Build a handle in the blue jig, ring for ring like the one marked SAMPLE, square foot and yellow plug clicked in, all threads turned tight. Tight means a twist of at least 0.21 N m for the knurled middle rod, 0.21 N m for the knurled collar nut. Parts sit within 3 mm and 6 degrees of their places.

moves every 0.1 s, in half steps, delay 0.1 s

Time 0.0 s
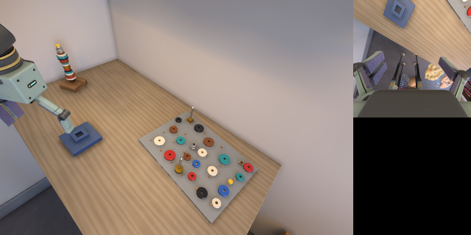C547 R433580312500600500598500482120e350547292

hold
B501500496
B504500487
B509499473
B513499459
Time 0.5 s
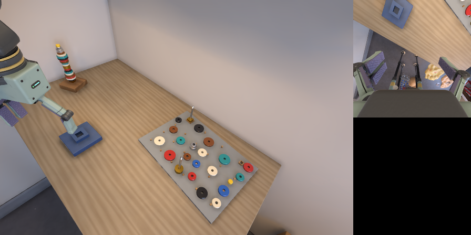C547 R436579312500600500598500480120e352547293

B517498447
B520498437
B522498431
B523498426
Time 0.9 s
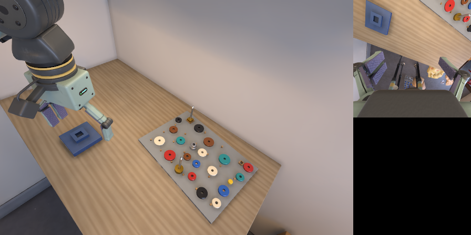C547 R456579311500600500595500467120e371547304

B524497422
B524497423
B524497426
B522498432
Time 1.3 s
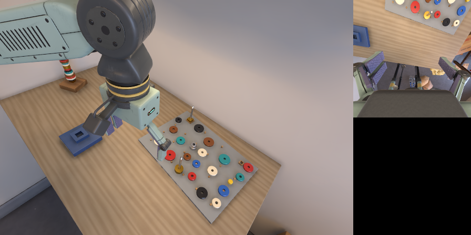C547 R491580302500600500584500446120e402547315

B519498439
B515498450
B512499462
B508500476
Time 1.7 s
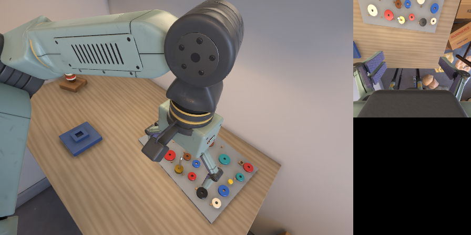C547 R513580292500600500574500433120e429547319

hold
hold
hold
R501502509500496500460 B500500499
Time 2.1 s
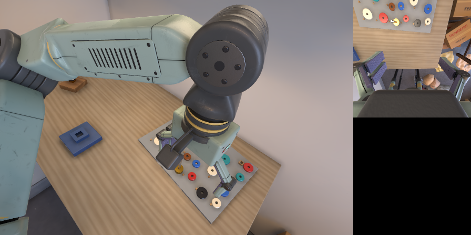C547 R516579290500600500572500431120e436547319

R503508522500490500460
R507514542500480500460
R510518560500470500460
R510522571500464500460
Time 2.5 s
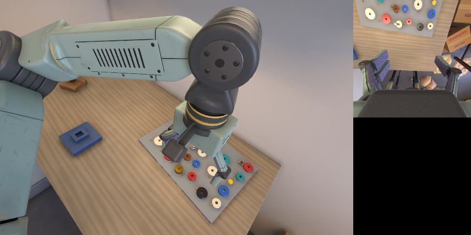C547 R517581296500600500579500438102e435548319

R510524577500462500460
R512526580501462498460
R512526580501462498460
R512526578502462501460
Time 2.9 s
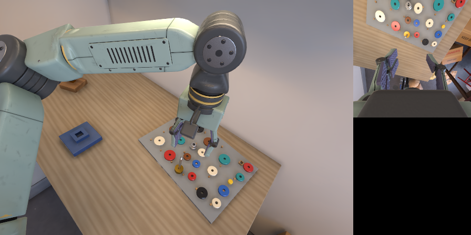C547 R519586310500600499591500458070e433550320

R512524580502462501460
R512524580503462499500
R512526580501460498500e509502503
R513526580500460500500
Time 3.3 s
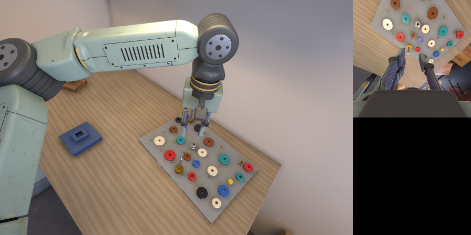C547 R522592328500600500599500488029e434551321

R512524578502462501500
R512526580503462499500
R512526580503462499500
R514524578502462501500
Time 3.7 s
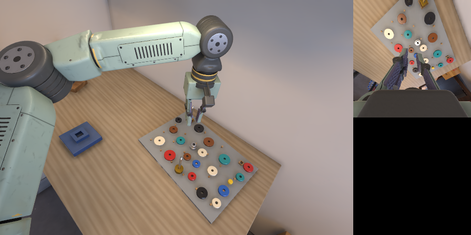C547 R524597344500600499599500516021e438553322

R514524578502462501500
R512524578503462499500
R512524578503462499500
R513524576503462499500
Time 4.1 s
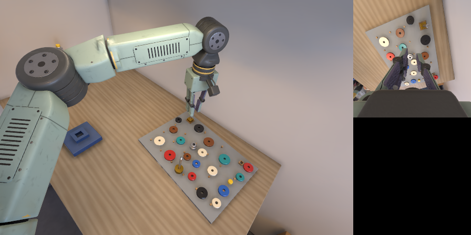C547 R527601359500600499592501538021e445556324

R512524571502466501500
R510520560500472500500
R510516547501476498500
R506510532503484499500
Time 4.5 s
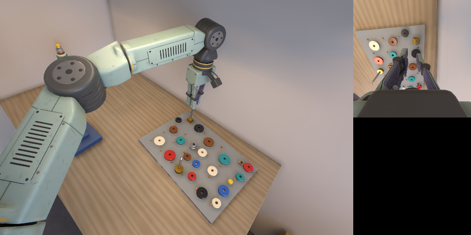C547 R529607374500600499579501561021e455560324

R504504520503490499500
hold
hold
R502500501
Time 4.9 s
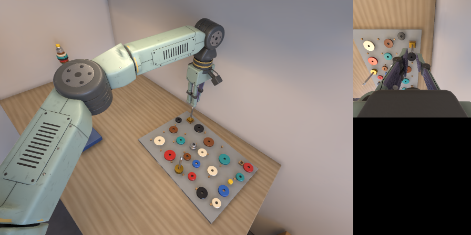C547 R530608378500600500575500566021e458561324

hold
hold
hold
R503510497
R506524496
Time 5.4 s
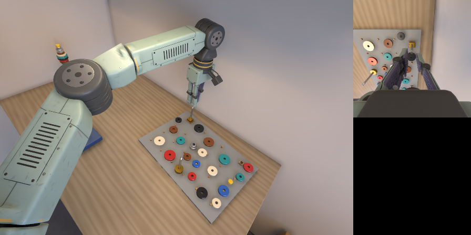C547 R530608378501600500575500566021e458561324

R506546496
R503564497499498502500
R503576497
R503572499500500500500
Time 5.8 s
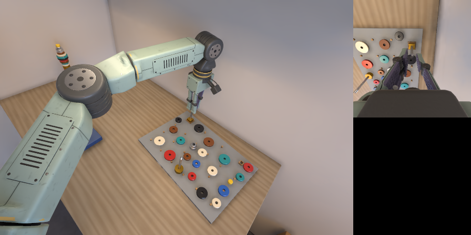C547 R531618377500600500574500567021e457565325

R500560500
R498546499
R500530500
R500518500
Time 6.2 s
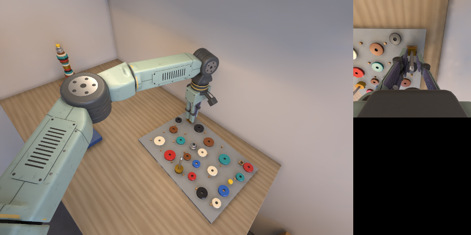C547 R531630377500600500575500567021e456571327

R500508500
hold
hold
R500500500500500500479
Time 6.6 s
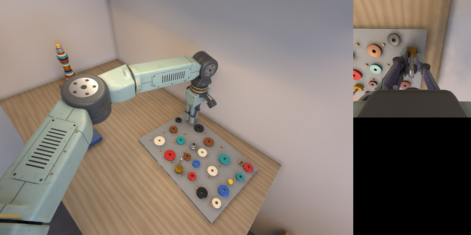C547 R531632377500600500575500567021e456572327

hold
hold
hold
hold
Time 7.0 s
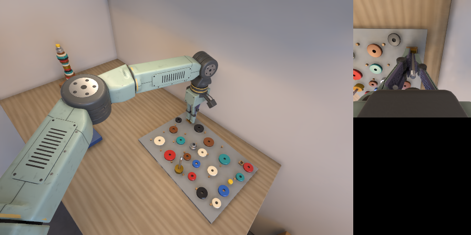C547 R531632377500600500575500567008e456572327

hold
hold
hold
hold
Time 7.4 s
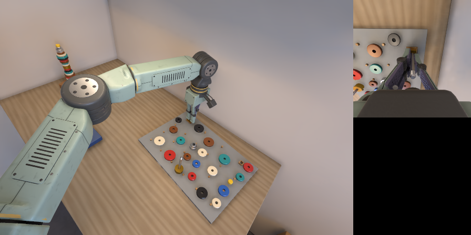C547 R531632377500600500575500567007e456572327

hold
R500488500
R498474499
R489458496
R475452494
R444462484500498500500
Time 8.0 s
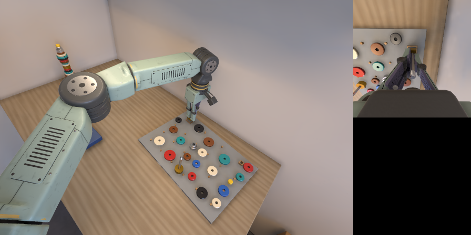C547 R530627377500600500575500567007e455570327

R419478477
R400488471500496500500
R394488469
R391490466497496501500
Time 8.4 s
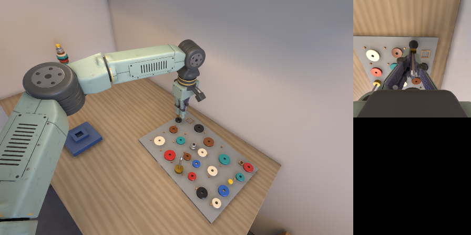C547 R516621373500600501574499568007e438565326

R393490467
R392490469497496501500
R394488469
R392490469
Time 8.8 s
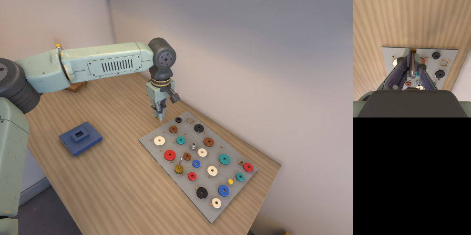C547 R494619366500600501572499569007e415562320

R392490469498498499500
R392490469497496501500
R392490469497496501500
R392490469497496501500
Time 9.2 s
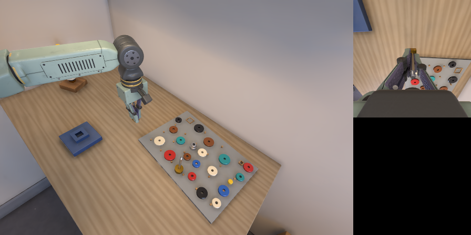C547 R472617360500600501571499571007e396560310

R392490469e426494429
R392490469500496500500
R395490467
R396490470
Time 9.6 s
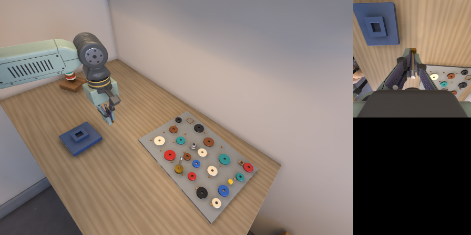C547 R450615353500600501569499573007e380560295

R404492472497498501500
R419500477497496501500
R435512481
R460528487
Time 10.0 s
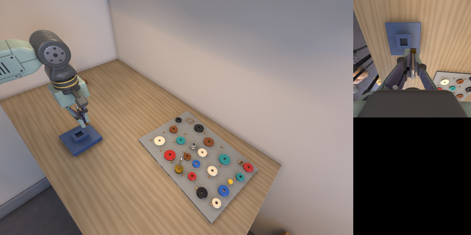C547 R430614348500600500567500574007e370561281

R483540494
R496536499
R500524500
R500510500
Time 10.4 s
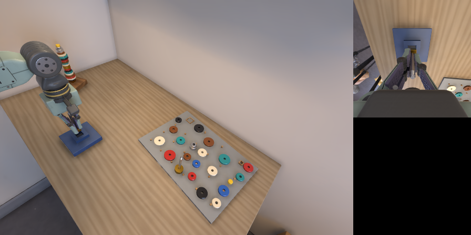C547 R425621346500600500567500574007e367565277

hold
hold
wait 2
R500506500
R500512500
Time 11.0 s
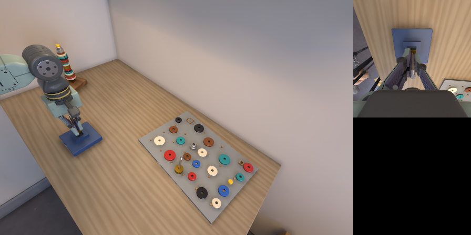C547 R425622346500600500567500574007e366565277

R500516500
R500514500
R500514500
R500514500
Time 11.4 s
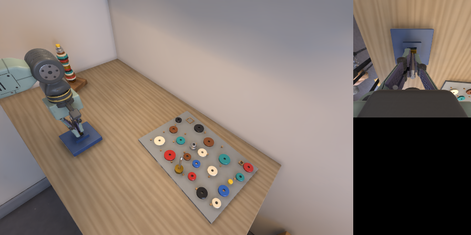C547 R425625346500600500567500574007e366567277

R500514500
R500512500
R500514500
R500514500
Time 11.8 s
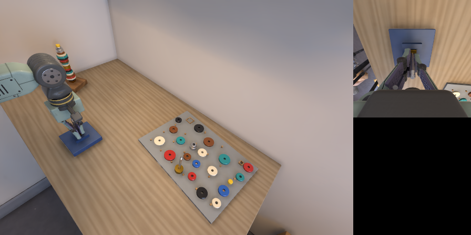C547 R425628346500600500567500574007e366568278

R500514500
R500516500
hold
hold
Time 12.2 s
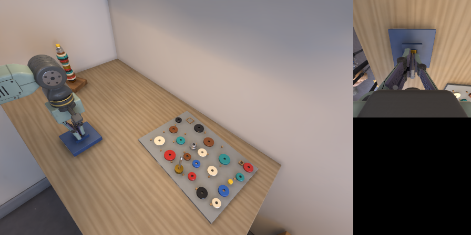C547 R425628346500600500567500574007e366568278

R500512500
R500508500
R500504500
R500500500
hold
hold
R500500500500500500517
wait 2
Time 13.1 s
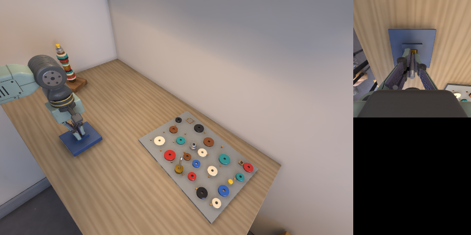C547 R425628346500600500567500574008e366568277

hold
hold
hold
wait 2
R500488500500500500522
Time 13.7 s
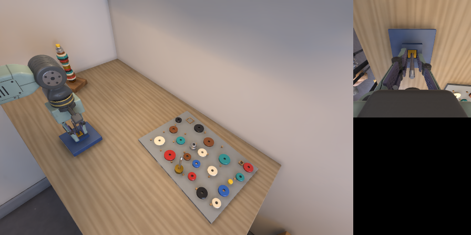C547 R425628346500600500567500574024e366568277

R500472500
R500448500
R499426502
R499406502
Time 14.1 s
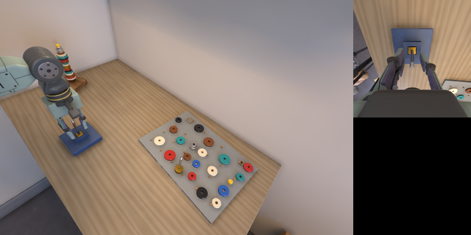C547 R425621346500600500567500574043e366566277

R503400499
R517414493
R537436485500502500500
R566468473500506500500e520470515
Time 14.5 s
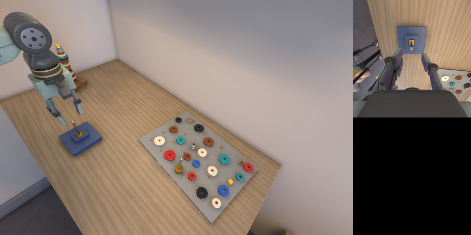C547 R427602345500600500567500574046e369557277

R586494463500510500500e522478522
R600508459498510499500e525482532
R602510458498510499500
R607512455498510499500e534502556
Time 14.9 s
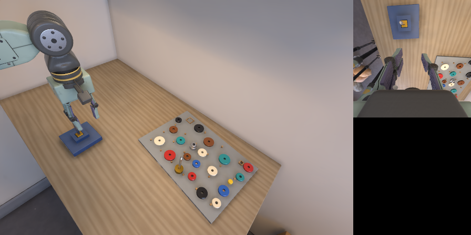C547 R445601338500600500572500570046e373552281

R606512455501510498500e537520565
R605512457501510498500e544514565
R602510458500510500500e555492558
R603510456498510499500e563500565
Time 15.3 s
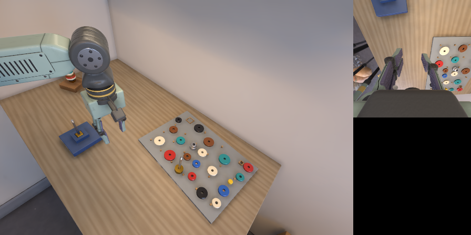C547 R466603328499600501576500564046e382553293

R605510457499510497500e569516571
R605510457501510498500e577508566
R605510457501510498500
R603510456501510498500e595504557
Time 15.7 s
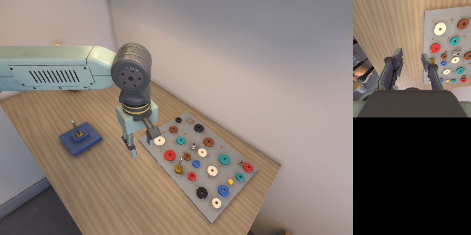C547 R488605319499600501581500559046e397553307

R605510457499510497500e600522560
R602510458498510499500
R605510457500510500500
R603510456501510498500
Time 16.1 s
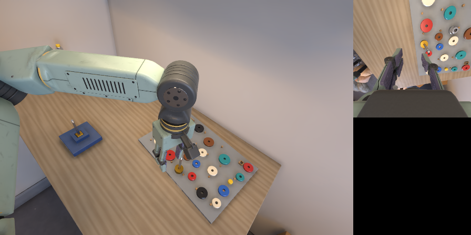C547 R509607310499600500585501553046e417554318

R603512456501510498500
R597518461501510498500
R583528466501508498500
R556550478
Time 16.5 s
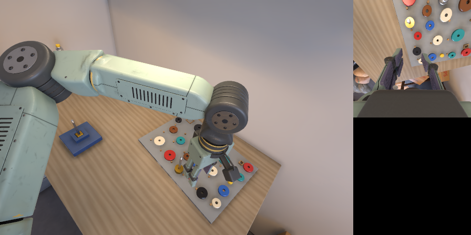C547 R530610302499600500588501547046e440553322

R527568490501502498500
R507570498
R500558500
R499540502
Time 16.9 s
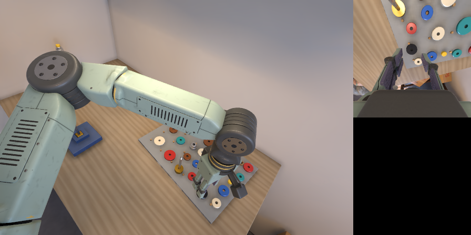C547 R535623299500600500589500546046e448557324

R500524500
R500512500
R500504500
hold
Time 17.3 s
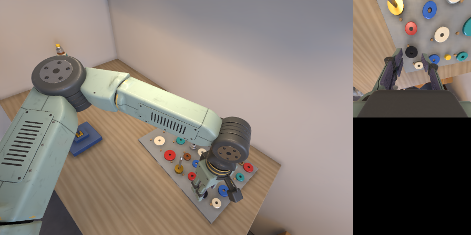C547 R535628299500600500589500546046e449560325

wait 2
R498510499
R498520499
R497528501
R500530500
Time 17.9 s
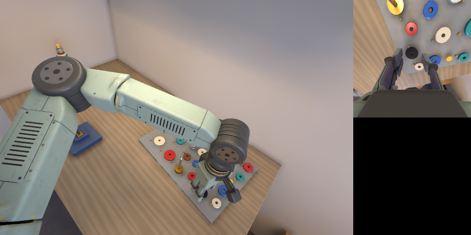C547 R535630299500600501589500546046e448561325

R500524500
R500514500
hold
R500502500
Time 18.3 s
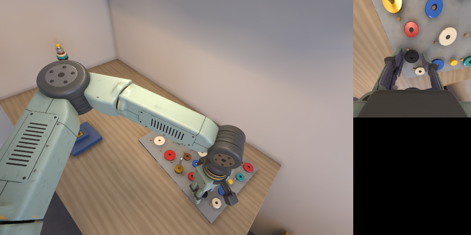C547 R535634300500600500589500546046e449563326

R500500500500500500487
hold
R500500500
hold
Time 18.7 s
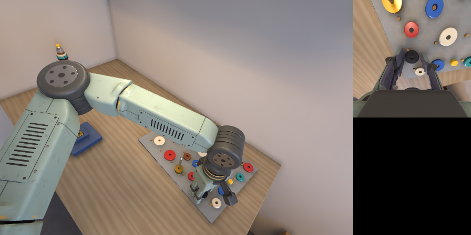C547 R535635300500600500589500546040e449563326

R500500500500500500497
hold
hold
R500490500500500500493
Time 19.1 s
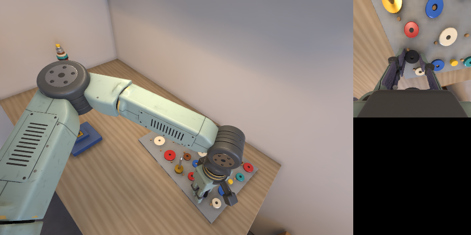C547 R535635300500600500589500546034e449563326

R500474500
R500446500500500500493
R500424500500500500504
R497406501
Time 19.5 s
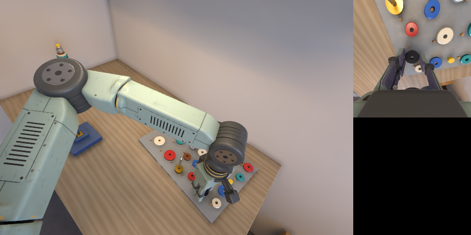C547 R535629300500600500589500546034e448561325

R490400505500502500500
R466422514499506502500
R441448525497508501500
R415474535497512501500
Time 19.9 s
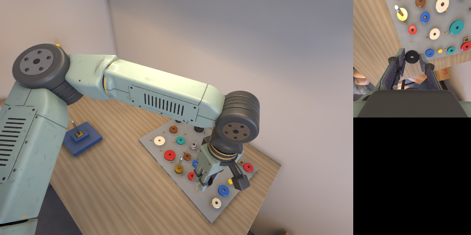C547 R532611301500600501590499544034e444553322

R402488541500514500500
R397494544500514500500
R394494545499514502500
R392496546499516502500
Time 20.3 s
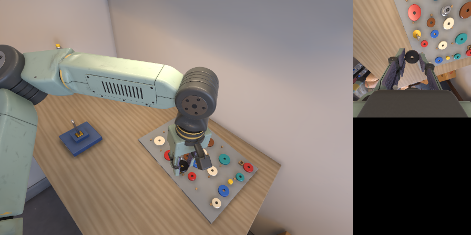C547 R516607307501600500593499537034e423556321

R392496546501516503500
R396496546501514503500
R394494545499514502500e408508448
R393494545499516502500e409494436
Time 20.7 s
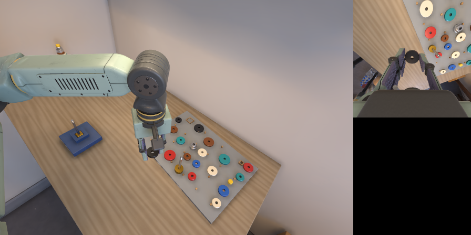C547 R491606318501600500597499526034e402562314

R394494545499516502500e420494436
R394494545501514503500e428490432
R394494545500514500500e435498434
R394494545502514501500e443488431
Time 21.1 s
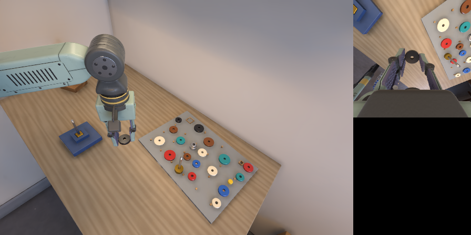C547 R472605326500600500599500516034e385562301

R394496545500516500500e451490433
R394494545501516503500e459498444
R394494545501516503500e466496449
R396494546502514501500e473488449
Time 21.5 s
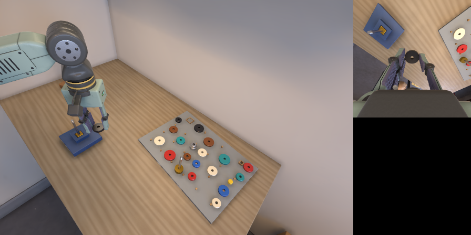C547 R448603336501600500600499504034e374561288

R400496543500514500500e478494459
R417506536500512500500
R441518527501508503500
R468526513501504503500
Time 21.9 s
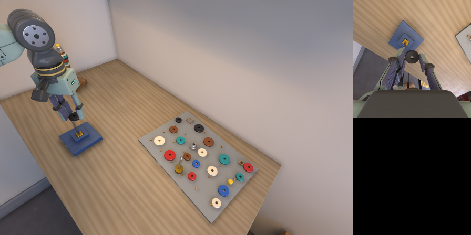C547 R428603345501600500600499494034e369561279

R488526504
hold
R502506501
hold
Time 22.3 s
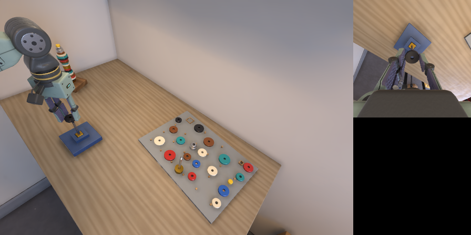C547 R424607347500600500600500492034e367564278

hold
R499508502
R499516502
R499526502
R500534500
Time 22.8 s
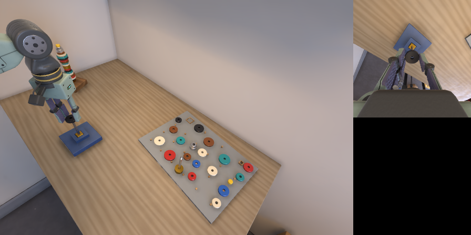C547 R424609347500600500600500492034e367565278

R500550500
R500564500
R500566500
R500556500
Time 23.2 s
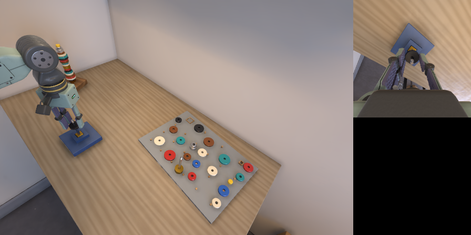C547 R424617347500600500600500492034e366570279

R500538500
R500524500
hold
R500502500500500500510
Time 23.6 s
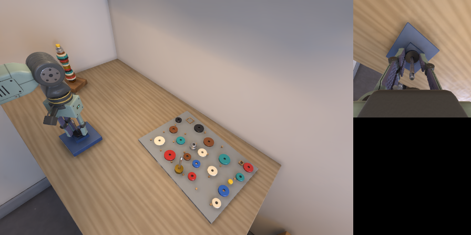C547 R424628347500600500600500492034e365574279

hold
hold
hold
hold
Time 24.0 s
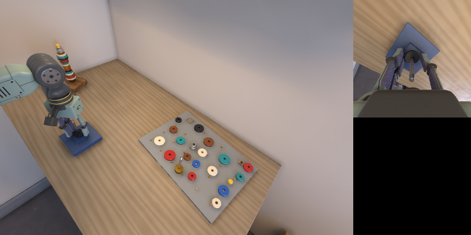C547 R424628347500600500600500492044e365574279

hold
R500488500500500500509
R500474500
R500448500
R500428500
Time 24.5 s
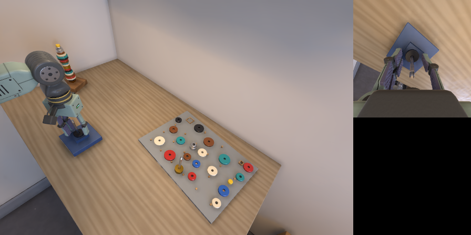C547 R424626347500600500600500492051e365573278

R500410500
R504410499500498500500
R523428501500492500500
R546458501500482500500
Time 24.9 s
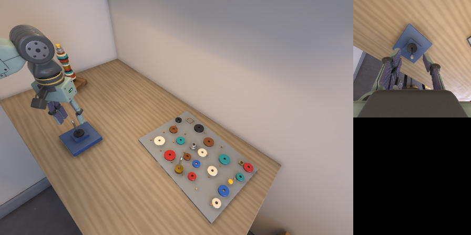C547 R424609347500600500600500493053e367565279

R571488502498472499500
R588510502498466499500
R596522502500464500500e541476547
R601524500500462500500
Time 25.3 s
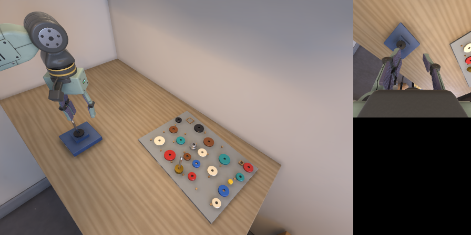C547 R437604347500600500599500510053e373560285

R601522500500462500500
R599522501500462500500
R599524501501462498500
R599522501501462498500e557504557
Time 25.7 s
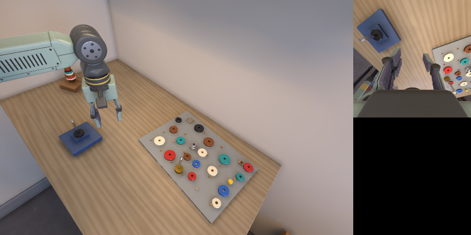C547 R457609347499600500593501536053e384555296

R598522503501462498500e560522562
R598522503501462498500e565516557
R597524500500462500500
R597522500502462501500
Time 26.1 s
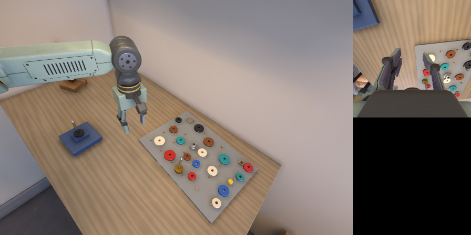C547 R477614348500600499580501560053e396557308

R584526500503466499500
R570532500501472498500
R542542501501484498500
R521546501501492498500
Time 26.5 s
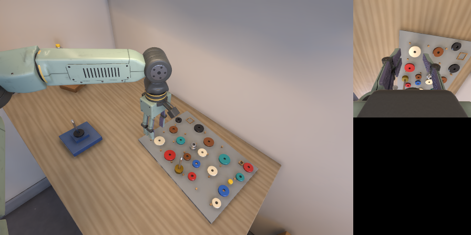C547 R495619348499600500563501578053e411556316

R504538499
R500524500
hold
hold
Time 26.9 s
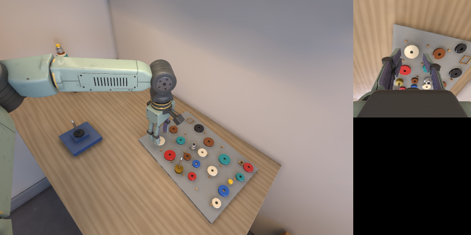C547 R498627348500600500560500580053e413559318

R500500500
hold
R500502500
R500510500
R498522499
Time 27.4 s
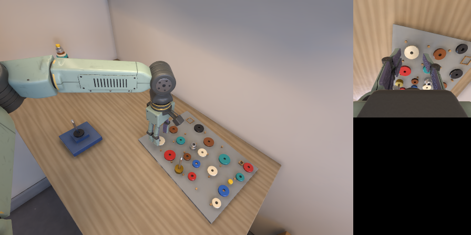C547 R498628348500600500560500580053e412560318

R498530499
R500530500
R501524498
R500516500
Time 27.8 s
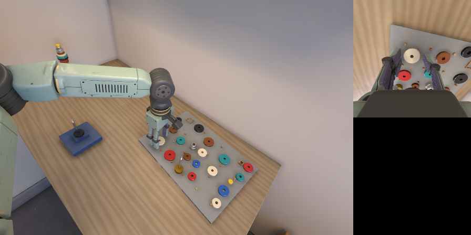C547 R498634348500600500560500580053e412562319

hold
hold
hold
R500500500500500500486
hold
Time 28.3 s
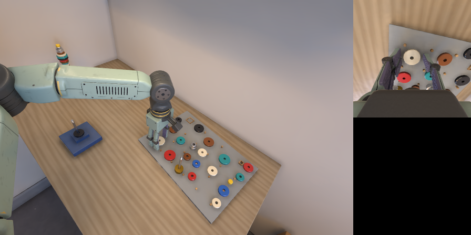C547 R498635348500600500560500580053e412563319

hold
hold
hold
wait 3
R500488500500500500493
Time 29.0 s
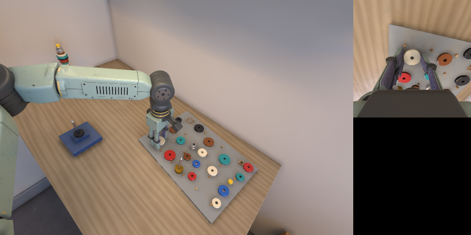C547 R498635348500600500560500580041e412563319

R498476499500502500500
R489456501500506500500
R475446500500510500504
R448448498500520500500
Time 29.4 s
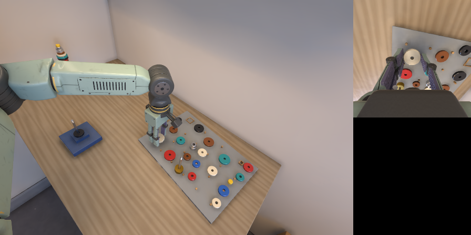C547 R496629348500600500562500578041e411561318

R423458498499530502500
R408464499500534500500
R405466500500536500500
R403464500499538502500
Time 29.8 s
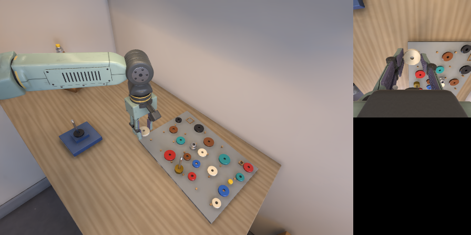C547 R480620347501600501577499564041e400558311

R404464498499538502500
R406466498497536501500
R403466500497538501500
R403464500499538502500
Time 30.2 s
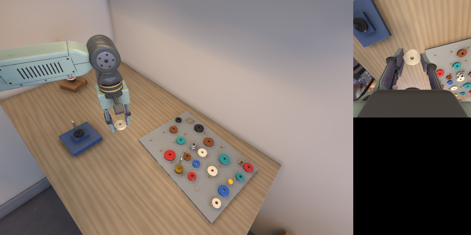C547 R461612347501600500591499541041e386559300

R403464500499538502500
R404464498499538502500
R408468499499536502500
R410470500500534500500e465498446
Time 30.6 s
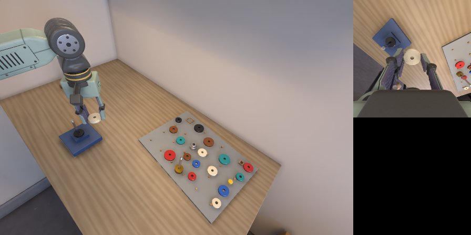C547 R441605347500600500599500515041e375561290

R416476500500532500500e474480445
R435500498499526502500e480486458
R456524500499518502500e483506473
R478536501
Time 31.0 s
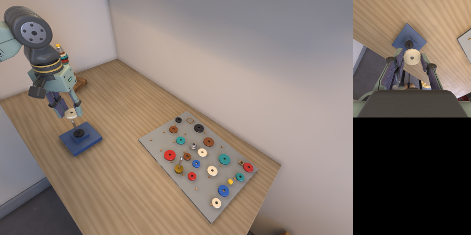C547 R426603347500600500600500494041e369559279

R493528502
R500514500
hold
hold
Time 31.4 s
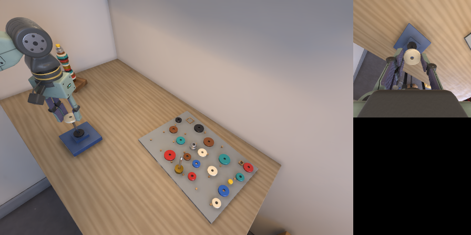C547 R424607347500600500600500493041e368562278

hold
R500508500
R497516501
R497524501
R500528500
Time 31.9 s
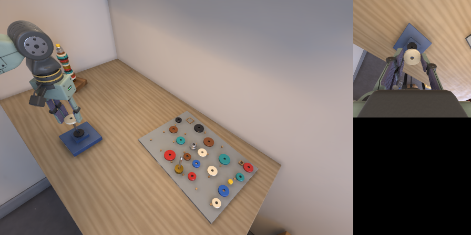C547 R424609347500600500600500493041e367563278

R500544500
R500558500
R500562500
R500552500
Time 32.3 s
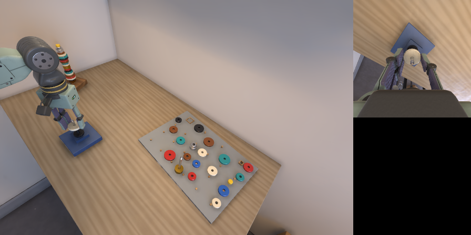C547 R424619347500600500600500493041e366567278

R500536500
R500522500
hold
R500502500500502500510
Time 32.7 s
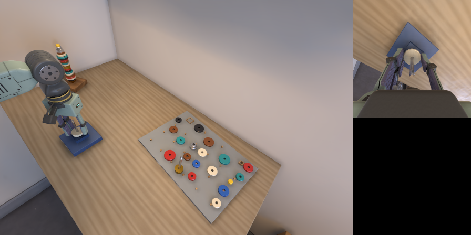C547 R424626347500600500600500493041e366572278

hold
R500502500500500500500
hold
hold
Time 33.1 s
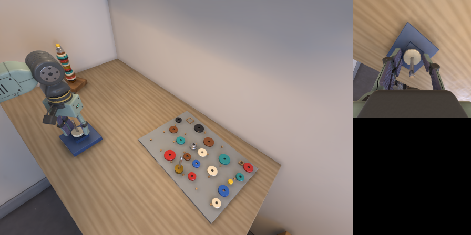C547 R424626347500600500600500492051e366572278

hold
R500486500
R500470500
R500446500500500500503
R500424500500500500503
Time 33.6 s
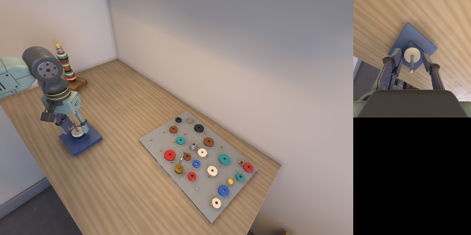C547 R424623347500600500600500492051e366570278

R502408501500500500503
R507408498
R529434495500496500500
R553464492500492500500
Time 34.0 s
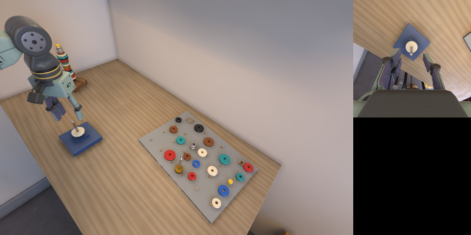C547 R425605347500600500600500493054e368562278

R582492487500488500500
R601512483498484499500e534476543
R609524481498484499500
R614526481500484500500
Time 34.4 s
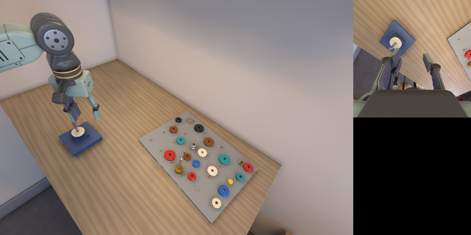C547 R442604344500600500600500502054e373557284

R612526480500482500500
R612524480501482498500
R611524482501484498500e558514568
R614526481501484498500e565520570
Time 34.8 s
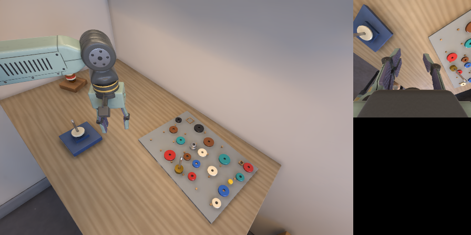C547 R465609340500600500599500514054e384553296

R611526482501482498500e574510564
R611524482501482498500e581492554
R612522480501484498500e588492552
R607526481500484500500e587516554
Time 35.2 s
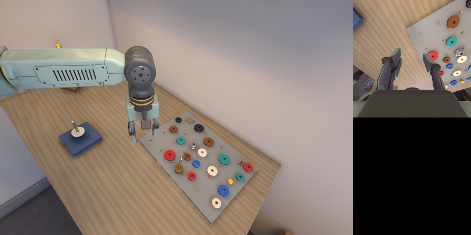C547 R485613336500600500597500525054e399555310

R598528484501486498500e582536552
R580534487501488498500e567534539
R551542492501492498500
R523546495
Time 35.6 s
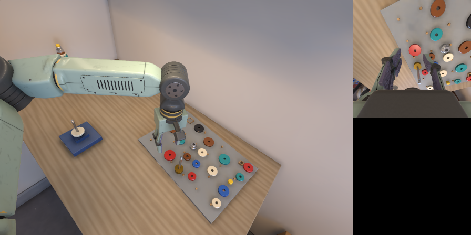C547 R507620333499600500594501535054e416559320

R506540500
R500526500
R500512500
hold
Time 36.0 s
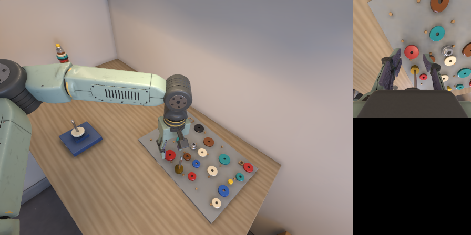C547 R508627332500600500593500536054e419563322

hold
hold
R498510499
R498522499
R498530499
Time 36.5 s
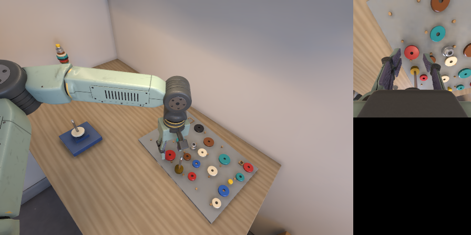C547 R508629332500600500593500536054e419564322

R500530500
R500522500
R500514500
hold
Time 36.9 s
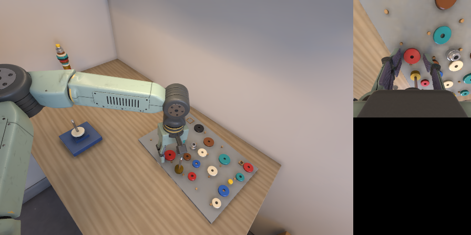C547 R508634332500600500593500536054e418566322

hold
R500500500
R500500500500500500485
hold
hold
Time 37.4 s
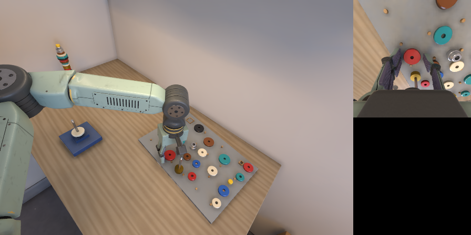C547 R508635332500600500593500536053e418567322

hold
hold
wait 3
R500488500500500500492
R497474501
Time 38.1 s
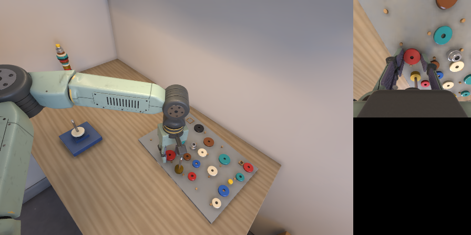C547 R508635332500600500593500536041e418567322

R491452503
R477438505500502500500
R446440510500508500504
R418454513500514500500
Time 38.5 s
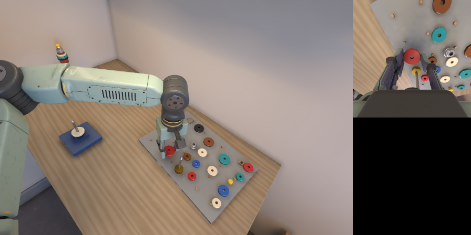C547 R506626333500600500593500535041e416563321

R399466517499516502500
R395472518497516501500
R393474517497516501500
R391472519499516502500
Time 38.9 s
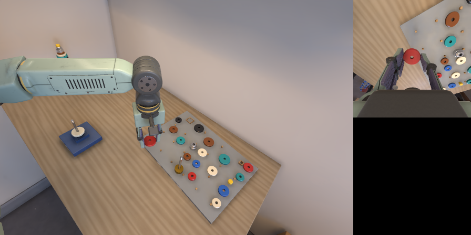C547 R487618336500600500597500525041e400561312

R388472520499516502500
R393474519499516502500
R390474521500516500500
R393474517500516500500
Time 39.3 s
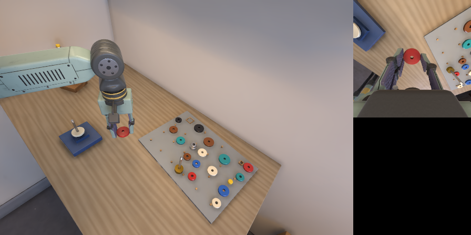C547 R465612340500600500599500514041e384563300

R389472518499518502500e451500439
R393472519499518502500e461472434
R397474519501516503500e468472439
R399476517501514503500e471490448
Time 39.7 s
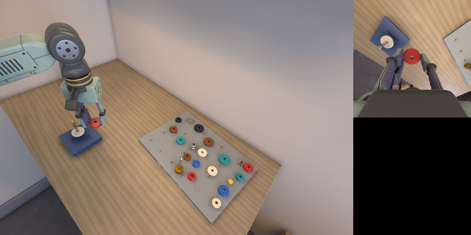C547 R443606344501600500600499502041e373563288

R418492513500512500500e476510465
R441508512500508500500
R468520506499504502500
R489522503499502502500
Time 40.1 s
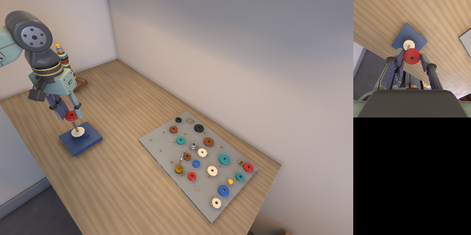C547 R425604347501600500600499493041e368563279

R497516501
R500506500
hold
hold
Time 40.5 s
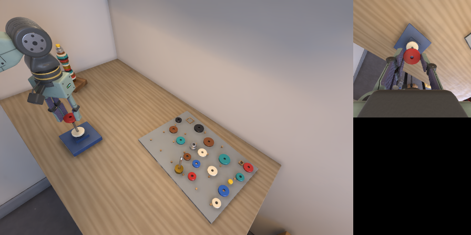C547 R424607347500600500600500492041e367565279

R500506500
R501514498
R501522498
R500526500
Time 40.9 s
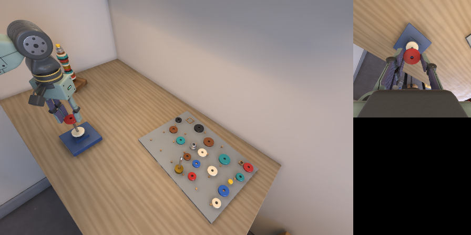C547 R424609347500600500600500492041e367566279

R500540500
R502550501
R500552500
R500546500
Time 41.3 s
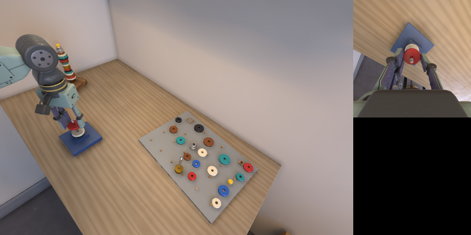C547 R424618347500600500600500492041e366569279

R500532500
R500520500
hold
R500502500500500500510
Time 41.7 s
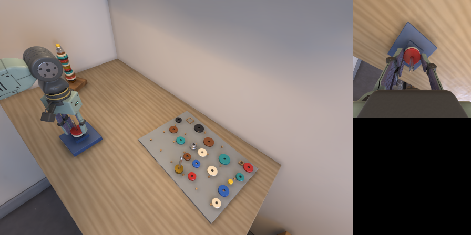C547 R424624347500600500600500492041e366573279

hold
hold
hold
hold
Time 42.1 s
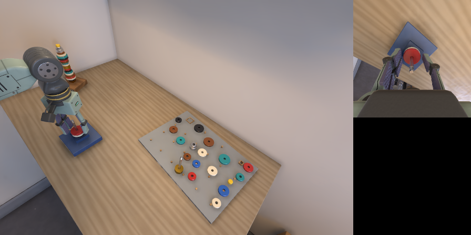C547 R424624347500600500600500492051e366573279

hold
R500488500
R500472500
R500446500502500501503
R500424500500500500503
R502408501500500500500
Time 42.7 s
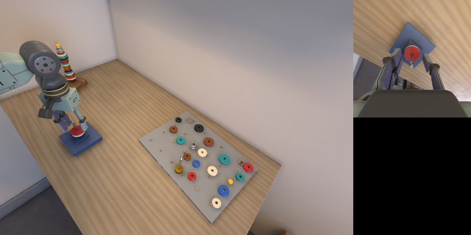C547 R424618347500600500600500492052e366570279

R508408501
R532430500
R558462502
R587492504
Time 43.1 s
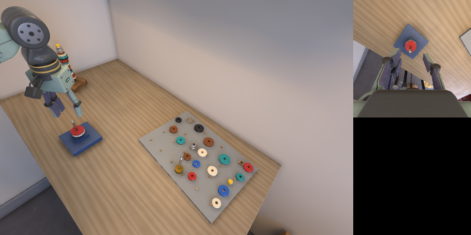C547 R425602347500600500600500492054e369562280

R604512503
R613520502e551486561
R615520502e557486563
R614520504e562488562
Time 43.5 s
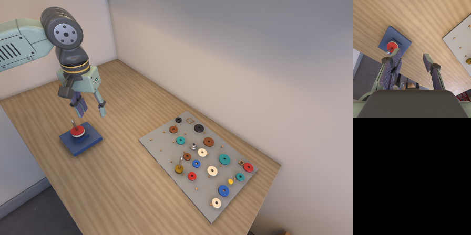C547 R446601347499600500600501492054e378558292

R616520505
R617520503
R617520503
R614520504
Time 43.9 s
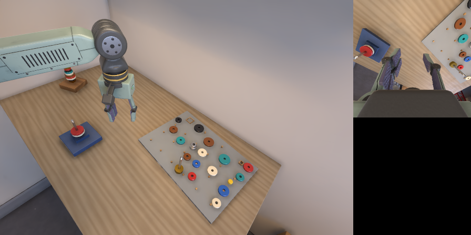C547 R470605348499600500600501492054e392556305

R614520504
R615520502
R617520503
R613520504
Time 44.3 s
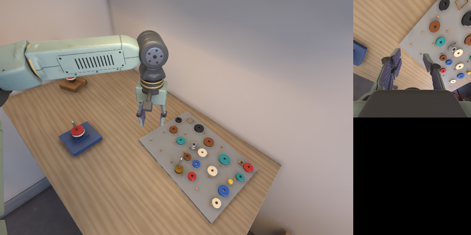C547 R494610348499600500600501492054e410556316

R613520504
R617520503
R617520503
R614520504
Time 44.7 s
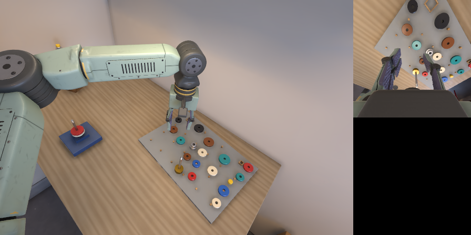C547 R517614349499600500600501492054e432558323

R610522505
R600524504
R583530502
R552540502
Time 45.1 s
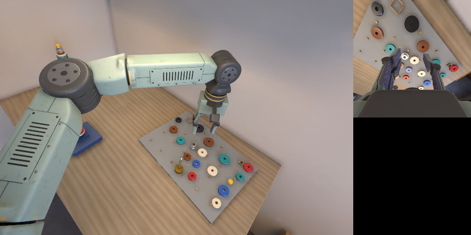C547 R540618349499600499600501492054e454562325

R524546504
R505540504
R499526502
R497512501
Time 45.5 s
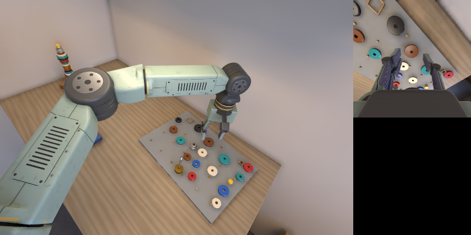C547 R547626350499600500600500492054e461567325

hold
hold
R500500500
R500502500
R500510500
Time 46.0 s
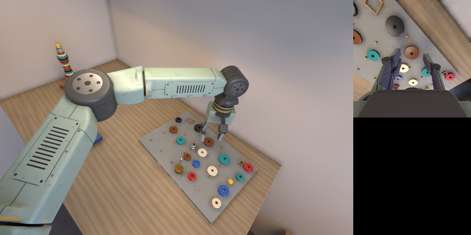C547 R547628350500600500600500492054e460567326

R498520499
R498528499
R498530499
R500524500
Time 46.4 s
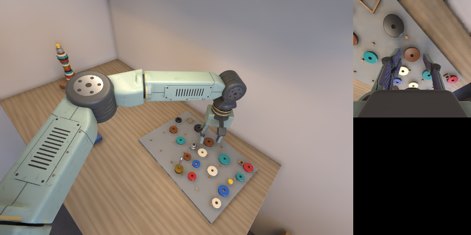C547 R547632350500600500600500492054e460569326

R500514500
R500506500
hold
R500500500500500500485
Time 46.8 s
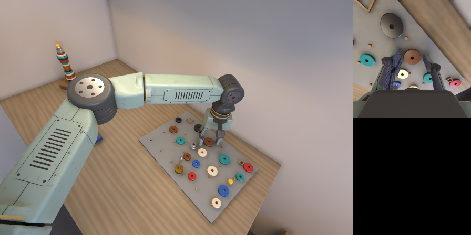C547 R547635350500600500600500492054e460571326

hold
hold
hold
hold
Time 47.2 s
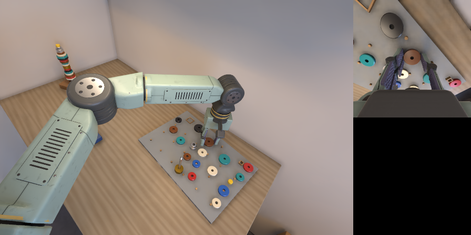C547 R547635350500600500600500492042e460571326

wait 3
R500488500500500500493
R500472500
R498444499
R494422500
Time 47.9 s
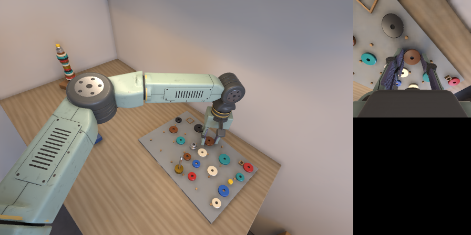C547 R547632350500600500600500492041e460569326

R470420501
R442436498
R408460499
R391476498
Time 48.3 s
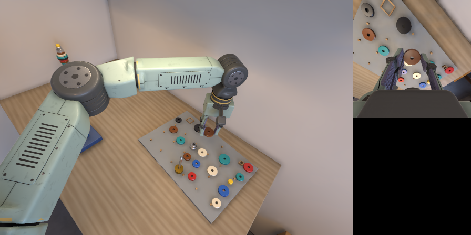C547 R543619350500600501600500492041e454562325

R383486497
R381486497e390482483
R381486497e391484474
R383486497e396490470
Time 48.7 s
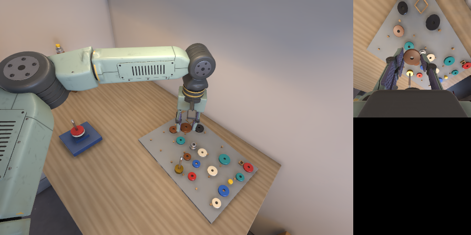C547 R518613349500600501600500492041e431558323

R380488498e398496464
R379486498e398496458
R383486497e404498453
R380486498
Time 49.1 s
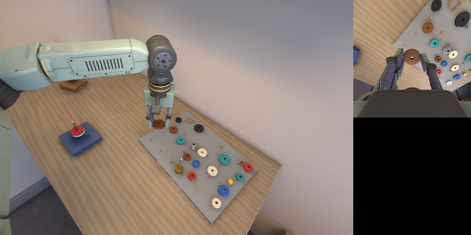C547 R494611348500600501600500492041e409557316

R380486498
R383486497
R381486497
R379486496
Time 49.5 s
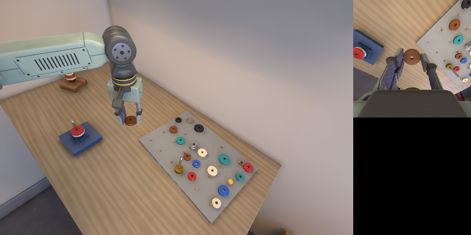C547 R470607348500600501600500492041e391557304

R383486497
R385486498
R385486498
R387488498
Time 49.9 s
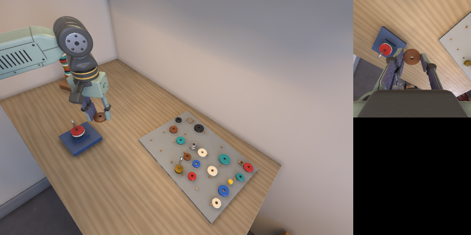C547 R448605347500600500600500492041e377560291

R408500499
R431512498
R460522499e485508476
R485524501
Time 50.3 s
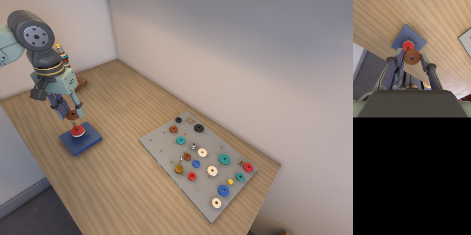C547 R426604347500600500600500492041e368563280

R497518501
hold
hold
hold
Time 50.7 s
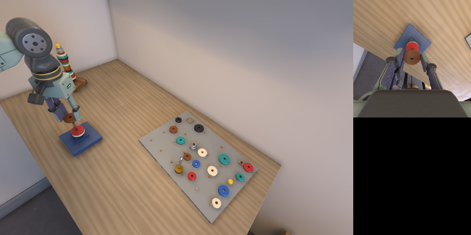C547 R424608347500600500600500492041e368564278

R502506501
R503512499
R503518499
R500524500
R500534500
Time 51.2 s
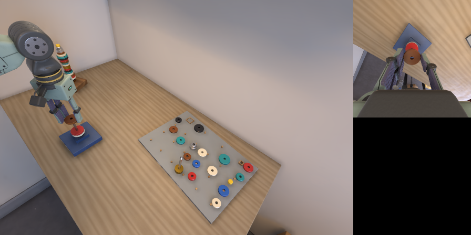C547 R424609347500600500600500492041e367565279

R500544500
R500546500
R500542500
R500528500
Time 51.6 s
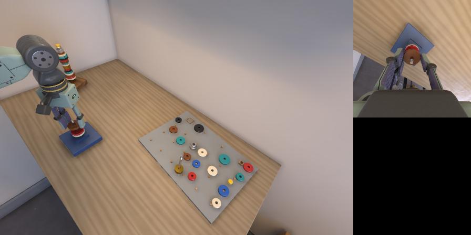C547 R424617347500600500600500492041e366569279

R500516500
R500508500
R500504500500500500510
hold
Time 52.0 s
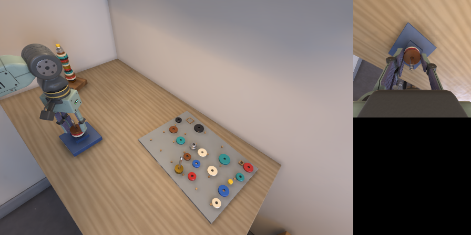C547 R424622347500600500600500492041e366571279

hold
hold
hold
hold
R500488500
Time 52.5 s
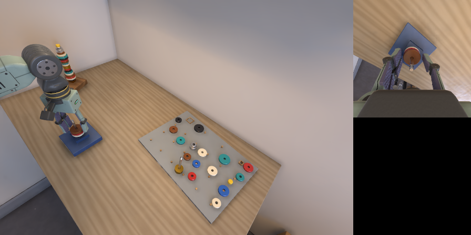C547 R424622347500600500600500492051e366571279

R500470500
R500442500
R500422500500500500495
R506414500500498500500
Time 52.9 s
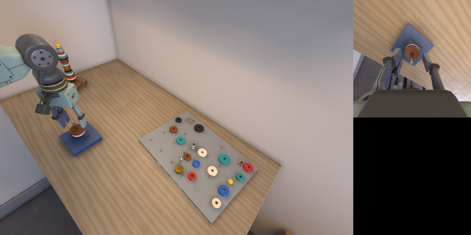C547 R424614347500600500600500492051e366568279

R518420497500496500500
R546450496500488500500
R574478493500480500500
R599504493498474499500e538470544
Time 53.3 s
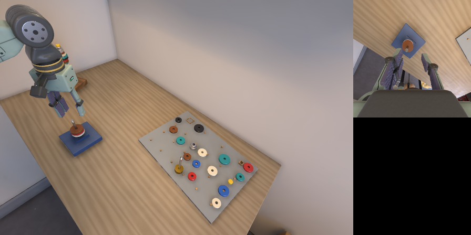C547 R430601346500600501600500498046e370560280

R611516490498470499500
R615520490500468500500
R617520490501468498500
R615520490501468498500
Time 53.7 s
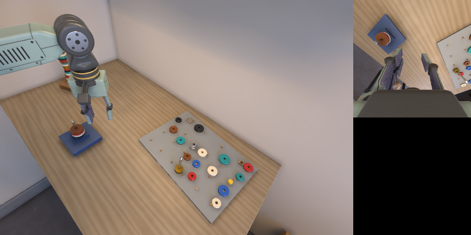C547 R453604344499600500598501520046e379555291

R618520488501468498500e563510569
R615520490500470500500e570512569
R617522490500468500500
R614520491501468498500e582506559
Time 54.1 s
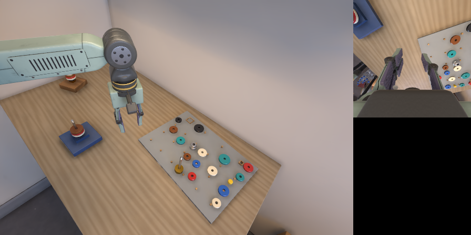C547 R476608342499600500591501541046e393554304

R618518488501468498500e587520560
R617520490501468498500e592516554
R617520490501468498500e598502543
R617520490503468499500e600496535
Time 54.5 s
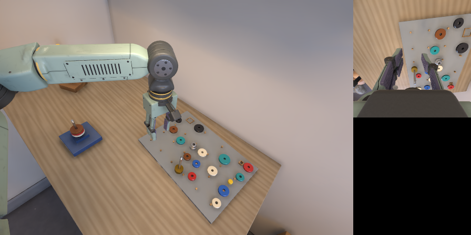C547 R501612340500600500579501561046e411556316

R613520491503468499500
R615520490501468498500
R613520491501470498500
R602524492501472498500
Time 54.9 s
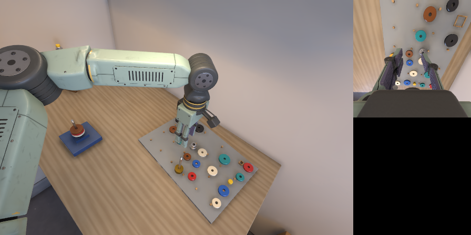C547 R524616338500600500564501577046e432555322

R580528493501478498500
R552538496501486498500
R523546499
R506540502501498498500
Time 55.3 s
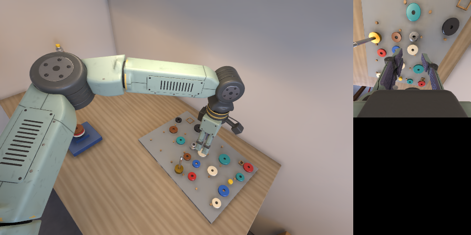C547 R539623336500600500553501585046e449558324

R499526502
R497512501
hold
hold
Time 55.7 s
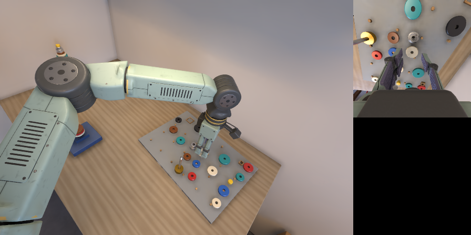C547 R539627337500600500552500585046e449561325

R500500500
R500502500
R500510500
R500522500
R500530500
R500530500
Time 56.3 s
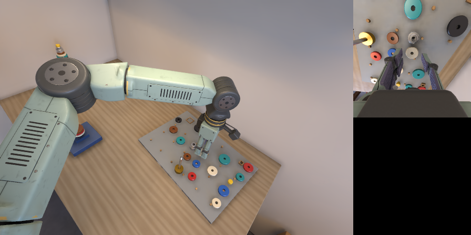C547 R539629337500600500552500585046e449562325

R500524500
R500516500
hold
hold
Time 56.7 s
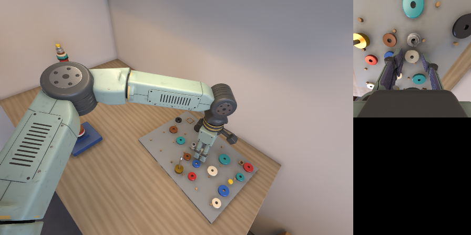C547 R539635337500600500552500585046e449564326

R498500499502500501487
hold
hold
hold
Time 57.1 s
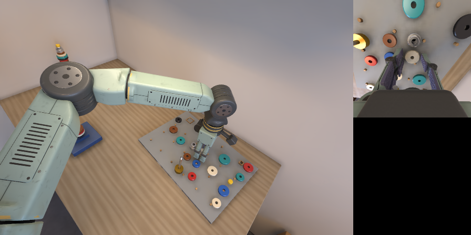C547 R539635336500600501552499585040e449564326

hold
hold
R500488500498500499492
R500472500
R499446502500500500500
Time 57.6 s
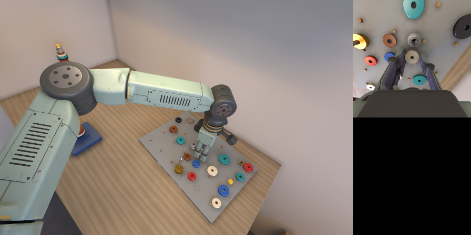C547 R539634336500600500552500585035e449564326

R496430501
R478424503500506500500
R452436505499514502500
R420454507499522502504
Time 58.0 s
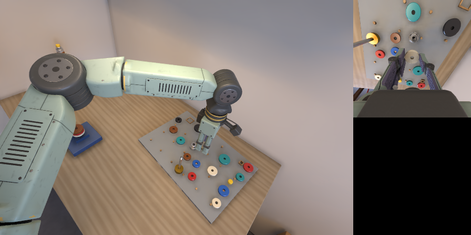C547 R537622337501600500554499584034e447558324

R401474507500528500500
R389484510500530500500
R389486512497530501500
R387486511497530501500
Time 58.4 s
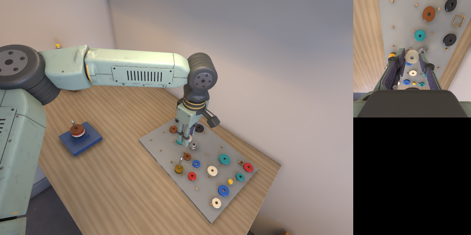C547 R518614338501600501568499573034e429555322

R387488511499530502500
R387486511499532502500
R387486511499532502500
R389486510499530502500
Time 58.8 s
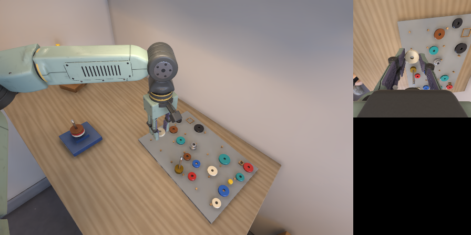C547 R495611341501600501582499557034e408557315

R385486510499530502500
R385486510499532502500
R385486510499532502500
R389486512499530502500
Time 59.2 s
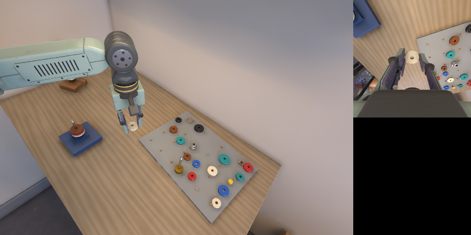C547 R472608343500600501593499537034e390560305

R389486510499530502500e438512439
R387486511499532502500e444488429
R387484509500530500500e453486432
R391484510500530500500e457496437
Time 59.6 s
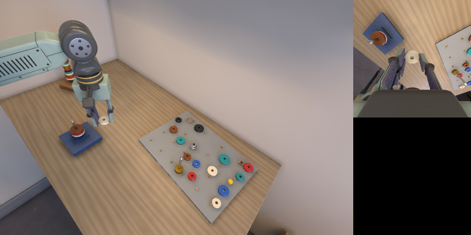C547 R449605345500600501599500516034e377562292

R396490510500528500500e466488438
R413502507499524502500e475488449
R437514505499518502500e482500467
R467522504e488512485
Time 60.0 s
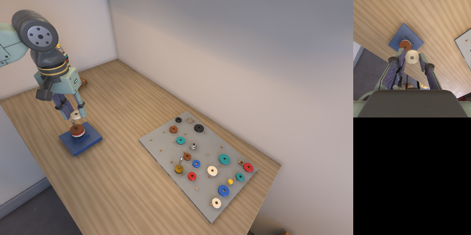C547 R428603347501600500600499497034e369560280

R486524504
R497516501
hold
R501500498500502500500
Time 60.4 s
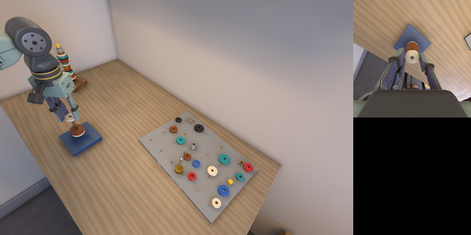C547 R424608347500600500600500493034e368562278

hold
R500500500500500500500
R500502500
R500508500
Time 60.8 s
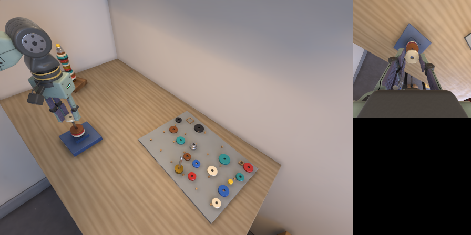C547 R424608347500600500600500492034e368562278

R501516498
R500524500
R500532500
R500542500
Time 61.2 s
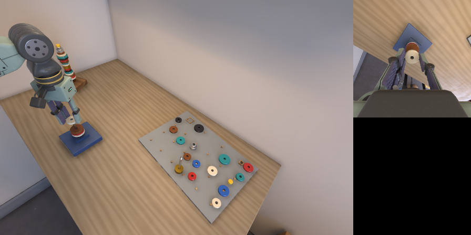C547 R424611347500600500600500492034e367564278

R500546500
R500538500
R500524500
R500512500
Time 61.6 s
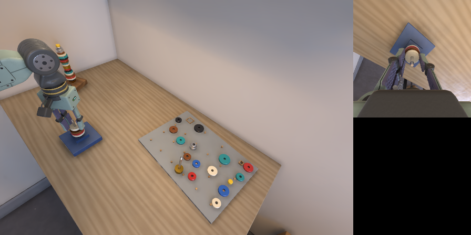C547 R424619347500600500600500492034e366568278

R500504500500500500510
hold
hold
hold
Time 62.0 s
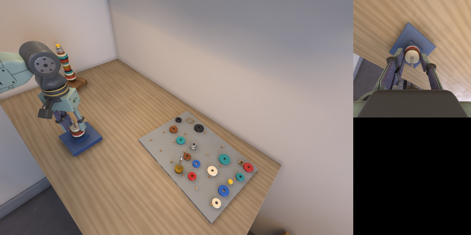C547 R424620347500600500600500492044e366569278

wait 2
R500488500
R500472500
R500448500
R504432501
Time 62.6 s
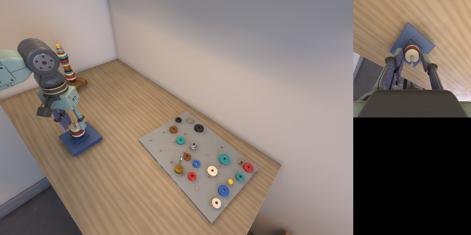C547 R424618347500600500600500492044e366568278

R521434501500506500500
R544450502500512500500
R575476502500520500500
R596504502500524500500
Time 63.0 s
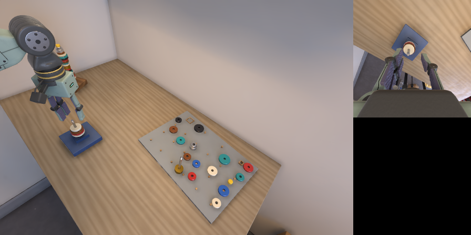C547 R428605347500600500599500488044e369561280

R608518504500528500500
R613520504500528500500
R613518504500528500500
R617518503500530500500e566496568
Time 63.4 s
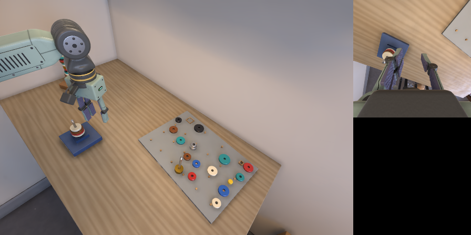C547 R449607348500600500595500470044e378561293

R614518504501530498500
R613518504501530498500
R614520504501528498500
R613520504500528500500
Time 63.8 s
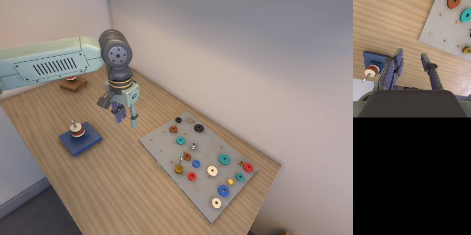C547 R473611348500600500587500450044e393561307

R613518504500528500500
R614518504501530498500
R611518503501528498500
R606520504503528499500
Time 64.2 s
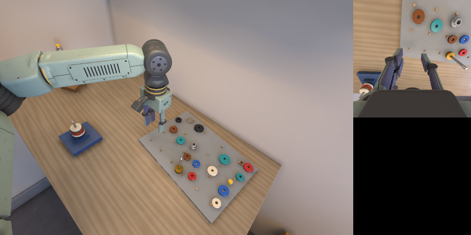C547 R496615349499600499575500434044e412563319

R596524502503526499500
R577530502501520498500
R547538503501512498500
R523546501
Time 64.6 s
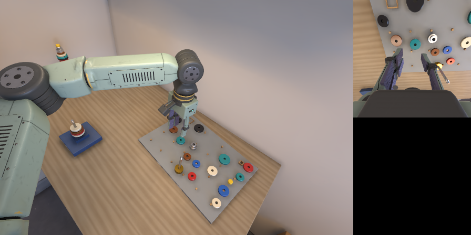C547 R516620349499600500562500421044e430566325

R504538501
R500524500
R500510500
R500504500
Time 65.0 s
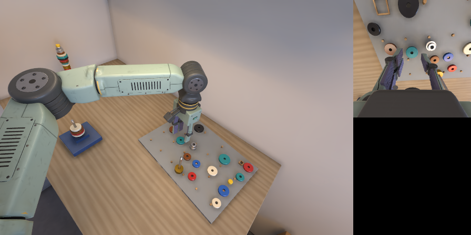C547 R519627350500600500560500420044e432570326

hold
hold
R498510499
R498522499
R498530499
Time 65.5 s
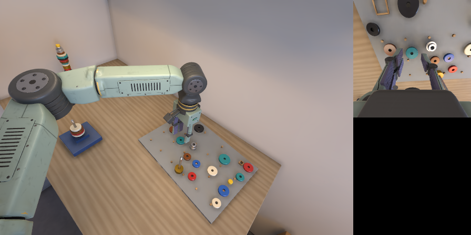C547 R519628350500600500560500420044e431570326

R498530499
R498524499
R499516502
hold
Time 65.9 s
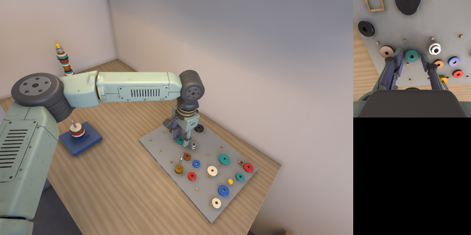C547 R518634350500600500560500420044e431573327

R500502500
hold
R500500500500500500488
hold
hold
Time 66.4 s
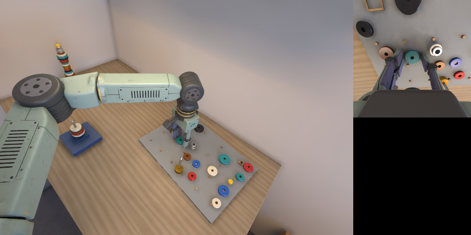C547 R518635350500600500560500420044e431574327

hold
hold
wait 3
R500488500500502500493
R498476499500500500500
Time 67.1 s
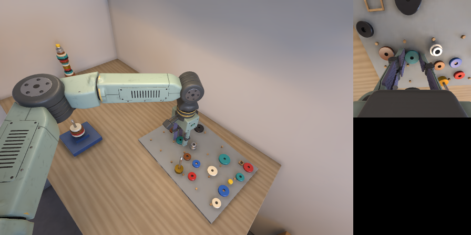C547 R518635350500600500560500420034e431574327

R488458498500498500493
R471450499500492500500
R441452500500486500500
R417464498500478500500
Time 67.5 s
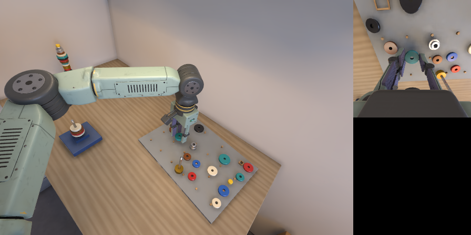C547 R516627349500600500562500421034e428570326

R400472496497474501500
R394472496497472501500
R393472498497472501500
R391472498500472500500
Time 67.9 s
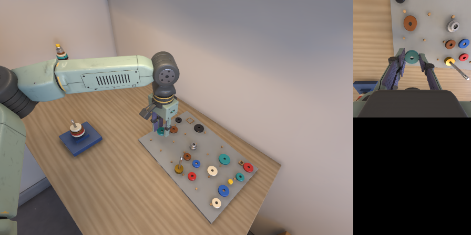C547 R497621349500600500574500433034e411566320

R392474496500472500500
R394474496499474502500
R391472498497472501500e427484440
R391472498497472501500e431482435
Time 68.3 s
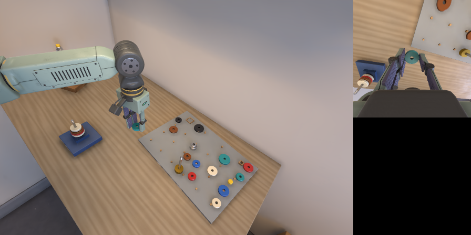C547 R477616348501600501585500447034e393564309

R390472495499472502500
R394474496499474502500
R393472498499472502500
R393472498500472500500
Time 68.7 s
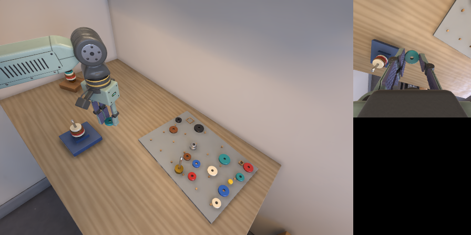C547 R452609348500600500594500466034e380561295

R398474498500474500500
R404478498500476500500
R421492497499480502500
R442508498499484502500
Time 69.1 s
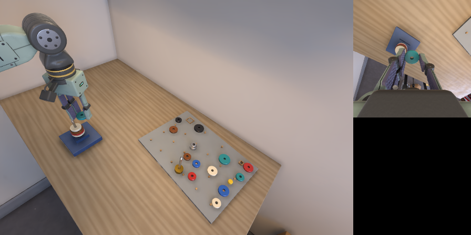C547 R431604347501600501599499485034e371560282

R468520500
R487524500
R500516500
hold
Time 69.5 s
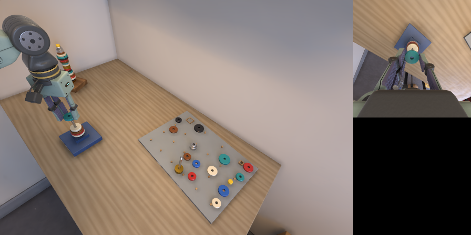C547 R423606347500600500600500492034e368562278

hold
hold
R500506500
R502514501
R502522501
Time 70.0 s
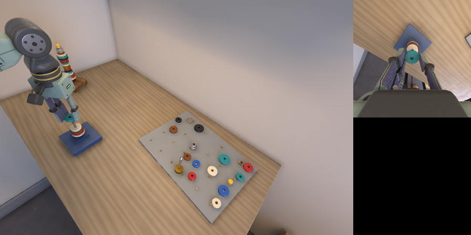C547 R423608347500600500600500492034e367563278

R502526501
R500534500
R500538500
R500534500
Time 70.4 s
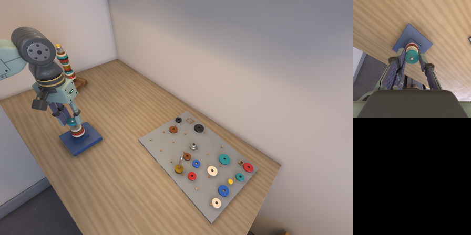C547 R424613347500600500600500492034e367565278

R500520500
R500508500
R500502500500498500510
hold
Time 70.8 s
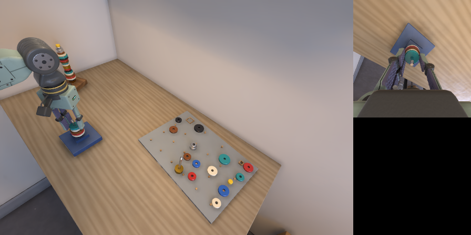C547 R424618347500600500600500492034e366568278

hold
hold
hold
hold
R500488500
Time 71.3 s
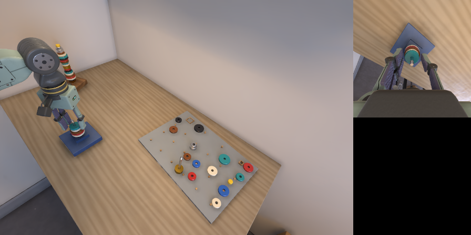C547 R424618347500600500600500492044e366568278

R500472500
R500446500e507468498
R504430501500502500495e512460502
R521434507500504500500e520462515
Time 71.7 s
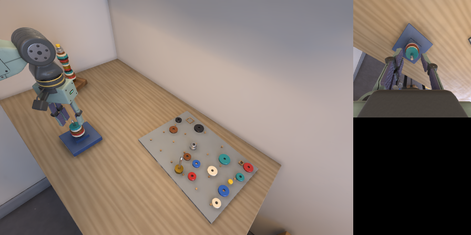C547 R424611347500600500600500492044e367565278

R546452515500506500500
R574482524500508500500
R595506531500510500500
R604520535498510499500
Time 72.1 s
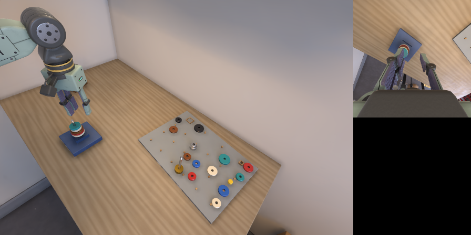C547 R435603351500600500599500488039e373559284

R608522536500512500500
R612522537500512500500
R610522536503512499500
R610520536503512499500
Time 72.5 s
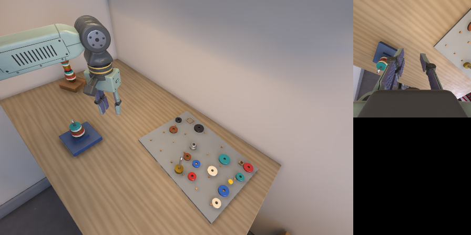C547 R457607358499600499598500480039e386559301

R613522535501512498500
R612522537500512500500
R608522536502512501500
R610520536503512499500
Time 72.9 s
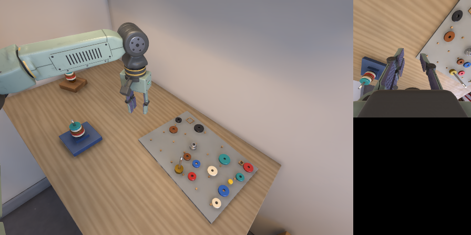C547 R477611364500600499596500472039e403561314

R610522536503512499500
R610522536503512499500
R610522536503512499500
R596526534501510498500
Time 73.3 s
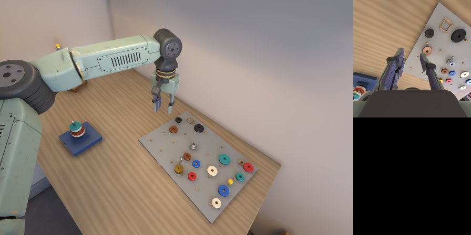C547 R500615372499600499593500464039e424564323

R577530528501508498500
R549540518503506499500
R522548509
R505542504
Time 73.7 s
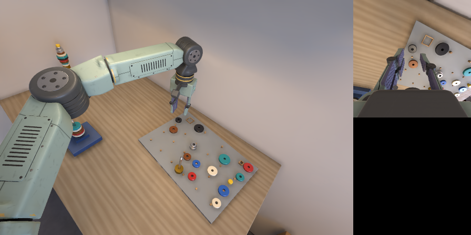C547 R517623377500600499591500458039e442568327

R499526502
R498512499
hold
hold
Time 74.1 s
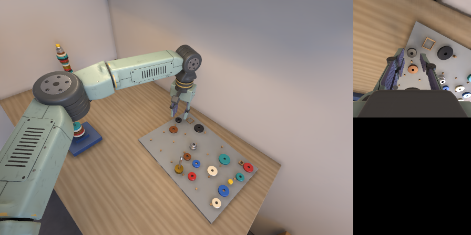C547 R517628377500600500591500458039e442571327

hold
R500510500
R498520499
R498530499
R498528499
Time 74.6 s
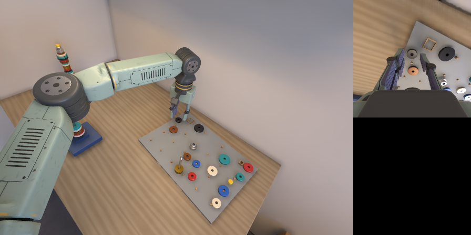C547 R517630377500600500591500458039e441572328

R500524500
R500514500
R500506500
hold
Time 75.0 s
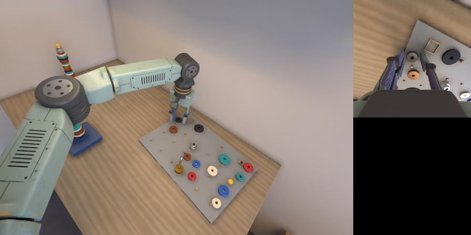C547 R517635377500600500591500458039e441575328

hold
R500500500500500500486
hold
hold
hold
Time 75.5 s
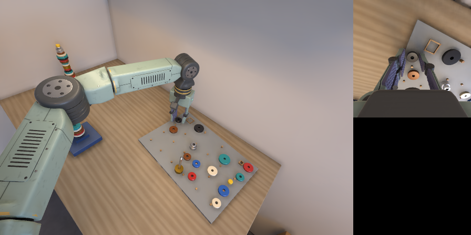C547 R516635377500600500591500458030e441575328

hold
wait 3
R500488500500500500492
R498476499
R489458496500498500500
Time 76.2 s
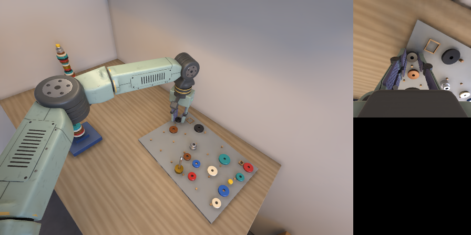C547 R516633377500600500591500458027e441574328

R472448491500496500500
R443452481500494500500
R416464472498492499504
R399472469497490501500e399470473
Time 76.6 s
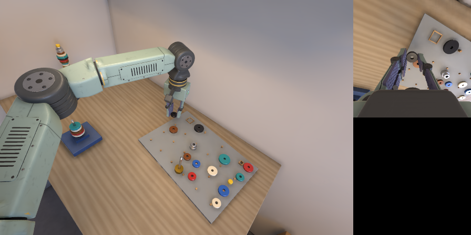C547 R508624375500600501592500461027e435569326

R395472467497488501500e399472467
R396474465497488501500
R394474465498488499500
R394472465498488499500
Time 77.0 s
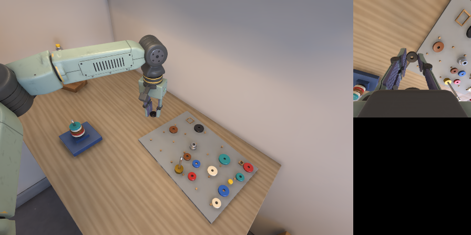C547 R487618368500600501595500469027e414564320

R396472465497488501500
R396474465497490501500
R395474467499490502500
R393472467499488502500
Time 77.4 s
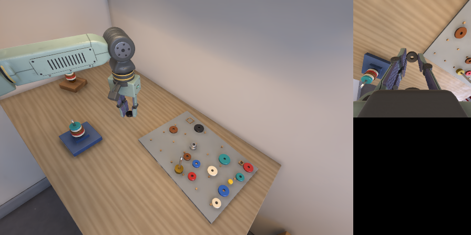C547 R469613362500600500597500475027e395561309

R396472465498488499500
R396472465498490499500
R395474467497490501500
R399474467497488501500
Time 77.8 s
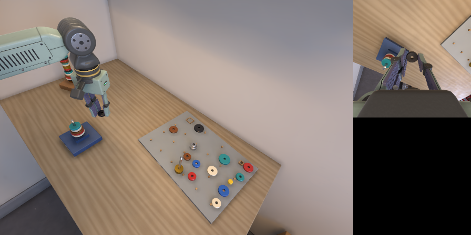C547 R444607354501600501599500484027e380560295

R405478469497488501500
R420492474500492500500e463500439
R443508481500494500500e475504456
R470520490
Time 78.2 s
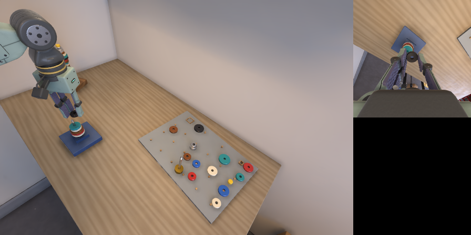C547 R426604348501600500600500491027e370559281

R488522498
R497514501
hold
hold
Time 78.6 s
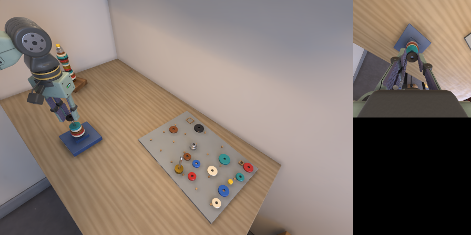C547 R424607347500600500600500492027e368561277

R501506498
R501514498
R500518500
R500522500
R500528500
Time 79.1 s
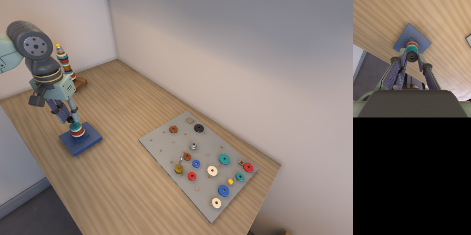C547 R424610347500600500600500492027e367562277

R500532500
R500524500
R500516500
R500508500
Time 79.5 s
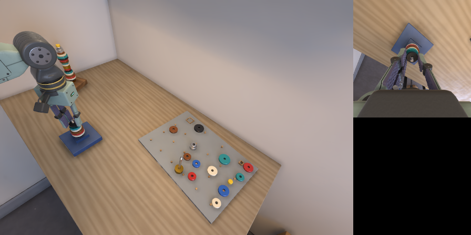C547 R424615347500600500600500492027e367565278

R500504500500500500510
R500502500
hold
hold
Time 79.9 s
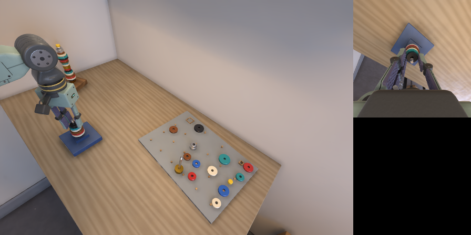C547 R424616347500600500600500492031e367566278

hold
hold
R500488500
R500474500
R500450500500500500503
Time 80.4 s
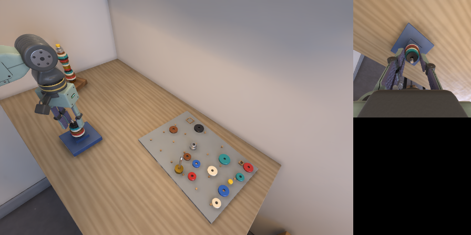C547 R424616347500600500600500492037e367565277

R503434499500500500503
R518428496500494500500
R538442487500488500500
R566466478499480502500e524458516
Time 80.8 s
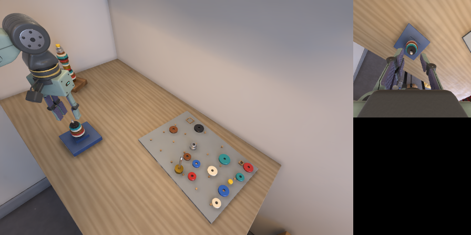C547 R425604346500600500600500493040e368560278

R590488471500472500500e530460525
R604502467498468499500e535468535
R604506467498466499500e532496549
R604506467500466500500e537498552
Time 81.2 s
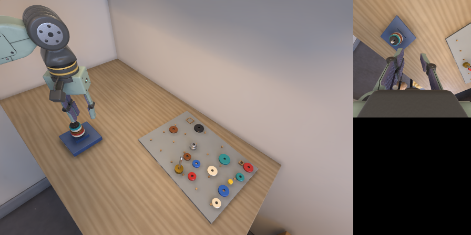C547 R442599341500600500599500511040e374552282

R608506466501466498500e544488550
R609506464501466498500e550498559
R607506464499466497500e555502562
R604506465498468499500e562510567
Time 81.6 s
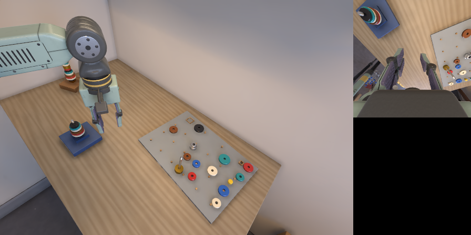C547 R463600334499600500594500535040e383551294

R606504466500466500500e570498561
R608504466501466498500e577500559
R606504466501466498500e582500557
R606506466501466498500e588514559
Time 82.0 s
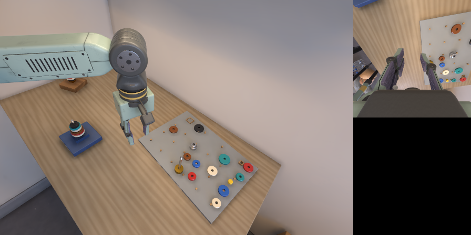C547 R482601328499600500584501554040e398550306

R606506466501466498500e594512552
R606506466501466498500e598502541
R604504467501466498500e601508538
R599506467500468500500e597508530
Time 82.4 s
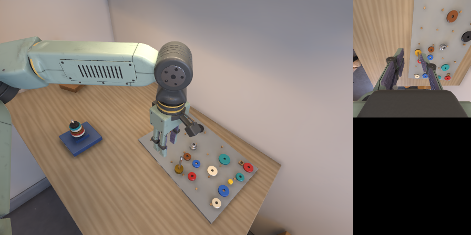C547 R507603320499600500567500574040e417552317

R592514471499472497500
R568536478501478498500
R543560485501486498500
R519578494
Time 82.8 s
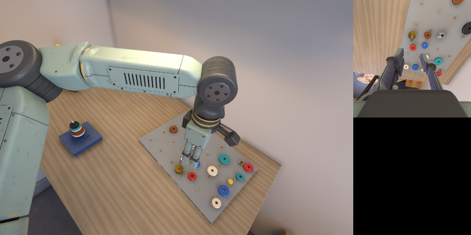C547 R525606314500600500551500586040e436553322

R507582498
R500570500
R498556499
R499538502
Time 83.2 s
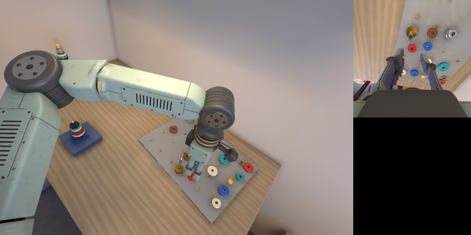C547 R528622313500600500548500587040e438559324

R500522500
R500510500
R500504500500498500500
hold
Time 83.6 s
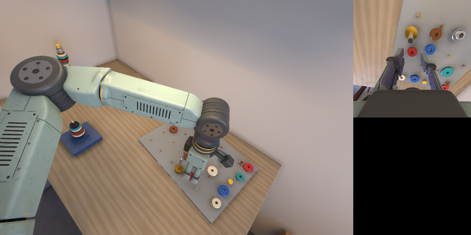C547 R528627313500600500549500587040e438561325

R500500500500500500500
R500502500
R498510499
R498520499
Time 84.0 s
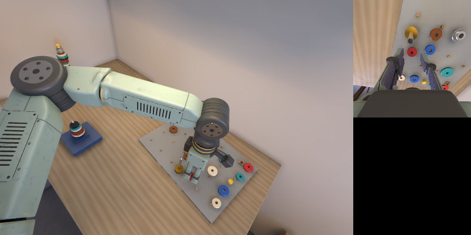C547 R528628313500600500548500588040e438561325

R497528501
R499530502
R499524502
R500516500
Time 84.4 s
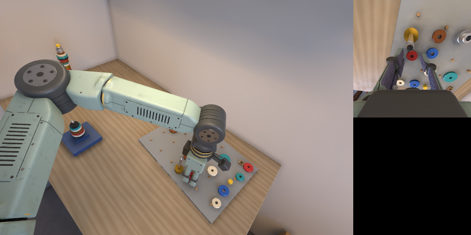C547 R527633313500600500548500588040e438564326

hold
hold
hold
R500500500500500500485
hold
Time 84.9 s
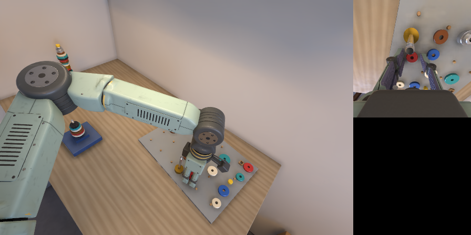C547 R527635313500600500548500588040e438565326

hold
hold
hold
hold
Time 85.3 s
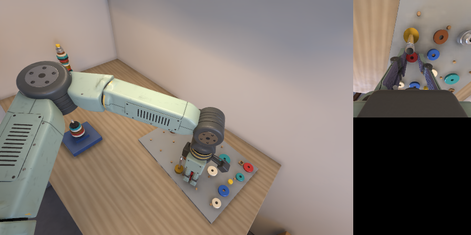C547 R527635313500600500548500588027e438565326

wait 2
R500488500500500500492
R500470500
R500442500
R500420500
R500402500500500500504
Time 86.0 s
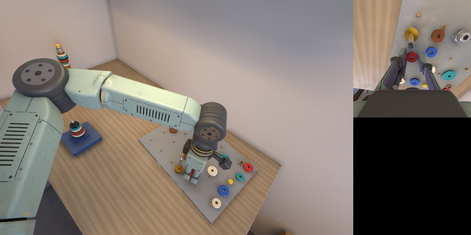C547 R527631313500600500548500588027e438562325

R495394503500502500500
R474412508500508500500
R451438515499516502500
R420466526499524502500
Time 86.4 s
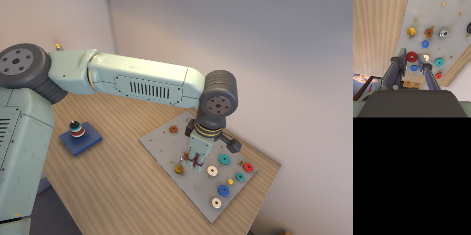C547 R526609313501600500550499587027e435554322

R401486533499530502500
R391498538500534500500
R389498537499536502500
R389498537499536502500
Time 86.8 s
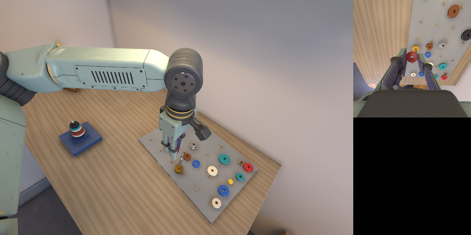C547 R507604320501600500566499575027e417556319

R386498538499536502500e402520457
R387498536499536502500e406504446
R389498535499536502500e414504442
R387498536499536502500e416500434
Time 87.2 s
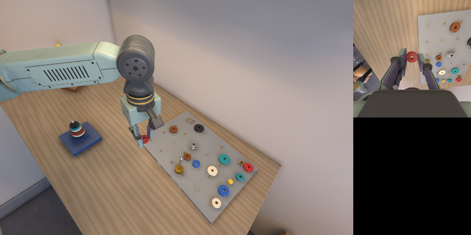C547 R484604327501600500583499556027e397561310

R389498537500536500500e427498434
R387496536499536502500e433486427
R389496537499534502500e442498434
R389496537501534503500e449500437
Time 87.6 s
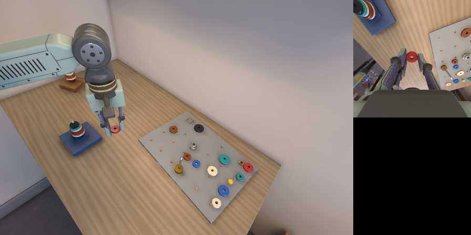C547 R464603334501600500594499535027e381561297

R389496537502536501500e457498439
R389496537502536501500e463502446
R396498535500534500500e473490449
R412510530499528502500e481492462
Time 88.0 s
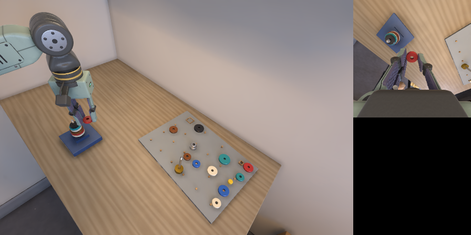C547 R438602342501600500600499508027e372561284

R434520520501522503500
R464528513
R485526506
R499516502500502500500
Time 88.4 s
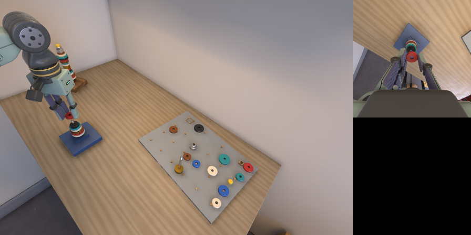C547 R424605347500600500600500493027e368562278

hold
hold
hold
R501508498
R501516498
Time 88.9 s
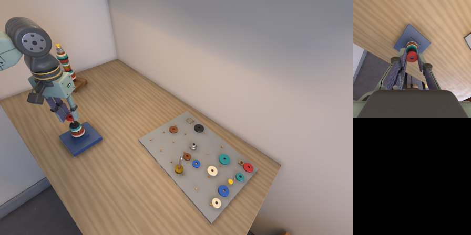C547 R424607347500600500600500492027e368563278

R499524497
R500526500
R500524500
R500520500
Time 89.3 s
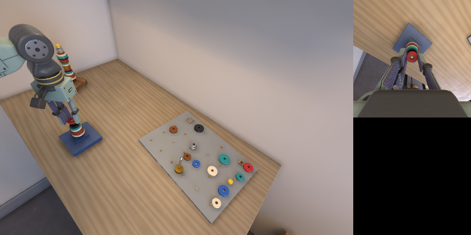C547 R424611347500600500600500492027e367565278

R500512500
R500504500500500500510
hold
hold
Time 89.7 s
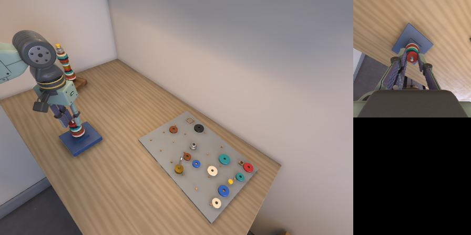C547 R424614347500600500600500492029e367567278

hold
hold
hold
R500488500500500500503
R500474500
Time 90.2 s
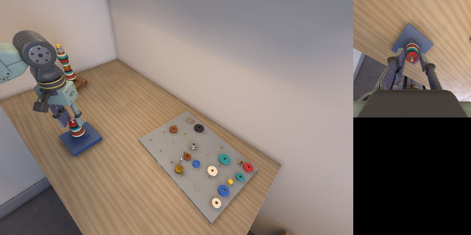C547 R424614347500600500600500492037e367567278

R503450499500498500500
R509436497500496500500
R533442490500490500500
R561462482499480502500
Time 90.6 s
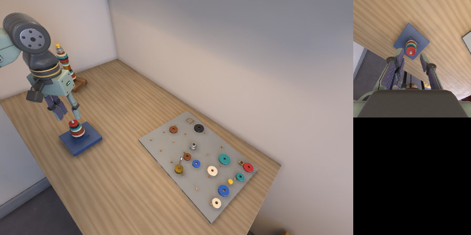C547 R425603346500600500600500494040e368562278

R586482476499472502500e530458525
R600494470500468500500
R606502467501466498500
R608502466501464498500e541482547
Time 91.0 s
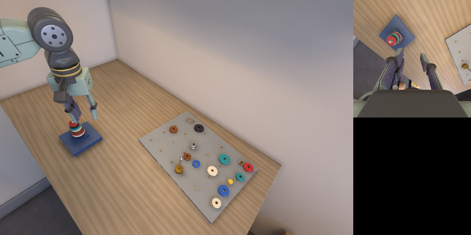C547 R440600342499600500599501511040e374554283

R610504467498462499500e548494560
R609502469498464499500e552492559
R612502467501464498500e559500564
R608502466501464498500e562500561
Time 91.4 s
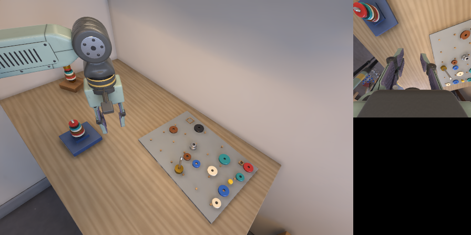C547 R466600334499600500592501539040e384551294

R608504466501464498500e569510565
R607502468500464500500e579498560
R610502467501464498500e584500557
R607502468501464498500e588500552
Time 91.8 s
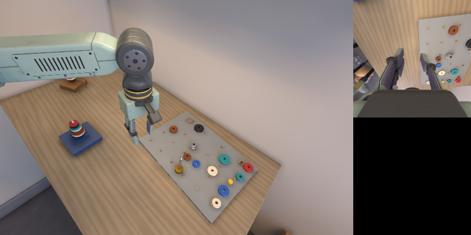C547 R488601327499600500579501561040e399551307

R603504469499466497500e589500544
R600504472499468497500e591510543
R584508475501472498500e580512533
R568518478501476498500
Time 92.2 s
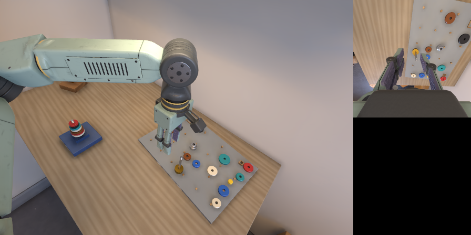C547 R509602321500600500563500578040e417551317

R542532489500486500500
R519542494500494500500
R504538499
R500524500501500498500
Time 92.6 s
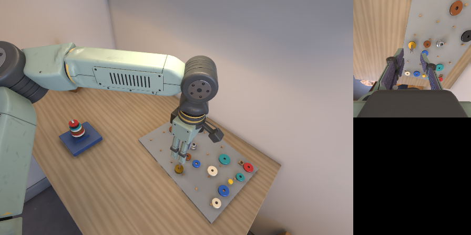C547 R516609319499600500555501583040e427553320

R500510500
hold
hold
hold
R498508499
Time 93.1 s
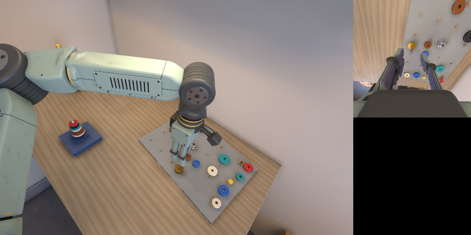C547 R517611319500600500556500583040e426554321

R498520499
R498542499
R500556500
R500562500
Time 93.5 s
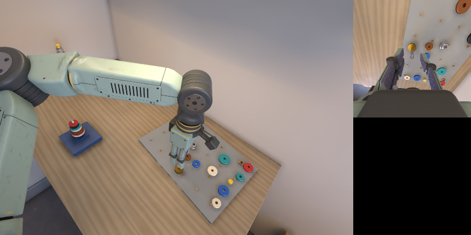C547 R516617318500600500556500583040e426556321

R500562500
R500554500
R501546498
R500536500
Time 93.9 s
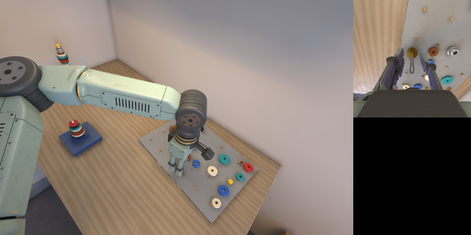C547 R516628319500600500556500583040e426562323

R500530500
R500520500
R500512500
R500504500
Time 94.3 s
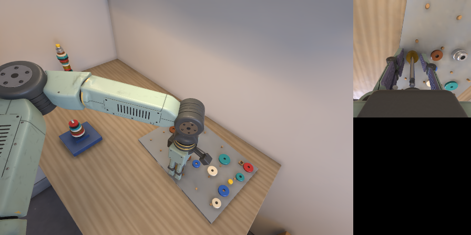C547 R516634318500600500556500583040e426565324

hold
R500500500500500500486
hold
hold
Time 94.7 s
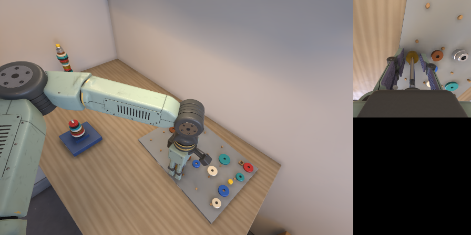C547 R516634318500600500556500583038e426565324

hold
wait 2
R500488500500500500492
R498474499500498500500
R488456504500494500500
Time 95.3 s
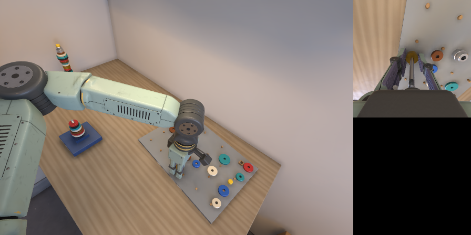C547 R516634318500600500556500583029e426565324

R474448508500486500500
R453456516500476500500
R435470519500468500500
R425478522500462500500
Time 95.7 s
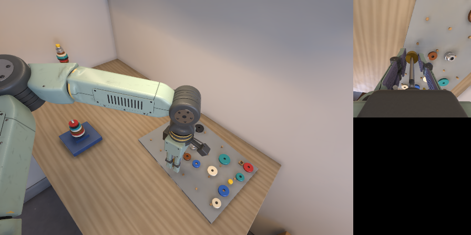C547 R511625320500600500548500588029e421560321

R425480522500462500500
R425480524499462502500
R425480524499462502500
R425480522499460502500
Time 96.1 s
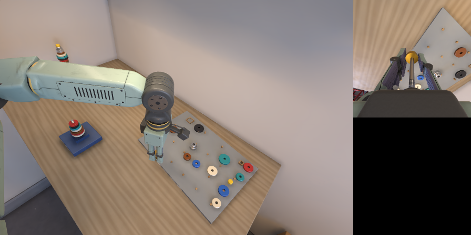C547 R496621325500600500523500597028e406557314

R425480522500460500500
R425480524500462500500
R427480522500464500500
R425480524499462502500e449518464
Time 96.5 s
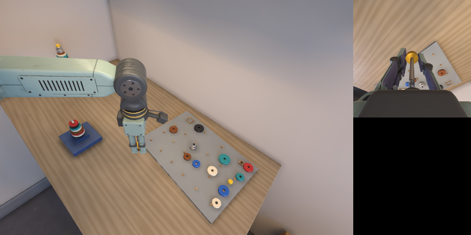C547 R480616329501600500495500600028e393555305

R423480523499460502500e450528467
R427480524500462500500
R425480524500462500500
R425480522499462502500
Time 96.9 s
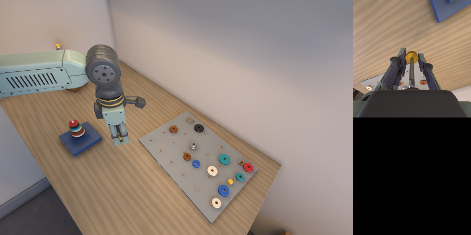C547 R465612334500600500468500595028e383558297

R425480522499462502500
R425480524499462502500
R425480522500462500500
R425480524500462500500
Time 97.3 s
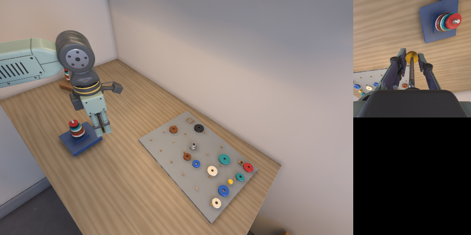C547 R450608339500600500444500583028e376556287

R425480524500462500500
R425480522499462502500
R427482522501462503500
R437494519502468501500
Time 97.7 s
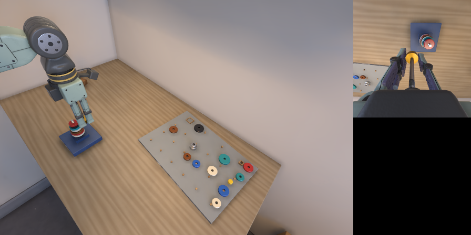C547 R434604343500600500423501564028e371555279

R449508515500474500500
R472520510500486500500
R491522503499494502500
R498516499
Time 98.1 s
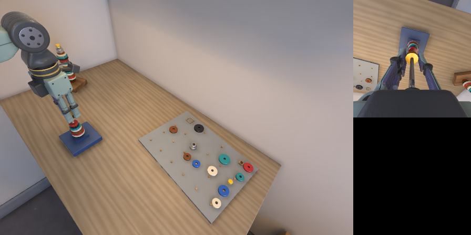C547 R424605347500600500413501549028e369555275

R500506500
hold
hold
R502504501500500500490
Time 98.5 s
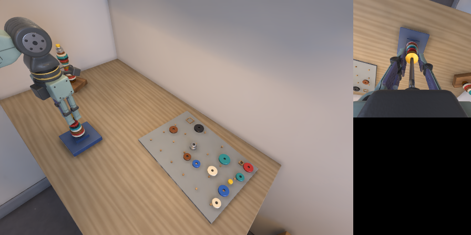C547 R423607347500600500413500548028e369556276

R502510501
R501512503
R499512502
R500510500
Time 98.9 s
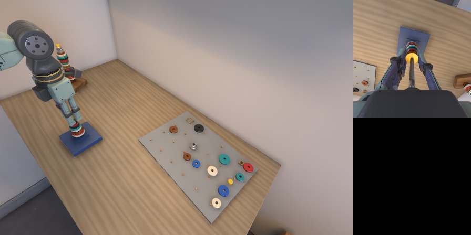C547 R424609347500600500413500548028e369556276

R500510500
R500504500
R500500500503504499500
R500500500501528498500
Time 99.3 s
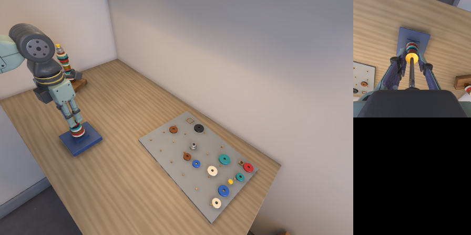C547 R424611347500600500413500549028e369557276

R500500500501556498500
R502500501500580500500
R500500500500598500500
R500502500500606500500
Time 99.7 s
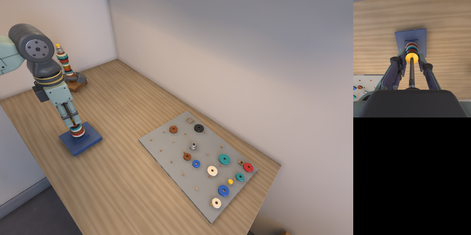C547 R424611347500600500434500575028e368560277

R500502500500608500500
R500502500500606500500e499504502
R500502500500606500500e501494498
R500502500500606500500
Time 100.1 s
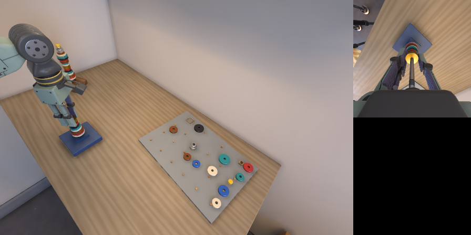C547 R424611347500600500503500600028e367565278

R500502500500608500500e501502503
R500502500500608500500e501494498
R500502500500604500500
R500502500500606500500e501502503
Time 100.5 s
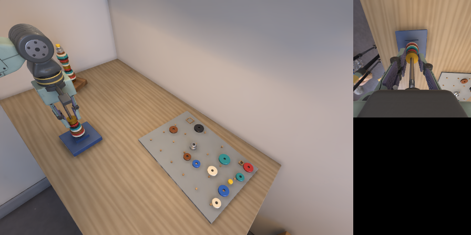C547 R424611347500600500577500563028e367565278

R500502500500606500500e501494498
R500502500500608500500
R500502500500606500500
R500502500500592500500
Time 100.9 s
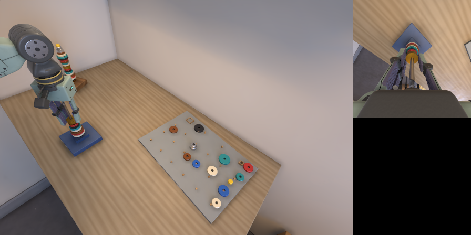C547 R424611347500600500600500494028e367565278

R500502500500574500500
R500502500500544500500
hold
hold
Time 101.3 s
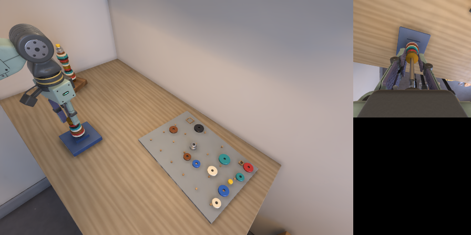C547 R424611347500600500587500452028e367570280

hold
R500500500500500500510
R500500500500494500508
R500500500500470500500
R500498500500440500500
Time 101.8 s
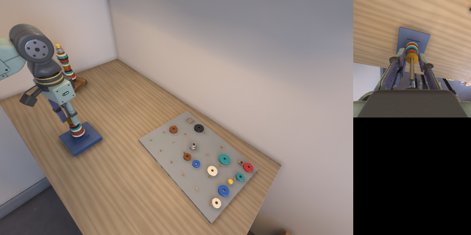C547 R424611347500600500587500451031e367570280

R500498500500414500500e503468491
R500500500500398500500
R500500500500388500500
R500500500500384500500
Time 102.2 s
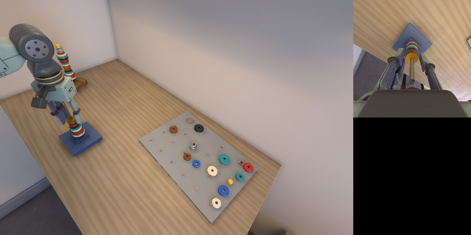C547 R424611347500600500600500505037e367565278

R500500500500388500500
R500500500500388500500
R500500500500386500500
R499498502500386500500e504478493
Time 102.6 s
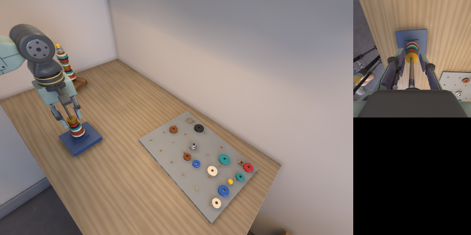C547 R424611347500600500572500569037e368558276

R500500500500386500500e501490496
R500500500500386500500e501494496
R500500500500386500500e498504499
R500498500500388500500
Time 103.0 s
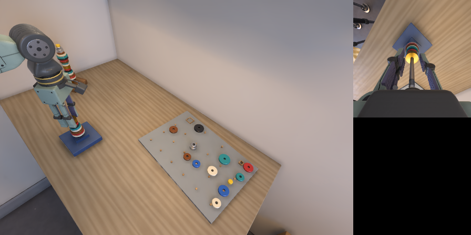C547 R424611347500600500490500599037e369555275

R500500500500386500500e497506501
R500500500500386500500
R500502500500388500500e498506499
R498498499500386500500e498504499
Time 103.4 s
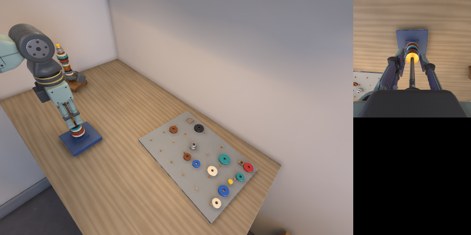C547 R424611347500600500421500561037e369555275

R500500500500384500500e500500500
R500500500500388500500e500500500
R500500500500388500500e503494499
R500500500500386500500e499506502
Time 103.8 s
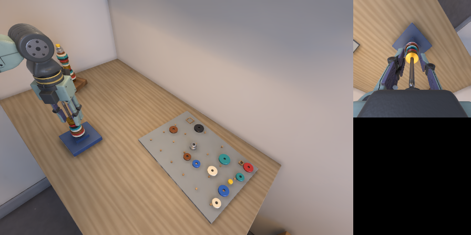C547 R424611347500600500401500486037e369555275

R500500500499386502500e500498500
R502502501500386500500e499504502
R500500500500388500500e500500500
R500500500500388500500e501496498
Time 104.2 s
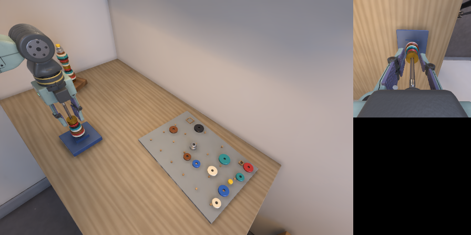C547 R424611347500600500442500418037e369555275

R500498500500388500500e498502499
R500500500500388500500
R500500500500402500500e500500500
R500500500500420500500e497510503
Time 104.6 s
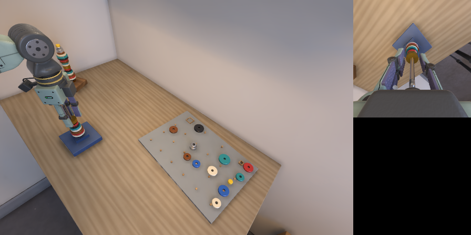C547 R424611347500600500518500402037e369554275

R500500500500452500500
hold
hold
R500500500500500500483
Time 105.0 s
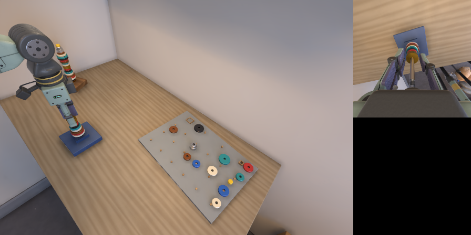C547 R424611347500600500553500415037e369555275

hold
hold
hold
hold
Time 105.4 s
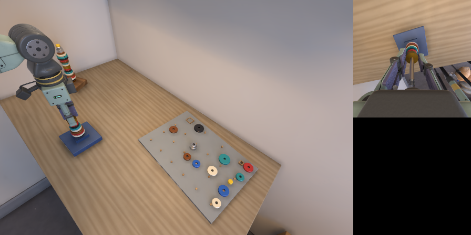C547 R424611347500600500553500415029e369555275

hold
R500500500500506500500
R500500500500530500500
R500500500500558500500
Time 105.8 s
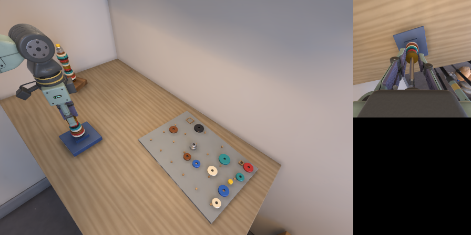C547 R424611347500600500552500415028e369555275

R500500500500586500500
R500500500500604500500e492540512
R500500500500612500500
R500500500500614500500
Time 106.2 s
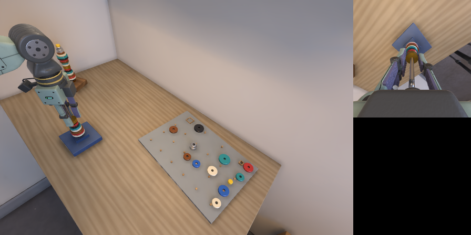C547 R424611347500600500500500400028e368560277

R500500500500614500500
R500500500500612500500e500500500
R500500500500612500500
R502500501500612500500e502496501
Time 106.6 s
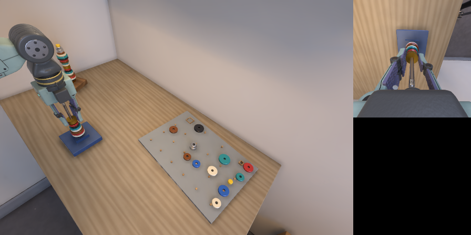C547 R424611347500600500428500431028e367565278

R502500501500616500500e504492501
R502500501500612500500
R502500501500612500500e500500500
R500500500500612500500e502496501
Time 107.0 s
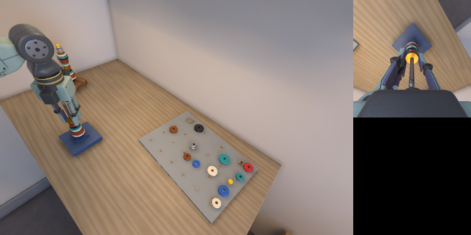C547 R424611347500600500400500504028e367565278

R500500500500616500500
R502500501500614500500e501494498
R502500501500612500500
R502500501500612500500e501506504
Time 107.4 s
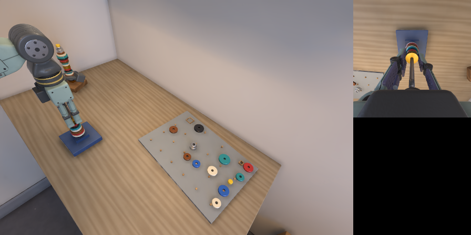C547 R424611347500600500426500567028e367565278

R500500500500616500500e502496501
R500500500500614500500e501494498
R500500500500614500500e500502500
R500500500500614500500e501496498
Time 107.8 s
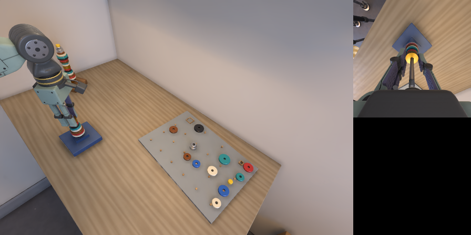C547 R424611347500600500507500600028e367565278

R500500500500614500500
R500500500500614500500e499504502
R500500500500612500500e501494498
R500500500500612500500
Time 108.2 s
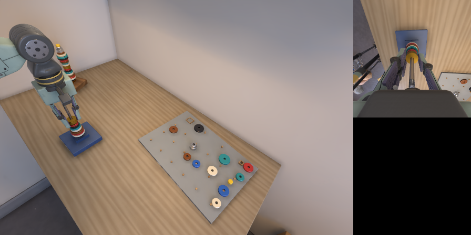C547 R424611347500600500577500564028e367566278

R500500500500614500500
R500500500500612500500e497524508
R500500500500600500500
R500500500500578500500
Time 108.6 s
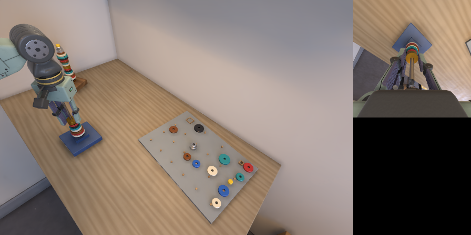C547 R424611347500600500599500490028e367568279

R500500500500544500500
R500500500500518500500
hold
hold
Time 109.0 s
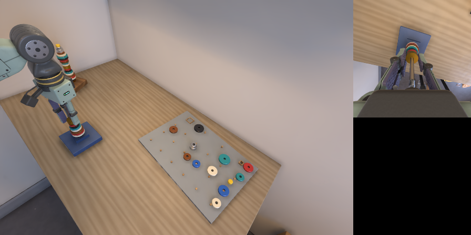C547 R424611347500600500589500455028e367571280

R500500500500500500510
R500502500500500500508
hold
hold
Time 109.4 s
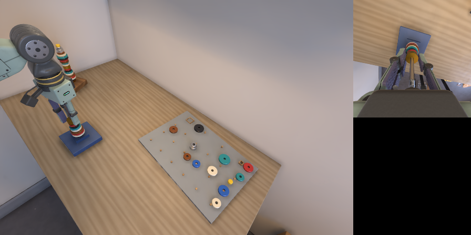C547 R424611347500600500589500455032e367571280

R498500499500494500500
R498500499500470500500
R500500500500442500500
R502500501500416500500e505448485
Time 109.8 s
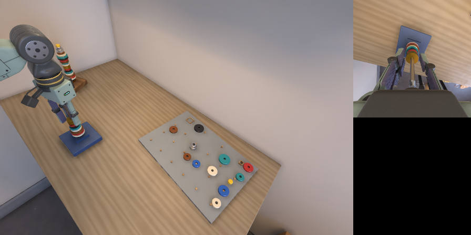C547 R424611347500600500591500458037e367570280

R499500502500398500500e507434479
R498498499500390500500
R500498500501388498500e503478491
R500500500500388500500
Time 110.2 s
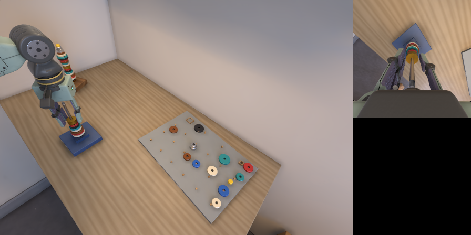C547 R424611347500600500596500529036e368560277

R500500500500386500500
R500500500500386500500
R500500500500388500500e503482492
R500498500500388500500e497508501
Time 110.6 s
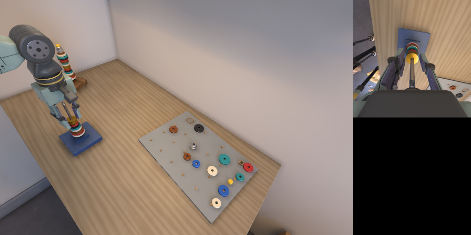C547 R424611347500600500546500589036e369555275

R500500500500388500500
R500500500500388500500e499504502
R500500500500386500500e499502502
R502500501500388500500e500500500
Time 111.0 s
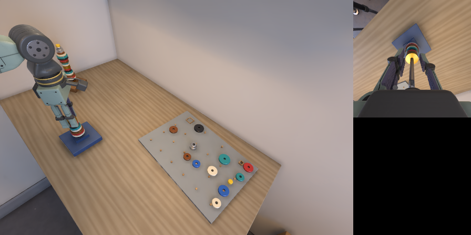C547 R424611347500600500468500595036e369554275

R500500500500386500500e500502500
R500500500500384500500
R500500500500388500500e497506501
R500500500500386500500e501500503
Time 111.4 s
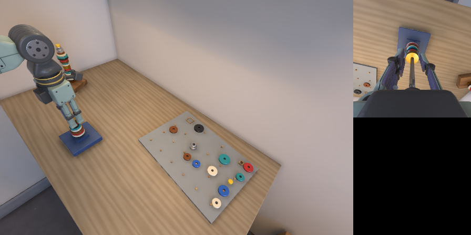C547 R424611347500600500410500543036e369554275

R500500500500388500500e497508501
R498500499499386502500e500500500
R500500500500388500500e500498500
R500500500500386500500e499502502
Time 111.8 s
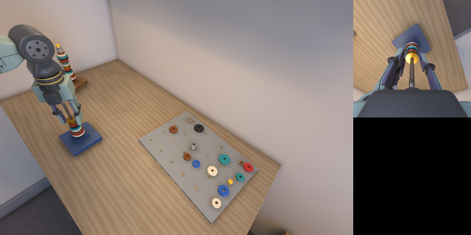C547 R424611347500600500406500466036e369555275

R500500500500388500500
R500500500500386500500e499506502
R500500500500386500500e500500500
R500500500500388500500e503494499
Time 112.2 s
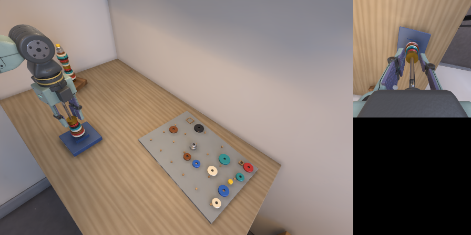C547 R424611347500600500451500413036e369554275

R500500500500388500500e502498501
R500500500500402500500
R500500500500420500500
R500500500500454500500
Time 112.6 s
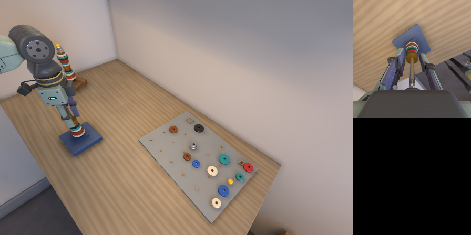C547 R424611347500600500527500404036e369554275

R500500500
hold
R500500500500500500483
hold
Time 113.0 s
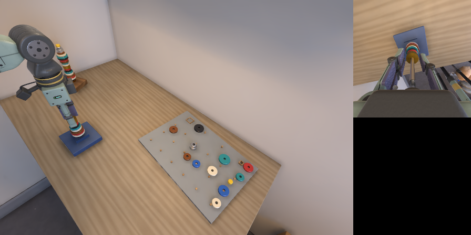C547 R424611347500600500552500415037e370552274

R500500500
hold
hold
hold
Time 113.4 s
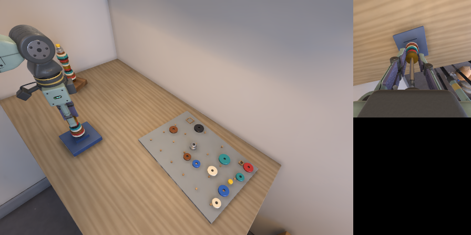C547 R424611347500600500552500415029e370552274

R499500502500504500500
R499500502500528500500
R499500502500558500500e491528508
R499500502500588500500
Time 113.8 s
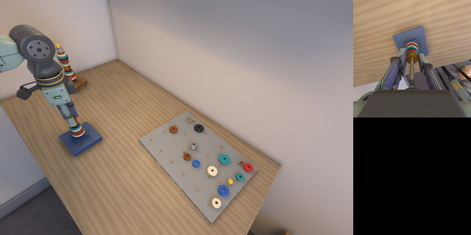C547 R424611347500600500547500411028e370552274

R499500502500604500500
R499500502500612500500
R499500502500616500500
R499500502501614498500
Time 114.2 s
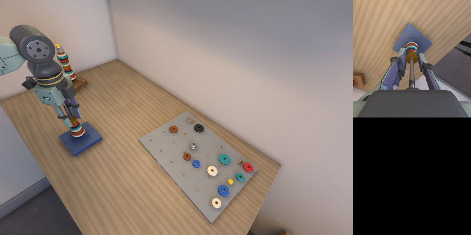C547 R424611347500600500480500402028e368560277

R499500502501616498500
R499500502500614500500e499510504
R500500500500614500500e498504499
R500500500500616500500
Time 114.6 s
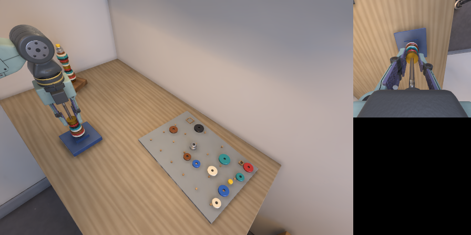C547 R424611347500600500422500437028e367565278

R500500500500614500500e499498497
R500500500500616500500e501494498
R500500500500616500500
R500500500500612500500e502496501
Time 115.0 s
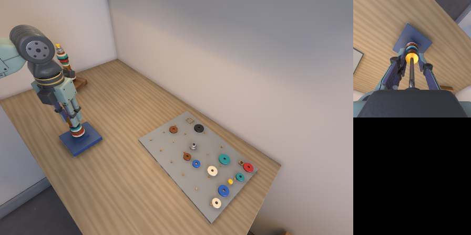C547 R424611347500600500401500514028e367565278

R500500500500612500500
R500500500500614500500e500500500
R500500500500614500500e501494498
R500500500500614500500
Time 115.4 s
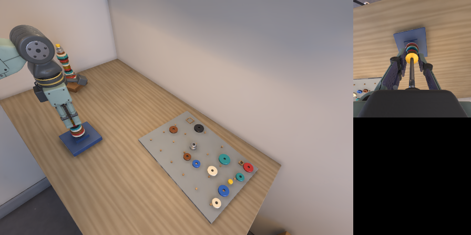C547 R424611347500600500449500586028e367566278

R500500500500614500500e499506502
R500500500500614500500e501494498
R500500500500614500500
R500500500500612500500e499508502
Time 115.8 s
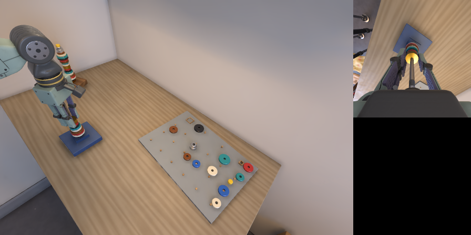C547 R424611347500600500527500596028e367565278

R500500500500612500500e501496498
R500500500500614500500
R500500500500614500500e499506502
R500500500500614500500e501494498
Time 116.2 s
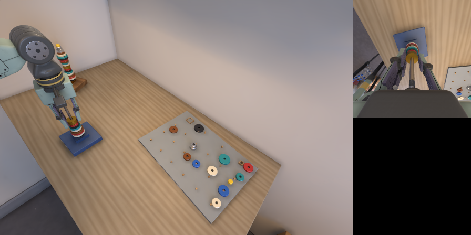C547 R424611347500600500588500548028e367566278

R500500500500610500500
R500500500500598500500
R500500500500580500500
R500500500500546500500
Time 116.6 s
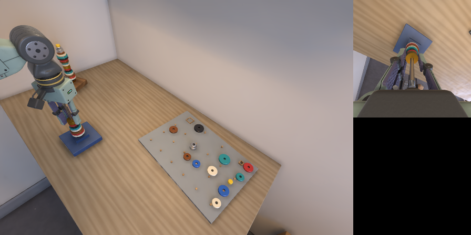C547 R424611347500600500597500474028e367567279

Re502494501
R499500502500502500500
hold
hold
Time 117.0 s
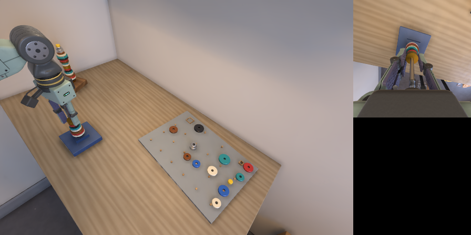C547 R424611347500600500589500455028e367568279

R500500500500500500510
R500500500500500500509
hold
R500500500
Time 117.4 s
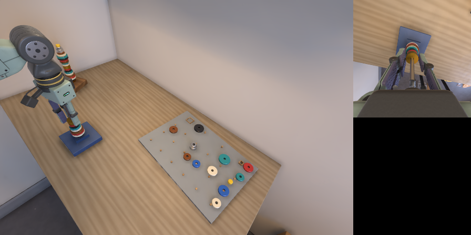C547 R424611347500600500589500455032e367568279

R500500500500496500500
R500500500500472500500
R500500500500442500500
R500500500500414500500
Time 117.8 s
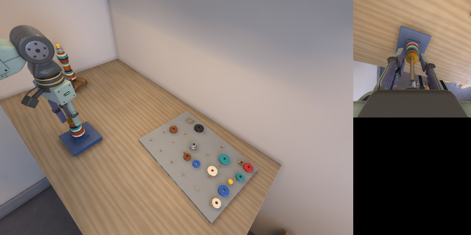C547 R424611347500600500590500457037e367567279

R500500500500396500500
R500500500500388500500
R500500500500386500500
R498500499500388500500
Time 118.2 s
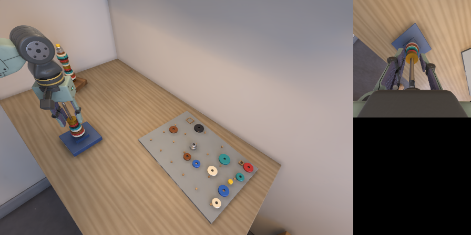C547 R424612347500600500596500528037e367562277

R498500499500388500500e508462488
R500498500500386500500
R500498500500386500500e503488497
R500500500500386500500
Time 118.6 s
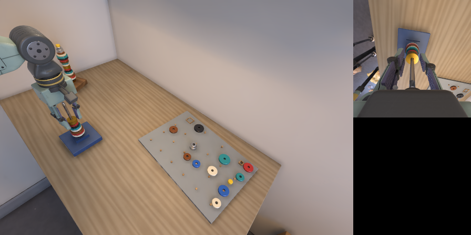C547 R424612347500600500555500583037e369555275

R499502502501388498500e497510501
R500500500500388500500e500502500
R500500500500386500500e497508501
R500498500500388500500e499502502
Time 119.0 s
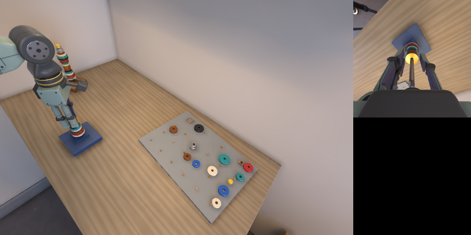C547 R424612347500600500478500598037e369555275

R500500500500388500500e500498500
R500500500500386500500e500500500
R500500500500386500500
R500500500500386500500e497508501
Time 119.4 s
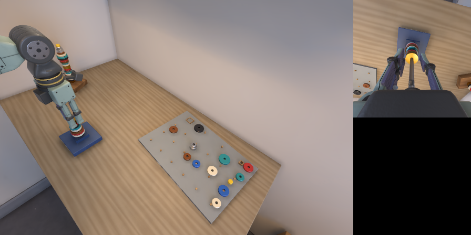C547 R424611347500600500410500543037e369555275

R500500500500388500500
R502502501500386500500e499508504
R500498500500388500500e499504502
R500500500500386500500e500500500
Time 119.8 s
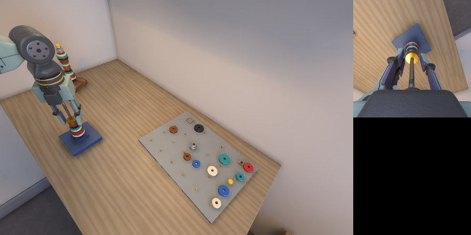C547 R424611347500600500406500465037e369555275

R498500499500388500500e500502500
R500500500500388500500
R500500500500388500500e499506504
R500498500500386500500e499502502
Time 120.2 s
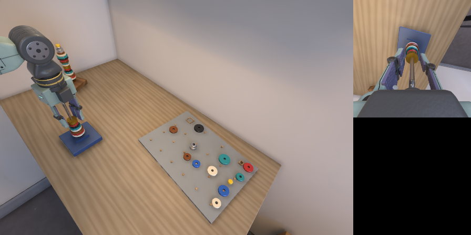C547 R424612347500600500460500408037e369555275

R502502501500390500500
R500500500500404500500e502498501
R500500500500422500500e497510503
R500500500500452500500
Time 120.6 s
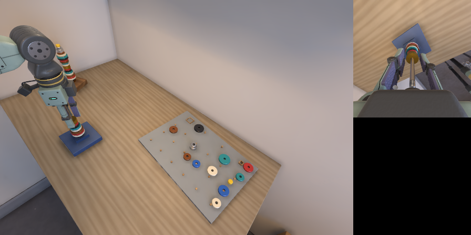C547 R424611347500600500534500406037e369554275

R500500500
hold
R500500500501500498482
R500500500
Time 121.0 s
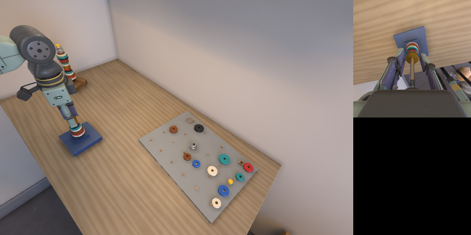C547 R424611347499600500553501415037e369555275

hold
hold
hold
hold
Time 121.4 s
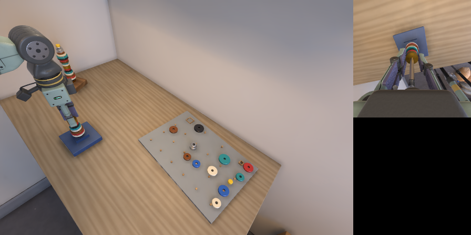C547 R424611347500600500553500415029e369555275

hold
hold
R499500502500506500500
R499500502500530500500
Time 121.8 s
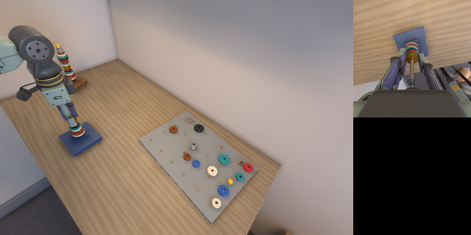C547 R424611347500600500553500415028e369555275

R499500502500558500500
R499500502500586500500
R499500502500602500500
R499500502500612500500
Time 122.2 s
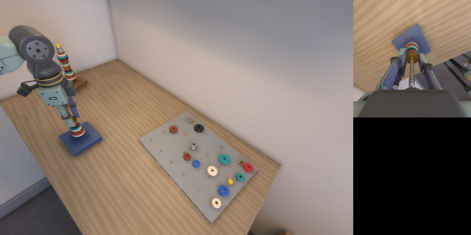C547 R424611347500600500520500402028e368558276

R499500502500612500500
R499500502500616500500
R499500502500616500500e499512504
R499500502500616500500e499506502
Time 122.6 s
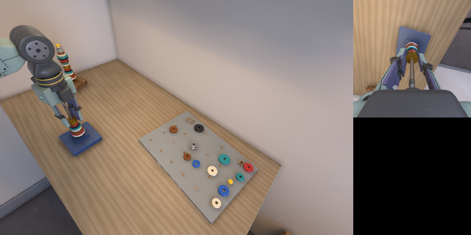C547 R424611347500600500445500416028e367564278

R500500500502614501500
R500500500500614500500e499498497
R500500500500616500500e501494498
R500500500501614498500
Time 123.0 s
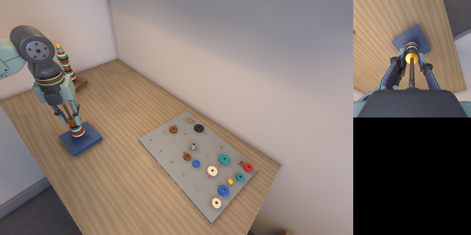C547 R424611347500600500401500483028e367566278

R500500500500614500500e500500500
R500500500500614500500e501494498
R500500500501614498500
R500500500500612500500e502496501
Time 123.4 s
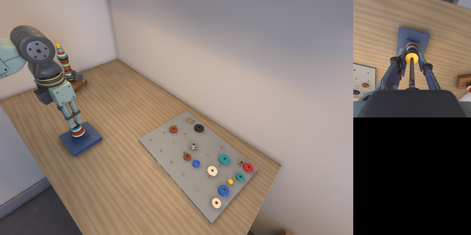C547 R424612347499600500414500551028e367565278

R500500500500614500500
R500500500500614500500e499508502
R500500500498614499500e502494501
R500500500500614500500
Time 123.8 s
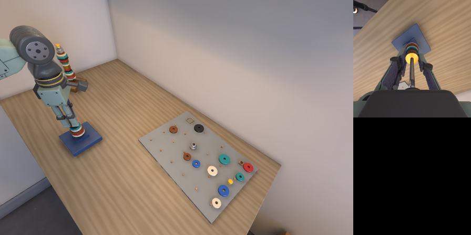C547 R424612347500600500486500599028e367567278

R500500500500612500500e498504499
R500500500500616500500e503492499
R500500500500614500500
R500500500500614500500e499504502
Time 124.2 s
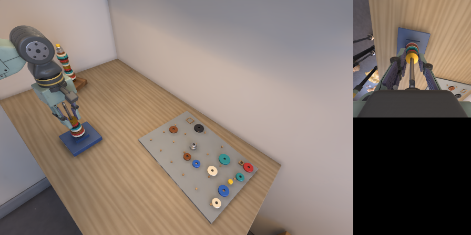C547 R424612347500600500561500579028e367566278

R500500500500612500500e502494501
R500500500500614500500
R500500500500610500500
R500500500500598500500e499520508
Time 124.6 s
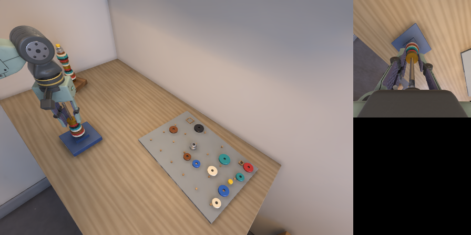C547 R424612347500600500599500510028e367566278

R500500500500578500500
R500500500500548500500
hold
hold
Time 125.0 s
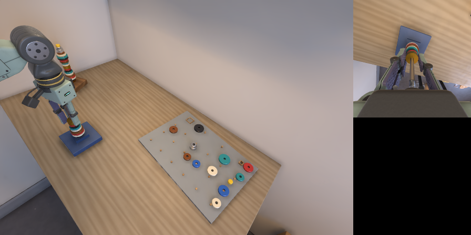C547 R424612347500600500590500456028e367569279

hold
R499500502500500500510
R497500501500500500508
hold
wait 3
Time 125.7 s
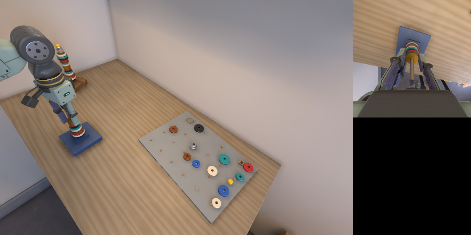C547 R424612347500600500589500455029e367570279

R500500500
hold
R500500500500484500500
R500500500500456500500
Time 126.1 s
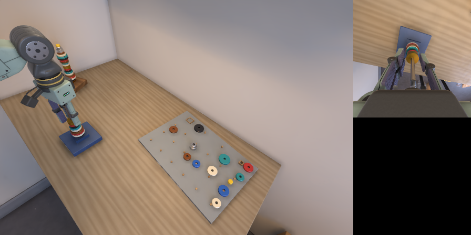C547 R423612347500600500590500456037e367570279

R500500500500428500500
R500500500500406500500
R500500500500392500500
R500500500500386500500
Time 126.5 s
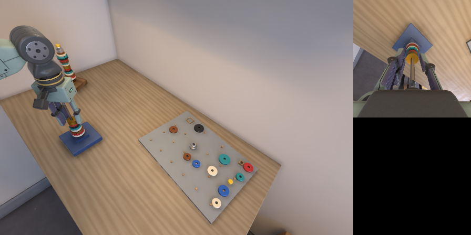C547 R424612347500600500600500509037e367566278

R500498500500386500500
R500498500500388500500e508462490
R500500500500388500500
R500500500500388500500
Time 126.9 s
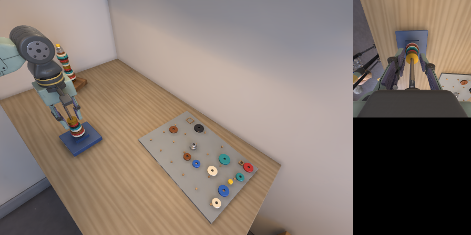C547 R424612347500600500563500578037e368560276

R500500500500386500500e504484495
R500500500500388500500e501492496
R500500500500388500500e501496498
R500500500500388500500e498502499
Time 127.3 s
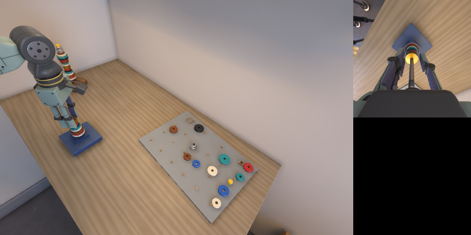C547 R424612347500600500497500600037e369555275

R500500500500386500500e501496498
R500500500500386500500e497508501
R500500500500388500500
R500500500500386500500e497508501
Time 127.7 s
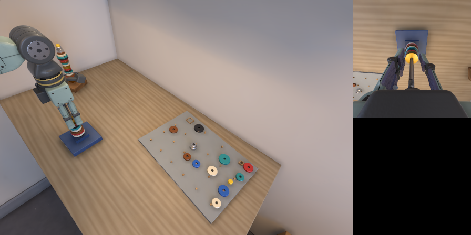C547 R424612347500600500420500560037e369555275

R500498500500388500500e500500500
R500500500500388500500e500502500
R500500500500386500500e500500500
R500500500500388500500e502496501
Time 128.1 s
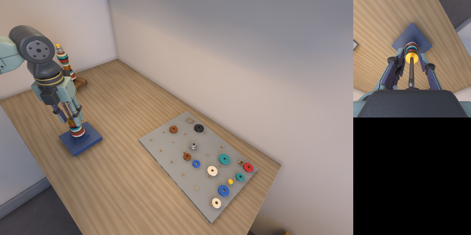C547 R423612347500600500401500485037e369555275

R500500500500386500500e499504502
R500500500500386500500e500500500
R500502500500386500500e499508504
R500500500500388500500e500498500
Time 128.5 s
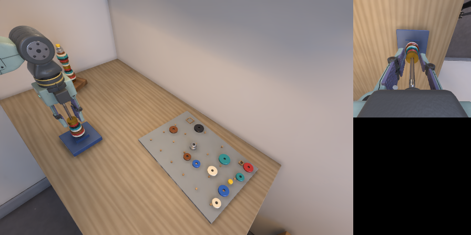C547 R424612347500600500442500418037e369555275

R500500500500386500500e503488497
R500498500500388500500e502498501
R500500500500394500500
R500502500500412500500e503494499
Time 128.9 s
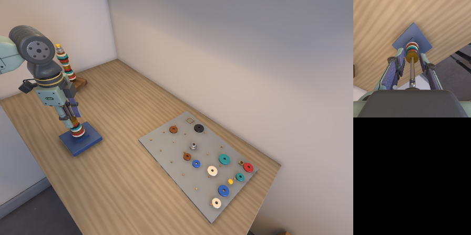C547 R424612347500600500518500402037e369555275

R500500500500436500500e500500500
R500500500500470500500
hold
R500500500500500500500
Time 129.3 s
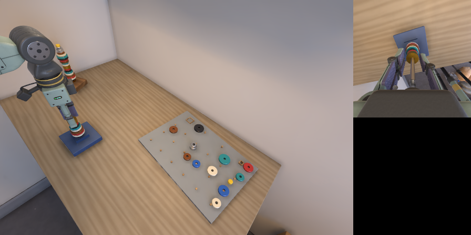C547 R424612347500600500553500415037e369554275

R500500500500500500463
hold
hold
hold
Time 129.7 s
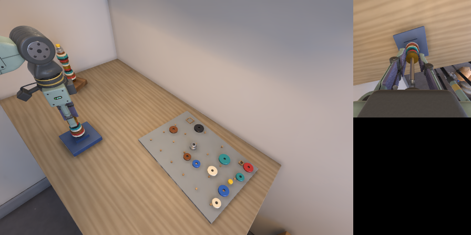C547 R424612347500600500553500415029e369554275

hold
hold
hold
hold
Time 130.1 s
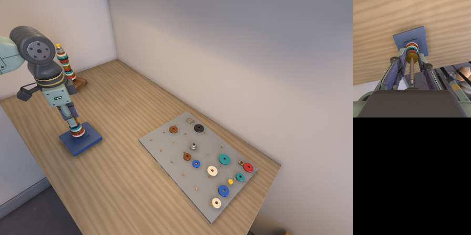C547 R424612347500600500553500415028e369554275

R499500502500516500500
R499500502500542500500
R499500502500572500500
R499500502500594500500
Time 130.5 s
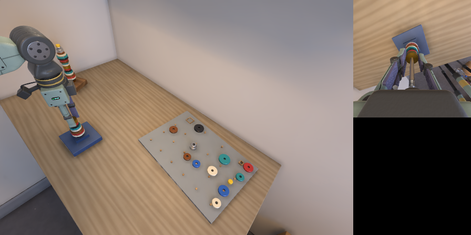C547 R424612347500600500537500407028e369555275

R499500502500608500500
R499500502500612500500e492540512
R499500502500612500500
R499500502500612500500
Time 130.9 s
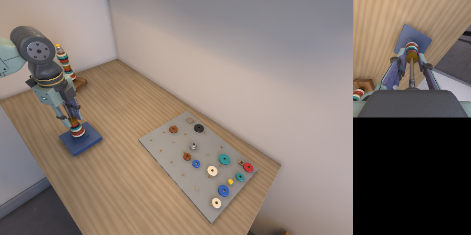C547 R424612347500600500463500407028e367562277

R499500502501610498500e499508502
R499500502500610500500e499500497
R499500502500610500500
R499500502500610500500e500500500
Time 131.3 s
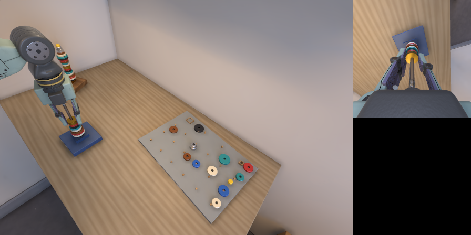C547 R424612347500600500409500459028e367565278

R500500500500610500500e501492498
R500500500500610500500
R500500500500610500500e499500497
R500500500500612500500e501496498
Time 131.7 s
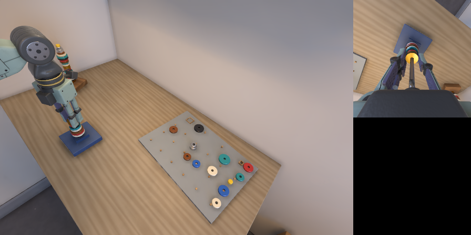C547 R424612347500600500406500535028e367566278

R500500500500612500500
R500500500500610500500e500498500
R500500500500610500500e499492496
R500500500500612500500
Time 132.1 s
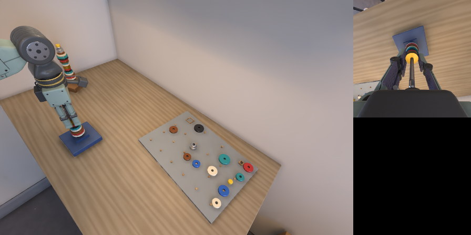C547 R424612347500600500458500591028e367566278

R500500500500610500500e501496498
R498500499500608500500e503490499
R498500499500602500500
R498500499500586500500
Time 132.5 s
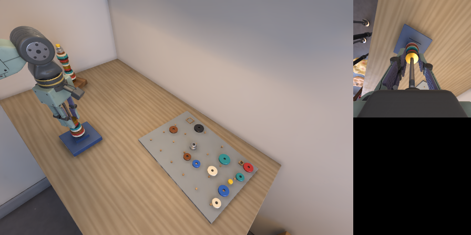C547 R424612347500600500535500594028e367565278

R500500500500568500500e499506502
R500500500500554500500e502482494
R498500499500546500500
R497500501500542500500
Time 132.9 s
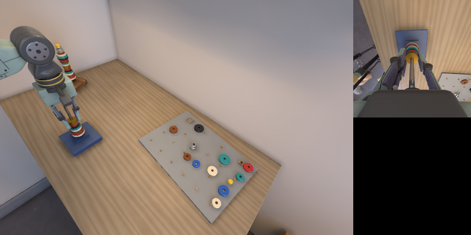C547 R424612347500600500573500568028e367566278

R497500501500542500500
R497500501500544500500
R497500501500544500500
R497500501500542500500
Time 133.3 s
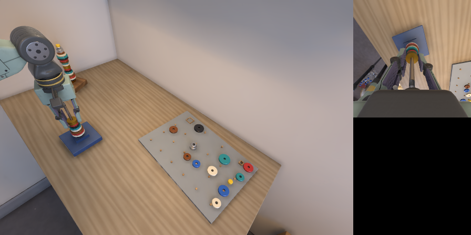C547 R424612347500600500588500547028e367567278

R497500501500536500500e500500500
R500500500500494500500e500500500
Re500500500
hold
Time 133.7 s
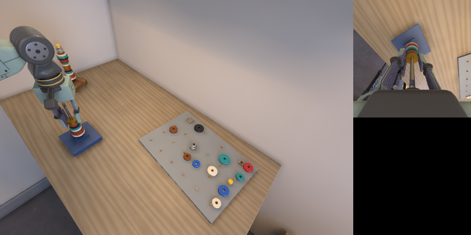C547 R424612347501600500594499535028e367568279

hold
hold
R500500500499496502511
hold
hold
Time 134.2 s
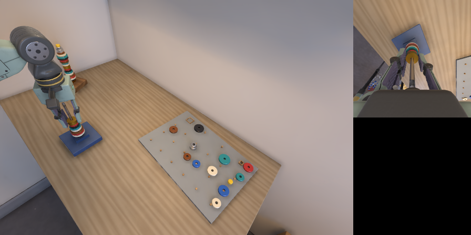C547 R424612347500600500593500536031e367568279

R500500500
hold
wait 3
R500488500500502500500e501486496
R500474500e505464491
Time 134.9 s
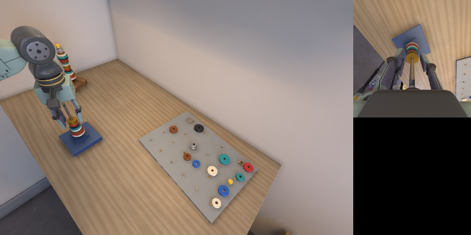C547 R424612347500600500593500537040e367568279

R500446500e510444489
R500424500e515442492
R500408500
R503406499500502500500
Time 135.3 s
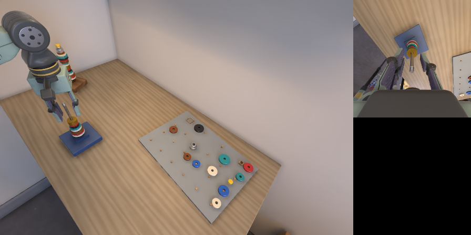C547 R424602347500600500593500536040e369558277

R515416494500506500500
R530440487500510500500e516484516
R554476476500518500500
R579504465500526500500
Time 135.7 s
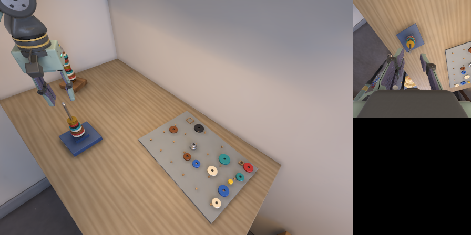C547 R426585346500600500594500533040e372551279

R596522458500532500500
R600528457500534500500
R600528457498534499500
R601528455498534499500e534498545
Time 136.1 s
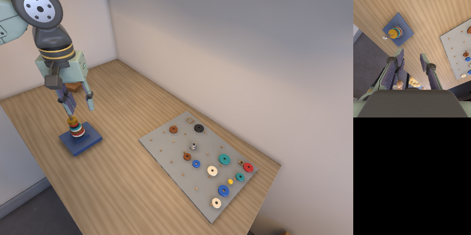C547 R444588338499600501599500513039e376553285

R602528454498534499500
R601528455500534500500
R601528455501534498500
R601528455501536498500
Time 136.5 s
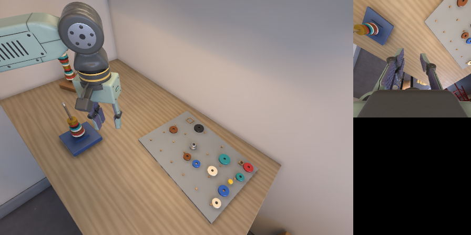C547 R465594329499600500599501488039e384552295

R601528455499534497500e566496555
R601528455498534499500e575492554
R603528456498534499500
R603528456501536498500
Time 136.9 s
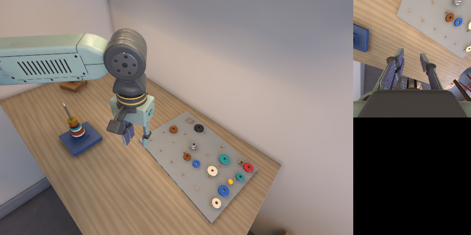C547 R486600319499600500594501465039e398551307

R603526456501534498500
R601526455501534498500
R601526455501534498500e604518543
R599528455499534497500
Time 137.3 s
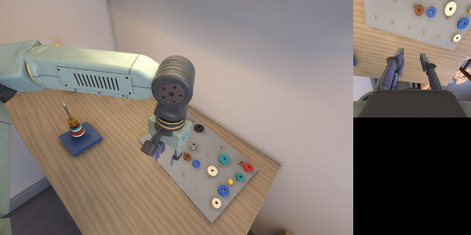C547 R507605310499600500582501443039e418551317

R601528455498534499500
R599528457501534498500
R600528457501534498500
R596530458501532498500
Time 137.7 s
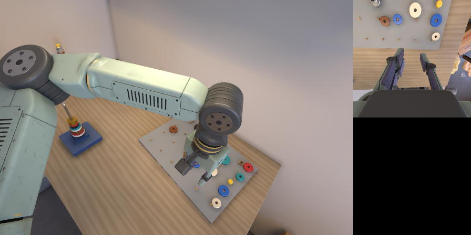C547 R527611301499600500565501424039e441555323

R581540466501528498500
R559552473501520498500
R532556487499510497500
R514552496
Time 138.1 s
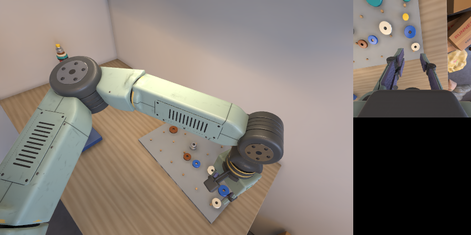C547 R544619293499600500549501413040e459560324

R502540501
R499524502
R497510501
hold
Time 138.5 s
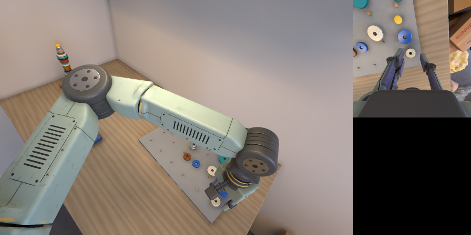C547 R546628293500600500548500412040e461564325

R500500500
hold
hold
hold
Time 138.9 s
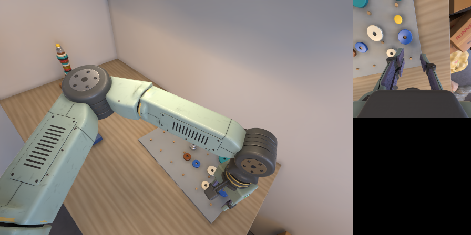C547 R546628293500600500548500412040e461564325

hold
R496500507
R490500518502498501500
R481498532502494501500
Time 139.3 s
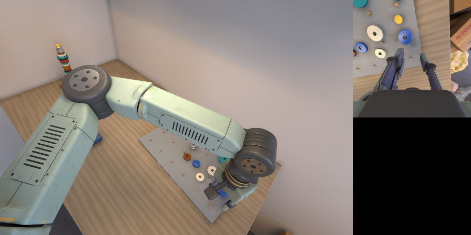C547 R545628293500600500548500412040e461564325

R475498542500490500500
R475498542500488500500
R477500537500490500500
R485500527500494500500
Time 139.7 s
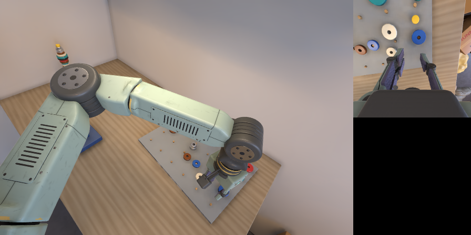C547 R541628301500600500553500415040e454564326

R490500518
R496500507500498500500
hold
hold
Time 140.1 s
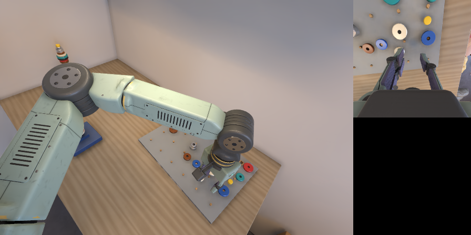C547 R539628305500600500556500417040e451565326

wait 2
R499500504500492500500
R495500509500484500500
R491500516500474500500
R488500517500466500500
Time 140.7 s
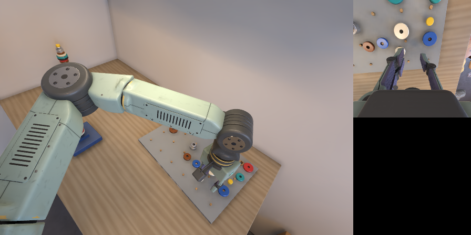C547 R538628305500600500560500420040e450564326

R487500519500462500500
R489500520500464500500
R489498522500464500500
R488498517500466500500
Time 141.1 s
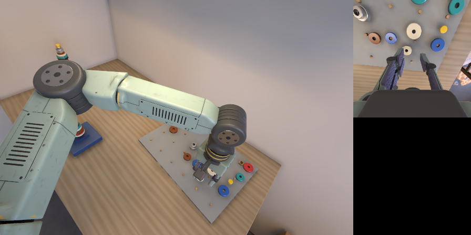C547 R536628309500600500576500435039e447563326

R492500512500476500500
R495500509500484500500
hold
hold
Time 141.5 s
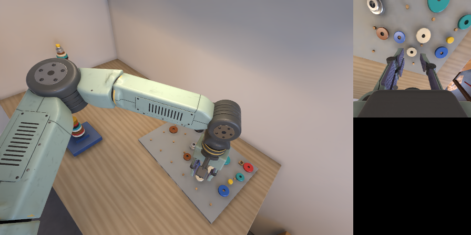C547 R534628312500600500588500453040e445562326

hold
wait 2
R500512500
R500524500
R500530500
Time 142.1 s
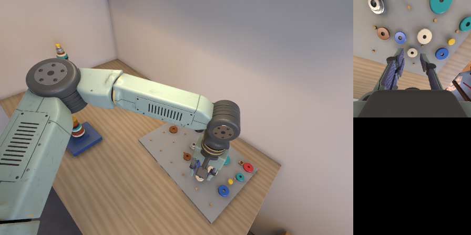C547 R534629312500600500589500454039e445562326

R502530501e506508502
R500524500e502502501
R500516500e502502501
R500506500500500500500
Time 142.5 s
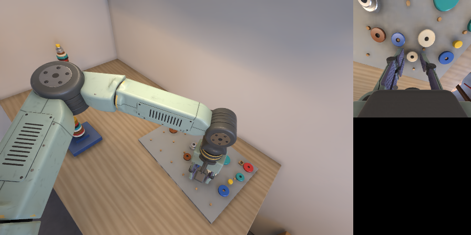C547 R534635312500600500589500454040e445564326

hold
hold
R500500500500500500486
hold
hold
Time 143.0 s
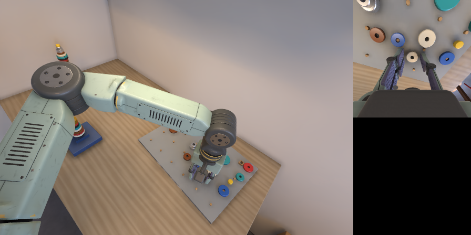C547 R534635312500600500589500454040e445564326

hold
hold
hold
R500488500500500500492
R500472500
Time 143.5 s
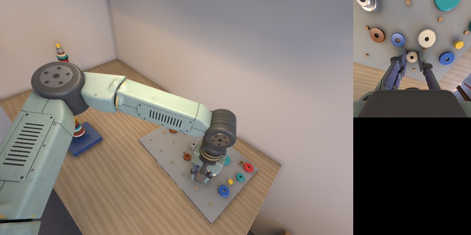C547 R534635312500600500589500454028e445564326

R497446501
R489428503500498500500
R462426513500496500500
R432436522500494500504
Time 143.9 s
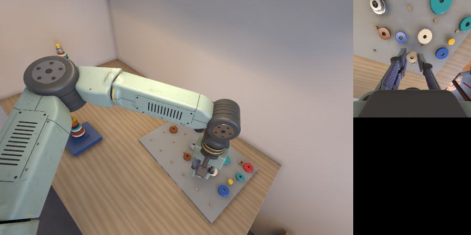C547 R534627312500600500589500454027e444560325

R408452529499490502500
R400462530499490502500
R397464531499490502500
R396464533499490502500
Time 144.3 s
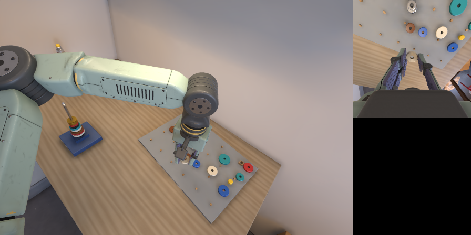C547 R517614318500600501592500460027e426555321

R394466533499488502500
R394466533499488502500
R394464533499490502500
R394464534499490502500
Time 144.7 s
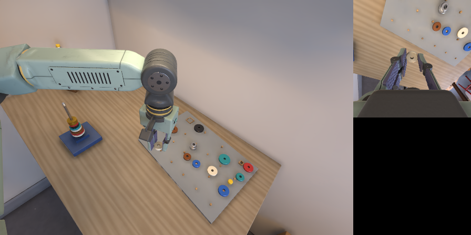C547 R496607324500600501594500467027e406555313

R394466533499488502500e423500445
R394466533499488502500e430498443
R393464532499488502500e435500443
R396464533500490500500e444504448
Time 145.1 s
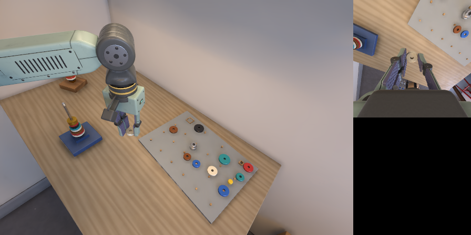C547 R477600330500600500596500474027e390555302

R396466533500490500500
R396464533499490502500
R394464533499488502500e464496450
R397464531499490502500e471470440
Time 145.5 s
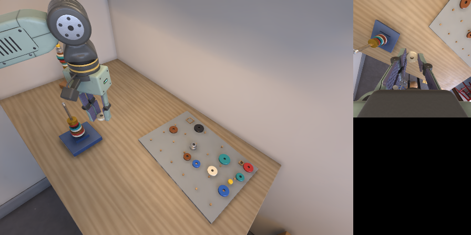C547 R452592338500600500598500482027e379557292

R399466532499490502500e476468444
R406468530501490503500e482482458
R422486525502492501500e483502473
R444504517502494501500
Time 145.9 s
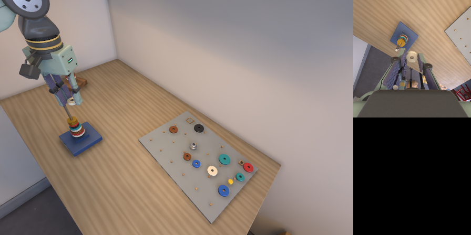C547 R434586343500600500599500488027e373552281

R469516511
R488522504499498502500
R497516501
R500508500
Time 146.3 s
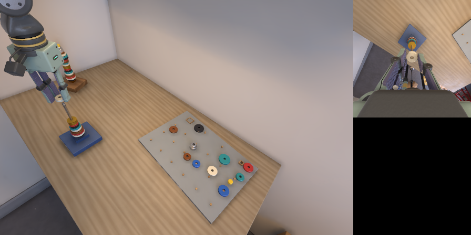C547 R424587347500600500600500492027e371554279

hold
hold
R502508501
R502516501
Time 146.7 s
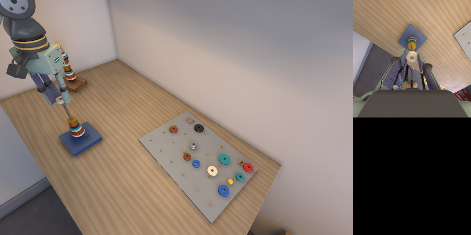C547 R424588347499600500600501492027e371555279

R500524500
R500532500
R500550500
R500566500
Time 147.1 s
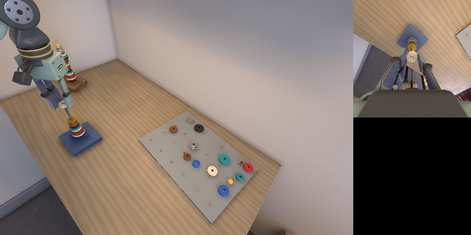C547 R424594347499600500600501492027e370557279

R500566500
R500560500
R500542500
R500526500
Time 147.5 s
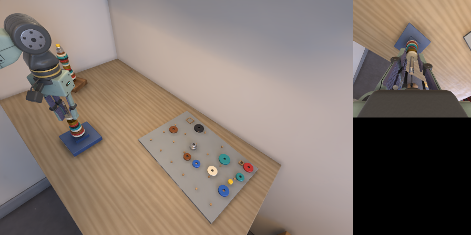C547 R424607347499600500600501492027e368564279

R500512500
R500504500500500500510
hold
hold
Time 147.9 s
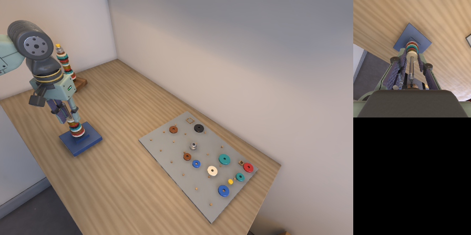C547 R424609347500600500600500492031e367566279

hold
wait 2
R500488500
R500474500
R500448500
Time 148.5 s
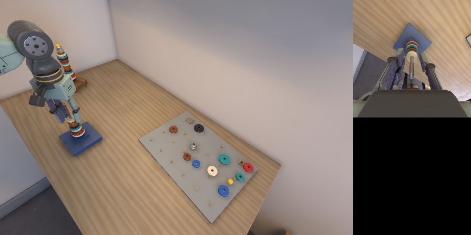C547 R424608347500600500600500492037e367565279

R500426500e511460497
R500412500e517450499
R505410497
R525430496500504500500
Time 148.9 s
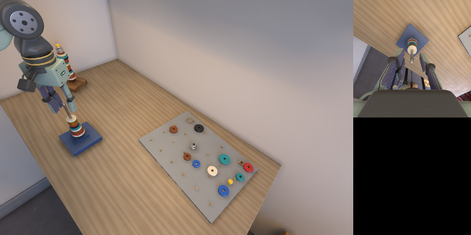C547 R424595347500600500600500492037e370558279

R547458490500508500500
R575490485500514500500
R591514480500516500500
R602526477500518500500
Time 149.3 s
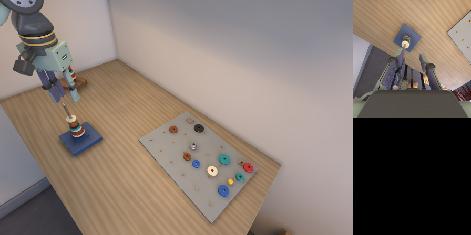C547 R433585345500600500599501487037e374552282

R607526476500520500500e536492545
R609526477501520498500e541492547
R607526476499518497500e546494551
R605528476498518499500e552496553
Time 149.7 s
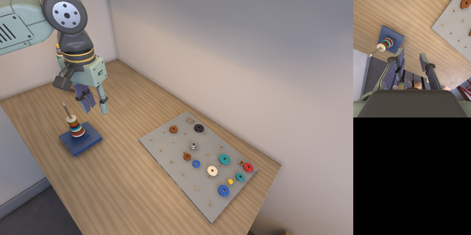C547 R454590340499600501596501473037e381551292

R607526476500520500500
R607528476501520498500
R607526476501518498500
R607528476501518498500
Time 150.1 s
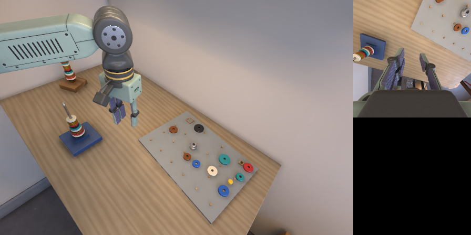C547 R476596335499600500592501461037e394550303

R609526477501520498500
R606526478501520498500e584500545
R607526476500518500500e591504543
R605526476500518500500e594530548
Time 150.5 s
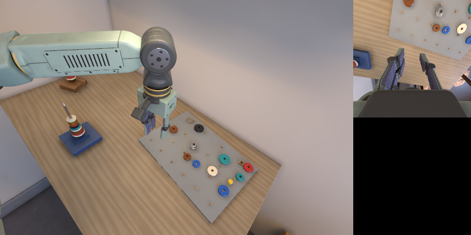C547 R496600331499600500586501450037e411551314

R607528476501518498500e599540545
R607528476499518497500e599528533
R609528475501520498500
R607526476501520498500
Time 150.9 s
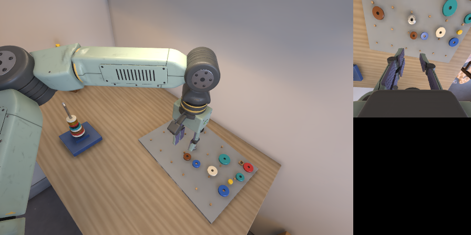C547 R521607325499600500578500438037e432556322

R609526477501520498500
R606526478501518498500
R607526476501518498500
R607528476501518498500
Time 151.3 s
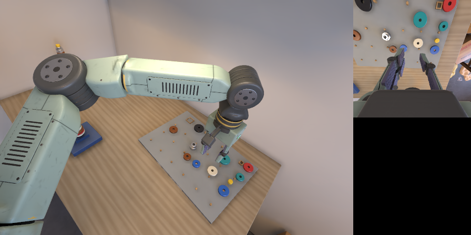C547 R543612320499600500569500427037e453559324

R604528478501518498500
R593530480501518498500
R574534487503514499500
R544542494503508499500
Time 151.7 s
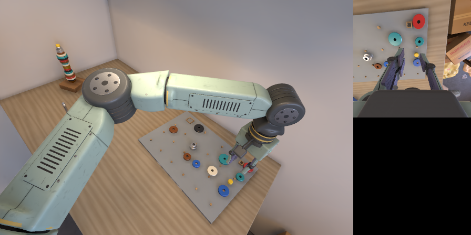C547 R564618315499600499559500419037e475564321

R518546497
R504538501
R499524502
R499510502
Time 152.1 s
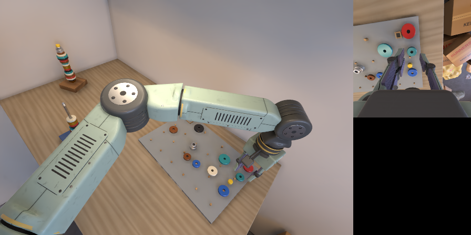C547 R570627314499600500556501417037e480568320

hold
hold
R500510500
R498520499
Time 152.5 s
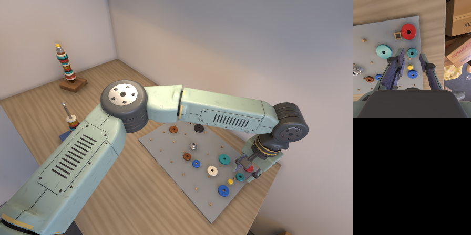C547 R570628314500600500556501417037e480569320

R497528501
R497528501
R500524500
R500516500
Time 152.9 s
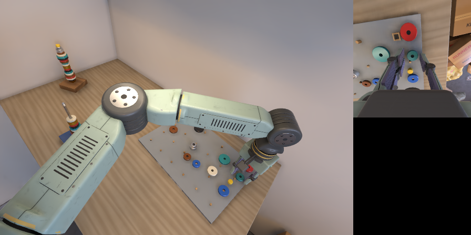C547 R570633314500600500556501417037e480571321

hold
hold
R500500500500500500488
hold
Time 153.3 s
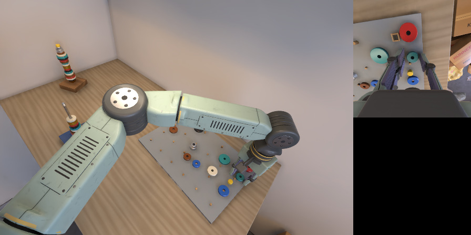C547 R570635314500600500556501417037e480572321

hold
hold
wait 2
R500488500498500499492
R500472500
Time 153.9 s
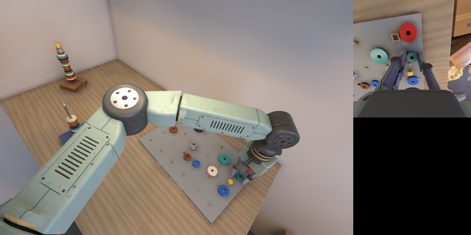C547 R570635314500600500556501417027e480572321

R497448501
R489430503
R463430509500494500500
R434442514500488500504
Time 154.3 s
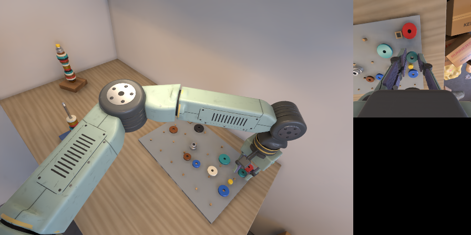C547 R569625314500600500556500417027e479568320

R409456520500484500500
R398466523499482502500
R393472524499480502500
R391472523499480502500
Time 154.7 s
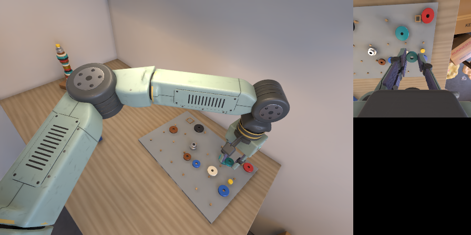C547 R552616318501600501564500423027e462562324

R391472525499480502500
R393474524497482501500e397482493
R391474525497482501500e395482486
R391472525499480502500
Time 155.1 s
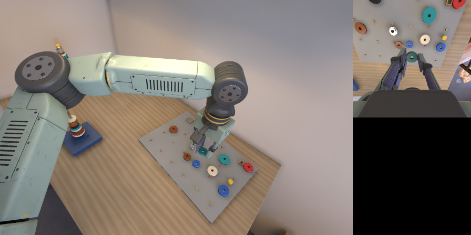C547 R533610322501600501573500432027e440558324

R391472525499480502500
R395472524499480502500
R393474524499480502500
R393472524499482502500
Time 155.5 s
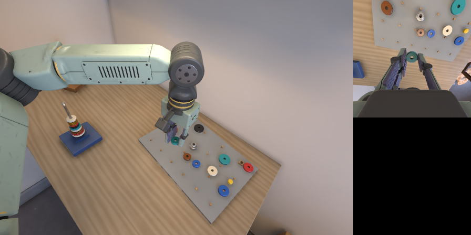C547 R508604328501600501583500444027e419555319

R391472525497482501500
R393472526497482501500
R391472525499480502500e419496446
R391472525500480500500e426496444
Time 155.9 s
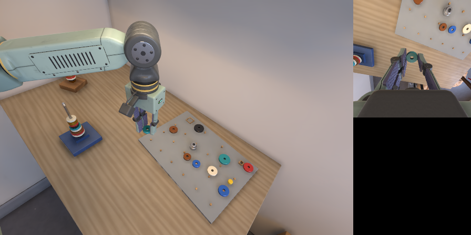C547 R489599332500600500588500453027e400556310

R391472525500480500500e430500443
R391472525499480502500e438502446
R393472526499480502500e446502446
R395474524499482502500e454502449
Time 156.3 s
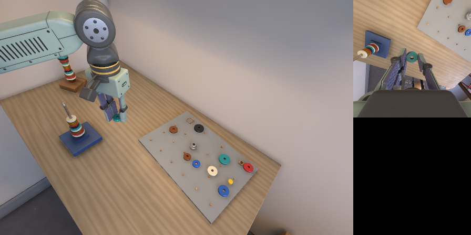C547 R467593337501600500594499466027e385555299

R393474524499482502500
R396472522499482502500e464484444
R398474523499482502500e470468437
R402476522502482501500e476474446
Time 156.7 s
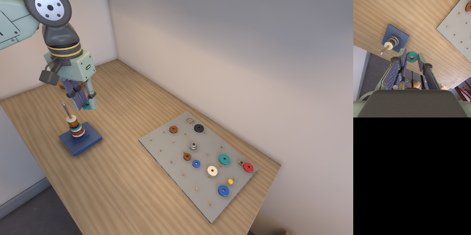C547 R442587343500600500598500481027e376555288

R422492519502486501500e480496464
R442508515502490501500
R466520508499494502500
R487522502
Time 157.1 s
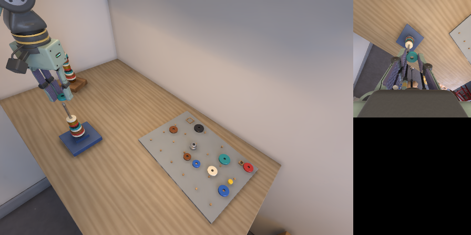C547 R425585346500600500600500491027e372553279

R498516499
hold
hold
hold
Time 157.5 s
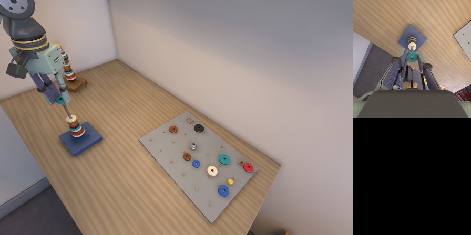C547 R424588347500600500600500492027e371555279

R502506501
R503514503
R501522503
R500530500
R500546500
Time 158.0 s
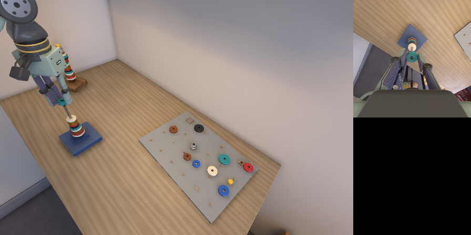C547 R424590347500600500600500492027e371556279

R500558500
R500560500
R500554500
R500538500
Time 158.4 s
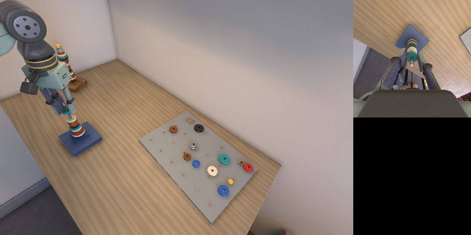C547 R424601347500600500600500492027e369561279

R500524500
R500512500
R500504500500500500510
hold
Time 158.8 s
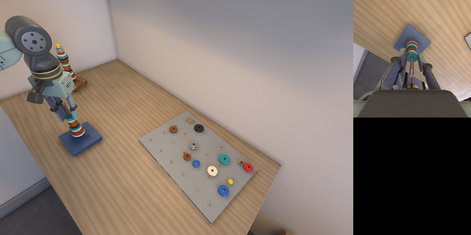C547 R424607347500600500600500492027e368564279

hold
hold
hold
hold
R500486500500500500509
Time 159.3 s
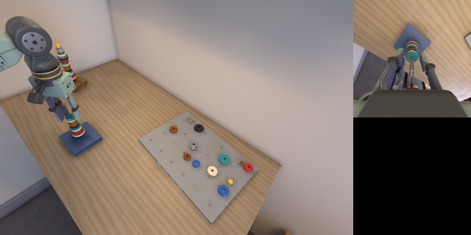C547 R424607347500600500600500492037e368564279

R500470500
R500444500
R500424500
R502410501e519448500
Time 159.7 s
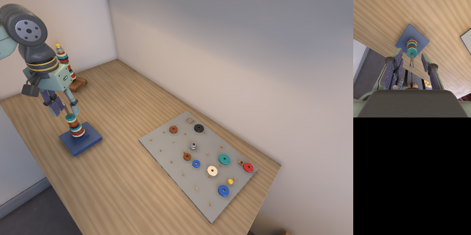C547 R424599347500600500600500492046e368562279

R506414502
R526436504500502500500
R547468509500506500500
R575502514500510500500
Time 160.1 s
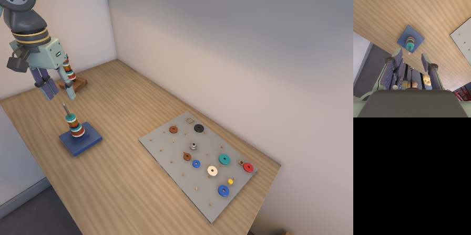C547 R427584347500600500600500491046e373553280

R593526518500512500500
R607538521500514500500
R609540521500514500500
R609540519501514498500
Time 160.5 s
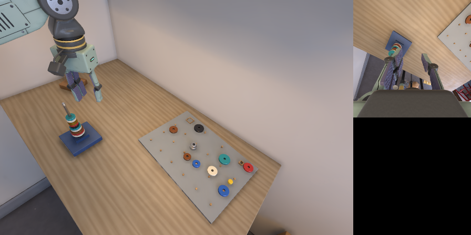C547 R444587351500600500599500483046e381552291

R608540519501514498500e560504560
R607540521501514498500
R607540521502514501500
R607540521503514499500
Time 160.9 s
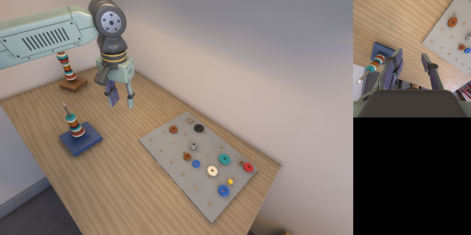C547 R469597355500600499596500472046e394553305

R611540522501516498500
R609540521501514498500
R609540521501514498500
R605542520503514499500
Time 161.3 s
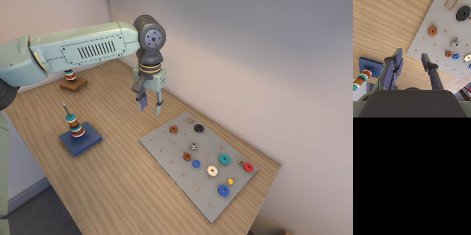C547 R491605360500600499593500463046e410557316

R601546519503514499500
R581560516503510499500
R553570511501506498500
R523570506
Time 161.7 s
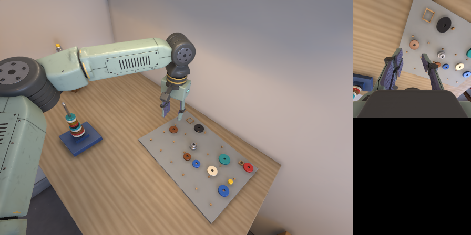C547 R510616363500600500589500455046e428562324

R508560503
R500542500
R497526501
R497510501500502500500
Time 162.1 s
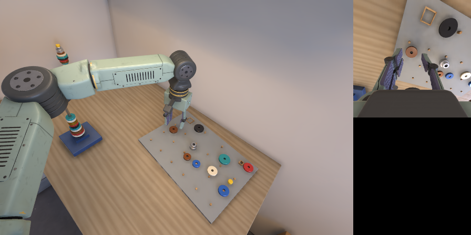C547 R512627363500600500589500454046e430568326

R500504500
hold
hold
R498510499
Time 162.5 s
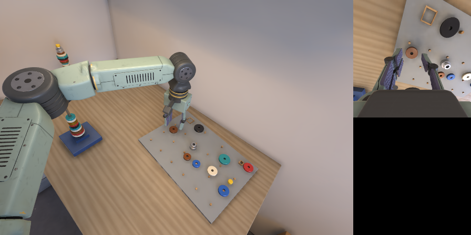C547 R512628363500600500589500454046e429569326

R496520499
R496530499
R498530499
R500524500
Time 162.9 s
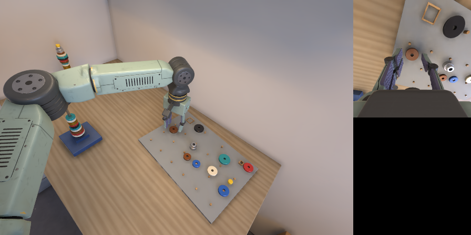C547 R511632363500600500589500454046e429571326

R500514500
R500506500
hold
hold
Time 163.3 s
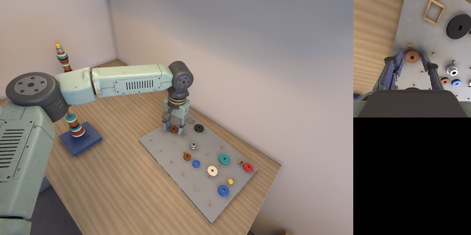C547 R511635363500600500589500454046e429572326

R500500500500500500486
hold
hold
hold
hold
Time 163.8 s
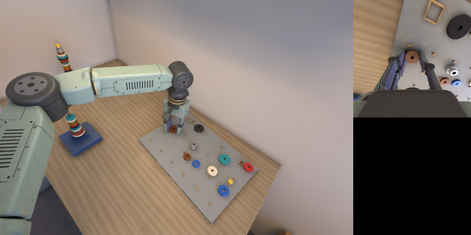C547 R511635363500600500589500454034e429572326

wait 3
R500488500500500500492
R500472500
R496446499
R488426498500498500500
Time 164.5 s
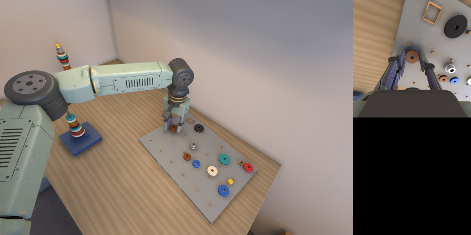C547 R511631363500600500589500454034e429571326

R460420493500494500500
R430426488500490500500
R409440483500488500500
R399448481499486502500
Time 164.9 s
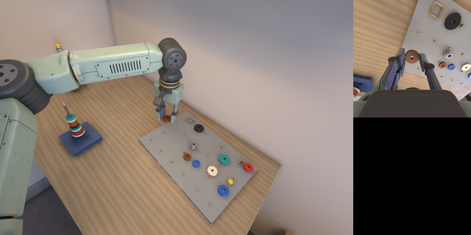C547 R501616361501600501591500458034e422564323

R397454481497486501504
R395452480497486501500
R393452479497486501500e420472444
R395450480499486502500
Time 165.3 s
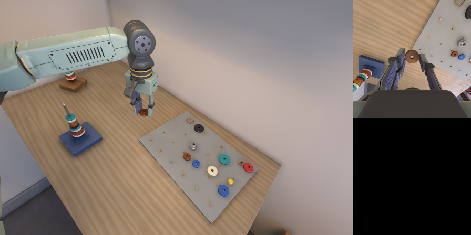C547 R480605357500600501594500467034e404558314

R397452481499486502500
R397452481498486499500
R395454480498486499500
R393452479497486501500
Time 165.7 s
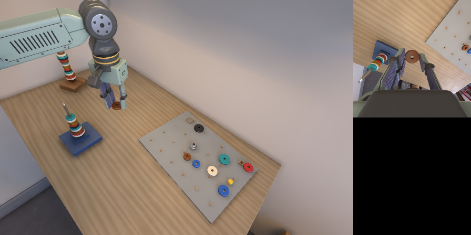C547 R459595353501600501597500477034e390554302

R395452480499488502500
R397452481499488502500
R399456481499486502500e461486439
R408464484497488501500e468490445
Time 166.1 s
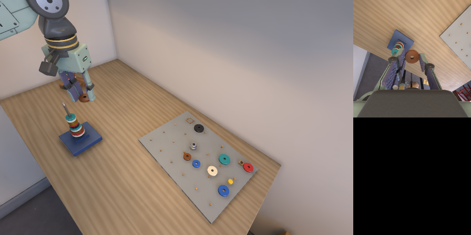C547 R438586349500600501599500485034e378552288

R428490489498490499500e472502457
R451518490500494500500
R476532496499496502500
R490528499
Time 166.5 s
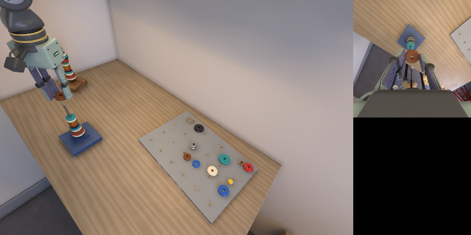C547 R424585347500600500600500492034e372552279

R498518499
hold
hold
hold
R499506502
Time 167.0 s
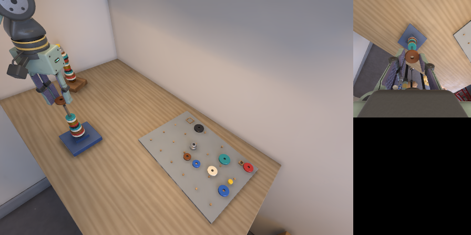C547 R424588347500600500600500492034e371554279

R499512502
R499520502
R500526500
R500542500
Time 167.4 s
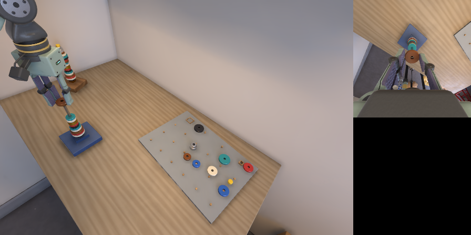C547 R424590347500600500600500492034e371555279

R500552500
R500552500
R500546500
R500530500
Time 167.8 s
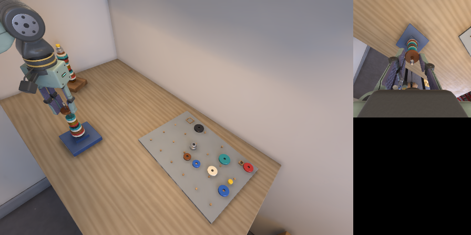C547 R424599347500600500600500492034e369560279

R500520500
hold
R500502500500500500510
hold
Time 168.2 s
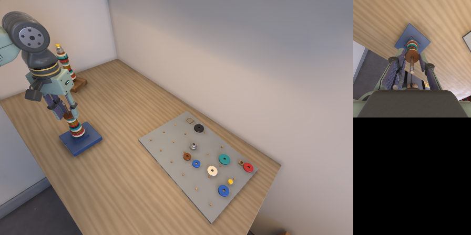C547 R424605347500600500600500492034e368563279

hold
hold
hold
hold
R500488500
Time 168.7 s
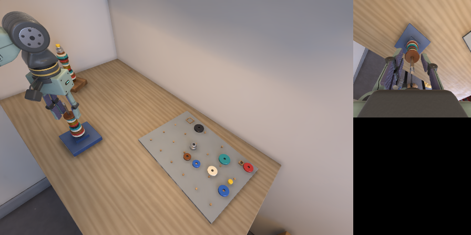C547 R424605347500600500600500492044e368563279

R500470500
R500442500
R500422500e515456499
R502408501
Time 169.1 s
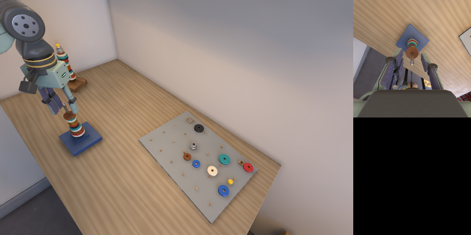C547 R424599347500600500600500492044e369560279

R509412499
R531434495500496500500
R556466491500490500500e523484527
R584498488500486500500e525496538
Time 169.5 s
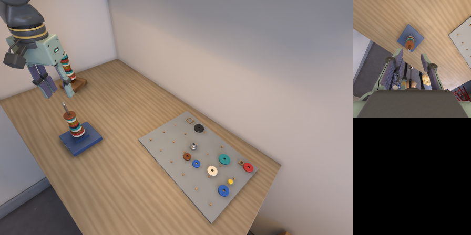C547 R426582347500600500600500493044e373551280

R601520487500484500500e529504547
R613530485500482500500
R613530483500482500500e541500554
R613530483501482498500e546506557
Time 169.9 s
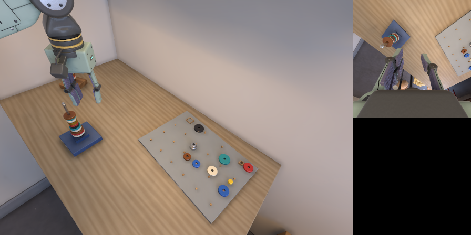C547 R448584343499600500600501506044e380550289

R615530483501480498500e553510562
R613530485499480497500e560498556
R613530483499482497500
R611528482501482498500
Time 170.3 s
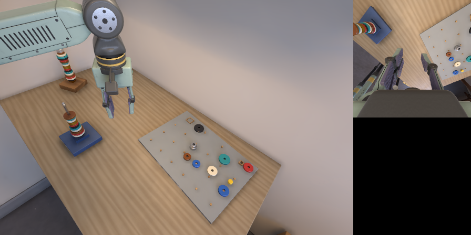C547 R472591340500600500598500520044e391550301

R613528483500482500500e579500554
R613528485500482500500e584518559
R614530485501482498500
R613530485501482498500
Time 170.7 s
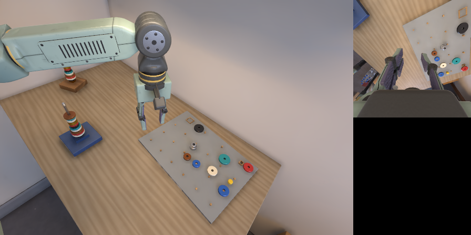C547 R495597336499600500595501532044e407550312

R613528483501482498500
R615530483501480498500e601526540
R613528485503480499500e600534535
R613530485501482498500e604524524
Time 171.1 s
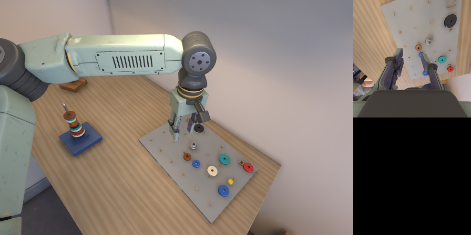C547 R518603332499600499589501545044e427552320

R614530485501482498500
R614530485501480498500
R615530483503480499500
R615528483503482499500
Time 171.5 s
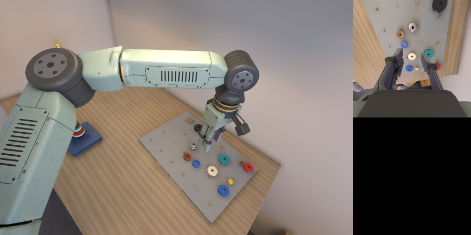C547 R542609329499600499582501557044e450555323

R613528485501482498500
R613530485501482498500
R610530486503482499500
R599532488503484499500
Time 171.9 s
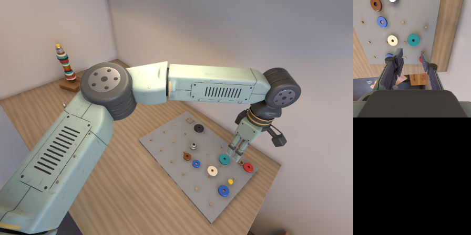C547 R565615325499600499574501567044e473559320

R583534490501486496500
R552542496501492496500
R525548500
R507540504501498498500
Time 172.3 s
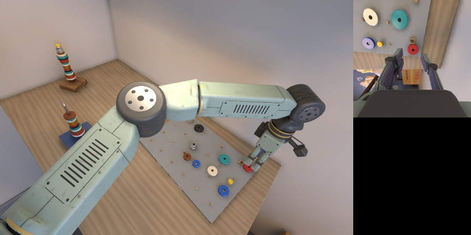C547 R580623323500600500569500573044e490565314

R501526503
R499512502
hold
hold
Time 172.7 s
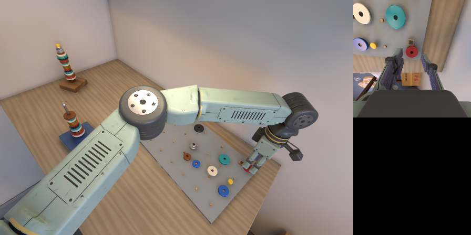C547 R580628323500600500568500573044e490568315

hold
R497510501
R497520501
R497528501
R500530500
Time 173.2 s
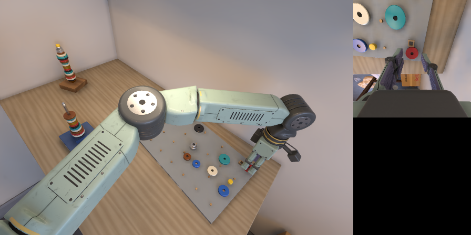C547 R580630324500600500568500573044e490569315

R498524499
R500514500
R500506500
hold
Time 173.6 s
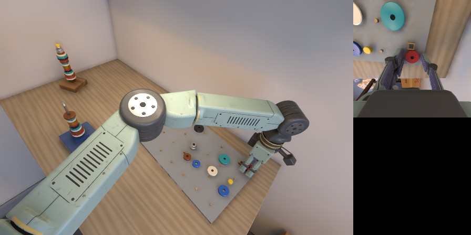C547 R580634324500600500568500573044e490571316

R500500500502500501488
hold
R500500500
hold
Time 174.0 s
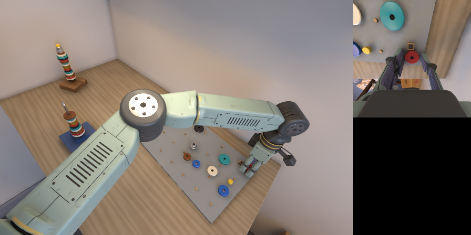C547 R580635324500600500568500573042e490571316

hold
hold
R500488500498500499492
R498474499
R485456501500502500500
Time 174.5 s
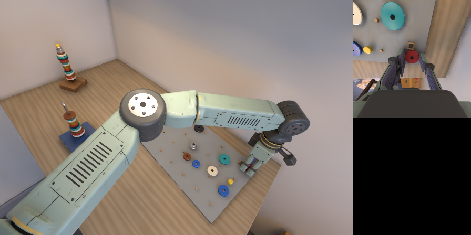C547 R580633324500600500568500573034e490571316

R467446504500506500500
R436448510500512500504
R408462516499516502500
R393470517499518502500
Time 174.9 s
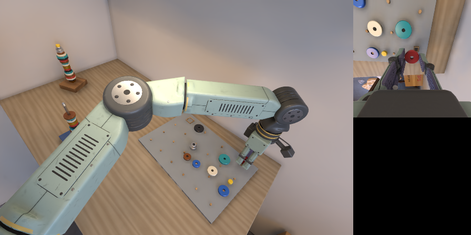C547 R571623325501600501572499569034e483565318

R391470517497518501500
R389468516497518501500
R389468516499518502500
R387468515499518502500
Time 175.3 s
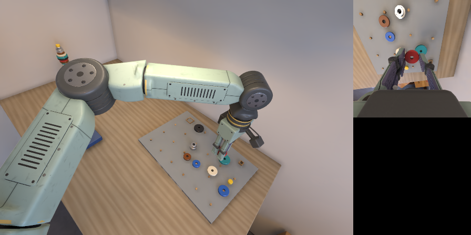C547 R548617328501600501580499559034e460560324

R387468515499518502500
R389470518497518501500
R389470518497518501500
R391470517497518501500
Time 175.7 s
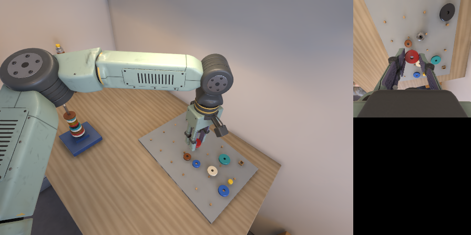C547 R525611332501600501587499549034e438557323

R389468516499520502500
R389468516499518502500
R389470518499518502500
R389470518499518502500
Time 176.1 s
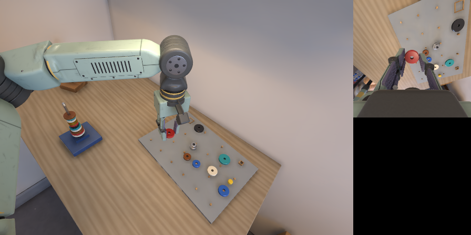C547 R503604335501600501593499537034e417556319

R389470518499518502500
R389470518499518502500
R389470516499518502500
R391468517499518502500e430488443
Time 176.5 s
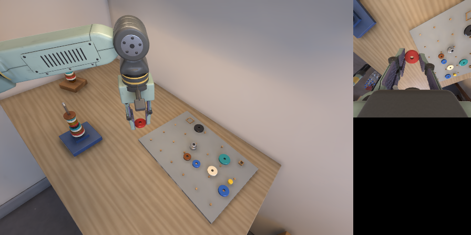C547 R480598339501600501597499525034e399558310

R389468518497520501500e433476434
R387468517499520502500e440486438
R387470517499518502500e447500444
R389468518500518500500e452486436
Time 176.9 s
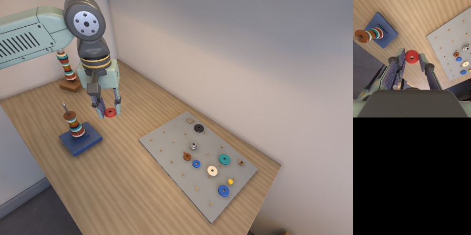C547 R457592342500600500599500511034e385556298

R391468517499518502500e457484437
R394470515499518502500e465490446
R398474517499516502500e471482446
R415488514500514500500e479486455
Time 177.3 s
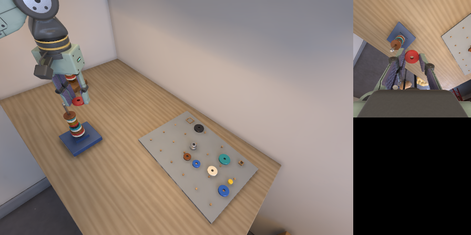C547 R435585345500600500600500498034e376554286

R438502509502510501500
R466520506
R486524504499502502500
R497516501
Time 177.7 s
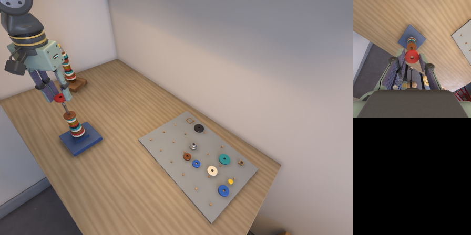C547 R424587347500600500600500492034e371554279

hold
hold
hold
R503506499
R503512499
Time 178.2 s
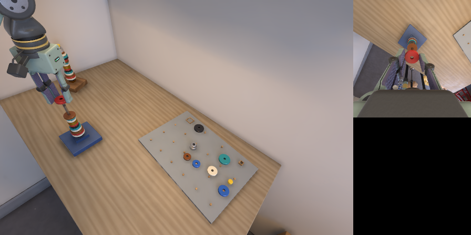C547 R424588347500600500600500492034e371555279

R501518498
R501524498
R500536500
R500544500
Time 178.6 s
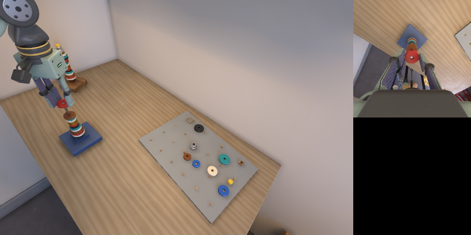C547 R424592347500600500600500492034e370557279

R500550500
R499556502
R500530500
R500516500
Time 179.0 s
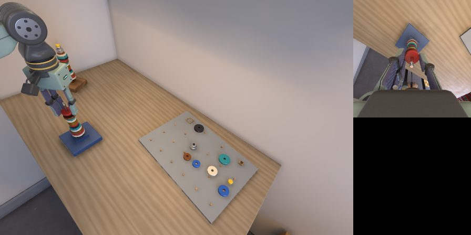C547 R424601347500600499600500492034e369562279

R500508500
R500504500500500500510
hold
hold
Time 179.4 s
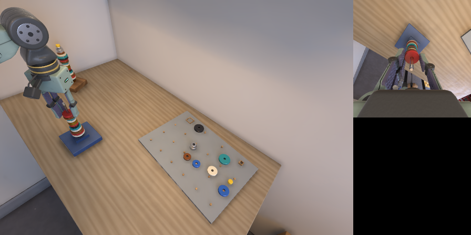C547 R424603347500600500600500492037e368563279

hold
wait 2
R500488500500500500509
R500472500
R500446500
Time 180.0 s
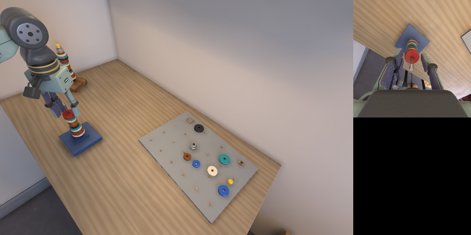C547 R424602347500600500600500492045e368563279

R500428500e515458501
R504418501
R512422502
R534450507500498500500
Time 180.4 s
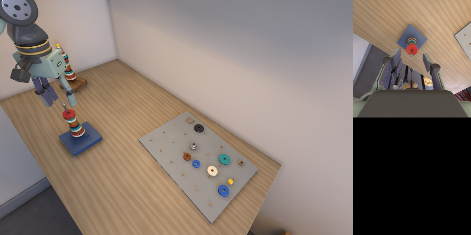C547 R424589347500600500600500492053e371555279

R558482511
R584510515500496500500
R597528517500494500500
R606536518500494500500e549492556
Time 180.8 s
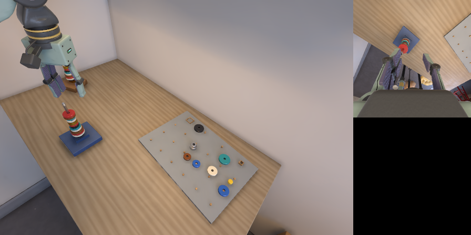C547 R435583349500600500600500494053e377551286

R606536518500494500500e553492556
R608536519e557496557
R607536521501496498500
R609538521503494499500
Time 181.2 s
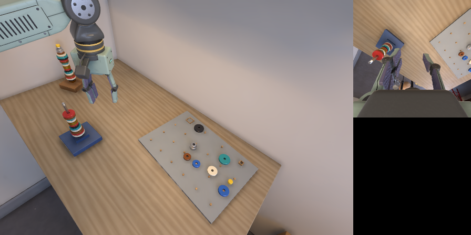C547 R454589352499600499600501497053e388549298

R608538519503494499500
R606536518501494498500
R608536519501494498500
R607538521
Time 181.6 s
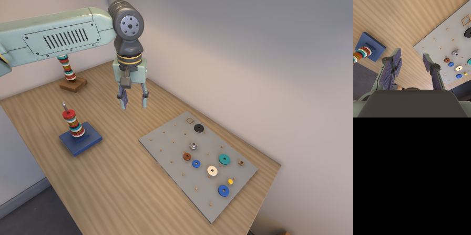C547 R478598356500600500600500502053e403551310

R605538520503496499500
R608536519501494498500
R608536519500494500500
R605536520502494501500
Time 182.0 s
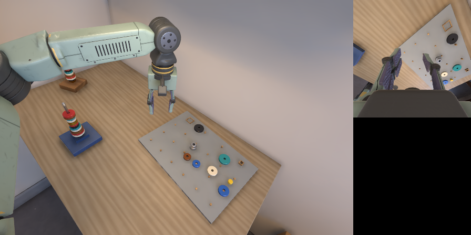C547 R501605360500600499600500505053e421554319

R607538521503494499500
R607538521
R605538520501496498500
R593540518503496499500
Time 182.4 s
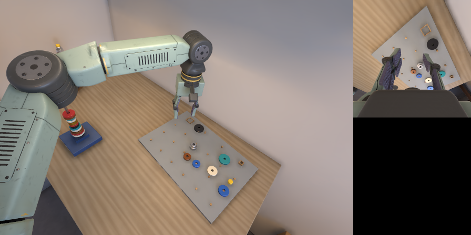C547 R522613364500600499600501509053e442559324

R577544515503496499500
R546548509
R521550507503498499500
R503540503
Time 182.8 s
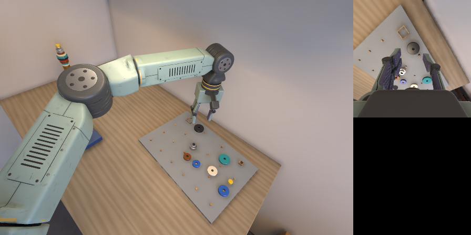C547 R538621367499600500599501511053e459565325

R499524502
R497512501
hold
hold
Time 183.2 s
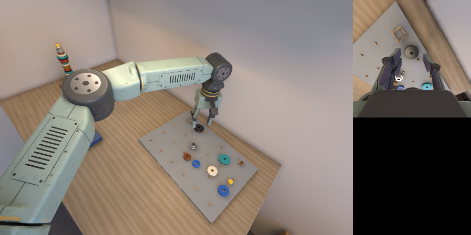C547 R539627367500600501599500512053e458568326

hold
R500510500
R498522499
R498530499
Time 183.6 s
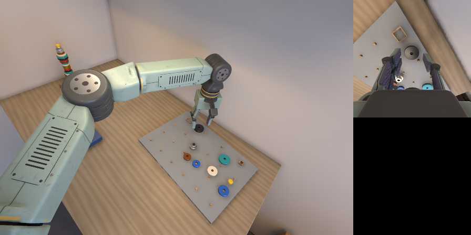C547 R539629367500600501599500512053e458568326

R498530499
R500522500
R500514500
hold
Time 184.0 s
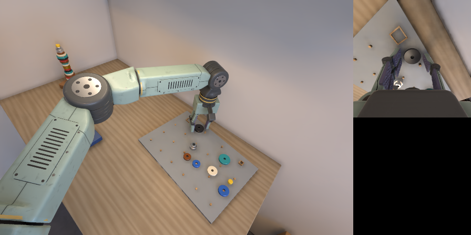C547 R538634367500600501599500512053e457571327

hold
R500500500
R500500500500500500486
hold
hold
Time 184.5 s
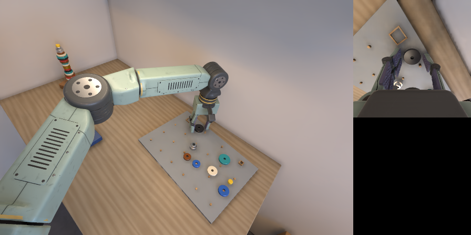C547 R538635367500600501599500512052e457571327

hold
hold
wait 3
R500488500500500500493
R498474499
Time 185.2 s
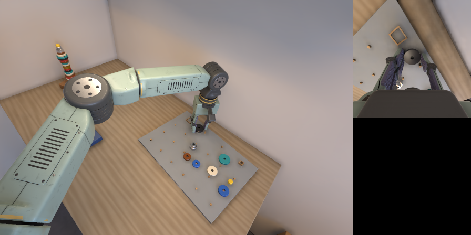C547 R538635367500600501599500512041e457571327

R486454498
R468442494500502500504
R436442489498504499500
R412452486497504501500e412460492
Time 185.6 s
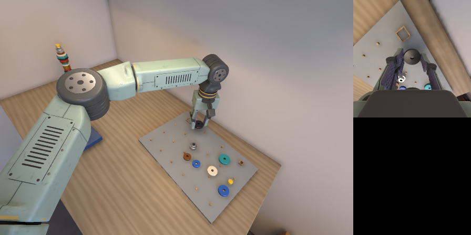C547 R536626366500600501599500512041e454567326

R396456483497504501500
R393456479497506501500
R392458481497506501500
R390456483497506501500
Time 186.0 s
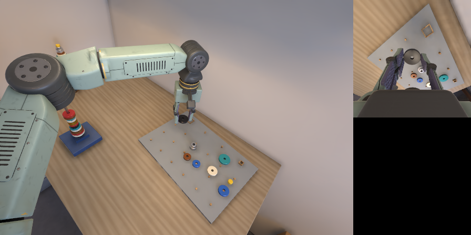C547 R516617363500600501600500508041e435559324

R394458482
R392456481499504502500
R392456481499506502500
R392456481498506499500
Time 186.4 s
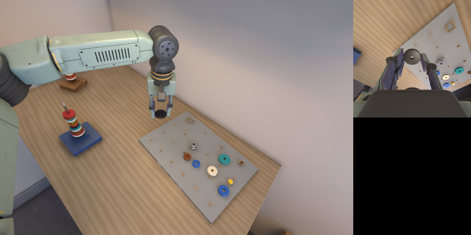C547 R497609360500600500600500505041e415554317

R395458480498506499500
R392458481497506501500
R394458482
R394458482499504502500
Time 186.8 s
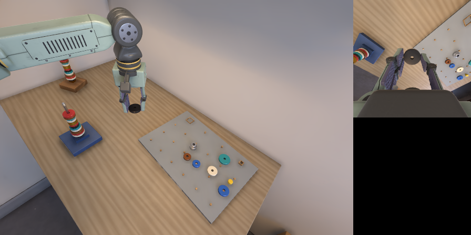C547 R473599355501600501600499500041e397551306

R394458482499506502500e438490438
R392456481499506502500e443490437
R394456482497506501500e447500443
R396458483e451514450
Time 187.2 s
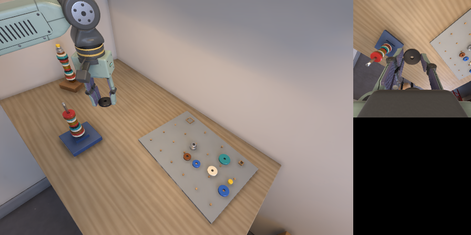C547 R451590352500600501600500497041e384550294

R398462483498504499500
R406470484500504500500
R426494488499504502500
R450520492
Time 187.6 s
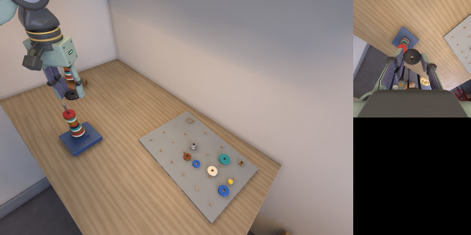C547 R431583348501600500600499493041e375552283

R474534496499502502500
R490530499
R500516500
R502506501
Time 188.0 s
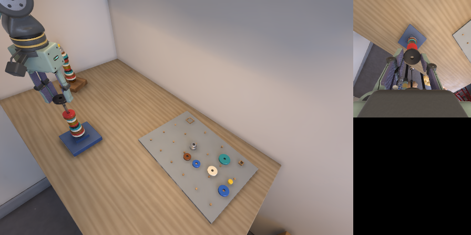C547 R424587347500600500600500492041e371556280

hold
hold
R500506500
R497516501
R497526501
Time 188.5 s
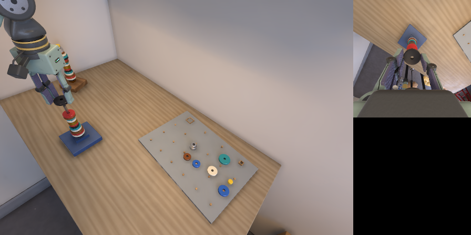C547 R424588347500600500600500492041e371557280

R500532500
R500540500e493514496
R500544500e493502489
R500538500e496492486
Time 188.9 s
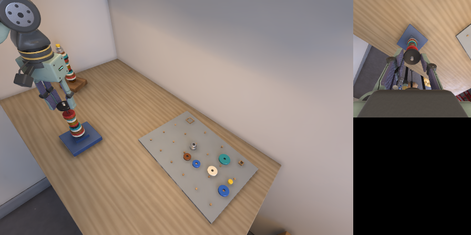C547 R424594347500600500600500492041e369560279

R500524500e497490489
R500510500e500492494
R500502500500500500510
hold
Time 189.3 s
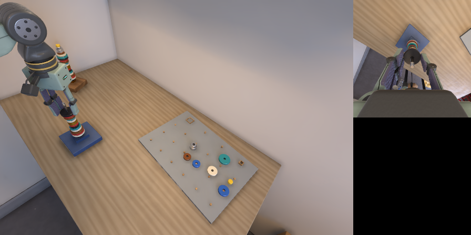C547 R424601347500600500600500492041e369558278

hold
hold
hold
hold
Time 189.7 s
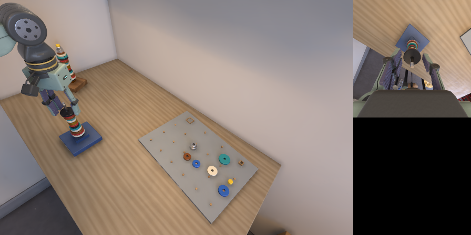C547 R424601347500600500600500492051e369558277

R500488500
R500472500
R500446500500500500503
R502428501498500499503
R511424499500500500503
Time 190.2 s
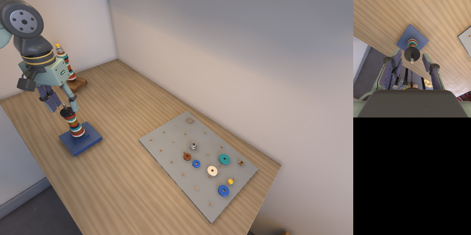C547 R424595347500600500600500492051e370555277

R525438496500500500500e520478517
R553470492
R581498491e524504542
R601522489500502500500e530506550
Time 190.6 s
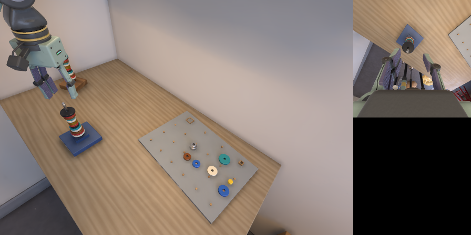C547 R427583347500600500600500492054e374550281

R607530489
R609530488
R610532486
R614532487
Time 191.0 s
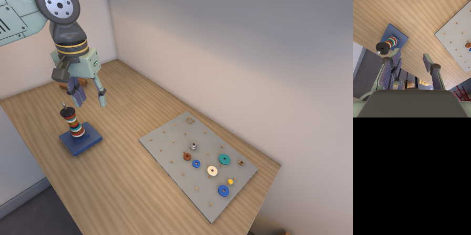C547 R450588344500600500600501491054e381550291

R611532488500502500500e559510564
R612530486e563524569
R612532486499502497500
R609532488
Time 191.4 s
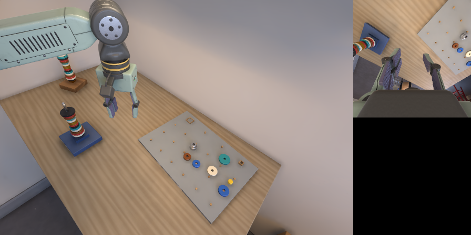C547 R474594341499600500600501490054e394552304

R609530488501502498500
R612532486
R612532486
R611532488
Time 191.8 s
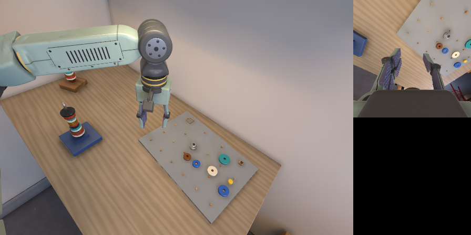C547 R496601338499600500599500489054e410553315

R611530488
R611530488501502498500
R612532486
R614532487
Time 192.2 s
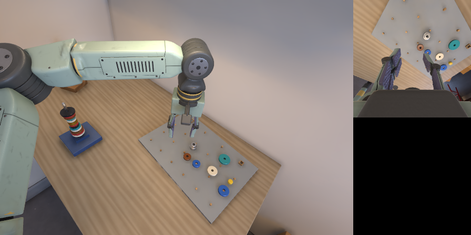C547 R519607336499600499599501489054e430554322

R614532487
R611532488503502499500
R607532489
R596534490
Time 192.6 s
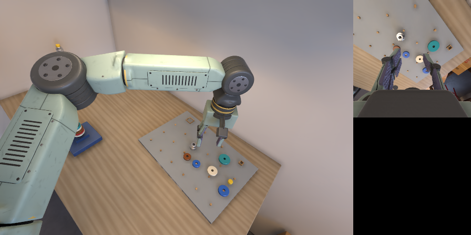C547 R542614333499600500599501488054e453558324

R582538493
R549544497
R523548499
R506540502
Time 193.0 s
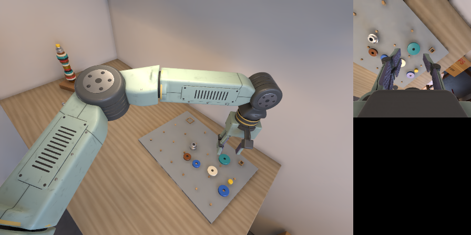C547 R559622331499600500599501487054e469563322

R501524503
R499510502
hold
hold
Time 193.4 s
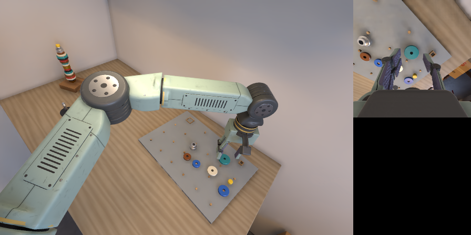C547 R560627331500600500599500488054e470566323

R498512499
R497522501
R497530501
R497530501
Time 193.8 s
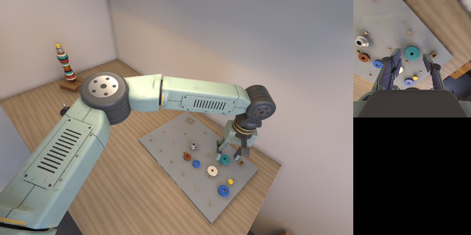C547 R559630331500600500599500488054e469567323

R500524500
R500514500
R500506500
hold
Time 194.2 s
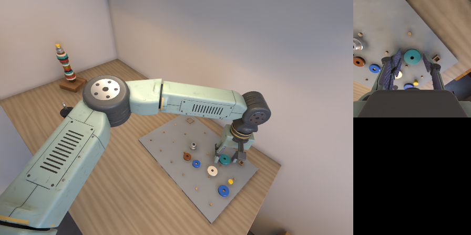C547 R559635331500600500599500488054e469569324

hold
R500500500498502499485
hold
R500500500500500500500
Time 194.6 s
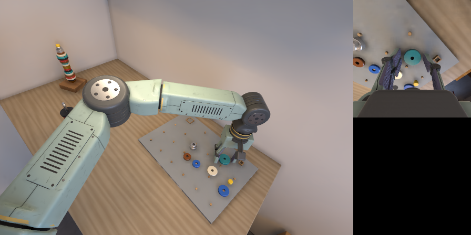C547 R559635331500600500599500487052e469570324

hold
hold
hold
R500488500500500500493
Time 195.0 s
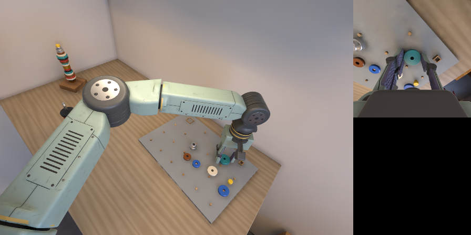C547 R559635331500600500599500487041e469570324

R498476499
R489456503
R472446503500500500504
R441446508e440462503
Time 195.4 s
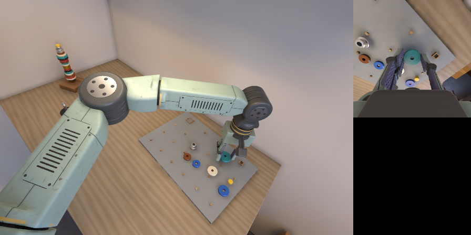C547 R558629331500600500599500487041e468567324

R415456510
R399464513499498502500
R393464511
R393464513
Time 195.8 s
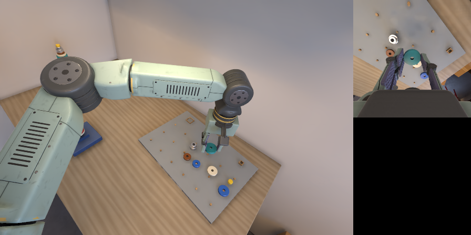C547 R540620333500600501599500488041e453560325

R393462513
R394464514497498501500
R393464513
R395466512
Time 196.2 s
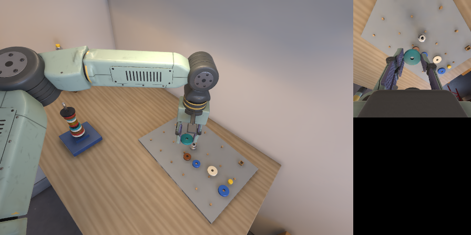C547 R518612336501600500599499489041e431556322

R391464512
R393464513499498502500
R394464514
R393464513
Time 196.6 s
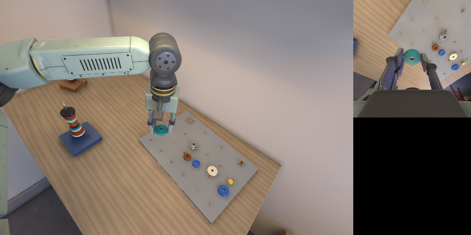C547 R497605338500600501599500490041e412554316

R393464511e421494451
R393464513e425494448
R393464513497498501500
R394464514
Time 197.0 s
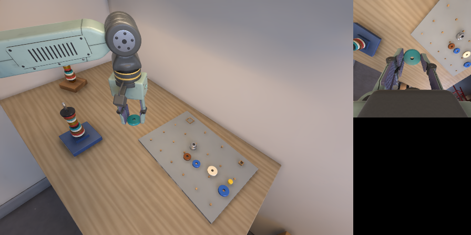C547 R475597341500600500599500490041e395553306

R394464514
R394464514
R393464513500498500500
R397466512
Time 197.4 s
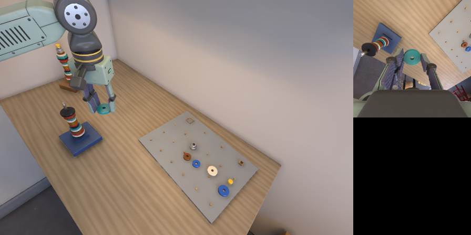C547 R453590343501600500600499491041e383554295

R394464514e464498450
R401468512e472478444
R408474512501498503500e478470444
R430500508e482488460
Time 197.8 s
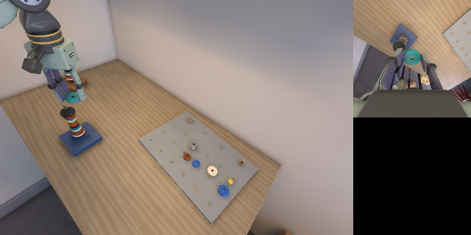C547 R432583346501600500600499491041e375554285

R452526505e482510477
R476534503
R491528501
R500516500
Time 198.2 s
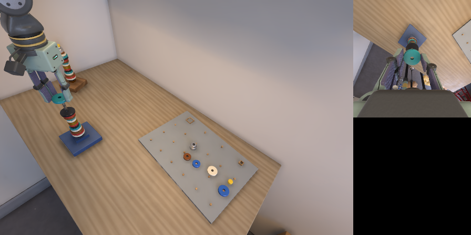C547 R423587347500600500600500492041e371554279

hold
hold
hold
R501506503
R501514503
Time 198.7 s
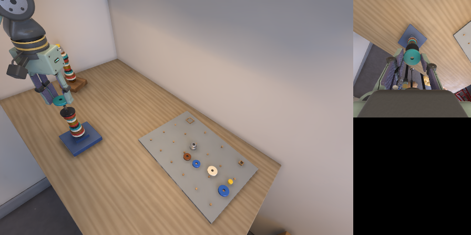C547 R424588347500600500600500492041e371555279

R501522503
R502526501
R500534500
R500538500
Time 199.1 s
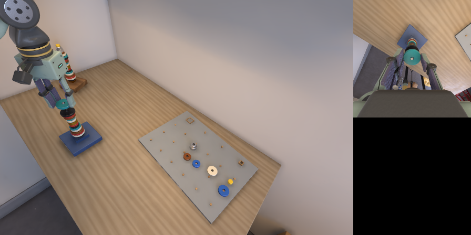C547 R424592347500600500600500492041e370557279

R500540500
R499530502
R500508500
R500502500500500500510
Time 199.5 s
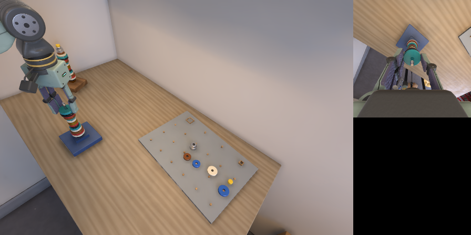C547 R424599347500600500600500492041e369560279

hold
hold
hold
hold
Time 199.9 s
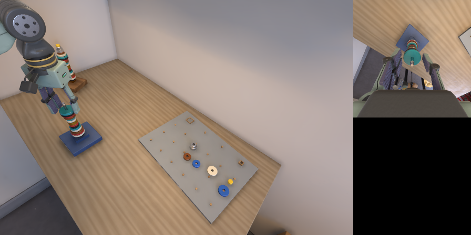C547 R424599347500600500600500492051e369560279

hold
R500488500
R500474500
R500450500
R504434499500500500495
R518434496
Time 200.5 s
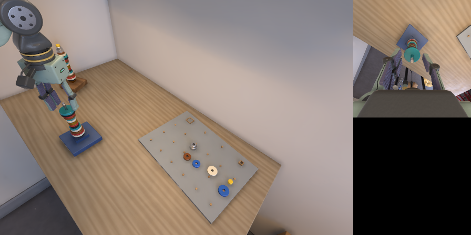C547 R424595347500600500600500492051e370558279

R537452491500502500500
R564486485e522476518
R588512481500504500500e525482527
R605528476e529488535
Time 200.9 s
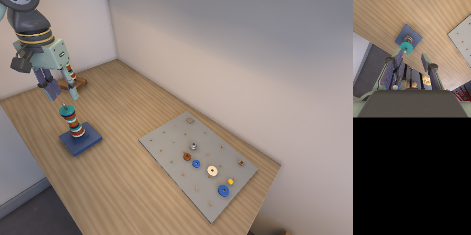C547 R429584346500600500600500491046e374552282

R605532476500504500500
R605532476
R605532476499504497500
R609534475499504497500e548520566
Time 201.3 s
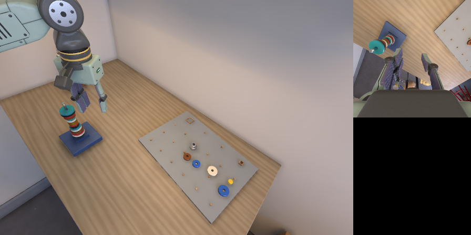C547 R452590341499600500599501489046e381550290

R609534475501504498500e553524568
R607532474501504498500
R607532474500504500500
R607532474500504500500
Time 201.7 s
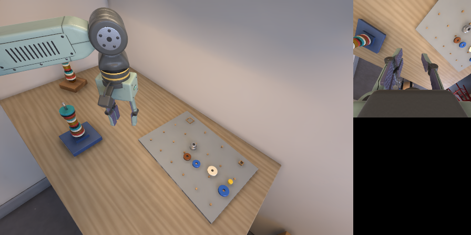C547 R474597336500600500599500486046e392552303

R609534475501504498500
R607532474501504498500
R607532474501504498500e589518550
R607532476501504498500e592534552
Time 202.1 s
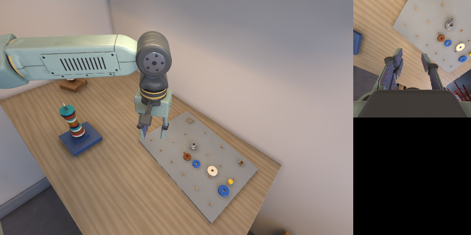C547 R496604330499600500599501483046e409551313

R609534475499504497500
R609534475501504498500
R609532475501504498500
R605532476501504498500
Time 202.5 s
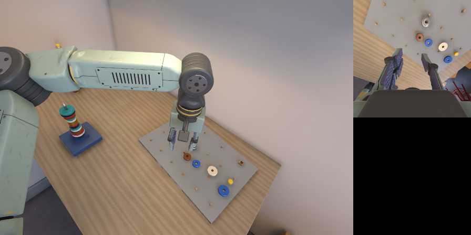C547 R519610325500600500598500481046e429556322

R602532477501504498500
R594536478
R577540483501502498500
R549546491501502498500
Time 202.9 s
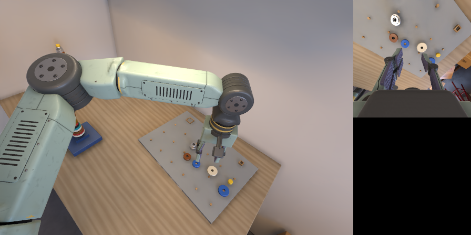C547 R540617320499600500598500478046e450559325

R522548497
R504538501
R499524502
hold
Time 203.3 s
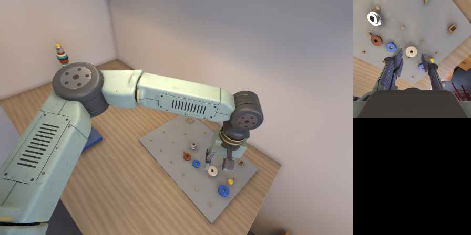C547 R546626318500600500597500477046e456564325

hold
R498500499
hold
R500502500
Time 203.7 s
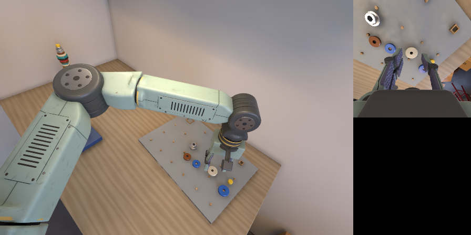C547 R546628319500600500597500477046e456564325

R500512500
R498522499
R497530501
R497530501
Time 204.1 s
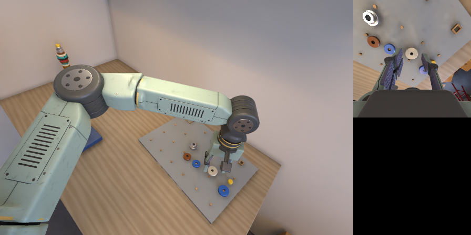C547 R546630318500600500597500477046e456566326

R498522499
R500516500
hold
hold
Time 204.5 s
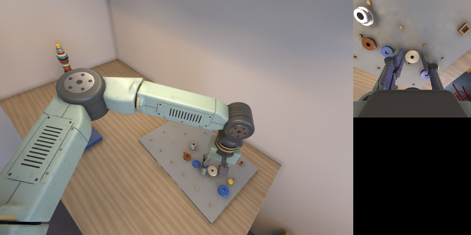C547 R546635319500600500597500477046e456568326

hold
R500500500500500500486
hold
hold
hold
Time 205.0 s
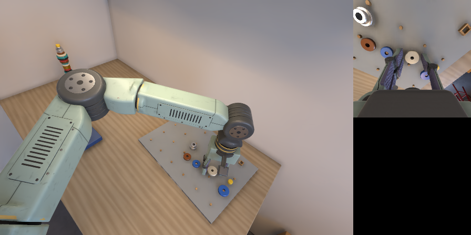C547 R546635319500600500597500477042e456568326

hold
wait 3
R500488500500500500492
R498474499
R487456502
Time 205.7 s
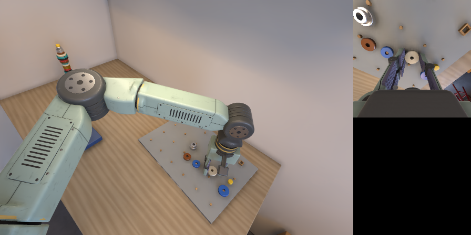C547 R546634319500600500597500477034e456568326

R470446507
R441446514500498500504
R416454519
R399460524499496502500
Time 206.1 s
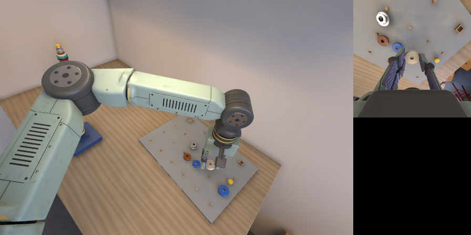C547 R540624320501600500597500478034e449563326

R398460523499496502500
R395460524499496502500
R398462523499496502500
R397462525499496502500
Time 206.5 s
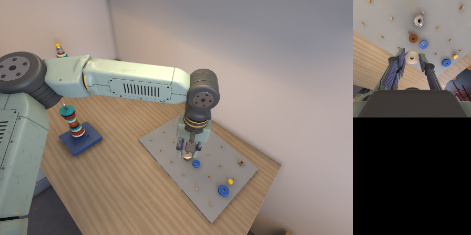C547 R522617324501600501598499480034e428559323

R395460524497496501500
R397460525497496501500
R397462525499496502500
R397462525
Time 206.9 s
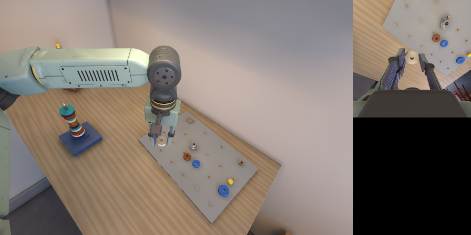C547 R498608330501600500599499483034e408557316

R395460524499496502500e422496449
R396460522e429494447
R397460525499496502500
R397462525500496500500
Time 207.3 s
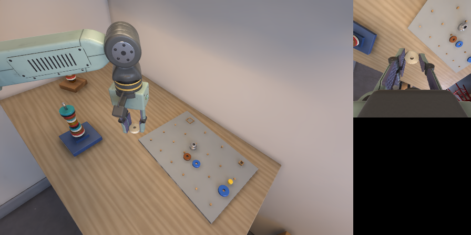C547 R476600335500600500599500485034e392557306

R397462525500496500500
R397462525499496502500e452482440
R398462523499496502500e463466435
R395460524499496502500e465474440
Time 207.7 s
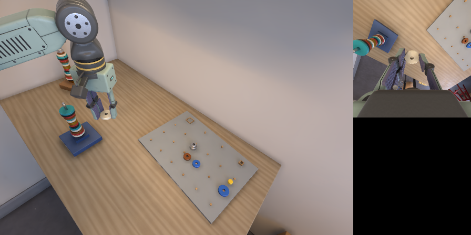C547 R455592340501600500599499488034e381557295

R398460523500496500500e471492455
R406464524
R413474522501496503500
R432498515
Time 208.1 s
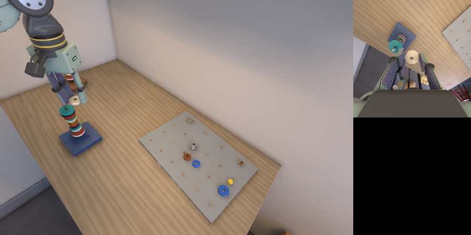C547 R434584344501600500600499491034e374554284

R452524512e485502476
R477534507e490494478
R493528502e495490484
R500516500e499494491
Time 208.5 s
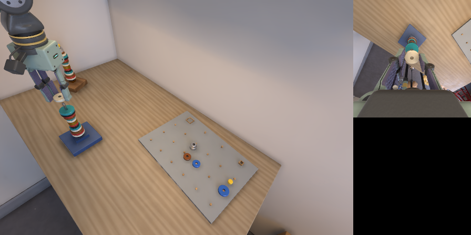C547 R424586347500600500600500492034e371554279

hold
hold
hold
R500506500
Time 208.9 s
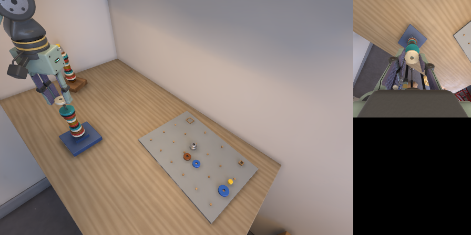C547 R424588347500600500600500492034e371553278

R502512501
R502518501
R500522500
R500528500
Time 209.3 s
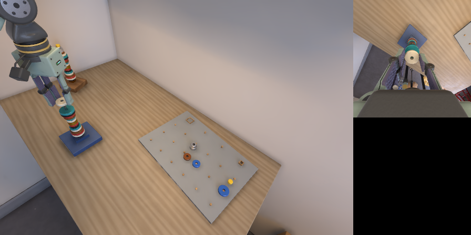C547 R424590347500600500600500492034e371554278

R500530500
R500524500
R500518500
hold
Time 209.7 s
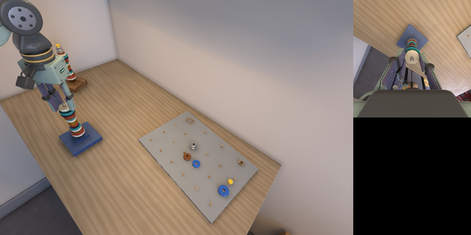C547 R424596347500600500600500492034e370557278

R500502500500500500510
hold
hold
hold
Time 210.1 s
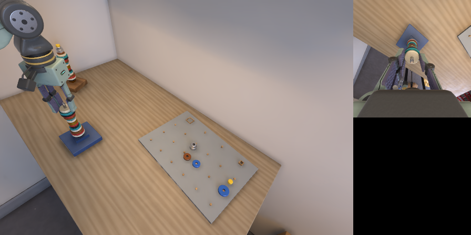C547 R424597347500600500600500492037e369558278

hold
hold
R500488500
R500472500
R500448500
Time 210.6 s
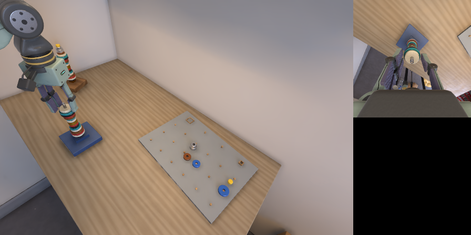C547 R424596347500600500600500492044e370558278

R504432499500500500495
R518436497500498500500
R538458494e519480519
R564490490500496500500e522492530
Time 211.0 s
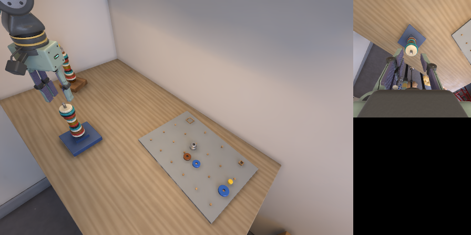C547 R425585347500600500600500492039e372552279

R589520487500494500500e524496535
R599536486500492500500e529494539
R606540485498492499500e535498547
R604542484498492499500e537508554
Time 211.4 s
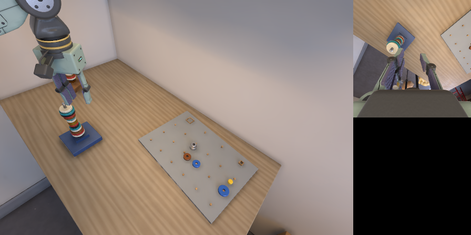C547 R439585345500600500600500496039e377550286

R609542483501492498500e543508556
R609542483501492498500e549500554
R606540485501492498500
R606542485501494498500
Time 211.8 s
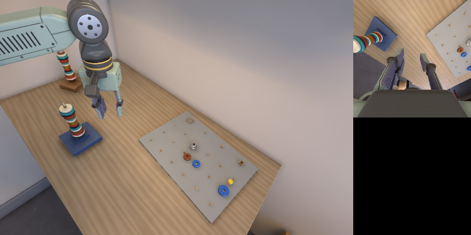C547 R463595341500600500600500502039e387551297

R606542485501494498500e567516560
R609542483500492500500e575530567
R606542485500492500500
R609542483501492498500
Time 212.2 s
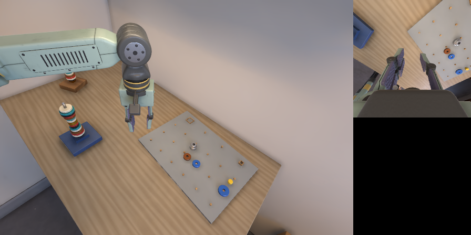C547 R485603338499600500600501507039e401553309

R611542484501492498500
R606540485501492498500
R606542485501492498500
R593542486501494498500
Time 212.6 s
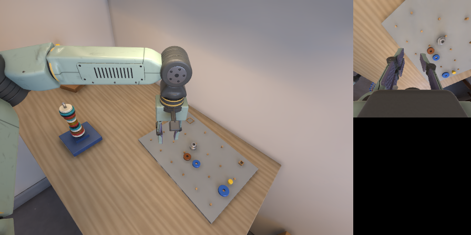C547 R508612334499600499599501513039e419555319

R580546488501496498500
R549548493
R522550497501498498500
R504540501
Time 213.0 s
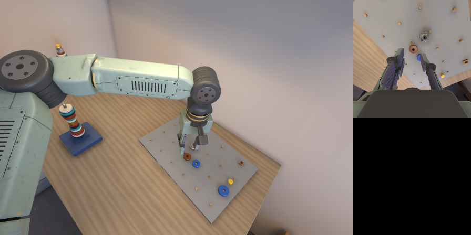C547 R524621331499600499599501516039e434559324

R502526501
R500510500
hold
hold
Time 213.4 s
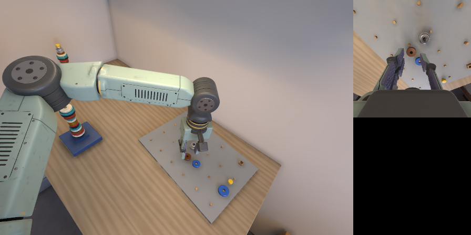C547 R525627331500600500599500517039e435562325

hold
R497512501
R496522501
R497530501
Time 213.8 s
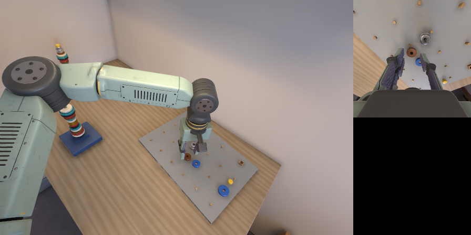C547 R524629332500600500599500517039e434562325

R500530500
R500524500
R498516499
hold
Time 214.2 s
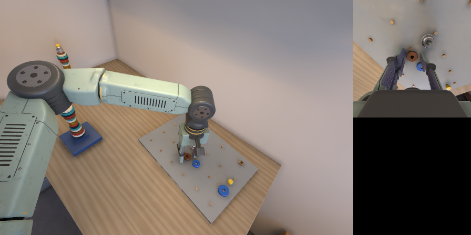C547 R524634332500600500599500517039e434565325

R500502500
hold
R502500501500500500486
hold
R500500500
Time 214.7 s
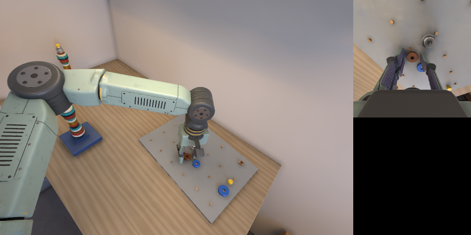C547 R524635332500600500599500517039e434565326

hold
hold
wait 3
R500488500500500500492
R500472500
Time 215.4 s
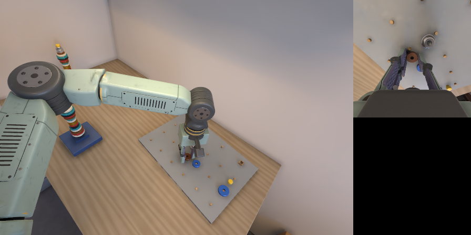C547 R524635332500600500599500517028e434565326

R500446500
R494426500
R471418505500502500500
R444422509500504500504
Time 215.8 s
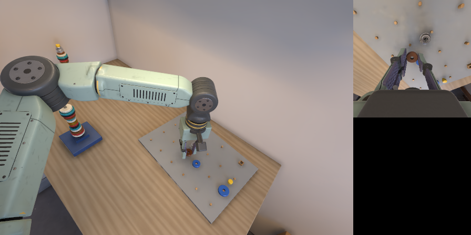C547 R524625332500600500599500517027e434561324

R420442512500506500500
R403456514499506502500
R391462517499508502500
R391462517499508502500
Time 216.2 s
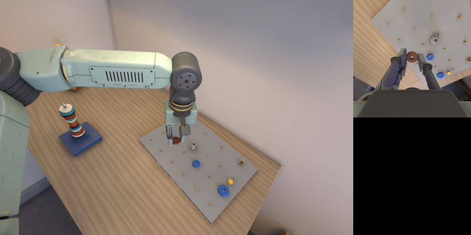C547 R509612334501600501599499514027e419555319

R393464517499508502500
R391466517499508502500
R389464516497508501500
R389464516497508501500e425498446
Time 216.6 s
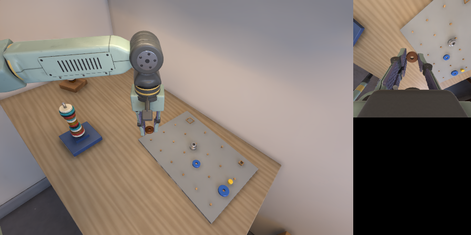C547 R487604337500600501600499508027e401555311

R393464517499508502500
R393464517499508502500
R391464517500508500500
R393464517500508500500
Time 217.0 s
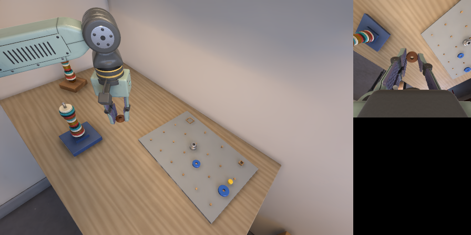C547 R464596341500600500600500502027e386556299

R391464517499508502500e456498448
R394464515499508502500e464474437
R394464515499506502500e468474439
R403468514501506503500e475490456
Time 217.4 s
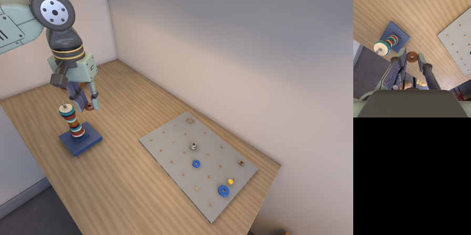C547 R442589344501600500600499496027e376555288

R420484513499506502500e478506470
R442502510
R468516506500502500500
R487522502
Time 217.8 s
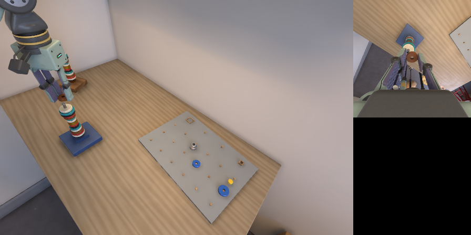C547 R425585347500600499600500493027e372555281

hold
R500506500
hold
hold
R502508501
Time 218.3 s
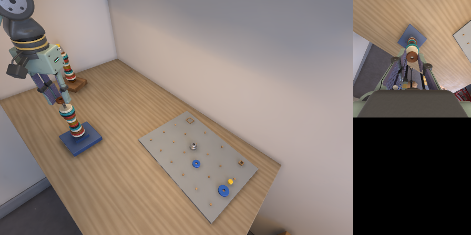C547 R424588347500600500600500492027e371557280

R502516501
R502524501e497500495
R500526500e497494491
R500522500e497490489
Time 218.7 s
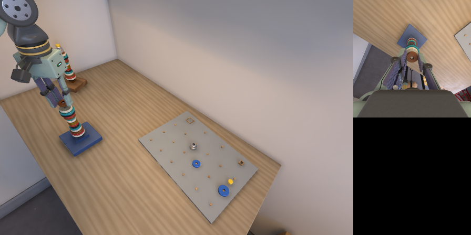C547 R424592347500600500600500492027e370558280

R500518500e499488489
R500518500
R500516500500500500510
hold
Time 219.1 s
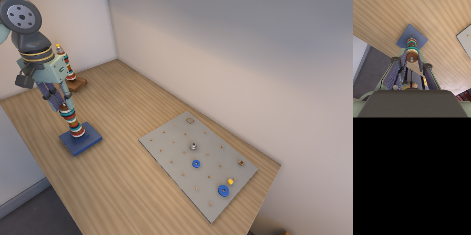C547 R424595347500600500600500492027e370556278

hold
hold
hold
hold
R499488502
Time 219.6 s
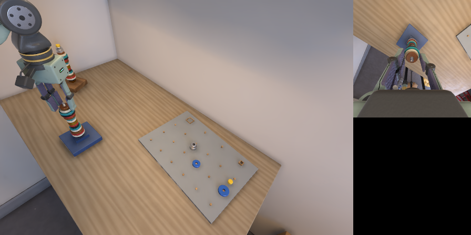C547 R424595347500600500600500492037e370556278

R500474500
R502452501
R509440499499496502500e515478511
R528448499500486500500e519482519
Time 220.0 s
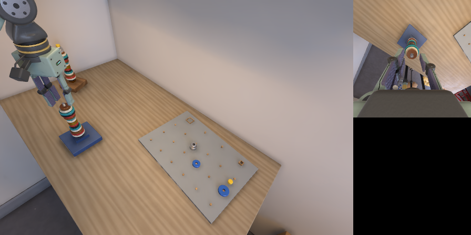C547 R424588347500600500600500492037e371554278

R545474498500474500500e520492528
R559498499500466500500e522492530
R568514497500464500500e522498535
R571522496500462500500e523498533
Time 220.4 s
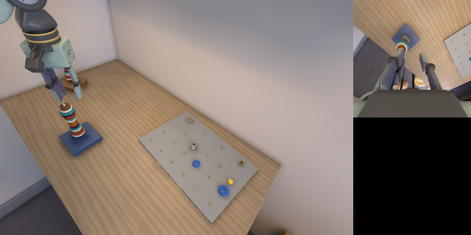C547 R434584347500600500599500512037e375551283

R571524496500462500500e525496532
R570524498500462500500e527498534
R571524496500462500500e529498535
R570524498501462498500e529500535
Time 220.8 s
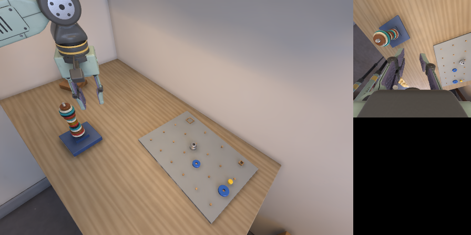C547 R448589346499600500593501537037e380550290

R573524497501460498500e532512542
R571524496501460498500e534512543
R568524497498462499500e537498535
R568522497500462500500e542486531
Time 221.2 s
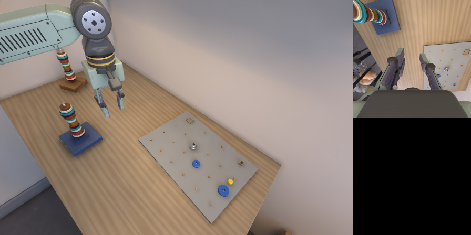C547 R461593345500600500581500559037e387552298

R570522498501462498500e541502535
R571522496501462498500e541516541
R570522498501462498500e544510538
R571524496500462500500e548498533
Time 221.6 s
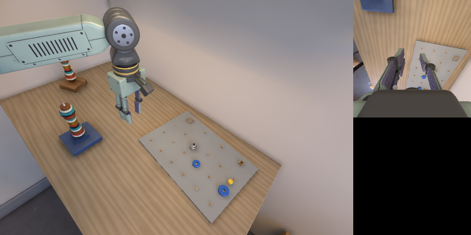C547 R477598345500600499559501581037e396551305

R571524496500462500500e549494529
R568522497501462498500e549514535
R568522497503462499500e551522536
R571524496500462500500
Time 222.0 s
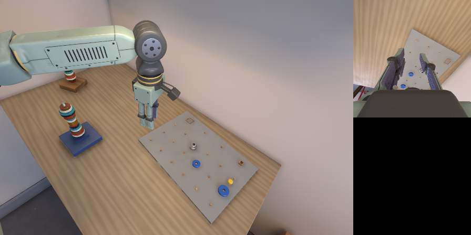C547 R492603344500600499535501594037e406552312

R571522496500462500500
R570522498501462498500
R570522498503462499500
R568522497502462501500e559522526
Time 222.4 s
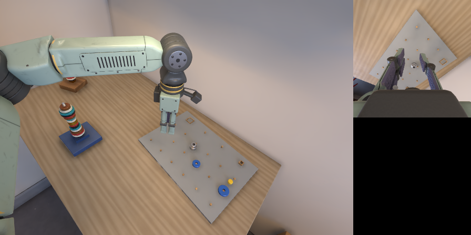C547 R507608343500600500508500600037e419553318

R571524496500462500500e561530526
R569524495501462498500e559522519
R568524497501462498500
R565528496501466498500
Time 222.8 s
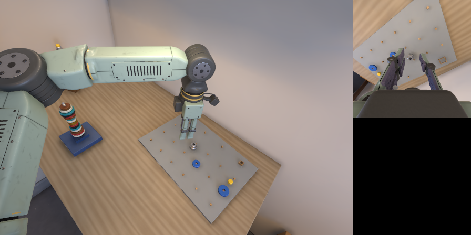C547 R521613342500600500481500598037e432557323

R558536498500470500500
R539544498502480501500
R519548500503490499500
R504540499501496498500
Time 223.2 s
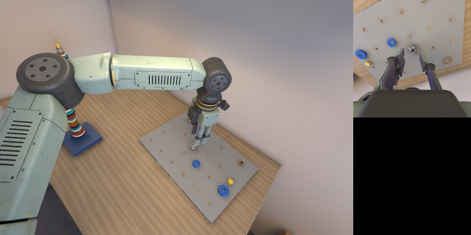C547 R531621342499600500463500593037e442559325

R500524500
hold
hold
R500500500
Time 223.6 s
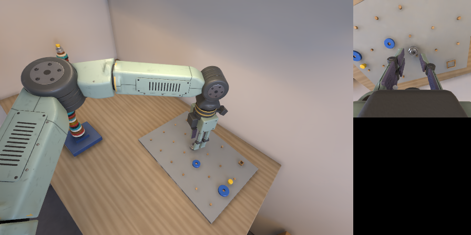C547 R531625342500600500462500592037e442562325

hold
R500502500
R497508501
R495516503
R494528504
R497536503
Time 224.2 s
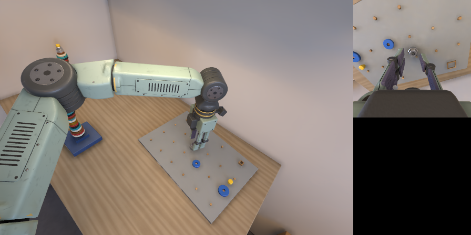C547 R531626342500600500462500592037e442563326

R497534501
R500526500
R500518500
R500512500
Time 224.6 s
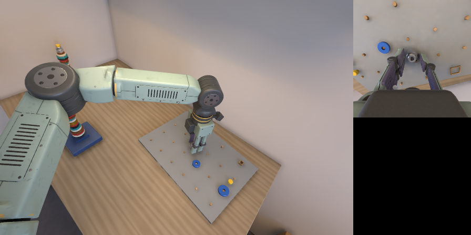C547 R530633343500600500462500593037e442566326

hold
R500502500
R500500500500500500487
hold
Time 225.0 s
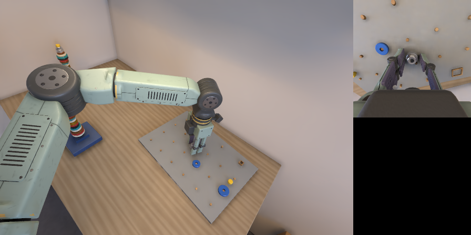C547 R530635343500600500462500593037e442566326

hold
hold
hold
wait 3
R500488500500500500492
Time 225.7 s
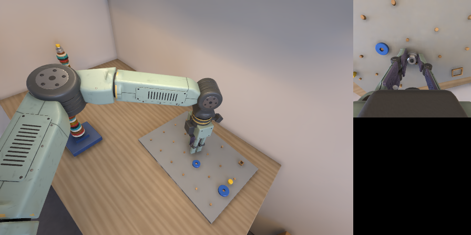C547 R530635343500600500462500593026e442566326

R498472499
R485452501500498500500
R466440501500494500500
R434440501500488500500
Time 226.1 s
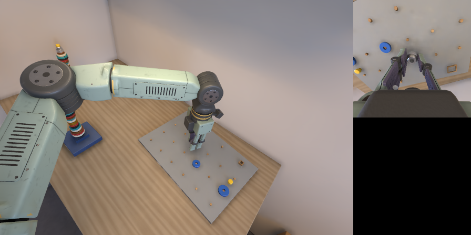C547 R528628343500600500461500592026e441564326

R408448503500482500504
R395454505500480500500
R391452504497480501500
R391452504497480501500
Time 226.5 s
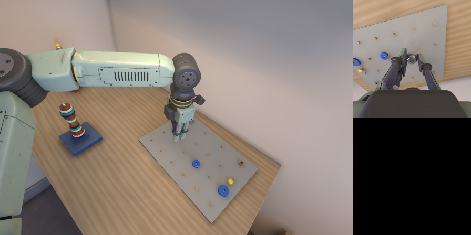C547 R510617344501600501450500587026e424557321

R391454504497480501500e410506466
R391454504499478502500e413514465
R391454506499478502500
R391452504499480502500
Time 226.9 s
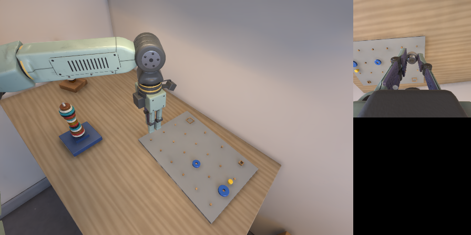C547 R488607344501600501438500579026e405556314

R391452504499480502500
R391454504497480501500
R392454507497480501500
R391452506499480502500
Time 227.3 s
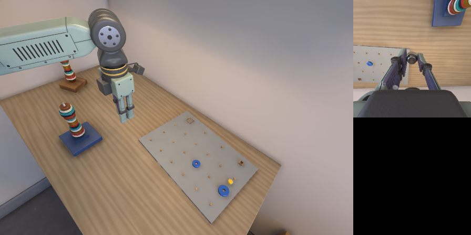C547 R465598345500600500428500569026e390553302

R393452505499480502500
R391452504500480500500
R393454505500480500500
R398458504499480502500
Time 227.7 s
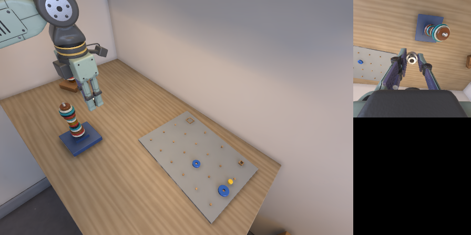C547 R443588346501600500418500558026e379551289

R408466503499482502500e474506464
R427492503499486502500e476520477
R449518502499490502500
R472532501
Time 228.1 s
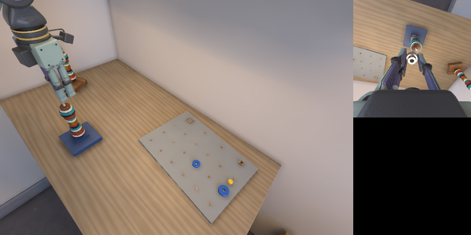C547 R426583347500600500412500548026e373553281

R491528501
R500518500500500500500
hold
hold
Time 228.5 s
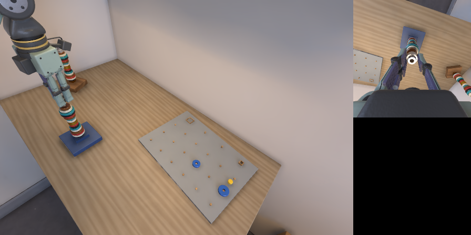C547 R424588347500600500412500547026e371556279

hold
R499504502500500500490
R499510502
R499514502
R500514500
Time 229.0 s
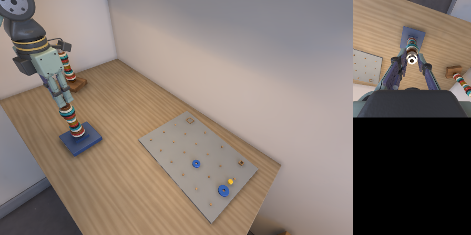C547 R423589347500600500412500547026e371556279

R500510500
R500510500
hold
R500502500500504500500
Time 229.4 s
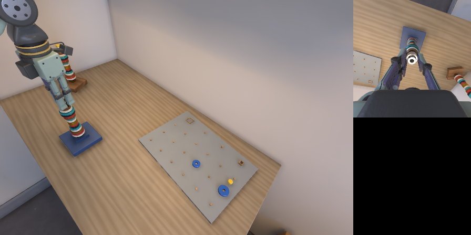C547 R424591347500600500412500547026e370557279

R499500502500526500500e503482491
R499500502500554500500
R499500502500582500500e500500500
R499500502500600500500e498500499
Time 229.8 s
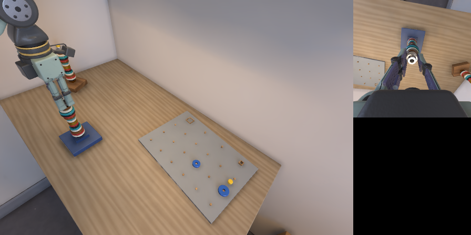C547 R424591347500600500418500557026e370556279

R500500500500606500500e499498497
R500500500500610500500e501494496
R499500502500606500500
R500500500500606500500e499498497
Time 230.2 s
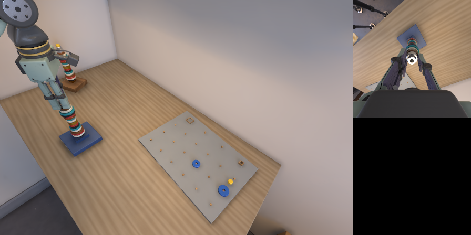C547 R424591347500600500484500599026e370556279

R500500500500608500500e498500499
R500502500500608500500e500490494
R499502502500608500500e500502500
R500502500500608500500e501498498
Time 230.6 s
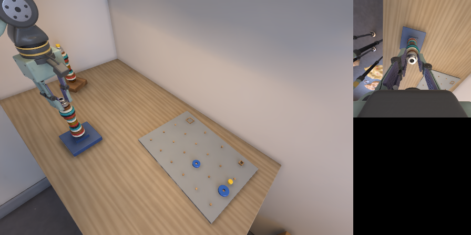C547 R424592347500600500556500583026e370556279

R500502500500608500500e500502500
R500502500500610500500e497506501
R499502502500606500500e498502499
R497502501500604500500
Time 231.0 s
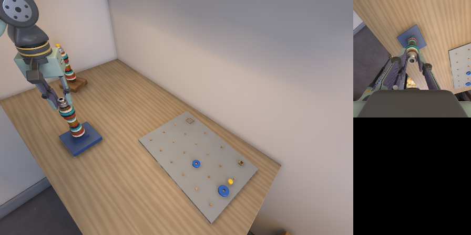C547 R424592347500600500598500521026e370556279

R498502499500592500500e497520508
R499502502500576500500
R499500502500544500500
hold
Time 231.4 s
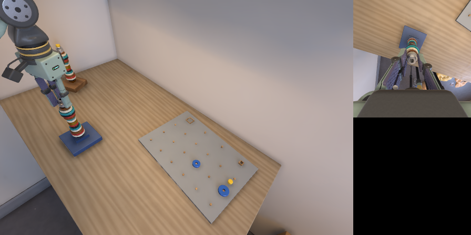C547 R424592347500600500590500457026e370559280

hold
R497500501500500500500
hold
hold
R499500502500498500510
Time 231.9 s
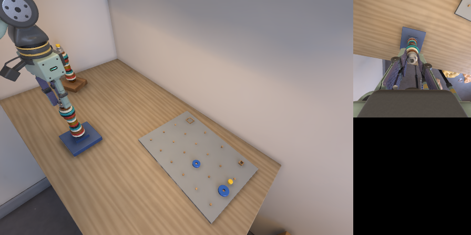C547 R424592347500600500587500450026e370560281

R499498502500494500509
R500498500500470500500
R501500498500440500500
R500500500500412500500
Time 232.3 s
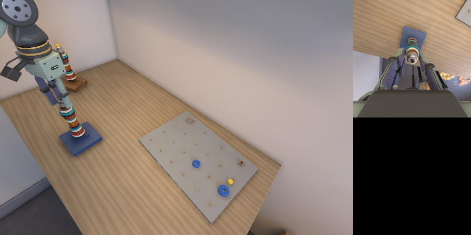C547 R424591347500600500593500462035e370559280

R500500500500396500500e505458478
R500500500500386500500e506464483
R500498500500384500500e503482491
R500500500500386500500e501498498
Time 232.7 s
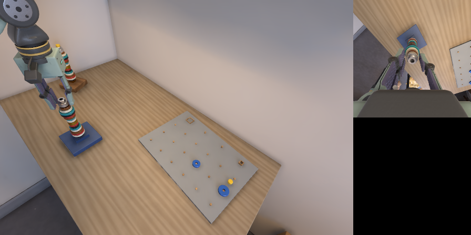C547 R424591347500600500594500535035e371552277

R500500500500388500500e500500500
R500500500500386500500e498500499
R500500500500384500500e498502499
R500500500500386500500e500500500
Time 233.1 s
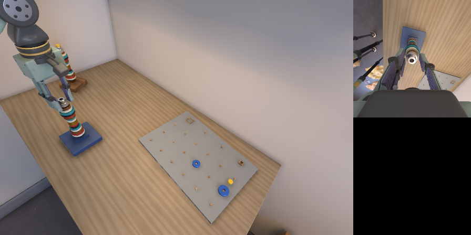C547 R424591347500600500549500587035e371552277

R500500500500386500500e501498498
R500500500500386500500e499500497
R500500500500386500500e500502500
R500500500500384500500e500500500
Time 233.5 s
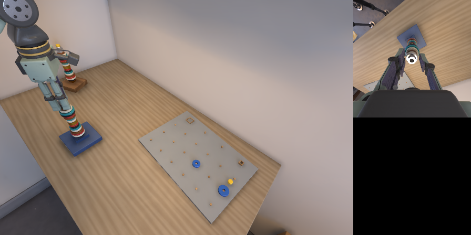C547 R424592347500600500460500592035e371552277

R500500500500386500500e499502502
R500500500500384500500e499504502
R500500500500386500500e499504502
R500500500500384500500e500500500
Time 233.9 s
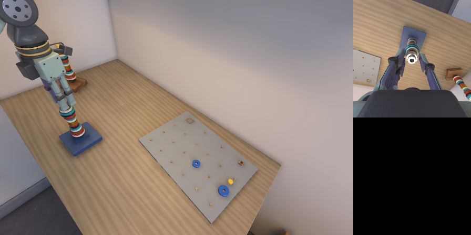C547 R424592347500600500406500535035e371552277

R500500500500384500500e500498500
R500500500500386500500e500500500
R500500500500386500500e500500500
R500500500500388500500e500500500
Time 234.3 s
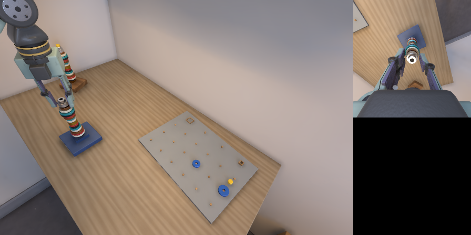C547 R424591347500600500410500455035e371552277

R500500500500384500500e500500500
R500500500500386500500e500500500
R500500500500386500500e500500500
R500500500498386499500e500500500
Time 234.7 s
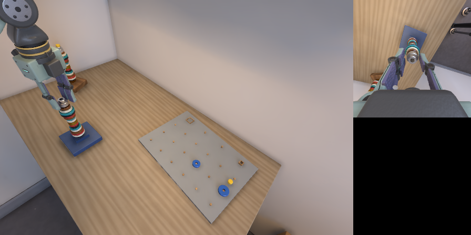C547 R424591347500600500470500404035e371552277

R500500500498386499500e500500500
R500500500500400500500e499502502
R500500500500422500500
R500500500500454500500
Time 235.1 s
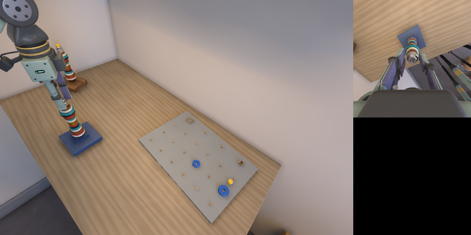C547 R424591347500600500537500407035e371552277

R500500500500482500500
hold
R500500500500500500483
hold
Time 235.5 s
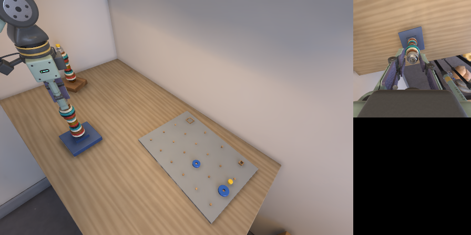C547 R424591347500600500555500417035e371551276

hold
hold
hold
hold
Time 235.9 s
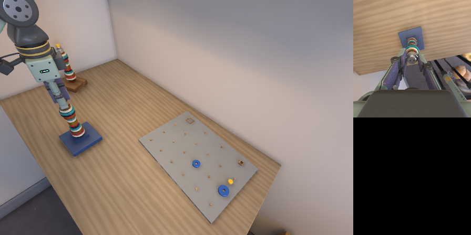C547 R424591347500600500555500417026e371551276

R499500502500504500500
R499500502500528500500e497516508
R500500500500558500500
R499500502500588500500
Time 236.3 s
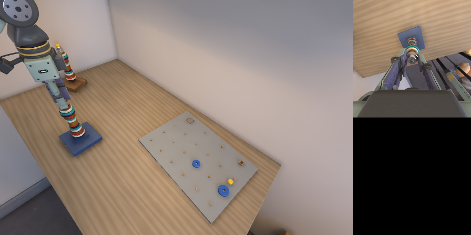C547 R424591347500600500545500411026e371552277

R499500502500606500500e497514508
R499500502500612500500
R499500502500614500500e501496498
R499500502500614500500
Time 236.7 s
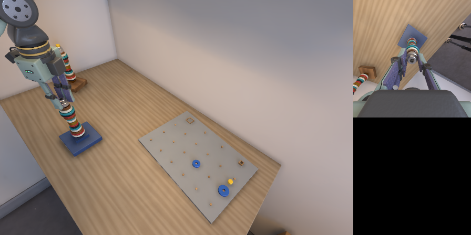C547 R424591347500600500473500404026e370556279

R499500502500612500500e501496498
R499500502500614500500e500500500
R499500502502612501500e501492496
R499500502502614501500e500500500
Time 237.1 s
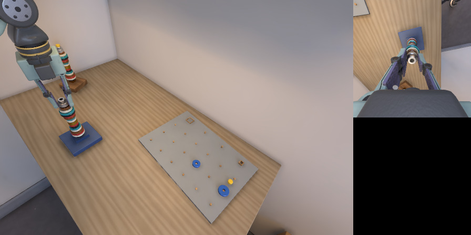C547 R424591347500600500412500452026e370556279

R499500502500616500500e501496498
R499500502500612500500e500500500
R499500502500612500500e501496498
R499500502500612500500e500500500
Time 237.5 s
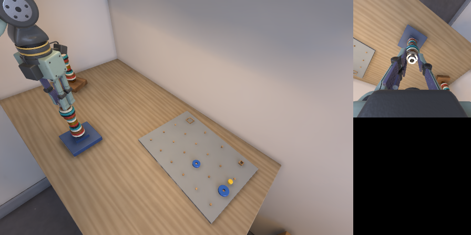C547 R424592347500600500405500530026e370556279

R499500502501612498500e497506501
R499500502501614498500e498502499
R500500500502616501500e500502500
R500500500500616500500e501496498
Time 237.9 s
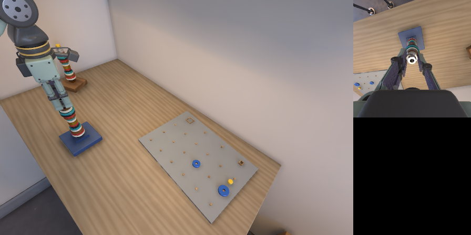C547 R424592347500600500446500584026e370556279

R499500502500614500500e500502500
R500500500500612500500e501494498
R500500500500614500500e500502500
R500500500500614500500e501494498
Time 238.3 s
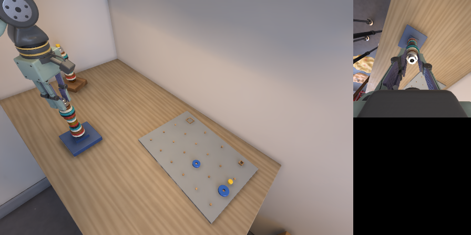C547 R424592347500600500534500594026e370556279

R500500500500612500500e499508504
R500500500500614500500e500498500
R500500500500614500500e499506502
R500500500500612500500e501494496
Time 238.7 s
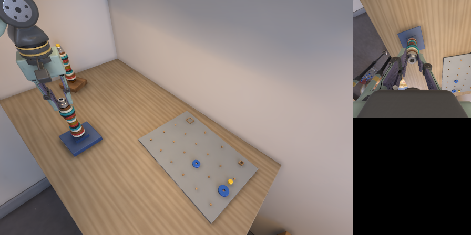C547 R424592347500600500591500541026e370556279

R500500500500610500500e500502500
R500500500500598500500
R500500500500580500500
R500500500500546500500
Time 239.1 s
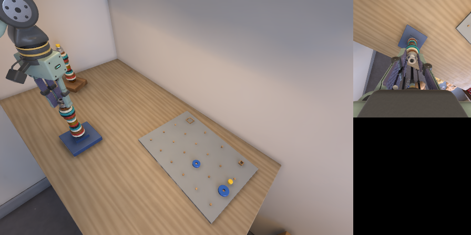C547 R424592347500600500597500477026e370558279

hold
hold
hold
R499500502500500500510
R499502502500500500509
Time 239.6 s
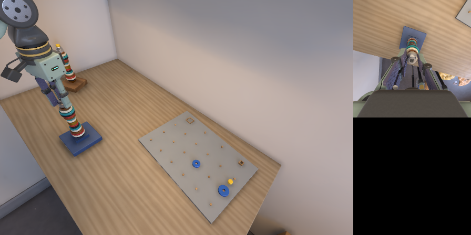C547 R424592347500600500591500457026e370560280

hold
hold
R501500498500484500500
R501500498500456500500
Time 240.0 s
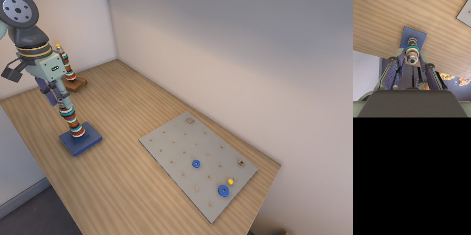C547 R424592347500600500590500457035e370560281

R500500500500428500500e503468484
R500500500500406500500
R498500499500394500500
R498500499500388500500e504480489
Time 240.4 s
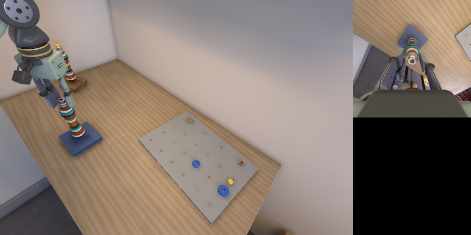C547 R424592347500600500600500502035e371555278

R500498500500386500500e501492496
R501498503501386498500e500500500
R500498500500388500500e500500500
R498500499500386500500e500502500
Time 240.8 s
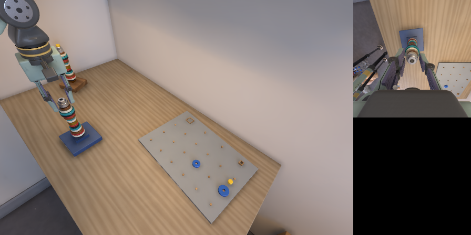C547 R424592347500600500569500573035e371552277

R500500500500386500500e500500500
R500500500500386500500e499506504
R500500500500388500500e499502502
R500500500500390500500e501496498
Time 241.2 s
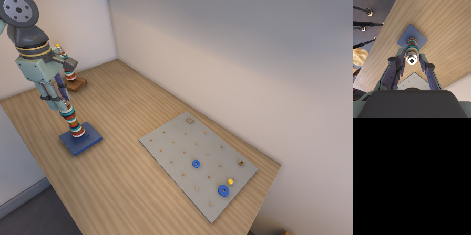C547 R423592347500600500494500600035e371552277

R500500500500386500500e501496498
R500500500500386500500e499504502
R500500500500386500500e499502502
R500500500500388500500e500500500
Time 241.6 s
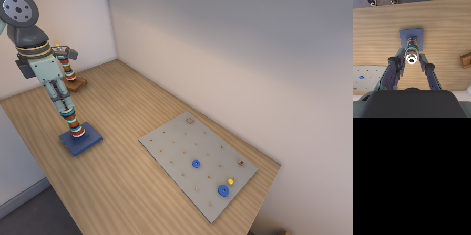C547 R423592347500600500425500566035e371552277

R500500500500386500500e501498498
R500502500500388500500e500500500
R500500500500386500500e499504502
R500500500500388500500e500500500
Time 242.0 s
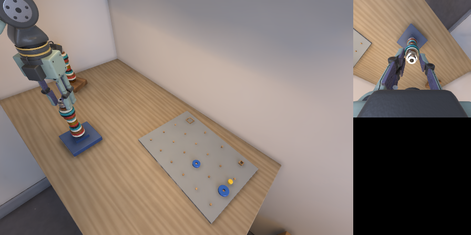C547 R423592347500600500400500491035e371552277

R500500500500388500500e502498501
R500500500500388500500e500498500
R500500500500386500500e500500500
R500500500500386500500e499506504
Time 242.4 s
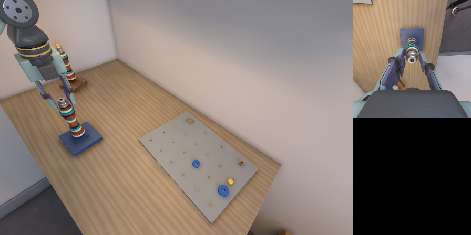C547 R423592347500600500436500423035e371552276

R500500500500386500500e502498501
R500500500500388500500e502496501
R500500500498396499500e502498501
R500500500500410500500e499504502
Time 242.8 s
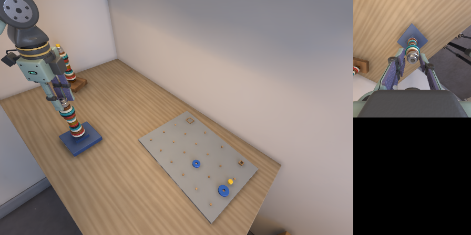C547 R423592347500600500510500401035e371552276

R500500500500438500500
R500500500500470500500
R500500500
hold
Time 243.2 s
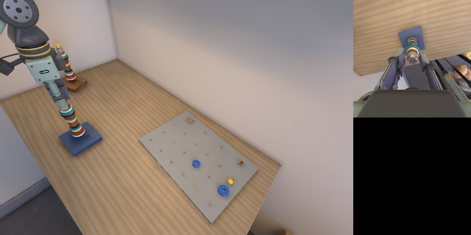C547 R423592347500600500554500416035e371551276

R500500500500500500483
hold
hold
R500500500
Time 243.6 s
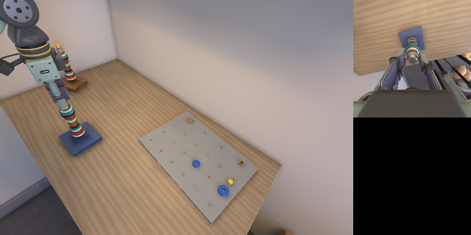C547 R424592347500600500555500416029e371551276

hold
hold
hold
hold
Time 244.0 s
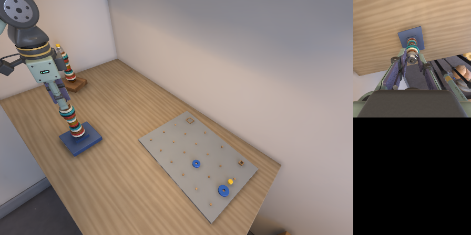C547 R424592347500600500555500416026e371551276

R499500502500516500500
R499500502500544500500
R499500502500572500500e493532515
R499500502500596500490e494528513
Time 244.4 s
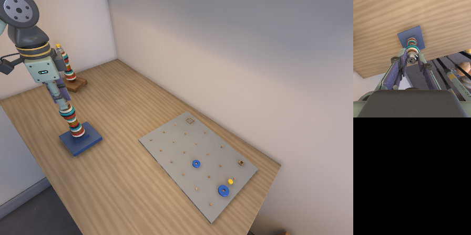C547 R424592347500600500543500410026e371553277

R499500502500610500500e498512506
R499500502500614500500e500502500
R499500502500616500500e501498498
R499500502500616500500e499498497
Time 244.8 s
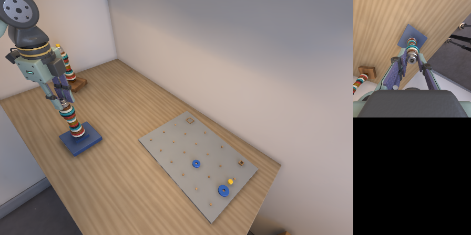C547 R424592347500600500473500404026e370556279

R499500502500616500500e499498497
R499500502500612500500
R499500502500614500500e500502500
R499500502500614500500e500500500
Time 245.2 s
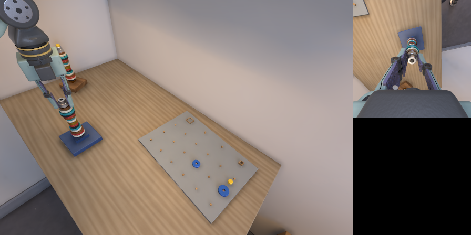C547 R424592347500600500412500453026e370557279

R500500500500614500500e500492494
R499500502500614500500e498502499
R500500500500612500500e499494496
R500500500500612500500
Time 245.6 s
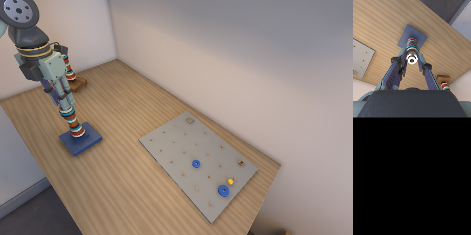C547 R424592347500600500405500531026e370556279

R500500500500612500500e501498498
R499500502500614500500e500502500
R500500500500612500500e501492496
R500500500500614500500e498502499
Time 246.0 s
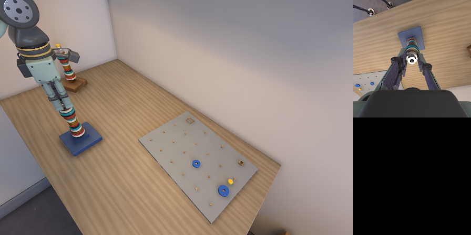C547 R424592347500600500456500590026e370556279

R500500500500612500500e499494496
R500500500500614500500e500502500
R500500500500612500500e499504502
R499500502500612500500e499504502
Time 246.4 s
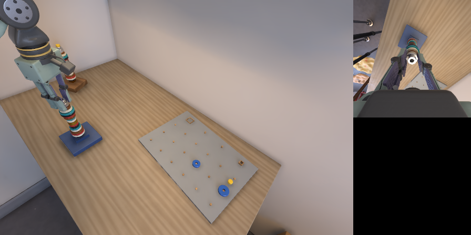C547 R424592347500600500534500594026e370556278

R499500502500614500500e500498500
R500500500500614500500e501498498
R498500499500614500500e501498498
R497500501500614500500e501496498
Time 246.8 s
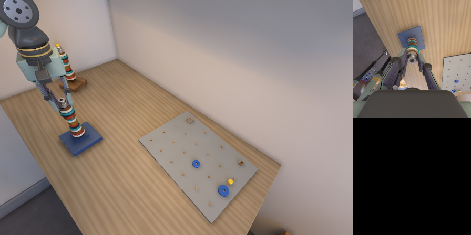C547 R424592347500600500591500541026e370556279

R499500502500604500500
R499500502500590500500
R499500502500562500500
R499500502500532500500
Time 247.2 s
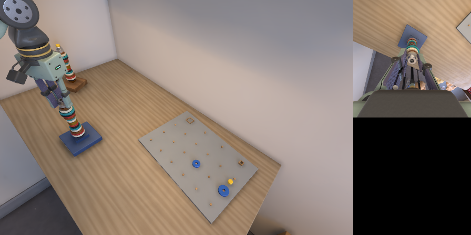C547 R424592347500600500595500470026e370558280

hold
hold
R500500500500500500500
hold
hold
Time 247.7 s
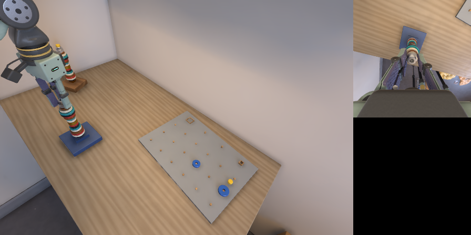C547 R424592347500600500590500456026e370560280

hold
R500500500500500500510
R499500502500498500509
hold
hold
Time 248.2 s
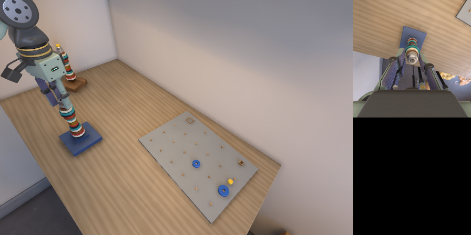C547 R424592347500600500590500457036e370560281

R500500500500498500500
R500500500500476500500
R500500500500448500500
R500500500500420500500
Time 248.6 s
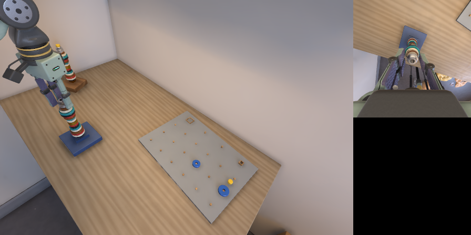C547 R424592347500600500594500467035e370560280

R500500500500400500500e504462480
R500500500500388500500e504468482
R498500499500388500500e503482491
R500500500500388500500e502490494
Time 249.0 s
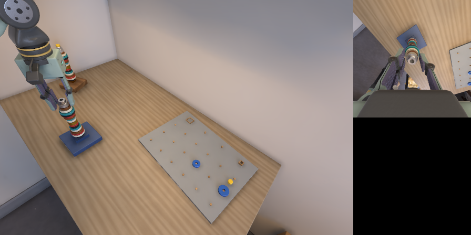C547 R424592347500600500593500537035e371553277

R500500500500388500500e501498498
R500500500500388500500e501498498
R500500500500390500500e499498497
R500498500500388500500e501496498
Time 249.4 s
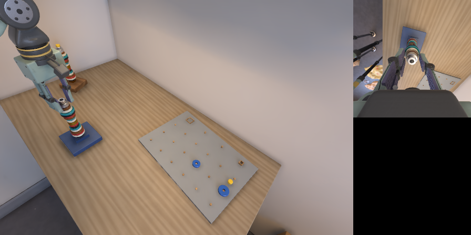C547 R424592347500600500539500592035e371552277

R500500500500388500500e497506501
R500500500500386500500e500502500
R500500500500386500500e500498500
R500500500500388500500e501496498
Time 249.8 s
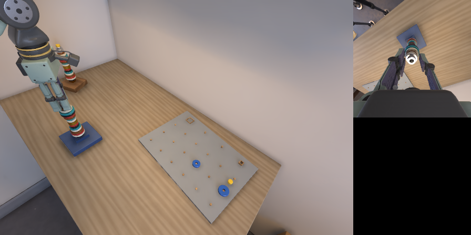C547 R424592347500600500461500592035e371552277

R500500500500386500500e499506504
R500500500500388500500e500502500
R500500500500388500500e500500500
R500500500500386500500e501496498
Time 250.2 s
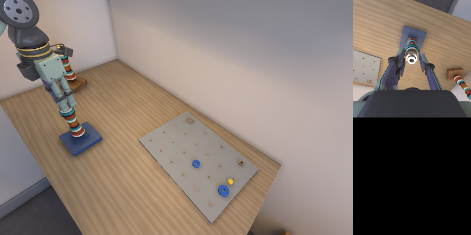C547 R424592347500600500407500535035e371552277

R500500500500388500500e500498500
R500500500500388500500e499506504
R500500500500388500500e499504502
R500500500500388500500e501498498
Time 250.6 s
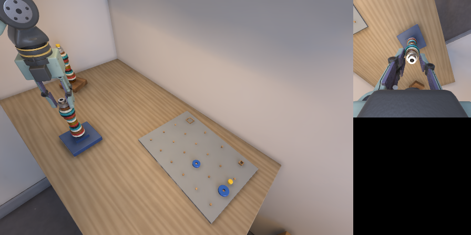C547 R424592347500600500410500457035e371552277

R500500500500388500500e503496499
R500500500500388500500e499504502
R500500500498386499500e499502502
R500500500498386499500e500498500
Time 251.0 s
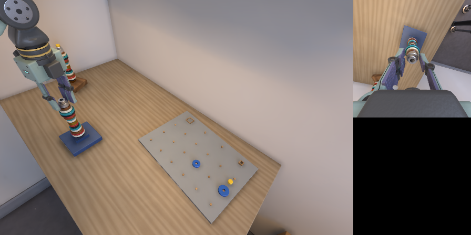C547 R424592347500600500458500409035e371552277

R500500500500386500500e501496498
R500500500500400500500e500500500
R500500500500416500500e499504502
R500500500500446500500
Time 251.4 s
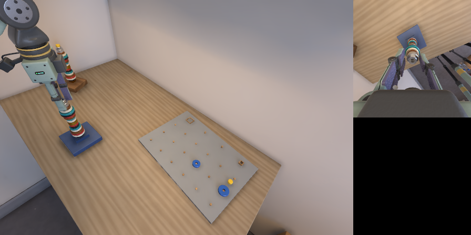C547 R423592347500600500540500409035e371552276

R500500500500478500500
hold
R500500500500500500483
hold
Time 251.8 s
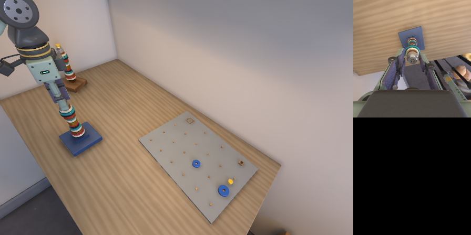C547 R423592347500600500555500416035e371552276

hold
hold
hold
hold
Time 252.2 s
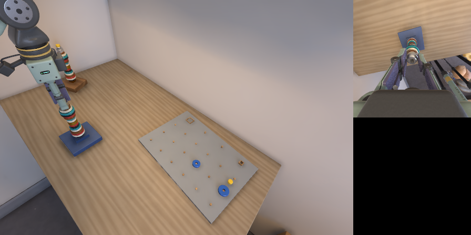C547 R424592347500600500555500416026e371552276

R499500502500502500500e499508504
R499500502500524500500
R499500502500552500500
R499500502500582500500e497518509
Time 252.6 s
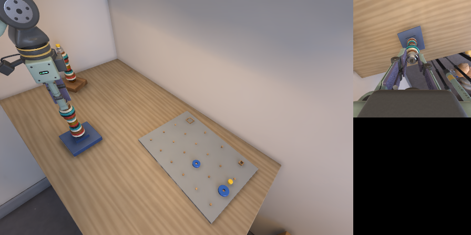C547 R424592347500600500545500411026e371553277

R499500502500600500500e499506504
R499500502500612500500
R499500502500616500500e500500500
R499500502500614500500
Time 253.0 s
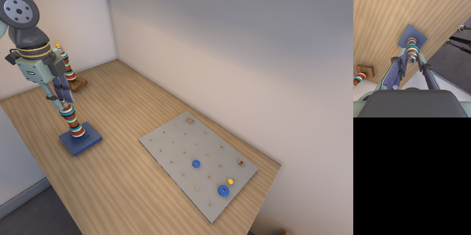C547 R424592347500600500477500403026e370556279

R499500502500614500500e499498497
R499500502500614500500e498504499
R499500502501614498500e499494496
R499500502500614500500e500502500
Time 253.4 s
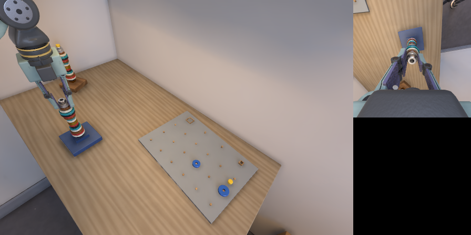C547 R424592347500600500420500441026e370556279

R499500502500612500500e499494496
R499500502501612498500e498504499
R500500500503614499500e498504499
R500500500503612499500e500502500
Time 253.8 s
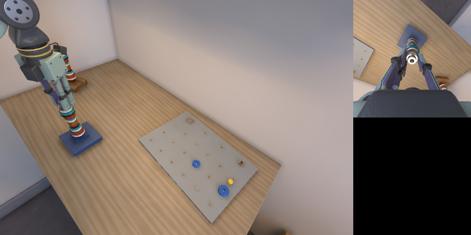C547 R424592347500600500404500526026e370556279

R500500500500614500500e500500500
R499500502500612500500e500498500
R500500500500614500500e500500500
R500500500500614500500e501496498
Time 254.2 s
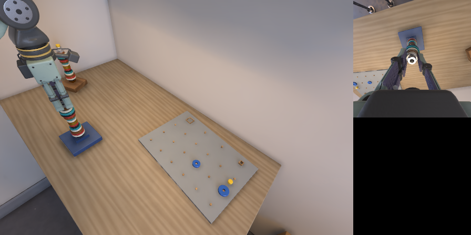C547 R424592347500600500452500588026e370557279

R500500500500614500500e501506504
R500500500500614500500e500500500
R500500500500614500500e499504502
R500500500500612500500e501492496
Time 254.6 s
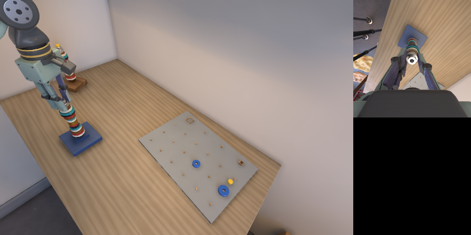C547 R424592347500600500530500595026e370557279

R500500500500614500500e500500500
R500500500500612500500e501492496
R500500500500614500500
R500500500500612500500e500500500
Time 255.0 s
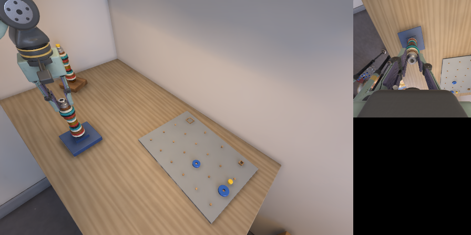C547 R424593347500600500589500545026e370556279

R499500502500612500500e499504502
R498500499500600500500
R499500502500582500500
R499500502500552500500
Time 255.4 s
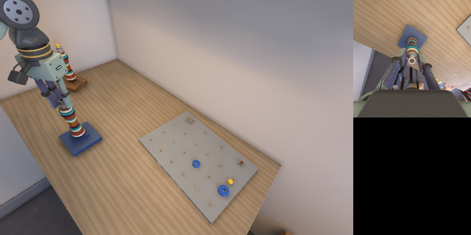C547 R424593347500600500596500473026e370558279

R499500502500524500500
hold
hold
R500500500500500500500
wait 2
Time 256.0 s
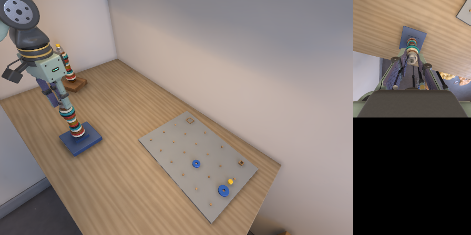C547 R424593347500600500590500456026e370561281

hold
R500500500500500500510
R499500502500498500509
hold
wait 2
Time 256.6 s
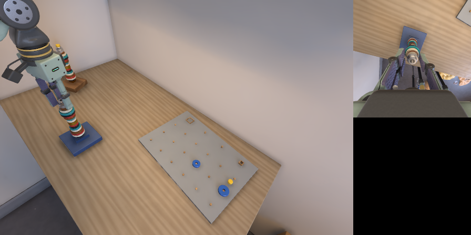C547 R424593347500600500590500457035e370561281

R500500500500482500500
R500500500500454500500
R498500499500424500500
R500500500500402500500
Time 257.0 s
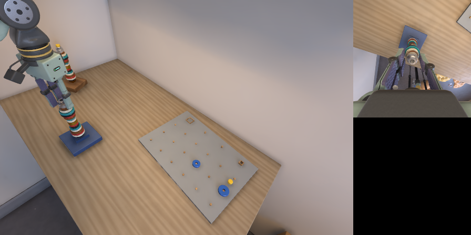C547 R424593347500600500595500470035e370560280

R500500500500392500500e505458478
R500500500500388500500e506464481
R498500499500388500500e501484490
R500500500500386500500e499500497
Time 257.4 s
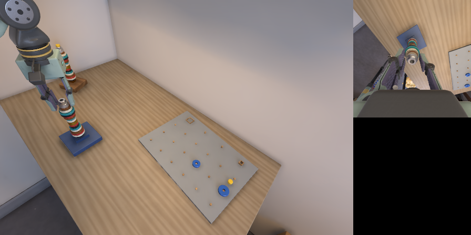C547 R423593347500600500591500541035e371552277

R500500500500388500500e500500500
R500500500500388500500e500500500
R500500500500386500500e500500500
R500500500500388500500e500502500
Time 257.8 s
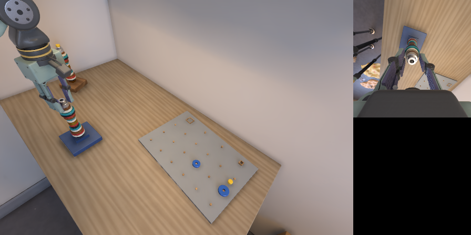C547 R424593347500600500532500595035e371552277

R500500500500388500500e500502500
R500498500500386500500e500500500
R500500500500388500500e500500500
R500500500500388500500e500500500
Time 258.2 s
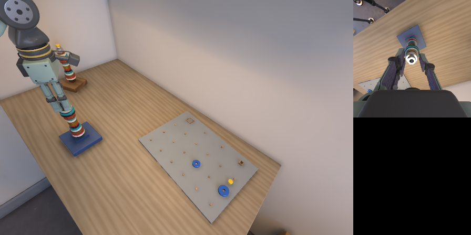C547 R424593347500600500455500589035e371552276

R500500500500388500500e500500500
R500500500500386500500e500500500
R500500500500386500500e500500500
R500500500500388500500e501500503
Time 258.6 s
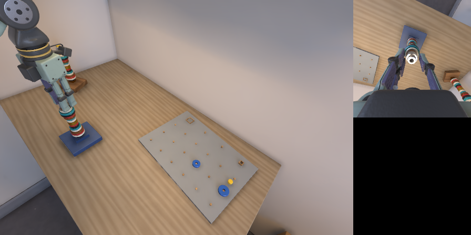C547 R424593347500600500404500529035e371552276

R500500500500388500500e499502502
R500500500500388500500e501500503
R500500500500388500500e500500500
R500500500500386500500e500500500
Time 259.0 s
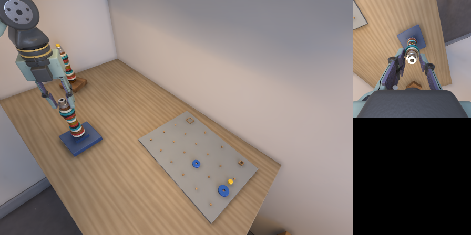C547 R424593347500600500412500452035e371552276

R500500500500388500500e500500500
R500500500498388499500e500500500
R500500500498388499500e500500500
R500500500500386500500e500500500
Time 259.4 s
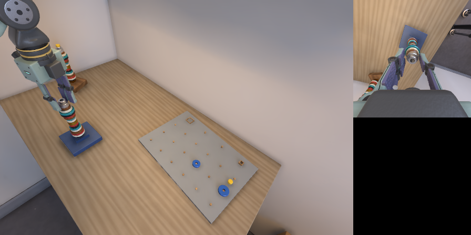C547 R424593347500600500464500407035e371552276

R500500500500396500500e500500500
R500500500500410500500e500498500
R500500500500440500500
R500500500500474500500
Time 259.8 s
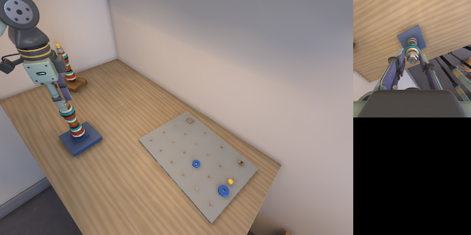C547 R424593347500600500545500410035e371552276

hold
R500500500500500500465
hold
hold
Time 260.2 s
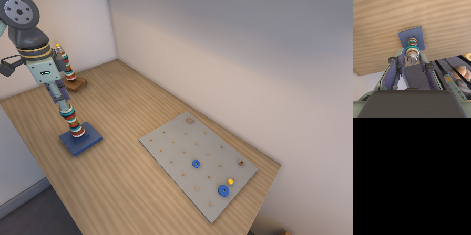C547 R424593347500600500555500416035e371551276

hold
hold
hold
hold
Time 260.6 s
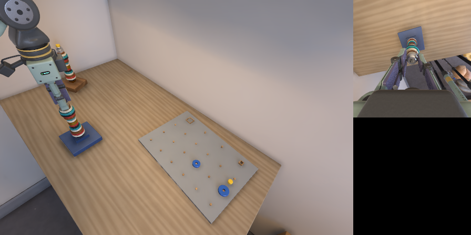C547 R424593347500600500555500416026e371551276

R499500502500516500500
R499500502500544500500
R499500502500574500500
R499500502500596500500
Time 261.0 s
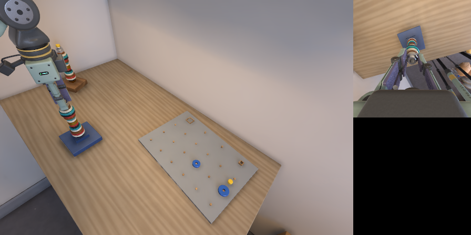C547 R424593347500600500543500410026e371552277

R499500502500606500500e498514506
R499500502500608500500
R499500502500610500500e501498498
R499500502500610500500
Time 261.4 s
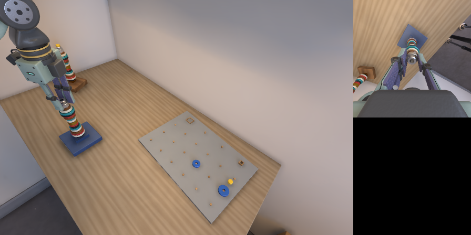C547 R424593347500600500474500403026e370557279

R499500502500610500500e499498497
R499500502500610500500e500498500
R499500502500608500500e499494496
R499500502500610500500e501498498
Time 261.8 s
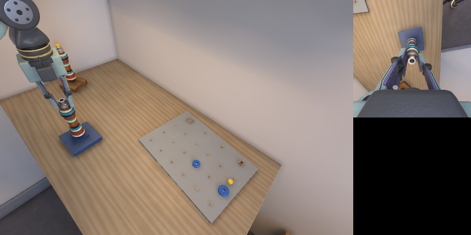C547 R424593347500600500414500449026e370556279

R499500502500610500500e499506502
R499500502500610500500e500500500
R499500502500610500500e500498500
R499500502500610500500e499492496
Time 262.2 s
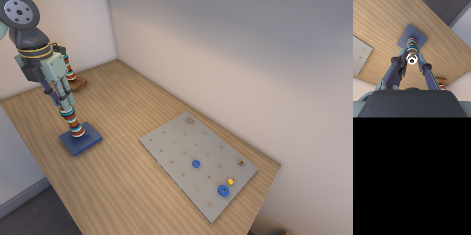C547 R424593347500600500403500523026e370557279

R499500502500610500500
R500500500500610500500e501498498
R500500500500610500500e501498498
R500500500500610500500e499500497
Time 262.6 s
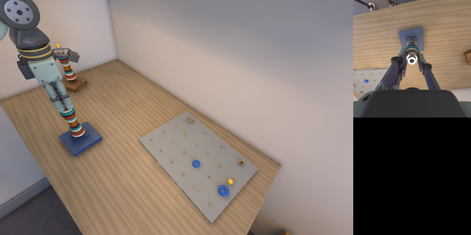C547 R424593347500600500447500585026e370557279

R500500500500612500500e499504502
R500500500500608500500e501496498
R500500500500600500500e501492496
R500500500500586500500
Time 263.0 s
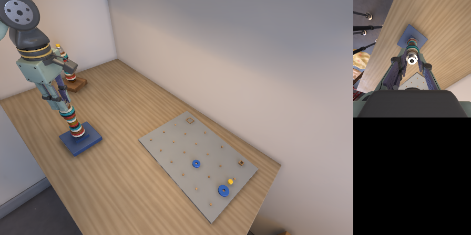C547 R424593347500600500521500598026e370557279

R500500500500568500500e499508504
R500500500500554500500e501492496
R500500500500546500500e503484492
R500500500500542500500
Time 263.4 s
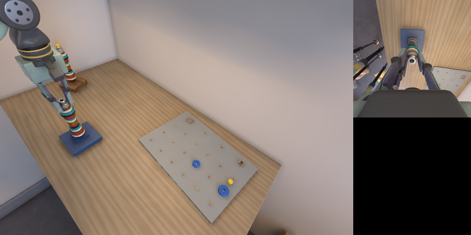C547 R424593347500600500567500575026e370556279

R499500502500540500500
R500500500500542500500
R500500500500536500500
R500500500500526500500
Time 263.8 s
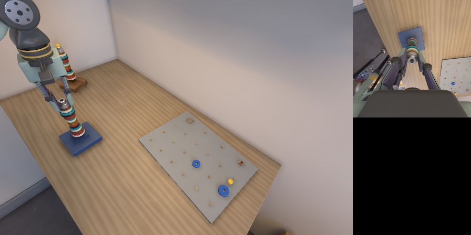C547 R424593347500600500585500552026e370557279

R500500500500518500500e500500500
R500500500500516500500e502488494
R498500499500514500500e503482492
R498500499500514500500e503484492
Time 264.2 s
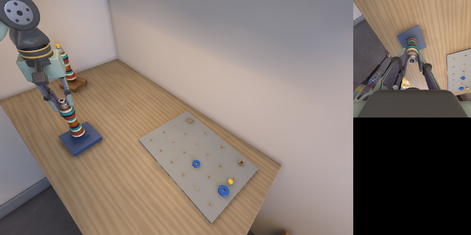C547 R424593347500600500592500539026e370557279

R500500500500516500500
R500500500500516500500
R500500500500498500500
hold
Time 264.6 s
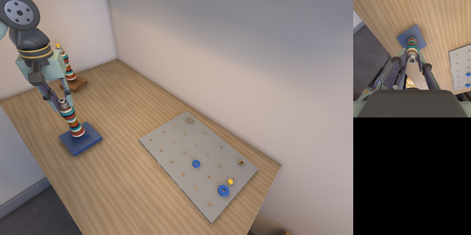C547 R424593347500600500595500530026e370556278

hold
hold
hold
R500500500500516500500
R500500500500528500500
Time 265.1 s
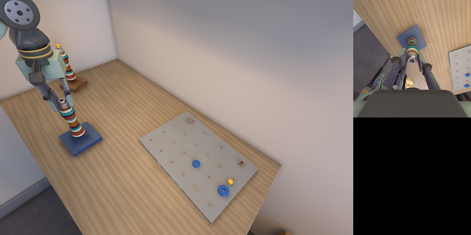C547 R424593347500600500594500533026e370556278

R500500500500526500500
hold
hold
hold
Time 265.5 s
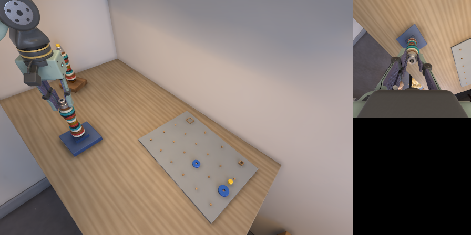C547 R424593347500600500598500520026e370557279

R500500500500502500511
hold
hold
hold
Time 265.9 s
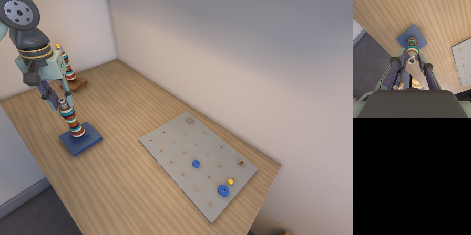C547 R424593347500600500598500519033e370557279

hold
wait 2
R500488500
R500472500
R500446500
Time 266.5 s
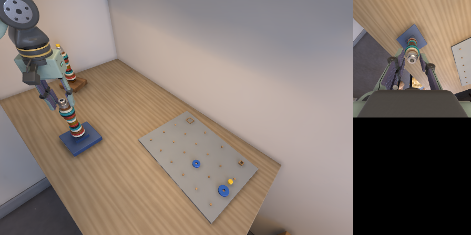C547 R424592347500600500598500519037e370557279

R503430499500502500489
R519436494500506500500
R542456489500510500500e520484521
R569488483500518500500
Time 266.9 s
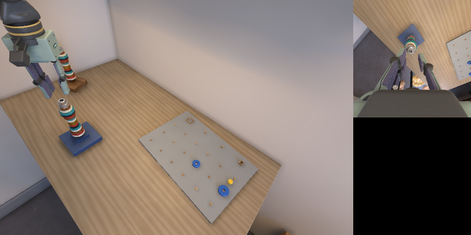C547 R425580346500600500599500517030e373552280

R590516477500522500500
R604530471500526500500
R607532470498528499500
R607534468498528499500
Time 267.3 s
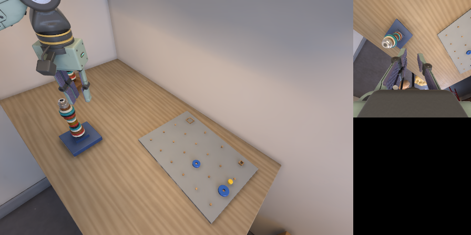C547 R442581342500600501600500503026e378552287

R609536469498528499500e542498550
R609534469501528498500
R609532471501528498500
R609534471501528498500
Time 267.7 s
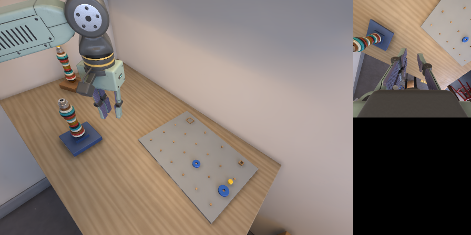C547 R467589335500600500598500480026e386551297

R609532471500528500500e570512561
R607532470501528498500e575514559
R609532469499528497500e581510554
R607534470499526497500e585510549
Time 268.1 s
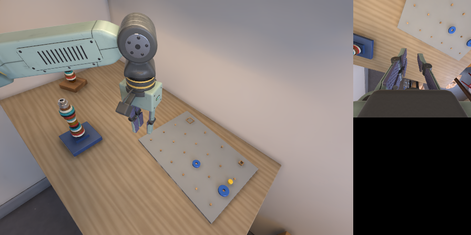C547 R490596328499600500592501461026e401553310

R607534470501528498500
R609534471501528498500
R609532471501528498500
R609532471501528498500
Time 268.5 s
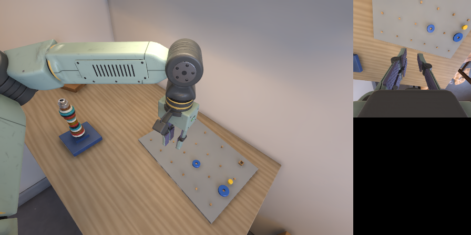C547 R509602323500600500584500445026e420555319

R607532470501528498500
R609534471501528498500
R609534471501528498500
R608534473501526498500
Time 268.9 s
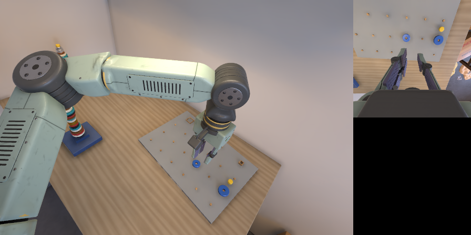C547 R534610315500600500569500428026e442558324

R606532472501526498500
R595534474501524498500
R578538480501520498500
R550546489501512498500
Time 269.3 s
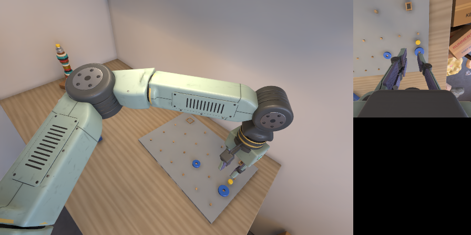C547 R555617309499600499555500417026e464562324

R522550497501506498500
R506540502
R499524502
R499510502
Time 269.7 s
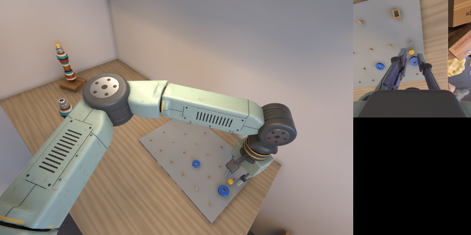C547 R560625308500600500551500414026e471567323

hold
hold
R500500500
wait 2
R500510500
R500520500
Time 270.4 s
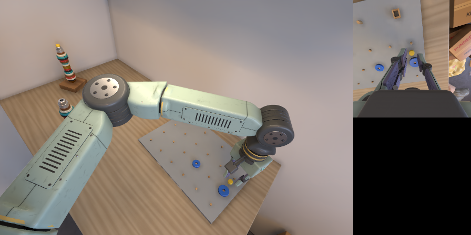C547 R560626309500600500552500414026e470568323

R499528502
R499530502
R500524500
R500514500
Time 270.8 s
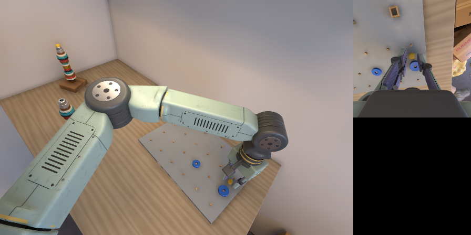C547 R559632309500600500552500414026e470571324

hold
hold
R500500500500500500485
hold
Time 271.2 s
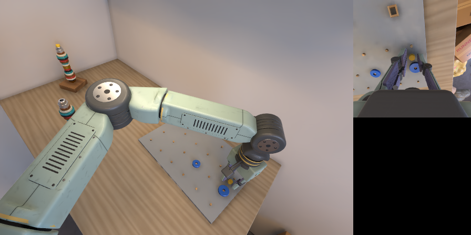C547 R559633309500600500552500414026e470571324

hold
hold
hold
hold
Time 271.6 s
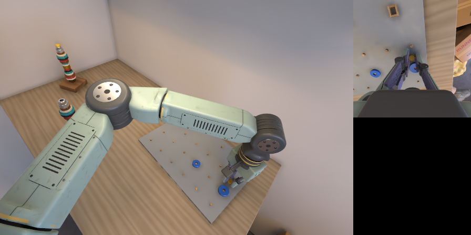C547 R559633309500600500552500414014e470571324

R500488500500500500493
R497474501500500500493
R486456504500498500493
R470444509500494500500
R439446518500488500500
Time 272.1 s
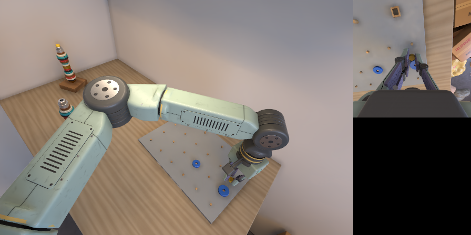C547 R559630309500600500552500414013e469569324

R412454524500482500500
R398464529499480502500e397470506
R393462530499478502500
R396462529499478502500
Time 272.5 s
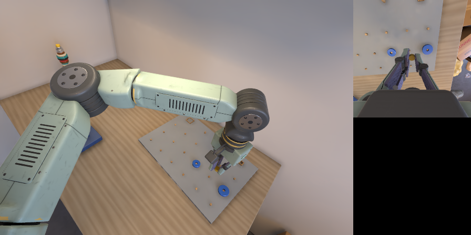C547 R543619314501600500561500421013e453563325

R393462530499478502500
R393462530497480501500
R396462529499480502500
R396464529499480502500
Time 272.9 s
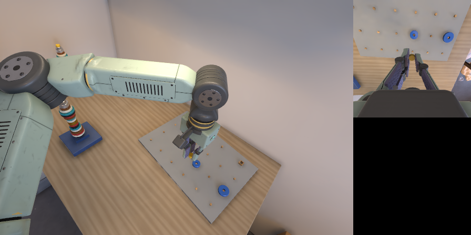C547 R521611320501600500572499431013e430559323

R393462530499478502500
R395462531499478502500
R393462530499478502500
R393462530499478502500
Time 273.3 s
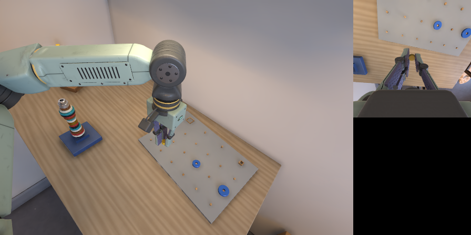C547 R500603326501600501582500443013e411557316

R396464529499480502500e424492450
R393462530499480502500e427492446
R393462530499478502500e433496446
R395462531497478501500e440498446
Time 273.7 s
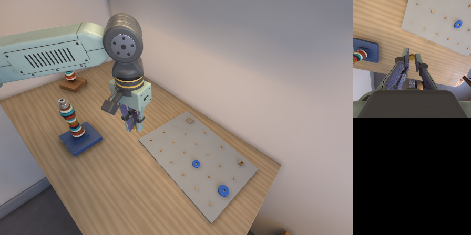C547 R478595331500600501589500455013e394556306

R393462530499478502500
R395462531499480502500e452492446
R393460530500478500500e457470433
R395462531500478500500e466466436
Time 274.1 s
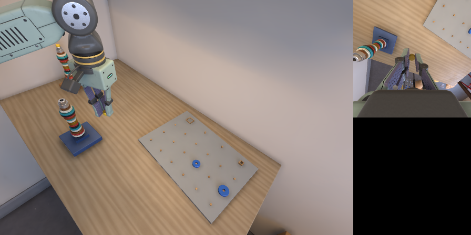C547 R456587338500600500595500470013e382555295

R396462529501478503500e471478446
R402466529501480503500e478492463
R409474527499482502500e482496471
R428498520500486500500
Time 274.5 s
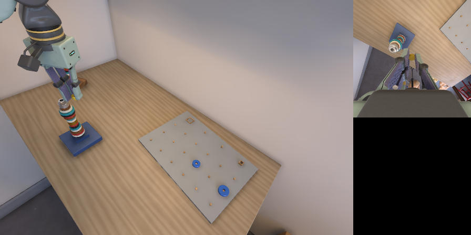C547 R435579344500600500599500485013e376551284

R449524515499490502500
R474534508
R492530504
R500518500502500501500
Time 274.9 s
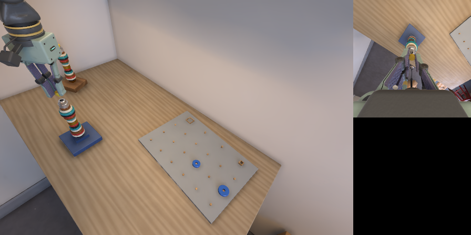C547 R424582347500600499600500492013e372553281

hold
hold
hold
R500504500
R499510502
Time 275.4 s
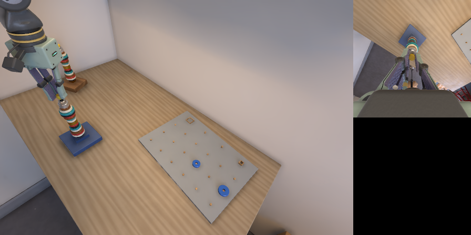C547 R424584347500600500600500492013e372555280

R499514502
R500514500
R500514500
R500516500
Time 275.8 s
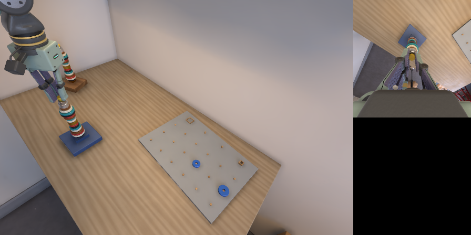C547 R424586347500600500600500492013e371556280

R500518500
R500518500
hold
hold
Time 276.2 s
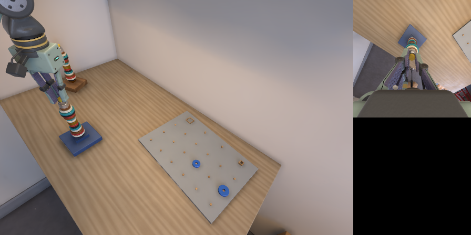C547 R424587347500600501600500492013e371557280

R500508500
R500504500
R500502500
R500498500
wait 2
R500498500500500500517
hold
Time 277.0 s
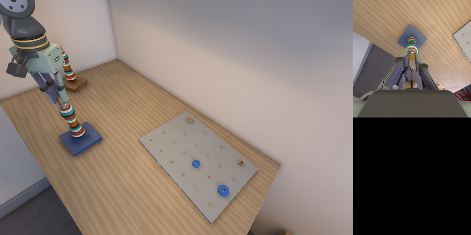C547 R424587347500600500600500492013e371557280

hold
hold
hold
hold
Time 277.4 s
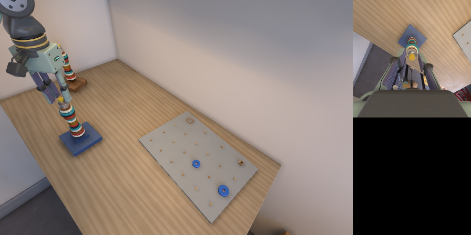C547 R424587347500600500600500492030e371556280

R500496500500500500540
R500490500
R500476500
R500460500
R500450500
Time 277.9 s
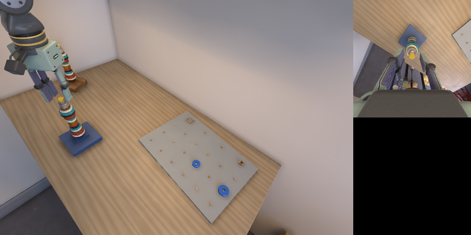C547 R424585347500600500600500492042e372555280

R500446500
R500452500e512486508
R500468500
R500484500
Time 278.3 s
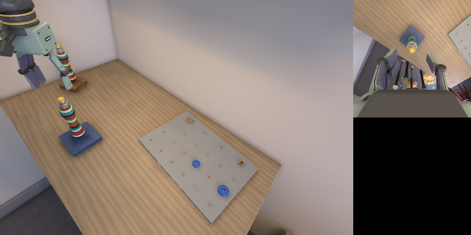C547 R424574347500600500600500492070e374551281

hold
R500498500
hold
hold
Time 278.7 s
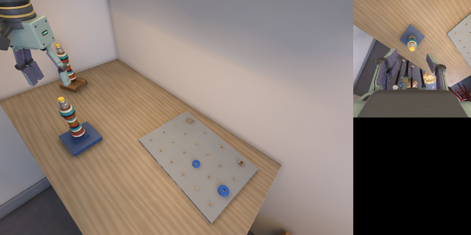C547 R424572347500600500600500492070e375550282

hold
hold
hold
hold
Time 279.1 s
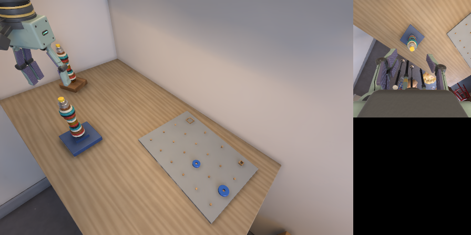C547 R424572347500600500600500492070e375550282

hold
hold
hold
hold
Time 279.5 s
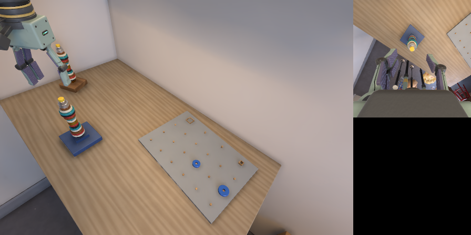C547 R424572347500600500600500492070e375550282

done
